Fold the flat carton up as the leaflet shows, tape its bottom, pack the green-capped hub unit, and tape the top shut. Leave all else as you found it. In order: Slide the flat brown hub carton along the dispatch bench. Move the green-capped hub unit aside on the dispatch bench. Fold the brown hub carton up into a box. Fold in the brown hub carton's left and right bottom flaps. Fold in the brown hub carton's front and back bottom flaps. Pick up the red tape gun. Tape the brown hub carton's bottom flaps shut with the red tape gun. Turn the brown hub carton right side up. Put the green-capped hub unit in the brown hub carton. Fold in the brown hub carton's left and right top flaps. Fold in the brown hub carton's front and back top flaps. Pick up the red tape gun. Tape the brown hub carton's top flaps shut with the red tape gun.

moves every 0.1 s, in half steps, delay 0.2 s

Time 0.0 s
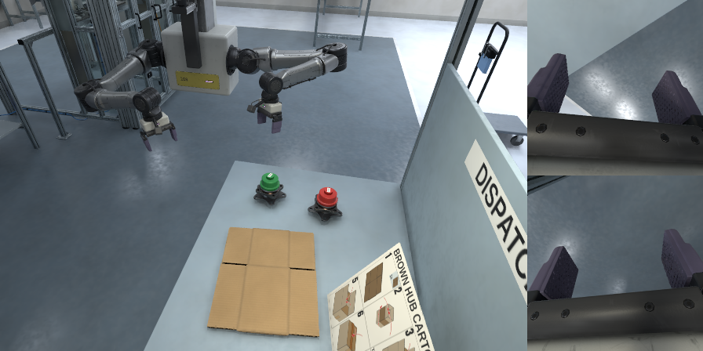C538 R406678525513599498418509443094e331648566 L509675554498599490446507584094e578619603

hold
B500503502
B500510508
B500521517
B500532525
B501542533
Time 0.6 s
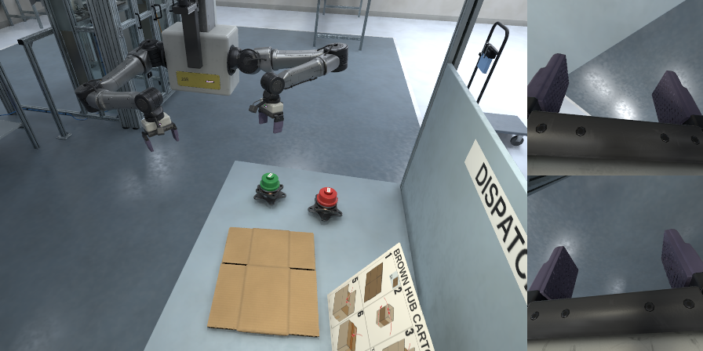C538 R411678524512599498419509442094e337648563 L514675555498599490444507583094e582619606

B503551539
B504558545
B506563549
B509567552
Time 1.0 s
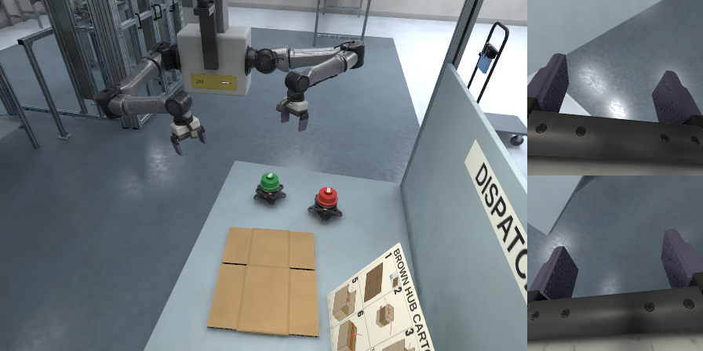C538 R440678518513599499425509434094e357648553 L539675559499599490437507577094e599619614

B512569553
B515568554
B517566553
B518562550
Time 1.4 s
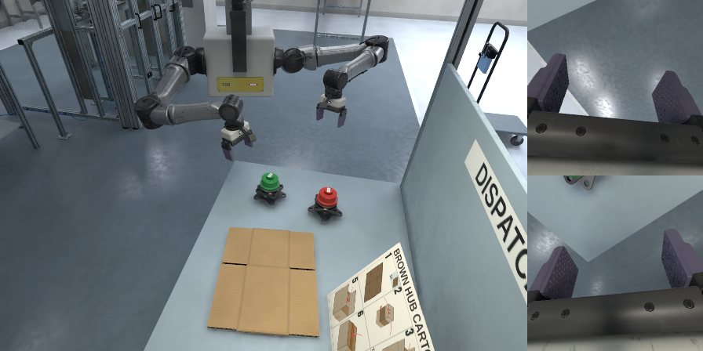C538 R493678511513599501437509423094e410648530 L584675568501599490424507565094e636618635

B519556546
B519549541
B517541535
B514531527
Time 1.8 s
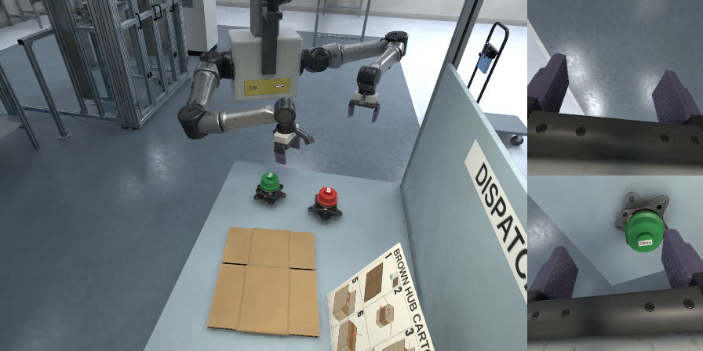C538 R535678508512599503449509415094e450648515 L618674577502599490416507554094e659618650

B511522519
B506512511
hold
hold
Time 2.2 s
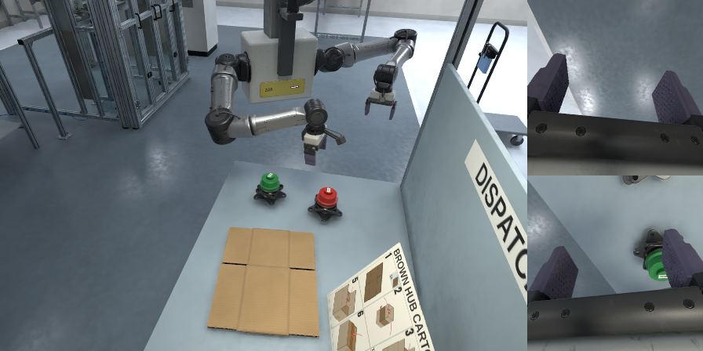C538 R554678508512599504454509412094e468648510 L632674581503599490413507549094e669618657

hold
hold
hold
hold
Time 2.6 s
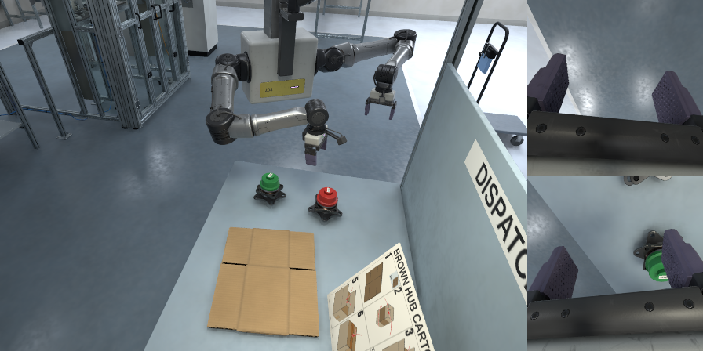C538 R553678508512599504454509412094e467648510 L631675581503599490413507549094e668619657

hold
hold
hold
R493498483496504497500
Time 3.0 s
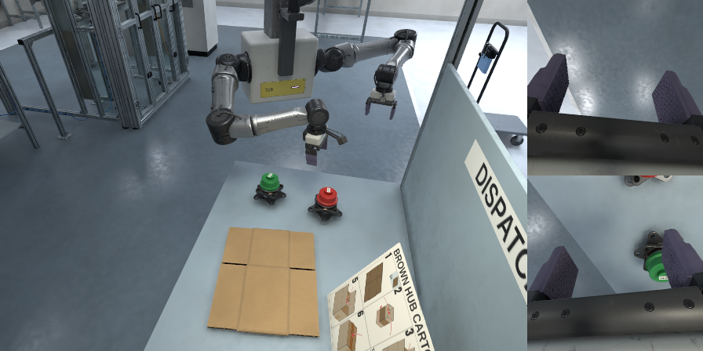C538 R553678508512599504454509412094e468648510 L631675581503599490413507549094e668619657

R482498461491508494500
R466494425484516489500
R454492399478522484500
R445492381477526482500
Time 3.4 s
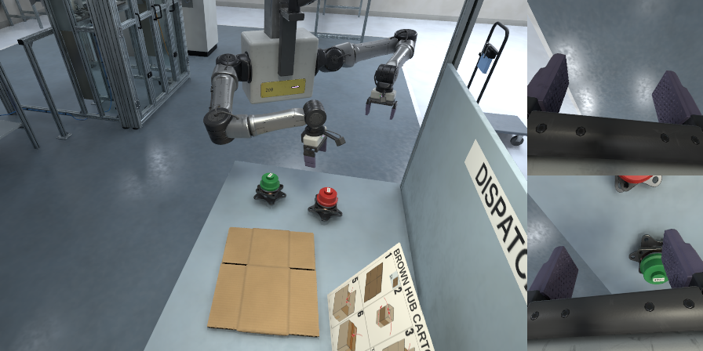C538 R550677500516599497449506414094e463648510 L631675581503599490413507549094e668619657

R443492377475526482500
R444490375473526481500
R444490375473526481500
R442490375473526481500
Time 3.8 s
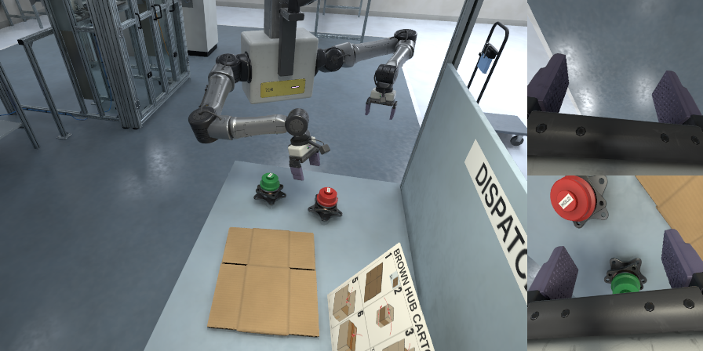C538 R538675474526593475434499425094e450648511 L631675581503599490413507549094e669619657

R440490374473526479500
R440488374473528479500
R440490374473528481500
R442488375471528481500
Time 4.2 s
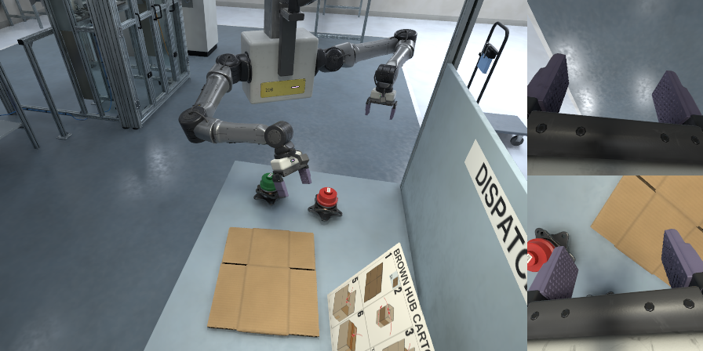C538 R526673448532582453421496439094e443649513 L631675581503599490413507549094e668619657

R441488377471526481500
R443488381473526481500
R447490390475524482500
R461492415480520487500
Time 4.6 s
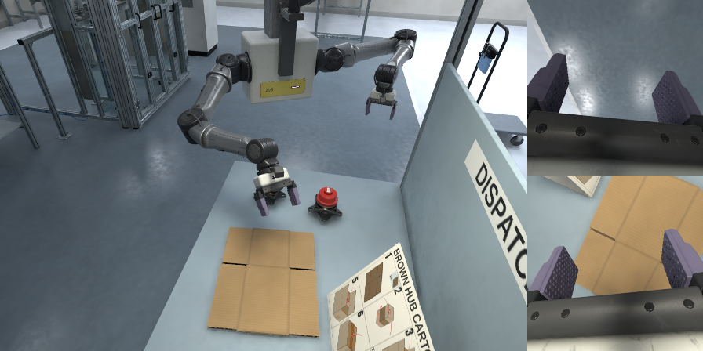C538 R513670422531567432410497456094e443650513 L631675581503599490413507549094e669619657

R475494445487512492500
R488496474493506495500
R495500491
hold
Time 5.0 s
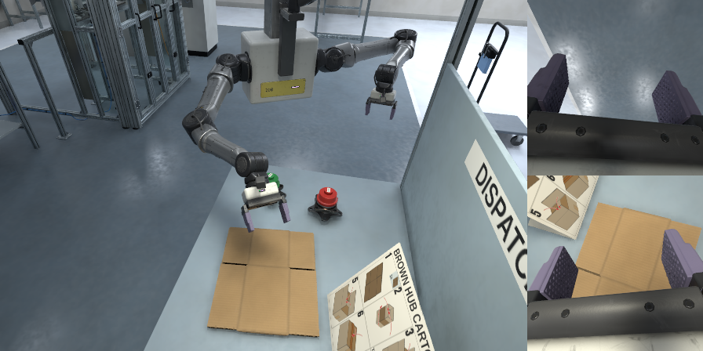C538 R506669409528558423406500466094e447651512 L631675581503599490413507549094e669619657

hold
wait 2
R500504500 L500504500
R500516500e500510500 L500516500e500516500
R500532500e500526500 L500532500e500530500
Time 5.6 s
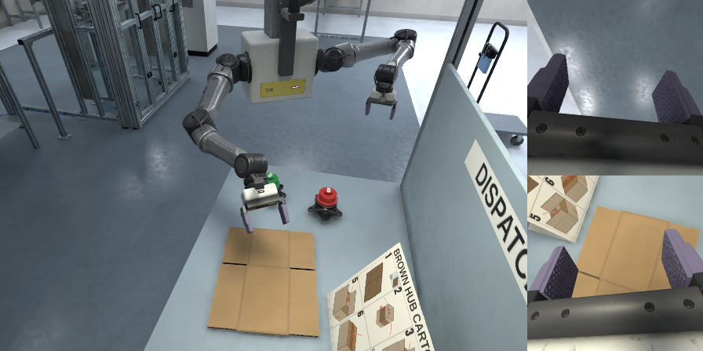C538 R507669409528557423406500466094e447651512 L631675581503599490413507549094e669619657

R500546500e500540500 L500546500e500540498
R500546500e500544500 L500546500e500542500
R500548500e500546500 L500546500e500546500
R500542500e500544500 L500542500e500544500
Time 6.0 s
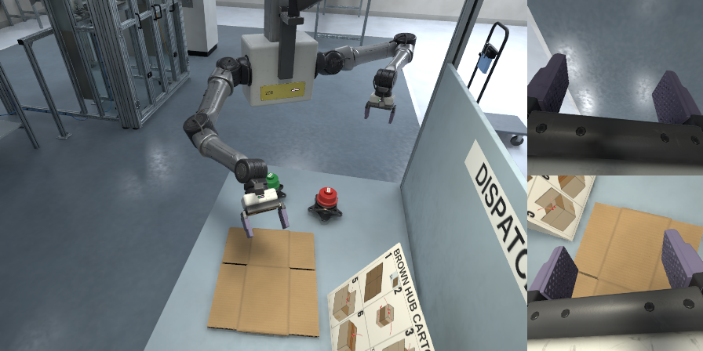C538 R507677409528557423406500466094e447658512 L631682581503599490413507549094e669626657

R500540500e500540500 L500542500e500540500
R500538500e500538500 L500540500e500538500
R500538500e500538500 L500538500e500538500
R500534500e500536500 L500534500e500538500
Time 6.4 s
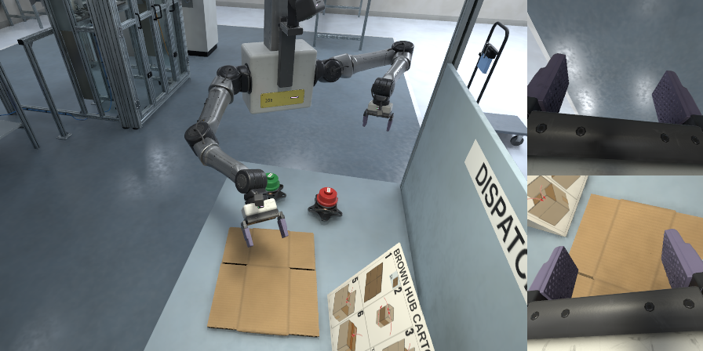C538 R507686409528557423406500466094e447667512 L631691581503599490413507549094e669635657

R500526500e500532498 L500524500e500534502
Re500518498
hold
L500500500
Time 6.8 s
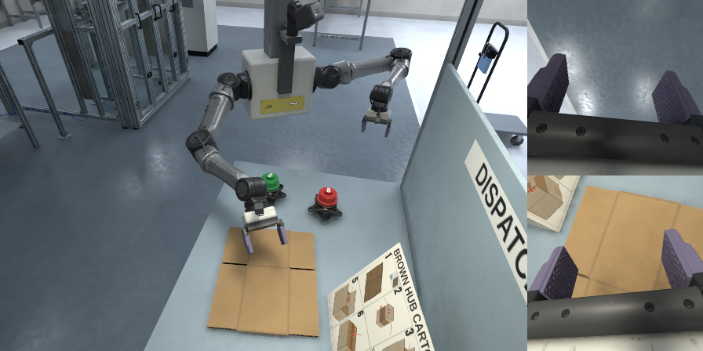C538 R507692409528557423406500466094e447673512 L631697581503599490413507549094e669642657

hold
hold
R500518500504502501500
R502538500510504504500
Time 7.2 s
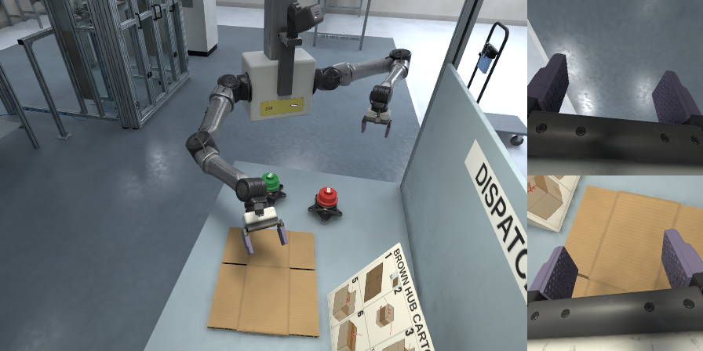C538 R507692409528557423406500466094e447673512 L631697581503599490413507549094e669641657

R504570499517506505500
R504594499521508506500
R502608498525510508500
R502606500525510508500
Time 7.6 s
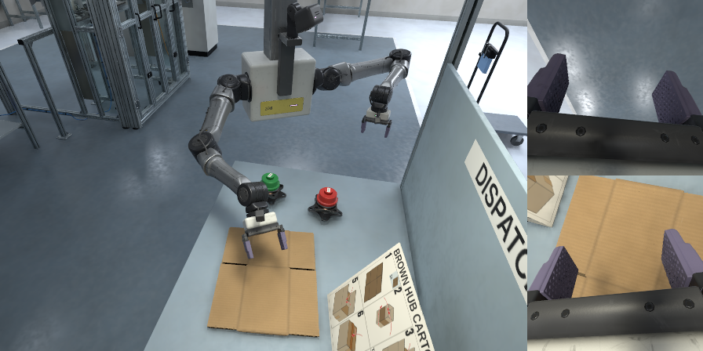C538 R507702409524564427405501469094e453676511 L631697581503599490413507549094e669641657

R502584500519508507500
R502562500512506504500
R500540500
R498528500
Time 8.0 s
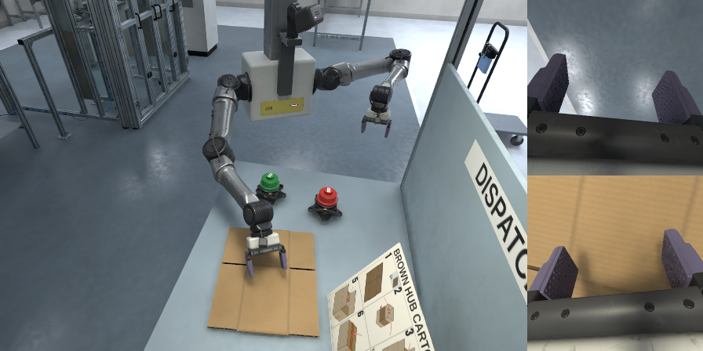C538 R508722409516576437403500475094e465679511 L631697581503599490413507549094e669641657

R500516500
R500516500
R500516502502500500500
hold
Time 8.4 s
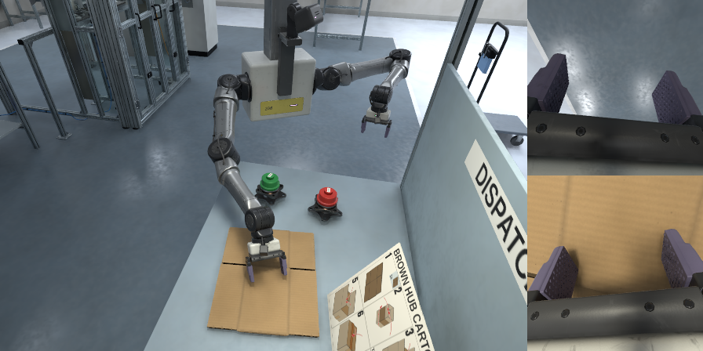C538 R508725409516576437403500476094e467680512 L631697581503599490413507549094e669641657

hold
R498516502
hold
R489514502
R477514504500498500500
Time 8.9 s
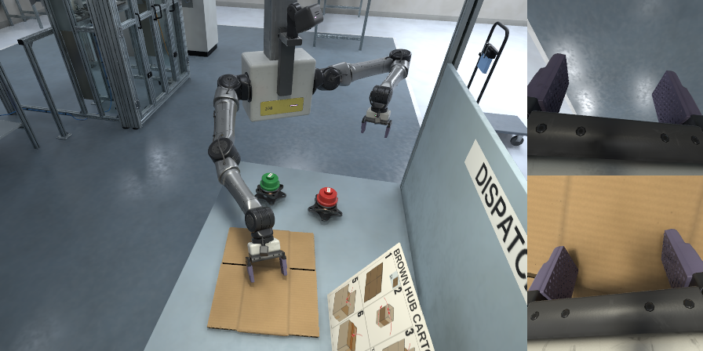C538 R508725409516577438403500476094e467680512 L631697581503599490413507549094e669641657

R459514505500496500500
R442514507502496500500
R434514507502496500500
R436514510502494500500
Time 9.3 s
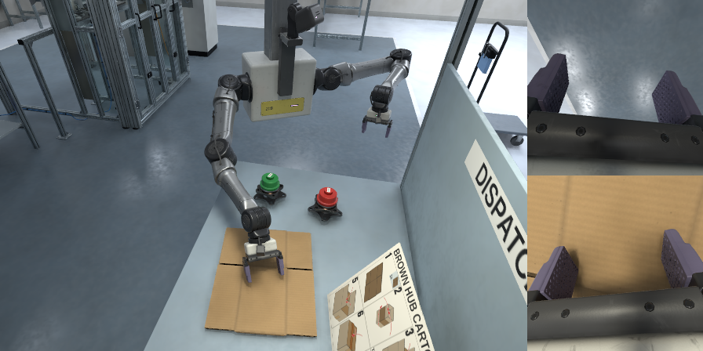C538 R502725409517576438404500473094e460681512 L631697581503599490413507549094e669641657

R440514510502494500500
R440514508502496500500
R438514508502496500500
R438514510502494500500
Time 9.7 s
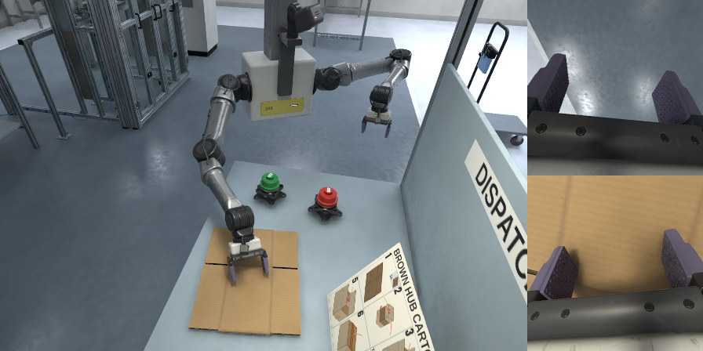C538 R491725410520576438405500470094e450682514 L631697581503599490413507549094e669641657

R438514510502494500500
R440514510502496500500
R440514510502496500500
R438514510502494500500
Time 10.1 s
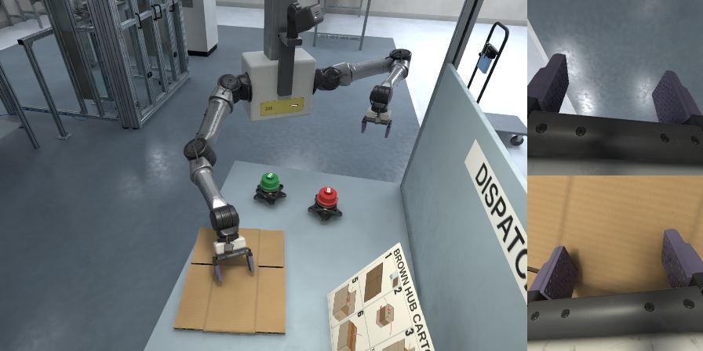C538 R479725411522576439406500466094e441683516 L631697581503599490413507549094e669641657

R438514508502494500500
R440514508502496502500
R440514510502496502500
R440514510502494500500
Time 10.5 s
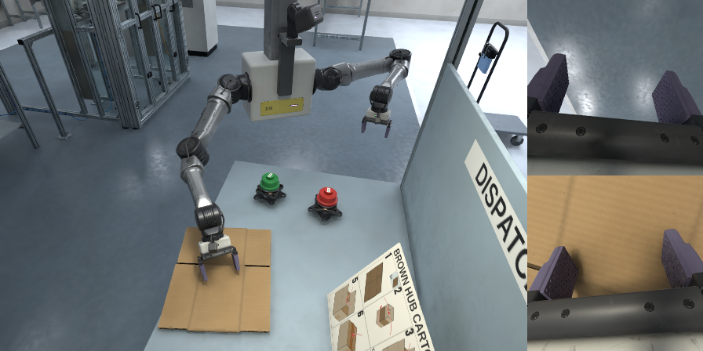C538 R468725411525576440407500462094e435683518 L631697581503599490413507549094e669641657

R438514510502494500500
R440514510
R441514511502496502500
R446514509504496503500
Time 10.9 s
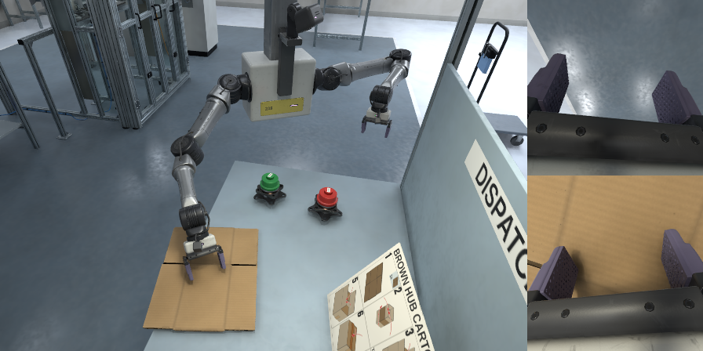C538 R457725412527576441409500459094e429683520 L631697581503599490413507549094e669641657

R456514509504496503500
R470514507
R483514505
hold
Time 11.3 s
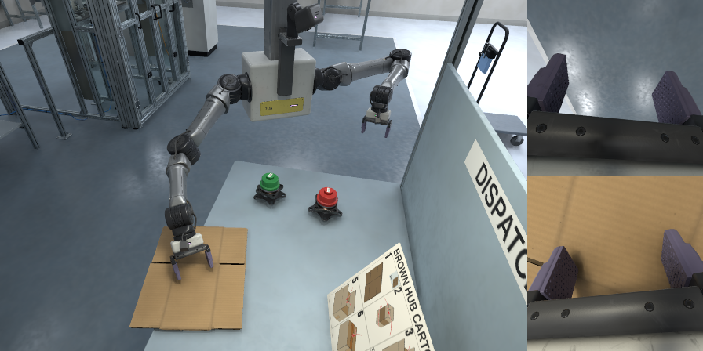C538 R449725413528576442410500456094e427682521 L631697581503599490413507549094e669641657

hold
hold
R493510505502500500466 L492494487496500501500
R493504505 L483486467493498503500
R495498505 L474478447489498504500
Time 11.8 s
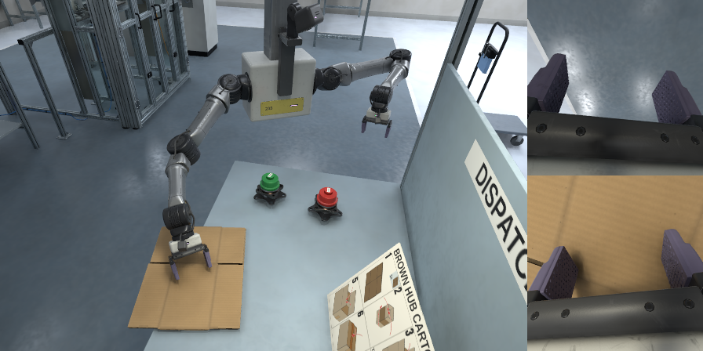C538 R448725413528576442410500456094e427682521 L631697581503599490413508549094e669643656

R497490504 L468474434487498504500e511646409
R500480502 L460470422485498506500e501624387
R498470500 L447464406482498509500e488600362
R496464497 L434462398481498515500e481568359
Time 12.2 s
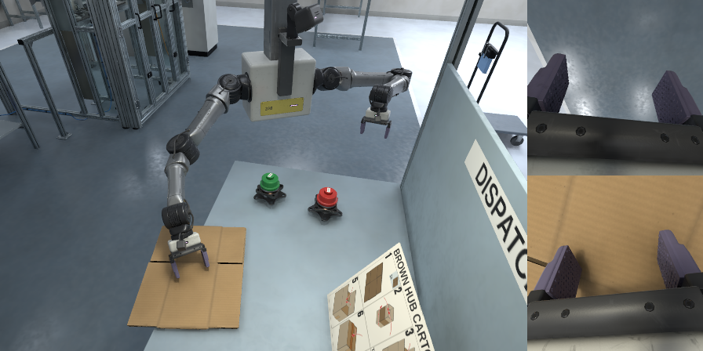C538 R448724414528577443410500456076e426681521 L625692570500598482412509547094e671670639

R494460499 L422464396481498519500e474544364
R494458501 L417468403483500519500e472518378
R491458503 L409476410485502518500e466512385
R491456503 L405484415485502516500
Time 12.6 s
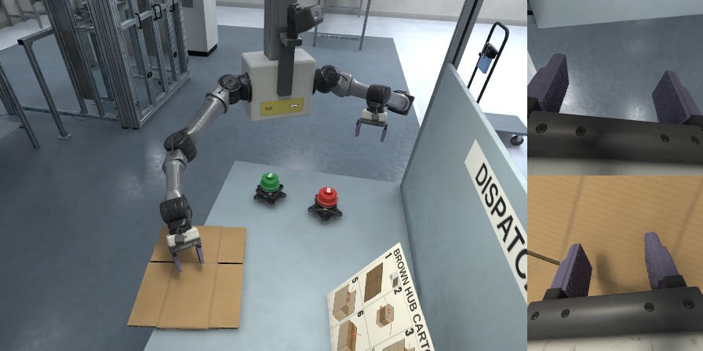C538 R447716414528577442410500456060e423678522 L611685549489594469411505545094e666680611

R491456503 L398492420484504513500
R491456503 L390498427484504512500
R491458503 L383502438486504510500
R494466501 L379504446487502508500
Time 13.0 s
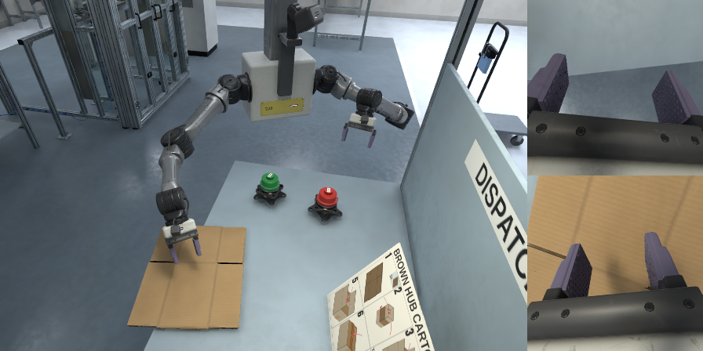C538 R445707414528577443410500456060e421674522 L591681531479589459411500546094e655685588

R496478499 L376508453487502508500
R498488500 L375510461487502506500
R500496502 L375514469489502506500
L374516475491502507500
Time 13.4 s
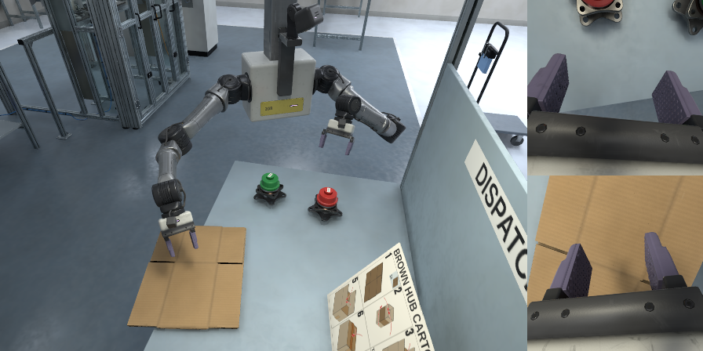C538 R444701414528577443410500456060e420672522 L565682520474584452412500548094e638688569

L374518479493502505500
L375520483493502505500
L376524488493500505500
L382530491493500503500
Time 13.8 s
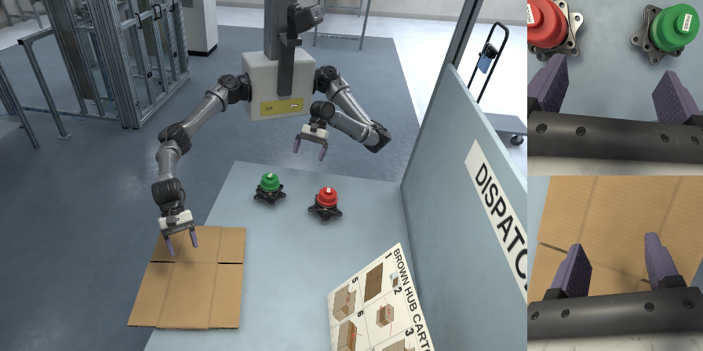C538 R444701415528577443410500456060e420672522 L542685515471580448413500549094e623690559

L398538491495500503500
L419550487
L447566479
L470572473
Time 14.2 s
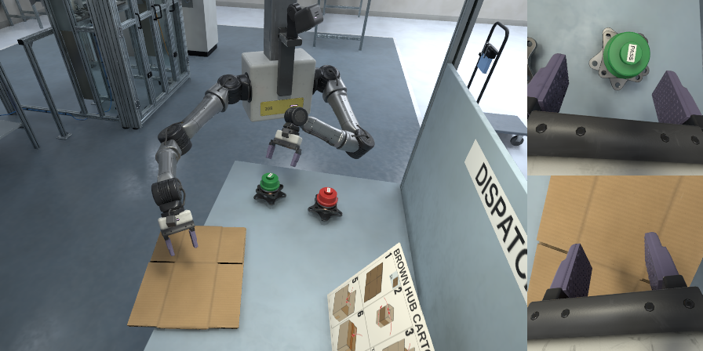C538 R444701415528577443410500456060e420672522 L516692513469577445413500549094e600694551

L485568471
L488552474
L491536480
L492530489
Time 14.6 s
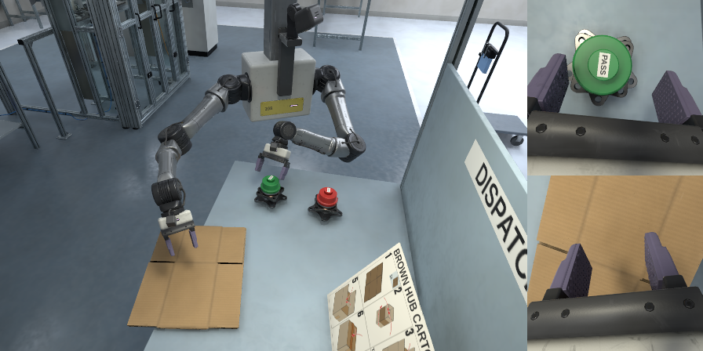C538 R444701415528577443410500456060e420672522 L509704507469577444413500549094e596699553

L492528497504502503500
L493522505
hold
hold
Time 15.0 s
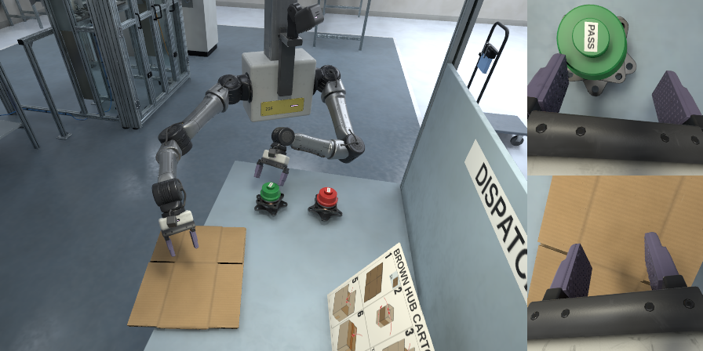C538 R444701414528577442410500456060e420672522 L508708505469576443413502549094e596700553

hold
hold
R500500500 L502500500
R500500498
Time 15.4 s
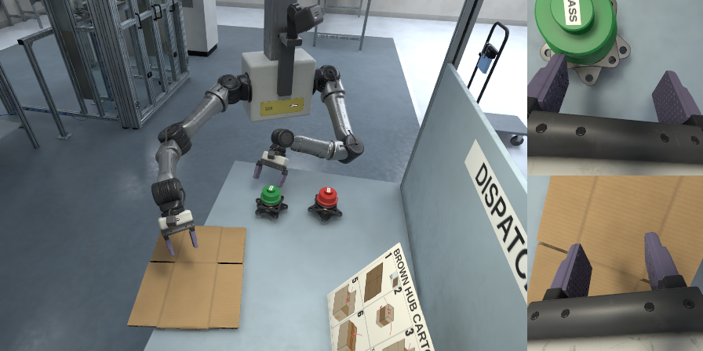C538 R444701414528577443410500456060e420672522 L508708505468577444413500549094e596700553

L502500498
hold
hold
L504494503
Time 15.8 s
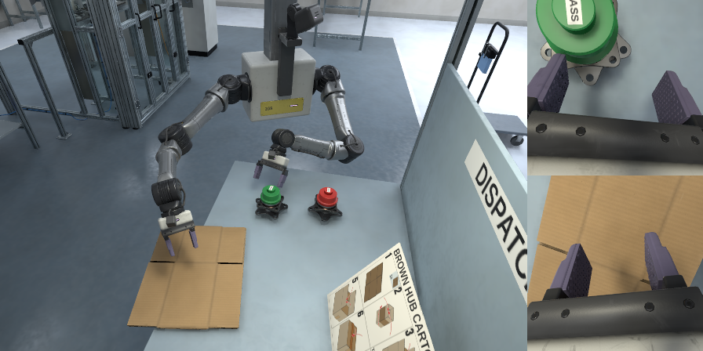C538 R444701414528577443410500456060e420671522 L508708505468577444413500550094e596700553

L512486502
L520480491500498500500
R500500500 L526480478500496500500
L522484463498492500500
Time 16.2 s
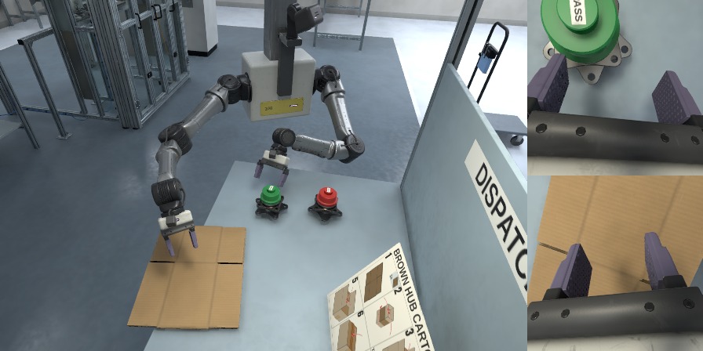C538 R444701414528577443410500456060e420671522 L510707505468577444413500549094e598699553

L514490454500492500500
L499498447500494502500
L486506447
L480514452
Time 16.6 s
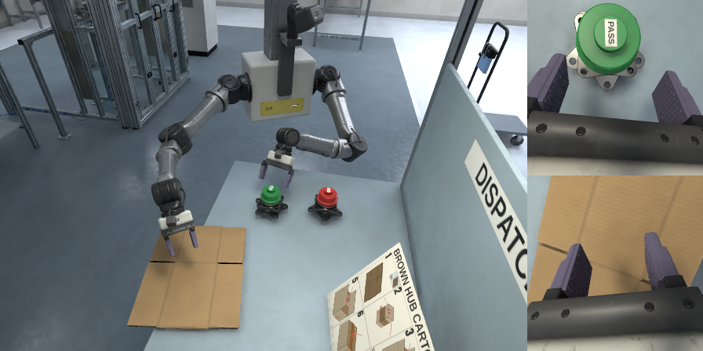C538 R444701414528577443410500456060e420671522 L514704497471577443411500545094e597696552

L480518460
L485518471
L491514482
L497508493
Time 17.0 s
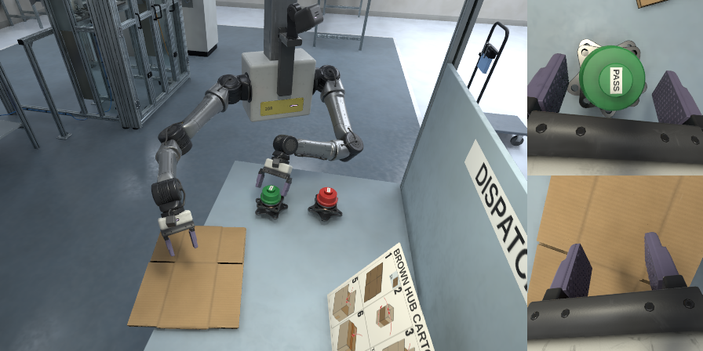C538 R444700414528577443410500456060e420672522 L510707487471576442411499545094e592695550

hold
hold
hold
L498500500
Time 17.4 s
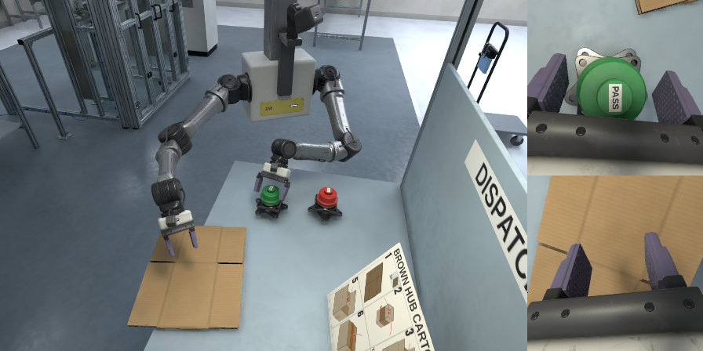C538 R444701414528577443410500456060e420671522 L509708486471576442411499545094e591696550

hold
L500500500500498500460
L500500500500498498460
L500500500500500500460
L500500500500500500460
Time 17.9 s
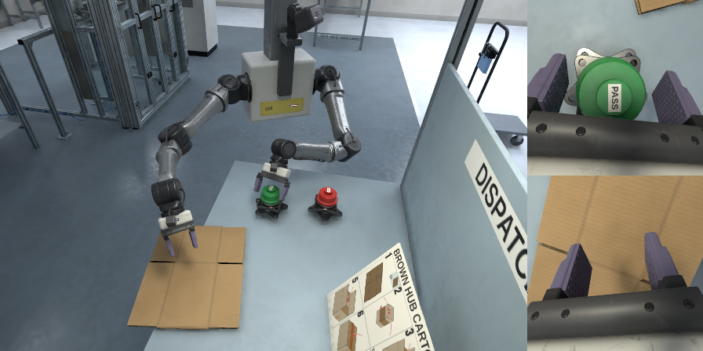C538 R444700414528577443410500456060e420671522 L509708486471576442410500544094e591696550

L502500500500500500460
L500500500500500500460
L498500502500500500460
L498500502500500500490
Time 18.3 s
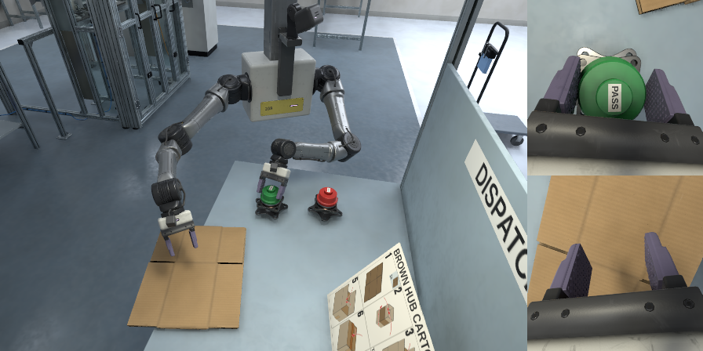C538 R444700414528577443410500456060e420671522 L509708486472576442410500544065e591696550

L498500502500500500490
L498500502500500500490
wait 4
L498494502
L498488500
L498476498
L499464492
L504456474500498500500
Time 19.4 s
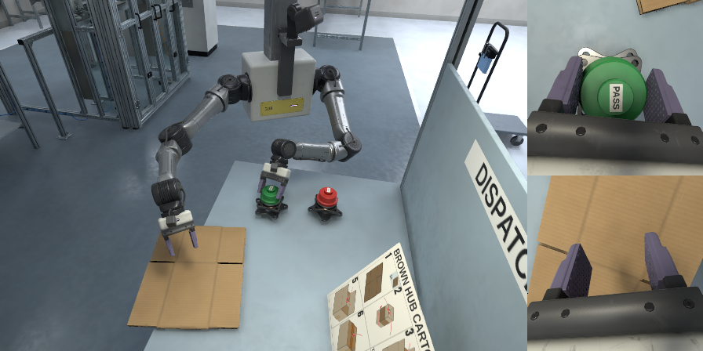C538 R444701414528577443410500456060e420672522 L509708486472576442410500544065e591695550

L511460457498496502500
L517462446498494502500
L517470444498494500500
L515482446498494500500
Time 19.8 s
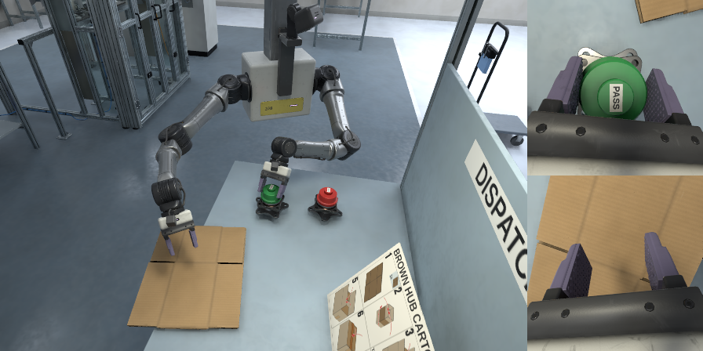C538 R444701415528577443410500456060e420671522 L510704480473577442409500542065e589691548

L512496449500494500500
L510500461
L506502475
L504504490
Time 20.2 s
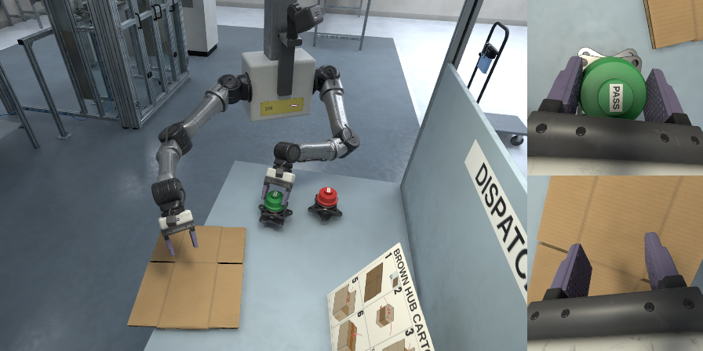C538 R444701415528577443410500456060e420671522 L513704469475577441408500538065e586688546

L500506498
L500500500
L500494498
hold
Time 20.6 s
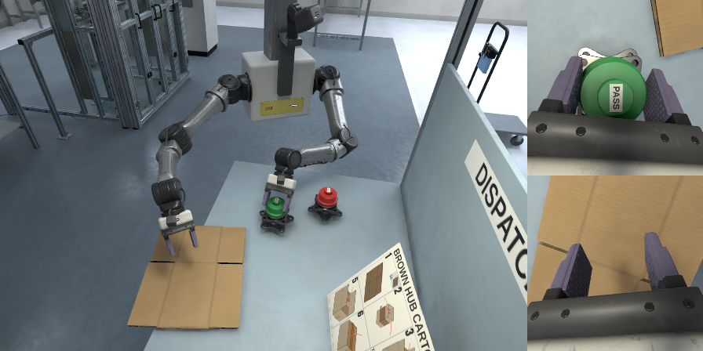C538 R444701415528577443410500456060e420671522 L514708468475577441408500538065e586689547

hold
hold
L500488498
hold
L500490498
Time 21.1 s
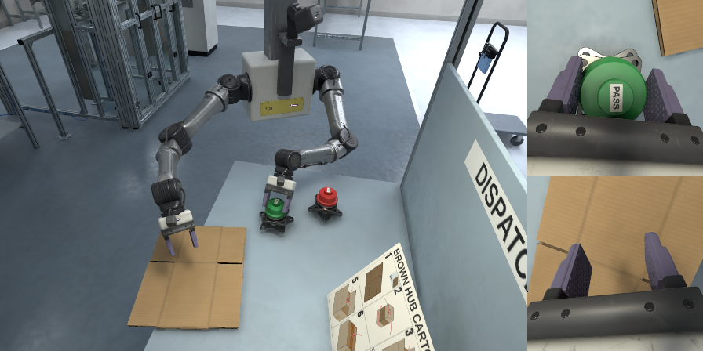C538 R444701415528577443410500456060e420671522 L514708467475577441408500538065e586689547

L500494498
L502496498
L502500498
hold
L500488498
hold
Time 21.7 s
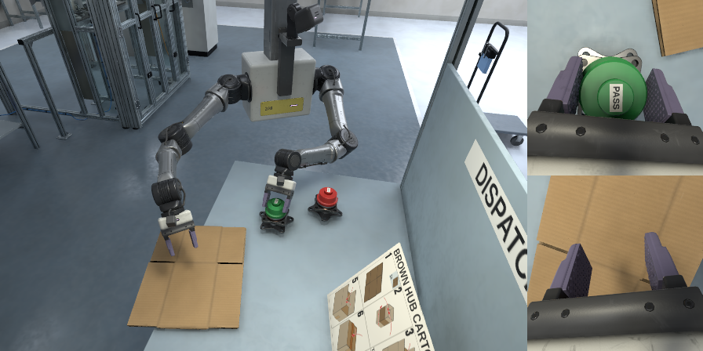C538 R444701415528577443410500456060e420671522 L514708467475576440408500538065e586690547

hold
hold
hold
hold
hold
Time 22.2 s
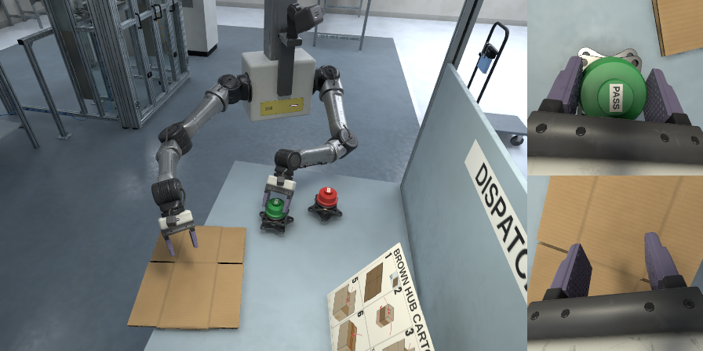C538 R444701415528577443410500456060e420672522 L514708467475577441408500538065e586689547

R501494496498502498500
R501490494493502495500
R501486494489504492500e480496511
R501482496486506489500e471492515
R502478500482508485500e462492524
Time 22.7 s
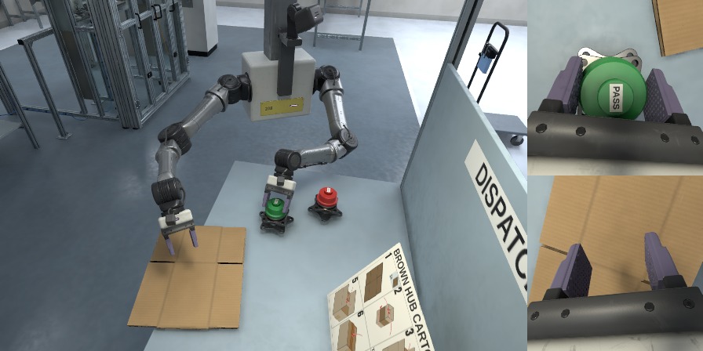C538 R444700414530574439409502458060e418672523 L514708467475577441408500538065e586689547

R507478505481508479500e459496528
R510480514480508472500e452494533
R511484522481508466500e447490540
R510488536482508461500e442488545
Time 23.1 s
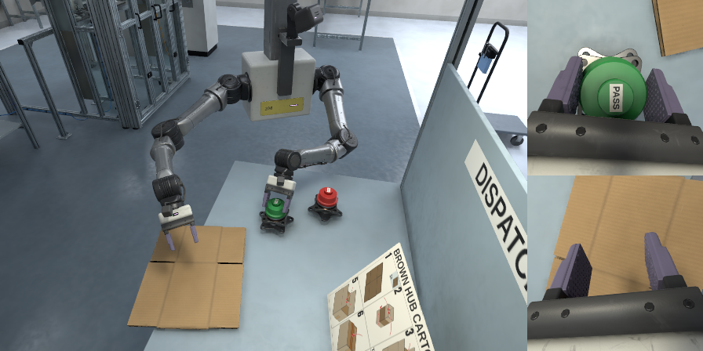C538 R446695416535560428408510463060e410670528 L514708467475577441408500538065e586689547

R512494549485508455500e441488551
R510502562490508450500e440486557
R506508574495510444500e441486561
R498510583500512439500e442482567
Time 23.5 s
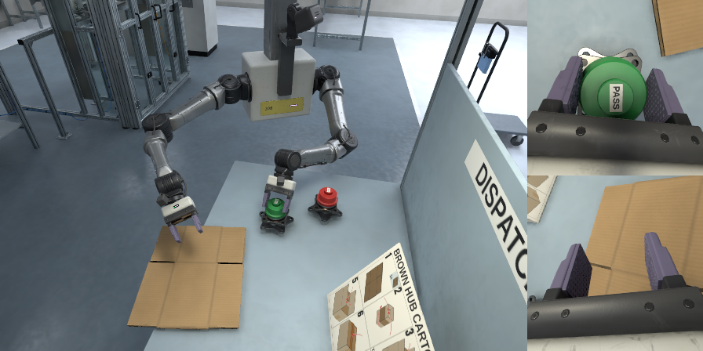C538 R448695426546539420412535466060e398667539 L514708467475577441408500538065e586689547

R493514592505514436500e446482568
R484516597507516434500e449486573
R477516600511518435500e453486573
R473514599510520437500e460482568
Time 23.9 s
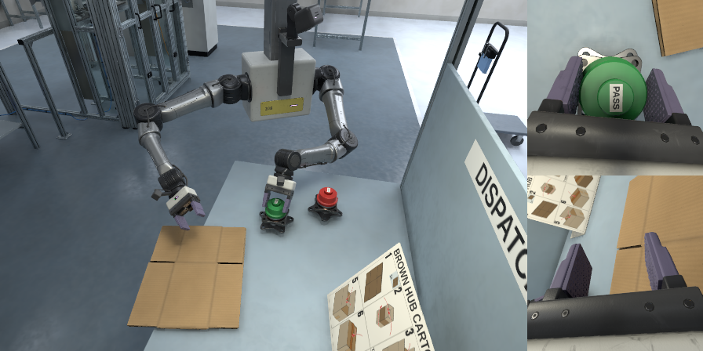C538 R446698446550519415434571476060e386664553 L514708467475577441408500538065e586689547

R469512592512522439500
R466512586511522443500
R465510579510522449500
R466508569507522457500
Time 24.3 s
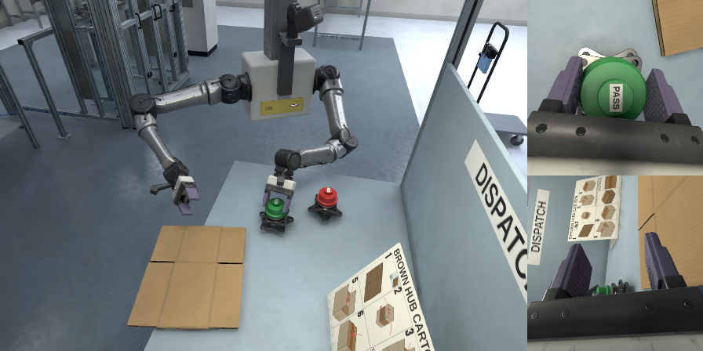C538 R439701466541506409468594491060e379660567 L514708467475577441408500538065e586689547

R470506558506520463500
R477504543505516470500e489494533
R483502530503510480500e492498525 Le502500498
R489500514502506490500
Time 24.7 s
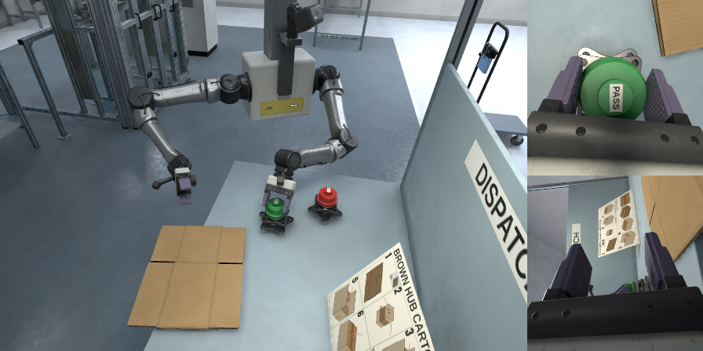C538 R433703480528501404495600499060e376657576 L514708467475577441408500538065e586689547

R495496503
hold
hold
hold
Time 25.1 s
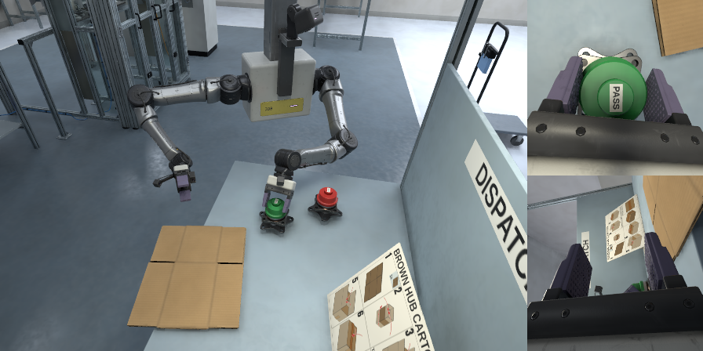C538 R432703482526500403500600500060e375657578 L514708467475577441408500538065e586690547

hold
R499498494
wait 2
R501498496
hold
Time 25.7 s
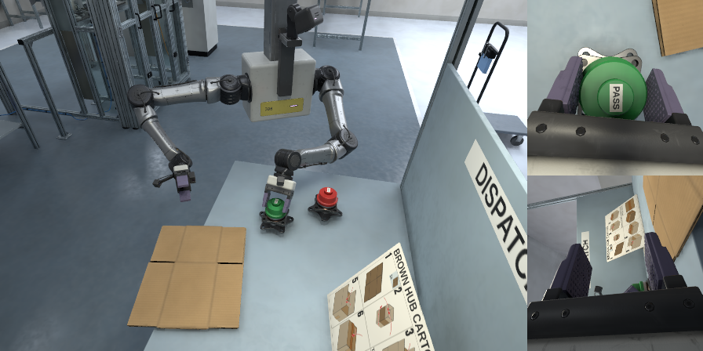C538 R432703482526500403500600500060e375657578 L514708467475577441408500538065e586690547

R501500496 L499498496500500500529
R501510496
R499522496 L501498496
R499542496
R498560498
R502572500500500498500
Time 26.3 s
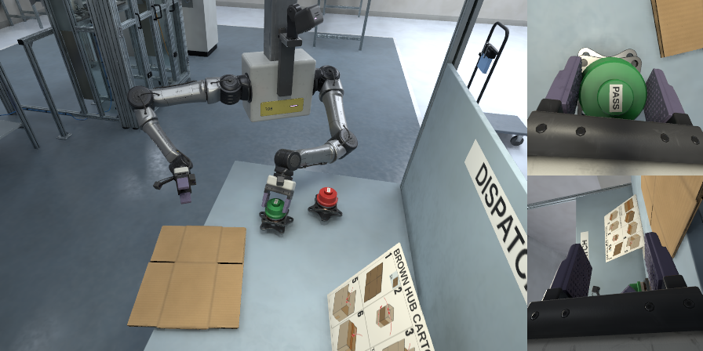C538 R431708481526500403499600500060e376659575 L513707467475576440408500538076e586689546

R502576500e518528454 L503504505
R502570490e522528451 L504494511
R504560478e524528451 L508480515
R510546467e526530454 L511470522
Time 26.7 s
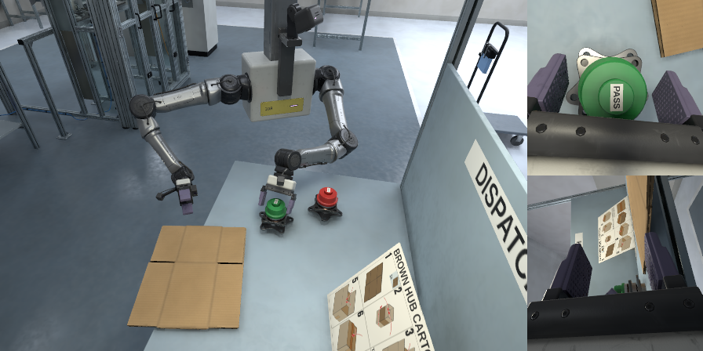C538 R432723481526500403501600500060e380664566 L514707468475577441408500538094e586689547

R513532456e525524458 L514462529
R515516446e525520460 L513460533
R516506442e525516462 L511460530
R515500444 L512458528
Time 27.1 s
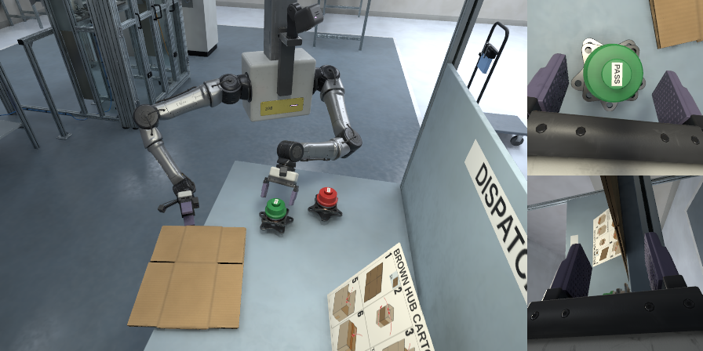C538 R434730472526500403501600500060e385669556 L517700473475576440408500538094e591688547

R512498451 L512452526
R510500461 L510448526
R507500471 L509450522
R505500481 L505460517
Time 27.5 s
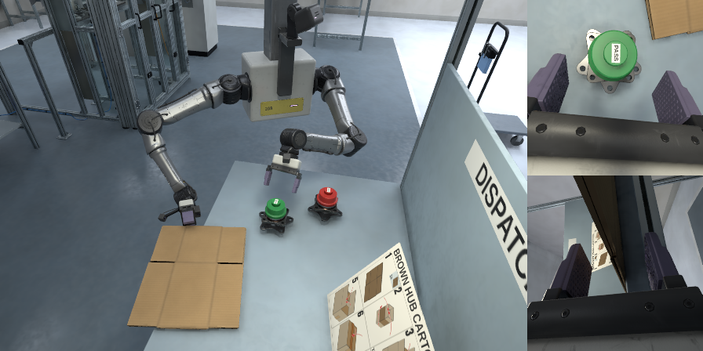C538 R437730461526500403500600500060e389672550 L519690479475576440408500538094e595685546

R502498488 L504472511
hold
R500500498 L500496502
hold
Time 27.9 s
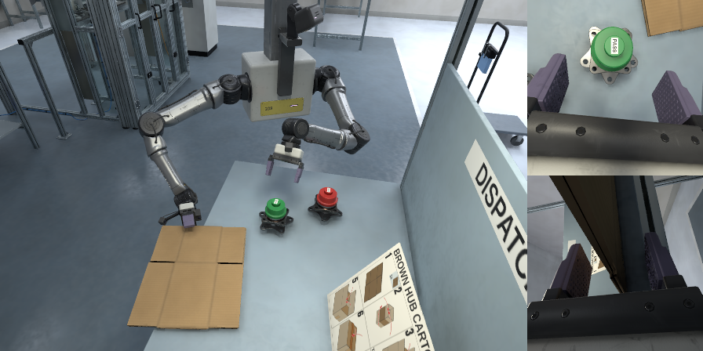C538 R438730458526500403500600500060e390672549 L520684482475577440408500538094e596682546

R500500500 L500500500
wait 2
R500500502
R499502504 L498500502
R499502504
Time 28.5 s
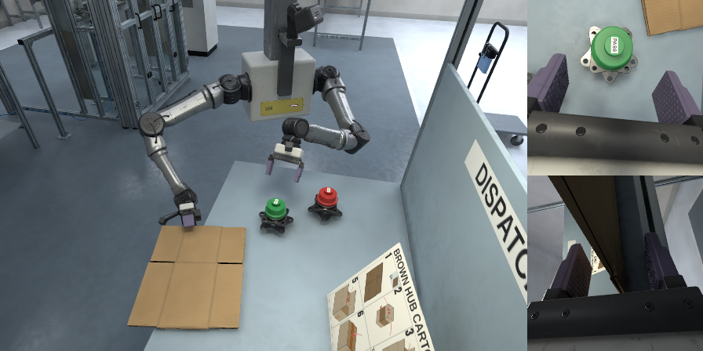C538 R438730458526500403500600500060e390672549 L520684482475577441408500538094e596682546

hold
hold
R500500500500500500460
R500500500500500500460
R500500500500500500460
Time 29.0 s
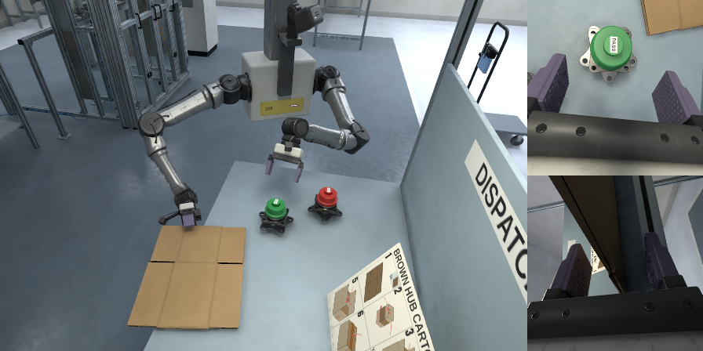C538 R438731459526500403500600500060e390672549 L520684482475577441408500538094e596682546

R500500500500500500460
R500500500500500500460
R500500500500500500463
hold
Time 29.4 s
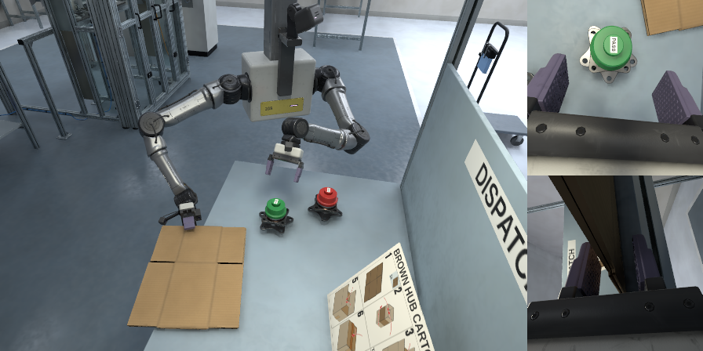C538 R438731459526500403500600500028e390672549 L520684482475577441408500538094e596682546

hold
hold
R500500500
hold
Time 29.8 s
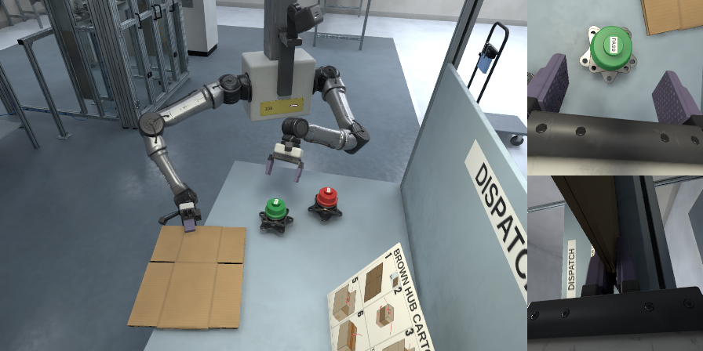C538 R438730459526499403500600499007e390672549 L520684482475577441408500538094e596682546

hold
R500492500 L502500502
R500480500 L505498505
R500460500 L508496511
R498444500496502499500 L510494514
R484440497496510501500 L513494516
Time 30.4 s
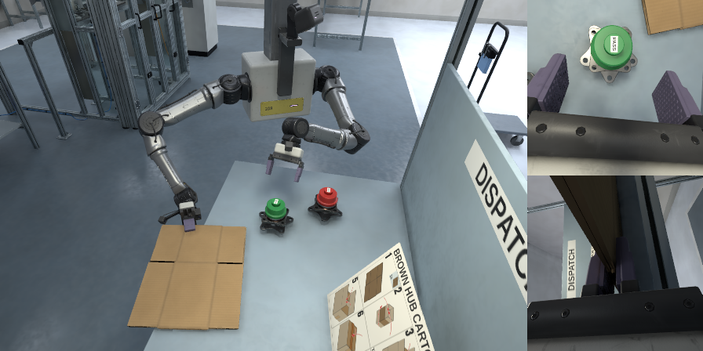C538 R438728459526501403500600501007e388670551 L520684483475577441408500538094e597682546

R464446496497518504500 L515492517
R434456495497532508500 L517492521
R409466497498544514500 L516490523498500500500
R390466504498548522500 L522490528
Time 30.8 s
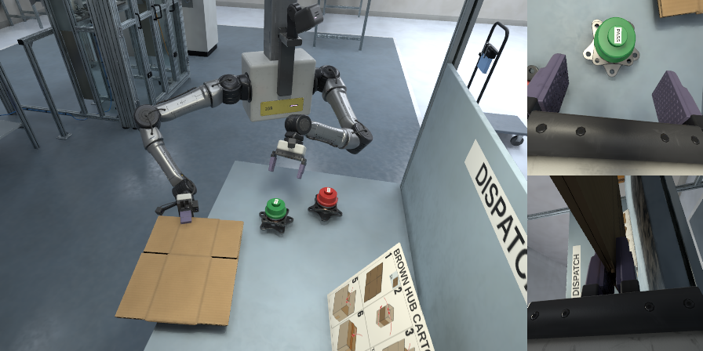C538 R433717459516501401498600501007e385666556 L523682486475576441408500538094e601682547

R379458510501546529500 L525486533
R373454518507542534500 L529486535
R372452523510538538500 L528486537500500502500
R376452528514532541500 L528486537
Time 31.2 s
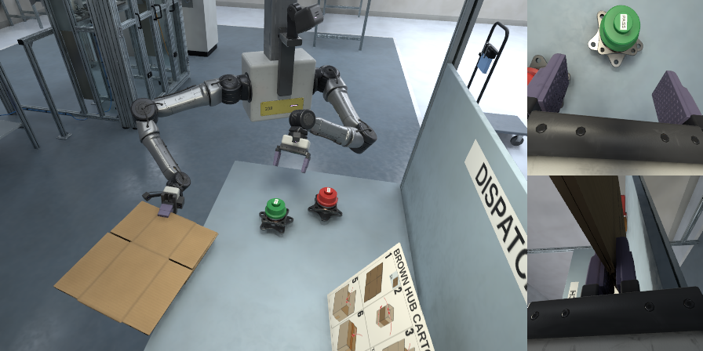C538 R409709460482503402482598506007e380662564 L528680493475576440408500538094e607683549

R377450530515526541500 L528486537
R377452530520524540500 L529486535
R377454532522522540500e484488560 L527486535e515500509
R377456532524520540500 L527486533e521500510
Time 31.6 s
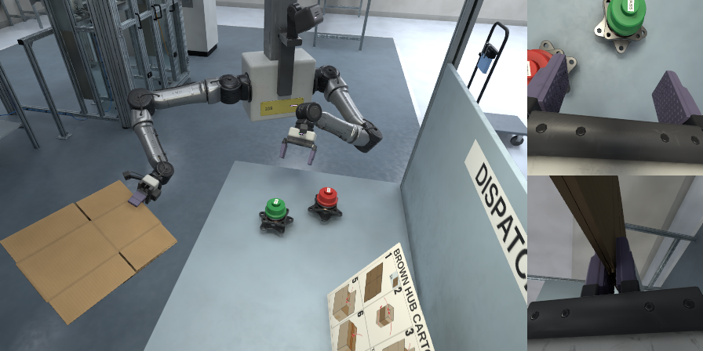C538 R383699466460505409458588524007e375657576 L534677501475575439408500538094e613683551

R377456534526518541500 L527486533498500500500
R379460535528516539500 L527486533
R381460535530514539500 L525486533
R379462535532514538500 L523488530
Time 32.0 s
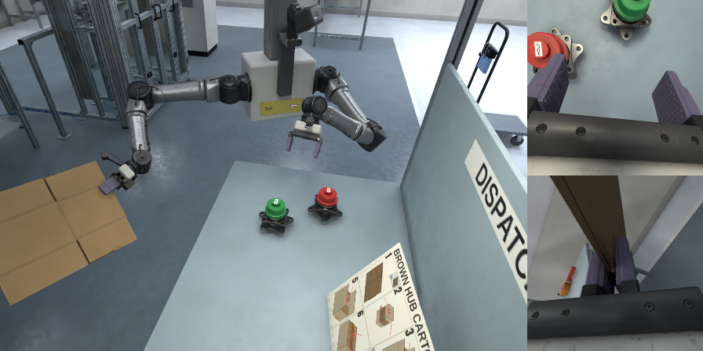C538 R357690473445509417441566546007e373655588 L540674508475575439408500538094e618683553

R376464536532514538500 L523488530e533482511
R376464536533512536500 L525488531e538466512
R378466537535510536500 L525486531e538476514
R380466537537508534500 L523488530500500500500e526488512
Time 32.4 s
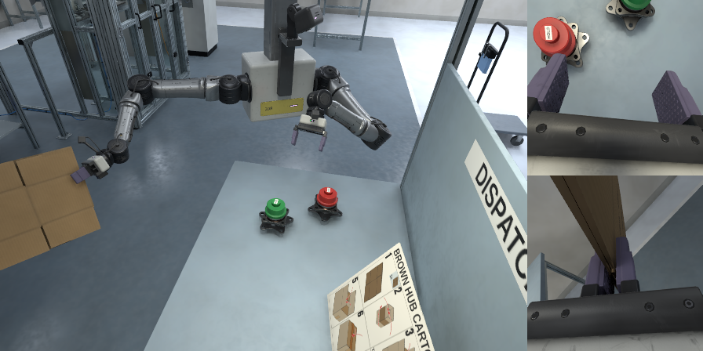C538 R331683481435513425432535565007e372651592 L545671514475575439407500538094e625680556

R378468537537508533500 L521488530e520494511
R378468537538508531500 L521490530e526492514
R381468535538506531500 L522488528e530480515
R389472532538504529500 L520490526500500500500e534470516
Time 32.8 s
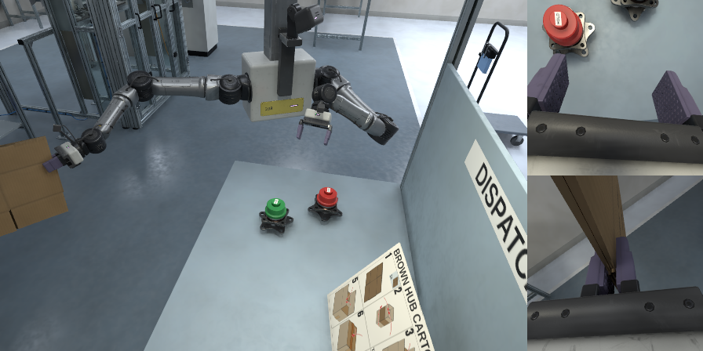C538 R306676488428517433432500573007e373647590 L550669521475575438407500538094e630678559

R398476530534504526500 L518490523e532474515
R417480525527504521500 L515492519
R439484516520504515500 L510494512500500502500
R464492508513502510500 L507498507
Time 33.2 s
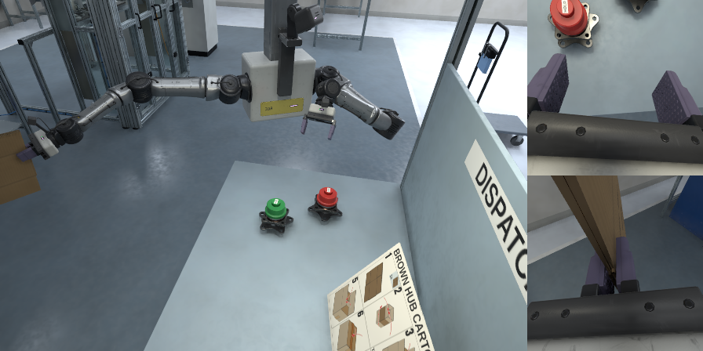C538 R284671495423520439437469571007e375647580 L554666526475574438407500538094e636673562

hold
hold
hold
hold
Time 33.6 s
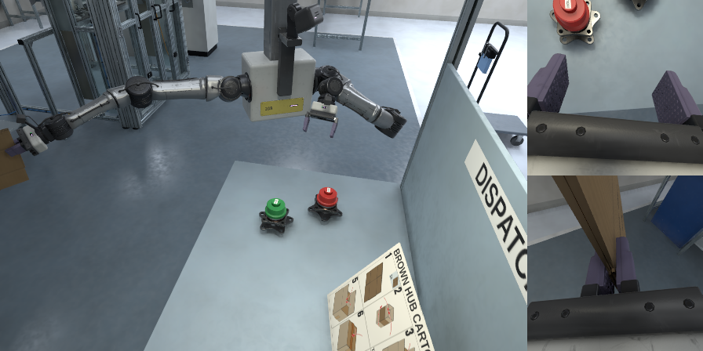C538 R278669497421520442439460568007e376648576 L555666528474574438407499538094e637673563

hold
hold
R496498497
hold
hold
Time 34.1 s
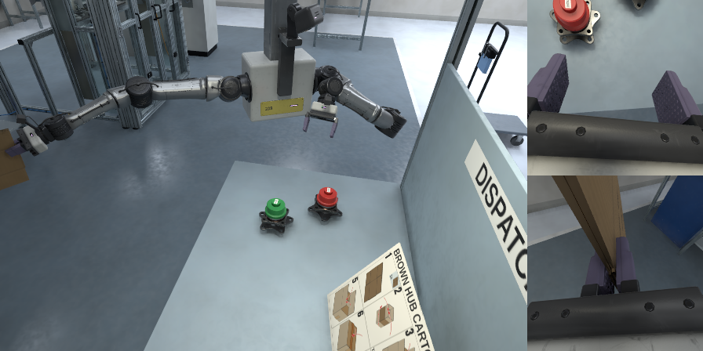C538 R278669497421521442439460568007e376648576 L555666528474574438407499538094e637673563

hold
R498498498
B500500503
B501501512
B502503523
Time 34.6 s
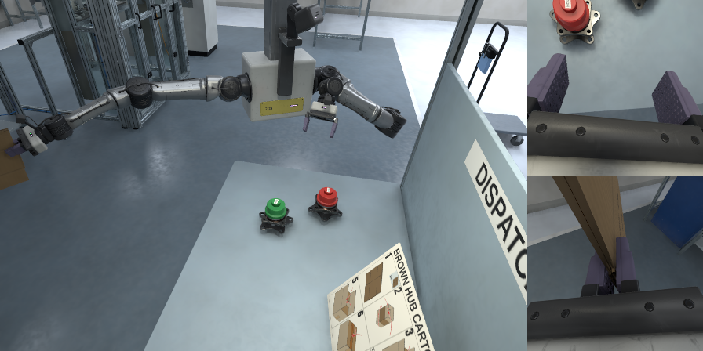C538 R277669497421520442439460568007e376648576 L555666528474574438407499538094e637673563

B502505534
B503505544
B504506553
B504507562
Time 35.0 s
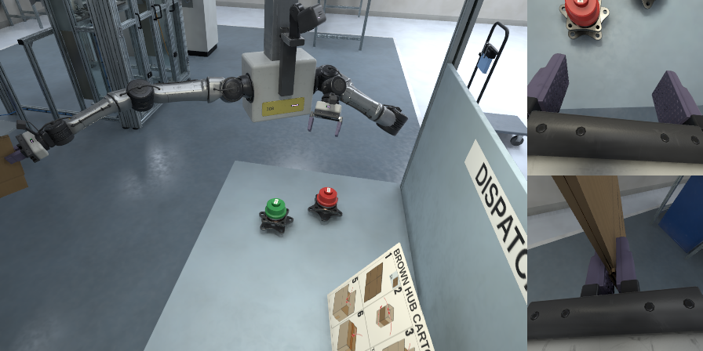C538 R289669479426521436434460564007e383648562 L564666530479574436405499531094e645673573

B505508569
B507508574
R500500498498500502500 B508509578
B508509581
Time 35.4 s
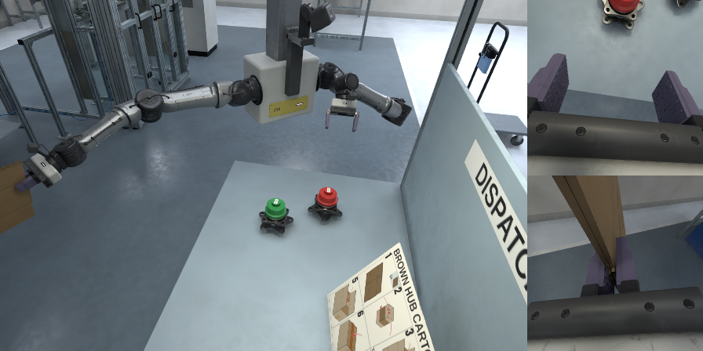C538 R324669438439521424424460551007e402648536 L585666539491574434401499513094e656673598

B509508583
B509507582
R496496497 B509507580
B509506577
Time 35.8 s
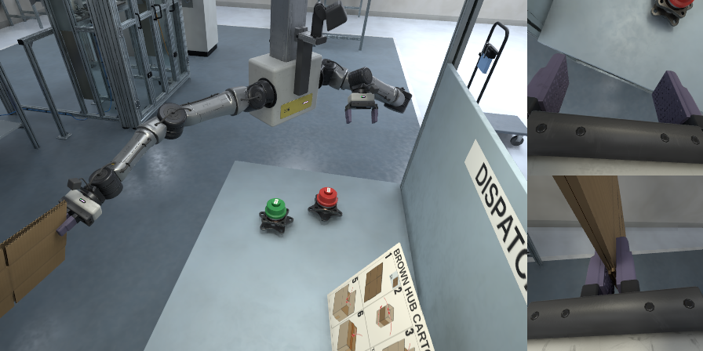C538 R379670395458520411414460531007e432649508 L609666555507574433401499489094e664673629

B509504573
B509503566
L498500498 B508503558
B506503549
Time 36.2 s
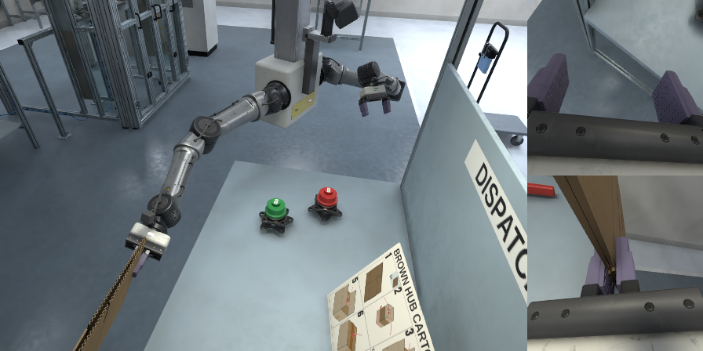C538 R438670367479520404409460512007e463649489 L627666573521574436405499467094e665673656

R498500500500500502500 B505502540
B504501530
B503500519
hold
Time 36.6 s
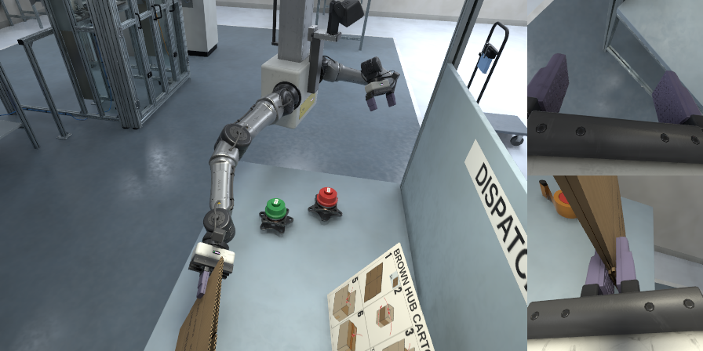C538 R476670356491521403409459499007e483648481 L635666586530574440411499455094e662673671

hold
hold
hold
hold
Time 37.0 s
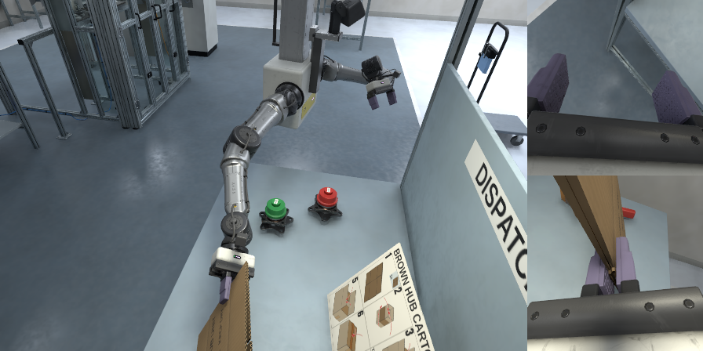C538 R482669354494520402409459497007e485648480 L637666587531574441412499453094e662673673

hold
R500498498498500500500
R500498498
hold
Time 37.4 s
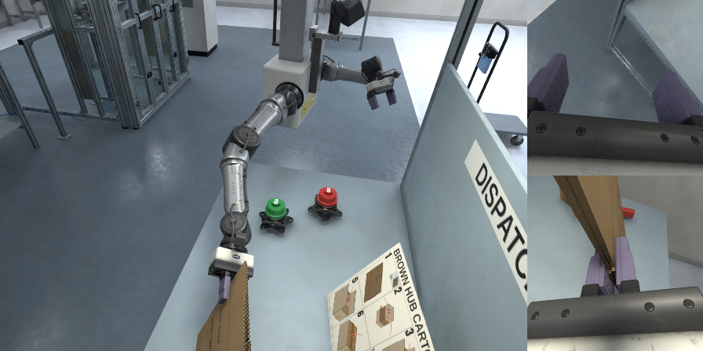C538 R482669354494520402409459497007e485648480 L637666587531574441412499453094e662673673

hold
R509504495
R516514490
R525522482
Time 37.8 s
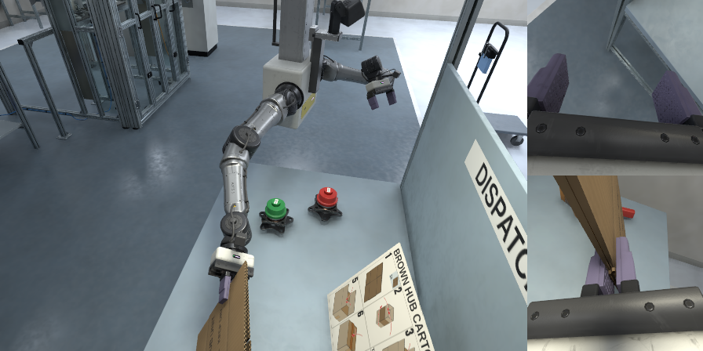C538 R483669354494520402409459497007e485649480 L637666587531574441412499453094e662673673

R526526478
R526532480
R527530482
R529524486
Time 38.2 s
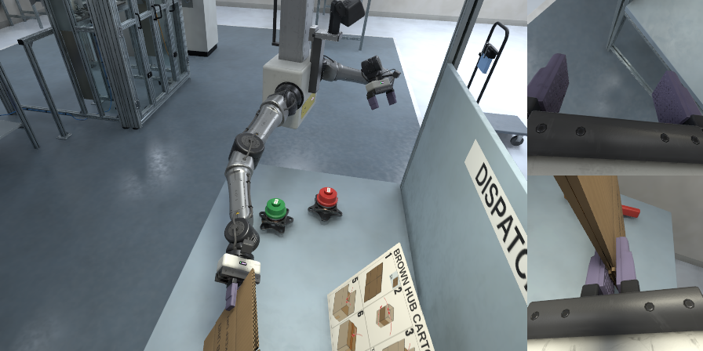C538 R488675351494520402409460497007e492659477 L637666587531574441412499453094e662673673

R526518490 L500500498
R523516496
R525516498
R526514502
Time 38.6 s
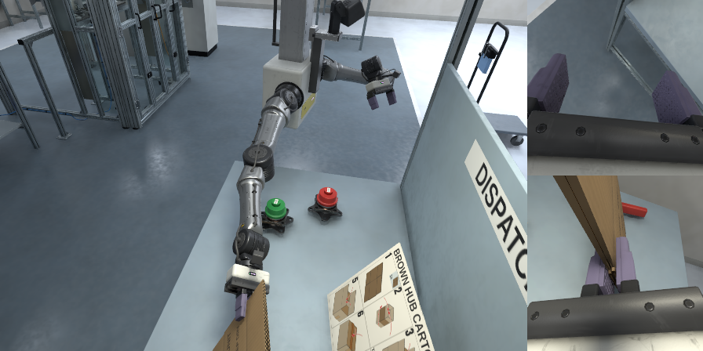C538 R492679348493519402409459498007e500664475 L637666587531574441412499453094e662673673

R530510505
R532508505
R529508507
R525506508
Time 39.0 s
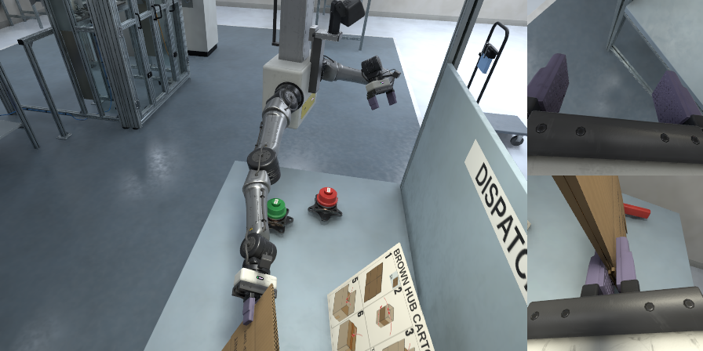C538 R498681348493517402409458500007e503667475 L637666587531574441412499453094e662673672

R519504507
R513504506
hold
hold
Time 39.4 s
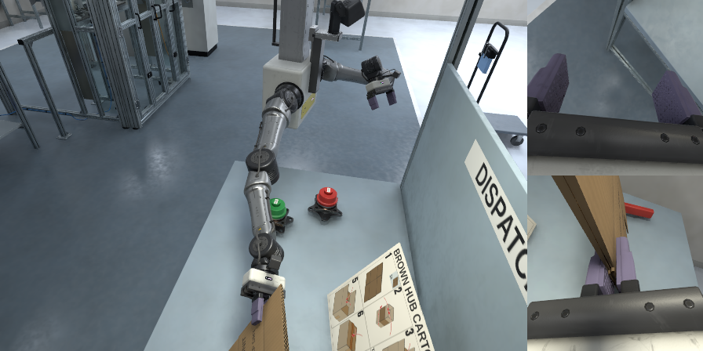C538 R501682348491517402409458501007e503667475 L636666587531574441412499453094e662673672

hold
R511504508
R516504511
R524504514
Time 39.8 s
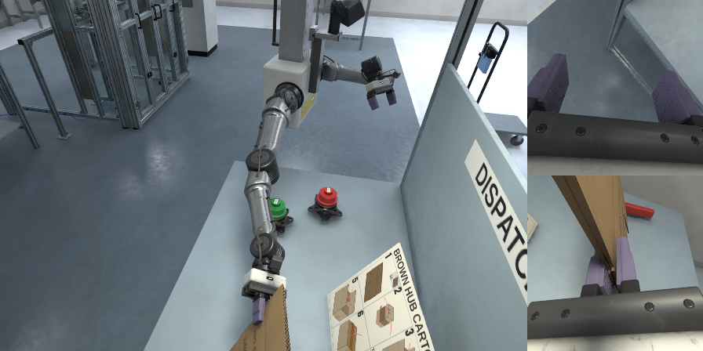C538 R502682348491517402409458500007e502667475 L636666587531574441412499453094e662673673

R528504517
R530504517
R530504517
R530504517
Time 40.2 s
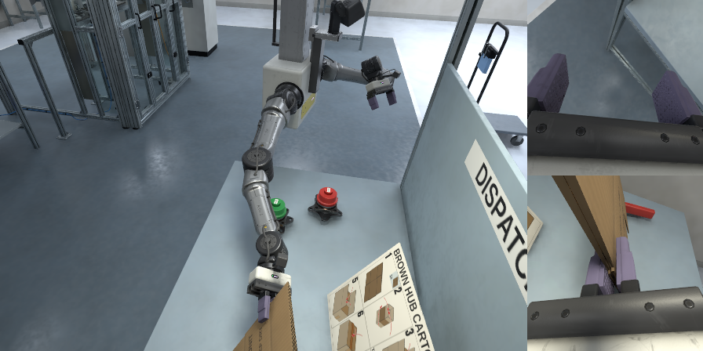C538 R506682350492518402409458500007e497666476 L636666587531574441412499453094e662673673

R530504517
R524504514
R517504509
R509502506
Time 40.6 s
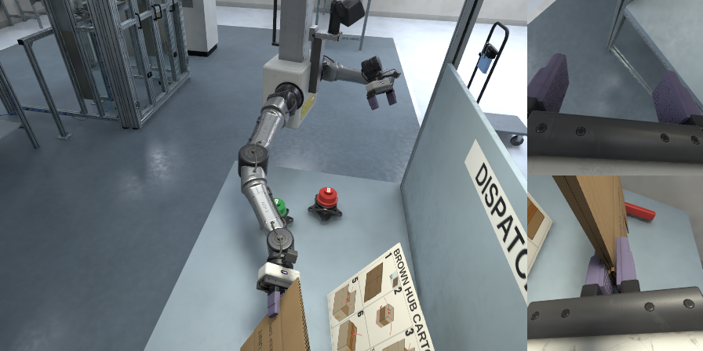C538 R512682353492518402409458500007e494663477 L637666587531574441412499453094e662673673

hold
R502502502
hold
hold
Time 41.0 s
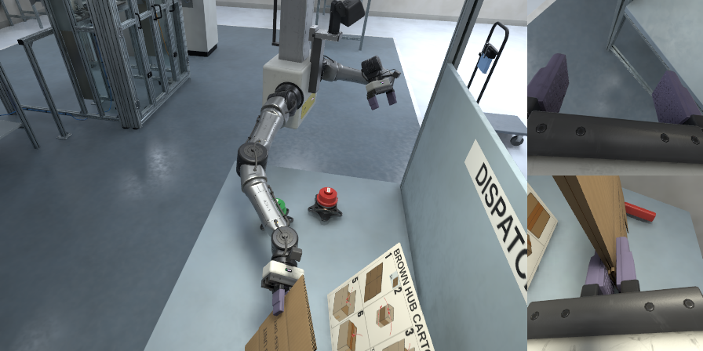C538 R513682354492518402409458500007e493662477 L637666587531574441412499453094e662673673

hold
hold
hold
Re496484499
hold
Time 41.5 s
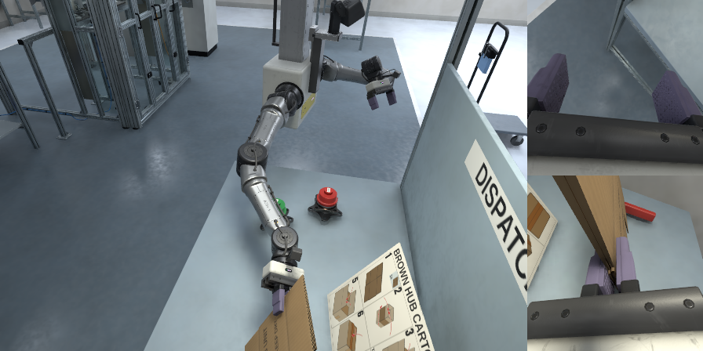C538 R513682354492518402409458500007e494662477 L637666587531574441412499453094e662673673

hold
hold
Re498490498
hold
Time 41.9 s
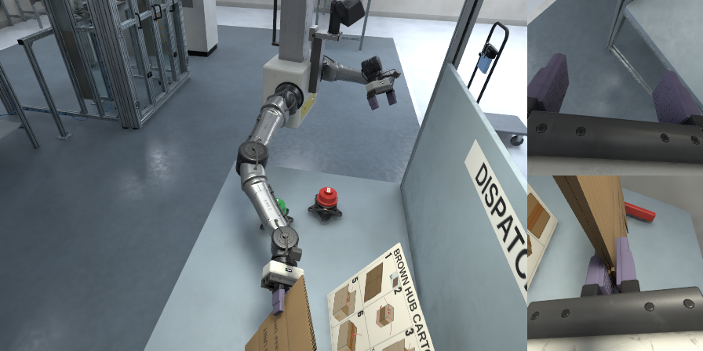C538 R513682354492518402409458500007e494661477 L637666587531574441412499453094e662673673

hold
hold
hold
Re496494499
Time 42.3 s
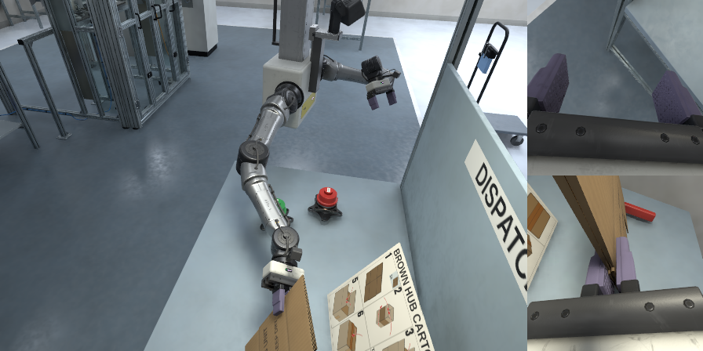C538 R513682354492518402409458500007e494660477 L637666587531574441412499453094e662673673

Re496492499
R500500502
R494494501
R488488500504496501500
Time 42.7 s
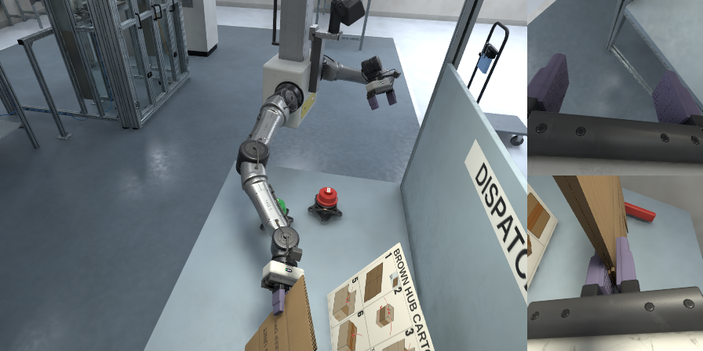C538 R513682354492518402409458500007e494660477 L637666587531574441412499453094e662673673

R482484497504492511500
R479486490502488523500
R478494484502482537500
R483504481503478543500e524504492 Le502500500
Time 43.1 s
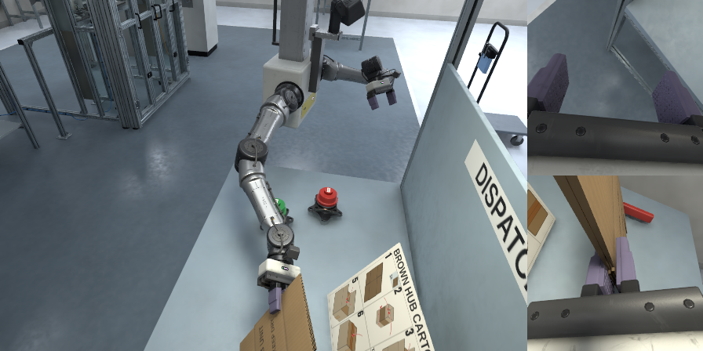C538 R510679353496520402413451494007e493658477 L637666587531574441412499453094e662673673

R487510482503482541500e530506489
R487512482502484539500e538508488
R494512487501486533500e536506488
R507512495501494518500e522502491
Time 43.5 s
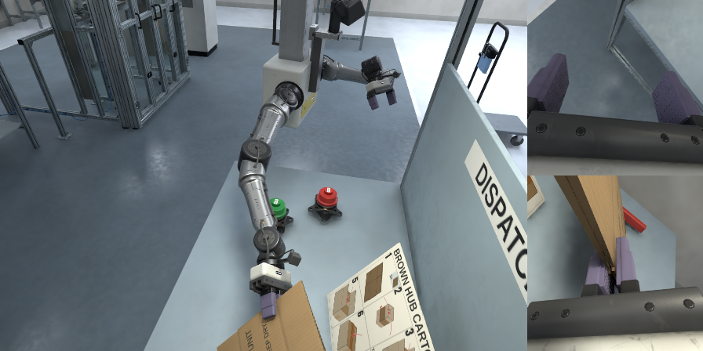C538 R507681350504522403431430482007e498660475 L637666587531574441412499453094e662673673

R516516503501498508500e502506498
R522514514
R522508526
R521502534
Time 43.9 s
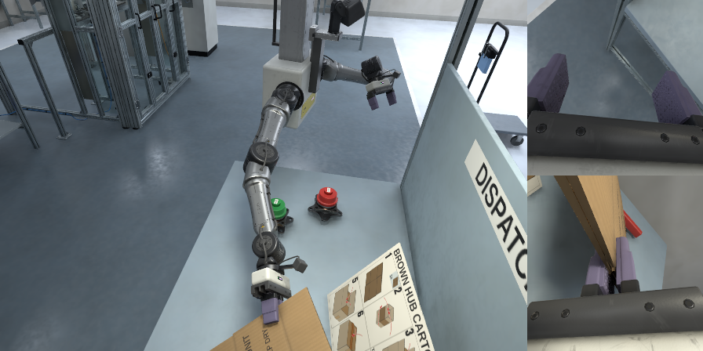C538 R510684350504522403438424480007e499661475 L637666587531574441412499453094e662673673

R520502536
R522502536
R525504534
R525506534
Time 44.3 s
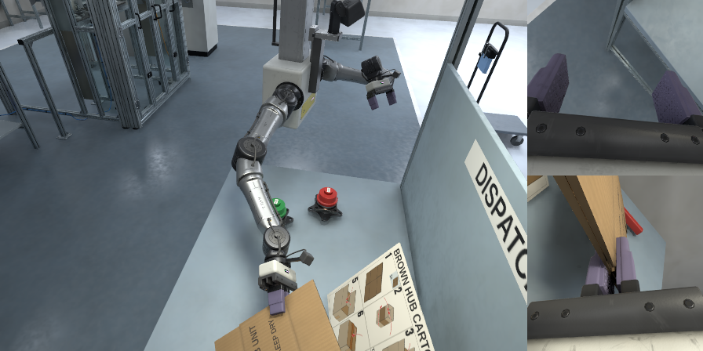C538 R513683356502522402438424482007e489657478 L636666587531574441412499453094e662673672

R517506529
R512504524
R510504516
R505504509
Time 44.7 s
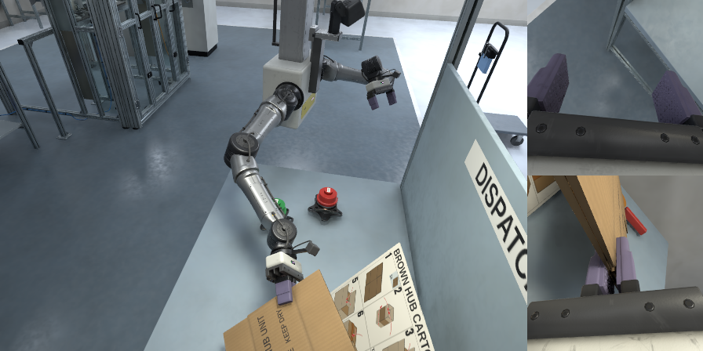C538 R518683362504521402438424481007e484654480 L637666587531574441412499453094e662673673

hold
hold
R500492502
R498480500
R491472494503500494500
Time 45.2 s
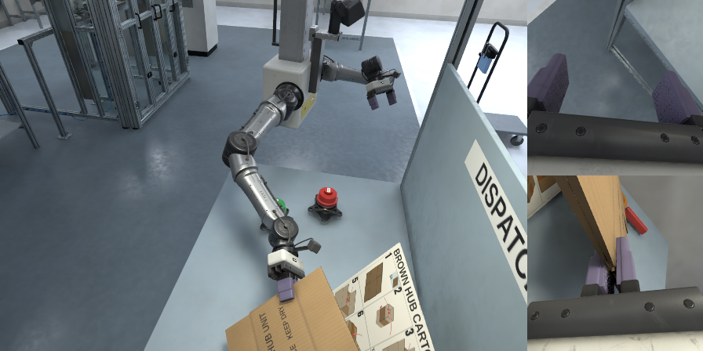C538 R518683363504521402438424481007e483654481 L637666587531574441412499453094e662673673

R480470487501500492500
R462476475498502488500
R447486465496502485500
R441492462497502483500
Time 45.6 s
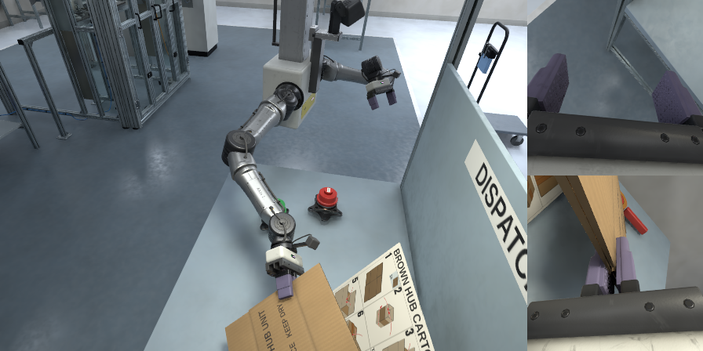C538 R516678362506524403435427478007e483653481 L637666587531574441412499453094e662673673

R443496462497504483500
R449502465496504485500
R462508469498504488500
R480516476497502493500
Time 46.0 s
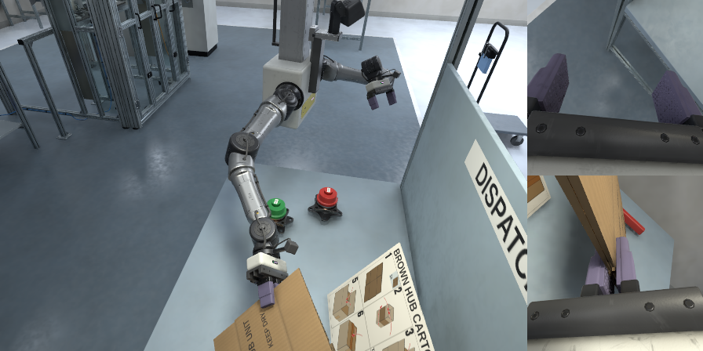C538 R505677355507522403427434480007e486655479 L637666587531574441412499453094e662673673

R497524483
R508528489
R513526494
R518524501
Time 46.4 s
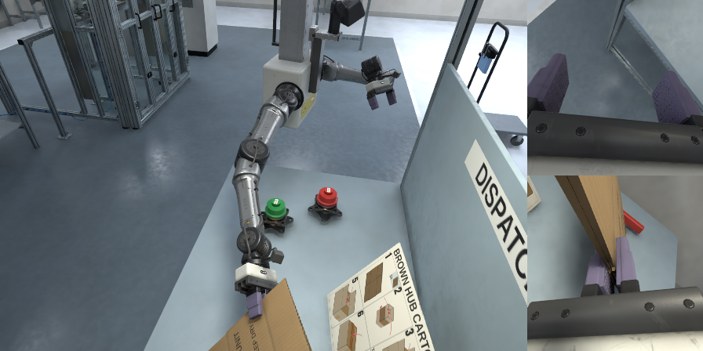C538 R501681350507520402423438482007e497661476 L637666587531574441412499453094e662673672

R519520507e485504504 Le500500500
R520514515507500497500e468490509
R519506521
R512508524506496499500
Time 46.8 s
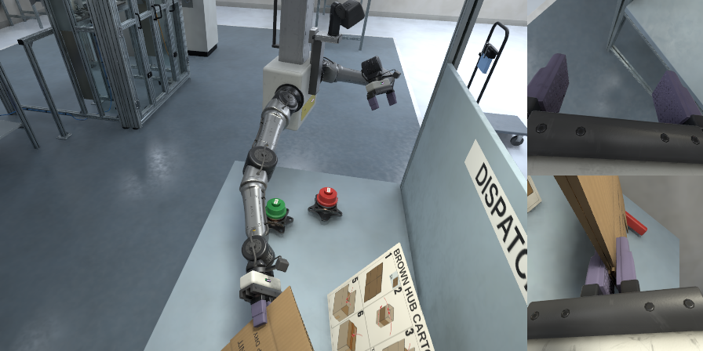C538 R504685349506517402424437484007e499664475 L637665587531574441412499453094e662673672

R507502532506492499500
R501502533506488499500
R499504528505490497500
R499504518505492497500
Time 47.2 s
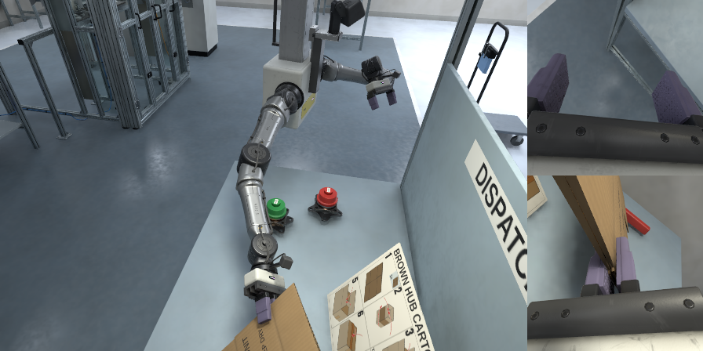C538 R505685353508518402424437482007e491659478 L637666587531574441412499453094e662673673

hold
R499506504
hold
hold
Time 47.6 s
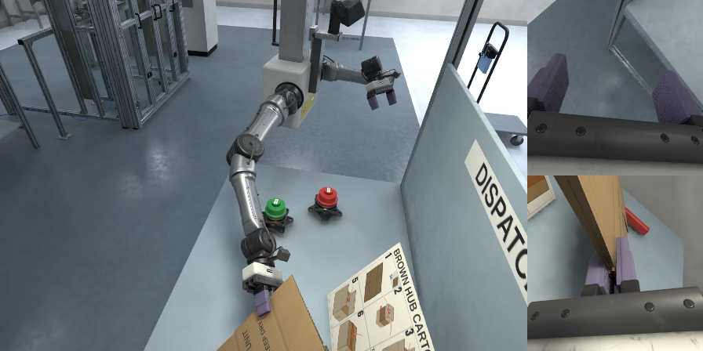C538 R505685355512518402425437479007e488655479 L637666587531574441412499453094e662673673

hold
R499504508507496497500
R498504514507492497500
R495502519508488499500
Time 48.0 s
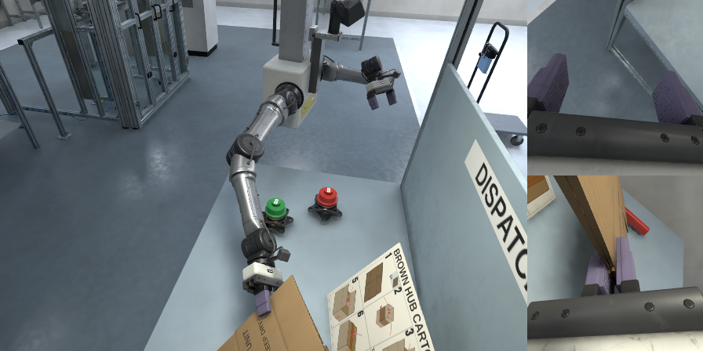C538 R505685356512518402425437479007e487655479 L637666587531574441412499453094e662673673

R492504525508488501500e476468512
R490502527510488502500
R490500527510490500500
R490498527510490500500
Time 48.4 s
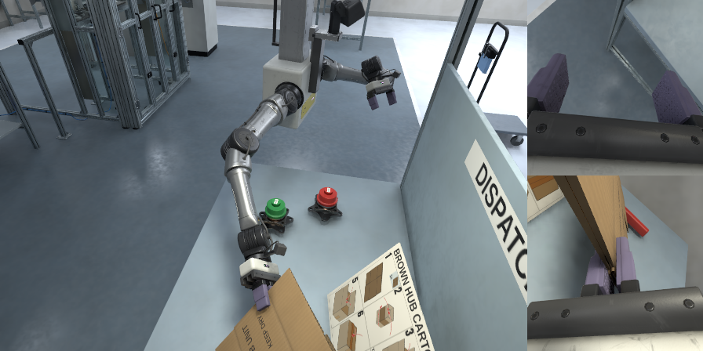C538 R504685360520519404427437473007e482649481 L637666587531574441412499453094e662673673

R490500527510490502500
R492500521510492502500
R495500515510494500500
R498502510
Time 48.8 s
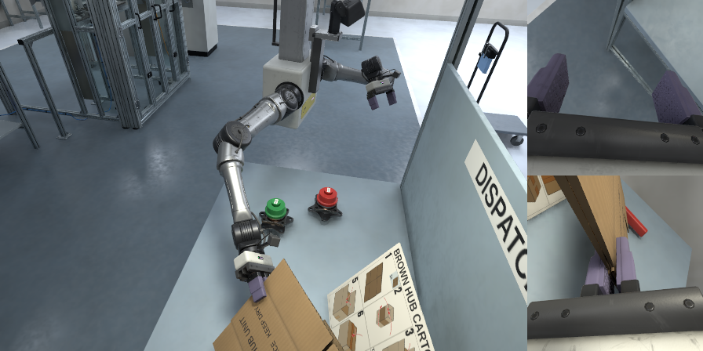C538 R502684365526520406430437467007e476646484 L636666587531574441412499453094e662673673

hold
R505504507
hold
hold
R501498504
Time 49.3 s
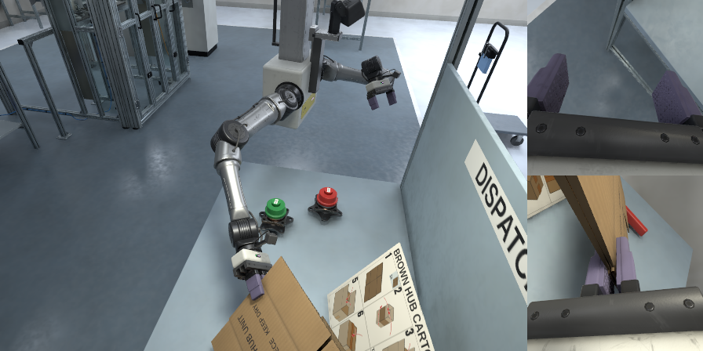C538 R501684366527521406430437466007e475646485 L637666587531574441412499453094e662673673

R496490501
R490484498
R484478497e491504505 Le502500500
R483476495504500499500
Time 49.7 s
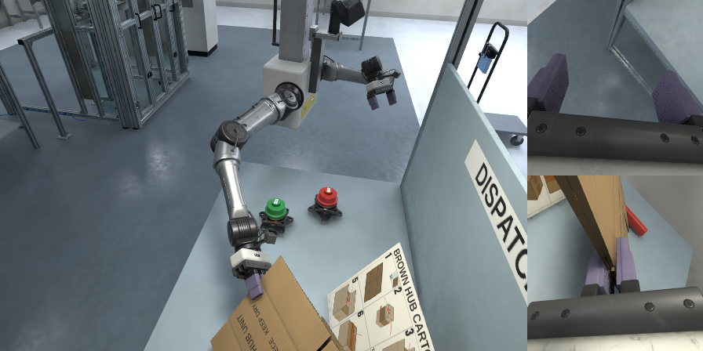C538 R500682365527522406430438465007e474648486 L637666587531574441412499453094e662673673

R484468489501502492500 Le500500502
R489462482501504482500
R499462480499508469500
R506456479496512461500
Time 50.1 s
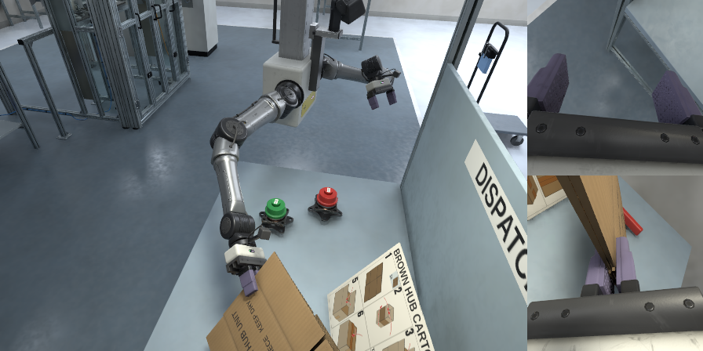C538 R498676363527523407426443464007e476644485 L637667587531574441412499453094e662673673

R511474484498512465500e501532496
R508486489500508476500e501528496
R503490492499506480500e500526498 Le498502498
R503490492499504482500
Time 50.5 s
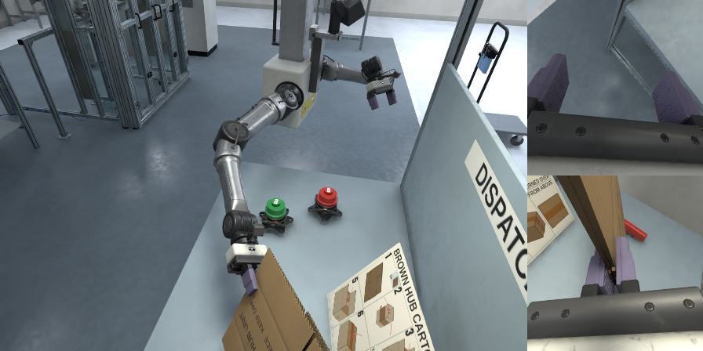C538 R499670360524518405412462471007e477648484 L637666587531574441412499453094e662673673

R507492493499504482500e500528498 Le500502500
R510490491501506480500e503534496 Le500500502
R516488488504510466500
R519486483508516455500e522524487 Le500498500
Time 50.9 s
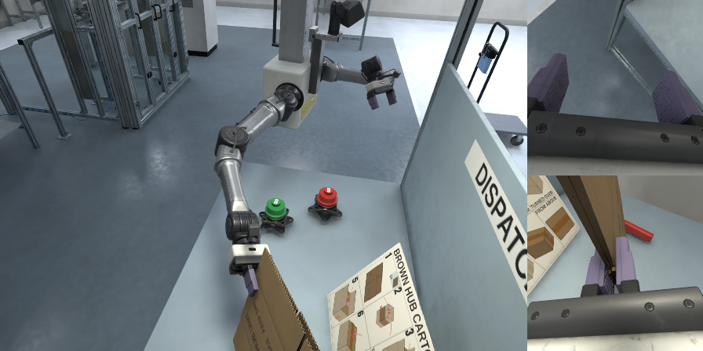C538 R500669359523516404407474473007e477653484 L637666587531574441412499453094e662673672

R519488481508518451500e529512486 Le498496502
R521488481509516447500
R523498482512516449500
R519500485514516452500
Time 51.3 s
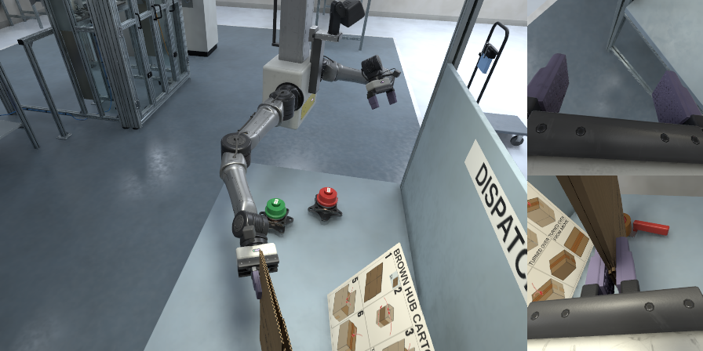C538 R504666356518516403402509484007e482657481 L637666587531574441412499453094e662673672

R521500483512516451500
R521502483512516451500
R523504484512518451500
R521508485512520451500
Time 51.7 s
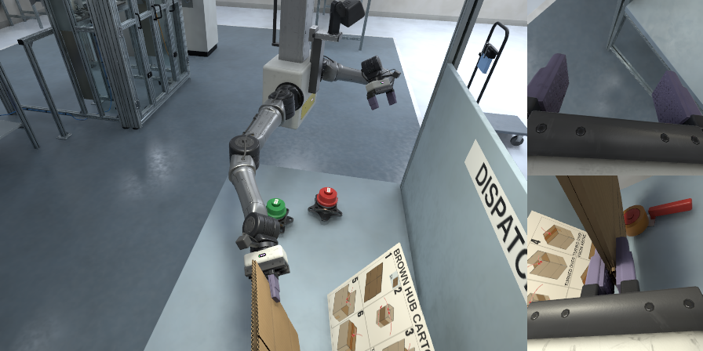C538 R509667352512521403410544498007e490656478 L637666587531574441412499453094e662673672

R522510487514520452500
R522510487514520452500
R522508487512520453500e559492487
R520508487509518459500e559492489
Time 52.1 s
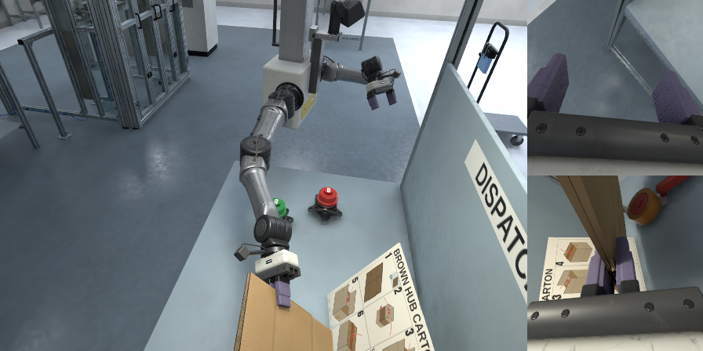C538 R513669350507529404432571517007e499655475 L637666587531574441412499453094e662673672

R514506490505514468500
R507504495503510480500
R502502498
hold
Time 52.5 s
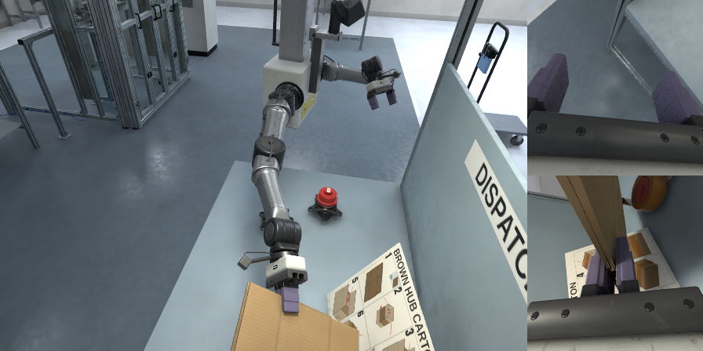C538 R517671348504533406453584528007e508654473 L637666587531574441412499453094e662673673

hold
hold
hold
hold
R500498500
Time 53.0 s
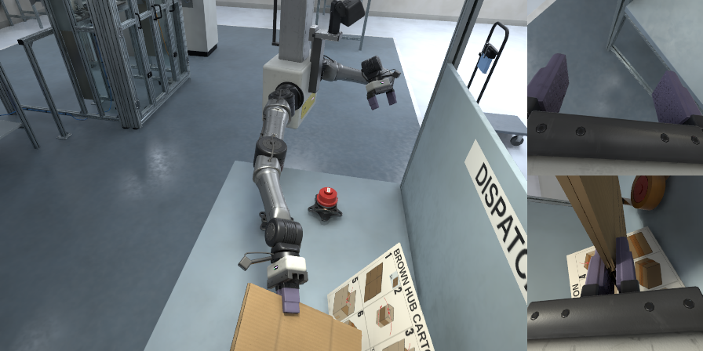C538 R517671348504533406454584528007e508654473 L637666587531574441412499453094e662673673

hold
hold
R498500500500502500500
R496502499502502500500
R496504501
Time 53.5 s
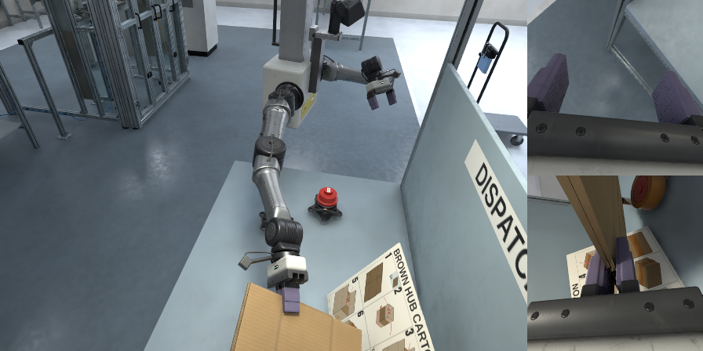C538 R517671348504533406454584528007e507654473 L637666587531574441412499453094e662673673

R496506501504502503500
R493508503506502503500
R496508501506502503500
R495508503506502503500
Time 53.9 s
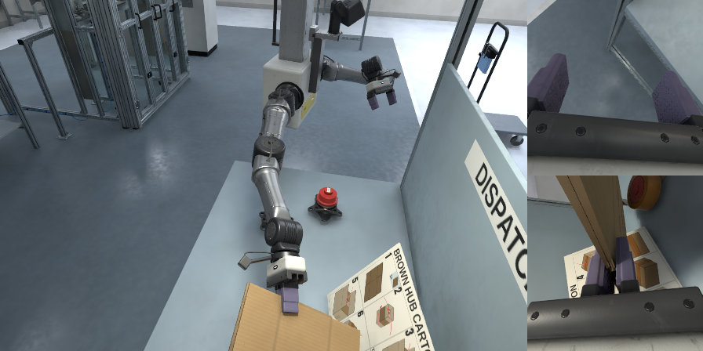C538 R516672349501537407453583532007e508654473 L636666587531574441412499453094e662673673

R497510506508502501500
R497510508508500501500
R494512509510500504500
R490510511512500504500
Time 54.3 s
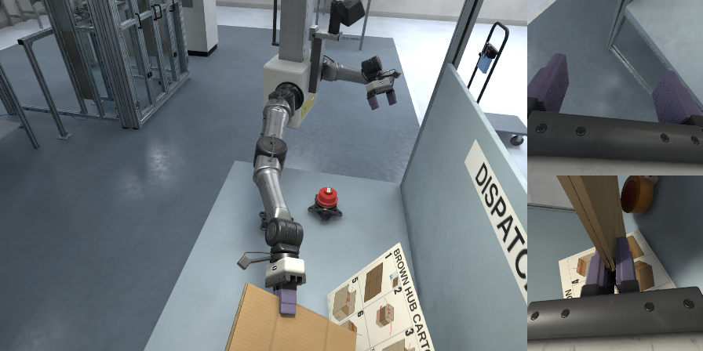C538 R514673349499538408453581534007e508654473 L637666587531574441412499453094e662673673

R484508512514500502500
R477504514
R471502517513502504500
R467500517513502504500
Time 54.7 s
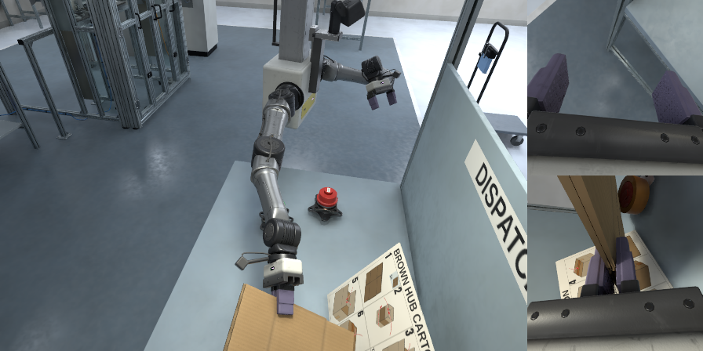C538 R513674350500540408453581535007e504654474 L637666587531574441412499453094e662673673

R465498515513502504500
R465498513513504504500
R468498511513504504500
R466498511513502504500
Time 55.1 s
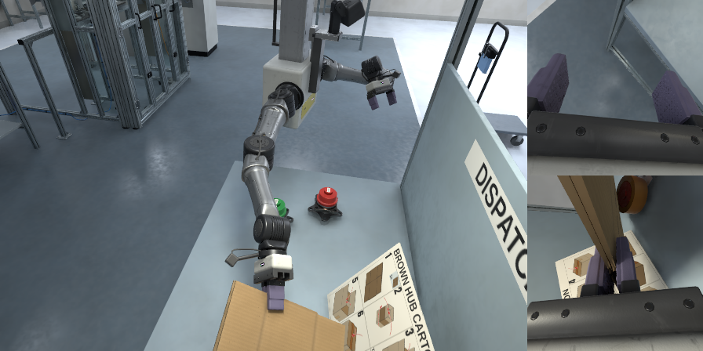C538 R507673352502543410453580537008e497654475 L637666587531574441412499453094e662673673

R466496511513502504500
R464496510513504504500
R466498511513504504500
R466498511513502504500
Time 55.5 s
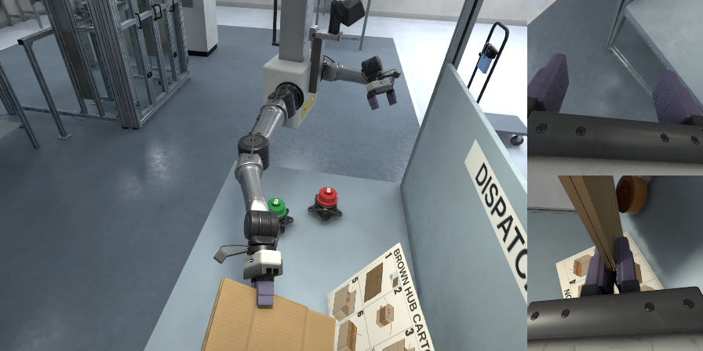C538 R501671353503546411453579539008e494653476 L637666587531574441412499453094e662673673

R466496511
R466496511513502506500
R466496509
R468498509512502504500
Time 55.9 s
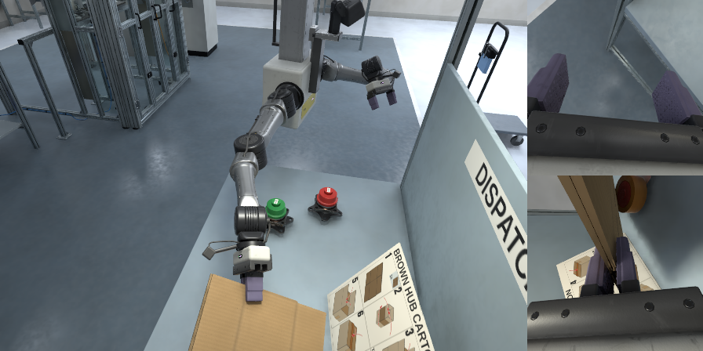C538 R495669355504548413453578541008e492653477 L637666587531574441412499453094e662673673

R470498509512502504500
R474500508512502504500
R483502505
R491504505
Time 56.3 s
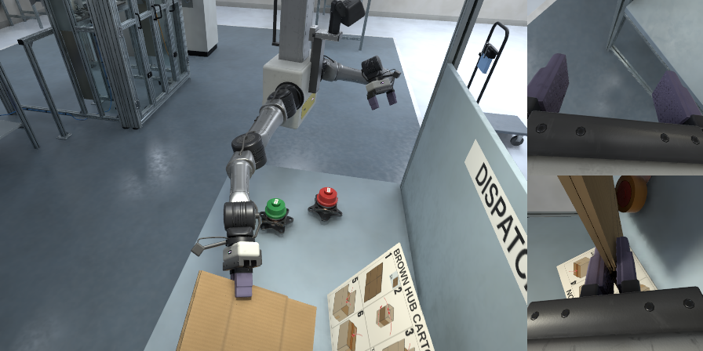C538 R489667356506551414453578542008e492652477 L637666587531574441412499453094e662673673

hold
hold
R499504504
R505502505505504505500
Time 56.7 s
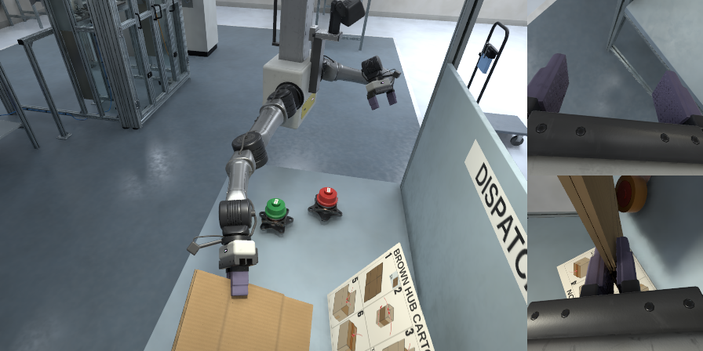C538 R488667356506551414454578543008e492652477 L637666587531574441412499453094e662673673

R517500505501506504500
R525500506498506500500
R526500504497506495500
R518504501498508489500
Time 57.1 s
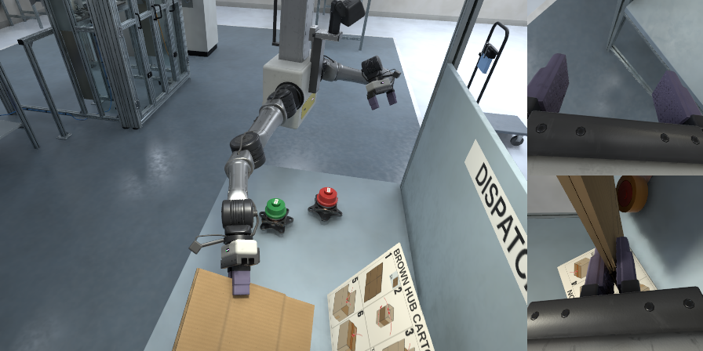C538 R491666357504550413454578543007e489654478 L637666587531574441412499453094e662673673

R507510495497510481500
R496518489500512474500
R488524488501514470500
R486526489499516469500
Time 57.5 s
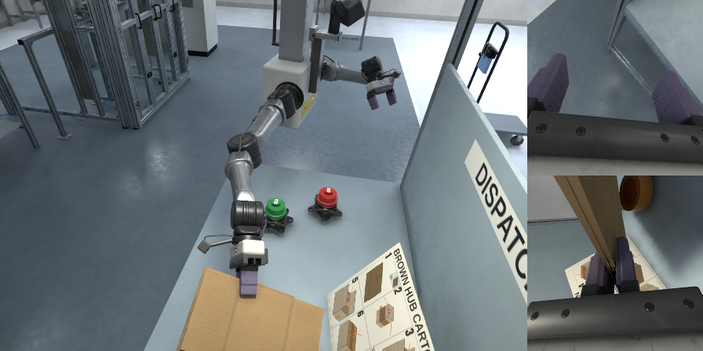C538 R493668356503547412465583544007e489654478 L637666587531574441412499453094e662673673

R483528493499518469500
R483526495499520469500
R482524497499520469500
R484522499499520471500
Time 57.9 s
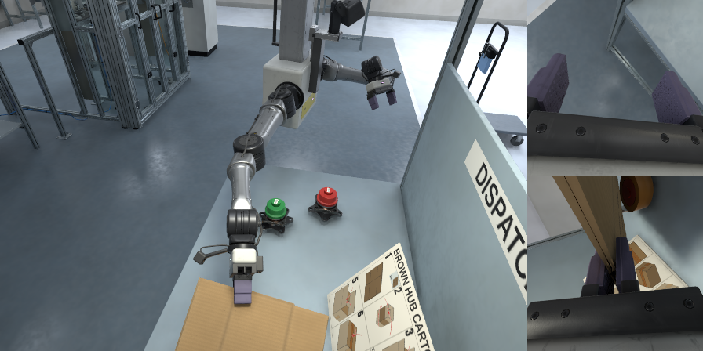C538 R490674355503547412491588547007e493654477 L637666587531574441412499453094e662673673

R488520502500516474500
R493516505504512478500
R494514509506506487500
R495514515511500496500
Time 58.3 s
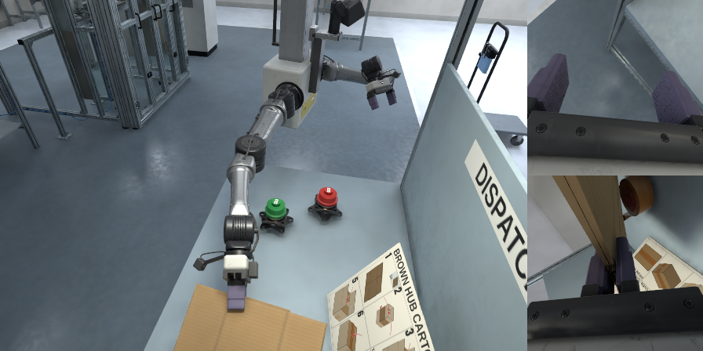C538 R487678355501546411515588546007e491655477 L637666587531574441412499453094e662673673

R487510528512496498500
R481504541515492496500e435516528 Le500502500
R474498548514490498500
R473496550514488500500
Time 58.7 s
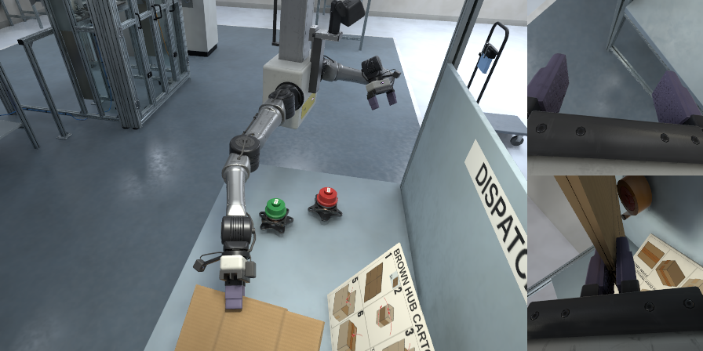C538 R485680358503547412519586547007e481657481 L637666587531574440412499453094e662673673

R473496550514490502500
R474494548514490502500
R472494548514490502500
R471494550514490502500
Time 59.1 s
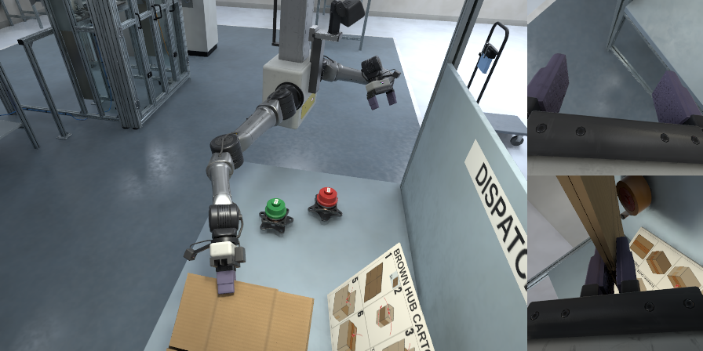C538 R480678367511550414516584551007e468661489 L637666587531574441412499453094e662673672

R472496548514492502500e466514531
R470496548514492502500e469510529 L500500502
R472496546512492502500e469504527
R472496544512492504500e471500526
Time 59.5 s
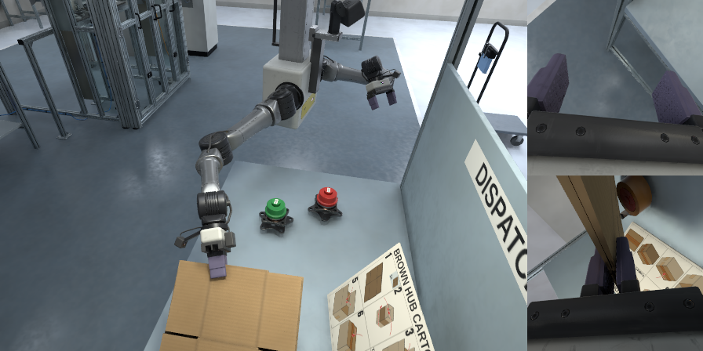C538 R475675376516553417513582555007e460664496 L637666587531574441412499453094e662673673

R478498533512494504500e483500519
R486500522e492502509
R494502513510498504500e497496504
hold
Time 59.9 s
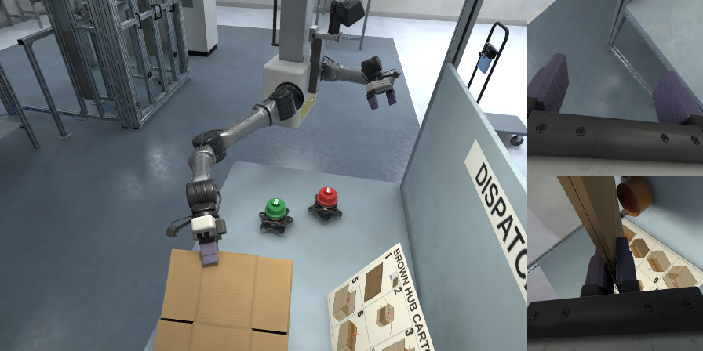C538 R470674384520555419511581558007e455666501 L636666587531574441412499453094e662673672

hold
hold
R494502509508496501500
R489500518
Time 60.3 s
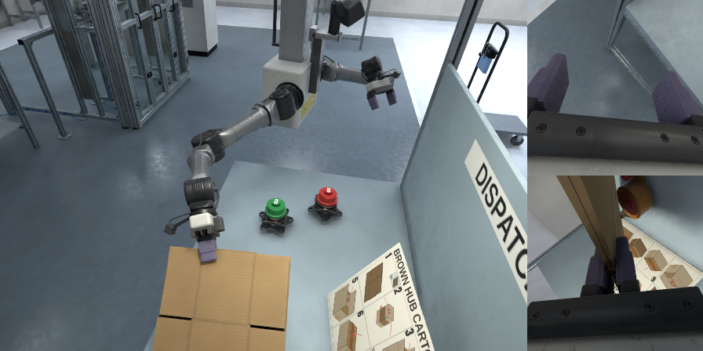C538 R469674385520556420510580559007e454665502 L637666587531574441412499453094e662673672

R478498535510494502500
R468494545510492504500
R461492552512490504500
R459490552512490504500
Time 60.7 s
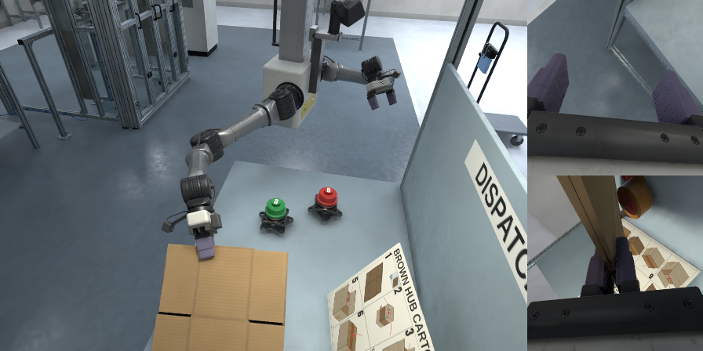C538 R466673389523557421509579560007e451666506 L637666587531574441412499453094e662673672

R459490552512492504500e479504531
R457492554510492504500e479506531
R457492554508492501500e476498533
R455492551508492501500e478496533
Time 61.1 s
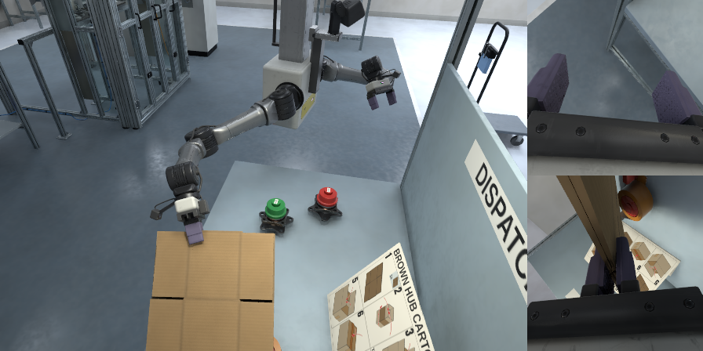C538 R457670400527561426505576565007e445667513 L637666587531574441412499453094e662673672

R455490549508492503500
R453490551508492503500
R453490551508492503500
R451490551508492501500
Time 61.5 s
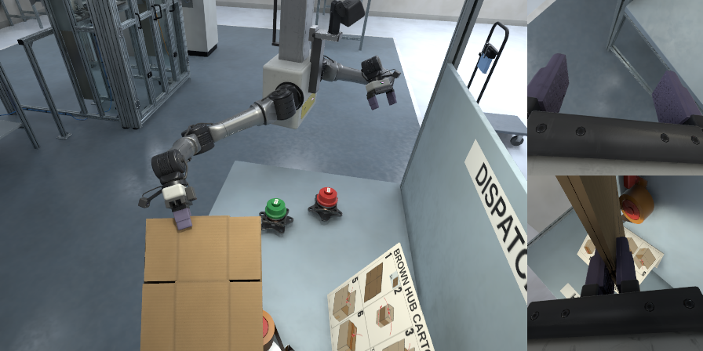C538 R448668411532564430500573568007e441667520 L637666587531574441412499453094e662673672

R449490548508494501500
R450490546506494503500
R450490546506494503500
R452492547506492503500
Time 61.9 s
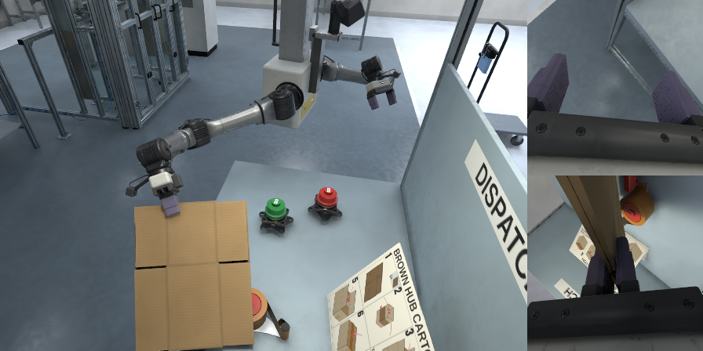C538 R438666421535568435497570571007e437665526 L637666587531574441412499453094e662673672

R452492547506494503500e491494519
R455494541506494503500
R465494531
R476496520504496501500
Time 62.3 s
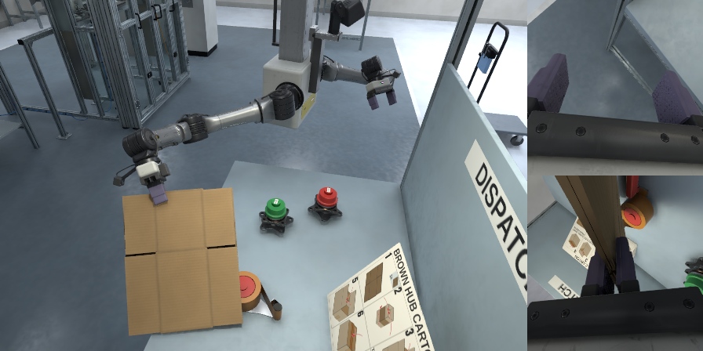C538 R428664431537570439492568573007e435663531 L637666587531574441412499453094e662673673

hold
hold
R502500500
R502500500500498500500
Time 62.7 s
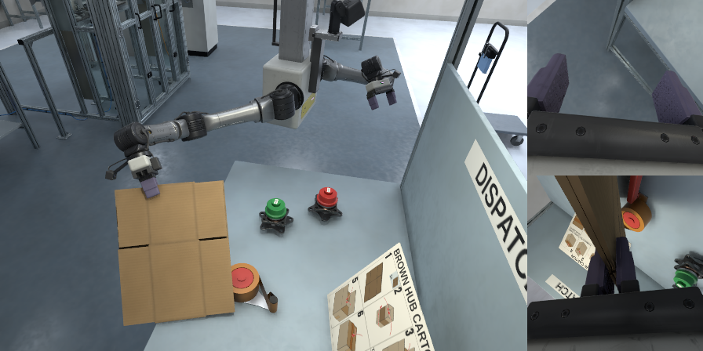C538 R424663434538571441491567574007e435662532 L636666587531574441412499453094e662673673

hold
R504500501
R504500499
R507500497500496498500 B499500499
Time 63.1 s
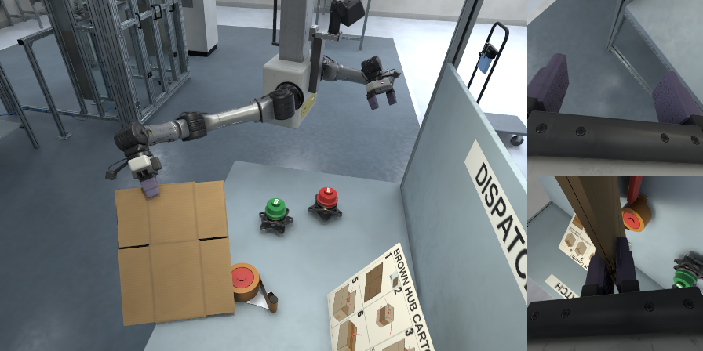C538 R424663434538571440491567574007e435662532 L637666587531574441412499453094e662673673

R511500496 B498500498
R513500496 L500500502 B497500497
R513500496 B497500497
R515500496502496500500 B497499497
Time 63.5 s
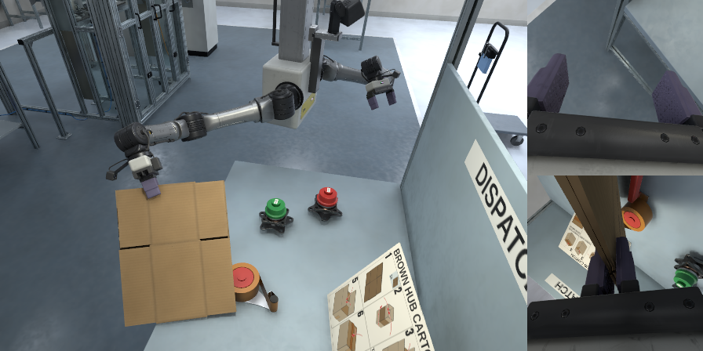C538 R424663434538571440491567574007e434663532 L636666587531574440412499453094e662673672

R519500493 B497499496
R522500491502496500500 B496499495
R522500491502496500500 B495499495
R524502492502496500500 B495499495
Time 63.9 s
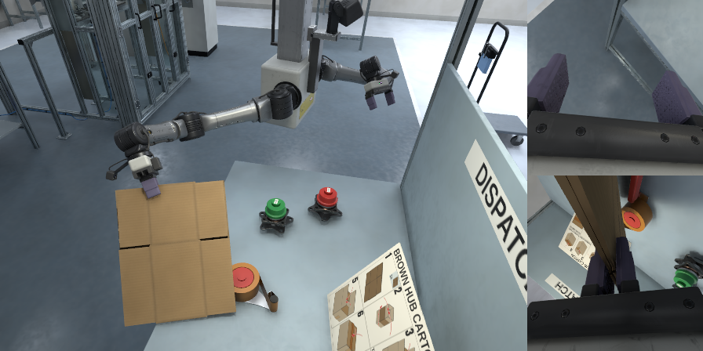C538 R424663434538571440491567574007e432663533 L634666586530574440411499454094e661673671

R526500490502494500500 B494499494
R530500489 B494499493
R532500489502494500500 B494498493
R535500487 B493498493
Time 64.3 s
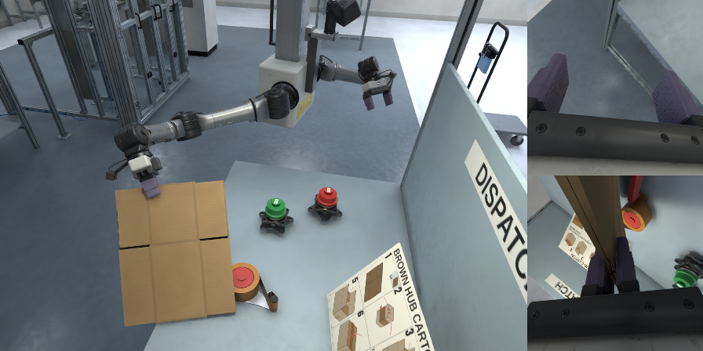C538 R424663434538571440491567574007e429663534 L631666585529574440410499456094e659673670

R537500486502494500500 B492498493
R539500486e508510487 B492498492
R541502486502494498500e509510485 B492498491
R545500483502494498500 B492498490
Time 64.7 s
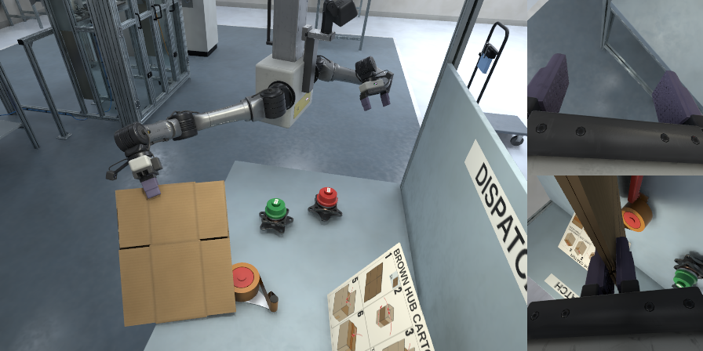C538 R424663434538571440491567574007e425663534 L627666584528574439409499458094e658673668

R545500483502492498500 B491497490
R548498482502492500500 B490497490
R550498482 B490497490
R551500484500494500500 B490497489
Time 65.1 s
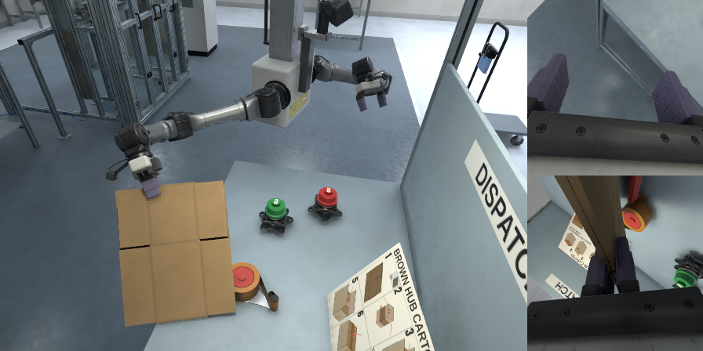C538 R424663434538571441491567574007e419664535 L622666581526574438408499461094e654673665

R554502483500492500500 B489497489
R556500479e510502475 B489497488
R556500479502492498500e512504476 B489496488
R558500479502492498500e512504478 B488496487
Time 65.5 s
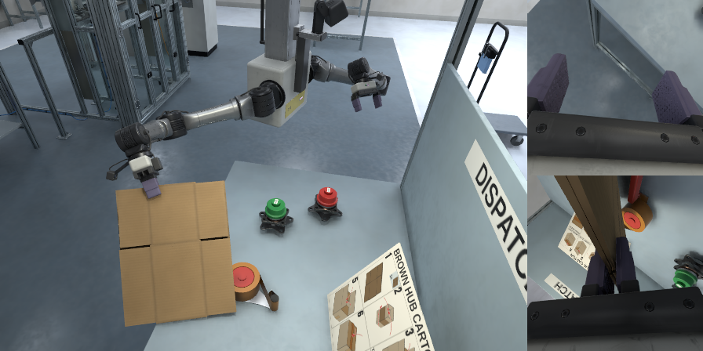C538 R424664434538571440491567574007e413664536 L616666580524574437407499464094e651673661

R562498480502492498500 B487496487
R564500480502492500500 B487496487
R564500480500492500500 B487495487
R566500479502492500500 B487495486
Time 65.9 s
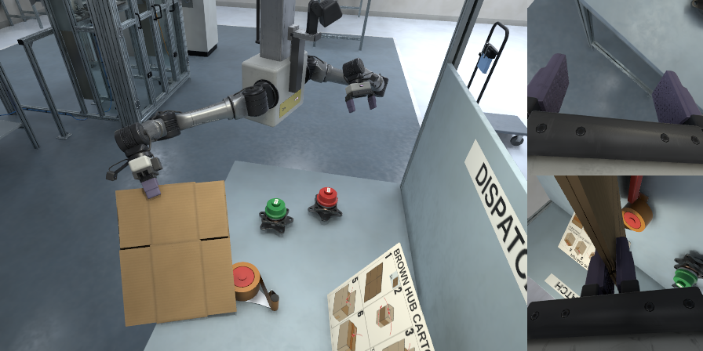C538 R424663434538571441491567574007e407664536 L609666577522574437406499467094e647673658

R569498477502492500500e515498468 B487495485
R571500477502492500500 B487495485
R570500479500492498500 B486494485
R572500480500492498500 B486494485
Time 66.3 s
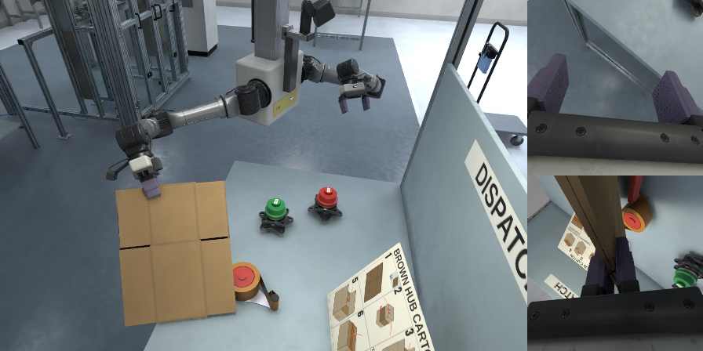C538 R425663434538571441490567574007e399663536 L601666575519574436404499471094e642673653

R573498478502490500500e518496466 B485494485
R575500476502490500500e521496461 B485493485
R577500478502492500500e520496463 B485493484
R579498479502492498500 B485493484
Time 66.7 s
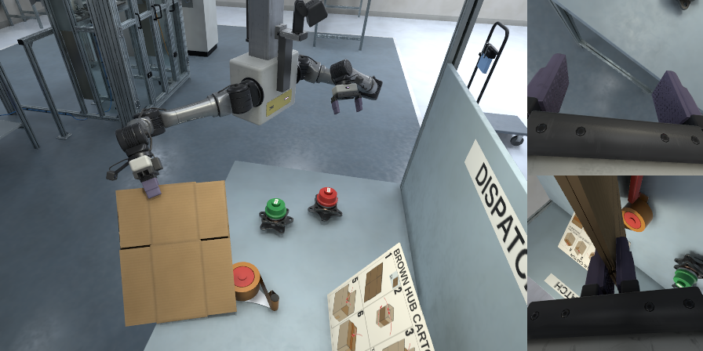C538 R425664434538571441490567574007e392662536 L592666572516574435403499475094e637673649

R581500479502490498500 B485492484
R581500479500490500500 L500500500 B485492484
R581500477500490500500 B485492483
R583500479502492498500e525494462 B485492483
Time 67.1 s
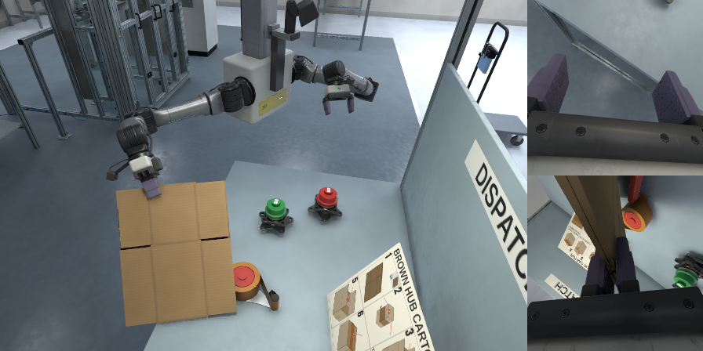C538 R425663434538571441490567574007e385659535 L582666569513574434402499480094e630673644

R583500479502492498500e527496458 B484492483
R584498480500490500500e527492460 B484491483
R584500480500490500500e529492458 B485490482
R584498480502490500500 B485491482
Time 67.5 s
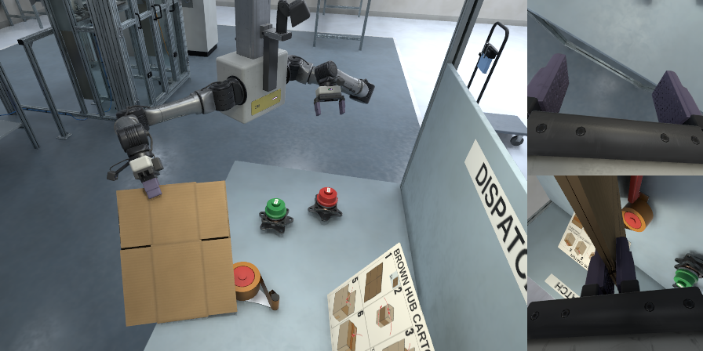C538 R425664434538571441491567574007e378657533 L571666567510574434401499485094e624673639

R584498480502490500500 B484491482
R586500482500492498500 B484490483
R586502482500490498500 B485489483
R586498480502490500500 B485490483
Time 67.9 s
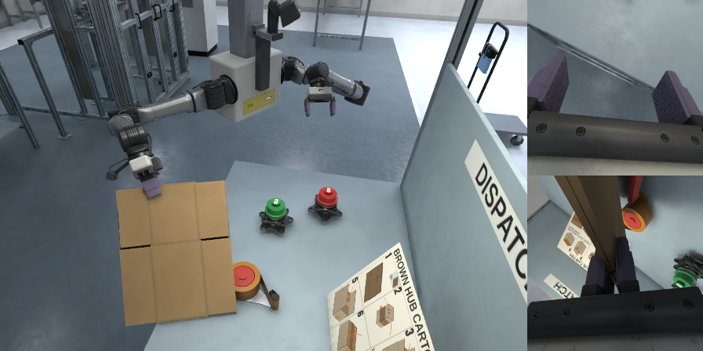C538 R425664434538571441491567574007e372655531 L560666564506574433401499490094e616673634

R588498480502490500500 B485490482
R590500484500492498500 B485489482
R588502484500490498500 B485489482
R586498482502490500500 B485489482
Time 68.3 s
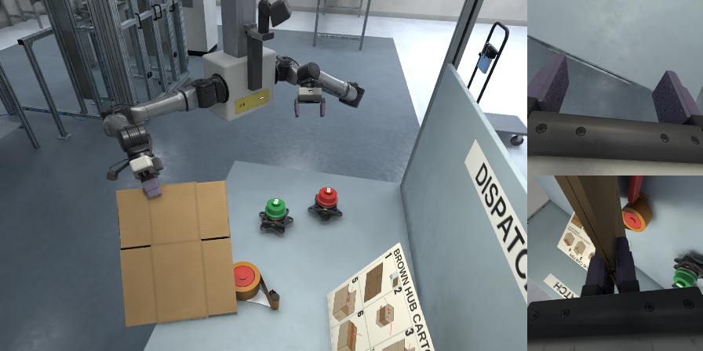C538 R425664434538571441491567574007e367654529 L549666562503574433400500495094e608673628

R586500484502490500500 B485489482
R587500486502490500500 B486488483
R587500486500490498500 B486488483
R588500484502490498500e549488461 B486489483
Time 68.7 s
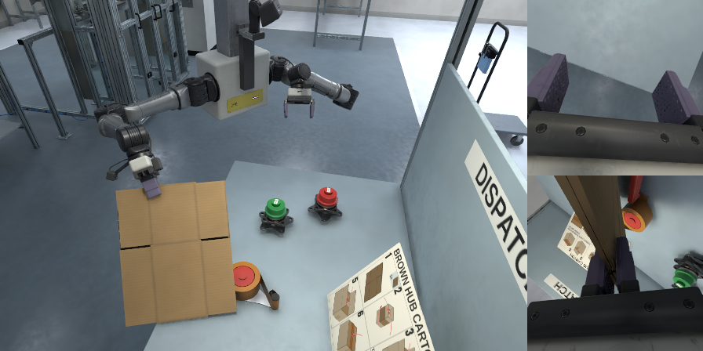C538 R425664434538571441490567574007e363653526 L537666560499574433400499500094e600673623

R585500486502490498500 B486488482
R587500490500490500500 B487488483
R585500488502490500500 B487488483
R585498488502492500500 B487488483
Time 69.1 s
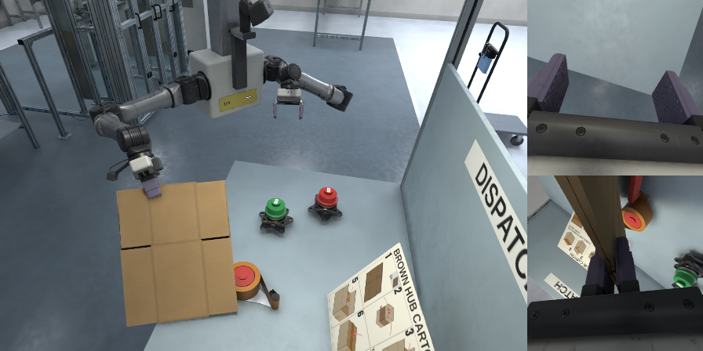C538 R425664434539571441490567574007e359651525 L526666558496574433400499505094e592673618

R583500487502492500500 B487488483
R581500489502490500500 B488488483
R583500491500490500500 B488488484
R583500491500492500500 B488488484
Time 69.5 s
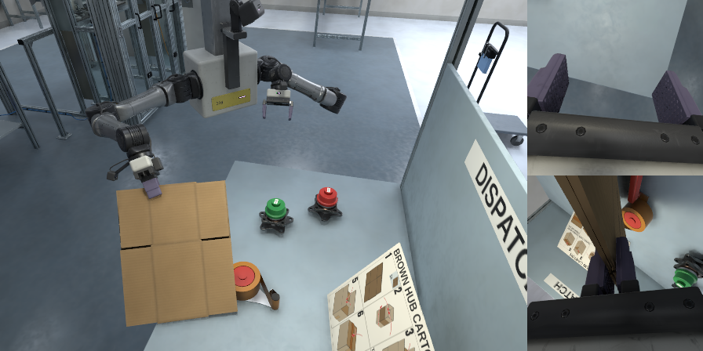C538 R425664434538571441490567574007e358650523 L515666556493574433401499510094e583673613

R580500493502492498500 B489488484
R577500490502490498500e551490476 B489488484
R577498490502490500500 B489488484
R576498492502492500500 B489488485
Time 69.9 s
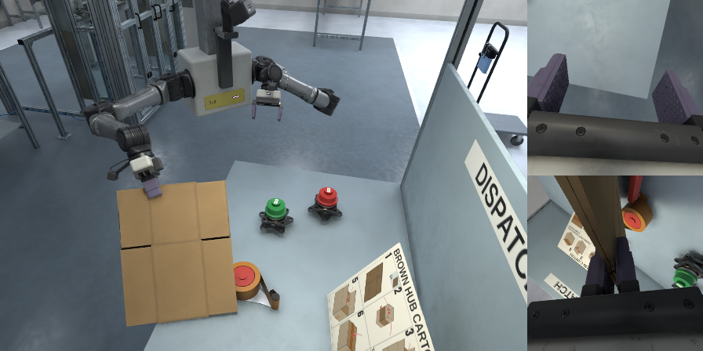C538 R425664434539571441490567574007e356649523 L504666555490574434401499515094e575673608

R574500494502492500500 B490489485
R574500494500492500500 B491489485
R572500494500492500500 B491489486
R570500493502492498500 B491489486
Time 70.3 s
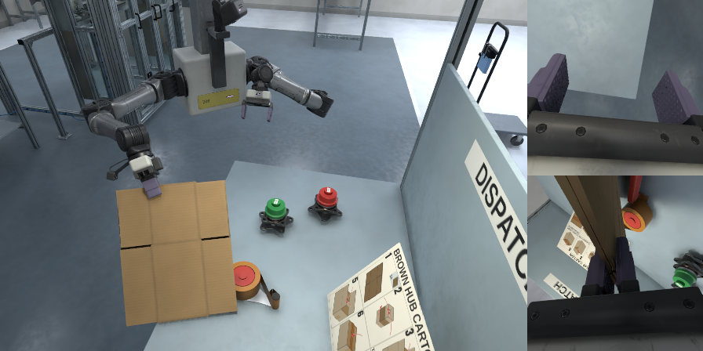C538 R425664434538571441490567574007e356647523 L493666554487574434402499519094e567673604

R568500495502492498500 B491489486
R567500497500492498500 B492489486
R565500497500492500500 B492489487
R564500494502492500500 B492490488
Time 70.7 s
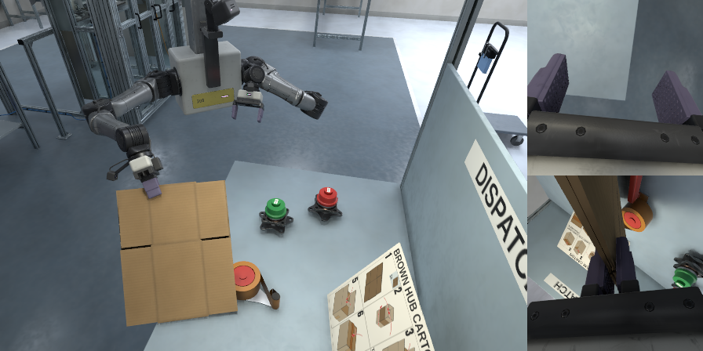C538 R425663434539571441490567574007e356647524 L484666553484574435403499523094e560673600

R561500496502494500500 B492490488
R559502500500494500500 B493490488
R555500497502492500500 B494491488
R553500497 B494491489
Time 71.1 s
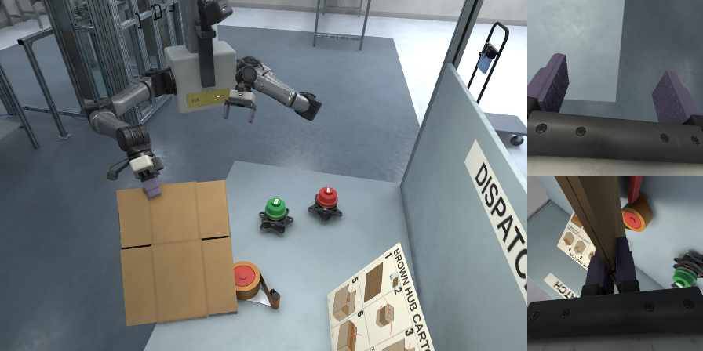C538 R425664435538571441490567574007e357646525 L475666552482574436404499527094e553673597

R555500497502494500500 B494491489
R553500499500494498500 B494492490
R547500500500494498500 B495492490
R547500500500494500500 B495492491
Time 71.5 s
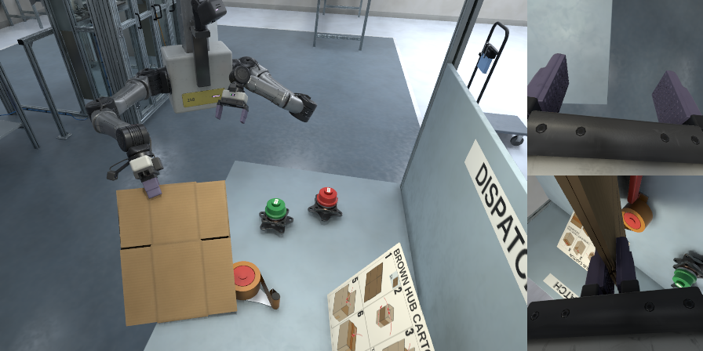C538 R425664434539571441490567574007e359646526 L468666552480574436405499530094e547673594

R545498497502494500500 B495493491
R543498499502494500500 B496493492
R540500501 B496493492
R539500498500494500500 B496494492
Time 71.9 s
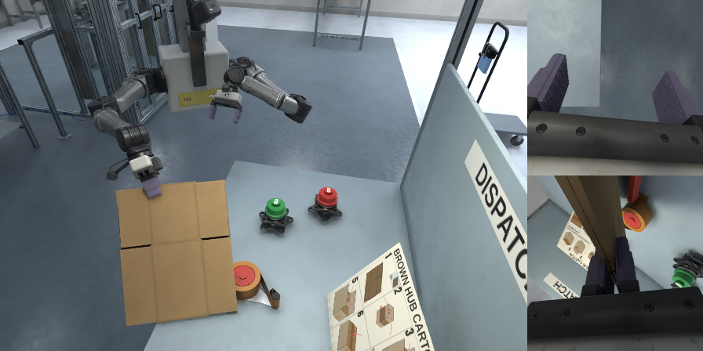C538 R425663435539571441490567574007e361646527 L462666552478574437405499532094e542673591

R535500500 B497494493
R532500501502496498500 B497494494
R531500499502496500500 B497495494
R528500501 B497496494
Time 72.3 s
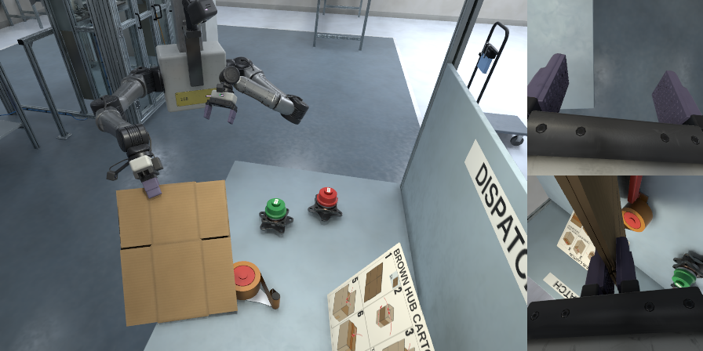C538 R425663434539571441490567574007e363645529 L457666551477574437406499534094e537673589

R524502502500496500500 B497496495
R522500502 B498496495
R520500501502496498500 B498496496
R516498499 B498497496
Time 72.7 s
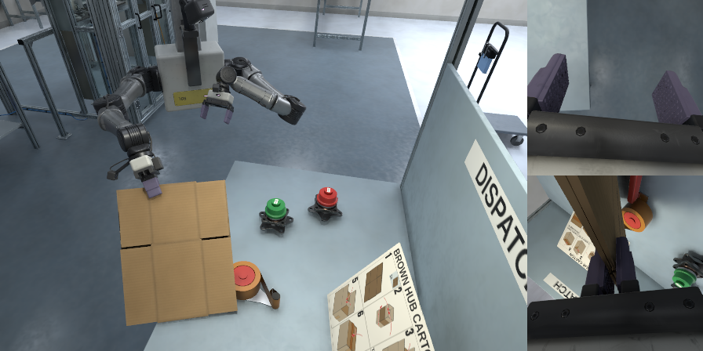C538 R425664435538571441490567574007e364645530 L453666551476574438407499536094e534673588

R516500501500496500500 B499498497
R514500502 B499498498
R510500500 B499498498
R508500501
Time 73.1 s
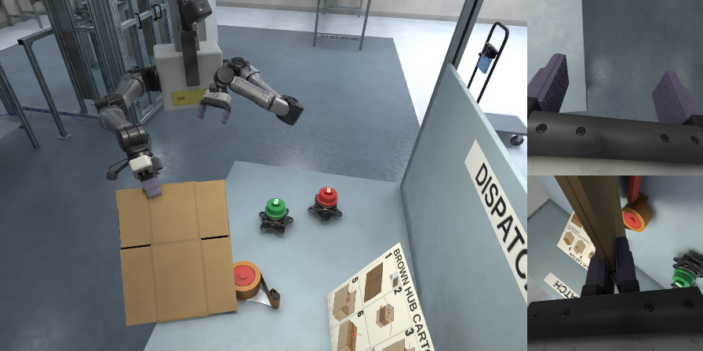C538 R425664435539571441490567574007e365645531 L451666551475574438407499537094e533673587

R504500501
R504500501
hold
hold
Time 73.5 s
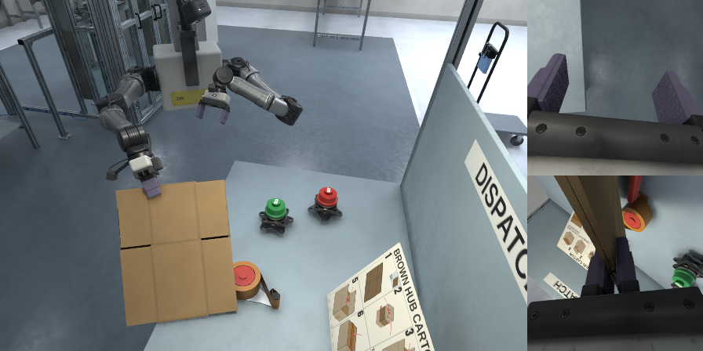C538 R425664435539571441490567574007e366645531 L451666551475574438407499537094e532673587

hold
R508498501
R520498501498500500500
R539496507496500499500
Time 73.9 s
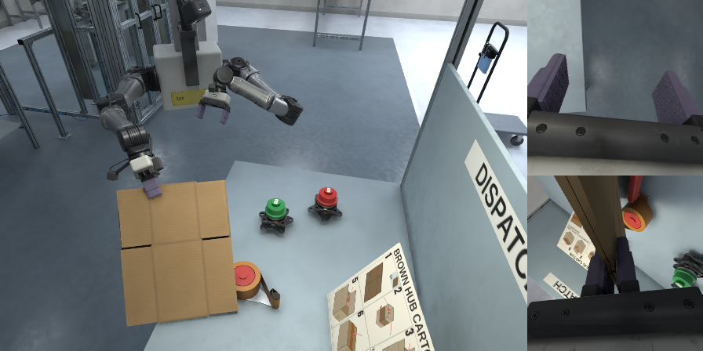C538 R425663434539571441490567574007e367645531 L451666551475574438407499537094e532673587

R551496510496502499500
R556498515494504499500
R558502520494504499500
R557504524492504499500
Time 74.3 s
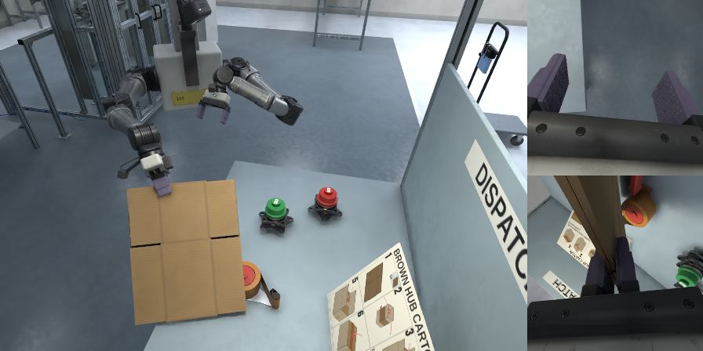C538 R435663436537569438492569572007e373644532 L451666551475574438407499537094e532673587

R555504525492504499500
R546508526494504499500
R534510528496502499500
R515512529
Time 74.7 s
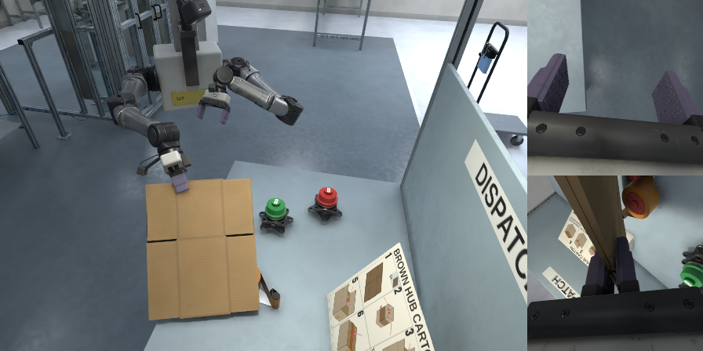C538 R446664442535566434494572569007e375645532 L451666551475574438407499537094e532673587

R503512533500500500500
R495508540506498501500
R494502548512498502500
R491496553514498502500
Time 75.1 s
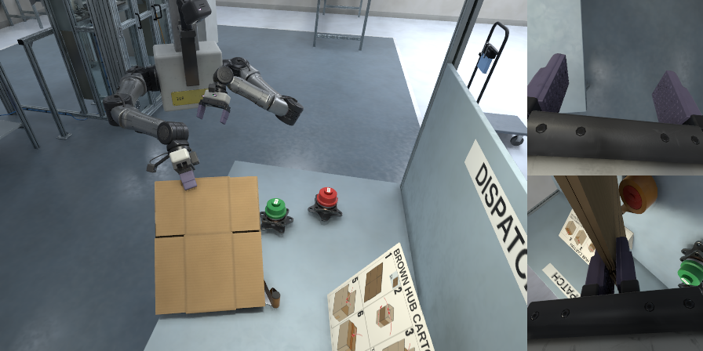C538 R448666448535564432496574567007e369645532 L451666551475574438407499537094e532673587

R491492555513498504500
R491490557513498504500
R492490558513498504500
R493492556513498504500
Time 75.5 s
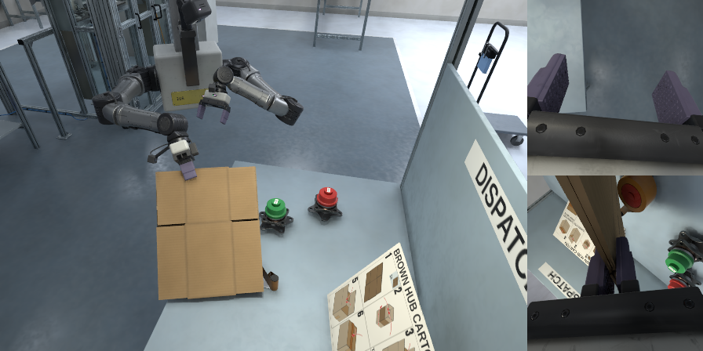C538 R446664459535568435495570571007e361642531 L451666551475574438407499537094e532673587

R492488551513498504500
R494482537
R497472520510498502500e499474504
R502460502
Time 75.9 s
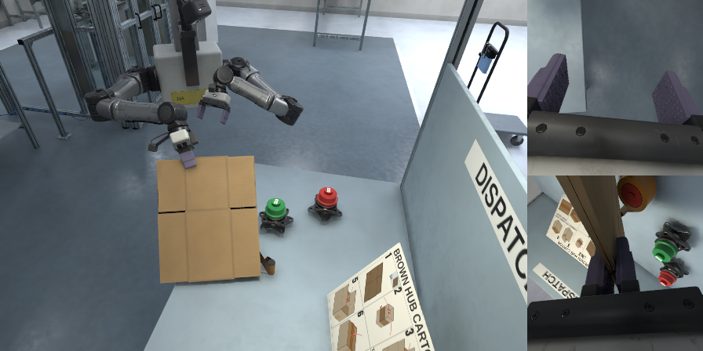C538 R445661469534572440494566575007e356640532 L451666551475574438407499537094e532673587

R504446488
R507434481
R507424481496502499500
R508434487
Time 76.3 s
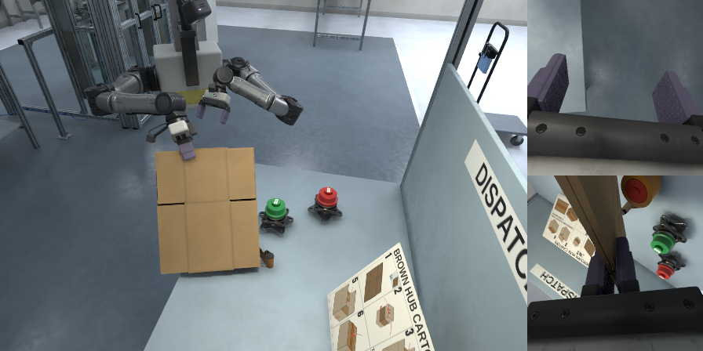C538 R445651468534574442493563577007e360634533 L451666551475574438407499537094e532673587

R505450493
R503474496
hold
hold
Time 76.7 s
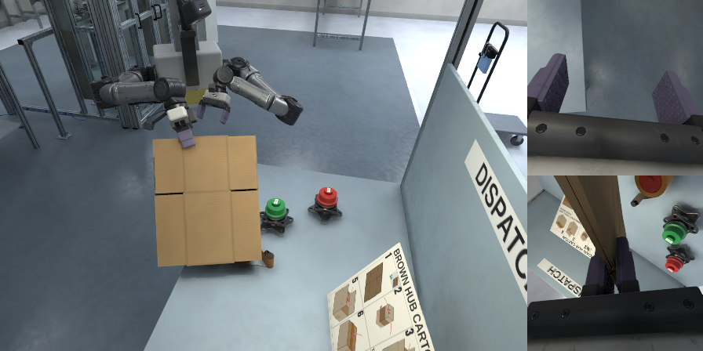C538 R447641466534574441494564577007e364630534 L451666551475574438407499537094e532673587

R500500500
R500498500
hold
R495498503494496497500 L509500497501500504500
R489498508489488492500 L523498494506502511500
R473498518480476487500 L547496487513502522500
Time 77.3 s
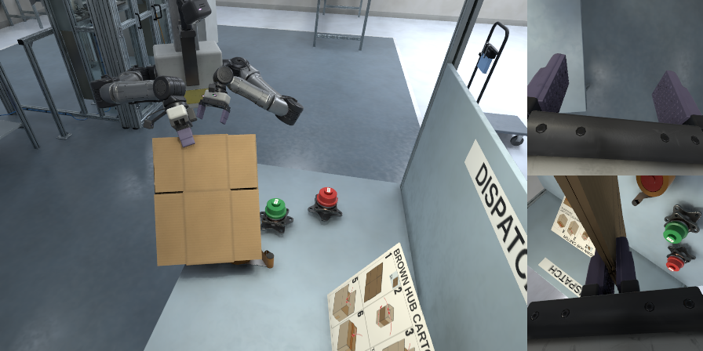C538 R446640466535573441493565576007e363629534 L451666551474574438407498537094e533673588

R459496530471464481500 L574494480518504535500
R449498540466454474500 L593492475523506544500
R446498546464450472500 L604490475526506551500
R443498549464450472500 L608488471528506553500
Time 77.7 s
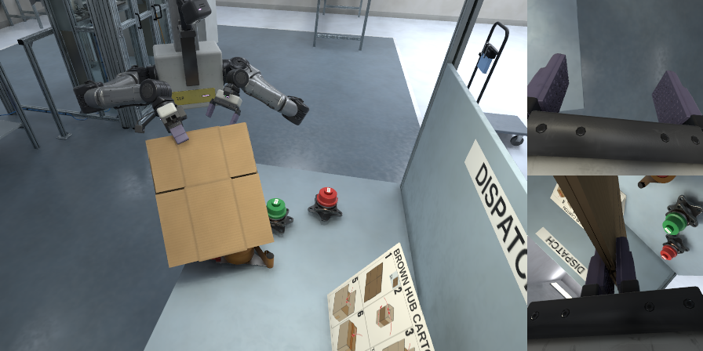C538 R439640472558555440487579559007e341637534 L465665547455573449412473538094e544680601

R443498549464450472500 L612488470528506553500
R445502552466452472500 L613486468528506553500
R449502550468456472500 L612484470528506553500
R451504551470460475500e448590530 L612484470528506553500
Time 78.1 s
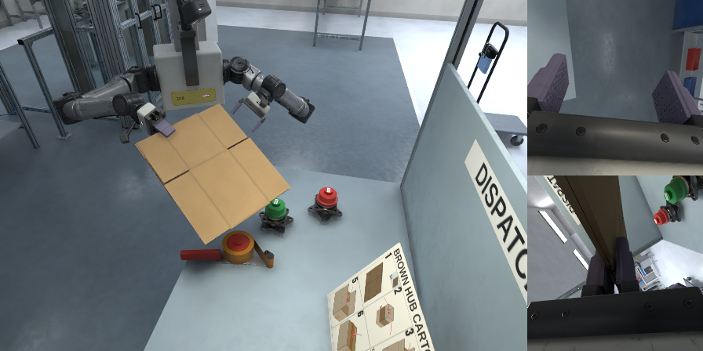C538 R427640483586527457487594533007e319651540 L488662541427559465432434532094e550686614

R453504549472462475500e467602527 L615484468530506554500
R457508550471466477500e477602529 L617484467530508554500
R462508548471472477500 L619482467529508556500
R467512551469476481500 L611488468528508551500
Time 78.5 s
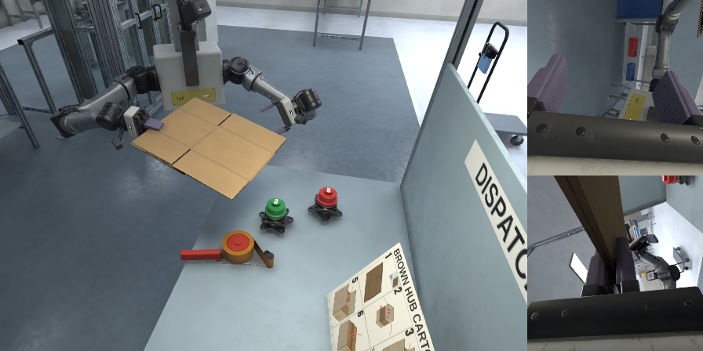C538 R418641494598505480497599510007e311670546 L513658535408531478465408518094e549687613

R474514557466480484500 L592502471525506545500
R482520562459486489500 L565518476519504532500
R491526565448492497500 L533538485511504518500
R497530566439498504500 L508550491
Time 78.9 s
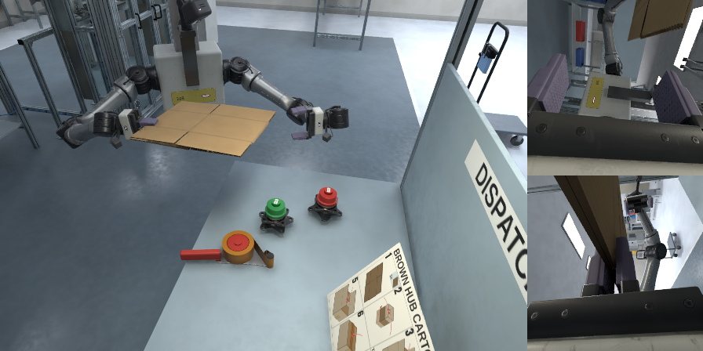C538 R412644505600492495508599485007e308685552 L533658529401502485497400502094e546684606

R504528560435502512500 L495550493
R508528552433504515500 L495544495
R508528548432504519500 L496538497
R509530546432502521500 L496536497
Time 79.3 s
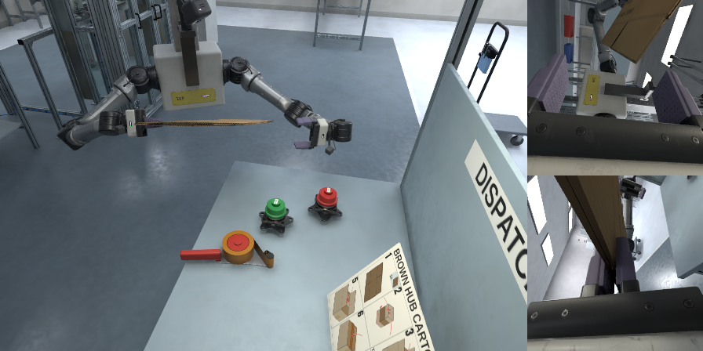C538 R412650518600498497499582442007e304688557 L534668528401500486500400500094e544687605

R507530544431500523500 L496536497
R507532544433496523500 L496536497
R507536544435494524500 L497536495
R511542542440494522500 L497542495
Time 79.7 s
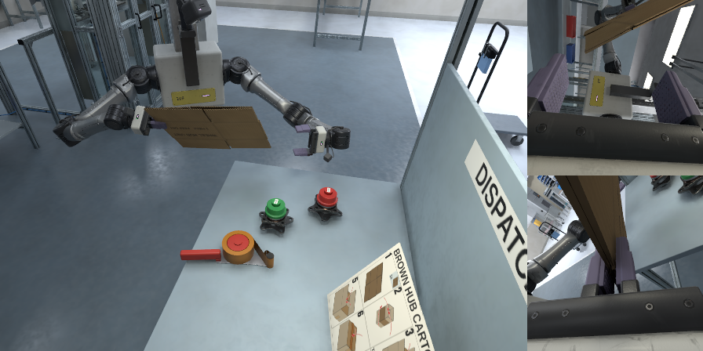C538 R414657527599514493488543411007e300685559 L534676527401500486500400500094e543689605

R516550539448492520500 L497548495
R525552533461492516500 L496548497
R539548521478496509500 L498540498
R553540509489498502500 L498532498
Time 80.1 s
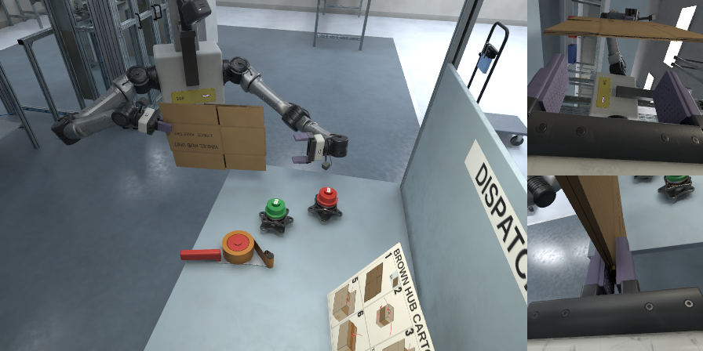C538 R417667535596527490489504401007e299685560 L533685526401500486500400500094e541692605

R563532500 L500524498
R564526494 L498518498
R558526493 L496514497
R546526493 L492512497
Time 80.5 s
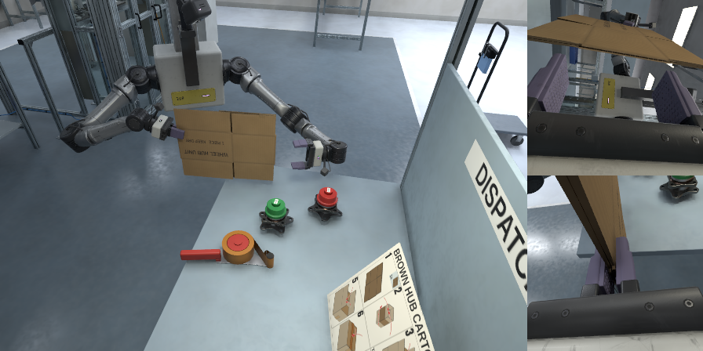C538 R429674536596528490490499401007e310692554 L533691526401500486500400500094e540693604

R527526496 L488508498
R512524498 L486504500
R502518500 L488500500
R500510500 L492500499
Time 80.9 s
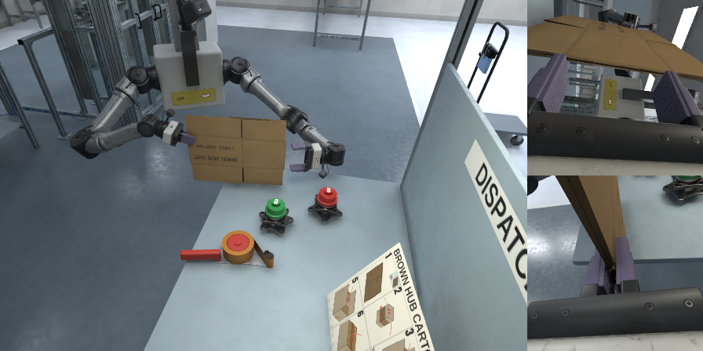C538 R436680535596528490490500401007e317697553 L531692526401500487500400500094e539695605

R500504500
hold
hold
hold
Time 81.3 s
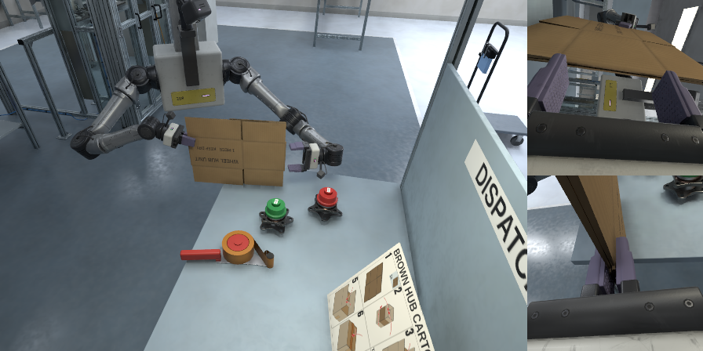C538 R436681535596527490490500401007e317698553 L530692525401500486500400500094e539696605

hold
R500500500500500500500
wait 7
R500500500500500500515
hold
hold
hold
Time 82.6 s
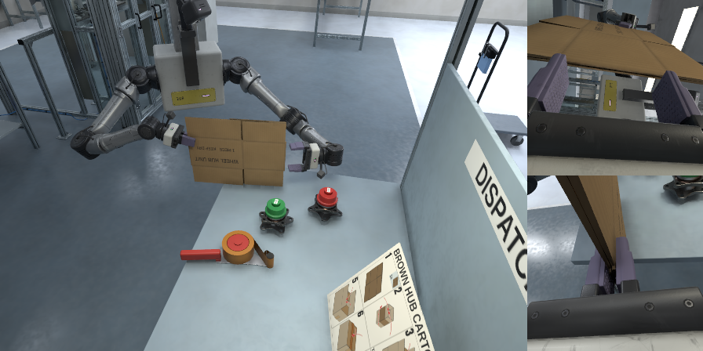C538 R436681535596527490490500401011e317698553 L530692525401500486500400500094e539696605

hold
hold
hold
hold
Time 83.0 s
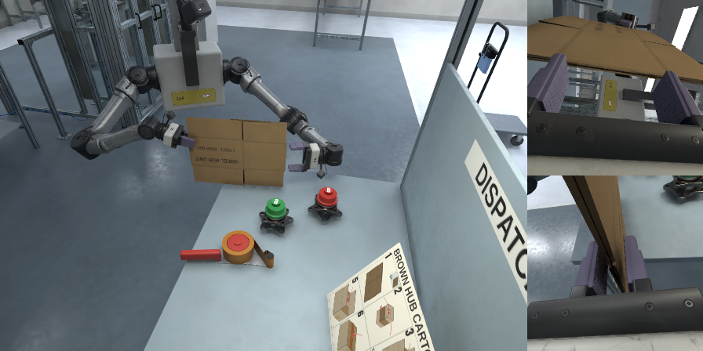C538 R436681535596527490490500401022e317698553 L530692525401500486500400500094e539696605

hold
R502504500
R504508501500500498500
R508514499499500492500
R510520500498500486500
R512528498499500482500
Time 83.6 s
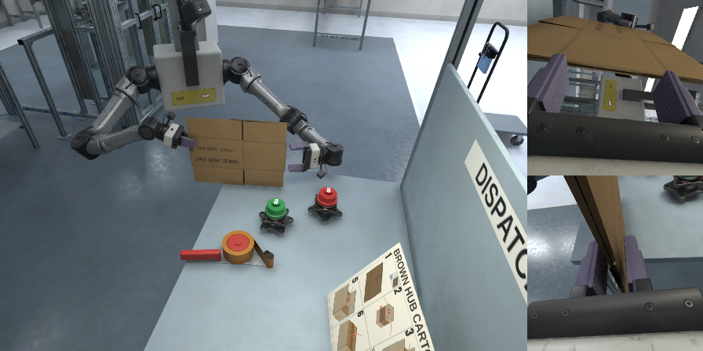C538 R436682535596526490490500401022e317700554 L530692525401500486500400500094e539696605

R514532498498500477500
R516534499498500475500
R516532499498500477500
R512524498499500484500
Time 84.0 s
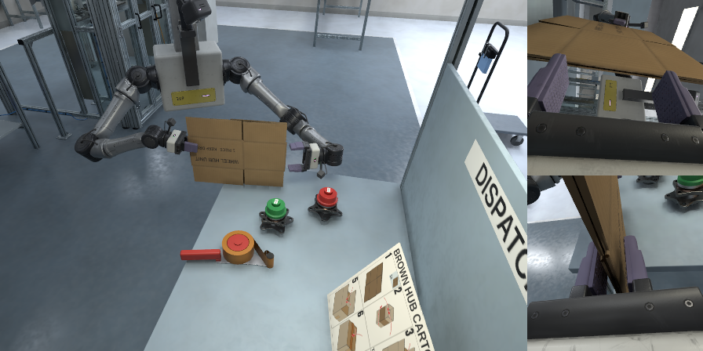C538 R439688535599512490490500401022e318707559 L530692525401500486500400500094e539696605

R507516497500502490500
R502506498499502494500
R500502500
hold
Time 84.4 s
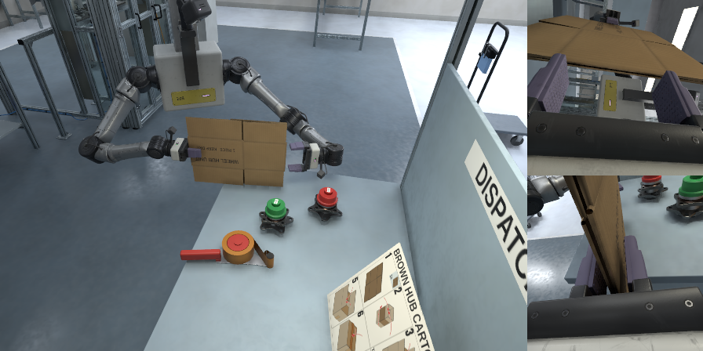C538 R441692534599501489489500401022e319710561 L530692525401500486500400500094e539696605

hold
R504500501500500500540
R508500499500498500540
R516500499500498500540
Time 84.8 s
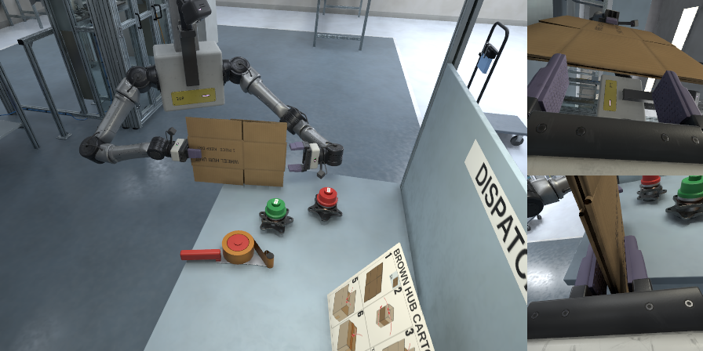C538 R442692535599500489489500401022e319710561 L530692525401500486500400500094e539696605

R523500498500500500540
R527500498500500500540
R527500498500500500540
R523500498500498500540
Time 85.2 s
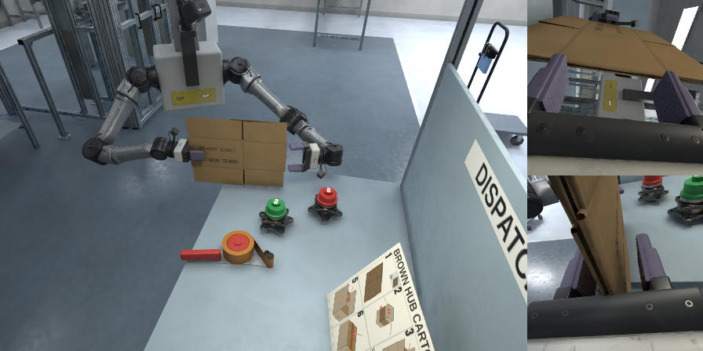C538 R446692534599500490490500401053e323712560 L530692525401500486500400500094e539696605

R520500499
R520500499500496500500
R522500500
R526500500500496500500e523492484
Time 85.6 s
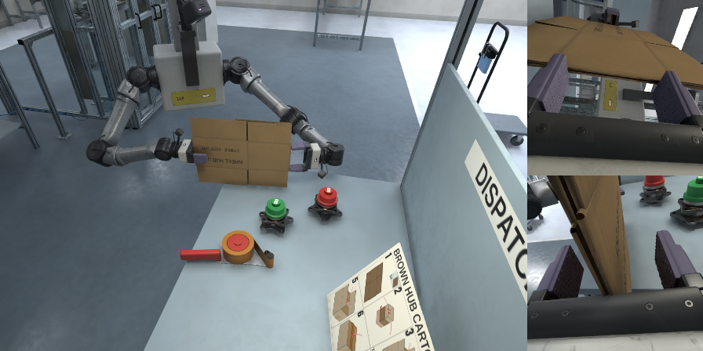C538 R449692534600500491491500400085e326713559 L531692526401500486500400500094e539695605

R534500502500496500500
R540500501500494500500
R551500500 L476500496
R557500499500494500500
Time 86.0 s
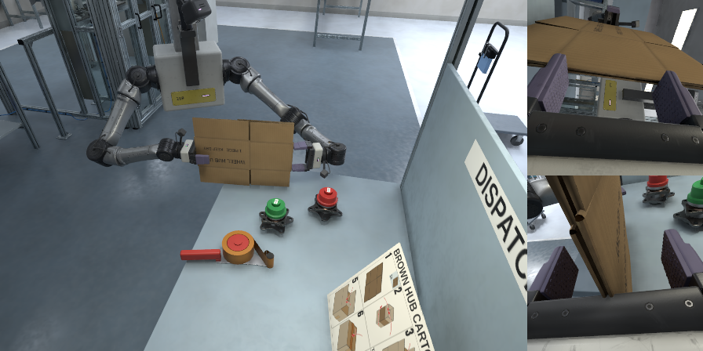C538 R452692534600500493493500400093e329711556 L533692526401500485500400500094e540694605

R553500499
R541500499500496500500
R530500501500496500500
R508502501
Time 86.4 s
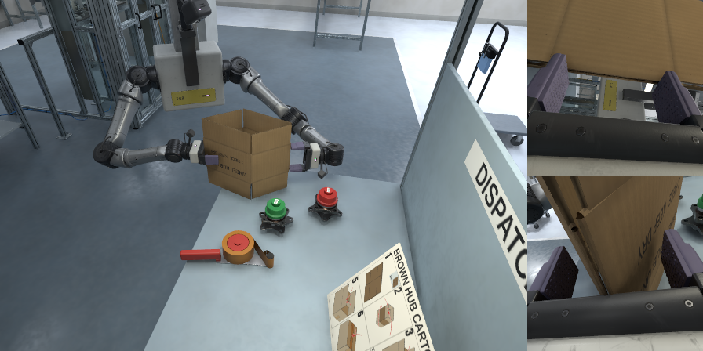C538 R462692533600500497497500400093e338711553 L530692525401500486500400500094e539695605

R484504501
R455508503500502500500 L496500499
R437510504500504500500
R428510506500506500500
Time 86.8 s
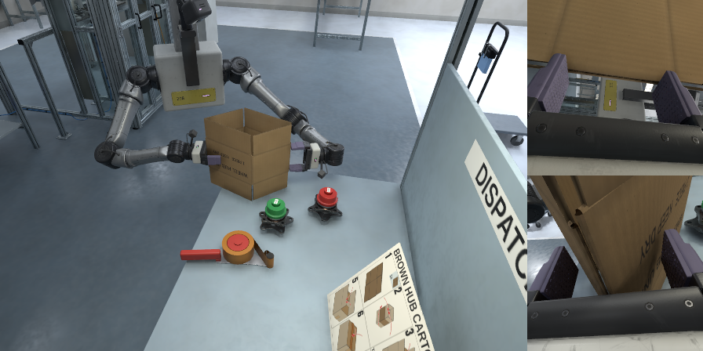C538 R459693534600500497497500400093e335711553 L530692525401500486500400500094e539695605

R428508506500506500500
R428510504500504500500e425478522
R428508504500504500500e425472522
R430508505500504500500
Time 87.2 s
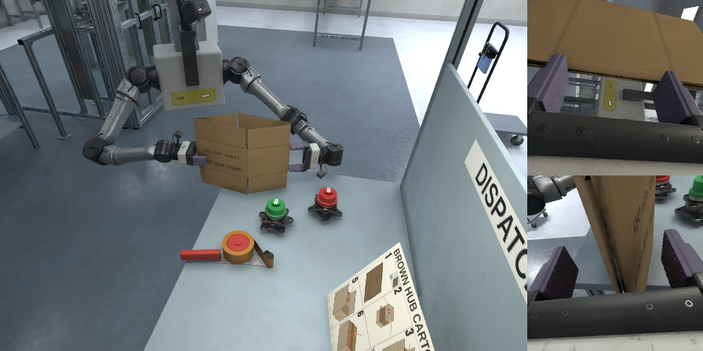C538 R444695535600500493493500400093e320708559 L530692526401500486500400500094e539696605

R436508506500504500500
R451508504500504500500
R469504503
R486502500
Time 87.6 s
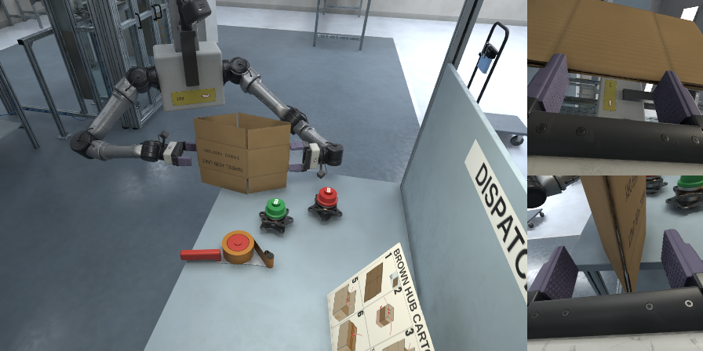C538 R431697536599500490490500401093e307705565 L530692526401500486500400500094e539696605

hold
R500500500
hold
hold
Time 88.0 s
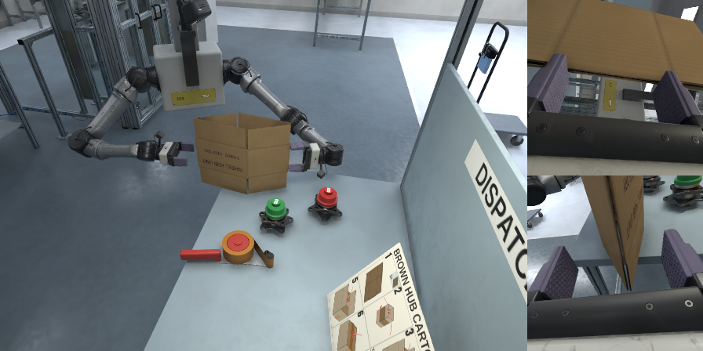C538 R429697536599500490490500401093e306706567 L530692525401500486500400500094e539696605

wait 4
R500502500500498502460
R500502498499496504460
R500500498501492508460
R501498496500488512500
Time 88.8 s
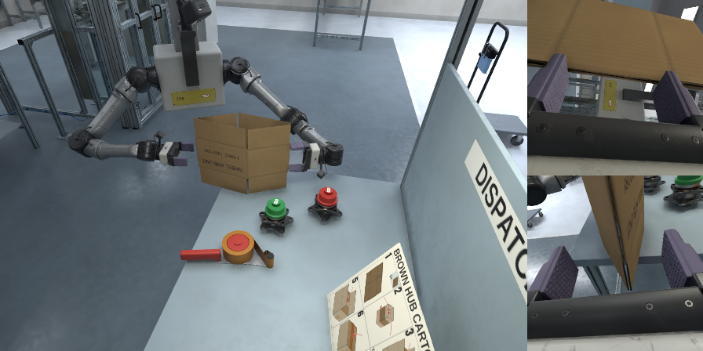C538 R429697536600501491491500400093e306706567 L530692525401500486500400500094e539696605

R499498496499486516460
R499498496497486516460
R498500498497486516460
R498500498500486514460
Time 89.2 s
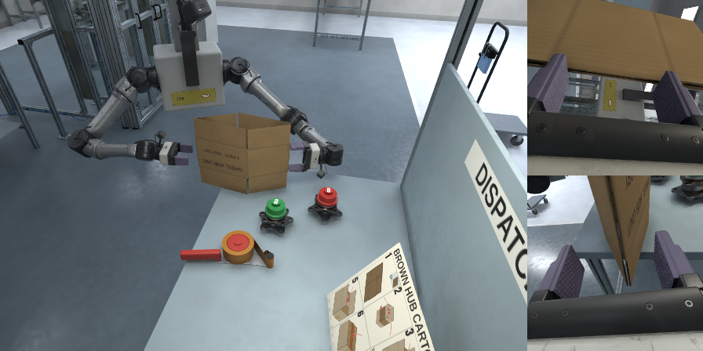C538 R429697535599510499499499400069e307703563 L530692525401500486500400500094e539696605

R499500496500486514460
R499500496499486516465
R499500496499486516500
R500498498500486514500
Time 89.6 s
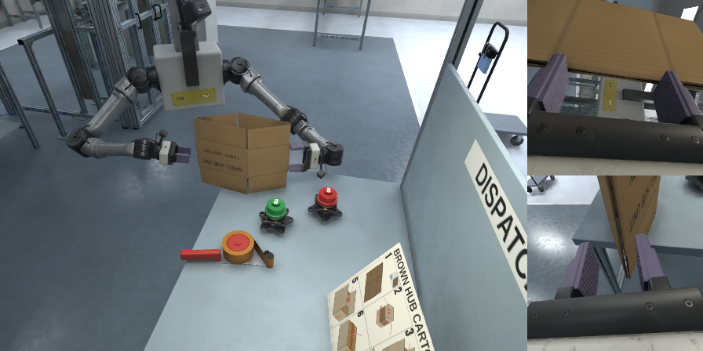C538 R429697535597521509510498400033e309700560 L530692525401500486500400500094e539696605

R502500498500488514500
R505500497498488514500
R515500496498492510500
R527500496499496506500
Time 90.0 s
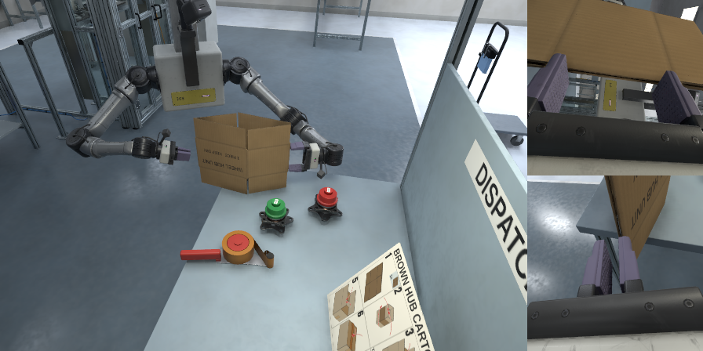C538 R429697534593531518519500402012e312697556 L530692525401500486500400500094e539696605

R536500500
R542498505500502500500
R542500513500504500500
R543500521500506500500
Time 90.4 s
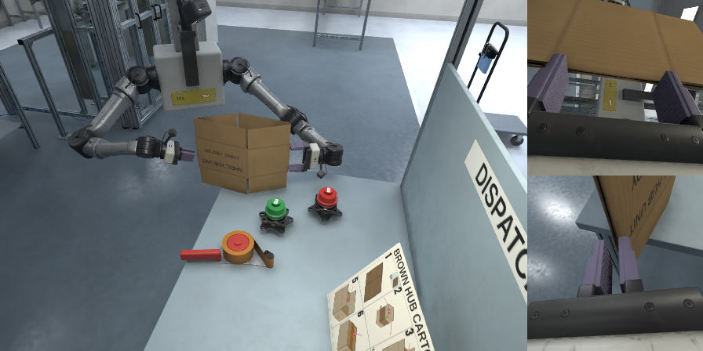C538 R434697534592535521522500402012e316697553 L530692525401500486500400500094e539696605

R545500524500508500500
R546500526500508500500
R546500526500508500500e531498485
R546500526500510498500e535500485
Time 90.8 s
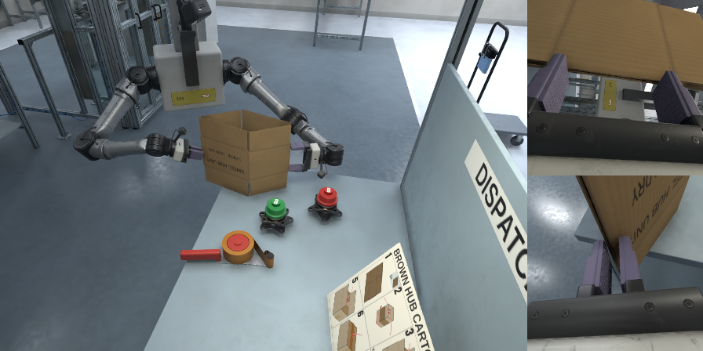C538 R444697538592535516517500402013e324697549 L530692525401500486500400500094e539696605

R547500524500510500500
R547500524500508500500
R547500524500508500500
R547500524500508500500
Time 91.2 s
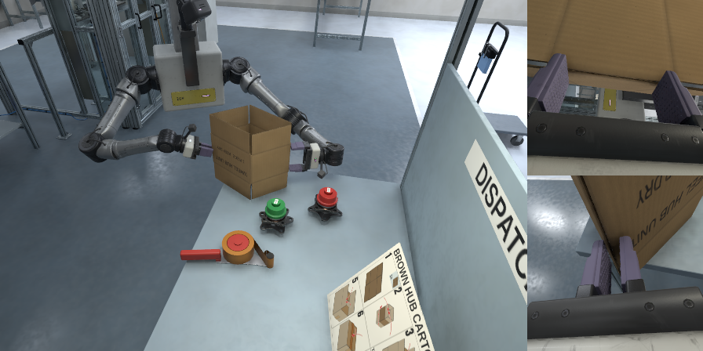C538 R453697543593535510511500401014e331698546 L530692525401500486500400500094e539695605

R547500522500510500500
R548500518500510500500
R547500510500510500500
R530500503
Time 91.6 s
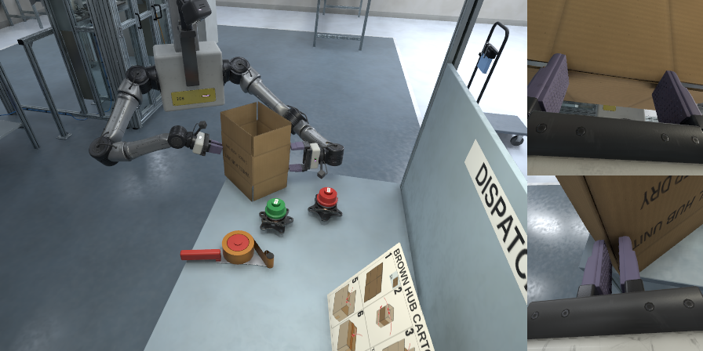C538 R462697547594534504504500400012e342704547 L530692525401500486500400500094e539696605

hold
hold
R508500499500502500500
R522500500500506500500 L496500499
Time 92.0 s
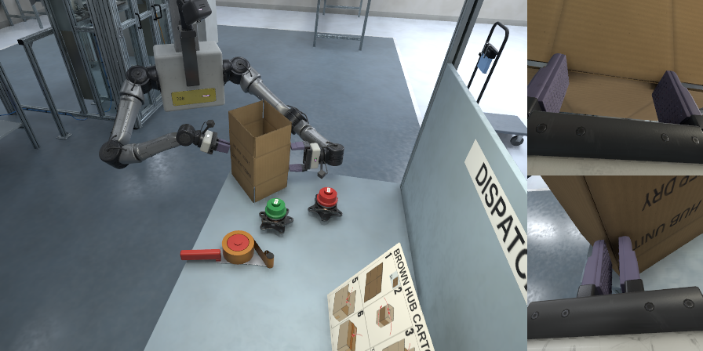C538 R467697548594534501501500400012e346706547 L530692525401500486500400500094e539696605

R538500500500510500500
R548500502500512500500
R553500501500512500500 L500500500
R553500501500512500500
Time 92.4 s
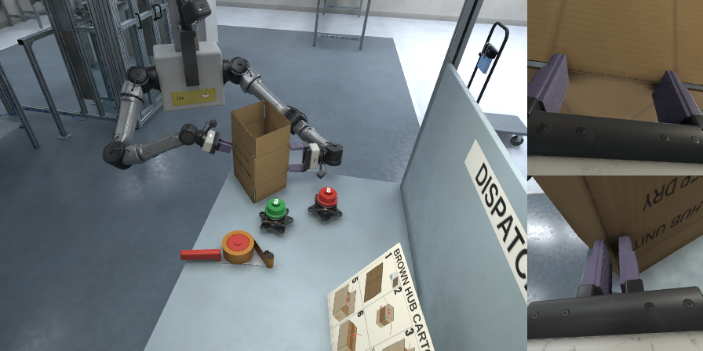C538 R471697548594534497497500400012e351709548 L530692525401500486500400500094e539696605

R551500498500512500500
R551500500500512500500
R551500500500514500500
R553500501500514500500e558508516
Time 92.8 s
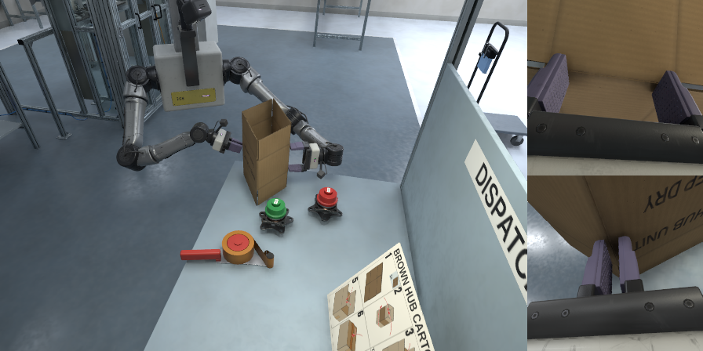C538 R483697548593534489488500401012e367713551 L530692525401500486500400500094e539696605

R551500500500512500500
R545498499500510500500
R533500499500508500500
R520500499500506500500
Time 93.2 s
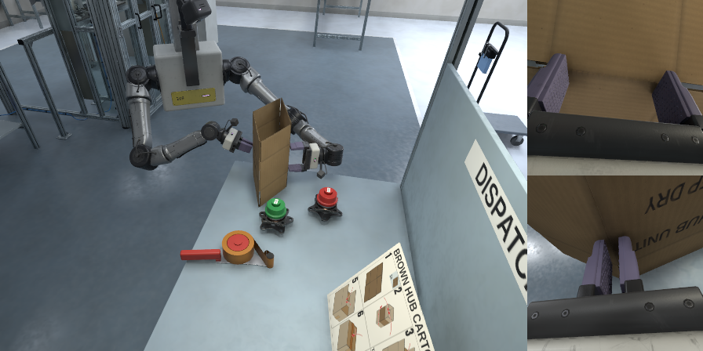C538 R494697548592534480479500402012e378715554 L530692525401500486500400500094e539695605

hold
hold
R499502492500498500500
R487502492500494500500
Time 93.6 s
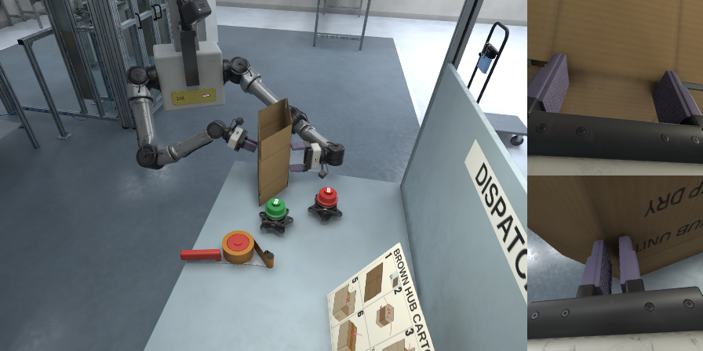C538 R497697549591534478476500403013e380716556 L531692525401500486500400500094e539695604

R469500491500488500500 L490502500500500502500
R450500494500482500500
R438500494500478500500 L498500500
R436502495500476502500
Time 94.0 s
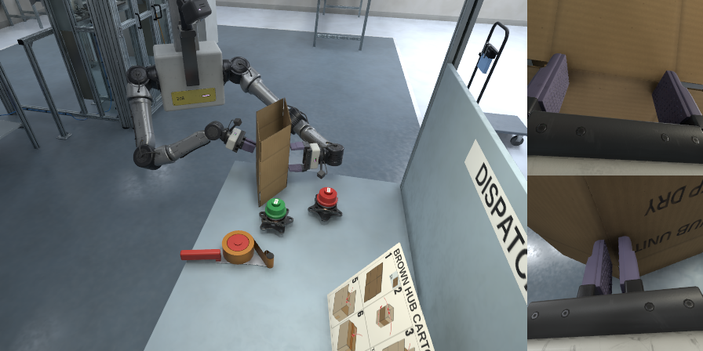C538 R492697548593534484483500402012e373714552 L530692525401500486500400500094e539696605

R436500495500474500500
R434500497502474500500
R434500497500476500500e419452472
R434500497500476500500e423450477 L500500500
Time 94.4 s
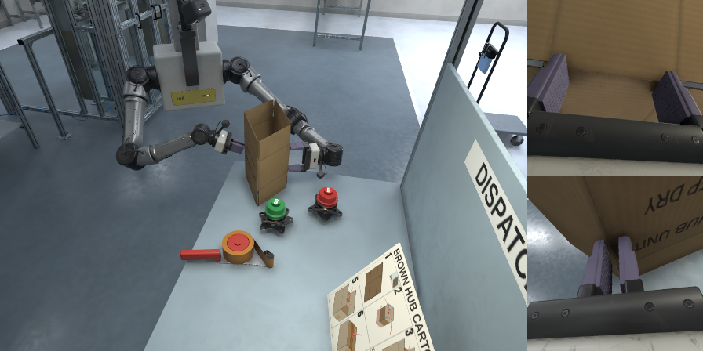C538 R479697547594534499499500400012e357707546 L530692525401500486500400500094e539696605

R434500497500476502500e428454484 L506500501
R433498501499476506500e437462492 L512500502
R436498508498480512500e446464493 L528500505
R441498511497482518500e457462493 L539500507
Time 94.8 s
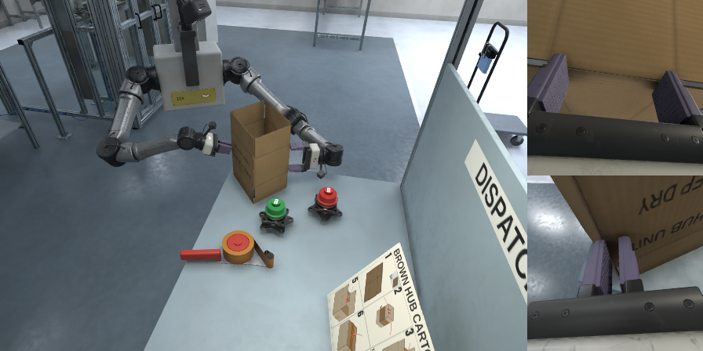C538 R466697547592535515516500401012e342698543 L530692525401500486500400500094e539695605

R454498511497488518500e468470495 L537498506
R470500507498492514500 L526500502
R485500504 L512500502
hold
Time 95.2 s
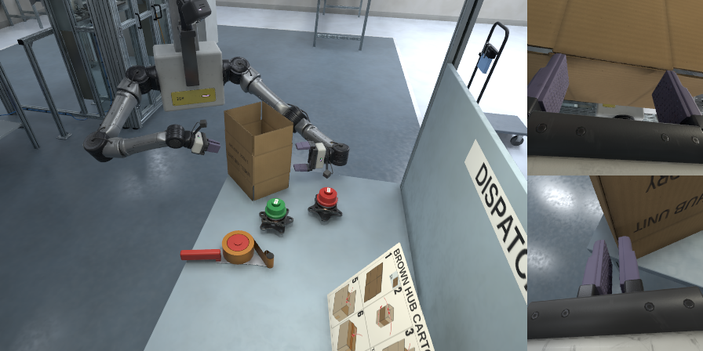C538 R455697548586545523526500403012e335692542 L537692526401499486501400500094e540691602

hold
hold
R501492504499504504488 L505484497507494495500
R504480511499508506500 L507462493518484489500
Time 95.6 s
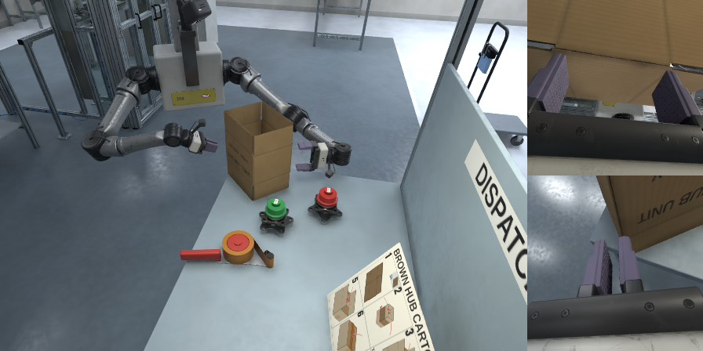C538 R454696549585547524527500404012e335691542 L538692527401499486501400500094e540691602

R509462518498514510500 L514432488532472481500
R512448524497520516500 L519408485543462475500
R512440526497524518500 L523392484547456471500
R512438526499526518500 L525388482550452470500
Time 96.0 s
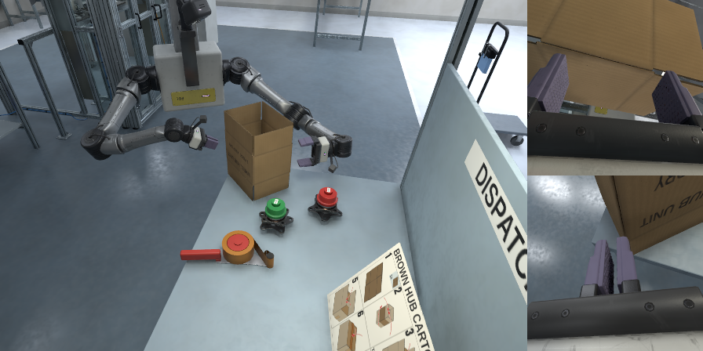C538 R455691551584552518520501402000e338685538 L540683525404513473492402483094e547687610

R512436528499526520500 L525386484552452470500
R512436528499526520500 L523388486552452468500
R516442527497530516500 L510404489552452468500
R522448526498534510500 L489424492554450468500
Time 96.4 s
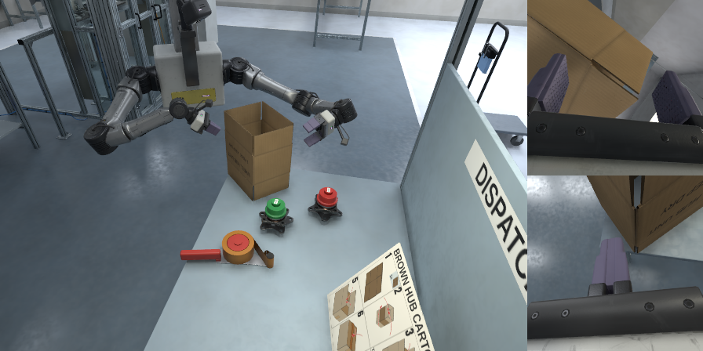C538 R457678557577563502502501400000e349673533 L545659521423546455484418445094e554668612

R532458526499540504500 L460456497556448467500
R541466523498544498500 L437482504556448467500
R545470522497548493500 L422498505556448467500
R545472520497548493500e598452510 L418500507558448467500
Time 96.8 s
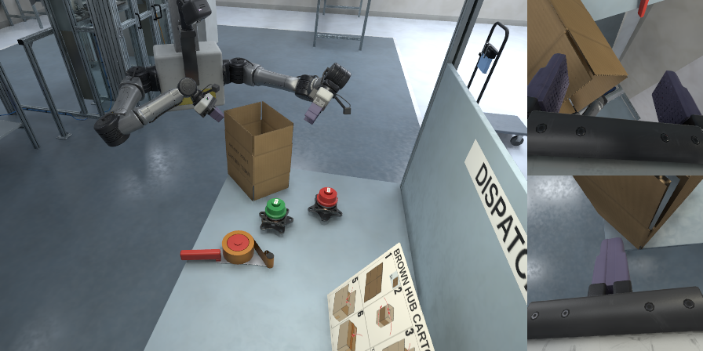C538 R463668562571568482476500403000e366663531 L540646520455579457494450414094e553652608

R543472519497548493500e599452516 L416500506556450467500e452422447
R540474517497546493500e593458524 L422498507552454468500e448406457
R532480517497536493500e571462522 L442498509540462476500e453420466
R520486511497522495500e544464515 L462498508527474484500e463448476
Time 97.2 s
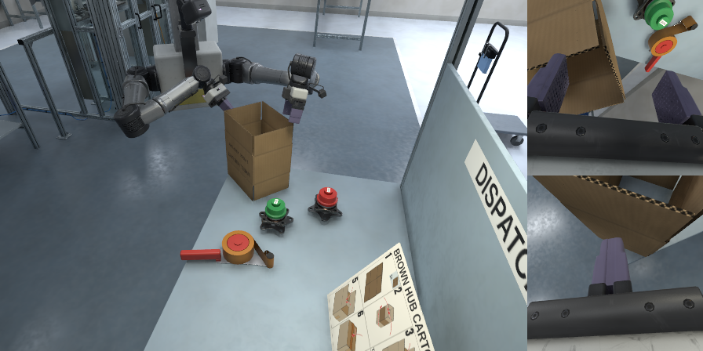C538 R472662566564564457444499417000e387654534 L523646522489598483521486403094e544637598

R509494506498512498500e519478507 L481500505515488492500e480474489
L492498501
R500500500
hold
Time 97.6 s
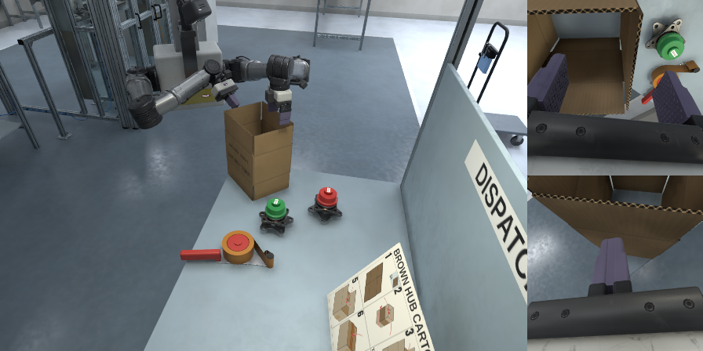C538 R476659568558561447432500426000e393649536 L516646523500600500535499406094e539630595

hold
hold
R503500496 L500516500e507500509
R505500493 L500534502e512500514
R508500487 L499552504e514498514
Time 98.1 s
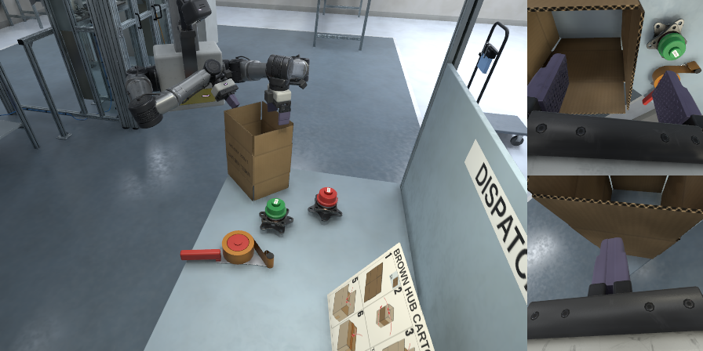C538 R476659568558561446432500426000e393649536 L516646523500600500535500406094e539630596

R511500486 L497562506e517506517
R511500484 L494560509
R513502482 L492548513
R514502478 L489528518
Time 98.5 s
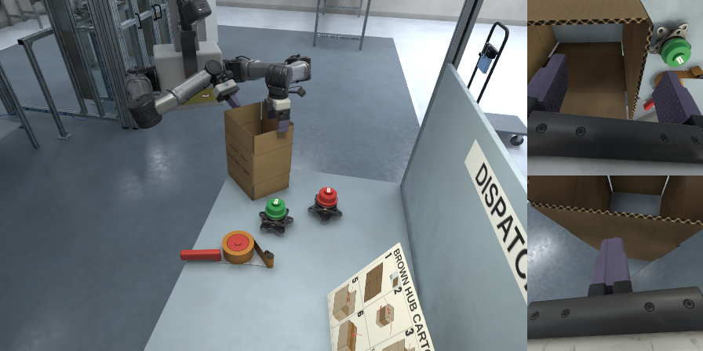C538 R478659566558561446432500426000e392649536 L516657524500600500535500406094e542631599

R516502474 L486512522
R519504471 L486504524
R519508469 L486502522
R519512469 L487504520
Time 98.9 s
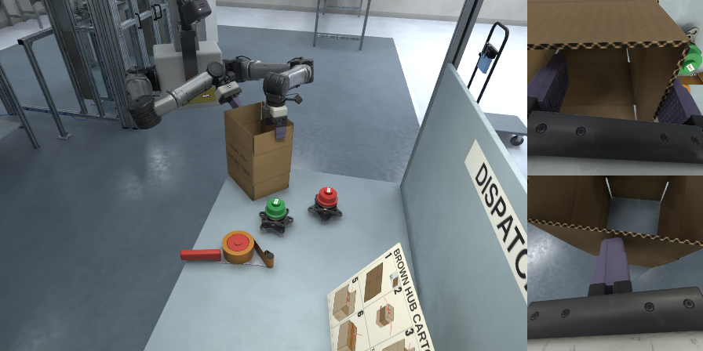C538 R481660561558561447432500426000e391650536 L513662528500600500535500406094e545633601

R519514469 L487506518
R519518471500500500500 L491506515
R519520471 L494506511
R516526476 L495506507
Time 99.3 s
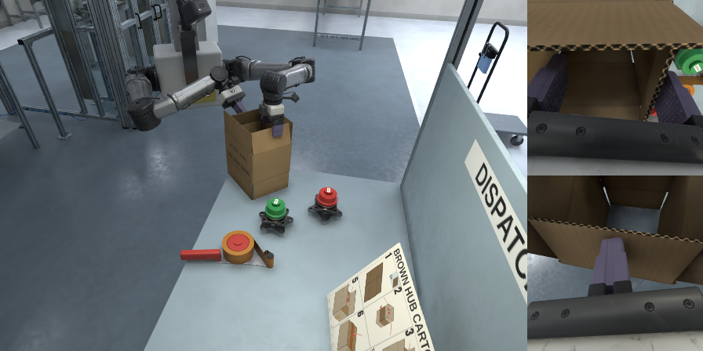C538 R485662555558561447432500426000e391652536 L511663531500600499535499406094e546633603

R514530478 L493506507
R511534484 L492508511
R506532489 L489514514
R503524492 L487522518
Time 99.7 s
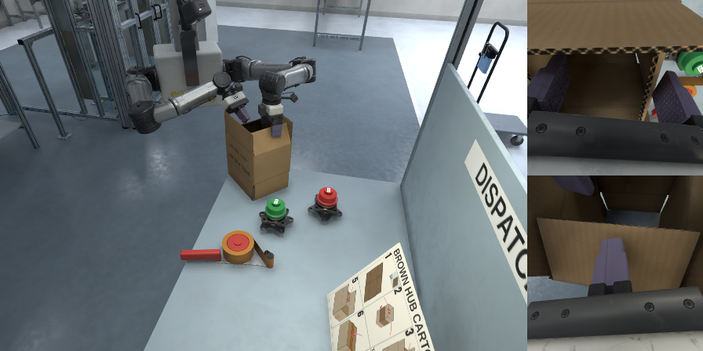C538 R488667550558562447432500426000e391656536 L510664532500600499536499407094e547634604

R503514496 L484530522
L486536522
L489540520
R498502502 L489540518
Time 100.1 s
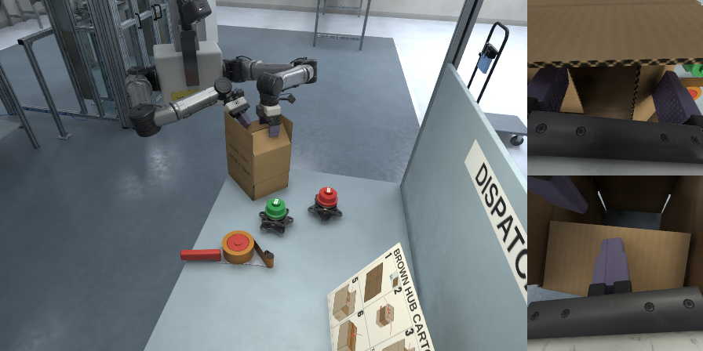C538 R489671549558561447432500426000e391658536 L508668536500600499535499406094e549636606

R498498502 L489536518
R498496502 L489528516
L492522513
R499498504 L494516509
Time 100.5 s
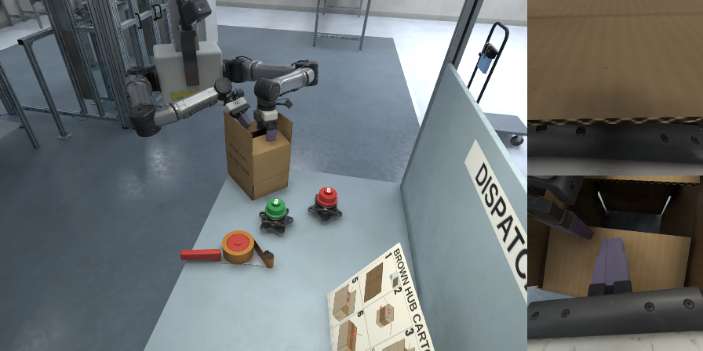C538 R488670549558561447432500426000e391658536 L506674539500600499535499406094e551639608

hold
hold
hold
hold
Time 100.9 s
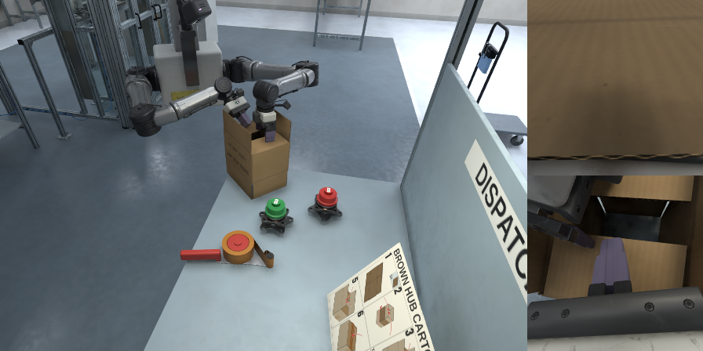C538 R488670549558561447432500426000e391657536 L505675540500600499535499406094e551639608

hold
R497500504
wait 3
R489490514500500500540
R475478530500500500540
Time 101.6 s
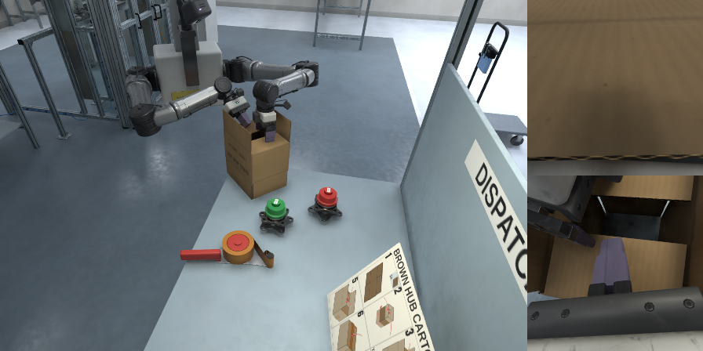C538 R488670549558561447432500426000e391657536 L505675541500600499535499406094e551639608

R456464545504498499540
R439460551509498495540
R419470537522496491540
R402488518533492485540
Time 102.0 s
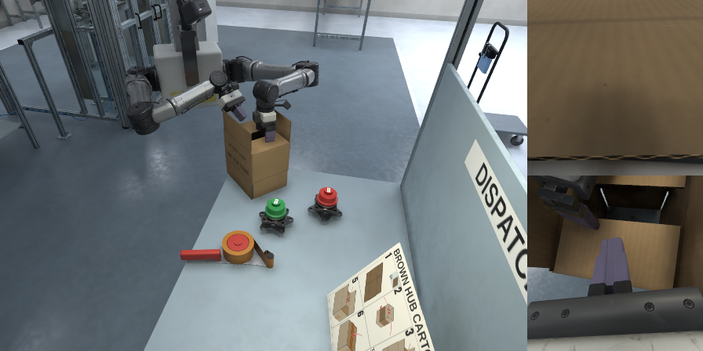C538 R480663557560562449433503426005e388654535 L505675541500600499535499406094e551639608

R390500502542488481540e371562481
R389504496546488479540e356566490
R399506487548490482540 L498508502
R417506476545492485540 L498508502
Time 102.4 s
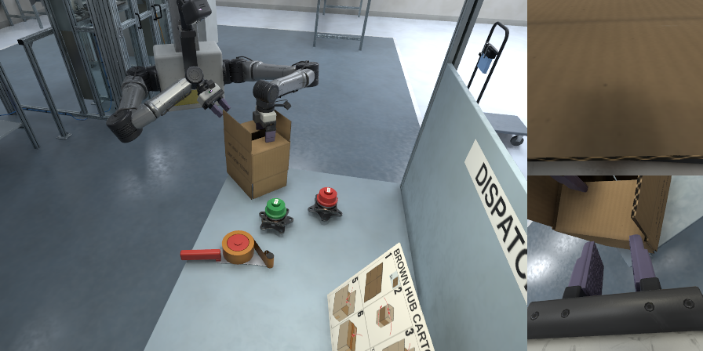C538 R459662559571564471441532426041e364665531 L505675541500600499535499406094e551639608

R456508448546496493540
R495510420544498503535
R522512402545500509500
R531512398543502511500
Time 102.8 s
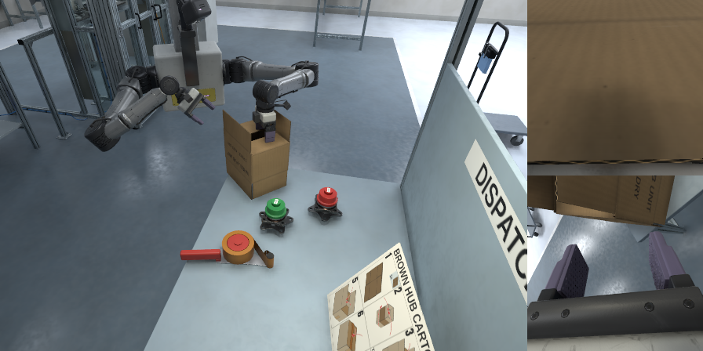C538 R448663549575566494445557439077e346674534 L505676541500600499535499406094e551639608

R533510396542504513500
R533508398542504513500
R536508407539504510500
R537508425533504510500
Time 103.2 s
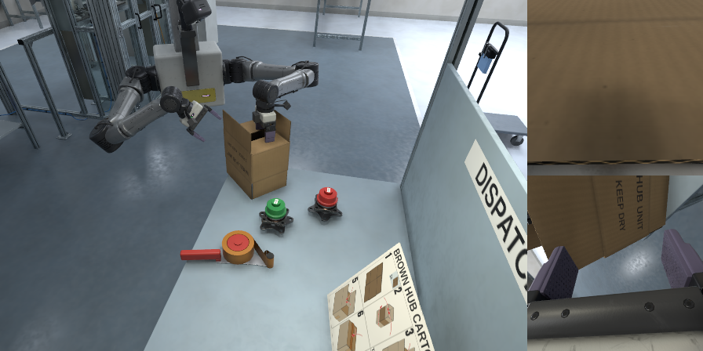C538 R455665527569571516439568460094e354674533 L505676541500600499535499406094e551639608

R545504463521502508500
R551504498512502504500
R551504523
R546504528
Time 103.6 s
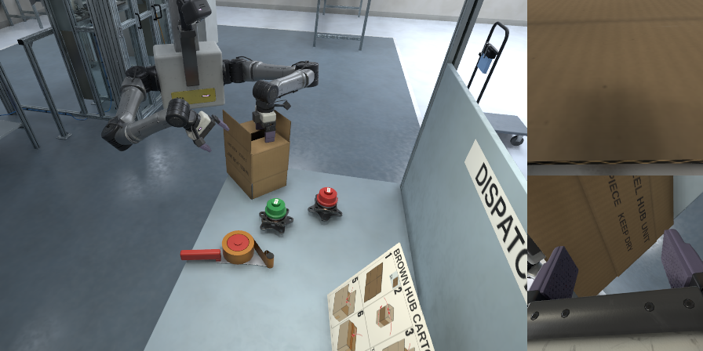C538 R464666518565570527435571473094e367671532 L505676541500600499535499406094e551639608

R542504529
R538508527
R536516526
R538524527
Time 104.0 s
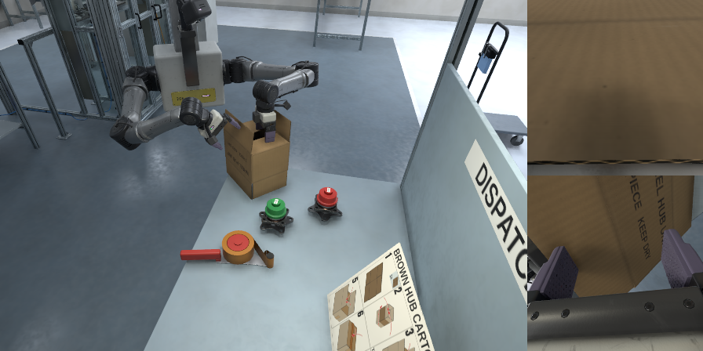C538 R473667523566570527435571473093e373671533 L505676541500600500535499406094e551639608

R537532524
R531536521
R525542518
R520546515
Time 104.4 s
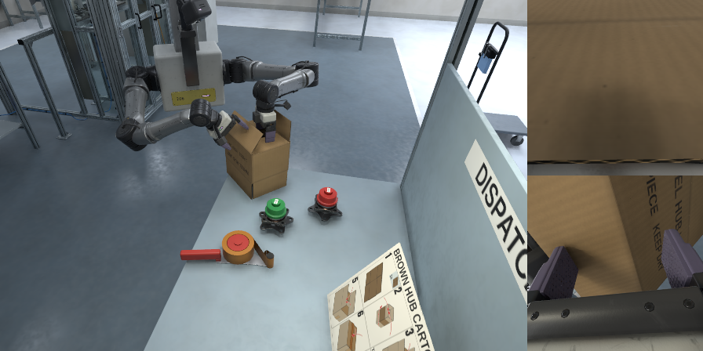C538 R480671528566570527436572474094e378674534 L505676541500600500535499406094e551639608

R514548511
R509546508
R503538505
R500528502
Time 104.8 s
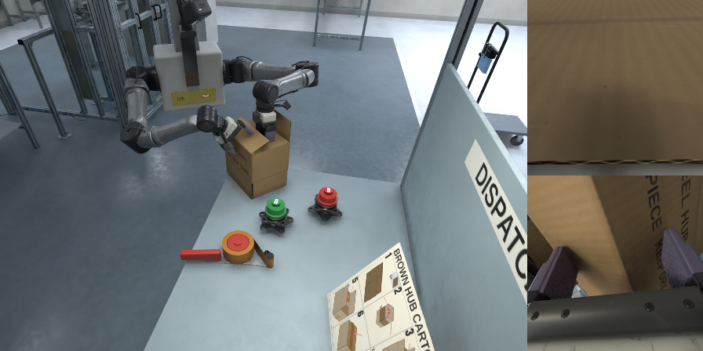C538 R484679530566570527436572474094e380678535 L505676541500600499535499406094e551639608

hold
hold
hold
L500484502500502500500
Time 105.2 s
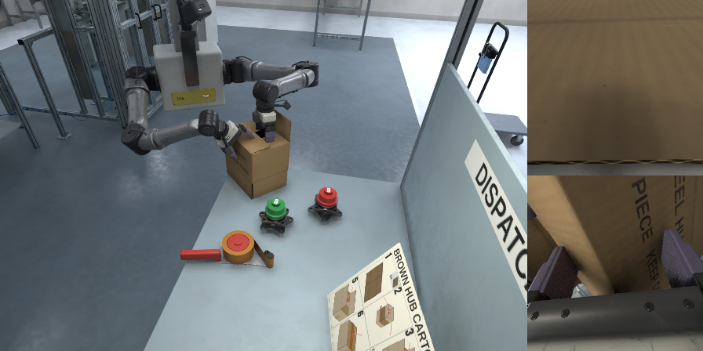C538 R484682531566570527435572474094e379679536 L505676541500600500535499406094e551639608

L500458502500506500500
L500422502500510500500e490458500
L499396504500512500500
L507390507498518502500
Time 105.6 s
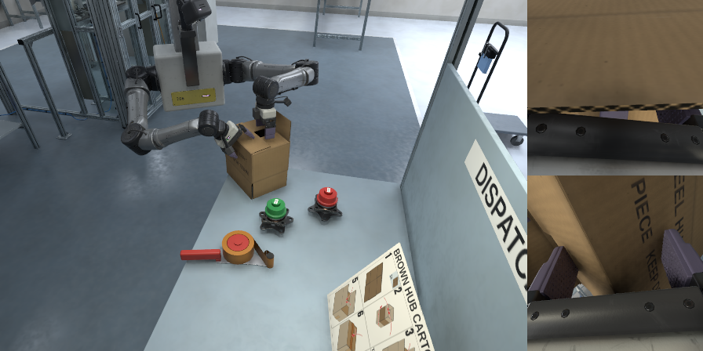C538 R484682531566570527435572474094e379679536 L505667541500600499532499405094e550635608

L518406513495526505500e498450524
L540438527486544510500e523474555
L561468538478560513500
L573492547473572516500
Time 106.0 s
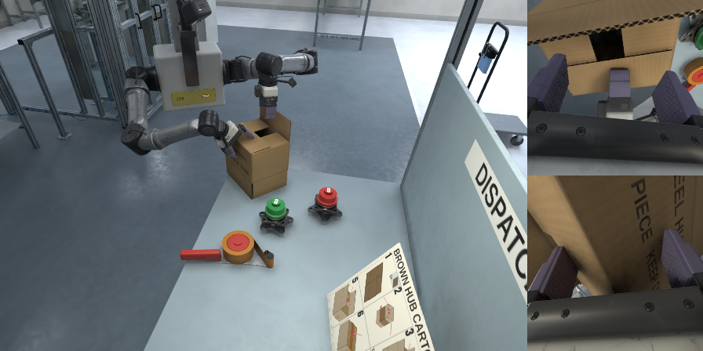C538 R484682530566570527435571474094e379679536 L509648544496600495512495401094e551626613

L575498549471574517500
L573502549471574517500
L566512543466574519500
L544544530458566523500
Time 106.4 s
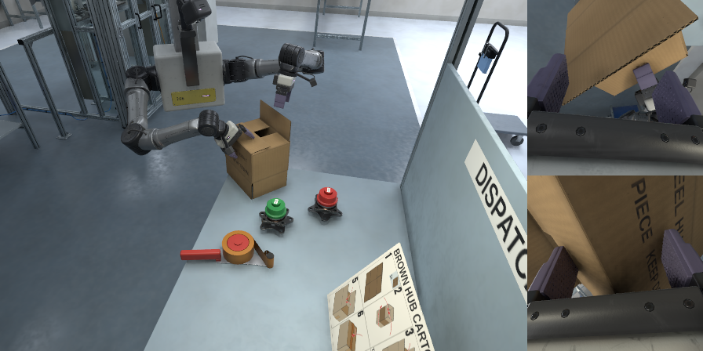C538 R484682531566570527435572474094e379679536 L525647554478596481463474411094e561636632

L522574516451556528500
L500586502451546528500
L485580491455536527500
L468554483471522517500
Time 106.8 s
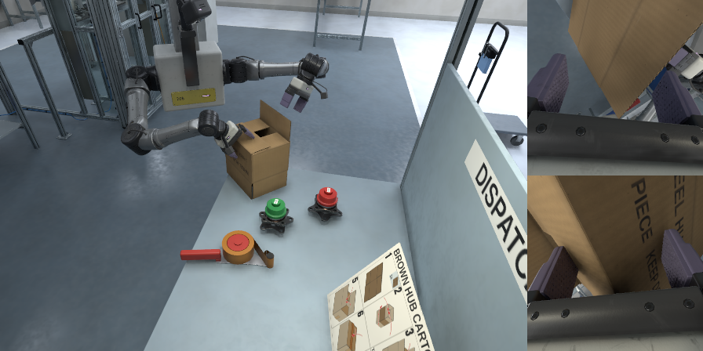C538 R484682531566570527435572474094e379679536 L530659557450580467440441447094e566649649

L458526475487510508500
L454510470
L456510472
L460516475500500500500
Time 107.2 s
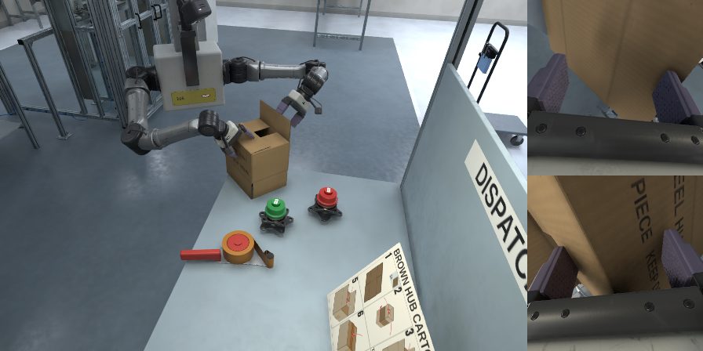C538 R484682531566570527435571474094e379679536 L523666553440571462440429462094e566653648

L460524475
L461530477
L463536480
L470542483
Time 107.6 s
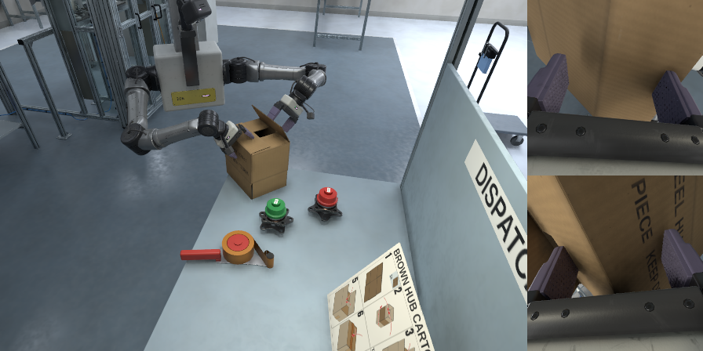C538 R484682530566570527435571473094e379679536 L515670548440570461441428463094e566654642

L476546488
L481548491
L487546494
L492536499
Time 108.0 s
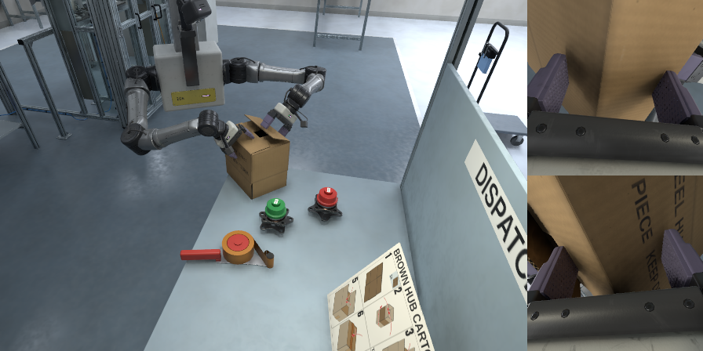C538 R484682530566570527435571473094e379679536 L510678545440570461441428463094e565657639

L496526499
hold
hold
hold
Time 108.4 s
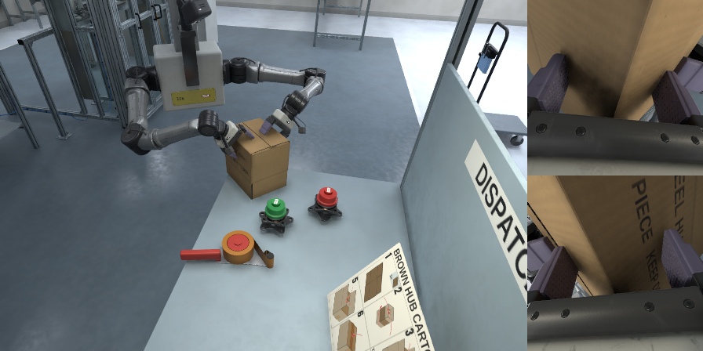C538 R484682530566570527435571473094e379679536 L510682544440570461441429463094e565658639

R498496500 L498496502
R496484499 L501484504e502486502
R489466494 L507466507
R482454489 L516454513
R469446481 L529446519
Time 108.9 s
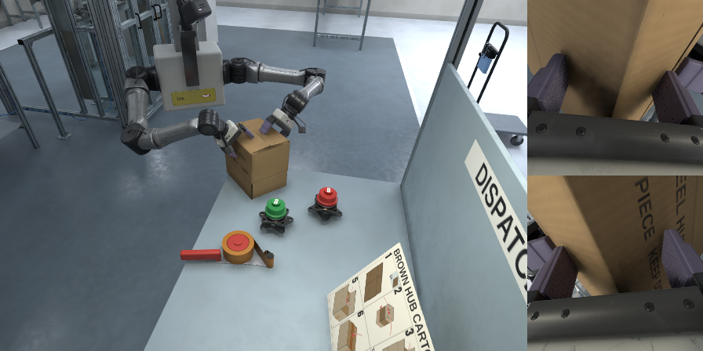C538 R484680530566570527435571474094e379677535 L510680545440570462441429463094e565656639

R458444475 L540442527
R442440468 L543432533
R431436466 L539420537
R424434469500498502500 L521408534
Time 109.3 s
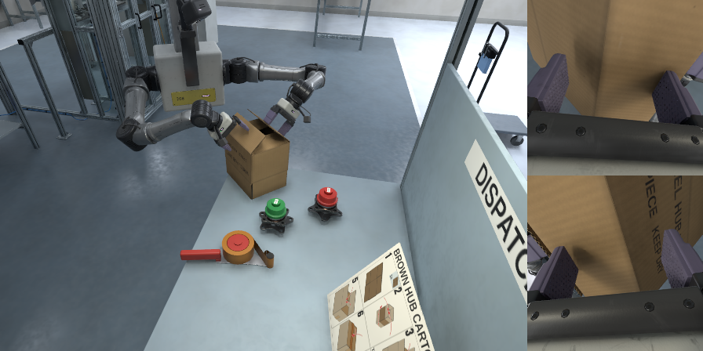C538 R476669526566570527435571473094e374671533 L516668549440570462440429462094e566653644

R422440471 L500404526500500498500
R414464470497494506500 L480422511497500493500
R407492464492488509500 L466450494496502487500
R399518461492484513500e445506501 L454476482495502483500
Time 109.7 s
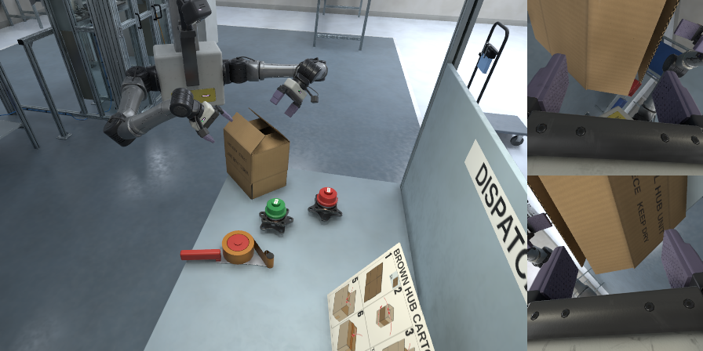C538 R460656519565571527434570472094e363664531 L519650556441571461440430462094e566648645

R393534458491482515500e443510503 L448494473493502481500e491478458
R394540456489480516500 L446502469491502478500e489476458
R394540456489480516500 L447500467491502478500
R394540456489480516500 L447500467493502479500
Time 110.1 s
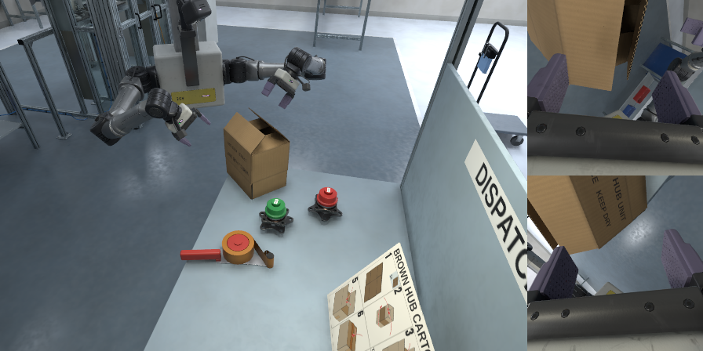C538 R439660511555578529432562460094e351665532 L510645551450576459431436466094e564643637

R392540456489480516500e436482510 L449500467493502481500
R392540456489480516500e433470511 L448500469491502478500
R392538456489480516500e435462514 L446500469491502478500
R392540454489480516500e443466515 L446500469491502478500
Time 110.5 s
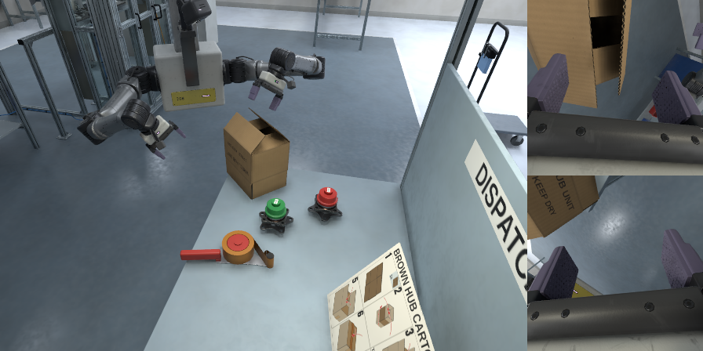C538 R417668502541586530433550446094e337662534 L499645545461581455421446471094e560638626

R394536454489482516500e446466517 L448498469491502480500
R394538456489482516500e455474515 L448498469491502478500
R392538456489480516500e461484514 L448500469493502479500
R392538454489480516500 L446500469493502479500
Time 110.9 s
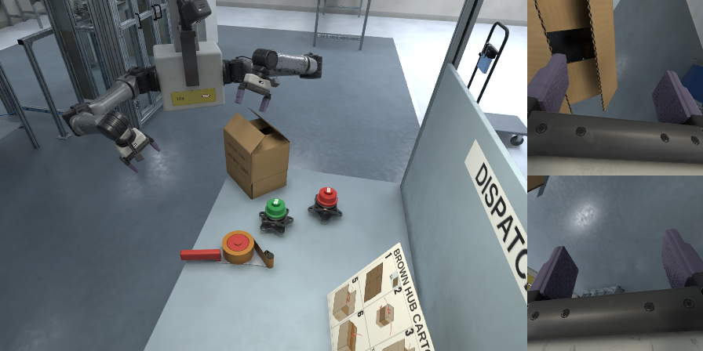C538 R394676493526592527436538433094e326656537 L488645538473583451413457475094e553633614

R392536454489480516500 L447498467491502478500
R394538454489480516500e474486512 L449498467491502478500e475484467
R394538454488480514500e476486512 L448498469491502480500e453472454
R392538454488482514500 L446498469493502479500
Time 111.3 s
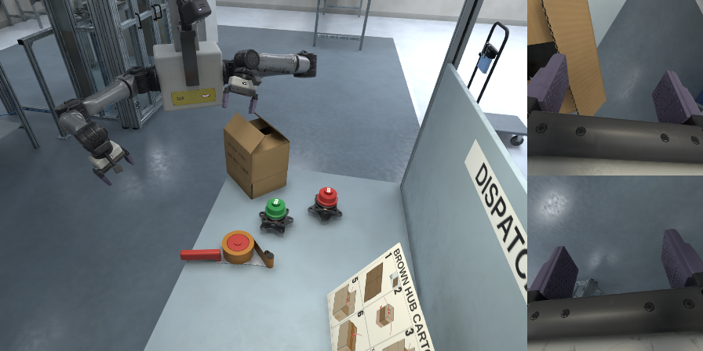C538 R371684483512596523443526422094e321654539 L477645531486583446407470478094e544627603

R392538454489482516500 L445496467491502478500
R392538454489480516500 L449500467491502478500
R394538454487480516500 L448498469491502478500
R398538455487480516500 L448498471493502479500
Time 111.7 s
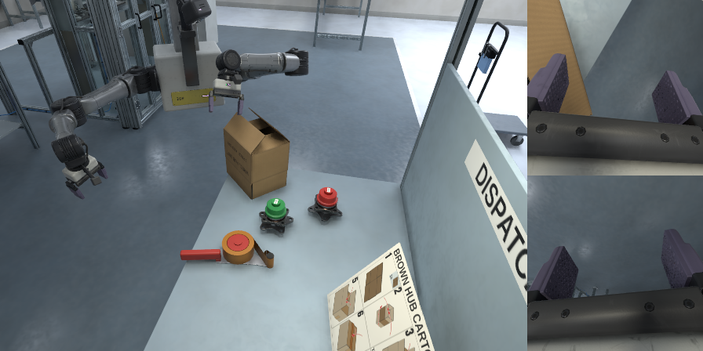C538 R349692474499599517452514413094e317654541 L466644524498581442403484481094e533622593

R404536456489482516500 L452498472493502481500
R427526466492486513500 L463498478494502485500
R453518478495492507500 L476498486495502491500
R480510489495496503500 L489498494
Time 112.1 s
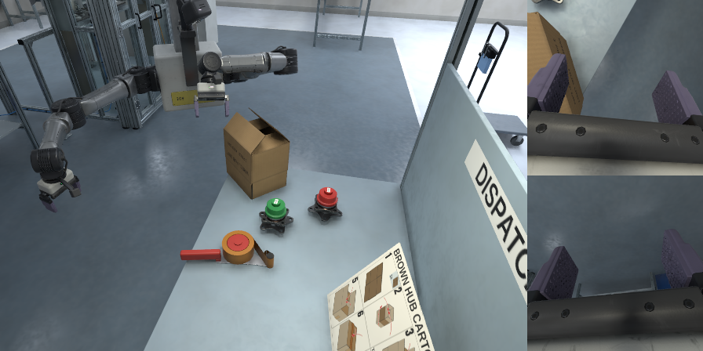C538 R327699465486599508464503407094e318656541 L455644518509578438402497483094e521618586

R495504495498498502500
hold
hold
hold
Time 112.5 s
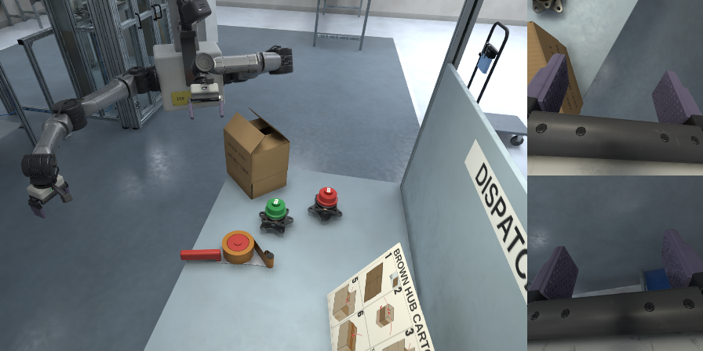C538 R323701463484598506467500406094e318656541 L453644517510577437401500483094e520617585

hold
R502500498
hold
hold
hold
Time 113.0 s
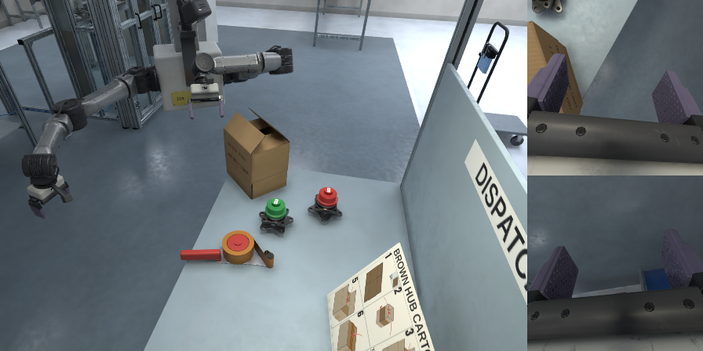C538 R323701462484598506467500406094e319656540 L453644517510577437401499484094e520617585

B500501501
B503506507
R502500500 B509516518
B516529531
B523540543
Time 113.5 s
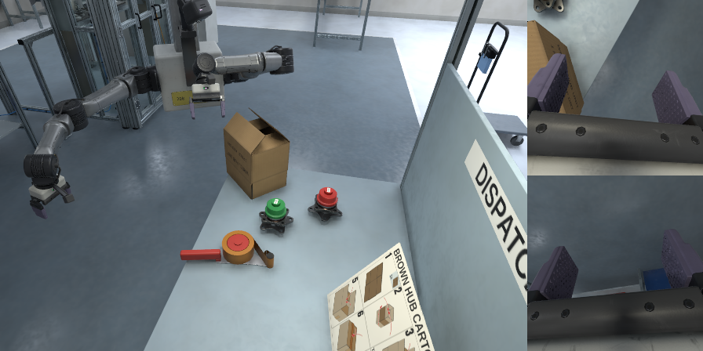C538 R329701460483598506469500405094e324656538 L458644518511577437402499481094e524617587

B529547552
B534552558
B537553561
B539550561
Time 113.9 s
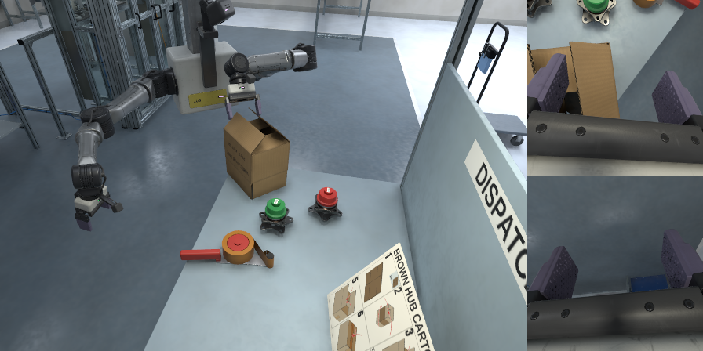C538 R380701445483598503483500402094e362656521 L499644520520577439405499468094e553617598

B539545557
B537539551
B531531542
B523521530
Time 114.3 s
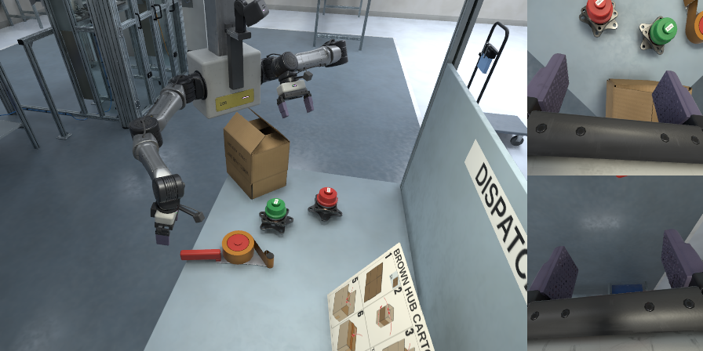C538 R440701432483598500499500400094e409656505 L544644527530577443412499452094e584617613

B513511517
hold
hold
hold
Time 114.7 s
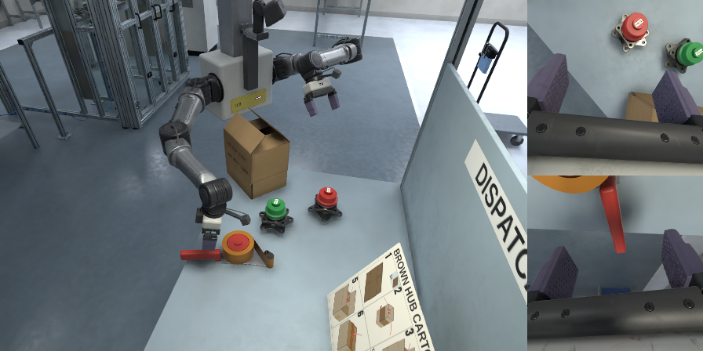C538 R461701429483598499505500400094e426656500 L560644530534577445415499447094e595617619

hold
hold
hold
hold
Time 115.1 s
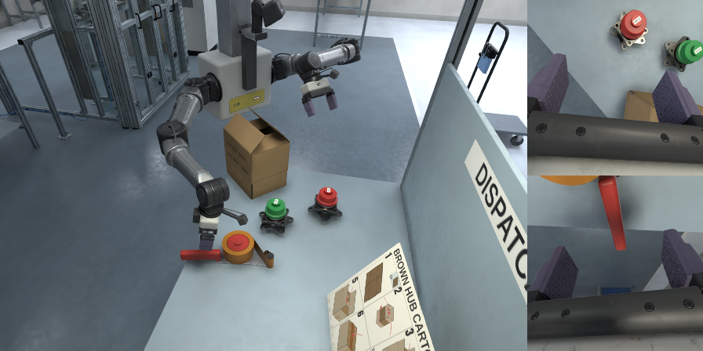C538 R460701430483598499505500400094e425656500 L559644530534577445415499447094e594617618

hold
hold
hold
R500514500500500500460
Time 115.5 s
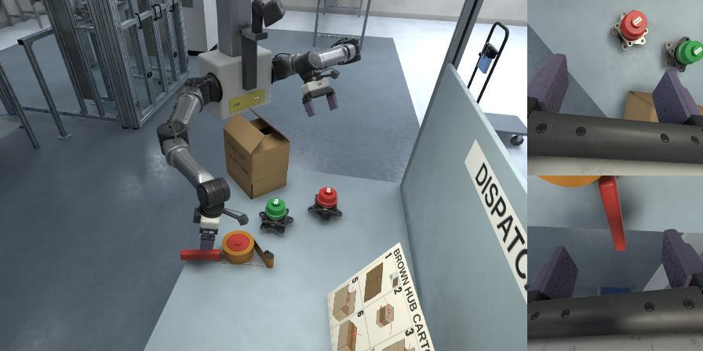C538 R460701430483598499505500400094e425656500 L559644530533577445415499447094e594617618

R500530500500500500460
R502556502500502500460
R504576503
R506586501
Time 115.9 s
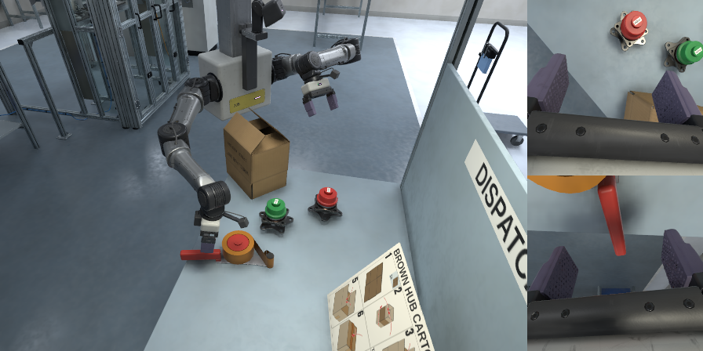C538 R460707430483598499505500400093e426659500 L559644530533577445415499447094e594617618

R504582501500502500466
R502568500
R500552500
R502532500
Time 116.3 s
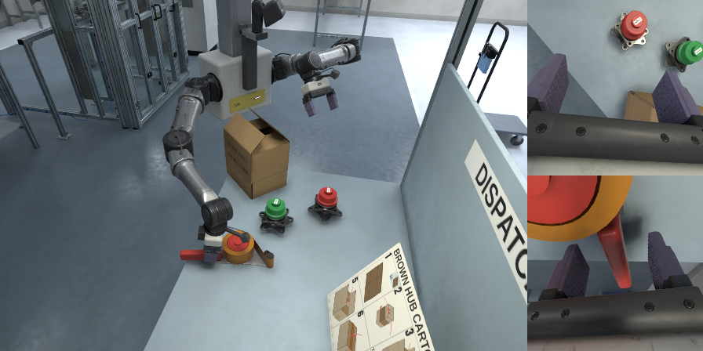C538 R460724430482598500503500400057e429667500 L559644530534577445415499447094e594617618

R500518500
R500508500
hold
hold
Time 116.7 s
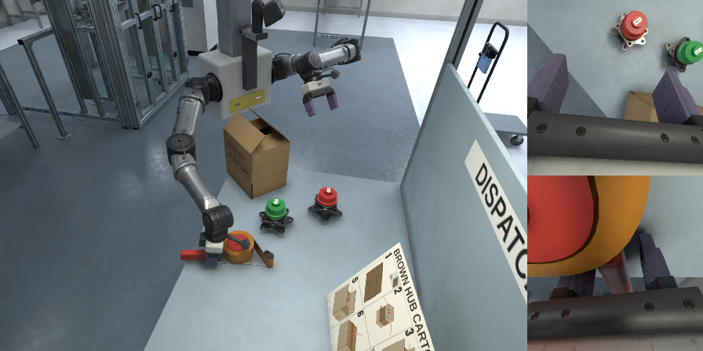C538 R461729430482598500503500400050e430669501 L559644530534577445415499447094e594617618

hold
hold
hold
R498500500
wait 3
R500500500500500500460
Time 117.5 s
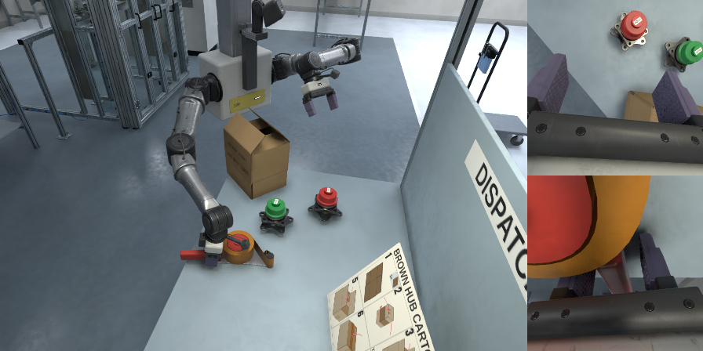C538 R460728430483598500503500400050e430669501 L559644530533577445415499447094e594617618

R500500500500500500460
R500500500500500500460
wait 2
R500498500500500500460
R500498500500500500466
hold
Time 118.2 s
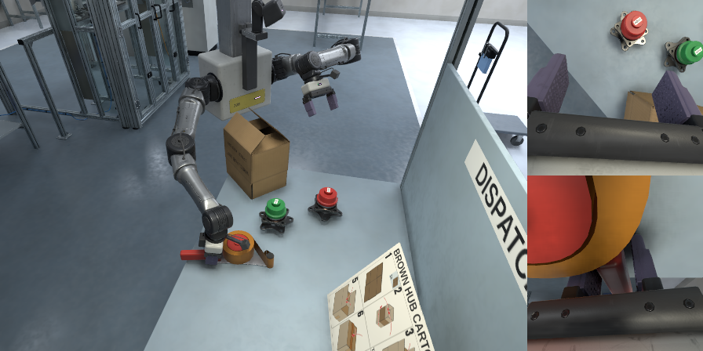C538 R460728430482598500503500400025e430669501 L559644530533577445415499447094e594617618

hold
R500500498
hold
hold
R500500500
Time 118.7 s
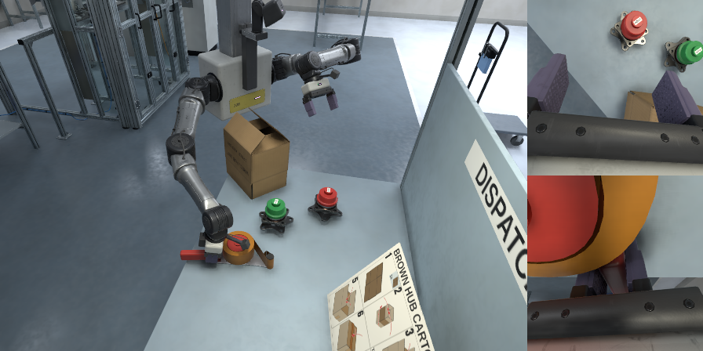C538 R460728430482598500503500400022e430669501 L559644530533577445415499447094e594617618

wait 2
R500482500
R500460500
R500424498
R501396496
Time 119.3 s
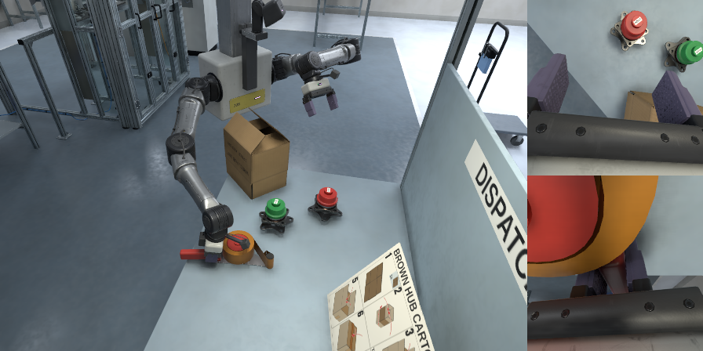C538 R460725430482598499503500400022e429667501 L559644530533577445415499447094e594617618

R502382498
R502388500
R502414500
R502442500
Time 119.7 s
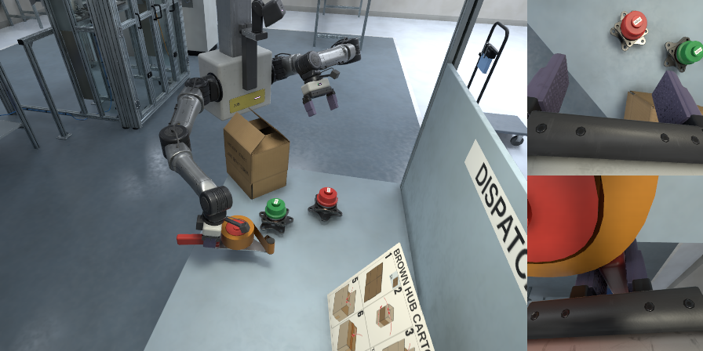C538 R460703430482598499503500400022e426657500 L559644530533577445415499447094e594617618

R500472500
hold
R500498498
hold
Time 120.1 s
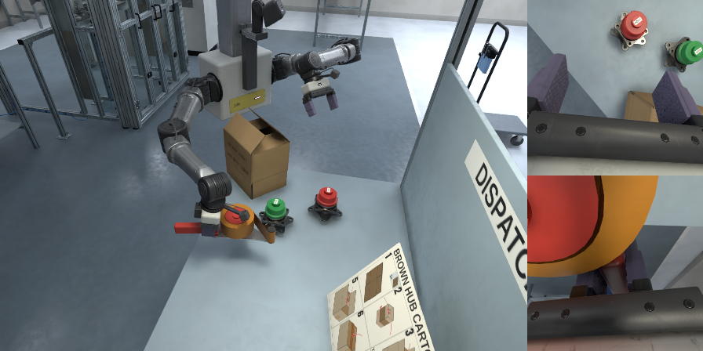C538 R460696430482598499503500400022e426654500 L559644530533577445415499447094e594617618

R502496498501500496500
hold
B499499500
R500498500 B495496500
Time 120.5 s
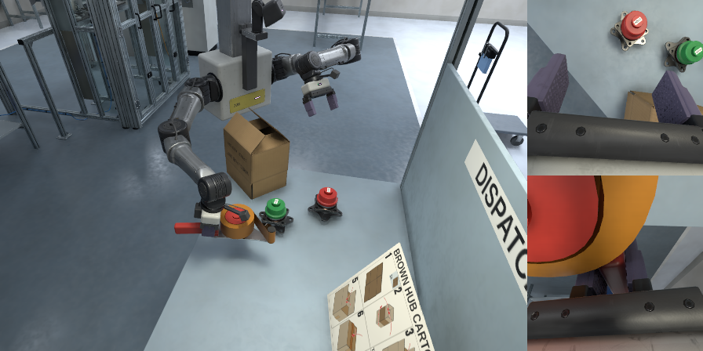C538 R460696430482598499503500400022e426654500 L559644530533577445415499447094e594617618

B487489500
B477481500
B467473500
B459467499
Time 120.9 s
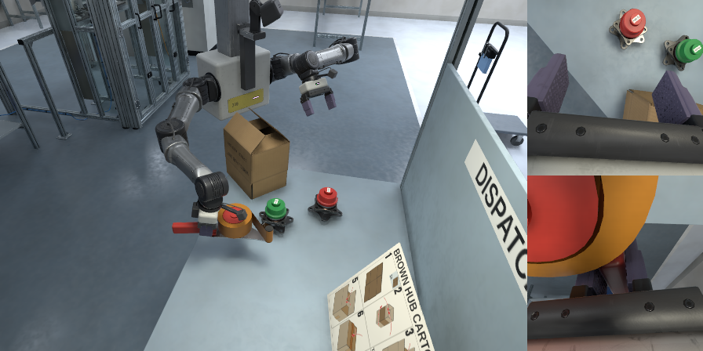C538 R455696431483598499503500400022e420654501 L554643531534577445415500447094e588617620

B453462499
B449459499
B448458500
B449458500
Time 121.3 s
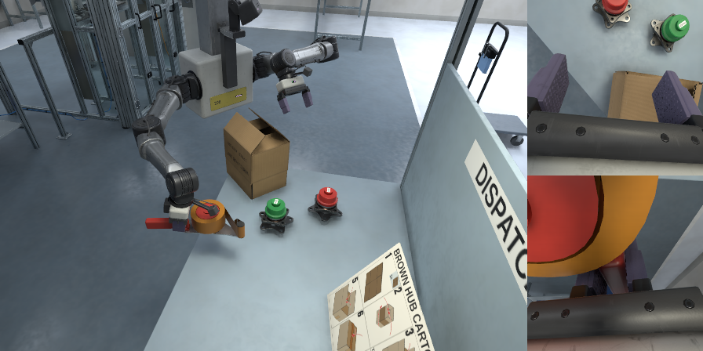C538 R430696436482598499503500400022e396654506 L529644536533577445415499447094e564617624

B451460500
B455464500
B461469500
B470475499
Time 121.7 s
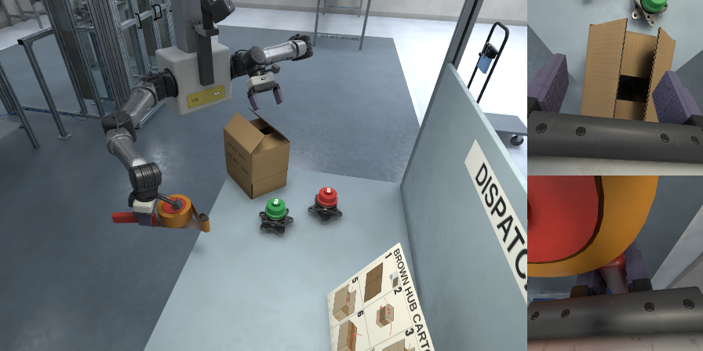C538 R404696442482598499503500400022e370654512 L502644542533577445415499447094e538617630

B479482499
B488491500
hold
hold
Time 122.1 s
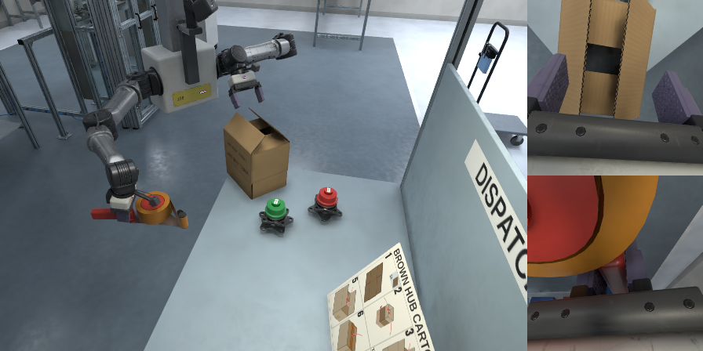C538 R390696445482598499503500400022e357654515 L489644544533577445415499447094e526617633

hold
hold
hold
hold
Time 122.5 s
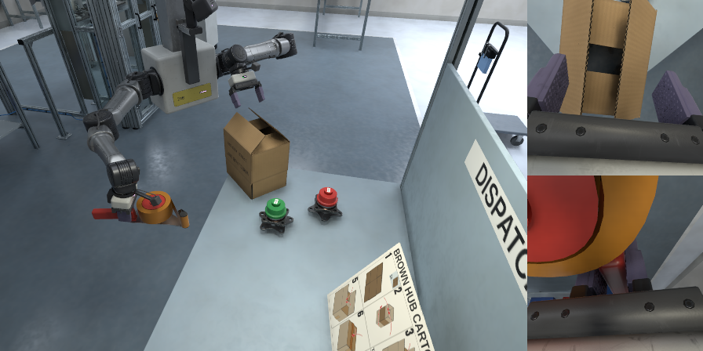C538 R392696445482598499503500400022e358654515 L491644545533577445415499447094e526617633

hold
hold
hold
hold
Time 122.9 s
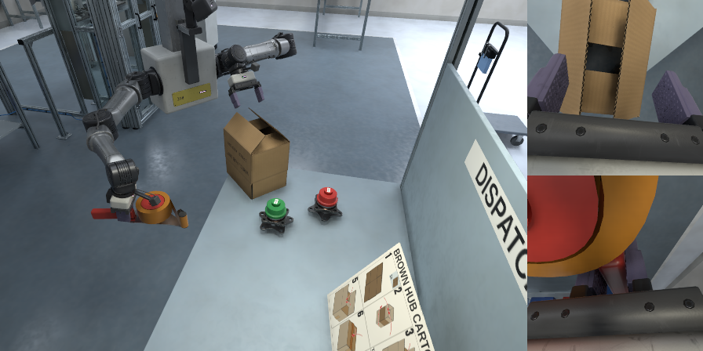C538 R392696445482598499503500400022e357654515 L490644545533577445415499447094e526617633

hold
hold
Re502516500 Le500500500
hold
Re502522500 Le500500500
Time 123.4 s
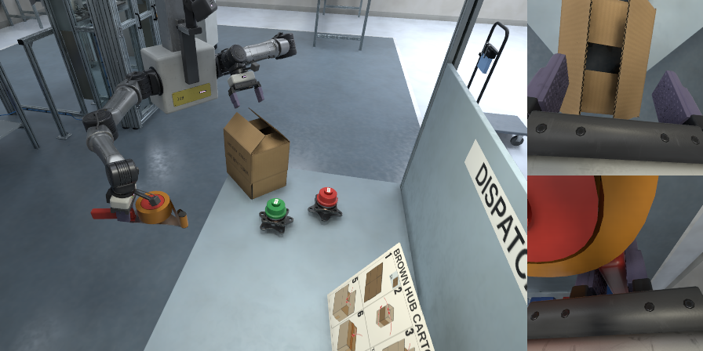C538 R392696445482598499503500400022e358655515 L490644545533577445415499447094e526617633

hold
hold
hold
R508496499501502496500 L502508500
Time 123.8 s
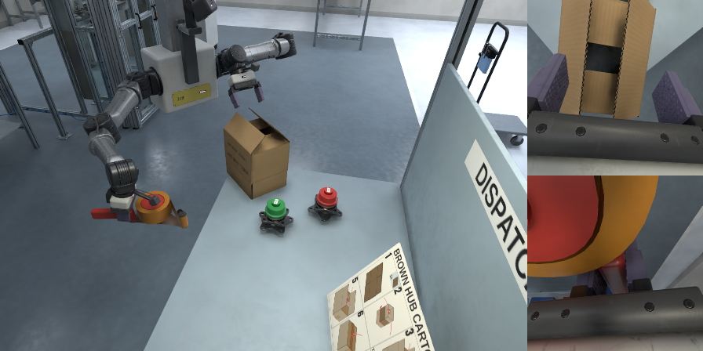C538 R391696445482598500503500400022e358658515 L490644545533577445415499447094e526617633

R522494502499506492500 L504516501
R552490507499516484500 L506522501
R579484511498524475500 L506524501
R603480515499528469500 L506522501
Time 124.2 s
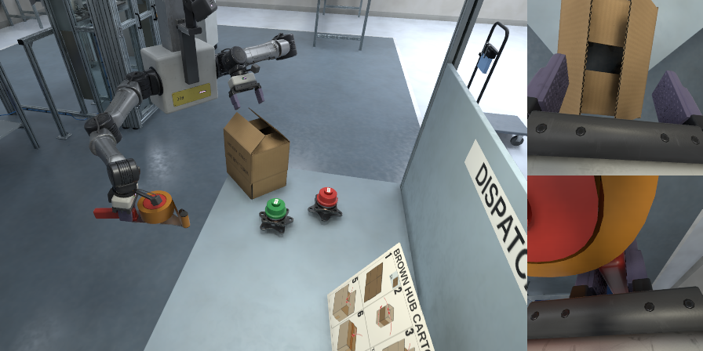C538 R396695446487599500497499400022e360658515 L491647545533577445415499447094e527619633

R612478519502532466500 L506518501
R616474523506534464500 L506516501
R613472527508536465500 L506518501500498498500
R612468531512536465500 L504520499
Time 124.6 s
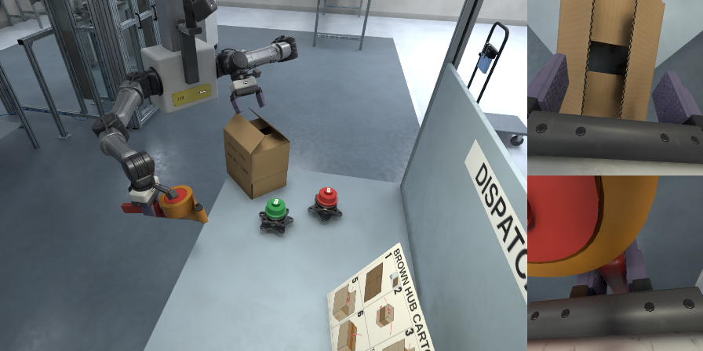C538 R419691449509600501474504403022e368658515 L492651545533577445415499447094e528621633

R610466532516534466500 L500520498
R608462536520534467500 L500520500
R607458540524534467500 L500520500
R604454544528534468500 L500522500
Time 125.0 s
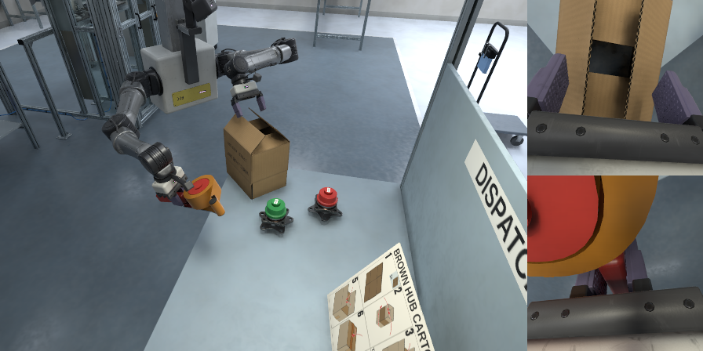C538 R442685456533594506453522415022e377658516 L492655545534577446415500447094e529623633

R604450546532534469500 L500522498
R599448549535532469500 L500522498
R597446553537530472500 L500522500
R592444554541530474500 L500522500
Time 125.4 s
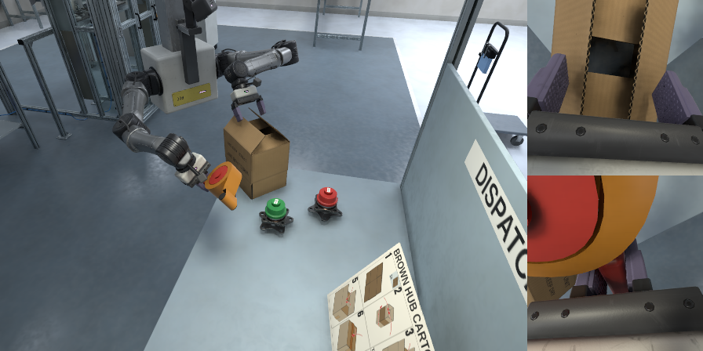C538 R464675466555582516442551437022e385658517 L492660545534577446415500447094e529626632

R588440557545528475500 L500524500
R582438558548524478500 L500524500
R578436557552522480500 L500526500
R573432559554520481500 L500528500
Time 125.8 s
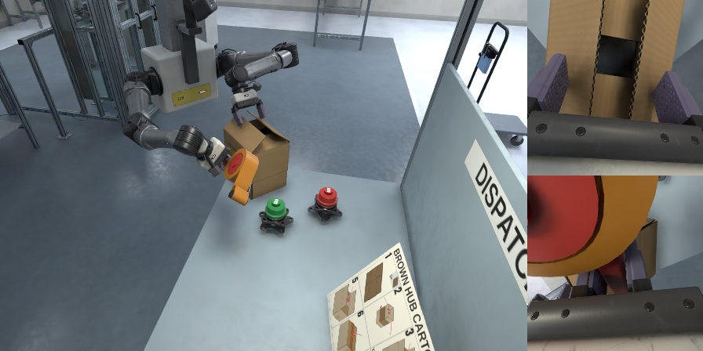C538 R482663478571565527442576470022e393659520 L492664545535576445415500447094e530628632

R569432558556518483500 L500528500
R561432559557514487500 L500528500e502508498
R555432558559510489500 L500528500
R552432555559508489500 L500528500
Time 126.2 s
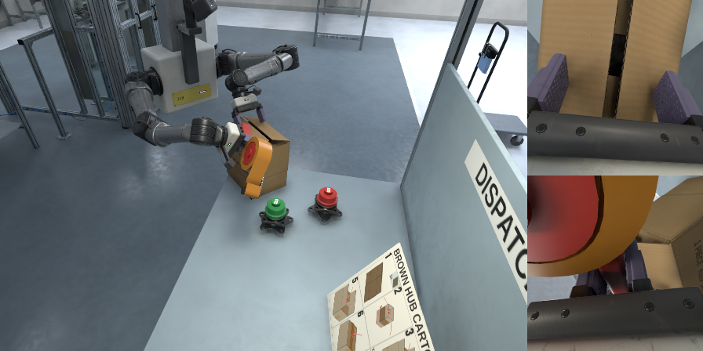C538 R497650490582542539450586513022e401659523 L492668545535576445415500447093e530630632

R548434555558506491500 L500530500
R542432554560502496500e537502520 L500526500
R536432553561498496500 L500520500
R532434550561496498500
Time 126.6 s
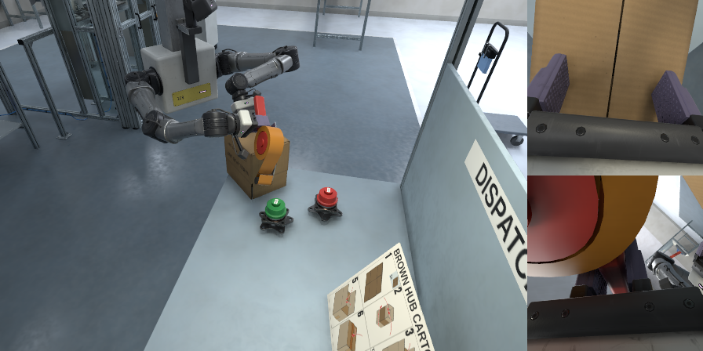C538 R507635502585518549455573551022e409659526 L492671545535576445415500447093e531631631

R529436547559494500500 L502516500
R525440543559492502500
R522450536554490503500
R521478522546492504500
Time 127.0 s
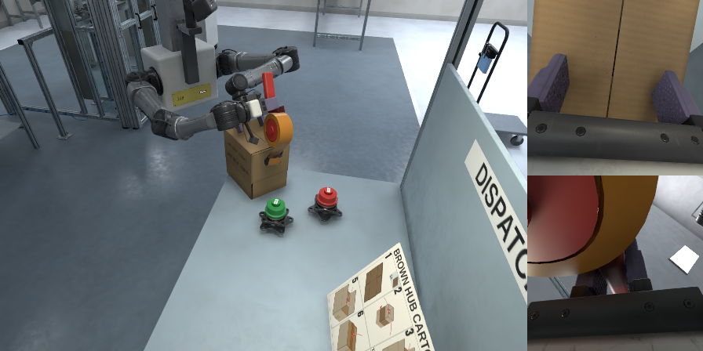C538 R514622512583494555452544576022e415659530 L492671545535576445415500447093e531631631

R519508505536496506500
R516540487525498508500
R516556478519500509500
R516562476515500509500
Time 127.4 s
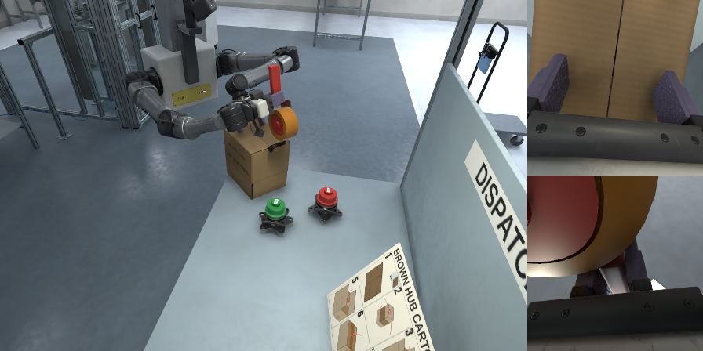C538 R518623513581482555448519583022e419661533 L492671545535576445415500447093e531631631

R514558478513500508500
R511544484509500508500
R506528489505500505500
R503512494502500502500
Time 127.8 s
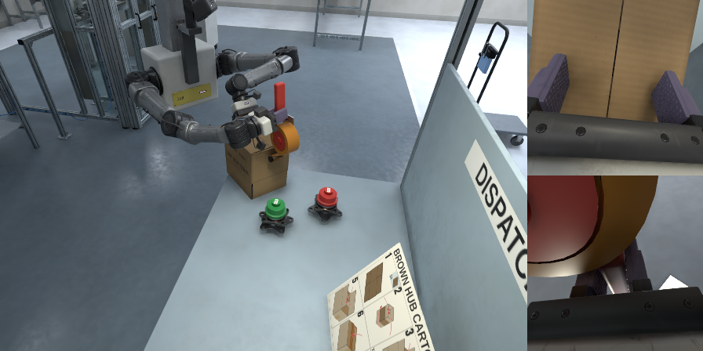C538 R521635508583482553447507584022e422662535 L492671545535576445415500447093e531631631

hold
hold
hold
R497500506
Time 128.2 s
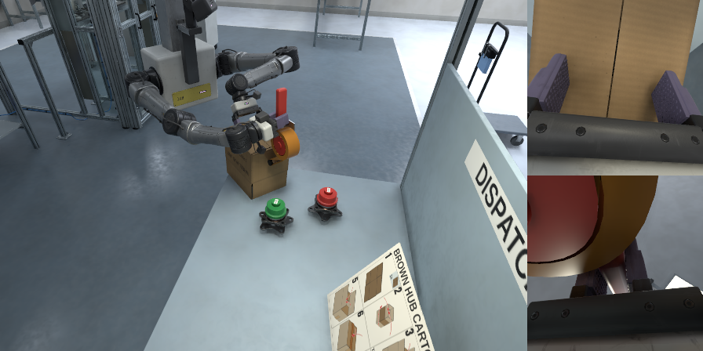C538 R521636508583482553447505584022e423661536 L492671545535576445415500447093e531631631

R492500513
R487500520
R484498524
R486494524
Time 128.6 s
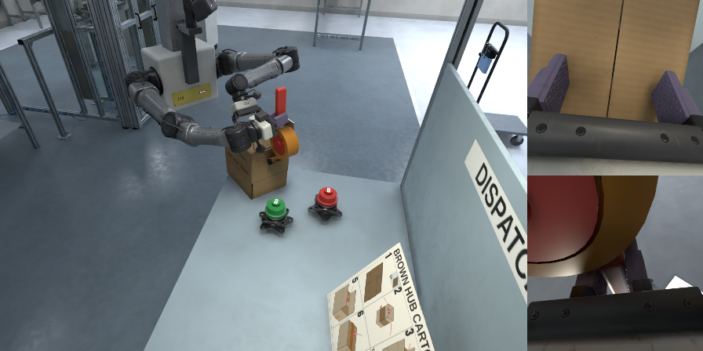C538 R520636510583482553447505585022e420666534 L492671545535576445415500447093e531631631

R489488518
R494480513
R497472508
R499468506
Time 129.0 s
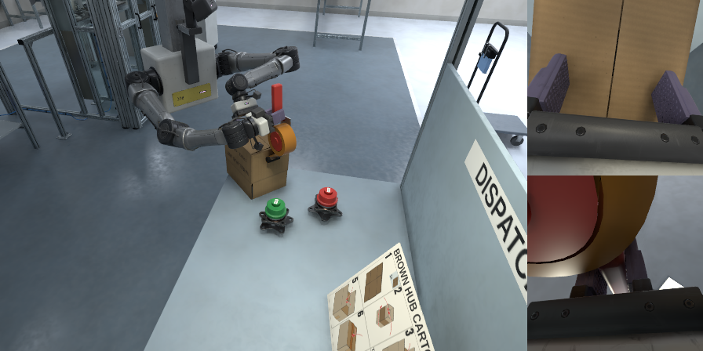C538 R518634513583483554447511584022e416670532 L492671545535576445415500447093e531631631

R499468506
R499468506
R497468508
R491476515509498506500
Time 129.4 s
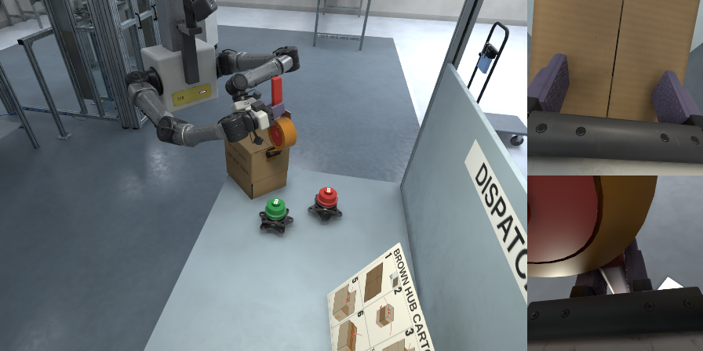C538 R518628513583483554447511584022e417666532 L492671545534576445415500447093e531631631

R486486524508498503500
R483498532506498503500e481532493 L500516500
R480506537504498503500e479538492
R477506543507498505500e473538490
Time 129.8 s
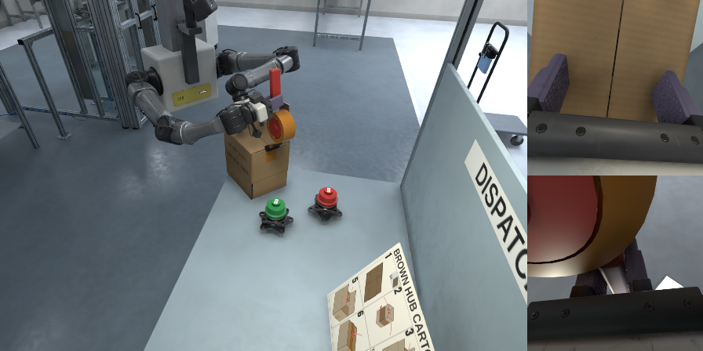C538 R515623517582482554448515584022e415667531 L492671545534576445415500447093e531631631

R472508544509498506500e469540489
R472508546509498506500
R472510548511498506500
R471510550511498508500
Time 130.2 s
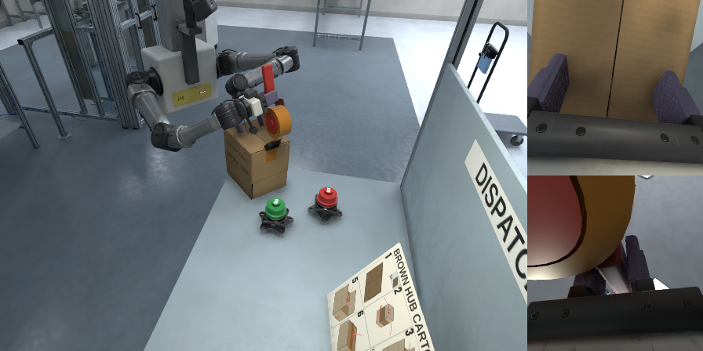C538 R511623524582483555448521583026e410674529 L492671545534576445415500447093e531631631

R475516542507500505500
R480516533503500505500
R484516524502500502500
R491516515
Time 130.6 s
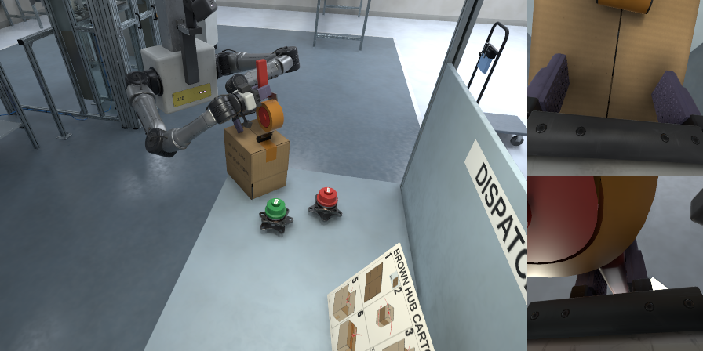C538 R505622533581482555448519583022e404679527 L492671545534576445415500447093e531631631

hold
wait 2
R499514504 L502506502
R497514506 L506496503
R494512509 L517484507
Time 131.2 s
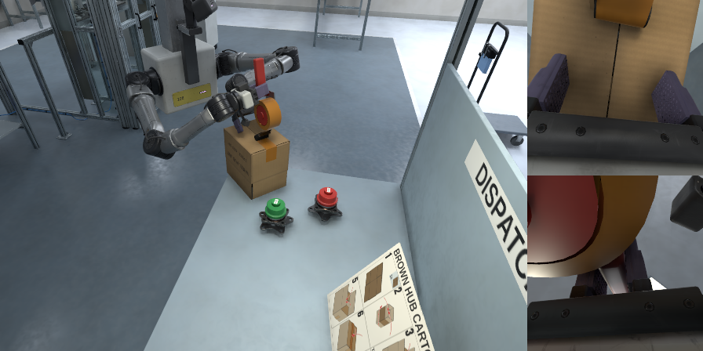C538 R504622535581482555448520583022e403680527 L492671545534576445415500447093e531631631

R494512511 L532474513
R494512513 L563478523
R494512513500500502500 L592490531e539502569
R491512515 L608498534e540506578
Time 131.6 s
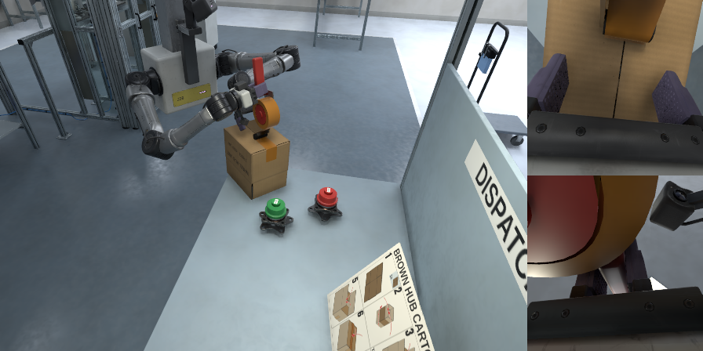C538 R503622537581482555448519583022e401680526 L497668547534576446415500447094e534631637

R491512517498498502500 L602502533
R491512517 L574514520
R489512516500500502500 L545524508
R487512518 L521530497
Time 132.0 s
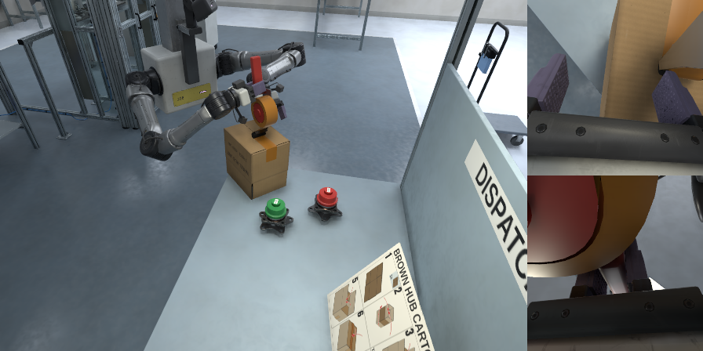C538 R501622540581482556448521583022e399681526 L518667553534576445415500447094e541633651

R484512522498500502500 L511526496
R483512530498498502500e486514500 L504518499
R478512535498500500500e484516499 L504516501
R475512540496500499500
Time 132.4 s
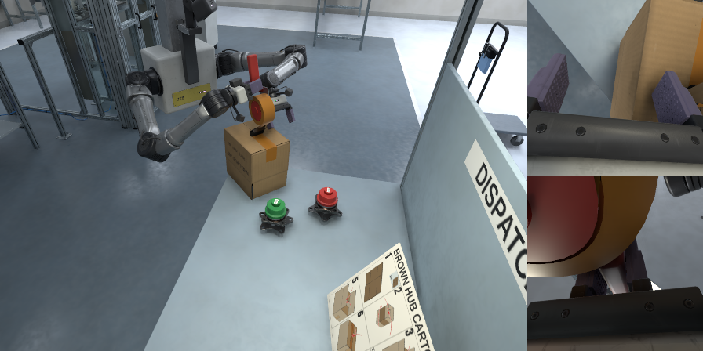C538 R498622545581482556448523582022e397682525 L523671553534576445415499447094e542636652

R475512542496500499500
R475512542496500499500
R475512540498500500500
R475512540496498499500
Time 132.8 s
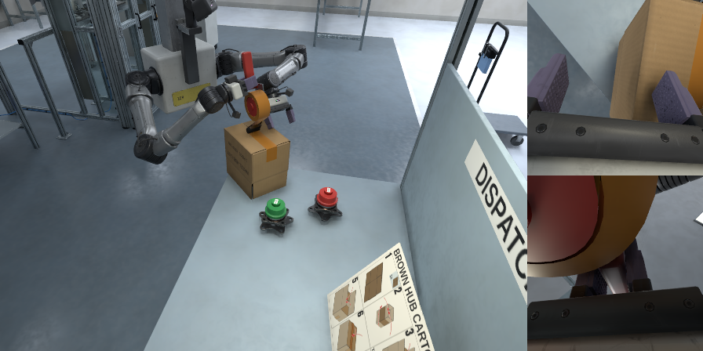C538 R493622553581482556449527582022e392684524 L523671553533576444415498447094e542636653

R475514540496498499500
R475514540496500499500
R475514538496500499500
R475514538496500499500
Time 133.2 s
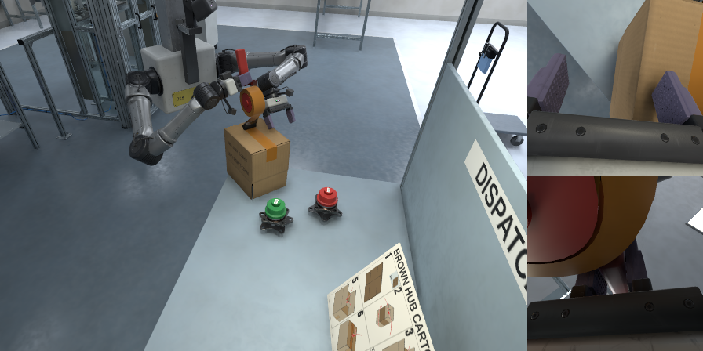C538 R487623562580482558450533580022e388683523 L523671553533576444415498448094e542636653

R477514539496500499500e486506498
R475514538496500499500e486504498
R477514539496498499500e485500495
R478514535496500499500e485498495
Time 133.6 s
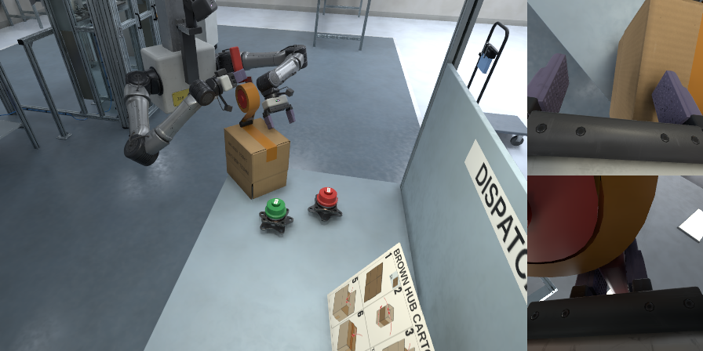C538 R482624570580483558451539578022e385683522 L523671553533576444415498448094e542636653

R481514531496500501500e487498496
R484516526498500500500e488500498
R486516522496500499500
R489516520496500499500
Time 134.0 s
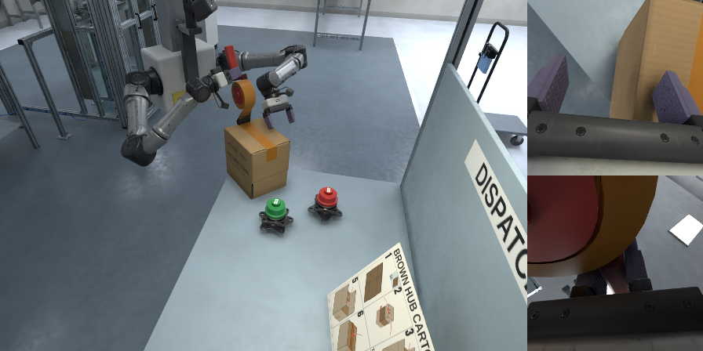C538 R478624576579484559453545576022e383682521 L523671553533576444415498448094e542636653

R488516522498500502500
R487514520496500499500
R487506520491500494500
R487504520489500492500
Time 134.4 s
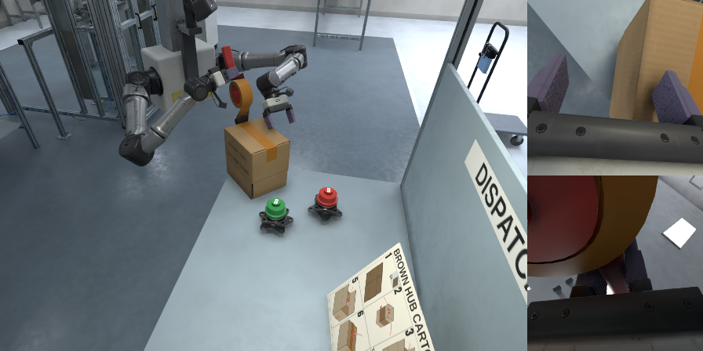C538 R475627582579485560453549574022e381682520 L523671553533576444415498447094e542636653

R486506522489500492500
R487510520489500492500
R489514518487500492500
R489516516487500492500
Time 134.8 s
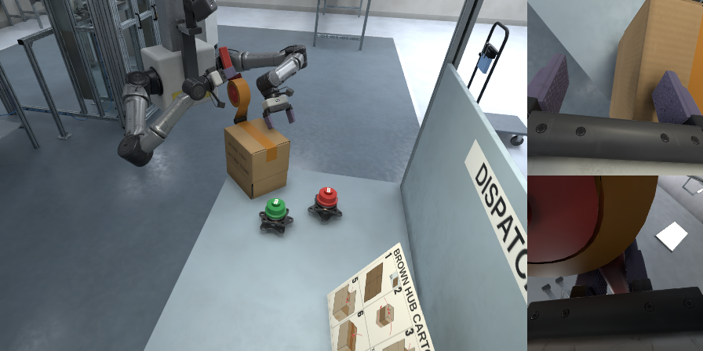C538 R472629586578485561456556570022e380683521 L523671553533576444415498447094e542636653

R489518518487500492500
R489520518487500494500
R489520518487500492500
R489520516487500492500
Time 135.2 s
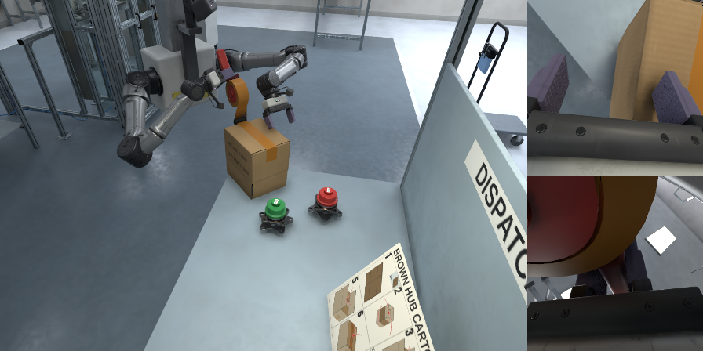C538 R469632590577486562459564565022e379685521 L523671553533576444415498447094e542636653

R491520517487500492500e492504499
R491520515485500491500
R492522511485500491500
R492524509486500489500
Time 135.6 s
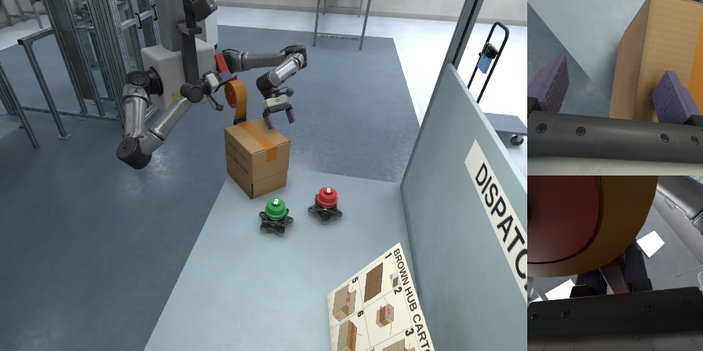C538 R467637593577488563463571559022e378686521 L523671553533576444415498447094e542636653

R494526509486500489500
R497528508487500492500
R499528504489500494500
R500530500
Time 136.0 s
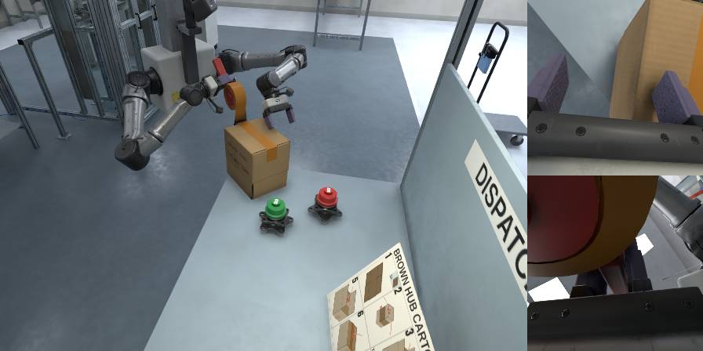C538 R466642595576489564466577554022e375689522 L523671553533576444415498447094e542636652

R500530498e484508501 L500514500
R505522493498500500500e486504500
R511508484504500503500e492498499
R519488471515502509500e499492496
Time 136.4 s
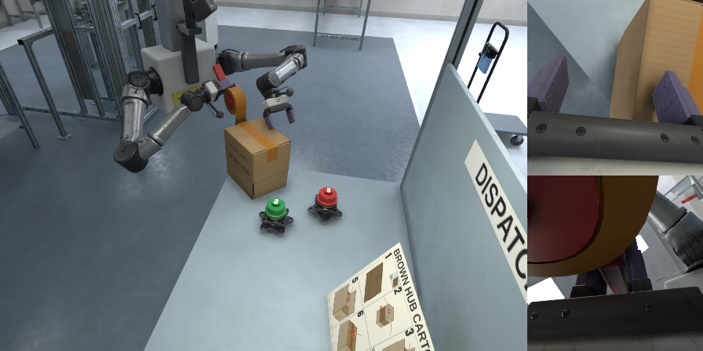C538 R466648596575489565466578552022e373692523 L523671553533576444415498447094e542636652

R525474462522502514500e505484493
R522468465520500513500
R517474472515500509500
R509484485506502503500
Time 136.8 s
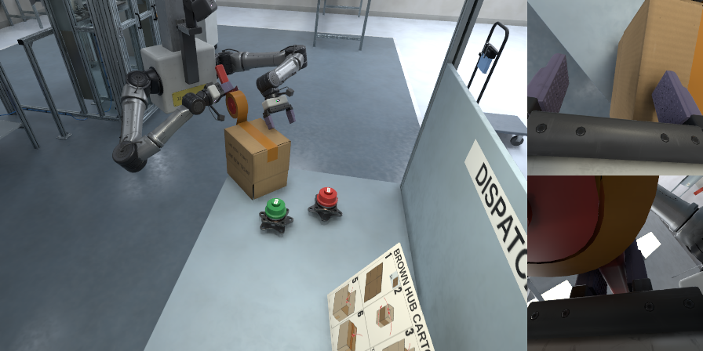C538 R470646590577487563459566563022e373690522 L523671553533576444415498447094e542636652

hold
hold
hold
R497496504 L498506502
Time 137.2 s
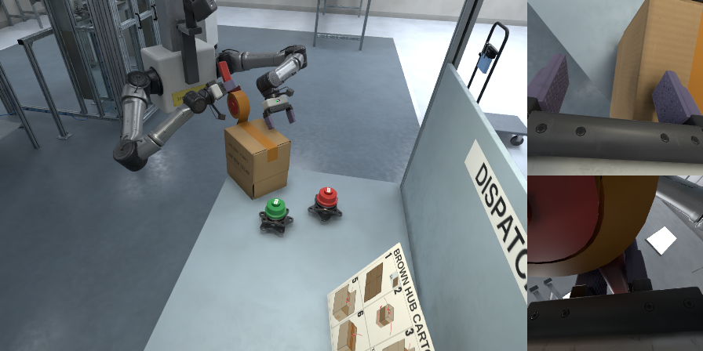C538 R471643587577486562456560567022e374689522 L523671553533576444415498447094e542636652

R492494511 L495496503
R486484522 L491480507502502498500
R483472528500500498500 L492464511500506502500
R489446520502500500500 L503456521495514507500
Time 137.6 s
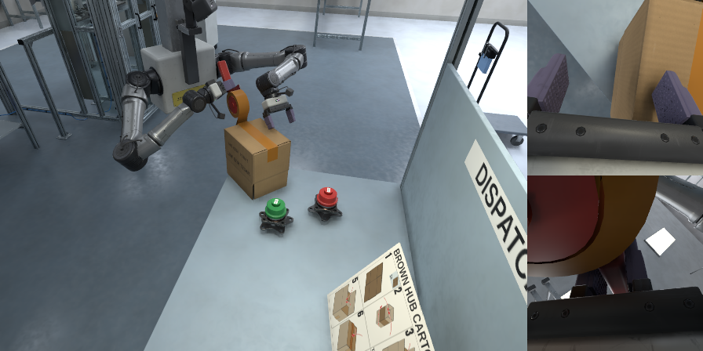C538 R469642589577487562458562566022e375689522 L522670553533576445415499447094e542635652

R499422508502500502500e536456490 L515456531490524513500
R511410492498502502500e537430486 L526458541485532518500
R526414476491506503500e533422485 L531462548484536522500
R548434453479514503500e526414488 L532462552482538523500
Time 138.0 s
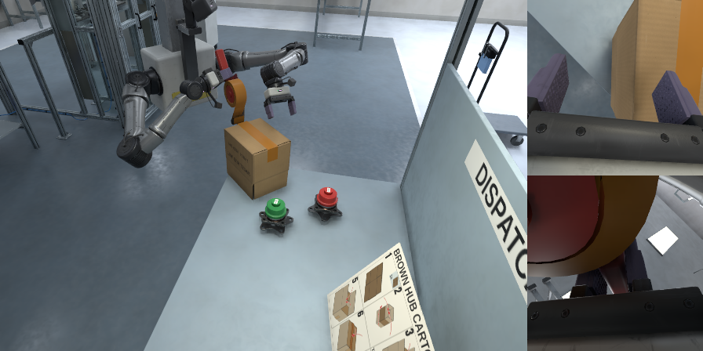C538 R469628591578487561457560567022e381680520 L525661559518575436409488461094e545636665

R566456434465520504500e518416489 L532460552480538523500
R574474419454522507500e519418495 L527466543483530519500
R576488411450522510500e520428499 L520476528490522513500
R571502404445520511500e518434501 L510488512495512507500
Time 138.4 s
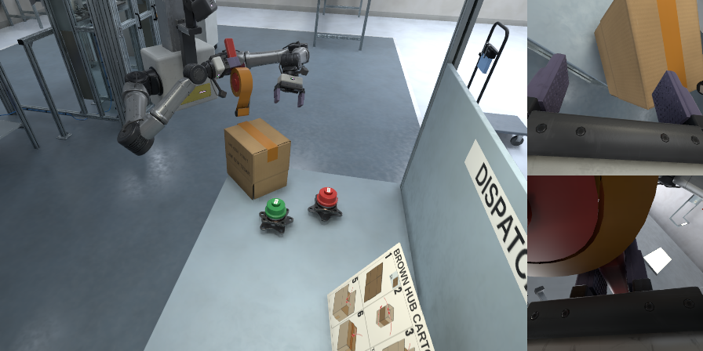C538 R481618579585503552462572558022e386663518 L531653570489566426405471488094e548642682

R561516399443518515500
R549532399444512517500 L500502500
R541546399446508519500
R530560402448504522500
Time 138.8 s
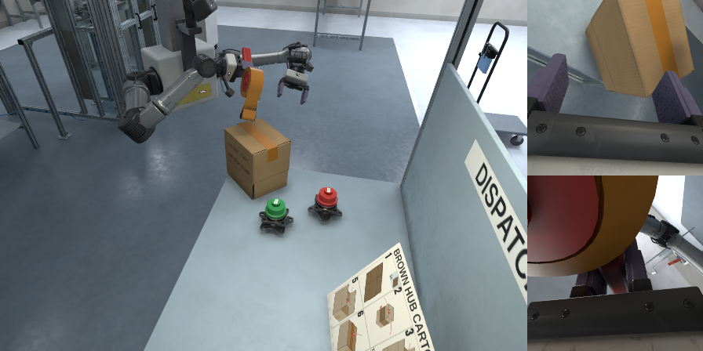C538 R494620559589529536459585532022e389652518 L532652572483564425406467494094e548643684

R522568402447502524500
R512574405451498524500
R502576405453494527500
R494578404455490529500
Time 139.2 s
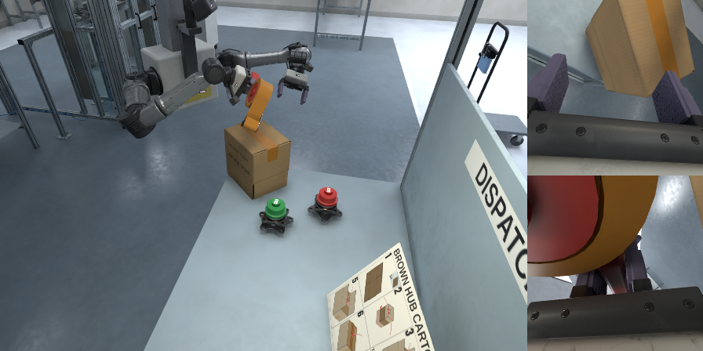C538 R499633539582553521445584502022e390648519 L532652572483564425406467493094e548643684

R485576404456488531500
R475574405458484534500
R467570403460482534500
R459566406466478535500
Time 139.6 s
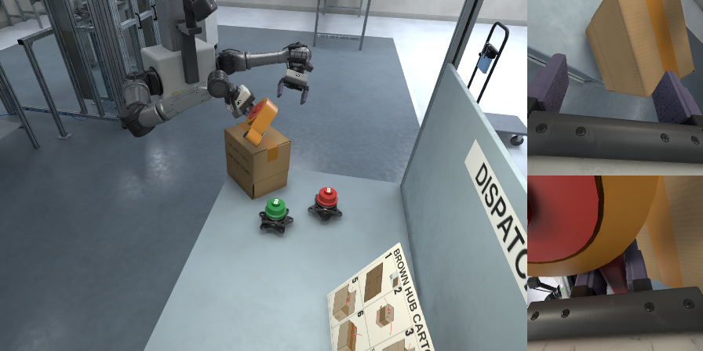C538 R496649520566575509429566473022e391647519 L532652572483564425406467493094e548643684

R452564409469476538500
R447562414473474538500
R442560420478472537500
R437564427482470536500 L500500500
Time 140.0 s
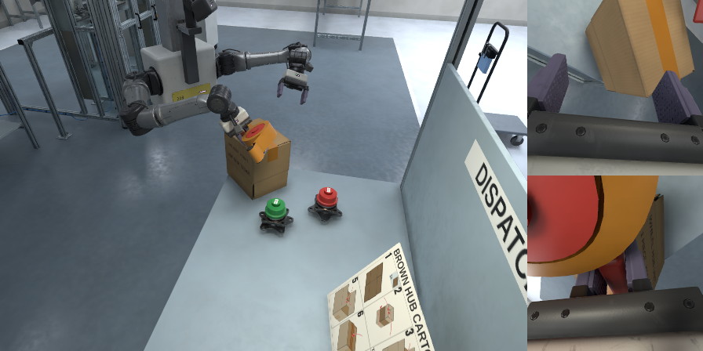C538 R487663501543590501423537449022e392646519 L532652572483564425406467493094e548643684

R434568432486470534500
R433574438490472533500
R432578444495472530500
R433580450499472528500
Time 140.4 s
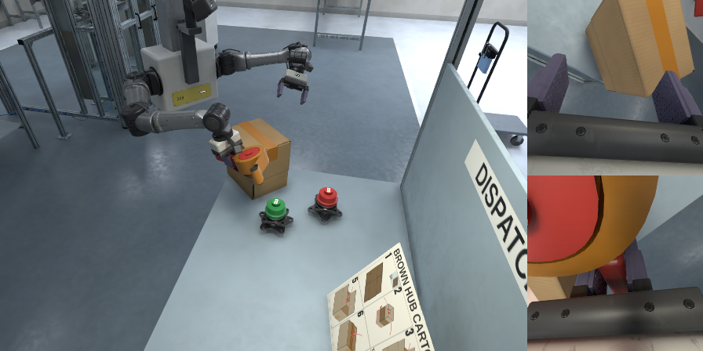C538 R473678487518598500430512430022e392648519 L532652572483564425406467493094e548643684

R431582454504474527500
R432582458506474525500
R433584463508474524500
R444588470507478519500
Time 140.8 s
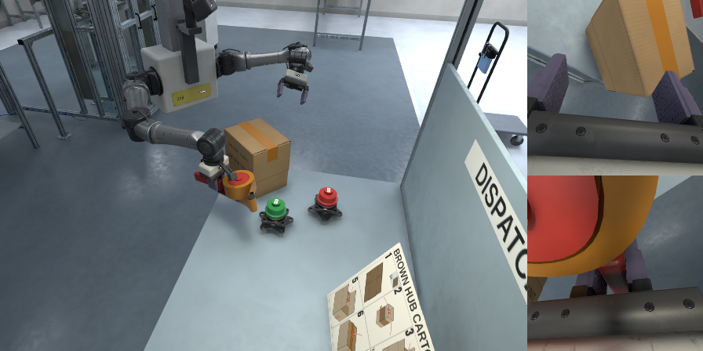C538 R458696477496600504444501417022e391654519 L532652572483564425406467493094e548643684

R461592479506484513500
R480592489
R495588495500498500500
R500570498
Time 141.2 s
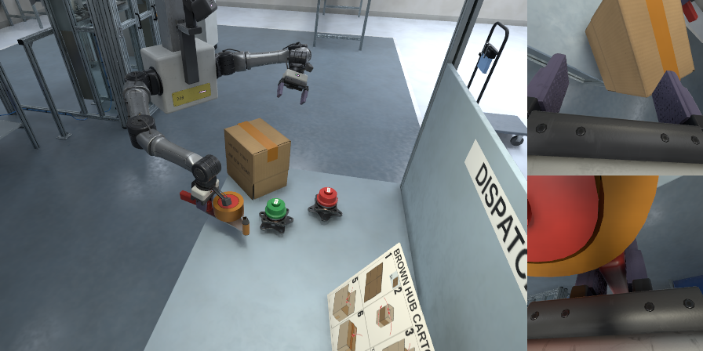C538 R449715473484598508454500411022e393663520 L532652572483564425406467493094e548643684

R502548498
R503528496
R502516498
hold
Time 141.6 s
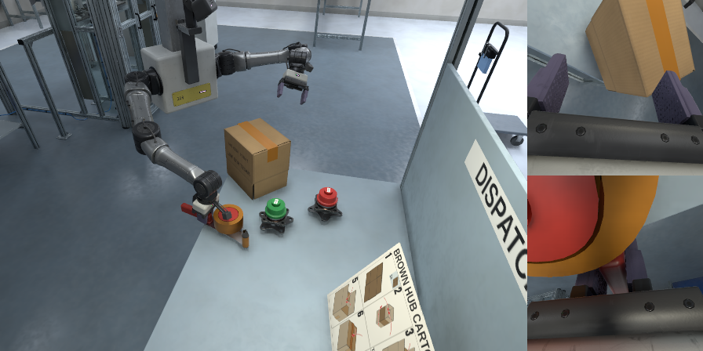C538 R449727472484598508454499411022e395669521 L532652572483564425406467493094e548643684

R500498498
hold
hold
hold
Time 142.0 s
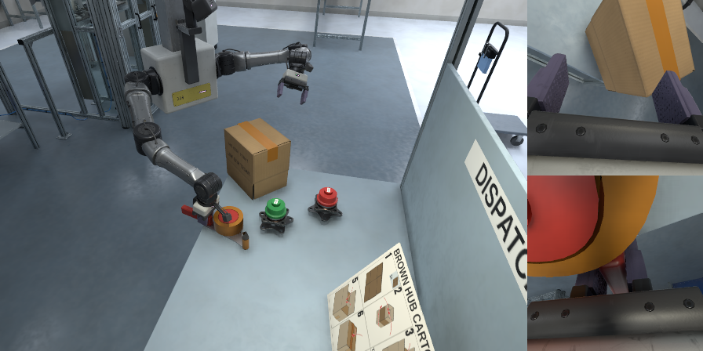C538 R449728472484598507454499411022e395670521 L532652572483564425406467493094e548643684

hold
R504496499500500498500
R505496497
hold
hold
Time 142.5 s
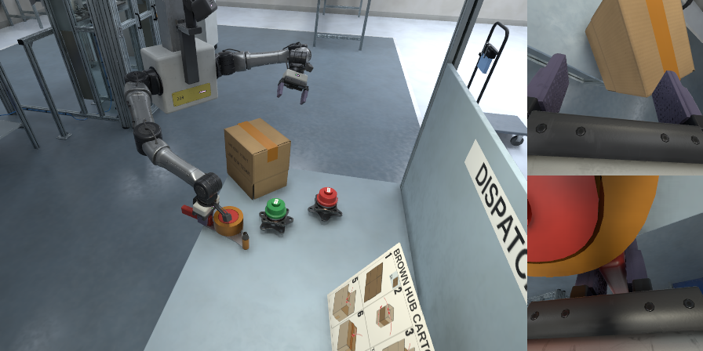C538 R449728472484598508454500411022e396670522 L532652572483564425406467493094e548643684

hold
R500500498500500500540 L499506496503500509476
R500500498500500500540 L495512493505500519500
R502498498500500498540 L492524487511500534500
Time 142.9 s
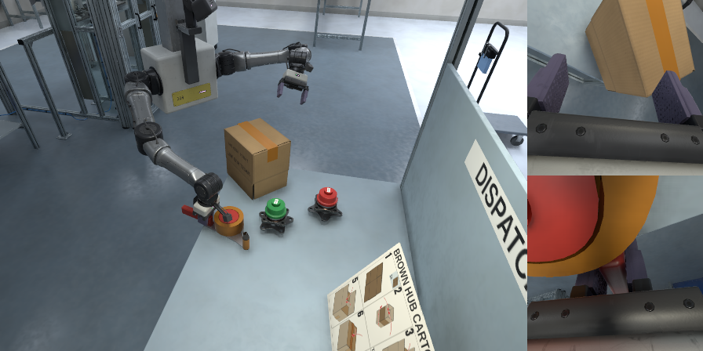C538 R449728472484598508454499411022e397670522 L532652572482564426406465493094e548644684

R500498500500500498540 L488532484514502549500
R500492500500500498540 L485536479515502557500
R500480498500500500540 L485536479516502559500
R500454500500500500532 L485538479516502559500
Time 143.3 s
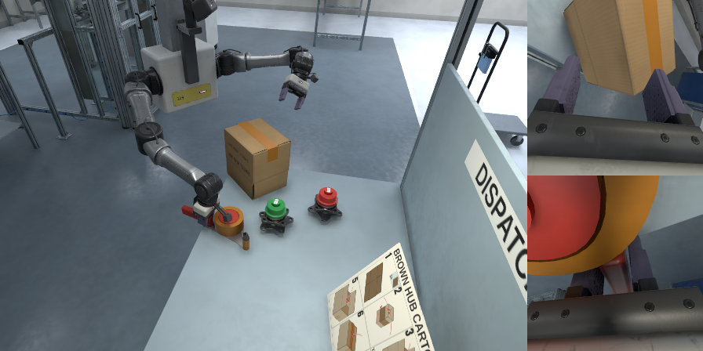C538 R450727472484598508454500411038e396670522 L530658568461562432422438489070e549649679

R500426500 L487538480518500562500
R500404500502500498500 L487536480518500562500
R501396506505504497500 L487534480516502559500e495544467
R506410525518512489500 L489528482514502551500e494538473
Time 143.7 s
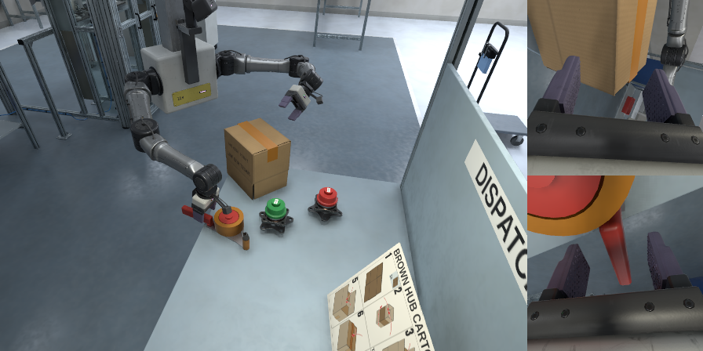C538 R450714472485598508454500411070e394663520 L527666564436547439456413480070e549658672

R511430546532522481500 L492524485511500542500e493536479
R516450565547532471500 L494518489509500534500e495528481
R521464579557540465500 L495516491508500528500
R522470585561542461500 L495514493506500523500
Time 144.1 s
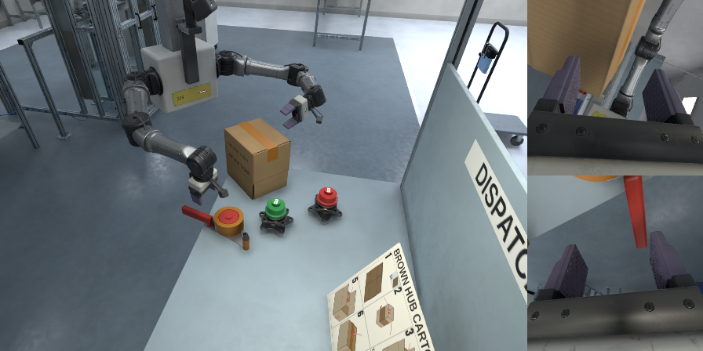C538 R452697481500596529444524421070e388658518 L525671561423529443485405472070e547665667

R522466587563542460500 L495514493506500523500
R523464583563544460500 L495514493506500523500
R523464581563544460500 L497514491506500523500
R521462579563544460500 L497512491506502523500
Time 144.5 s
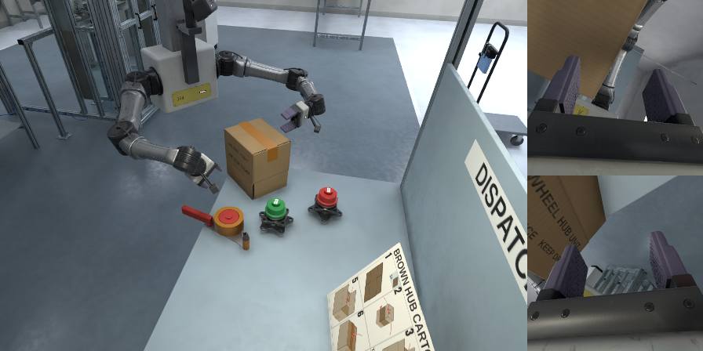C538 R457690498538570560438568460070e372669516 L524674559419518444502405468070e546670665

R520462576565544460500e416570517 L497512491506502523500
R520462572563542462500 L497512491506500523500
R518464564559540463500 L495512491507500521500
R512472549545530471500 L497508493505500517500
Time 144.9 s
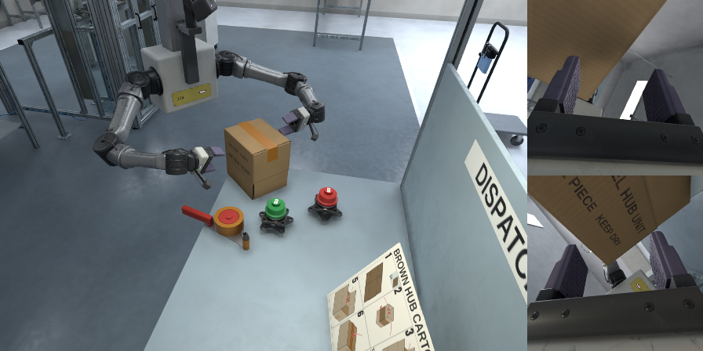C538 R461682514572527564456589512070e355683519 L523676557416506445517409463070e545675662

R507484530532520481500 L501506496504500511500
R506492513516512490500 L500502498
R503498505 L500500498500500502500
hold
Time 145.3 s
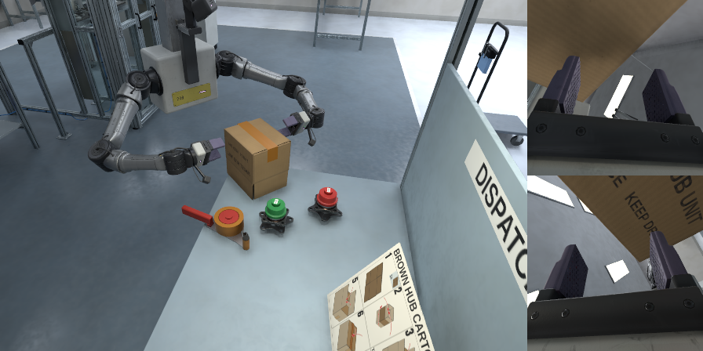C538 R463678521584501555474588539070e349692523 L523678556416500446525412460070e544677661

hold
hold
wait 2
R500502502
hold
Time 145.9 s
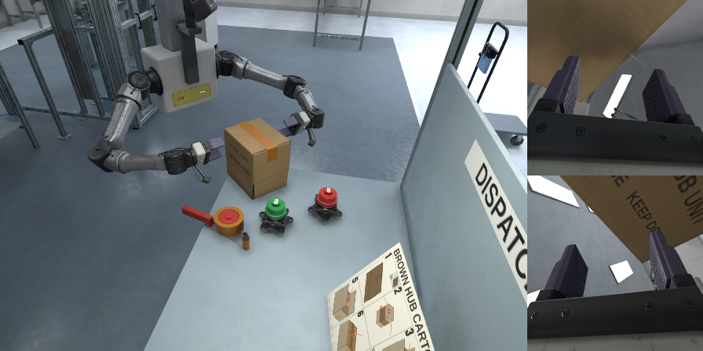C538 R463678521584500554474588539070e349692524 L523678556416500446526412461070e544677661

hold
hold
R508510501 L500512500
R518526503 L498526500
R532548505 L494548499
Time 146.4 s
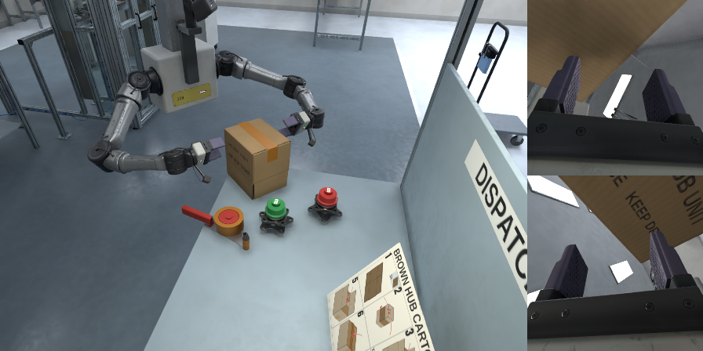C538 R463678522584500554474588539070e349692524 L523678556416500446526412461070e544678661

R543566509500498500500 L490564496
R548574516 L481572491
R546566518 L476566486
R536548518 L473550481500498500500
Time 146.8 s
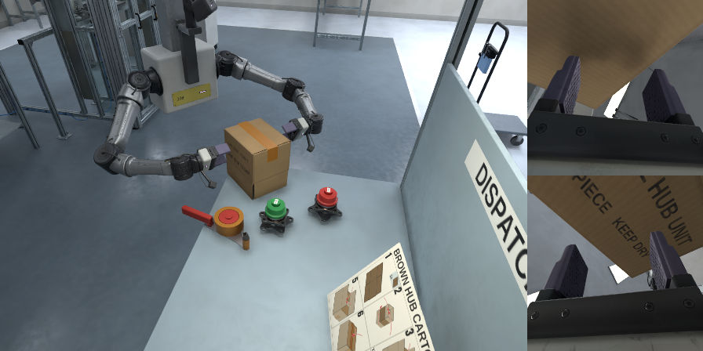C538 R470689523583500555474588539070e357699526 L522689556416500446526412461070e542684660

R528528517 L475530482
R522512514 L476512484
R518504511 L482504489
R513500508 L487500492
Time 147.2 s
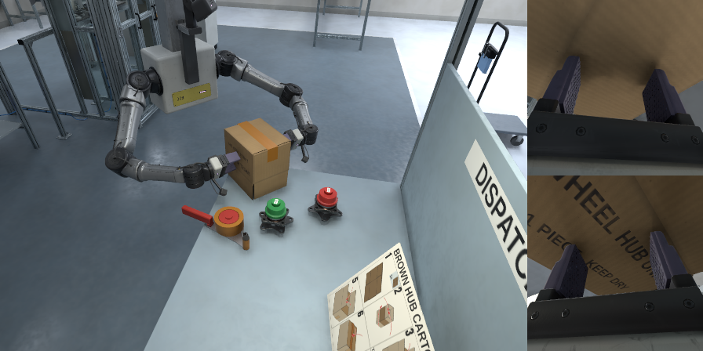C538 R477698527583500555474588539070e362703528 L516698552416500445526412461070e539688657

R513500510 L485500491
R512500512
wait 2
R512492512498500498500 L485492493498502500500
R512482512496500497500 L485482493496502497500
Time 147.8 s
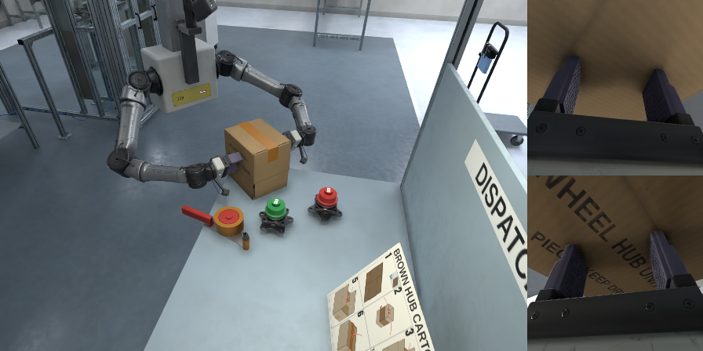C538 R479698527584500555474588539070e363703528 L516698551417500445526412461070e539688657

R512466512487500492500 L485466491487502492500
R512454512476502484500 L486456489476504486500
R510450512463502476500 L486450489463504478500
R510454514452504470500 L486454489452506470500
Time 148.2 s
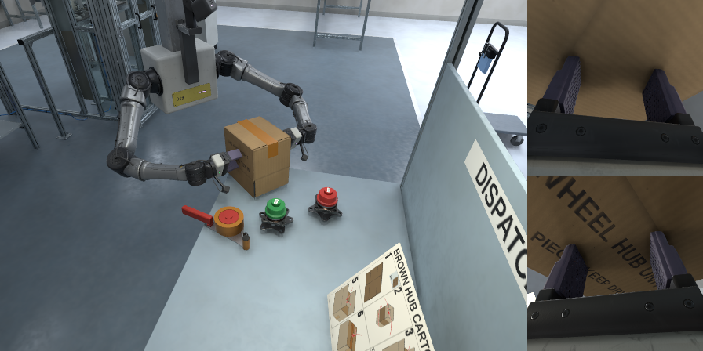C538 R479693527584500554480593531070e362701527 L516692551416500445520407469070e540686657

R512464514445504465500 L487464490445506467500e497496483
R512476514441504464500 L487474490441506464500
R512486514439504464500 L487484490439506464500
R510494516437504463500 L486494489437506463500
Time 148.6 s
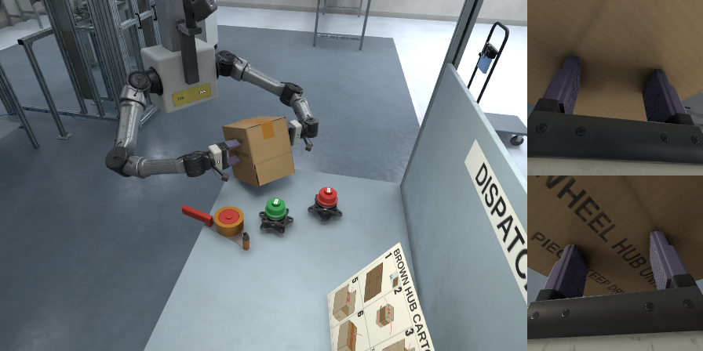C538 R479685528586500551503600495070e362701527 L517685551415500448497400505070e540685655

R510502514437504465500 L486500489437506465500
R510504514437504465500 L486502489437506465500
R512508514437504465500 L488506488437506465500
R512512514437506465500 L488510488437506465500
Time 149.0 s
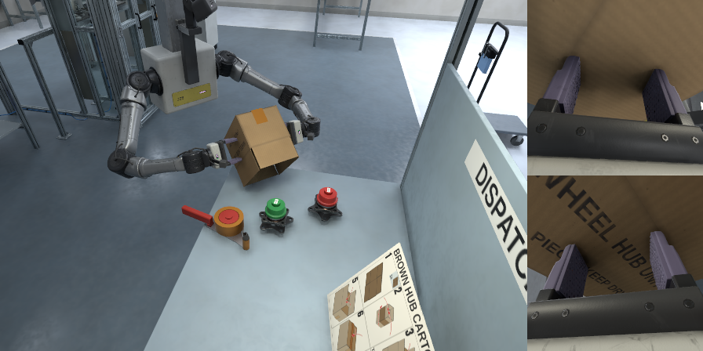C538 R478685529588500548526584452070e362706529 L517685550413500451474416548070e538689652

R512514514435506467500 L486510489437506467500
R512512514435504467500 L486512489435506467500
R512512512434504469500 L486510488434506469500
R512512512434506469500 L486510488434506469500
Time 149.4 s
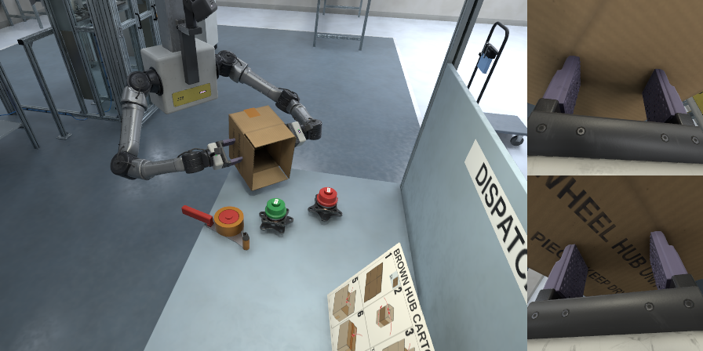C538 R478687529589500545540545420070e363711533 L518687550411500455460454579070e534693648

R512512512434506469500 L486508488434506469500
R512510512434504471500 L486508489434506471500e483510481
R512512512434504471500 L486510489434504471500
R513516510434504471500 L486512489434504471500
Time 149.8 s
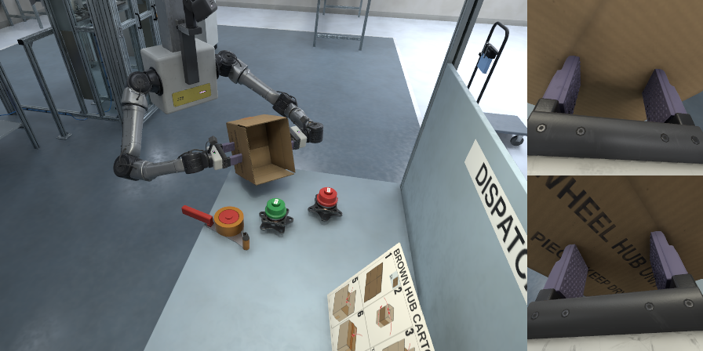C538 R478689530591500541541495409070e363716537 L519689549409500458459505591070e531695644

R513524510434504471500 L483522491434504471500
R513532510434502471500 L483532491434502471500
R513542510434502473500 L483542493434502473500
R513546508436502473500 L483544493436502473500
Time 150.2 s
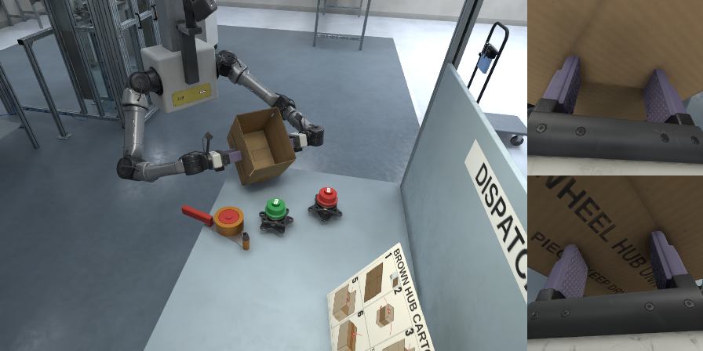C538 R478694531592500539533446423070e364721541 L519694548408501460467554577070e528698641

R513548508443500476500 L483546493443500476500
R513546506455500480500 L483544493455500480500
R513538508471500489500 L483536493471502489500
R513528508485502493500 L483528491485502495500
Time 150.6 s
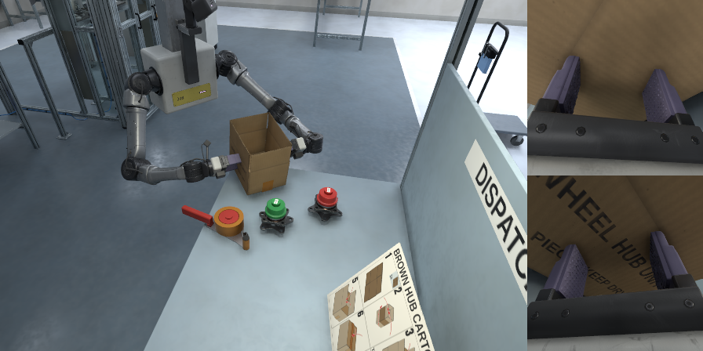C538 R478704531592500539521415451070e365726547 L519703548408501460479585549070e524703640

R513518506 L483516491
R513512506 L483508491498500500500
L483504493
hold
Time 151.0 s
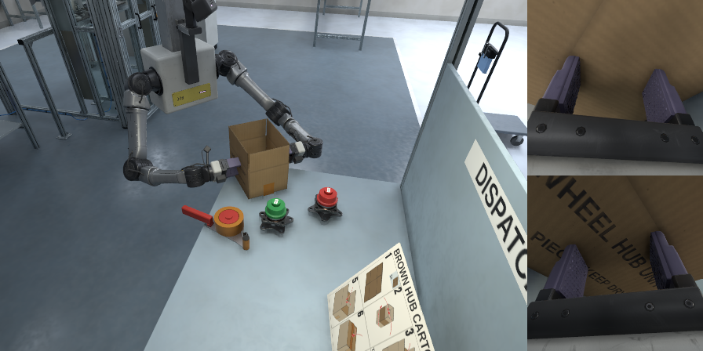C538 R478708531592500539518411457070e365728549 L519708548408500460482588543070e523704639

hold
R505506505500500500524 L490504496
R498506502502500502500 L498502500
R483502495506502503500 L513498506504498503500
R468494487509504506500 L528488513511494506500
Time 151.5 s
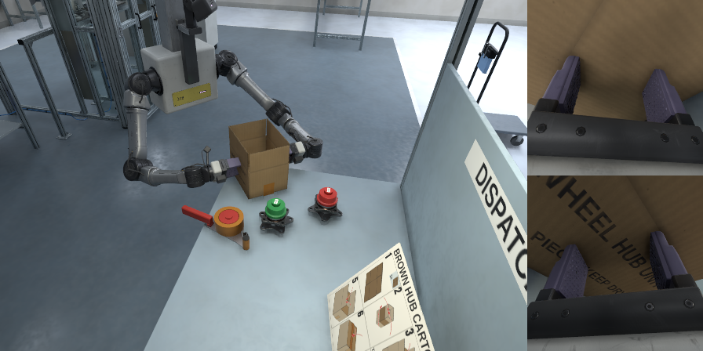C538 R478708531592500539519412457070e365728549 L519708548408500461482588543070e523704639

R468480485524506516500 L534470516528486513500
R478470488538508527500 L529452511543478521500
R485460491551510535500 L521438510556472528500
R487458492558512540500 L517432509563468533500e542482574
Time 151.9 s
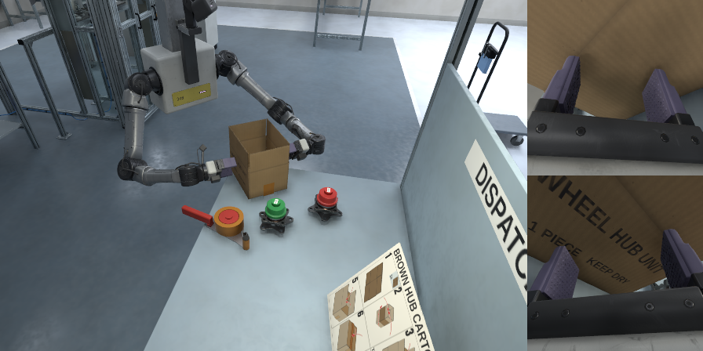C538 R472705528593504536526423442094e358725546 L524702551412500452470577556070e527703645

R489456494560512542500 L513430508567466535500
R489454494560512542500 L515430509567464535500
R489454494562514543500 L514430511567464533500
R489456494562514543500 L514432511567466533500
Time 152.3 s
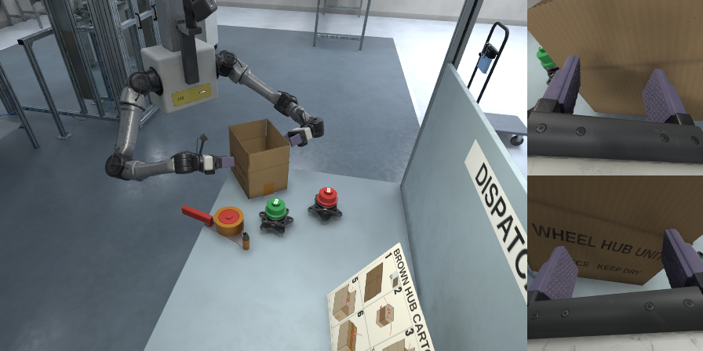C538 R470696527593518533537463415094e353713535 L527688552425508434440534572070e536697659

R488456496560514540500 L512432512565466533500
R489456490558514540500 L508436511564466531500
R489466470550522543500 L496446512553472521500
R487478441537530545500 L480458511541480511500
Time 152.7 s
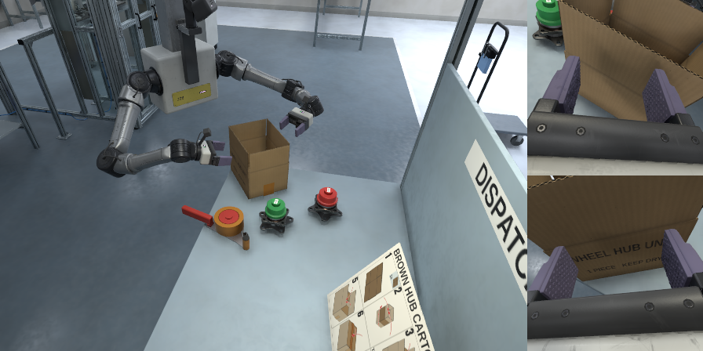C538 R467686526589531534531513406094e352701527 L530674555439526425421486559070e545680668

R484492410521540544500 L458474511525488498500
R482502390509544546500 L441484511514494486500
R479506379502548549500 L436490510507498481500
R480506375502548549500 L436488508506500479500
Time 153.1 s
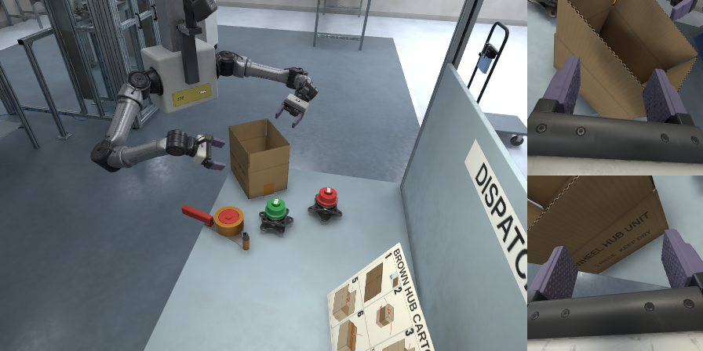C538 R464684509583553518497536407094e352688521 L522668557448542426415475546070e547668670

R480506375502548549500 L436490508508500479500
R480508377502548549500 L436490510508500479500
R480508377500548549500 L436490510506500479500
R479506381500548549500 L438490510505500481500
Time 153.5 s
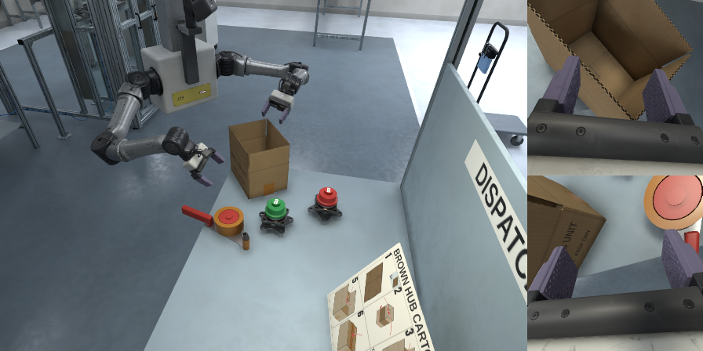C538 R460685483561579494454529416094e361675517 L508666559455553428412486544070e548661669

R478504387500546547500 L442490509507500481500
R480502397501542545500 L446490509507500483500e496462477
R485502420500532535500 L456492507504500487500e495468479
R489502445500524524500 L469496505504500490500e498478488
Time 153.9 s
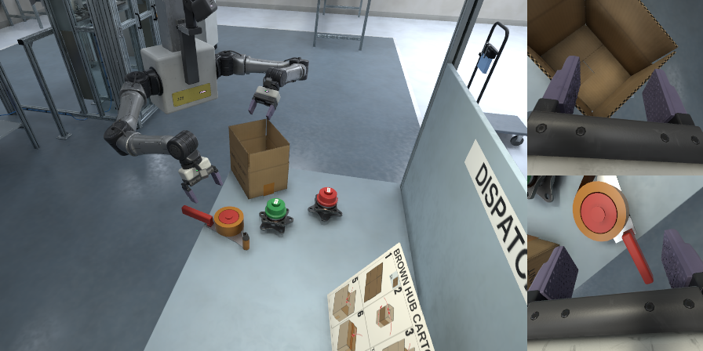C538 R455686459527594481423510437094e379662516 L496663561464562430410496544070e547654664

R493506470500512514500 L483500503503502494500
hold
R502502500498500502500
L500500500
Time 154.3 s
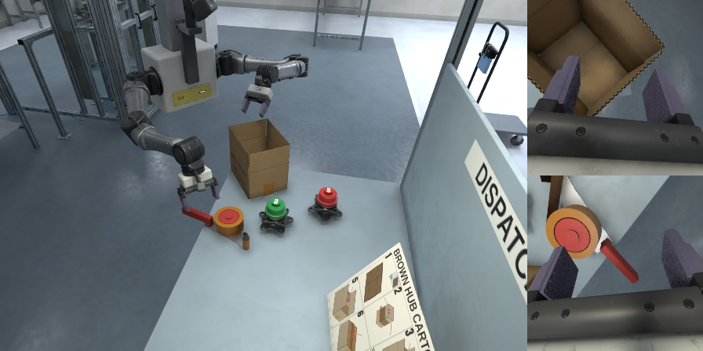C538 R453686451514597479416501446094e391656519 L492663561466565432410500544070e547650662

hold
hold
B502501508
B504503523
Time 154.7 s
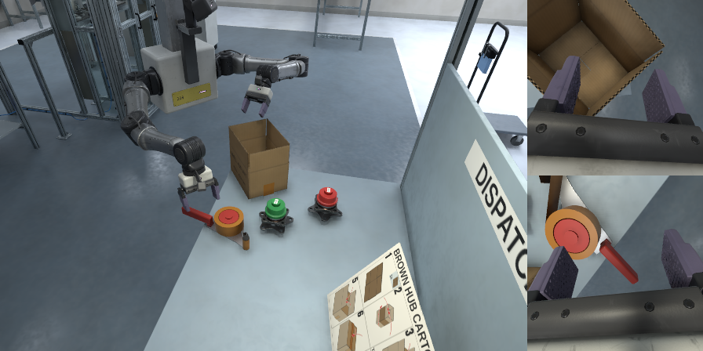C538 R453686452514597478416500446094e390657519 L492663561466565432410500544070e547651662

B507506542
B510507556
B512508563
B511508562
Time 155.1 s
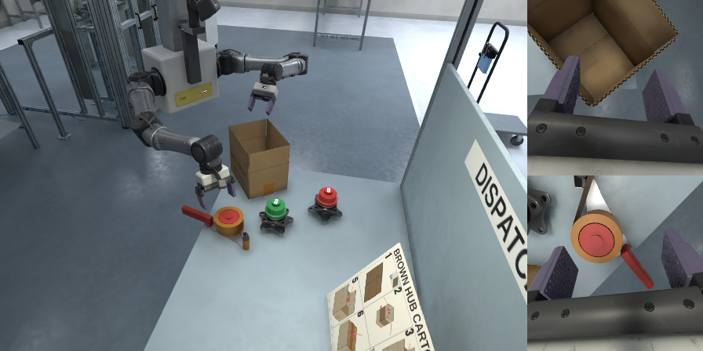C538 R477687457516597480422500437094e408657517 L504663570474565428406500534070e548651676

B510506553
B507503537
B503502518
hold
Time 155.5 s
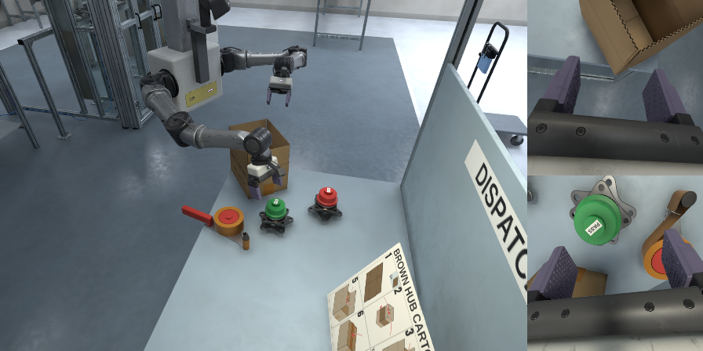C538 R512687470519597483433500426094e433657518 L521663586485565425402500520070e548651697

hold
hold
hold
hold
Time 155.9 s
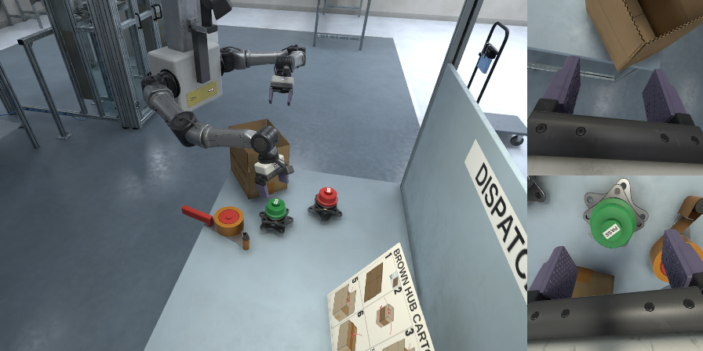C538 R513687470519597483433500426094e434657518 L521663586485564425402500519070e548651698

hold
R500500500
hold
hold
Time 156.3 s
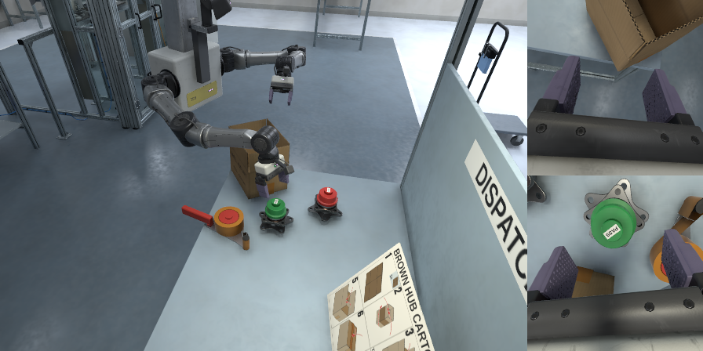C538 R513687470519597483433500426094e434657518 L521663586485565425402500519070e548651698

hold
Re494490497
Re493478495 Le500500502
Re492472497
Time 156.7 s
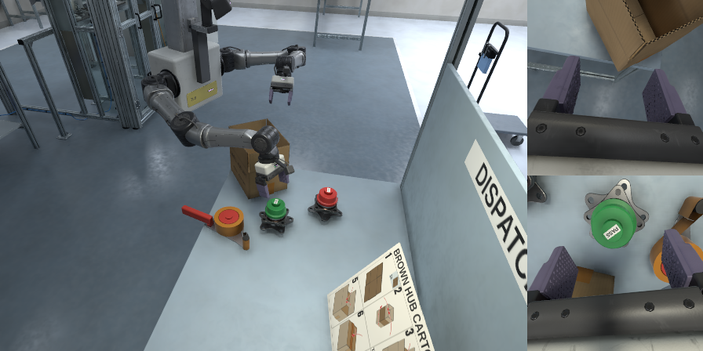C538 R513687471519597483433500426094e434656518 L521663586485565425402500519070e548651698

Re492476499
Re494476499
Re498478500
Re500478500
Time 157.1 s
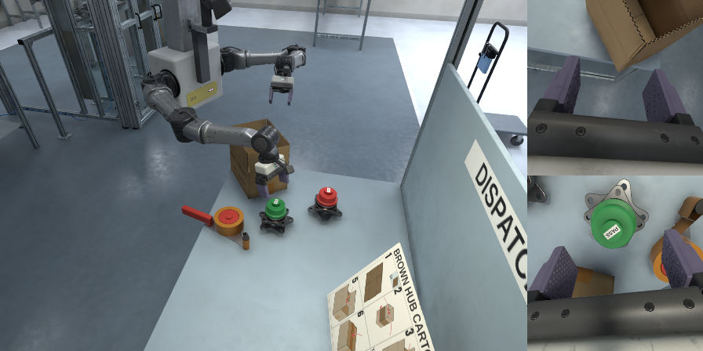C538 R513687470519597483433500426094e433651518 L521663586485565425402500519070e548650698

hold
hold
hold
hold
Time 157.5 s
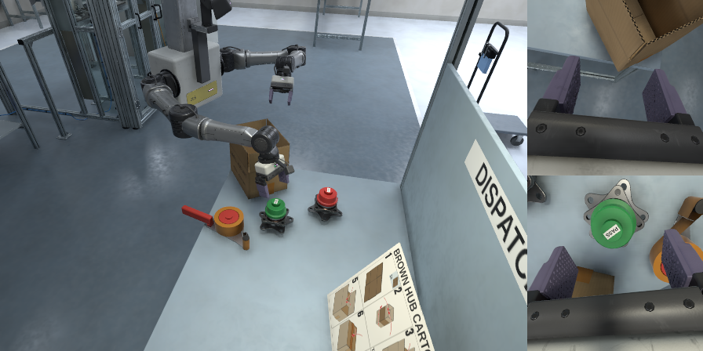C538 R513686470519597483433500426094e433648518 L521663586485565425402500519070e548650698

R502512500 L500500500500500500460
R504528499 L500500500500500500460
R508550499 L500500500500500500460
R510566502 L500500500500500500460
R510568502 L500500500500500500460
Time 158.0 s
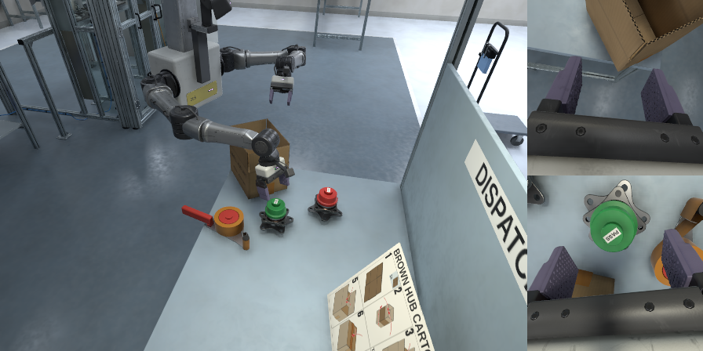C538 R514692470519597483433500426094e434651518 L521663586485565425402500519057e548650698

R508560499 L500500500500500500460
R507548497 L500500500500500500460
R504538499
R504526501
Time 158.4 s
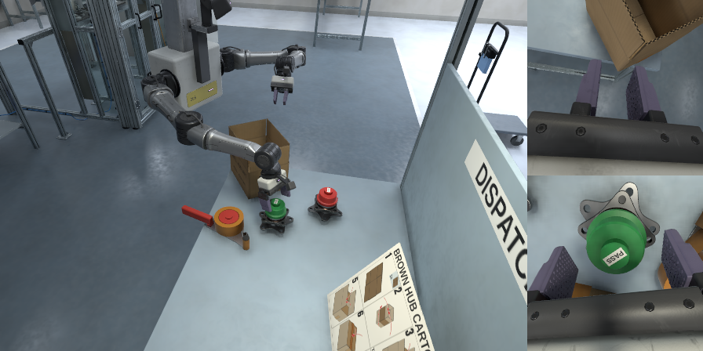C538 R516705470519597483433500426094e437657520 L521663586485565425402500519021e548650698

R502516500
R500508498
hold
R500500500
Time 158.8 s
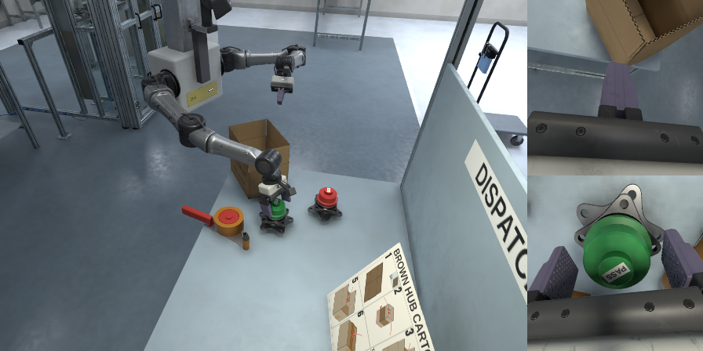C538 R516709470519597483433500426094e438659521 L521663586485565425402500519000e548650698

hold
hold
hold
hold
R498498498
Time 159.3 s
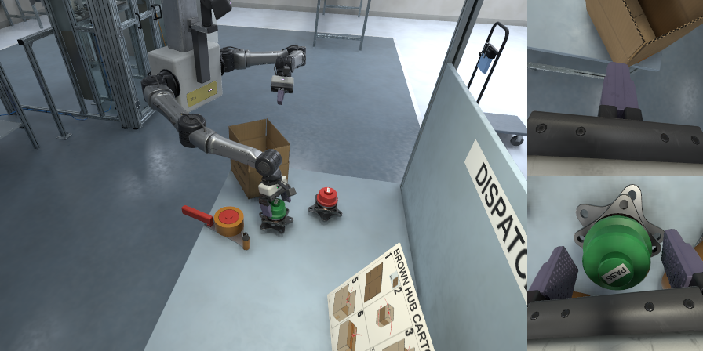C538 R516709470519597483433500426094e438659520 L521663586485565425402500519000e548650698

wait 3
R500500500500500500460
R500500500500500500460
R500500500500500500460
R500500500500500500460
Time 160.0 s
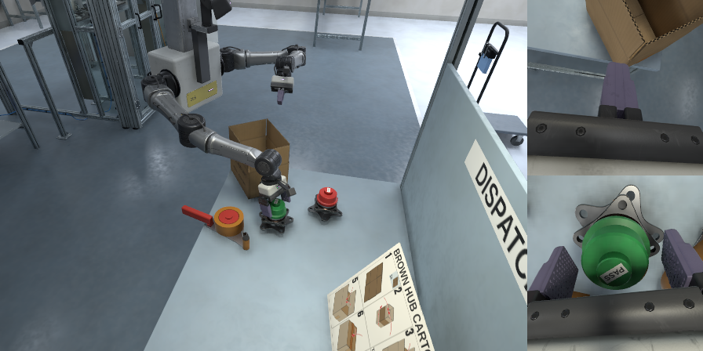C538 R516709470519597483433500426094e437659520 L521663586485565425402500519000e548650698

R500500502500500500460
R500500502500500500460
R498500500500500500460
R498500500500500500490
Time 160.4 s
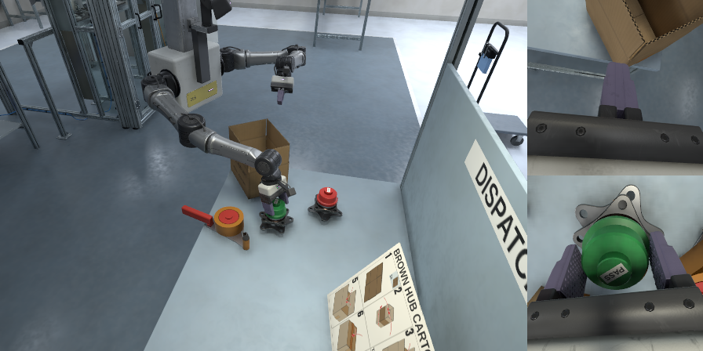C538 R516708470519597483433500426065e437659520 L521663586485565425402500519000e548650698

R498500500500500500490
R498500500500500500490
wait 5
R498496500
R498488500
R498472500
R497450504
R499418504
R503394505
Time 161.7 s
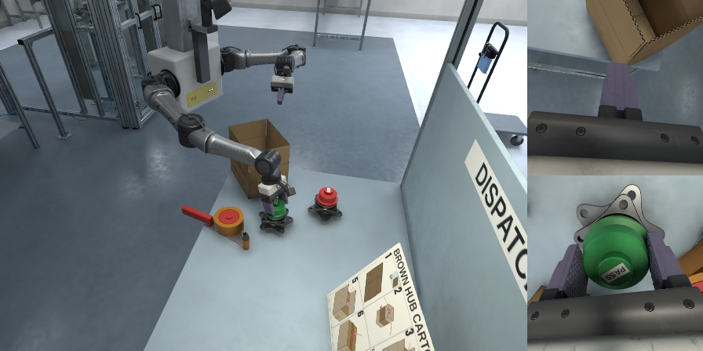C538 R515708471519597483433500426065e436658520 L521663587485565425402500519000e548650698

R501370506
R496368513
R495372515
R495382515
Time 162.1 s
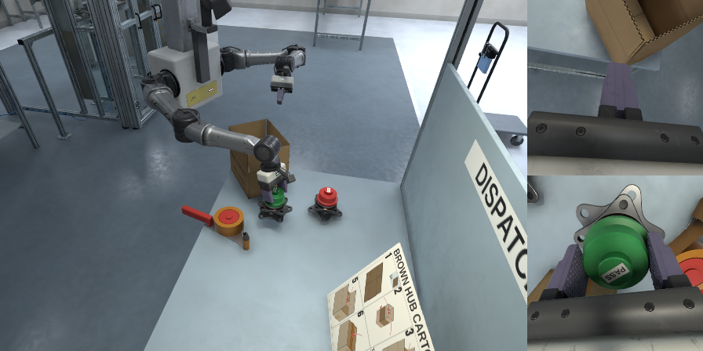C538 R514690473518597483433500426065e433648518 L521663587485565425402500519000e548650698

R495380517
R497382520498502498500
R495386528498506498500
R496390536498510498500e490446511
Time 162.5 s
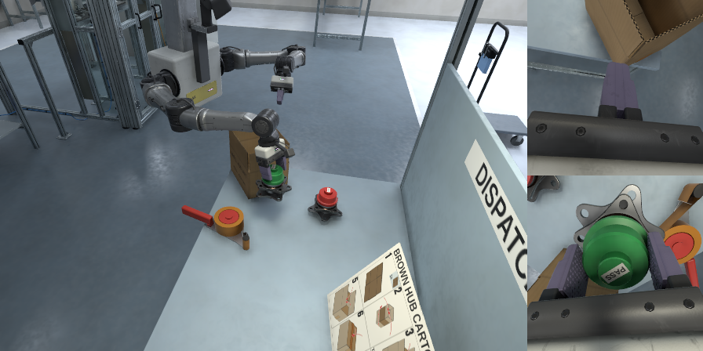C538 R512669477518597483433500426065e431638518 L521663587485565425402500519000e548650698

R496400548500512498500e488448510
R495412556500516498500e487454508
R491428567500516498500e475462502
R486444575498518498500e472472495
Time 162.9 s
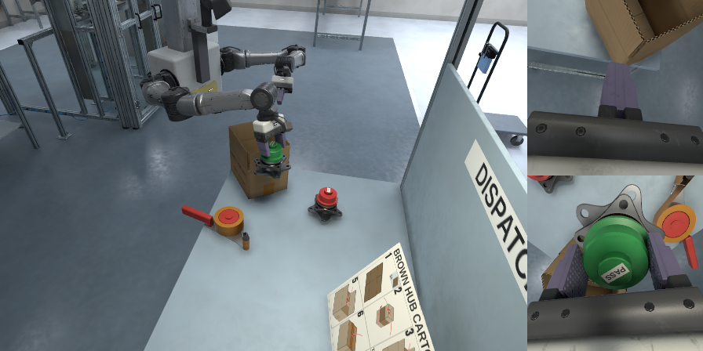C538 R511654484517597482428499430065e429631519 L521663587485565425402500519000e548650698

R482464586498518500500e469480493
R479474592500518500500e468480495
R478482596500516498500e474482496
R476482595500518498500e480482499
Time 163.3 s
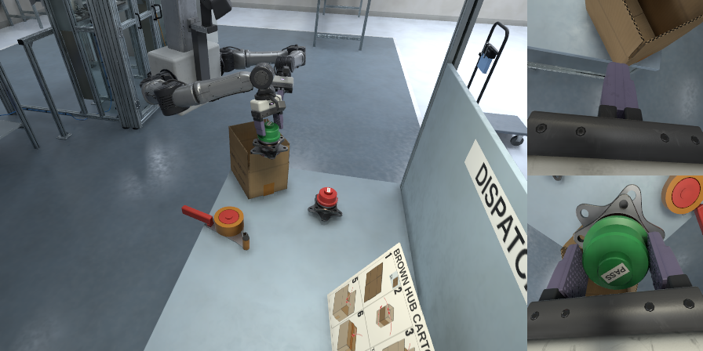C538 R507645503515597479419499442065e423625517 L521663587485565425402500519000e548650698

R478480596500518500500e489484502
R478480596500518500500e497482506
R480482586500516500500e499480508
R484482574500514500500e498468514
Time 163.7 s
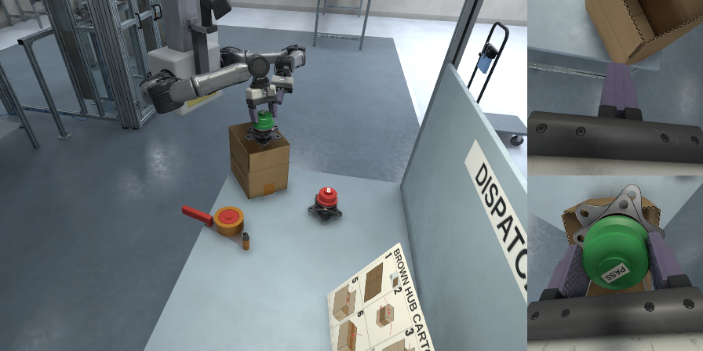C538 R502645523512597478412500452065e420623517 L521663587485565425402500519000e548650698

R487482553498510500500e496468513
R492482533498506498500e496472512
R498482514e495484505
Re497488504
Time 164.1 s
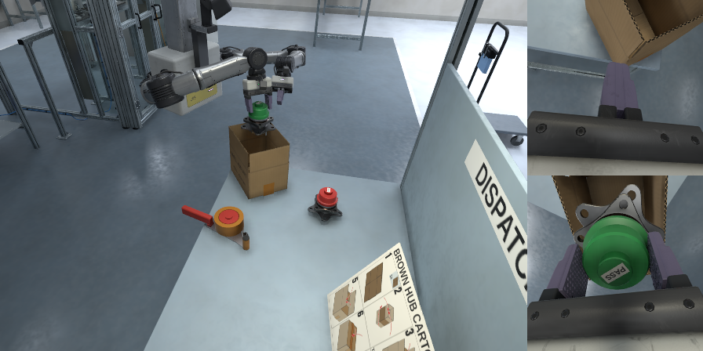C538 R499645537510597476408500460065e420618519 L521663587485565425402500519000e548650698

hold
hold
hold
hold
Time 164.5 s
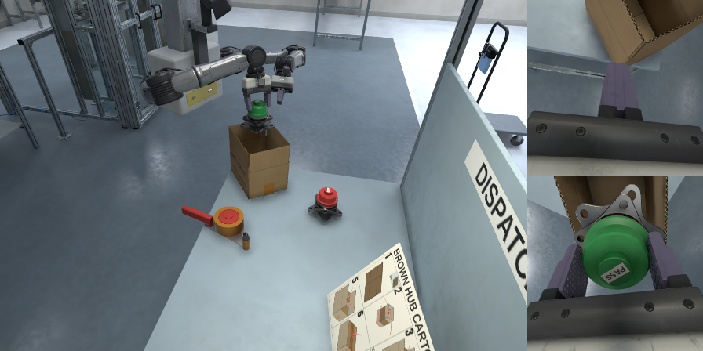C538 R498645538510597476408500461065e420618519 L521663587485565425402500519000e548650698

R504484499
hold
R504484499
hold
R500484498
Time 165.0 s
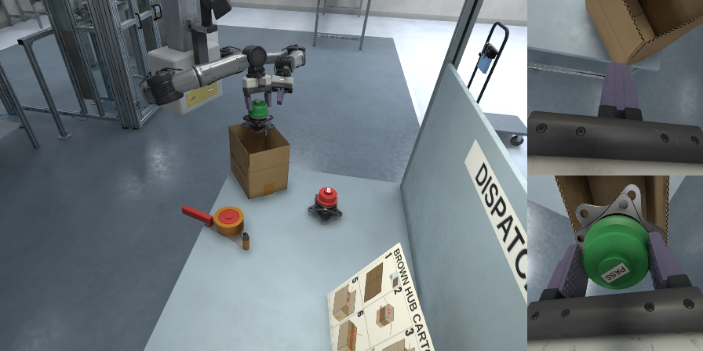C538 R499645538510597476408500461065e420618519 L521663587485565425402500519000e548650698

hold
R500488498
R502498498
R502514500
R502532500
R502550500e498524489
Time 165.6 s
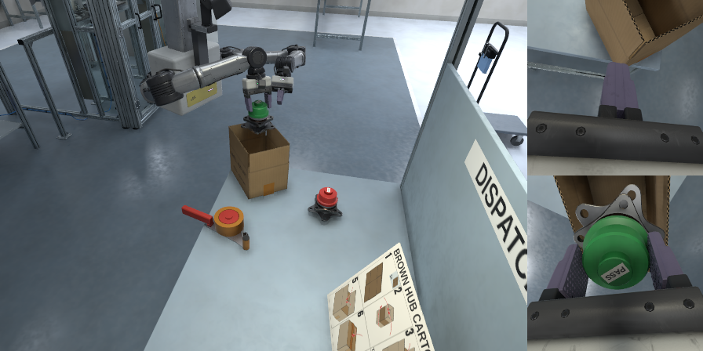C538 R499647538511597476408500461065e420619519 L521663587485565425402500519000e548650698

R502564500e500530488
R500572500e500532488
R500576500e500534488
R500580498e504536490
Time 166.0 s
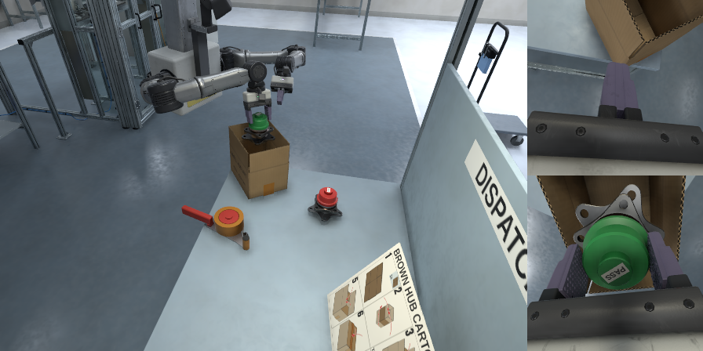C538 R499663538511596476408501461065e420626516 L521663587485565425402500519000e548650698

R500580500e504538490
R500578500e505538493
R502578500e505540493
R502574498e507538495
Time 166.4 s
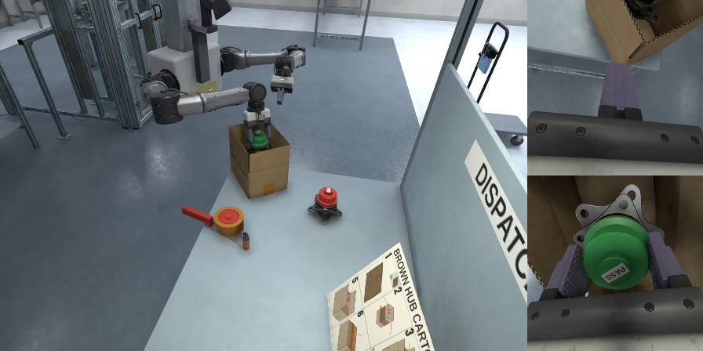C538 R499683538511596476408500461065e421635513 L521663587485565425402500519000e548650698

R500566498e507532497
R500552498e506526499
R500538500e508518501
R502522500e506512501
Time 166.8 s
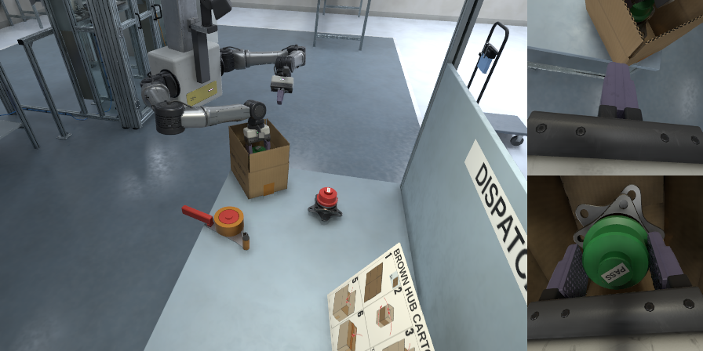C538 R499700538510597476408500461065e422644513 L521663587485565425402500519000e548650698

R502508498e502504500
R502498498e500500500
R502494498e500500500
R502490498e500500500
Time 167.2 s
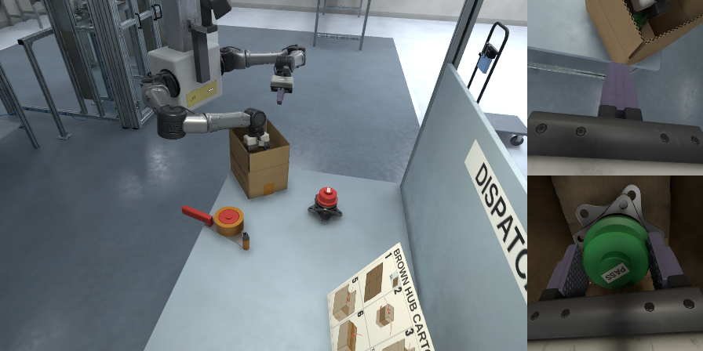C538 R499706538510597476408500461065e423647512 L521663587485565425402500519000e548650698

Re500496500
R502488498500500500500e504492503
Re502490502
hold
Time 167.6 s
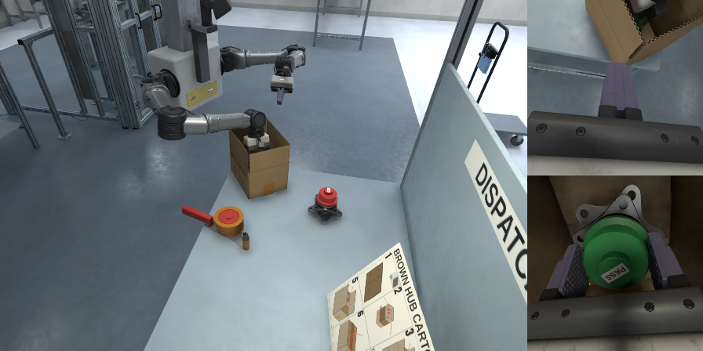C538 R499707538510597476408500461065e423647512 L521663587485565425402500519000e548650698

hold
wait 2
R502490498
R502494498
R502496498
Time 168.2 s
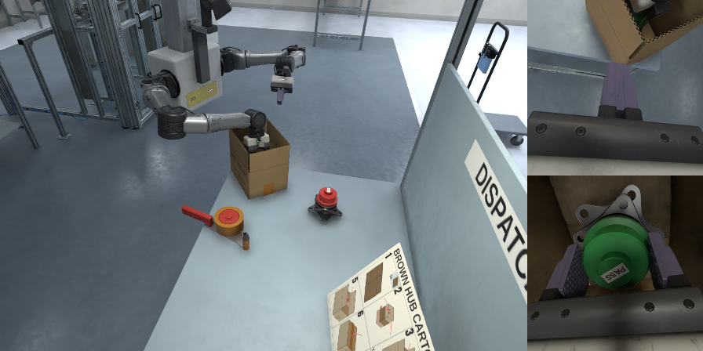C538 R499707538510597476408500461065e423647513 L521663586485565425402500519000e548651698

R502486500
hold
R502486498
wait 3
R502486498500500500529
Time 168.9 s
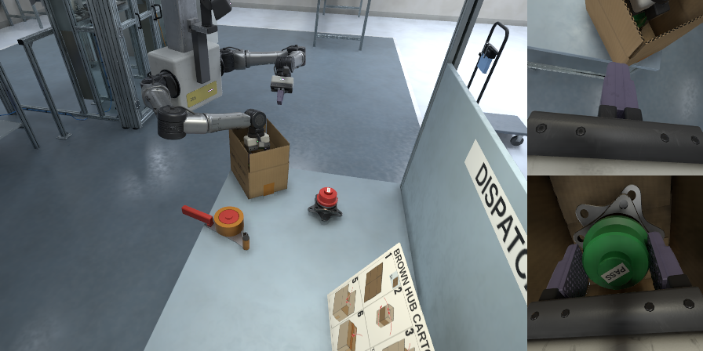C538 R499707538510597476408500461065e423647513 L521663587485565425402500519000e548651698

R503498496
hold
hold
hold
hold
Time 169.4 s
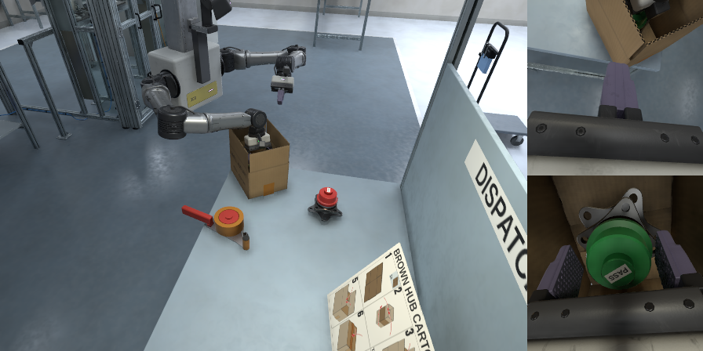C538 R500706537510597476408500461089e423647513 L521663586485564425402500519000e548651698

hold
hold
hold
hold
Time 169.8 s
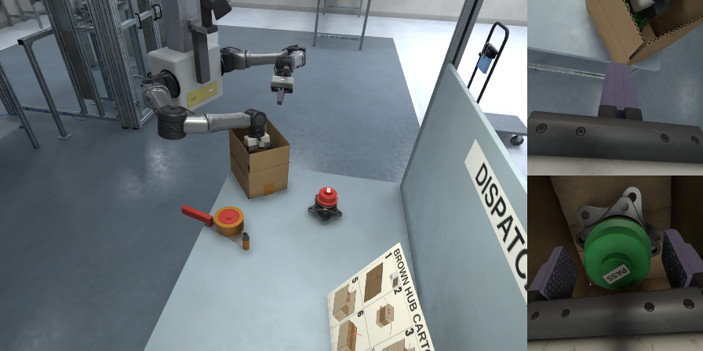C538 R499706538510597476408500461094e423647513 L521663586485565425402500519000e548651698

hold
R500490500
R500474500
R500446500
R500420500
R500398498
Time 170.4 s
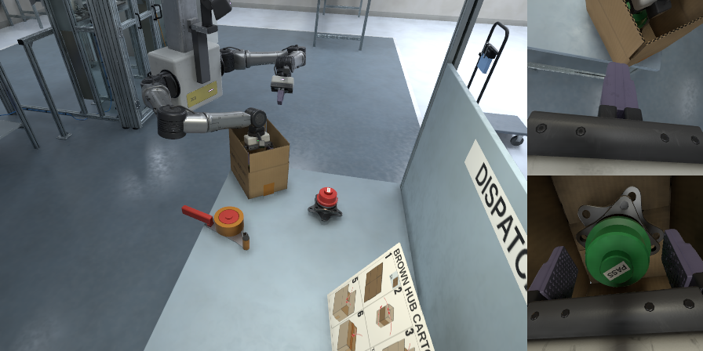C538 R499703538510597477408500461094e422644513 L521663586485565425402500519000e548651698

R500388498
R501392496500504500500e490444509 L496502499
R499406494502512500500e494448511 L488504496500498500500
R498430486506528499500 L473512491500492500500
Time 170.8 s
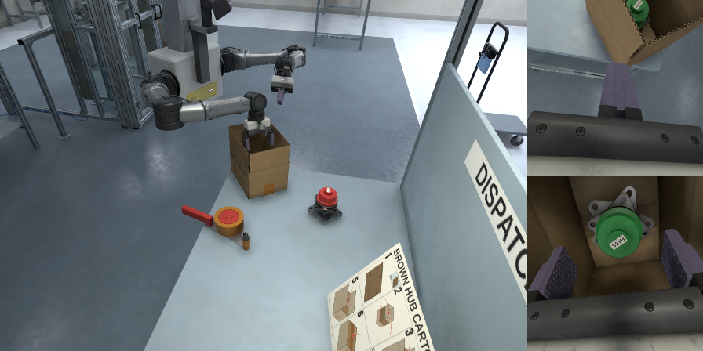C538 R499682537510597476408500461094e420634514 L521663586485564425402500519000e548651698

R500458476509544497500 L458520487498488500500
R500480465511558498500 L444526483498486500500
R500490462513566496500 L438530480498484500500
R501494460513568496500 L437532479498484500500
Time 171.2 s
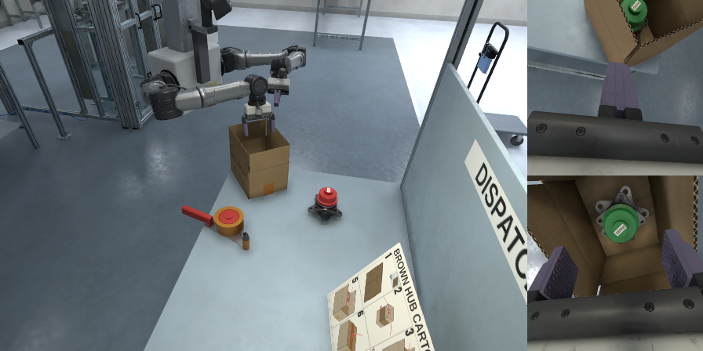C538 R499669534506598479401503484094e420629515 L515666584490564424401500513000e548651693

R501496460513570496500 L435532479498484500500
R500496462513570496500 L435530479498482500500
R500496462515568496500 L435530479498482502500
R500496462513566496500e498502498 L437530479498484502500e486518427
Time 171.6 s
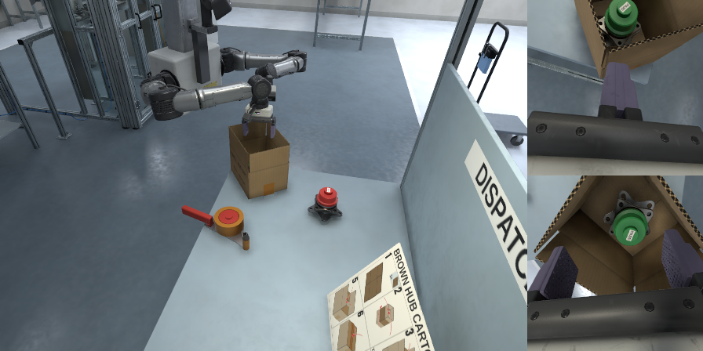C538 R499668525500599487406505534094e420630514 L501673580499563422400501501000e547655681

R500496462513564496500e494500497 L440530482498484500500
R501498470511554496500 L452524486498486500500
R502500478507538497500 L465516490500492500500
R502500490504520499500 L481508495500496500500
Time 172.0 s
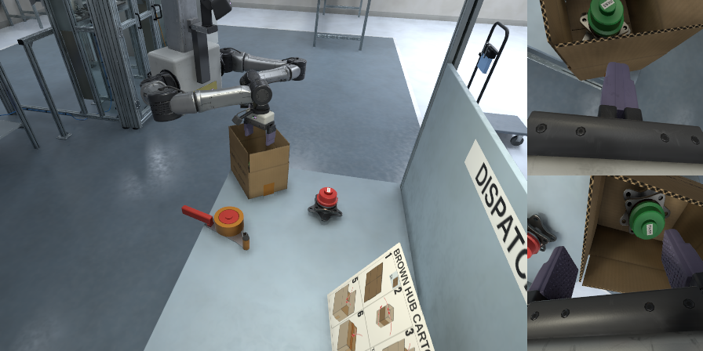C538 R499667518499600496429502570094e419631514 L490678576508562422400500490000e545658669

hold
L500502500
hold
hold
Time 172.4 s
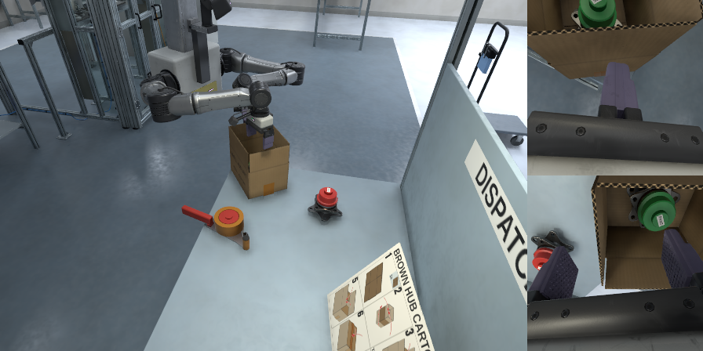C538 R500667516500600500443500582094e419631514 L485680575511561422401500486000e543660662

hold
hold
R498502502
hold
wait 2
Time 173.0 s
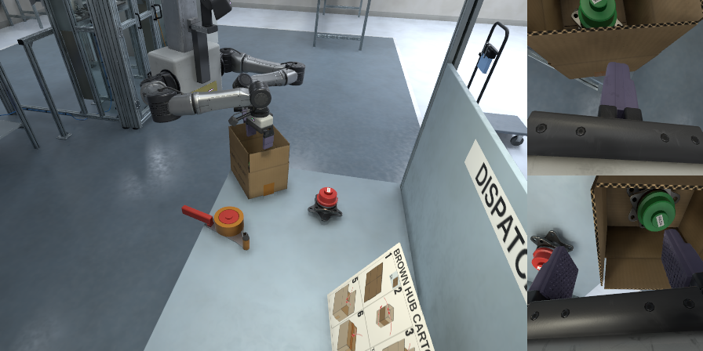C538 R499667516500600500442500582094e418631514 L485681575511561422401500486000e543660662

R500514502 L501500496
R500532502 L503500492
R497552504500502500500 L504502488
R495562505 L505502485
R492562509 L507502483
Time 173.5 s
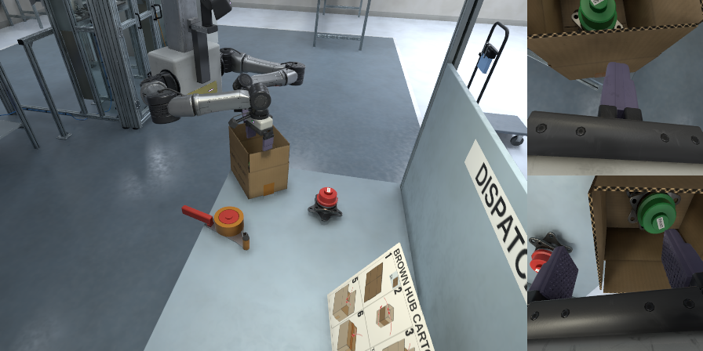C538 R499671516500600500442500582094e418634513 L485681574511561422401500486000e543660662

R492548513 L507500481
R491528519 L510500477500500498500
R490510525 L513502472
R490504525 L513504468
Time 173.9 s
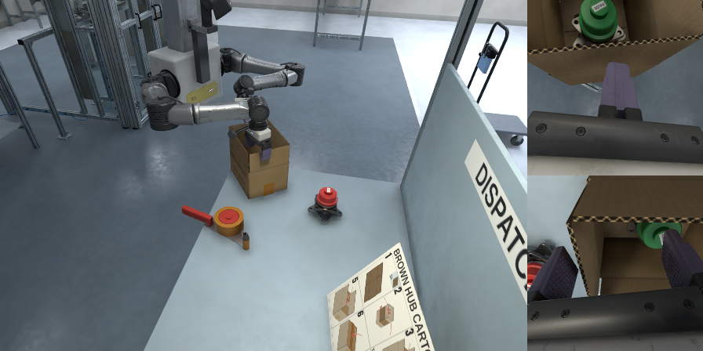C538 R498683518500600500443500582094e416638511 L487681570511561422401500486000e542660660

R490504525 L514508466
R490504523 L514512466e496498487
R492506521e498496500 L514516466e496502485
R493506517 L511520469
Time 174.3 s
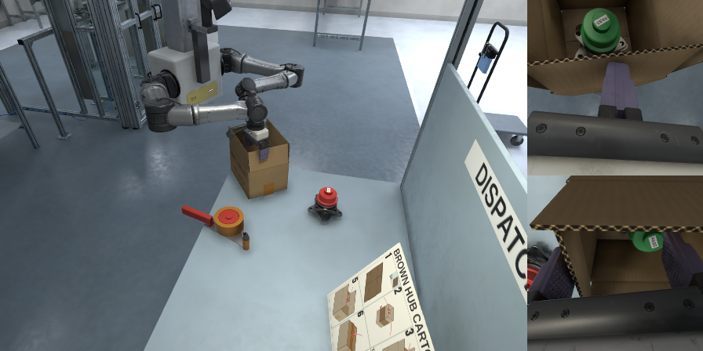C538 R496684523500600500443501582094e415639511 L490682563511561422401501486000e541661657

R494504513 L511522471
R496504512 L508528475
R496504512 L508532477
R494508513 L505534483
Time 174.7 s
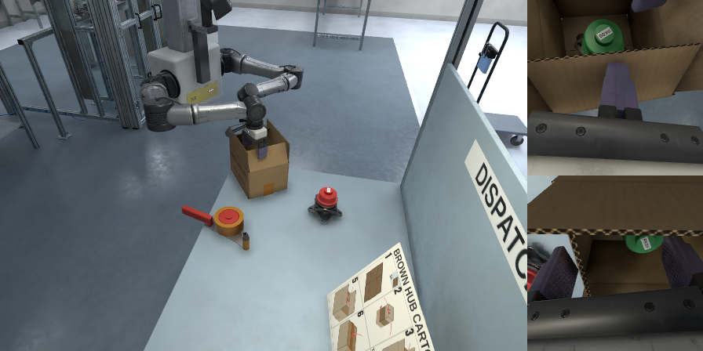C538 R495685525501600500444501583094e414638510 L492685557511562422401501486000e540663655

R493514517 L502532488
R490522523 L501524494
R490530527 L499516496
R490536525
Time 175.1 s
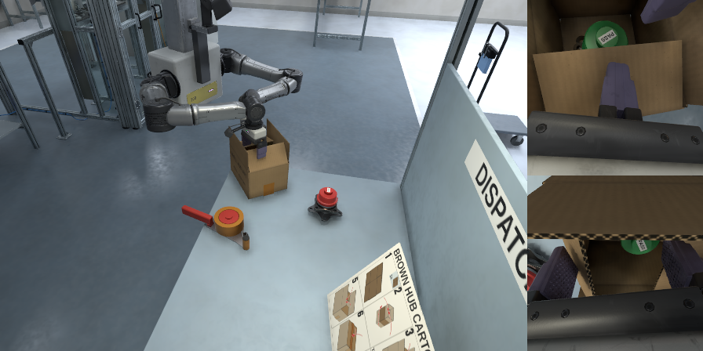C538 R494686527501600500444501583094e414638510 L493691554511562422401501486000e539666654

R490538523
R490538521 L499500504
R490534521 L499498504
R490528521 L499496504
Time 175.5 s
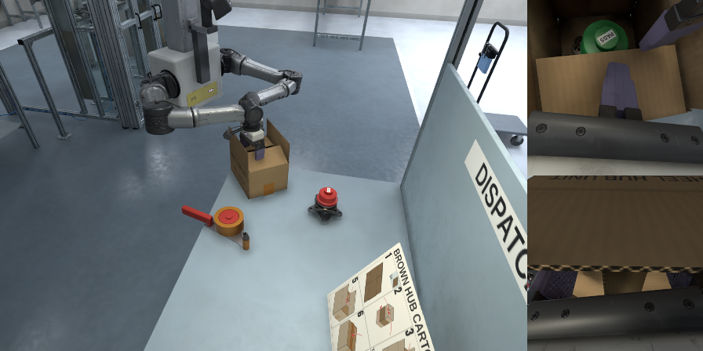C538 R492693532501600499443501582094e413642510 L493692553511561422401501486000e539667654

R491524517
R494518513
hold
hold
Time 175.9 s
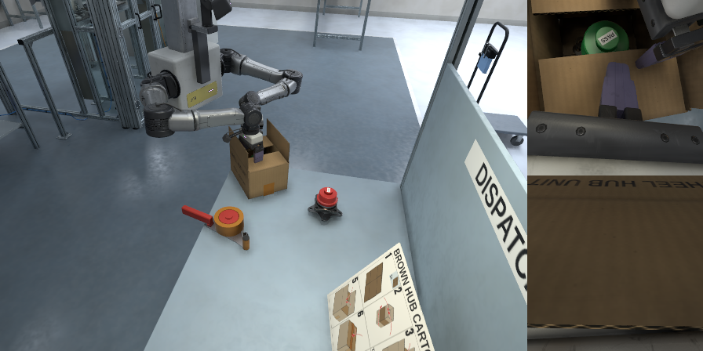C538 R491697534501600499443501582094e413643509 L494691554511561422401501486000e539667654

R497510506502500502500 L497500504
hold
R497508506 L497500506
L497500506
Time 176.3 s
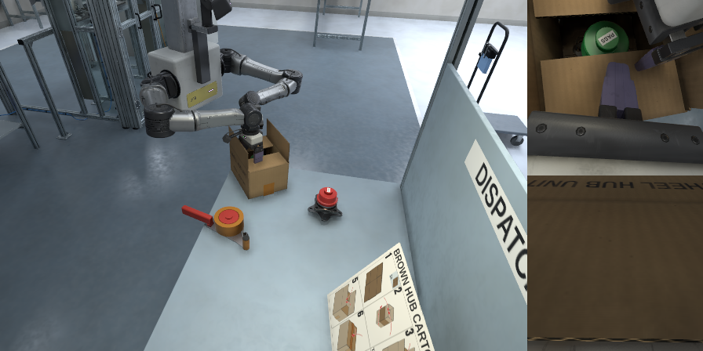C538 R491697534500600499443501582094e413643509 L494691554511561422401501486000e539667654

hold
hold
L493490519500500500540
L488476538502500502540e509482518
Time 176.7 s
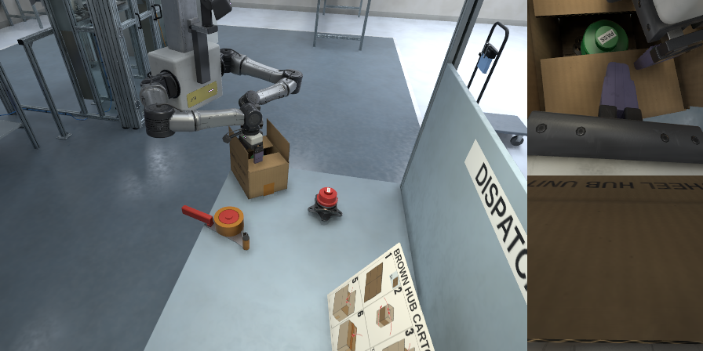C538 R491697534500600499443501582094e413643509 L493691554511561422401501486000e539667654

L488464563501502504540e518472537
L493460580503502509540e527470559
L515472592504506523540e531488594
L540488592506508537540e533502629
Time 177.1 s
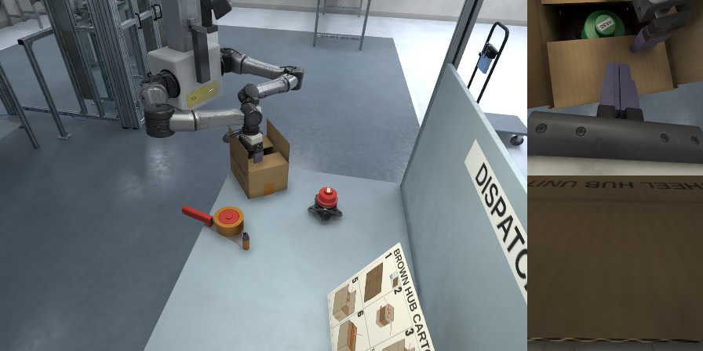C538 R491697534500600499443501582094e413643509 L491685565509562422401498487008e542662661

L560502593509512546540
L564504590508512548540
L568504576510510550540
L568506556512508549540
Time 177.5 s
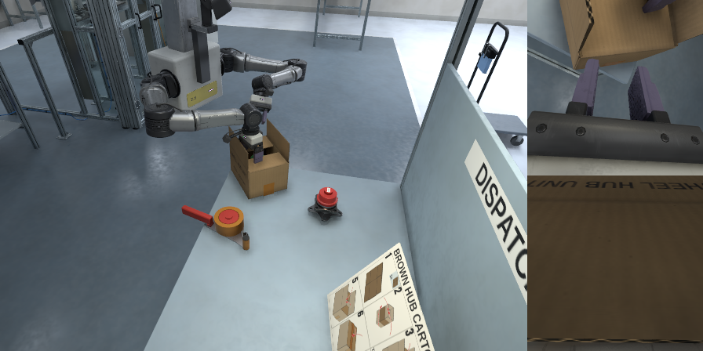C538 R491697534500600499443501582094e413643509 L502683584484565426405470493044e547663690

L568506507519504542540
L567508460527500535500
L565510426534500530500
L567512416536498528500
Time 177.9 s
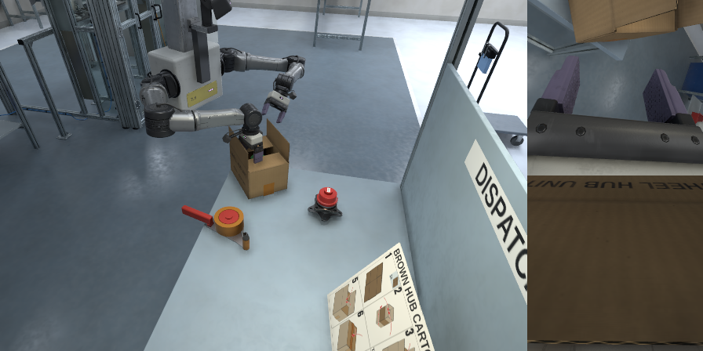C538 R491697535500600499443501582094e413643509 L516684587462566435418443490080e547665696

L565512413536496528500
L563510415534496526500
L554510418533496524500
L539508425529498521500
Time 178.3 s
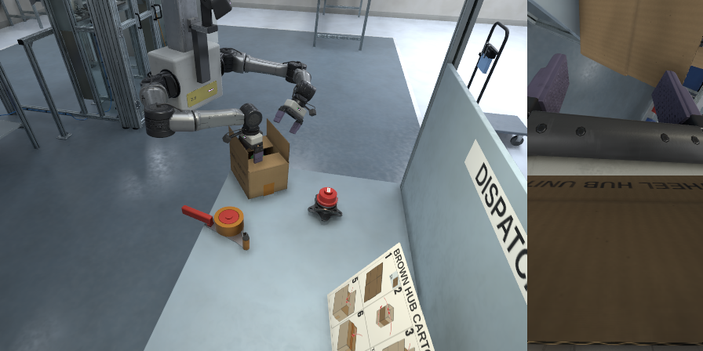C538 R491697535500600500443501582094e413643509 L530686569448571452432432473093e545664671

L504508442520498513500
L472504459509498506500
L454504474504498501500
L451506480
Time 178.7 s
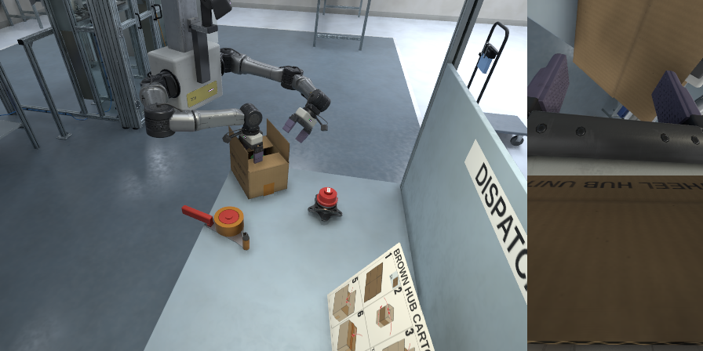C538 R491697535500600500443500582094e413643509 L532687556440571462440429462093e538662652

L452508482
L456510485
L456518485
L454524484
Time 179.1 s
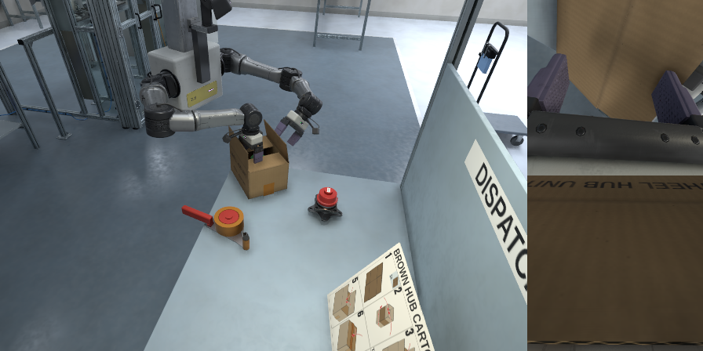C538 R491697535500600500443500582094e413643509 L523688552441571462440430462093e537663650

L458530485
L462536486
L465540488
L471544491
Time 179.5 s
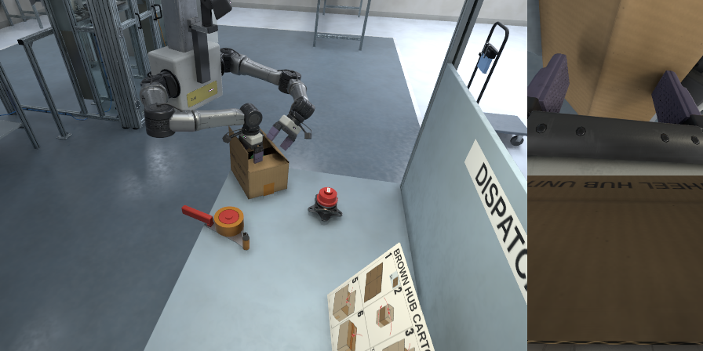C538 R491697535500600500443500582094e413643509 L516693549440571462441429462093e535666647

L479544494
L483544495
L488536498
L492526501
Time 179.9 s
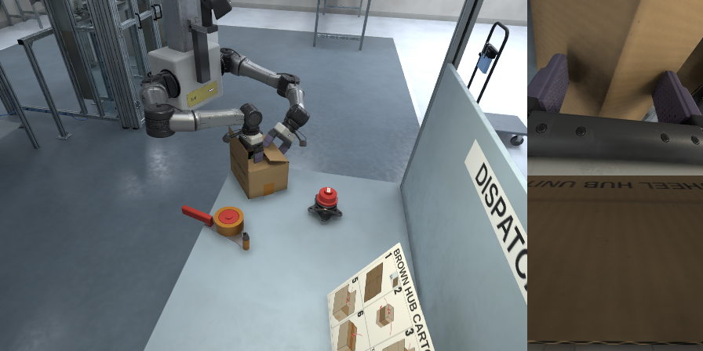C538 R491697535500600500443500582094e413643509 L512701547440570462441429462093e534670646

L492520501
hold
hold
hold
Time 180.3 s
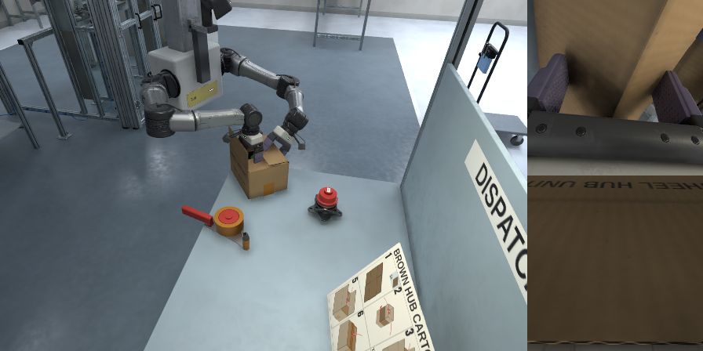C538 R491697535500600500443500582094e413643509 L512703547441571462440430462094e534671646

R497484504500496500500
R497458504500494500500 L494508501
R495422503500492500500
R494396501502488500500
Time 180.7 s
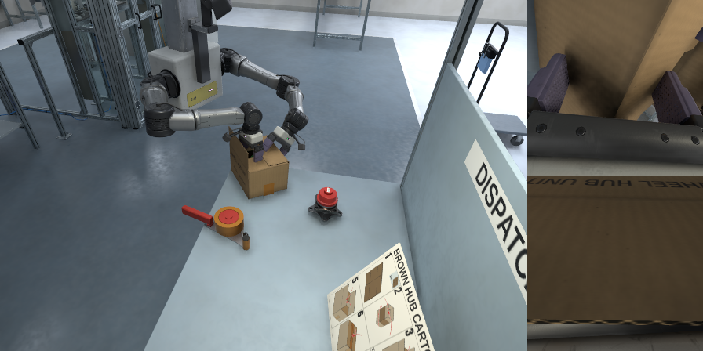C538 R491693535500600499442501581094e413641510 L512703547441571462440430462094e534671646

R488390498500482498500
R477406494499474494500
R454440484499456484500
R434470473498438475500
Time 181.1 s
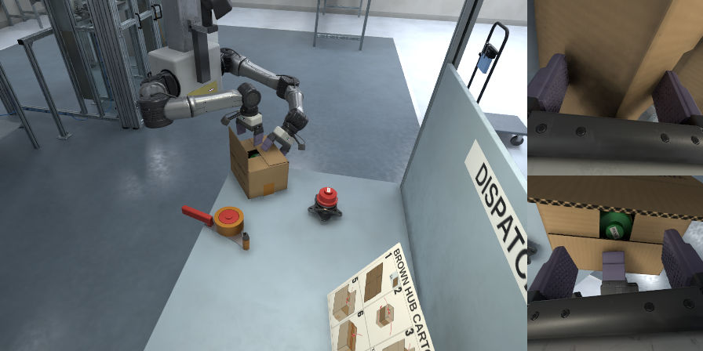C538 R489672535502600500432502573094e409633510 L512703547441571462440429462094e534671646

R418492466499428469500
R414498466499426467500e363538483
R416504466498426465500e363544494
R424512471496428461500e367548504
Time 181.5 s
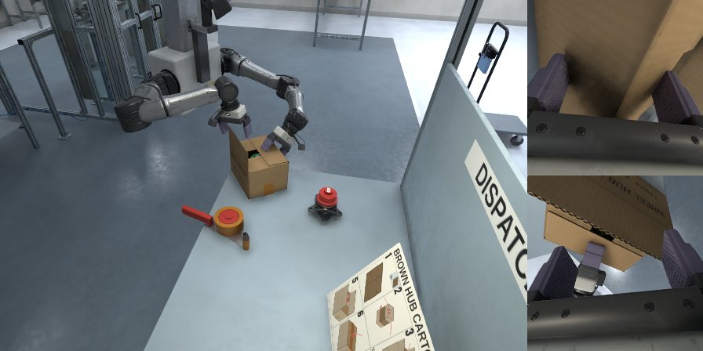C538 R473668528523597505408520533094e385638506 L512703547441571462440429462094e534672646

R446544481496434453500e378558512
R473574491495442444500e392560519
R498586502495454442500
R513580506496464449500
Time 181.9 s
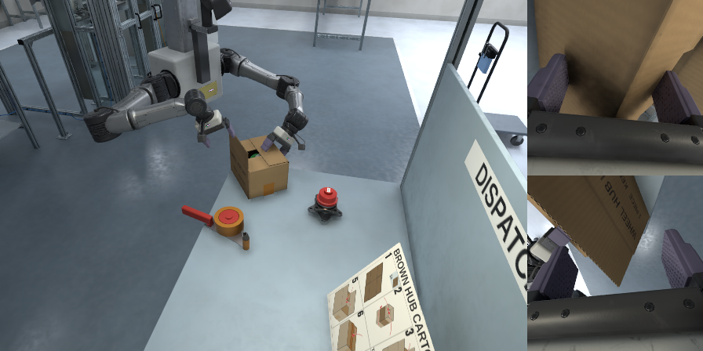C538 R462676524549585518415551488094e359650508 L512703547441571462440430462094e534672646

R532554513498478465500
R543528519499490484500
R549512522
R545510520
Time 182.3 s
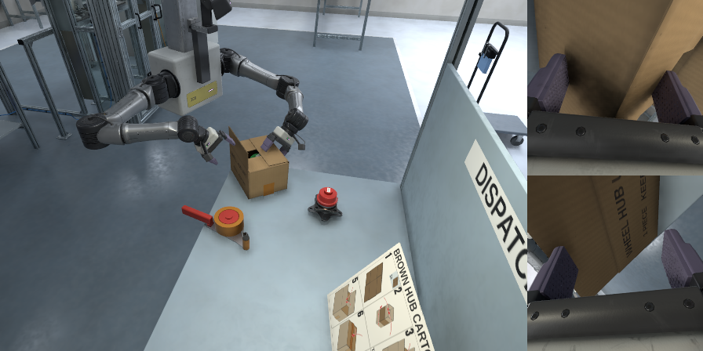C538 R468687526565571527435571472094e356655509 L512703547441571462440430462094e534672646

R541516519
R541524519
R539530519
R536536516e544502491
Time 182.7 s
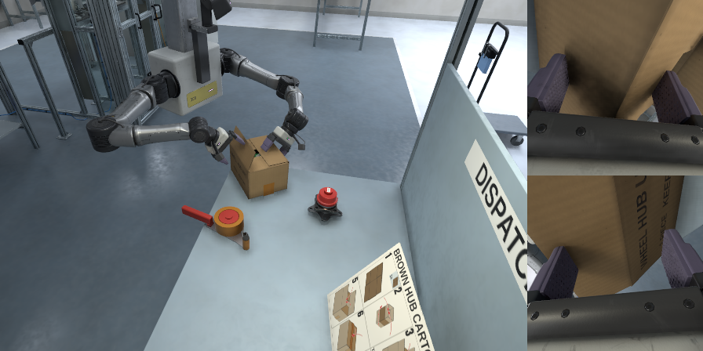C538 R477690530566570527436571472094e366656506 L512703547441571462440430462094e534672646

R530542513 Le500496498
R523546510
R515546507
R512546504
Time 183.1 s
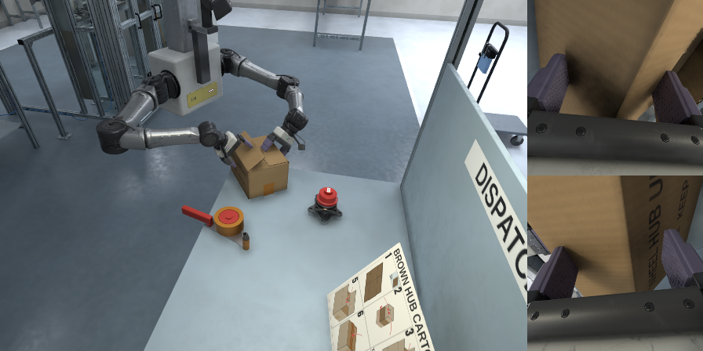C538 R484697533566570527436572472094e373657505 L511703547441571462440430462094e534671646

R504538503
R502526500
R500516500
R498508500
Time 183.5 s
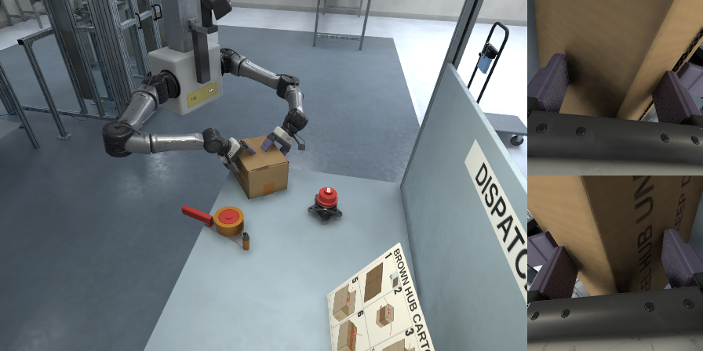C538 R486704534566570527436571473094e375660505 L511703547441571462440430462094e534671646

hold
hold
R496496499 L496496501
R492484499 L497486504
R487466496 L505466505
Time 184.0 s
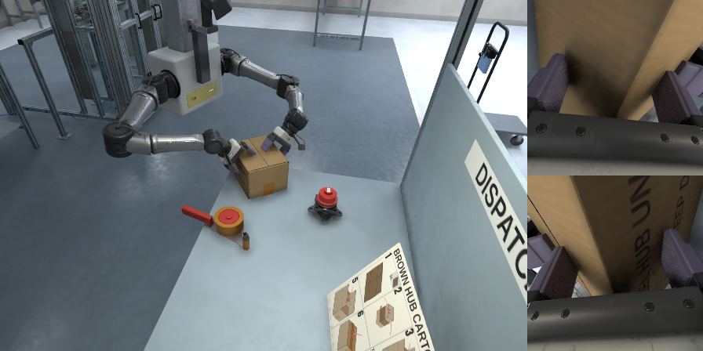C538 R486703534566570527436571473094e375660505 L512703547441571462440430462094e534671646

R479454492 L517454509
R466448486 L532446513
R453446480 L543444519
R439440476 L546432526
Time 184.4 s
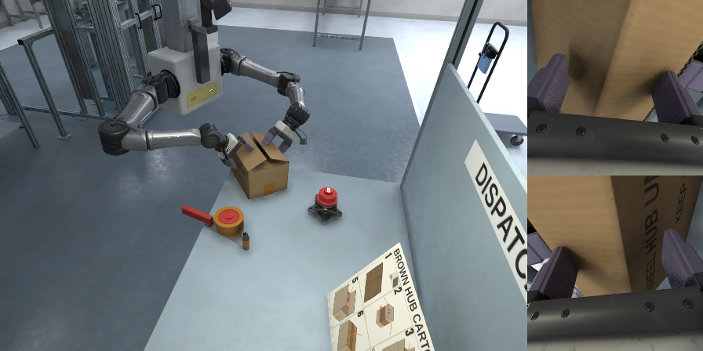C538 R481695532565571527435571473094e371657505 L515694548441571462440430462093e535666647

R429436474 L542422529
R428436472500498502500 L525408531500500498500
R436442471499496504500 L510406528499500496500
R464466462494488509500 L501424518496498485500
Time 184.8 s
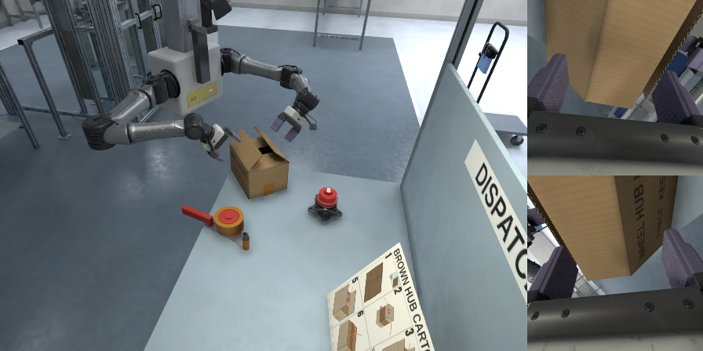C538 R467682527565571527435570472094e356654509 L523678554441571462440430462093e538657652

R495492446489478516500 L501452508496494475500
R525520435484470526500 L504480499496492465500
R543536426481466529500 L507494493492490460500
R549546423478462533500e613486478 L507504493491490456500
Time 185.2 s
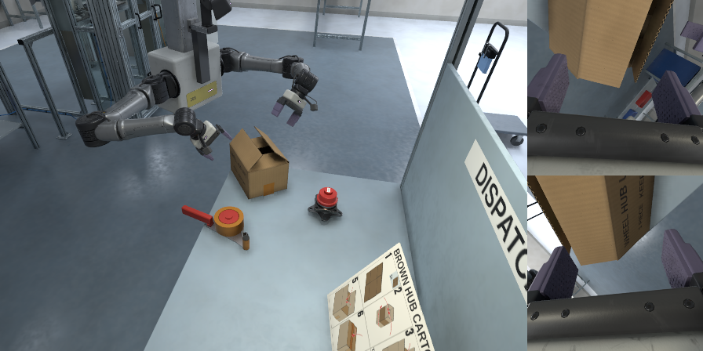C538 R464679516553580530432561458094e359652508 L523667557455579458430440461093e540647656

R549548423478462533500 L507504493491490456500
R548546421477462531500 L507502493491490456500
R548546419477464531500 L508500491491490454500
R550544421476464533500 L507500493491490454500
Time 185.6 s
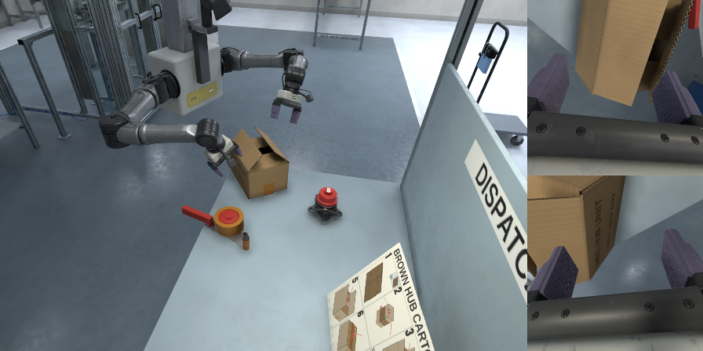C538 R474688500526593528436538433094e383651504 L525667555485586451417462459093e540640658

R550544421478464533500 L505500493493490456500
R548544421479464531500 L505500493493492458500
R545542424479466529500 L505500493492492460500
R534530443482472523500 L505500497493494468500
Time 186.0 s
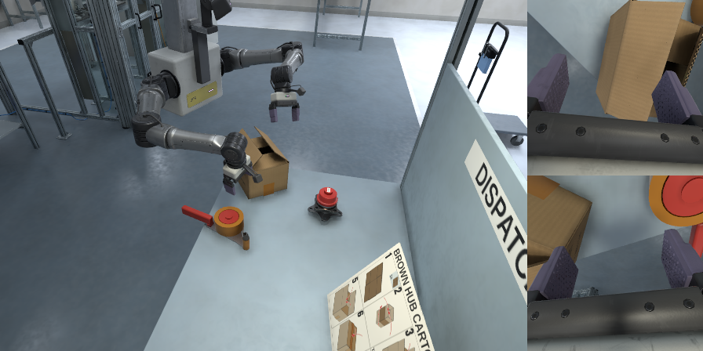C538 R484697483498599517451514414094e410651508 L526667553516583446412487454093e538632658

R525520462487482516500 L502498498495496479500e491478492
R511512480490492509500 L500500498498498489500
hold
hold
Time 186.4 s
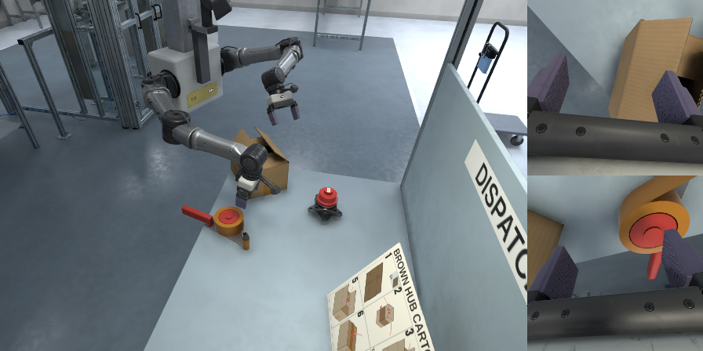C538 R489701475484598507463501407094e427652514 L527667553531576444412500452093e536628656

hold
hold
hold
L502500500
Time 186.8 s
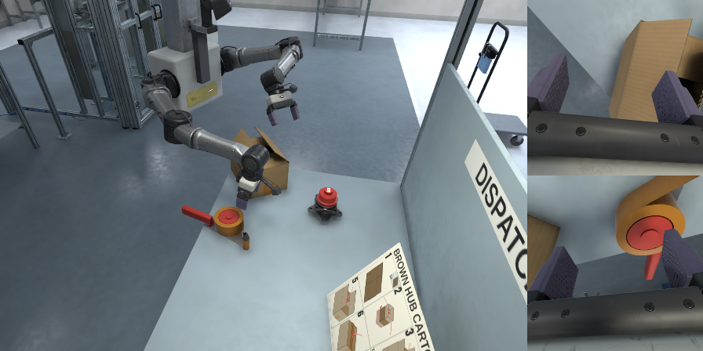C538 R489701475484599506463500407094e427652514 L527667553531576444412500452093e536628656

L504500499
L502500498502498500500
L500500498
L500500498500500500500
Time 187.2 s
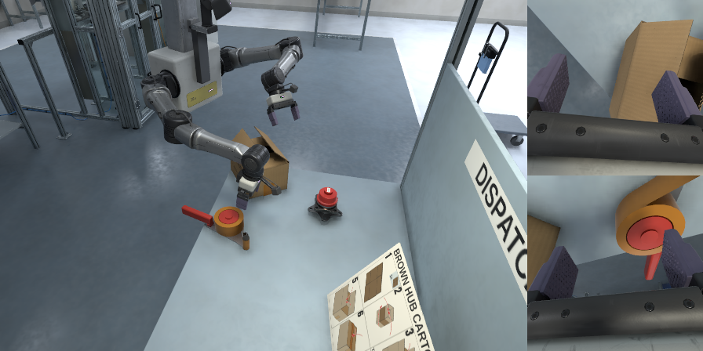C538 R489701475484599506463500407094e427652514 L527667552531577444413500451093e536628656

hold
B498498498
B488494490
L496500499 B473488479
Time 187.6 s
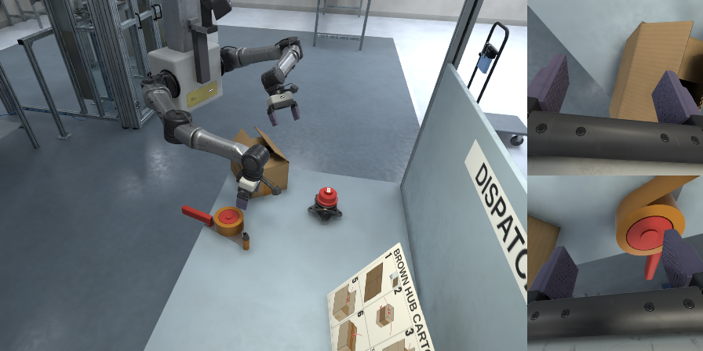C538 R489701474484599506463500407094e427652514 L527667552531577444413500451093e536628656

B461483470
B458481468
B465482473
R508498499 B480488484
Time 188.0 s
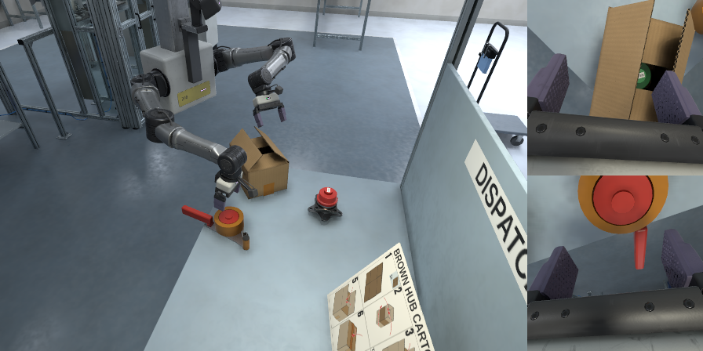C538 R460701472484598507456499410094e401652517 L504668547527577442409500458093e521628650

R517494497500498498500
R516496499
hold
hold
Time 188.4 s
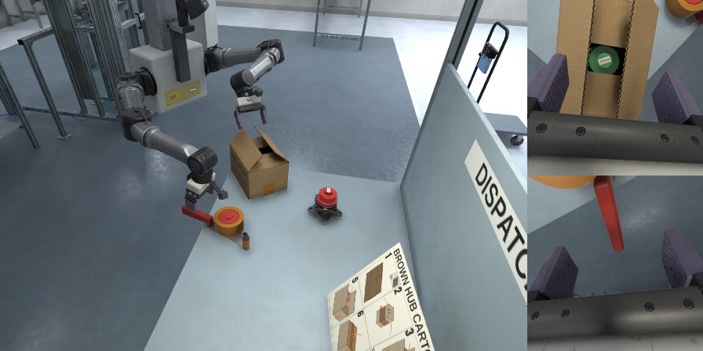C538 R450701471485599508454500411094e392652518 L496667545526577441408500460093e515628647

hold
hold
hold
hold
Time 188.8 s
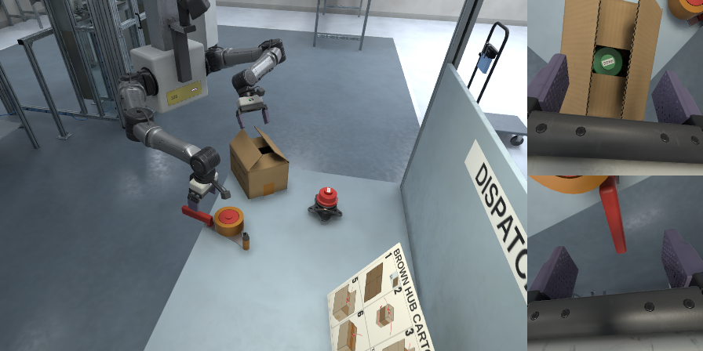C538 R450701471485599508454500411094e392652518 L495667545525577441408500461093e515628647

hold
hold
R500514500500500500460
R500530500500500500460
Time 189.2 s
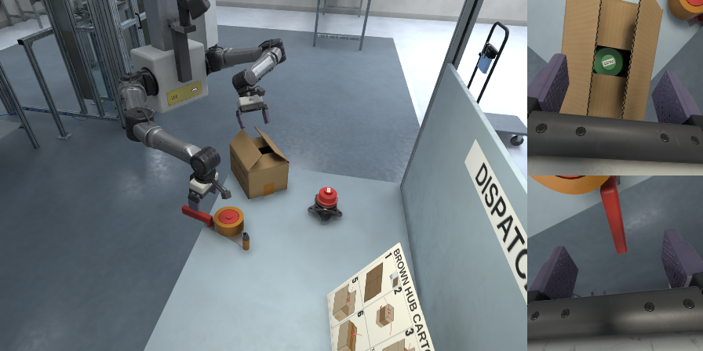C538 R450701471485599508454500411094e392652518 L496667545525577441408500461093e515628647

R498556502500500500460
R497576504
R497586504
R498582502500500500465
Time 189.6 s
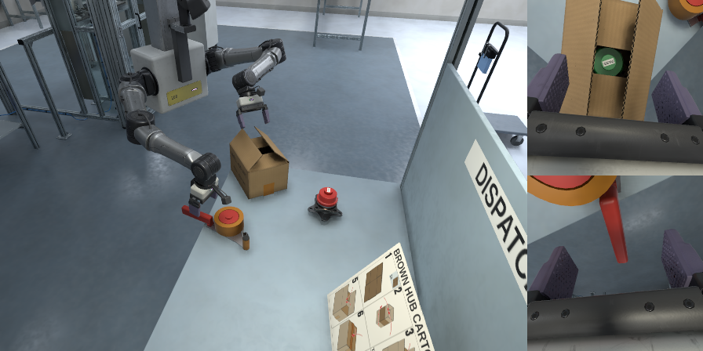C538 R450712472485599508454500411085e392657518 L496667545525577441408500461093e515628647

R500568500
R500552500
R500532500500500500500
R500518500
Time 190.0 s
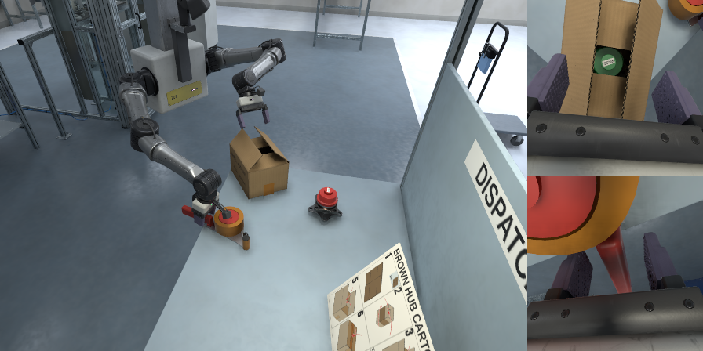C538 R449726472485599508454500411050e394665519 L496667545526577441408500461093e515628647

R500506500
R500502500
hold
hold
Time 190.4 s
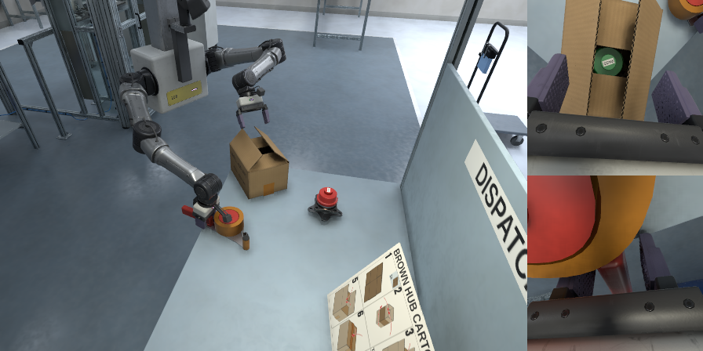C538 R449729472485598508454500411050e395666519 L496667545525577441408500461093e515628647

R500500500500500500460
R500500500500500500460
R500500500500500500460
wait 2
R500500500500500500460
hold
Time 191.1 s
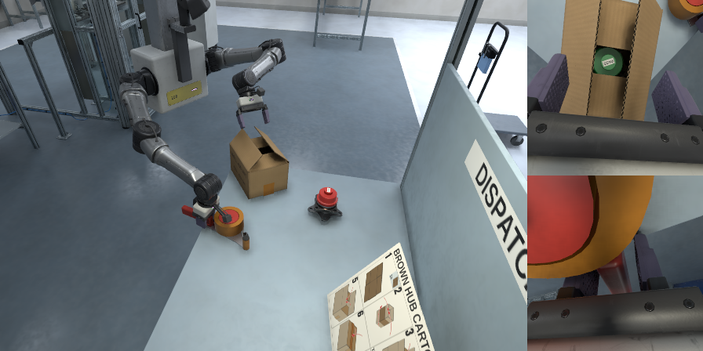C538 R449729472485598508454500411036e395666519 L496667545525577441408500461093e515628647

hold
hold
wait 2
Re500512500
Re496520501
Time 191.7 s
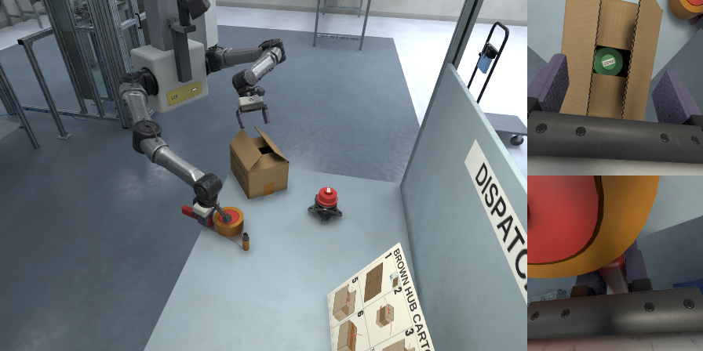C538 R449729472485598508454500411022e395666519 L496667545525577441408500461093e515628647

Re496524501
Re500522502
Re499522504
Re501522504
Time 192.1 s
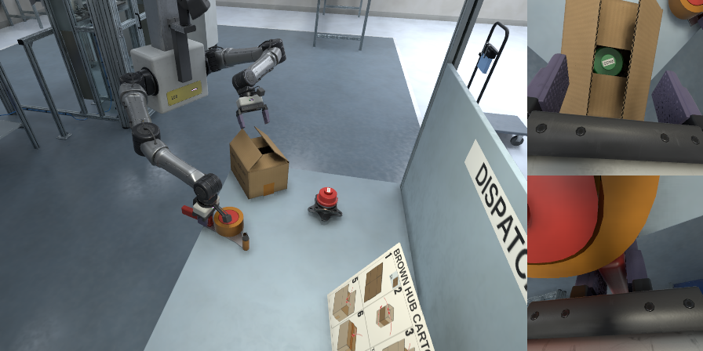C538 R449729472485598508454500411022e394671520 L496667545525577441408500461093e515628647

hold
Re504514503
hold
hold
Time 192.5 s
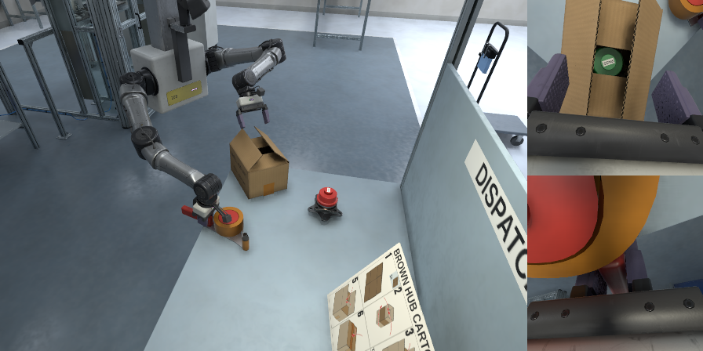C538 R449729472485598508454500411022e394674520 L496667545525577441408500461093e515628647

hold
R502482500 L500502500
R502462500
R504426499 L500506500
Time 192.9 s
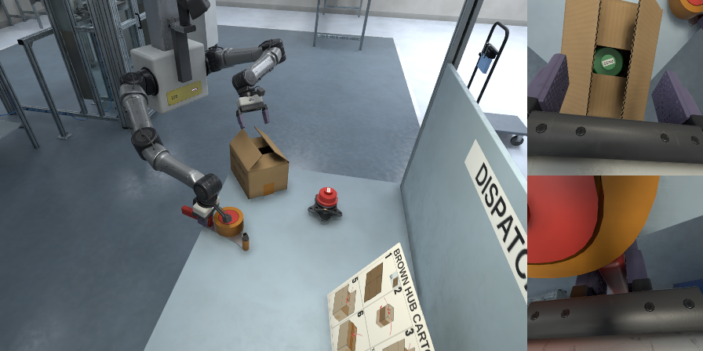C538 R449728472484598508454500411022e394674520 L496667545525577441408500461093e515628647

R504400499500502498500 L500508498
R518392503501506492500 L500510498
R536404514502512486500 L500512500
R564424531506522475500 L502516502
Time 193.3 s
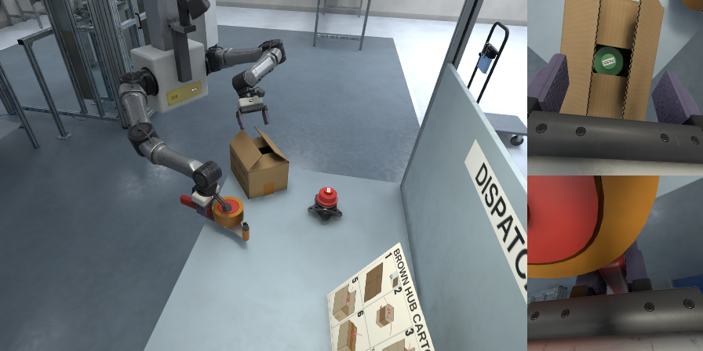C538 R450710473485599509452501412022e393666518 L495669545525577441408500461093e516629647

R588440543510532465500 L502518502
R599446551515538460500 L502522500
R601446553519540459500 L500524500
R598448555525540460500 L500526498
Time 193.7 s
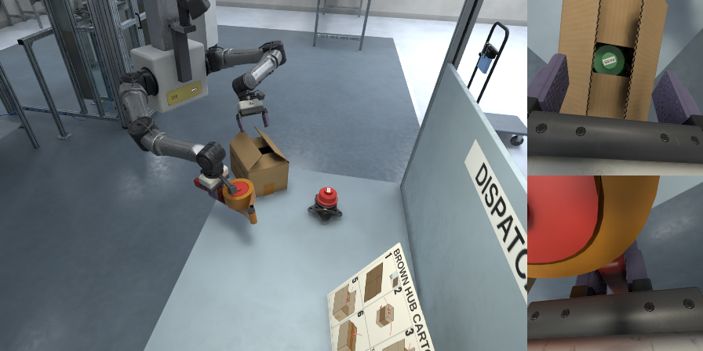C538 R467697481509598516437518425022e396663520 L496673546526577441408500461093e516631647

R594448554531540462500 L500528500
R589446553534540465500 L500530500
R581444550536538467500 L500528500
R571442548539538470500 L500528498
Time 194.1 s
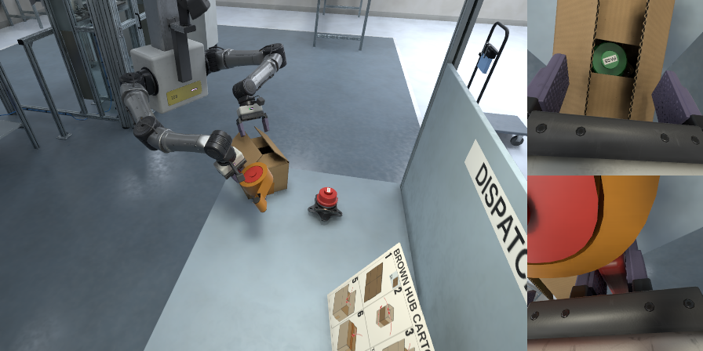C538 R486686492540587529427549453022e401664522 L496679546525577441408500461093e517635647

R567438546543536473500 L500530500
R560434542547534473500 L500530500
R556432542549530476500 L500532500
R547430536550528478500 L500532500e501514496
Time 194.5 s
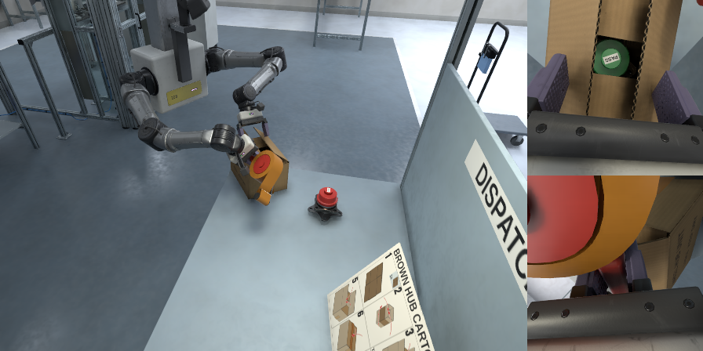C538 R501673502564566539431572492022e404666524 L496684545525577441408500461093e517638646

R541428533552526480500 L500532500e499512494
R536430528554522483500 L502532500e501516496
R530432525556520483500 L502534500e502520498
R525436520557518485500 L502534500e501518496
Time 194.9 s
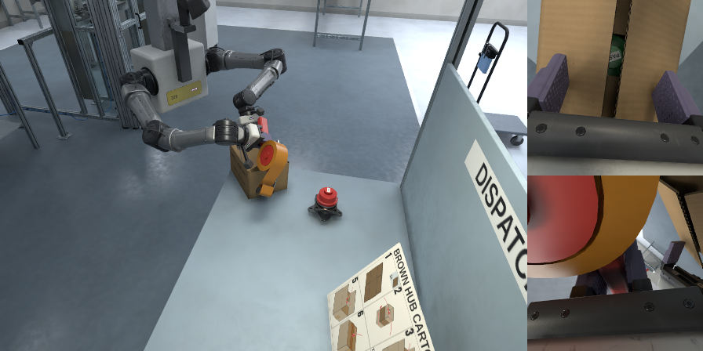C538 R510659509579539546443575533022e406669525 L496689545526576441408500461093e518640646

R519440517557514485500 L500530500e500510498
R514446512557510487500 L500524500e500510498
R509450508557508489500
R506456503557506489500
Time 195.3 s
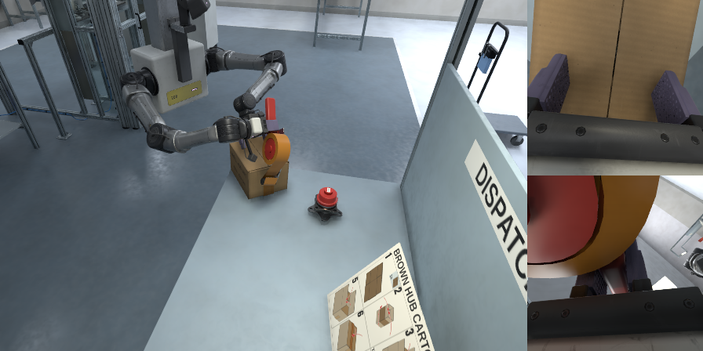C538 R514646513587510548455558568022e408674528 L496692545526576440408500461092e518642646

R502466498554506491500
R504488490548504494500
R505514485537502498500
R508540479526500502500
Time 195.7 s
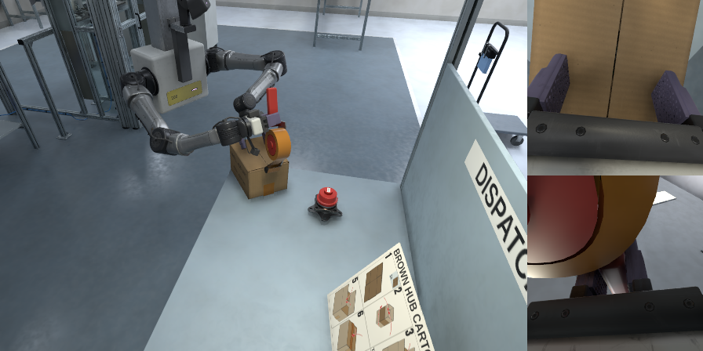C538 R515640512589487544461529588022e409679530 L496692545526576441408500461092e518642646

R510556473519500505500
R513562472517500507500
R510560475515500509500
R507546481511502506500
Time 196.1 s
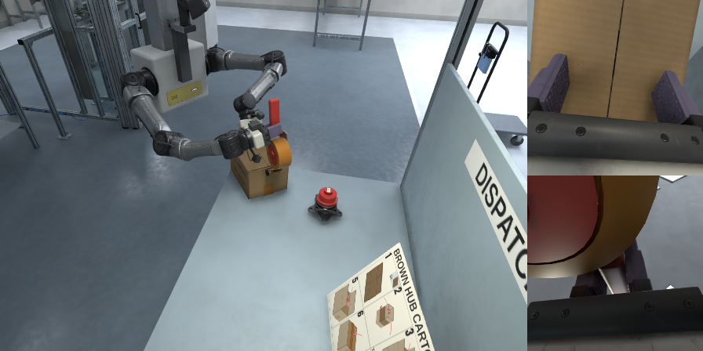C538 R518650507589482541461512591022e411682532 L496692545526576441408500461092e518642646

R504530487506502503500
R503514494
R500504500502500500500
hold
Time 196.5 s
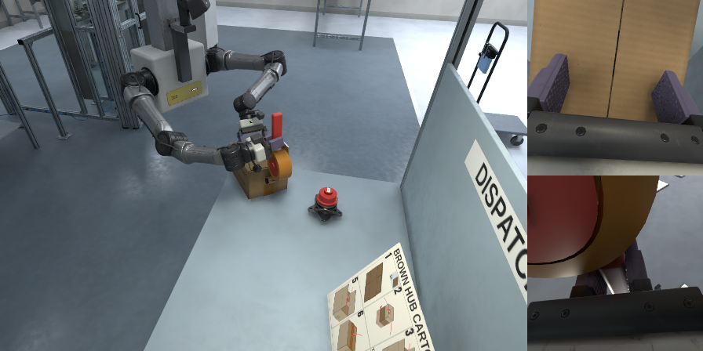C538 R519658504590482539461506592022e413682533 L496692545526576441408500461092e518642646

hold
R497498506498500500500
R494498513
R489500520
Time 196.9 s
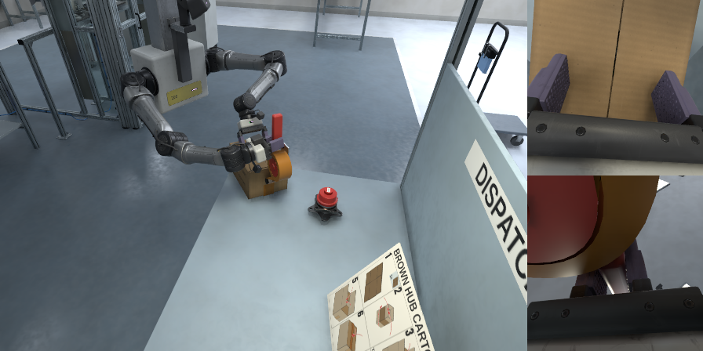C538 R519658504590482539461505592022e412683533 L496692545526576441408500461092e518642646

R486498524500502500500e479536503
R486496522e482530501
R490488521
R493480515
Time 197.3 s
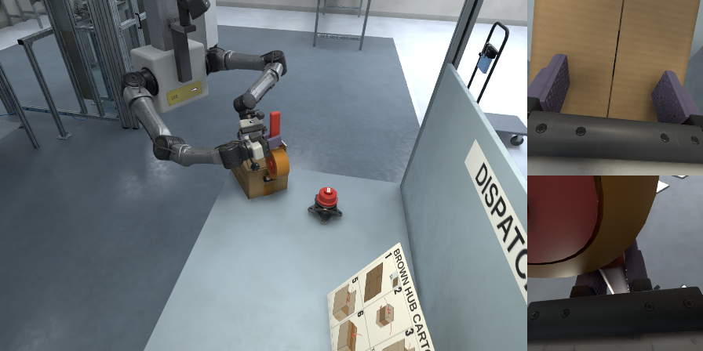C538 R517657508591483538462507592022e409688533 L496692545526576441408500461092e518642646

R496472510
R499468506
R499466506512500504500
R499468506
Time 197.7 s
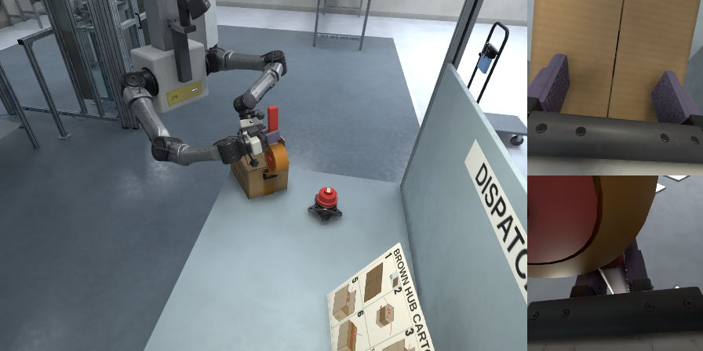C538 R516652509590483539462510592022e408688532 L496692545525576441408500461092e518642646

R499472508
R495478517510500504500
R491486529508500503500
R488498538508498503500
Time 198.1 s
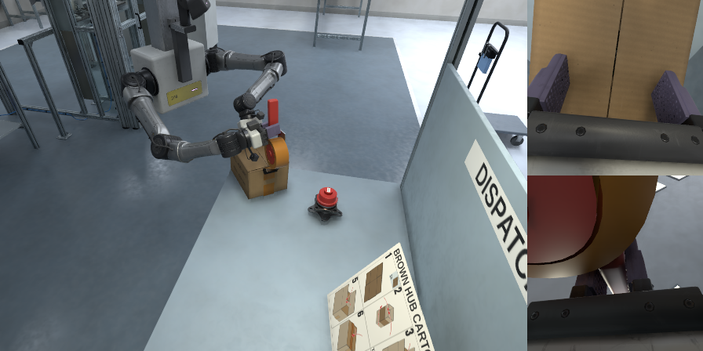C538 R515646510590482539463512592022e408685531 L496692545525577441408500461092e518642646

R485508540504498503500
R482510546508498503500
R482510550510500504500
R481510554
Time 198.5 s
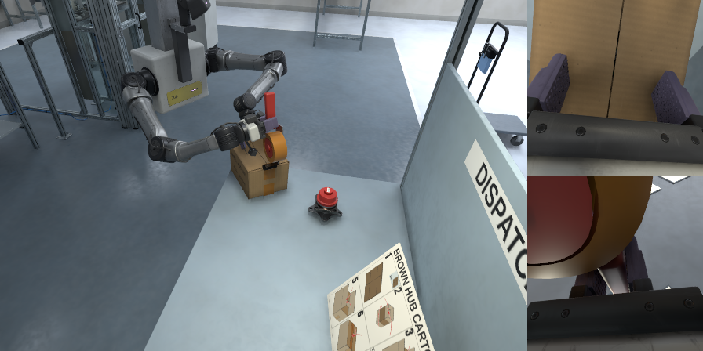C538 R512644517590482540463518591024e404689530 L496692545525577441408500461092e518642646

R481510554511498506500
R481512556511498506500
R481518552509498506500
R483518540506500503500
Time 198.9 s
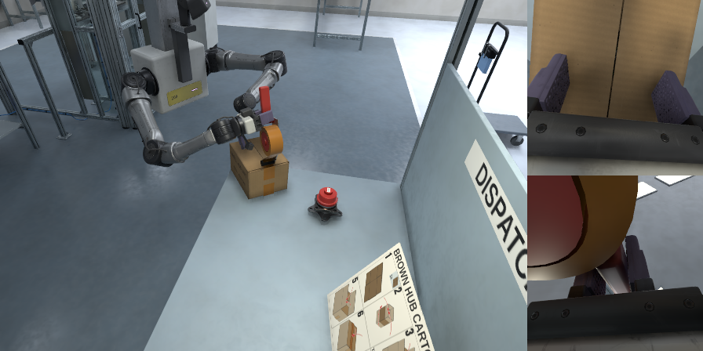C538 R509643527590482540463519591022e398692529 L496692545525577441408500461092e518642646

R487518528504500503500e485520504
R493518517
hold
hold
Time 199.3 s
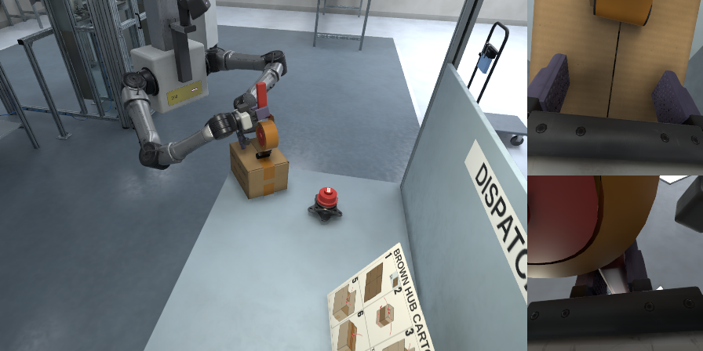C538 R506643533590482540463519591022e396694528 L496692545525576441408500461092e518642646

hold
R497516504 L502508500
R497516508 L506498503
R496514512 L517486505
R496512513502498502500 L535476508
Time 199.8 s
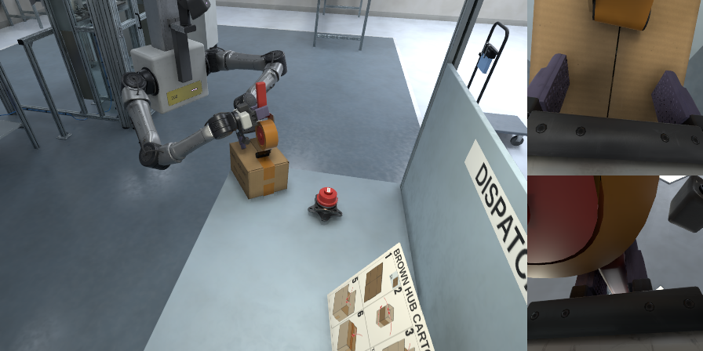C538 R506643534590482540463519591022e395695528 L496692545525577441408500461093e518642646

R495512515 L567478511
R495512517500498502500 L595488514
R495512519 L609498516e521508542
R493512519498500502500 L603504515500502500500e518506539
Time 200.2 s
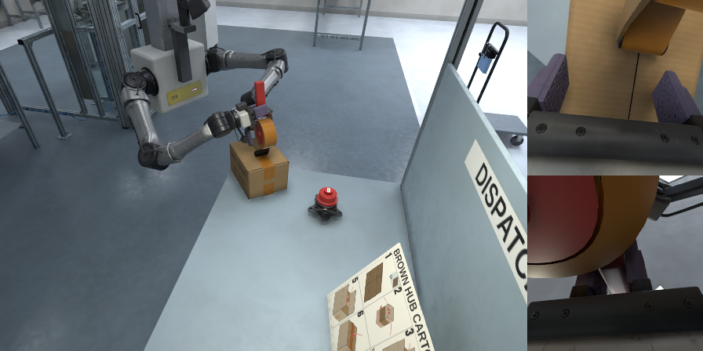C538 R505643537589482541462519591022e394695528 L509688547526577441408500461093e521641652

R491512519 L576514508
R490512521502498502500 L549522500
R490512521500500502500 L519530493
R490512525498500502500 L509528493
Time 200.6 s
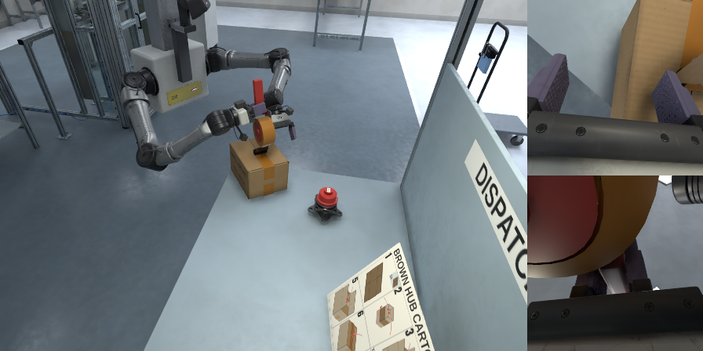C538 R503643541589482541462520590022e392695527 L526690549525577441408500462093e523644656

R486512534498500500500 L503520496
R483512540496500499500 L502518498
R482512546496500499500
R482512546496498501500
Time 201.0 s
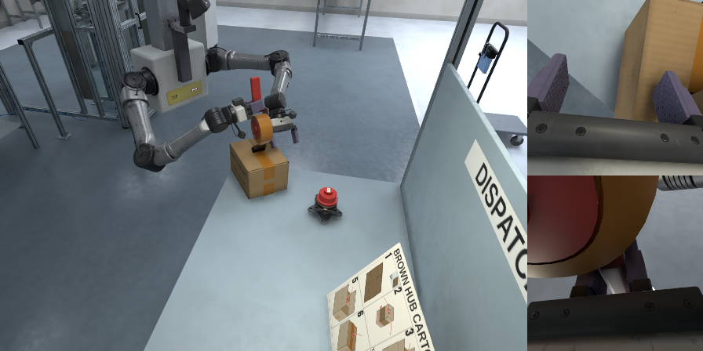C538 R500643547589482541463524590022e390695526 L527692548523577440407499462093e523645656

R480512547498498502500
R480512545498500500500
R480512545496500499500
R482514546494500499500
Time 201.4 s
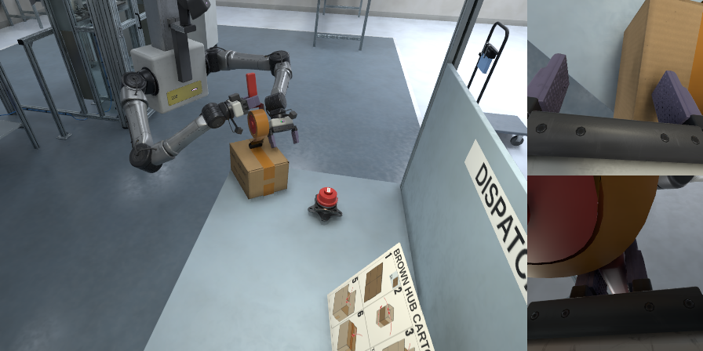C538 R497643556589482542463527589022e387695525 L527692548523577440407498462093e524646656

R483514544494500499500
R483514544494500499500
R483514544496500499500
R483514544496500501500e509536522
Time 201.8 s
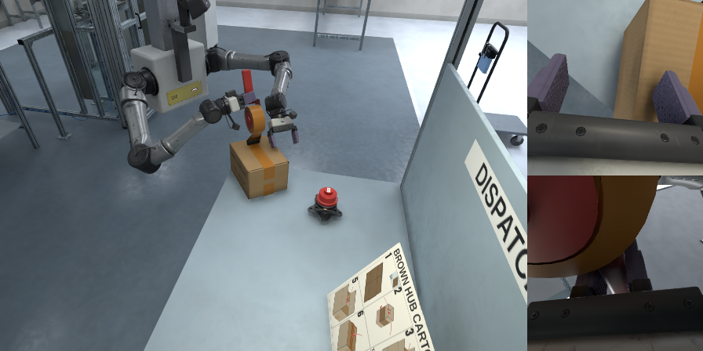C538 R492644566588483543464535587022e385696525 L527692548523577440407498462093e524646656

R483516542496500501500e513546531
R483516542496500499500e516552537
R484516538496498499500e516552539
R486516534498498500500e517548541
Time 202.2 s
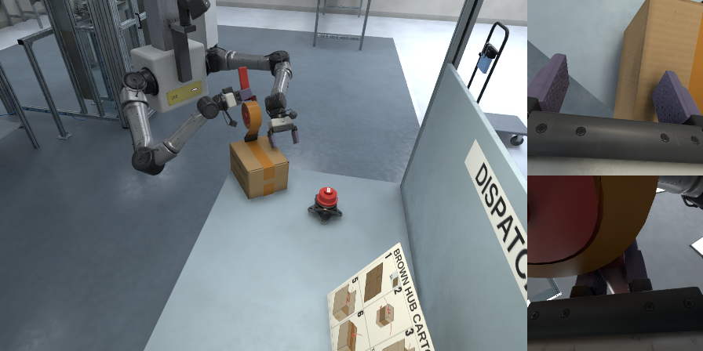C538 R489645575588483544466542584022e388703530 L527692548523577440407498462093e524646656

R489516531498500502500e514540537
R491516527498500502500e511534530
R492516525496500499500
R492516523494500499500
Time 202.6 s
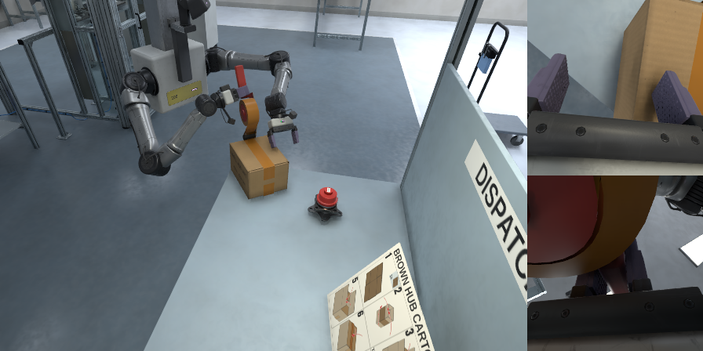C538 R486646582588484546466547581022e391710536 L527692548523577440407498462093e524646656

R490508523488500496500
R490506523488500496500
R490506525489500494500
R490506525489500494500
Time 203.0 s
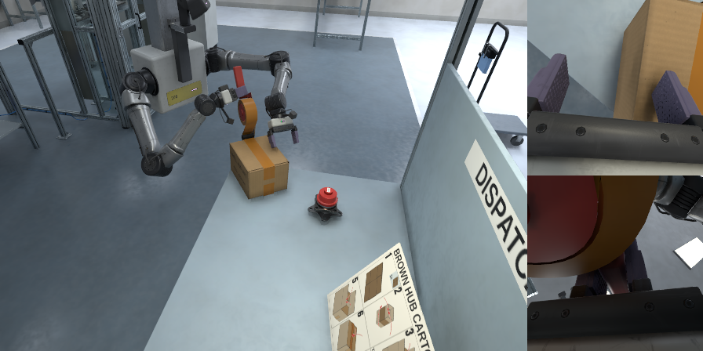C538 R484648586587485546467551579022e391712538 L527692548523577440407498462093e524646656

R490510523489500494500
R490514521487500496500e492502499
R491518519487500496500e488502496
R491518517487500494500e488504498
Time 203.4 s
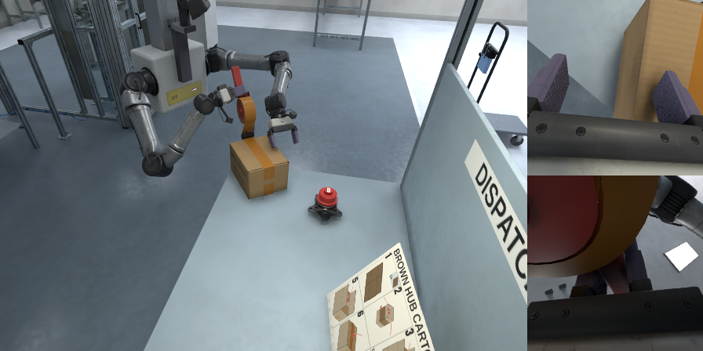C538 R482651592587486547469559575022e391715540 L527692548523577440407498462093e524646656

R493520519487498494500e490506500
R493518519485500493500e492504501
R493518517485500493500e492504499
R491520515487500496500e490504498
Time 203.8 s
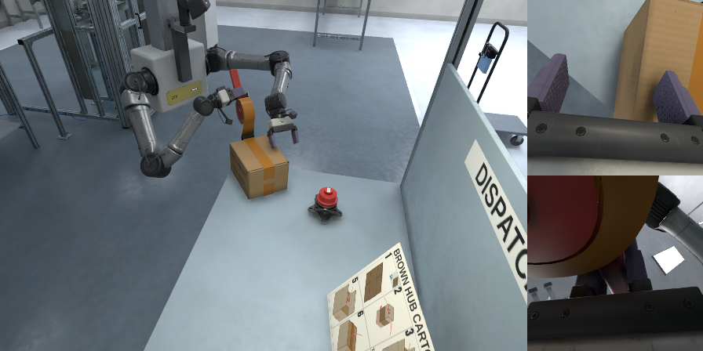C538 R480655595586487549471566569022e389716540 L527692548523577440407498462093e524645656

R494522513485500495500e488504496
R494524513485500493500e487502496
R494524511485500493500e485502495
R494524509485500493500e485502495
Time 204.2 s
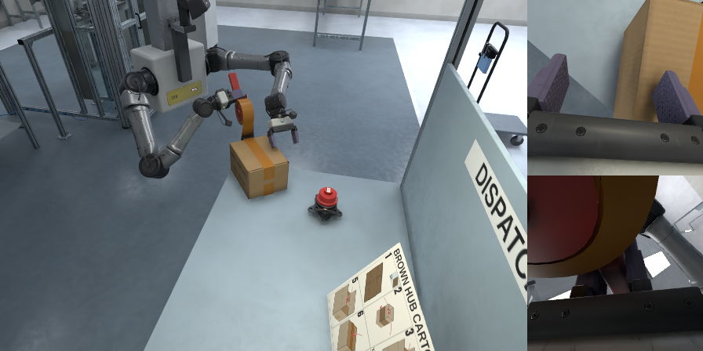C538 R479660598586488550474574562022e386717540 L527692548523577440407498462093e524646656

R497526506485500493500e485502495
R500528502e483504495
R500530498490500496500e481504495
R501530496e480504497
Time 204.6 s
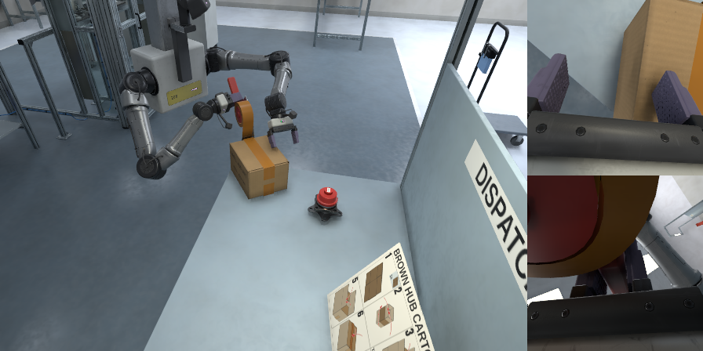C538 R478665601585489551476578558022e383718540 L527692548523576440408498462093e524646656

R504522488498502500500e485502495
R508510479504502503500e489496492
R514488466515500507500e498490488
R517472456523502510500e506486489
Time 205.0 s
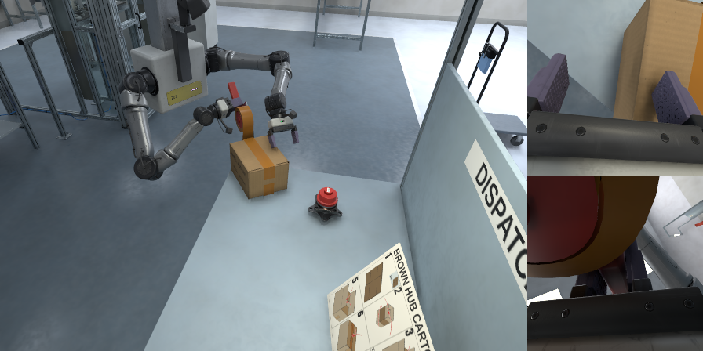C538 R479670599585489551474576560022e380720541 L527692548523576440408498462093e524646656

R517468458521502508500e510486489
R513474468515502507500e510490491
R508484479
R504492490498502498500
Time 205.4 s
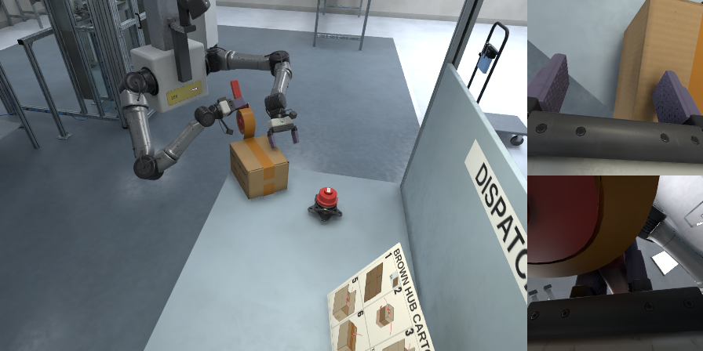C538 R482665592586486548469561573022e382718540 L527692548523576440408498462093e524646656

R501496494
hold
hold
R500496502 L500508498
R496492510 L496500499
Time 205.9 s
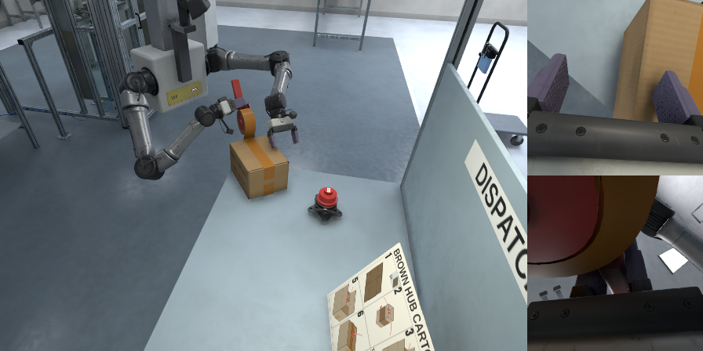C538 R482664591587486548469559574022e382719540 L527692548523576440408498462093e524646656

R490484521 L493482503500502498500
R488472526498500500500 L495464507498506502500
R492448521502500500500e544506528 L507456519495514507500
R498424510504498501500e560488518 L519458530492522513500
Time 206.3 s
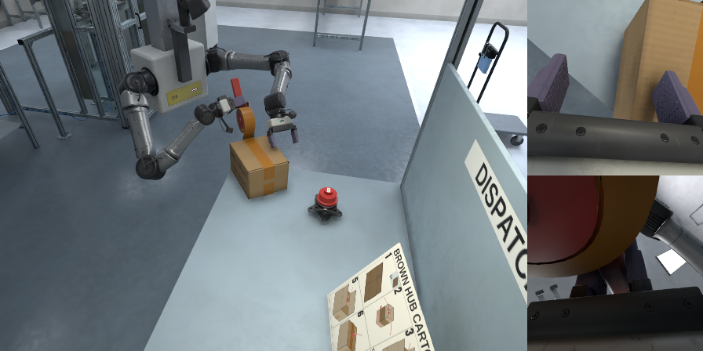C538 R480662594587486548470562573022e385720543 L526690548523576440407498463093e524644657

R500416490501496504500e555458485 L531462535489528516500
R497424467494496509500e533430451 L533466534489528518500
R490454438485492518500e489412419 L526472529491526519500
R482488414476488524500 L521478522491522515500
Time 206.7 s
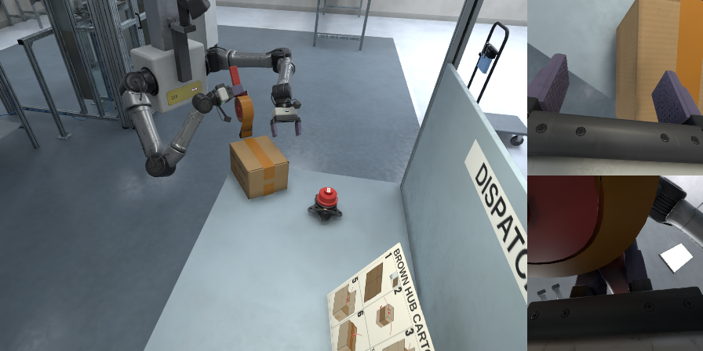C538 R480648595586488549467559574022e395713541 L531682555505574433403487479093e528646668

R473512396469484529500 L517484519492520513500
R470520390465482531500e427414427 L517484521494516511500
R470522388465482531500e436420443 L519484521494516511500
R472524388465482531500 L519482519494516511500
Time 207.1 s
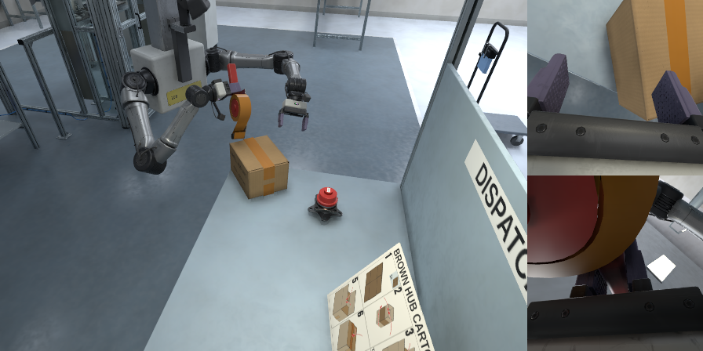C538 R475646576581513556449562559022e383695524 L535677560486569429403476495093e529651673

R474530390466482531500 L517486517494514509500
R477536393466484531500 L512486514497512508500
R484552398466484531500 L509492510497508506500
R492566403469484529500
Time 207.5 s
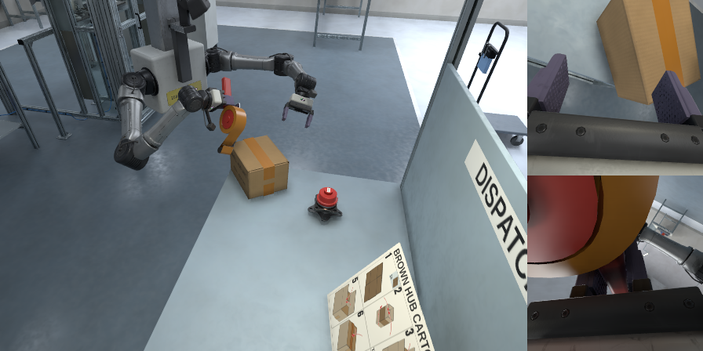C538 R469652553567544560429560537022e375682517 L538674564474565429405469506093e530654675

R495578406469486527500 L502500502
R497582406469486527500
R499582407469486527500
R499580407469486527500
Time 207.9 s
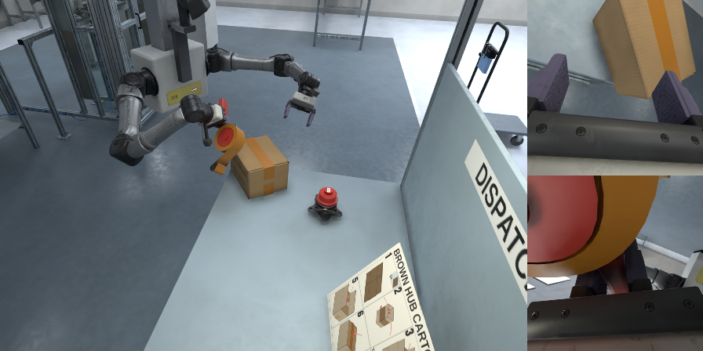C538 R467665533549568555414549516022e376677516 L539673565471564429406468509093e530655675

R499580407467486527500
R500580405467486527500
R500580405469486527500
R500578405469486527500
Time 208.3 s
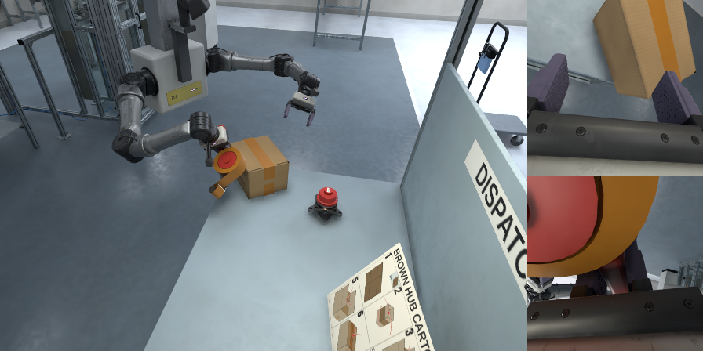C538 R466682513529585544405533498022e382673516 L539673565471564429406468509093e530655675

R499578407467486527500
R501580411467486527500
R500584425472490522500
R501590447479492515500
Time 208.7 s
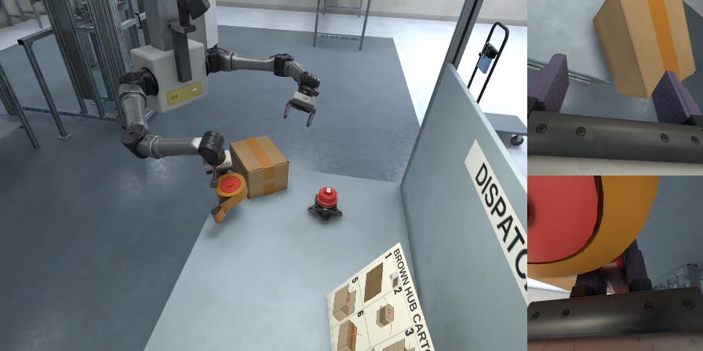C538 R465698494507596528402512483022e393669519 L539673565471564429406468509093e530655675

R501594472487496508500
R502592488
R503576496
R504554499
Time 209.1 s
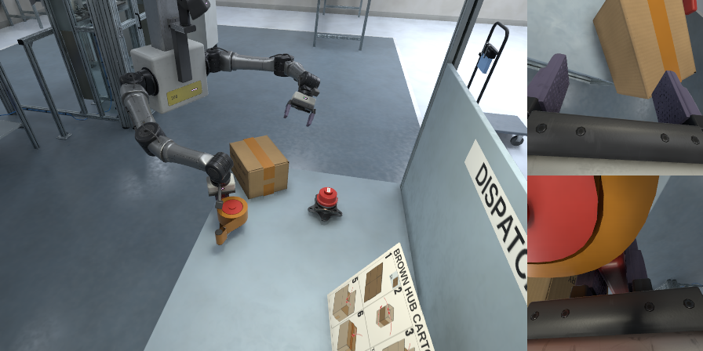C538 R465717484496598518402500478022e400673523 L539673565471564429406468509093e530655675

R504530499
R504516499
hold
hold
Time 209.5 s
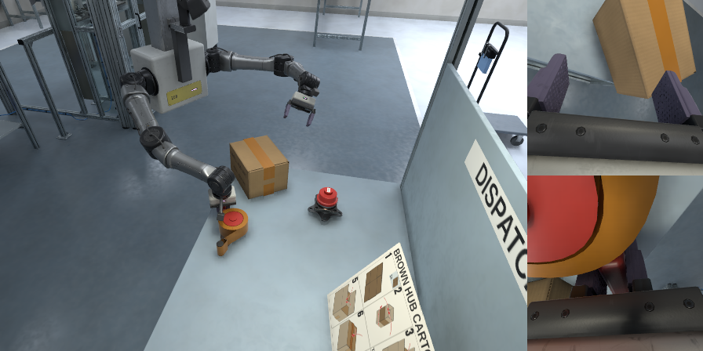C538 R465727484496598518402500478022e401676524 L539673565471564429406468509093e530655675

hold
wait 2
R501498496
R503498494
hold
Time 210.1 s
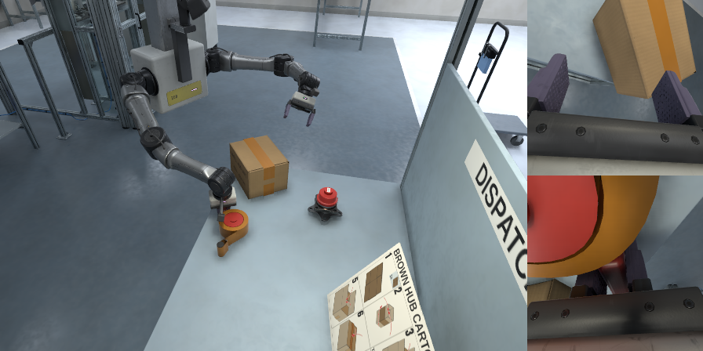C538 R465728484496598517402500478022e401676524 L539673565471564429406468509093e530655675

hold
hold
hold
R500500498500500500540
R500500498500500500540
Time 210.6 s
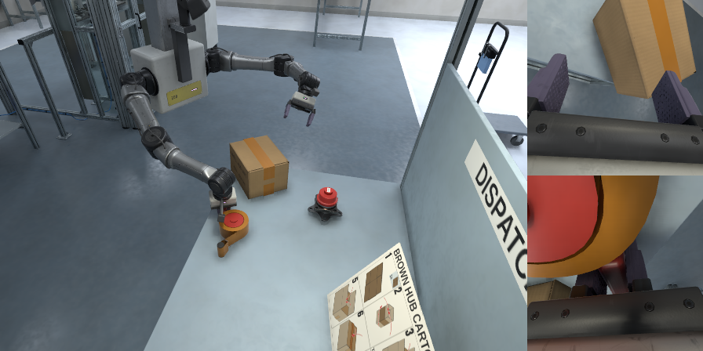C538 R466728484496598517402500478022e402676525 L539673565471564429406468509093e530655675

R502498498498500500540
R500498500498500498540
R500498500500500498540
R498502500500500500537
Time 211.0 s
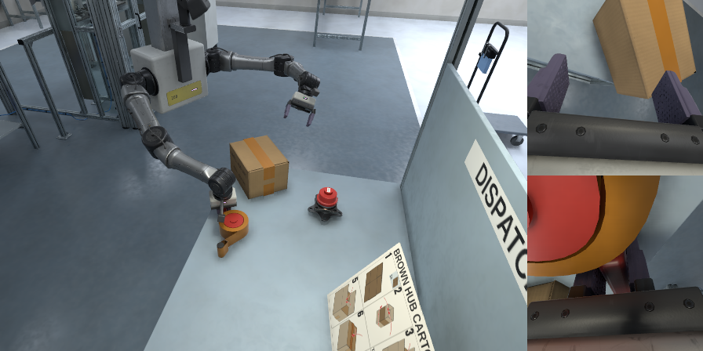C538 R466728484496598517402500478033e402676525 L539673565471564429406468509093e530655675

hold
hold
hold
hold
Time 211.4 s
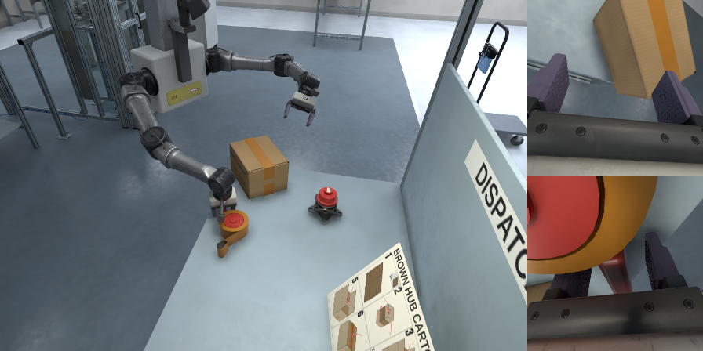C538 R466728484496598517402500478069e402676525 L539673565471564429406468509093e530655675

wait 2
R500498500
R500494500
R500480500
R500458498
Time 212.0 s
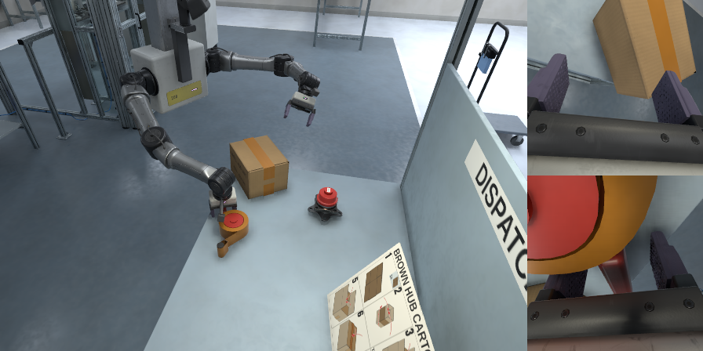C538 R466728484496598517402500478070e402676524 L539673565471564429406468509093e530655675

R500434500498496498500
R497416506493492495500
R490414513483484491500
R481424519472474483500
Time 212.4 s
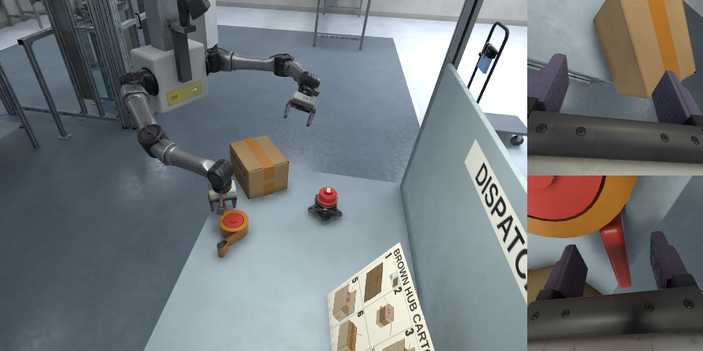C538 R466715484497599515403501476070e398672521 L539673565471564429406468509093e530655675

R476438524465464480500
R472440532458458475500e399502473
R474438536454454472500
R474438536454454472500
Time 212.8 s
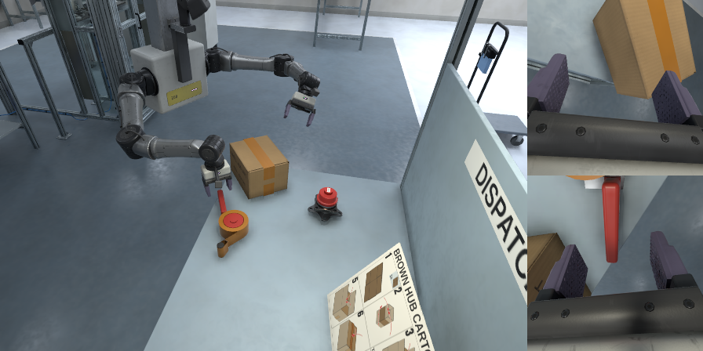C538 R461700489511599490412505453070e379670515 L539673565471564429406468509093e530655675

R476444533458458475500
R484458524469470481500
R489474514482480489500
R497488508493490495500
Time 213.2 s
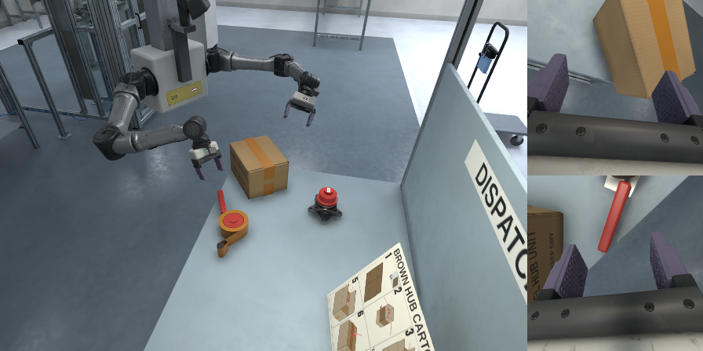C538 R456689496534589468430501429070e362668512 L539673565471564429406468509093e530655675

hold
hold
hold
hold
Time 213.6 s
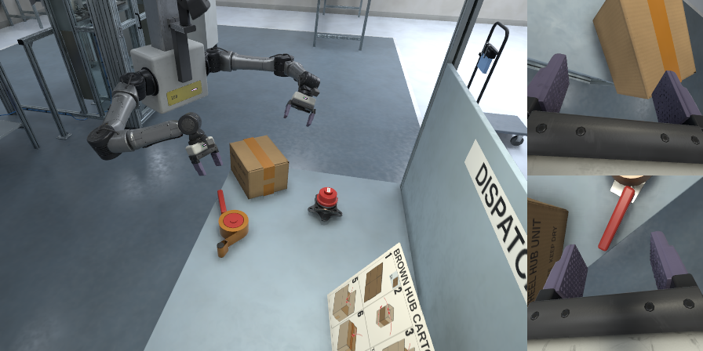C538 R456687497537587467433500426070e359668512 L539673565471564429406468509093e530655675

hold
hold
hold
hold
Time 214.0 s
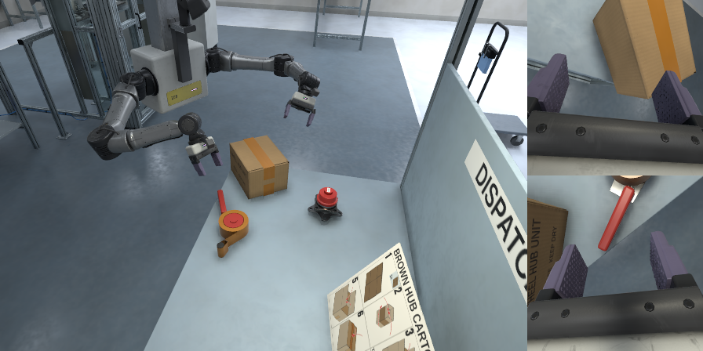C538 R456687497537587467433500426070e359668512 L539673565471564429406468509093e530655675

hold
hold
hold
hold
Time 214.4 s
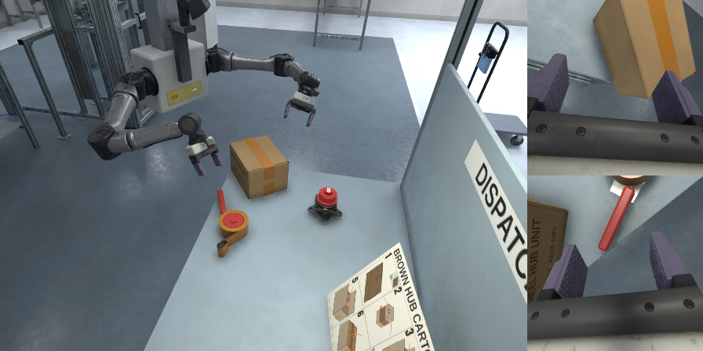C538 R456687497537587467433500426070e359668512 L539673565471564429406468509093e530655675

done
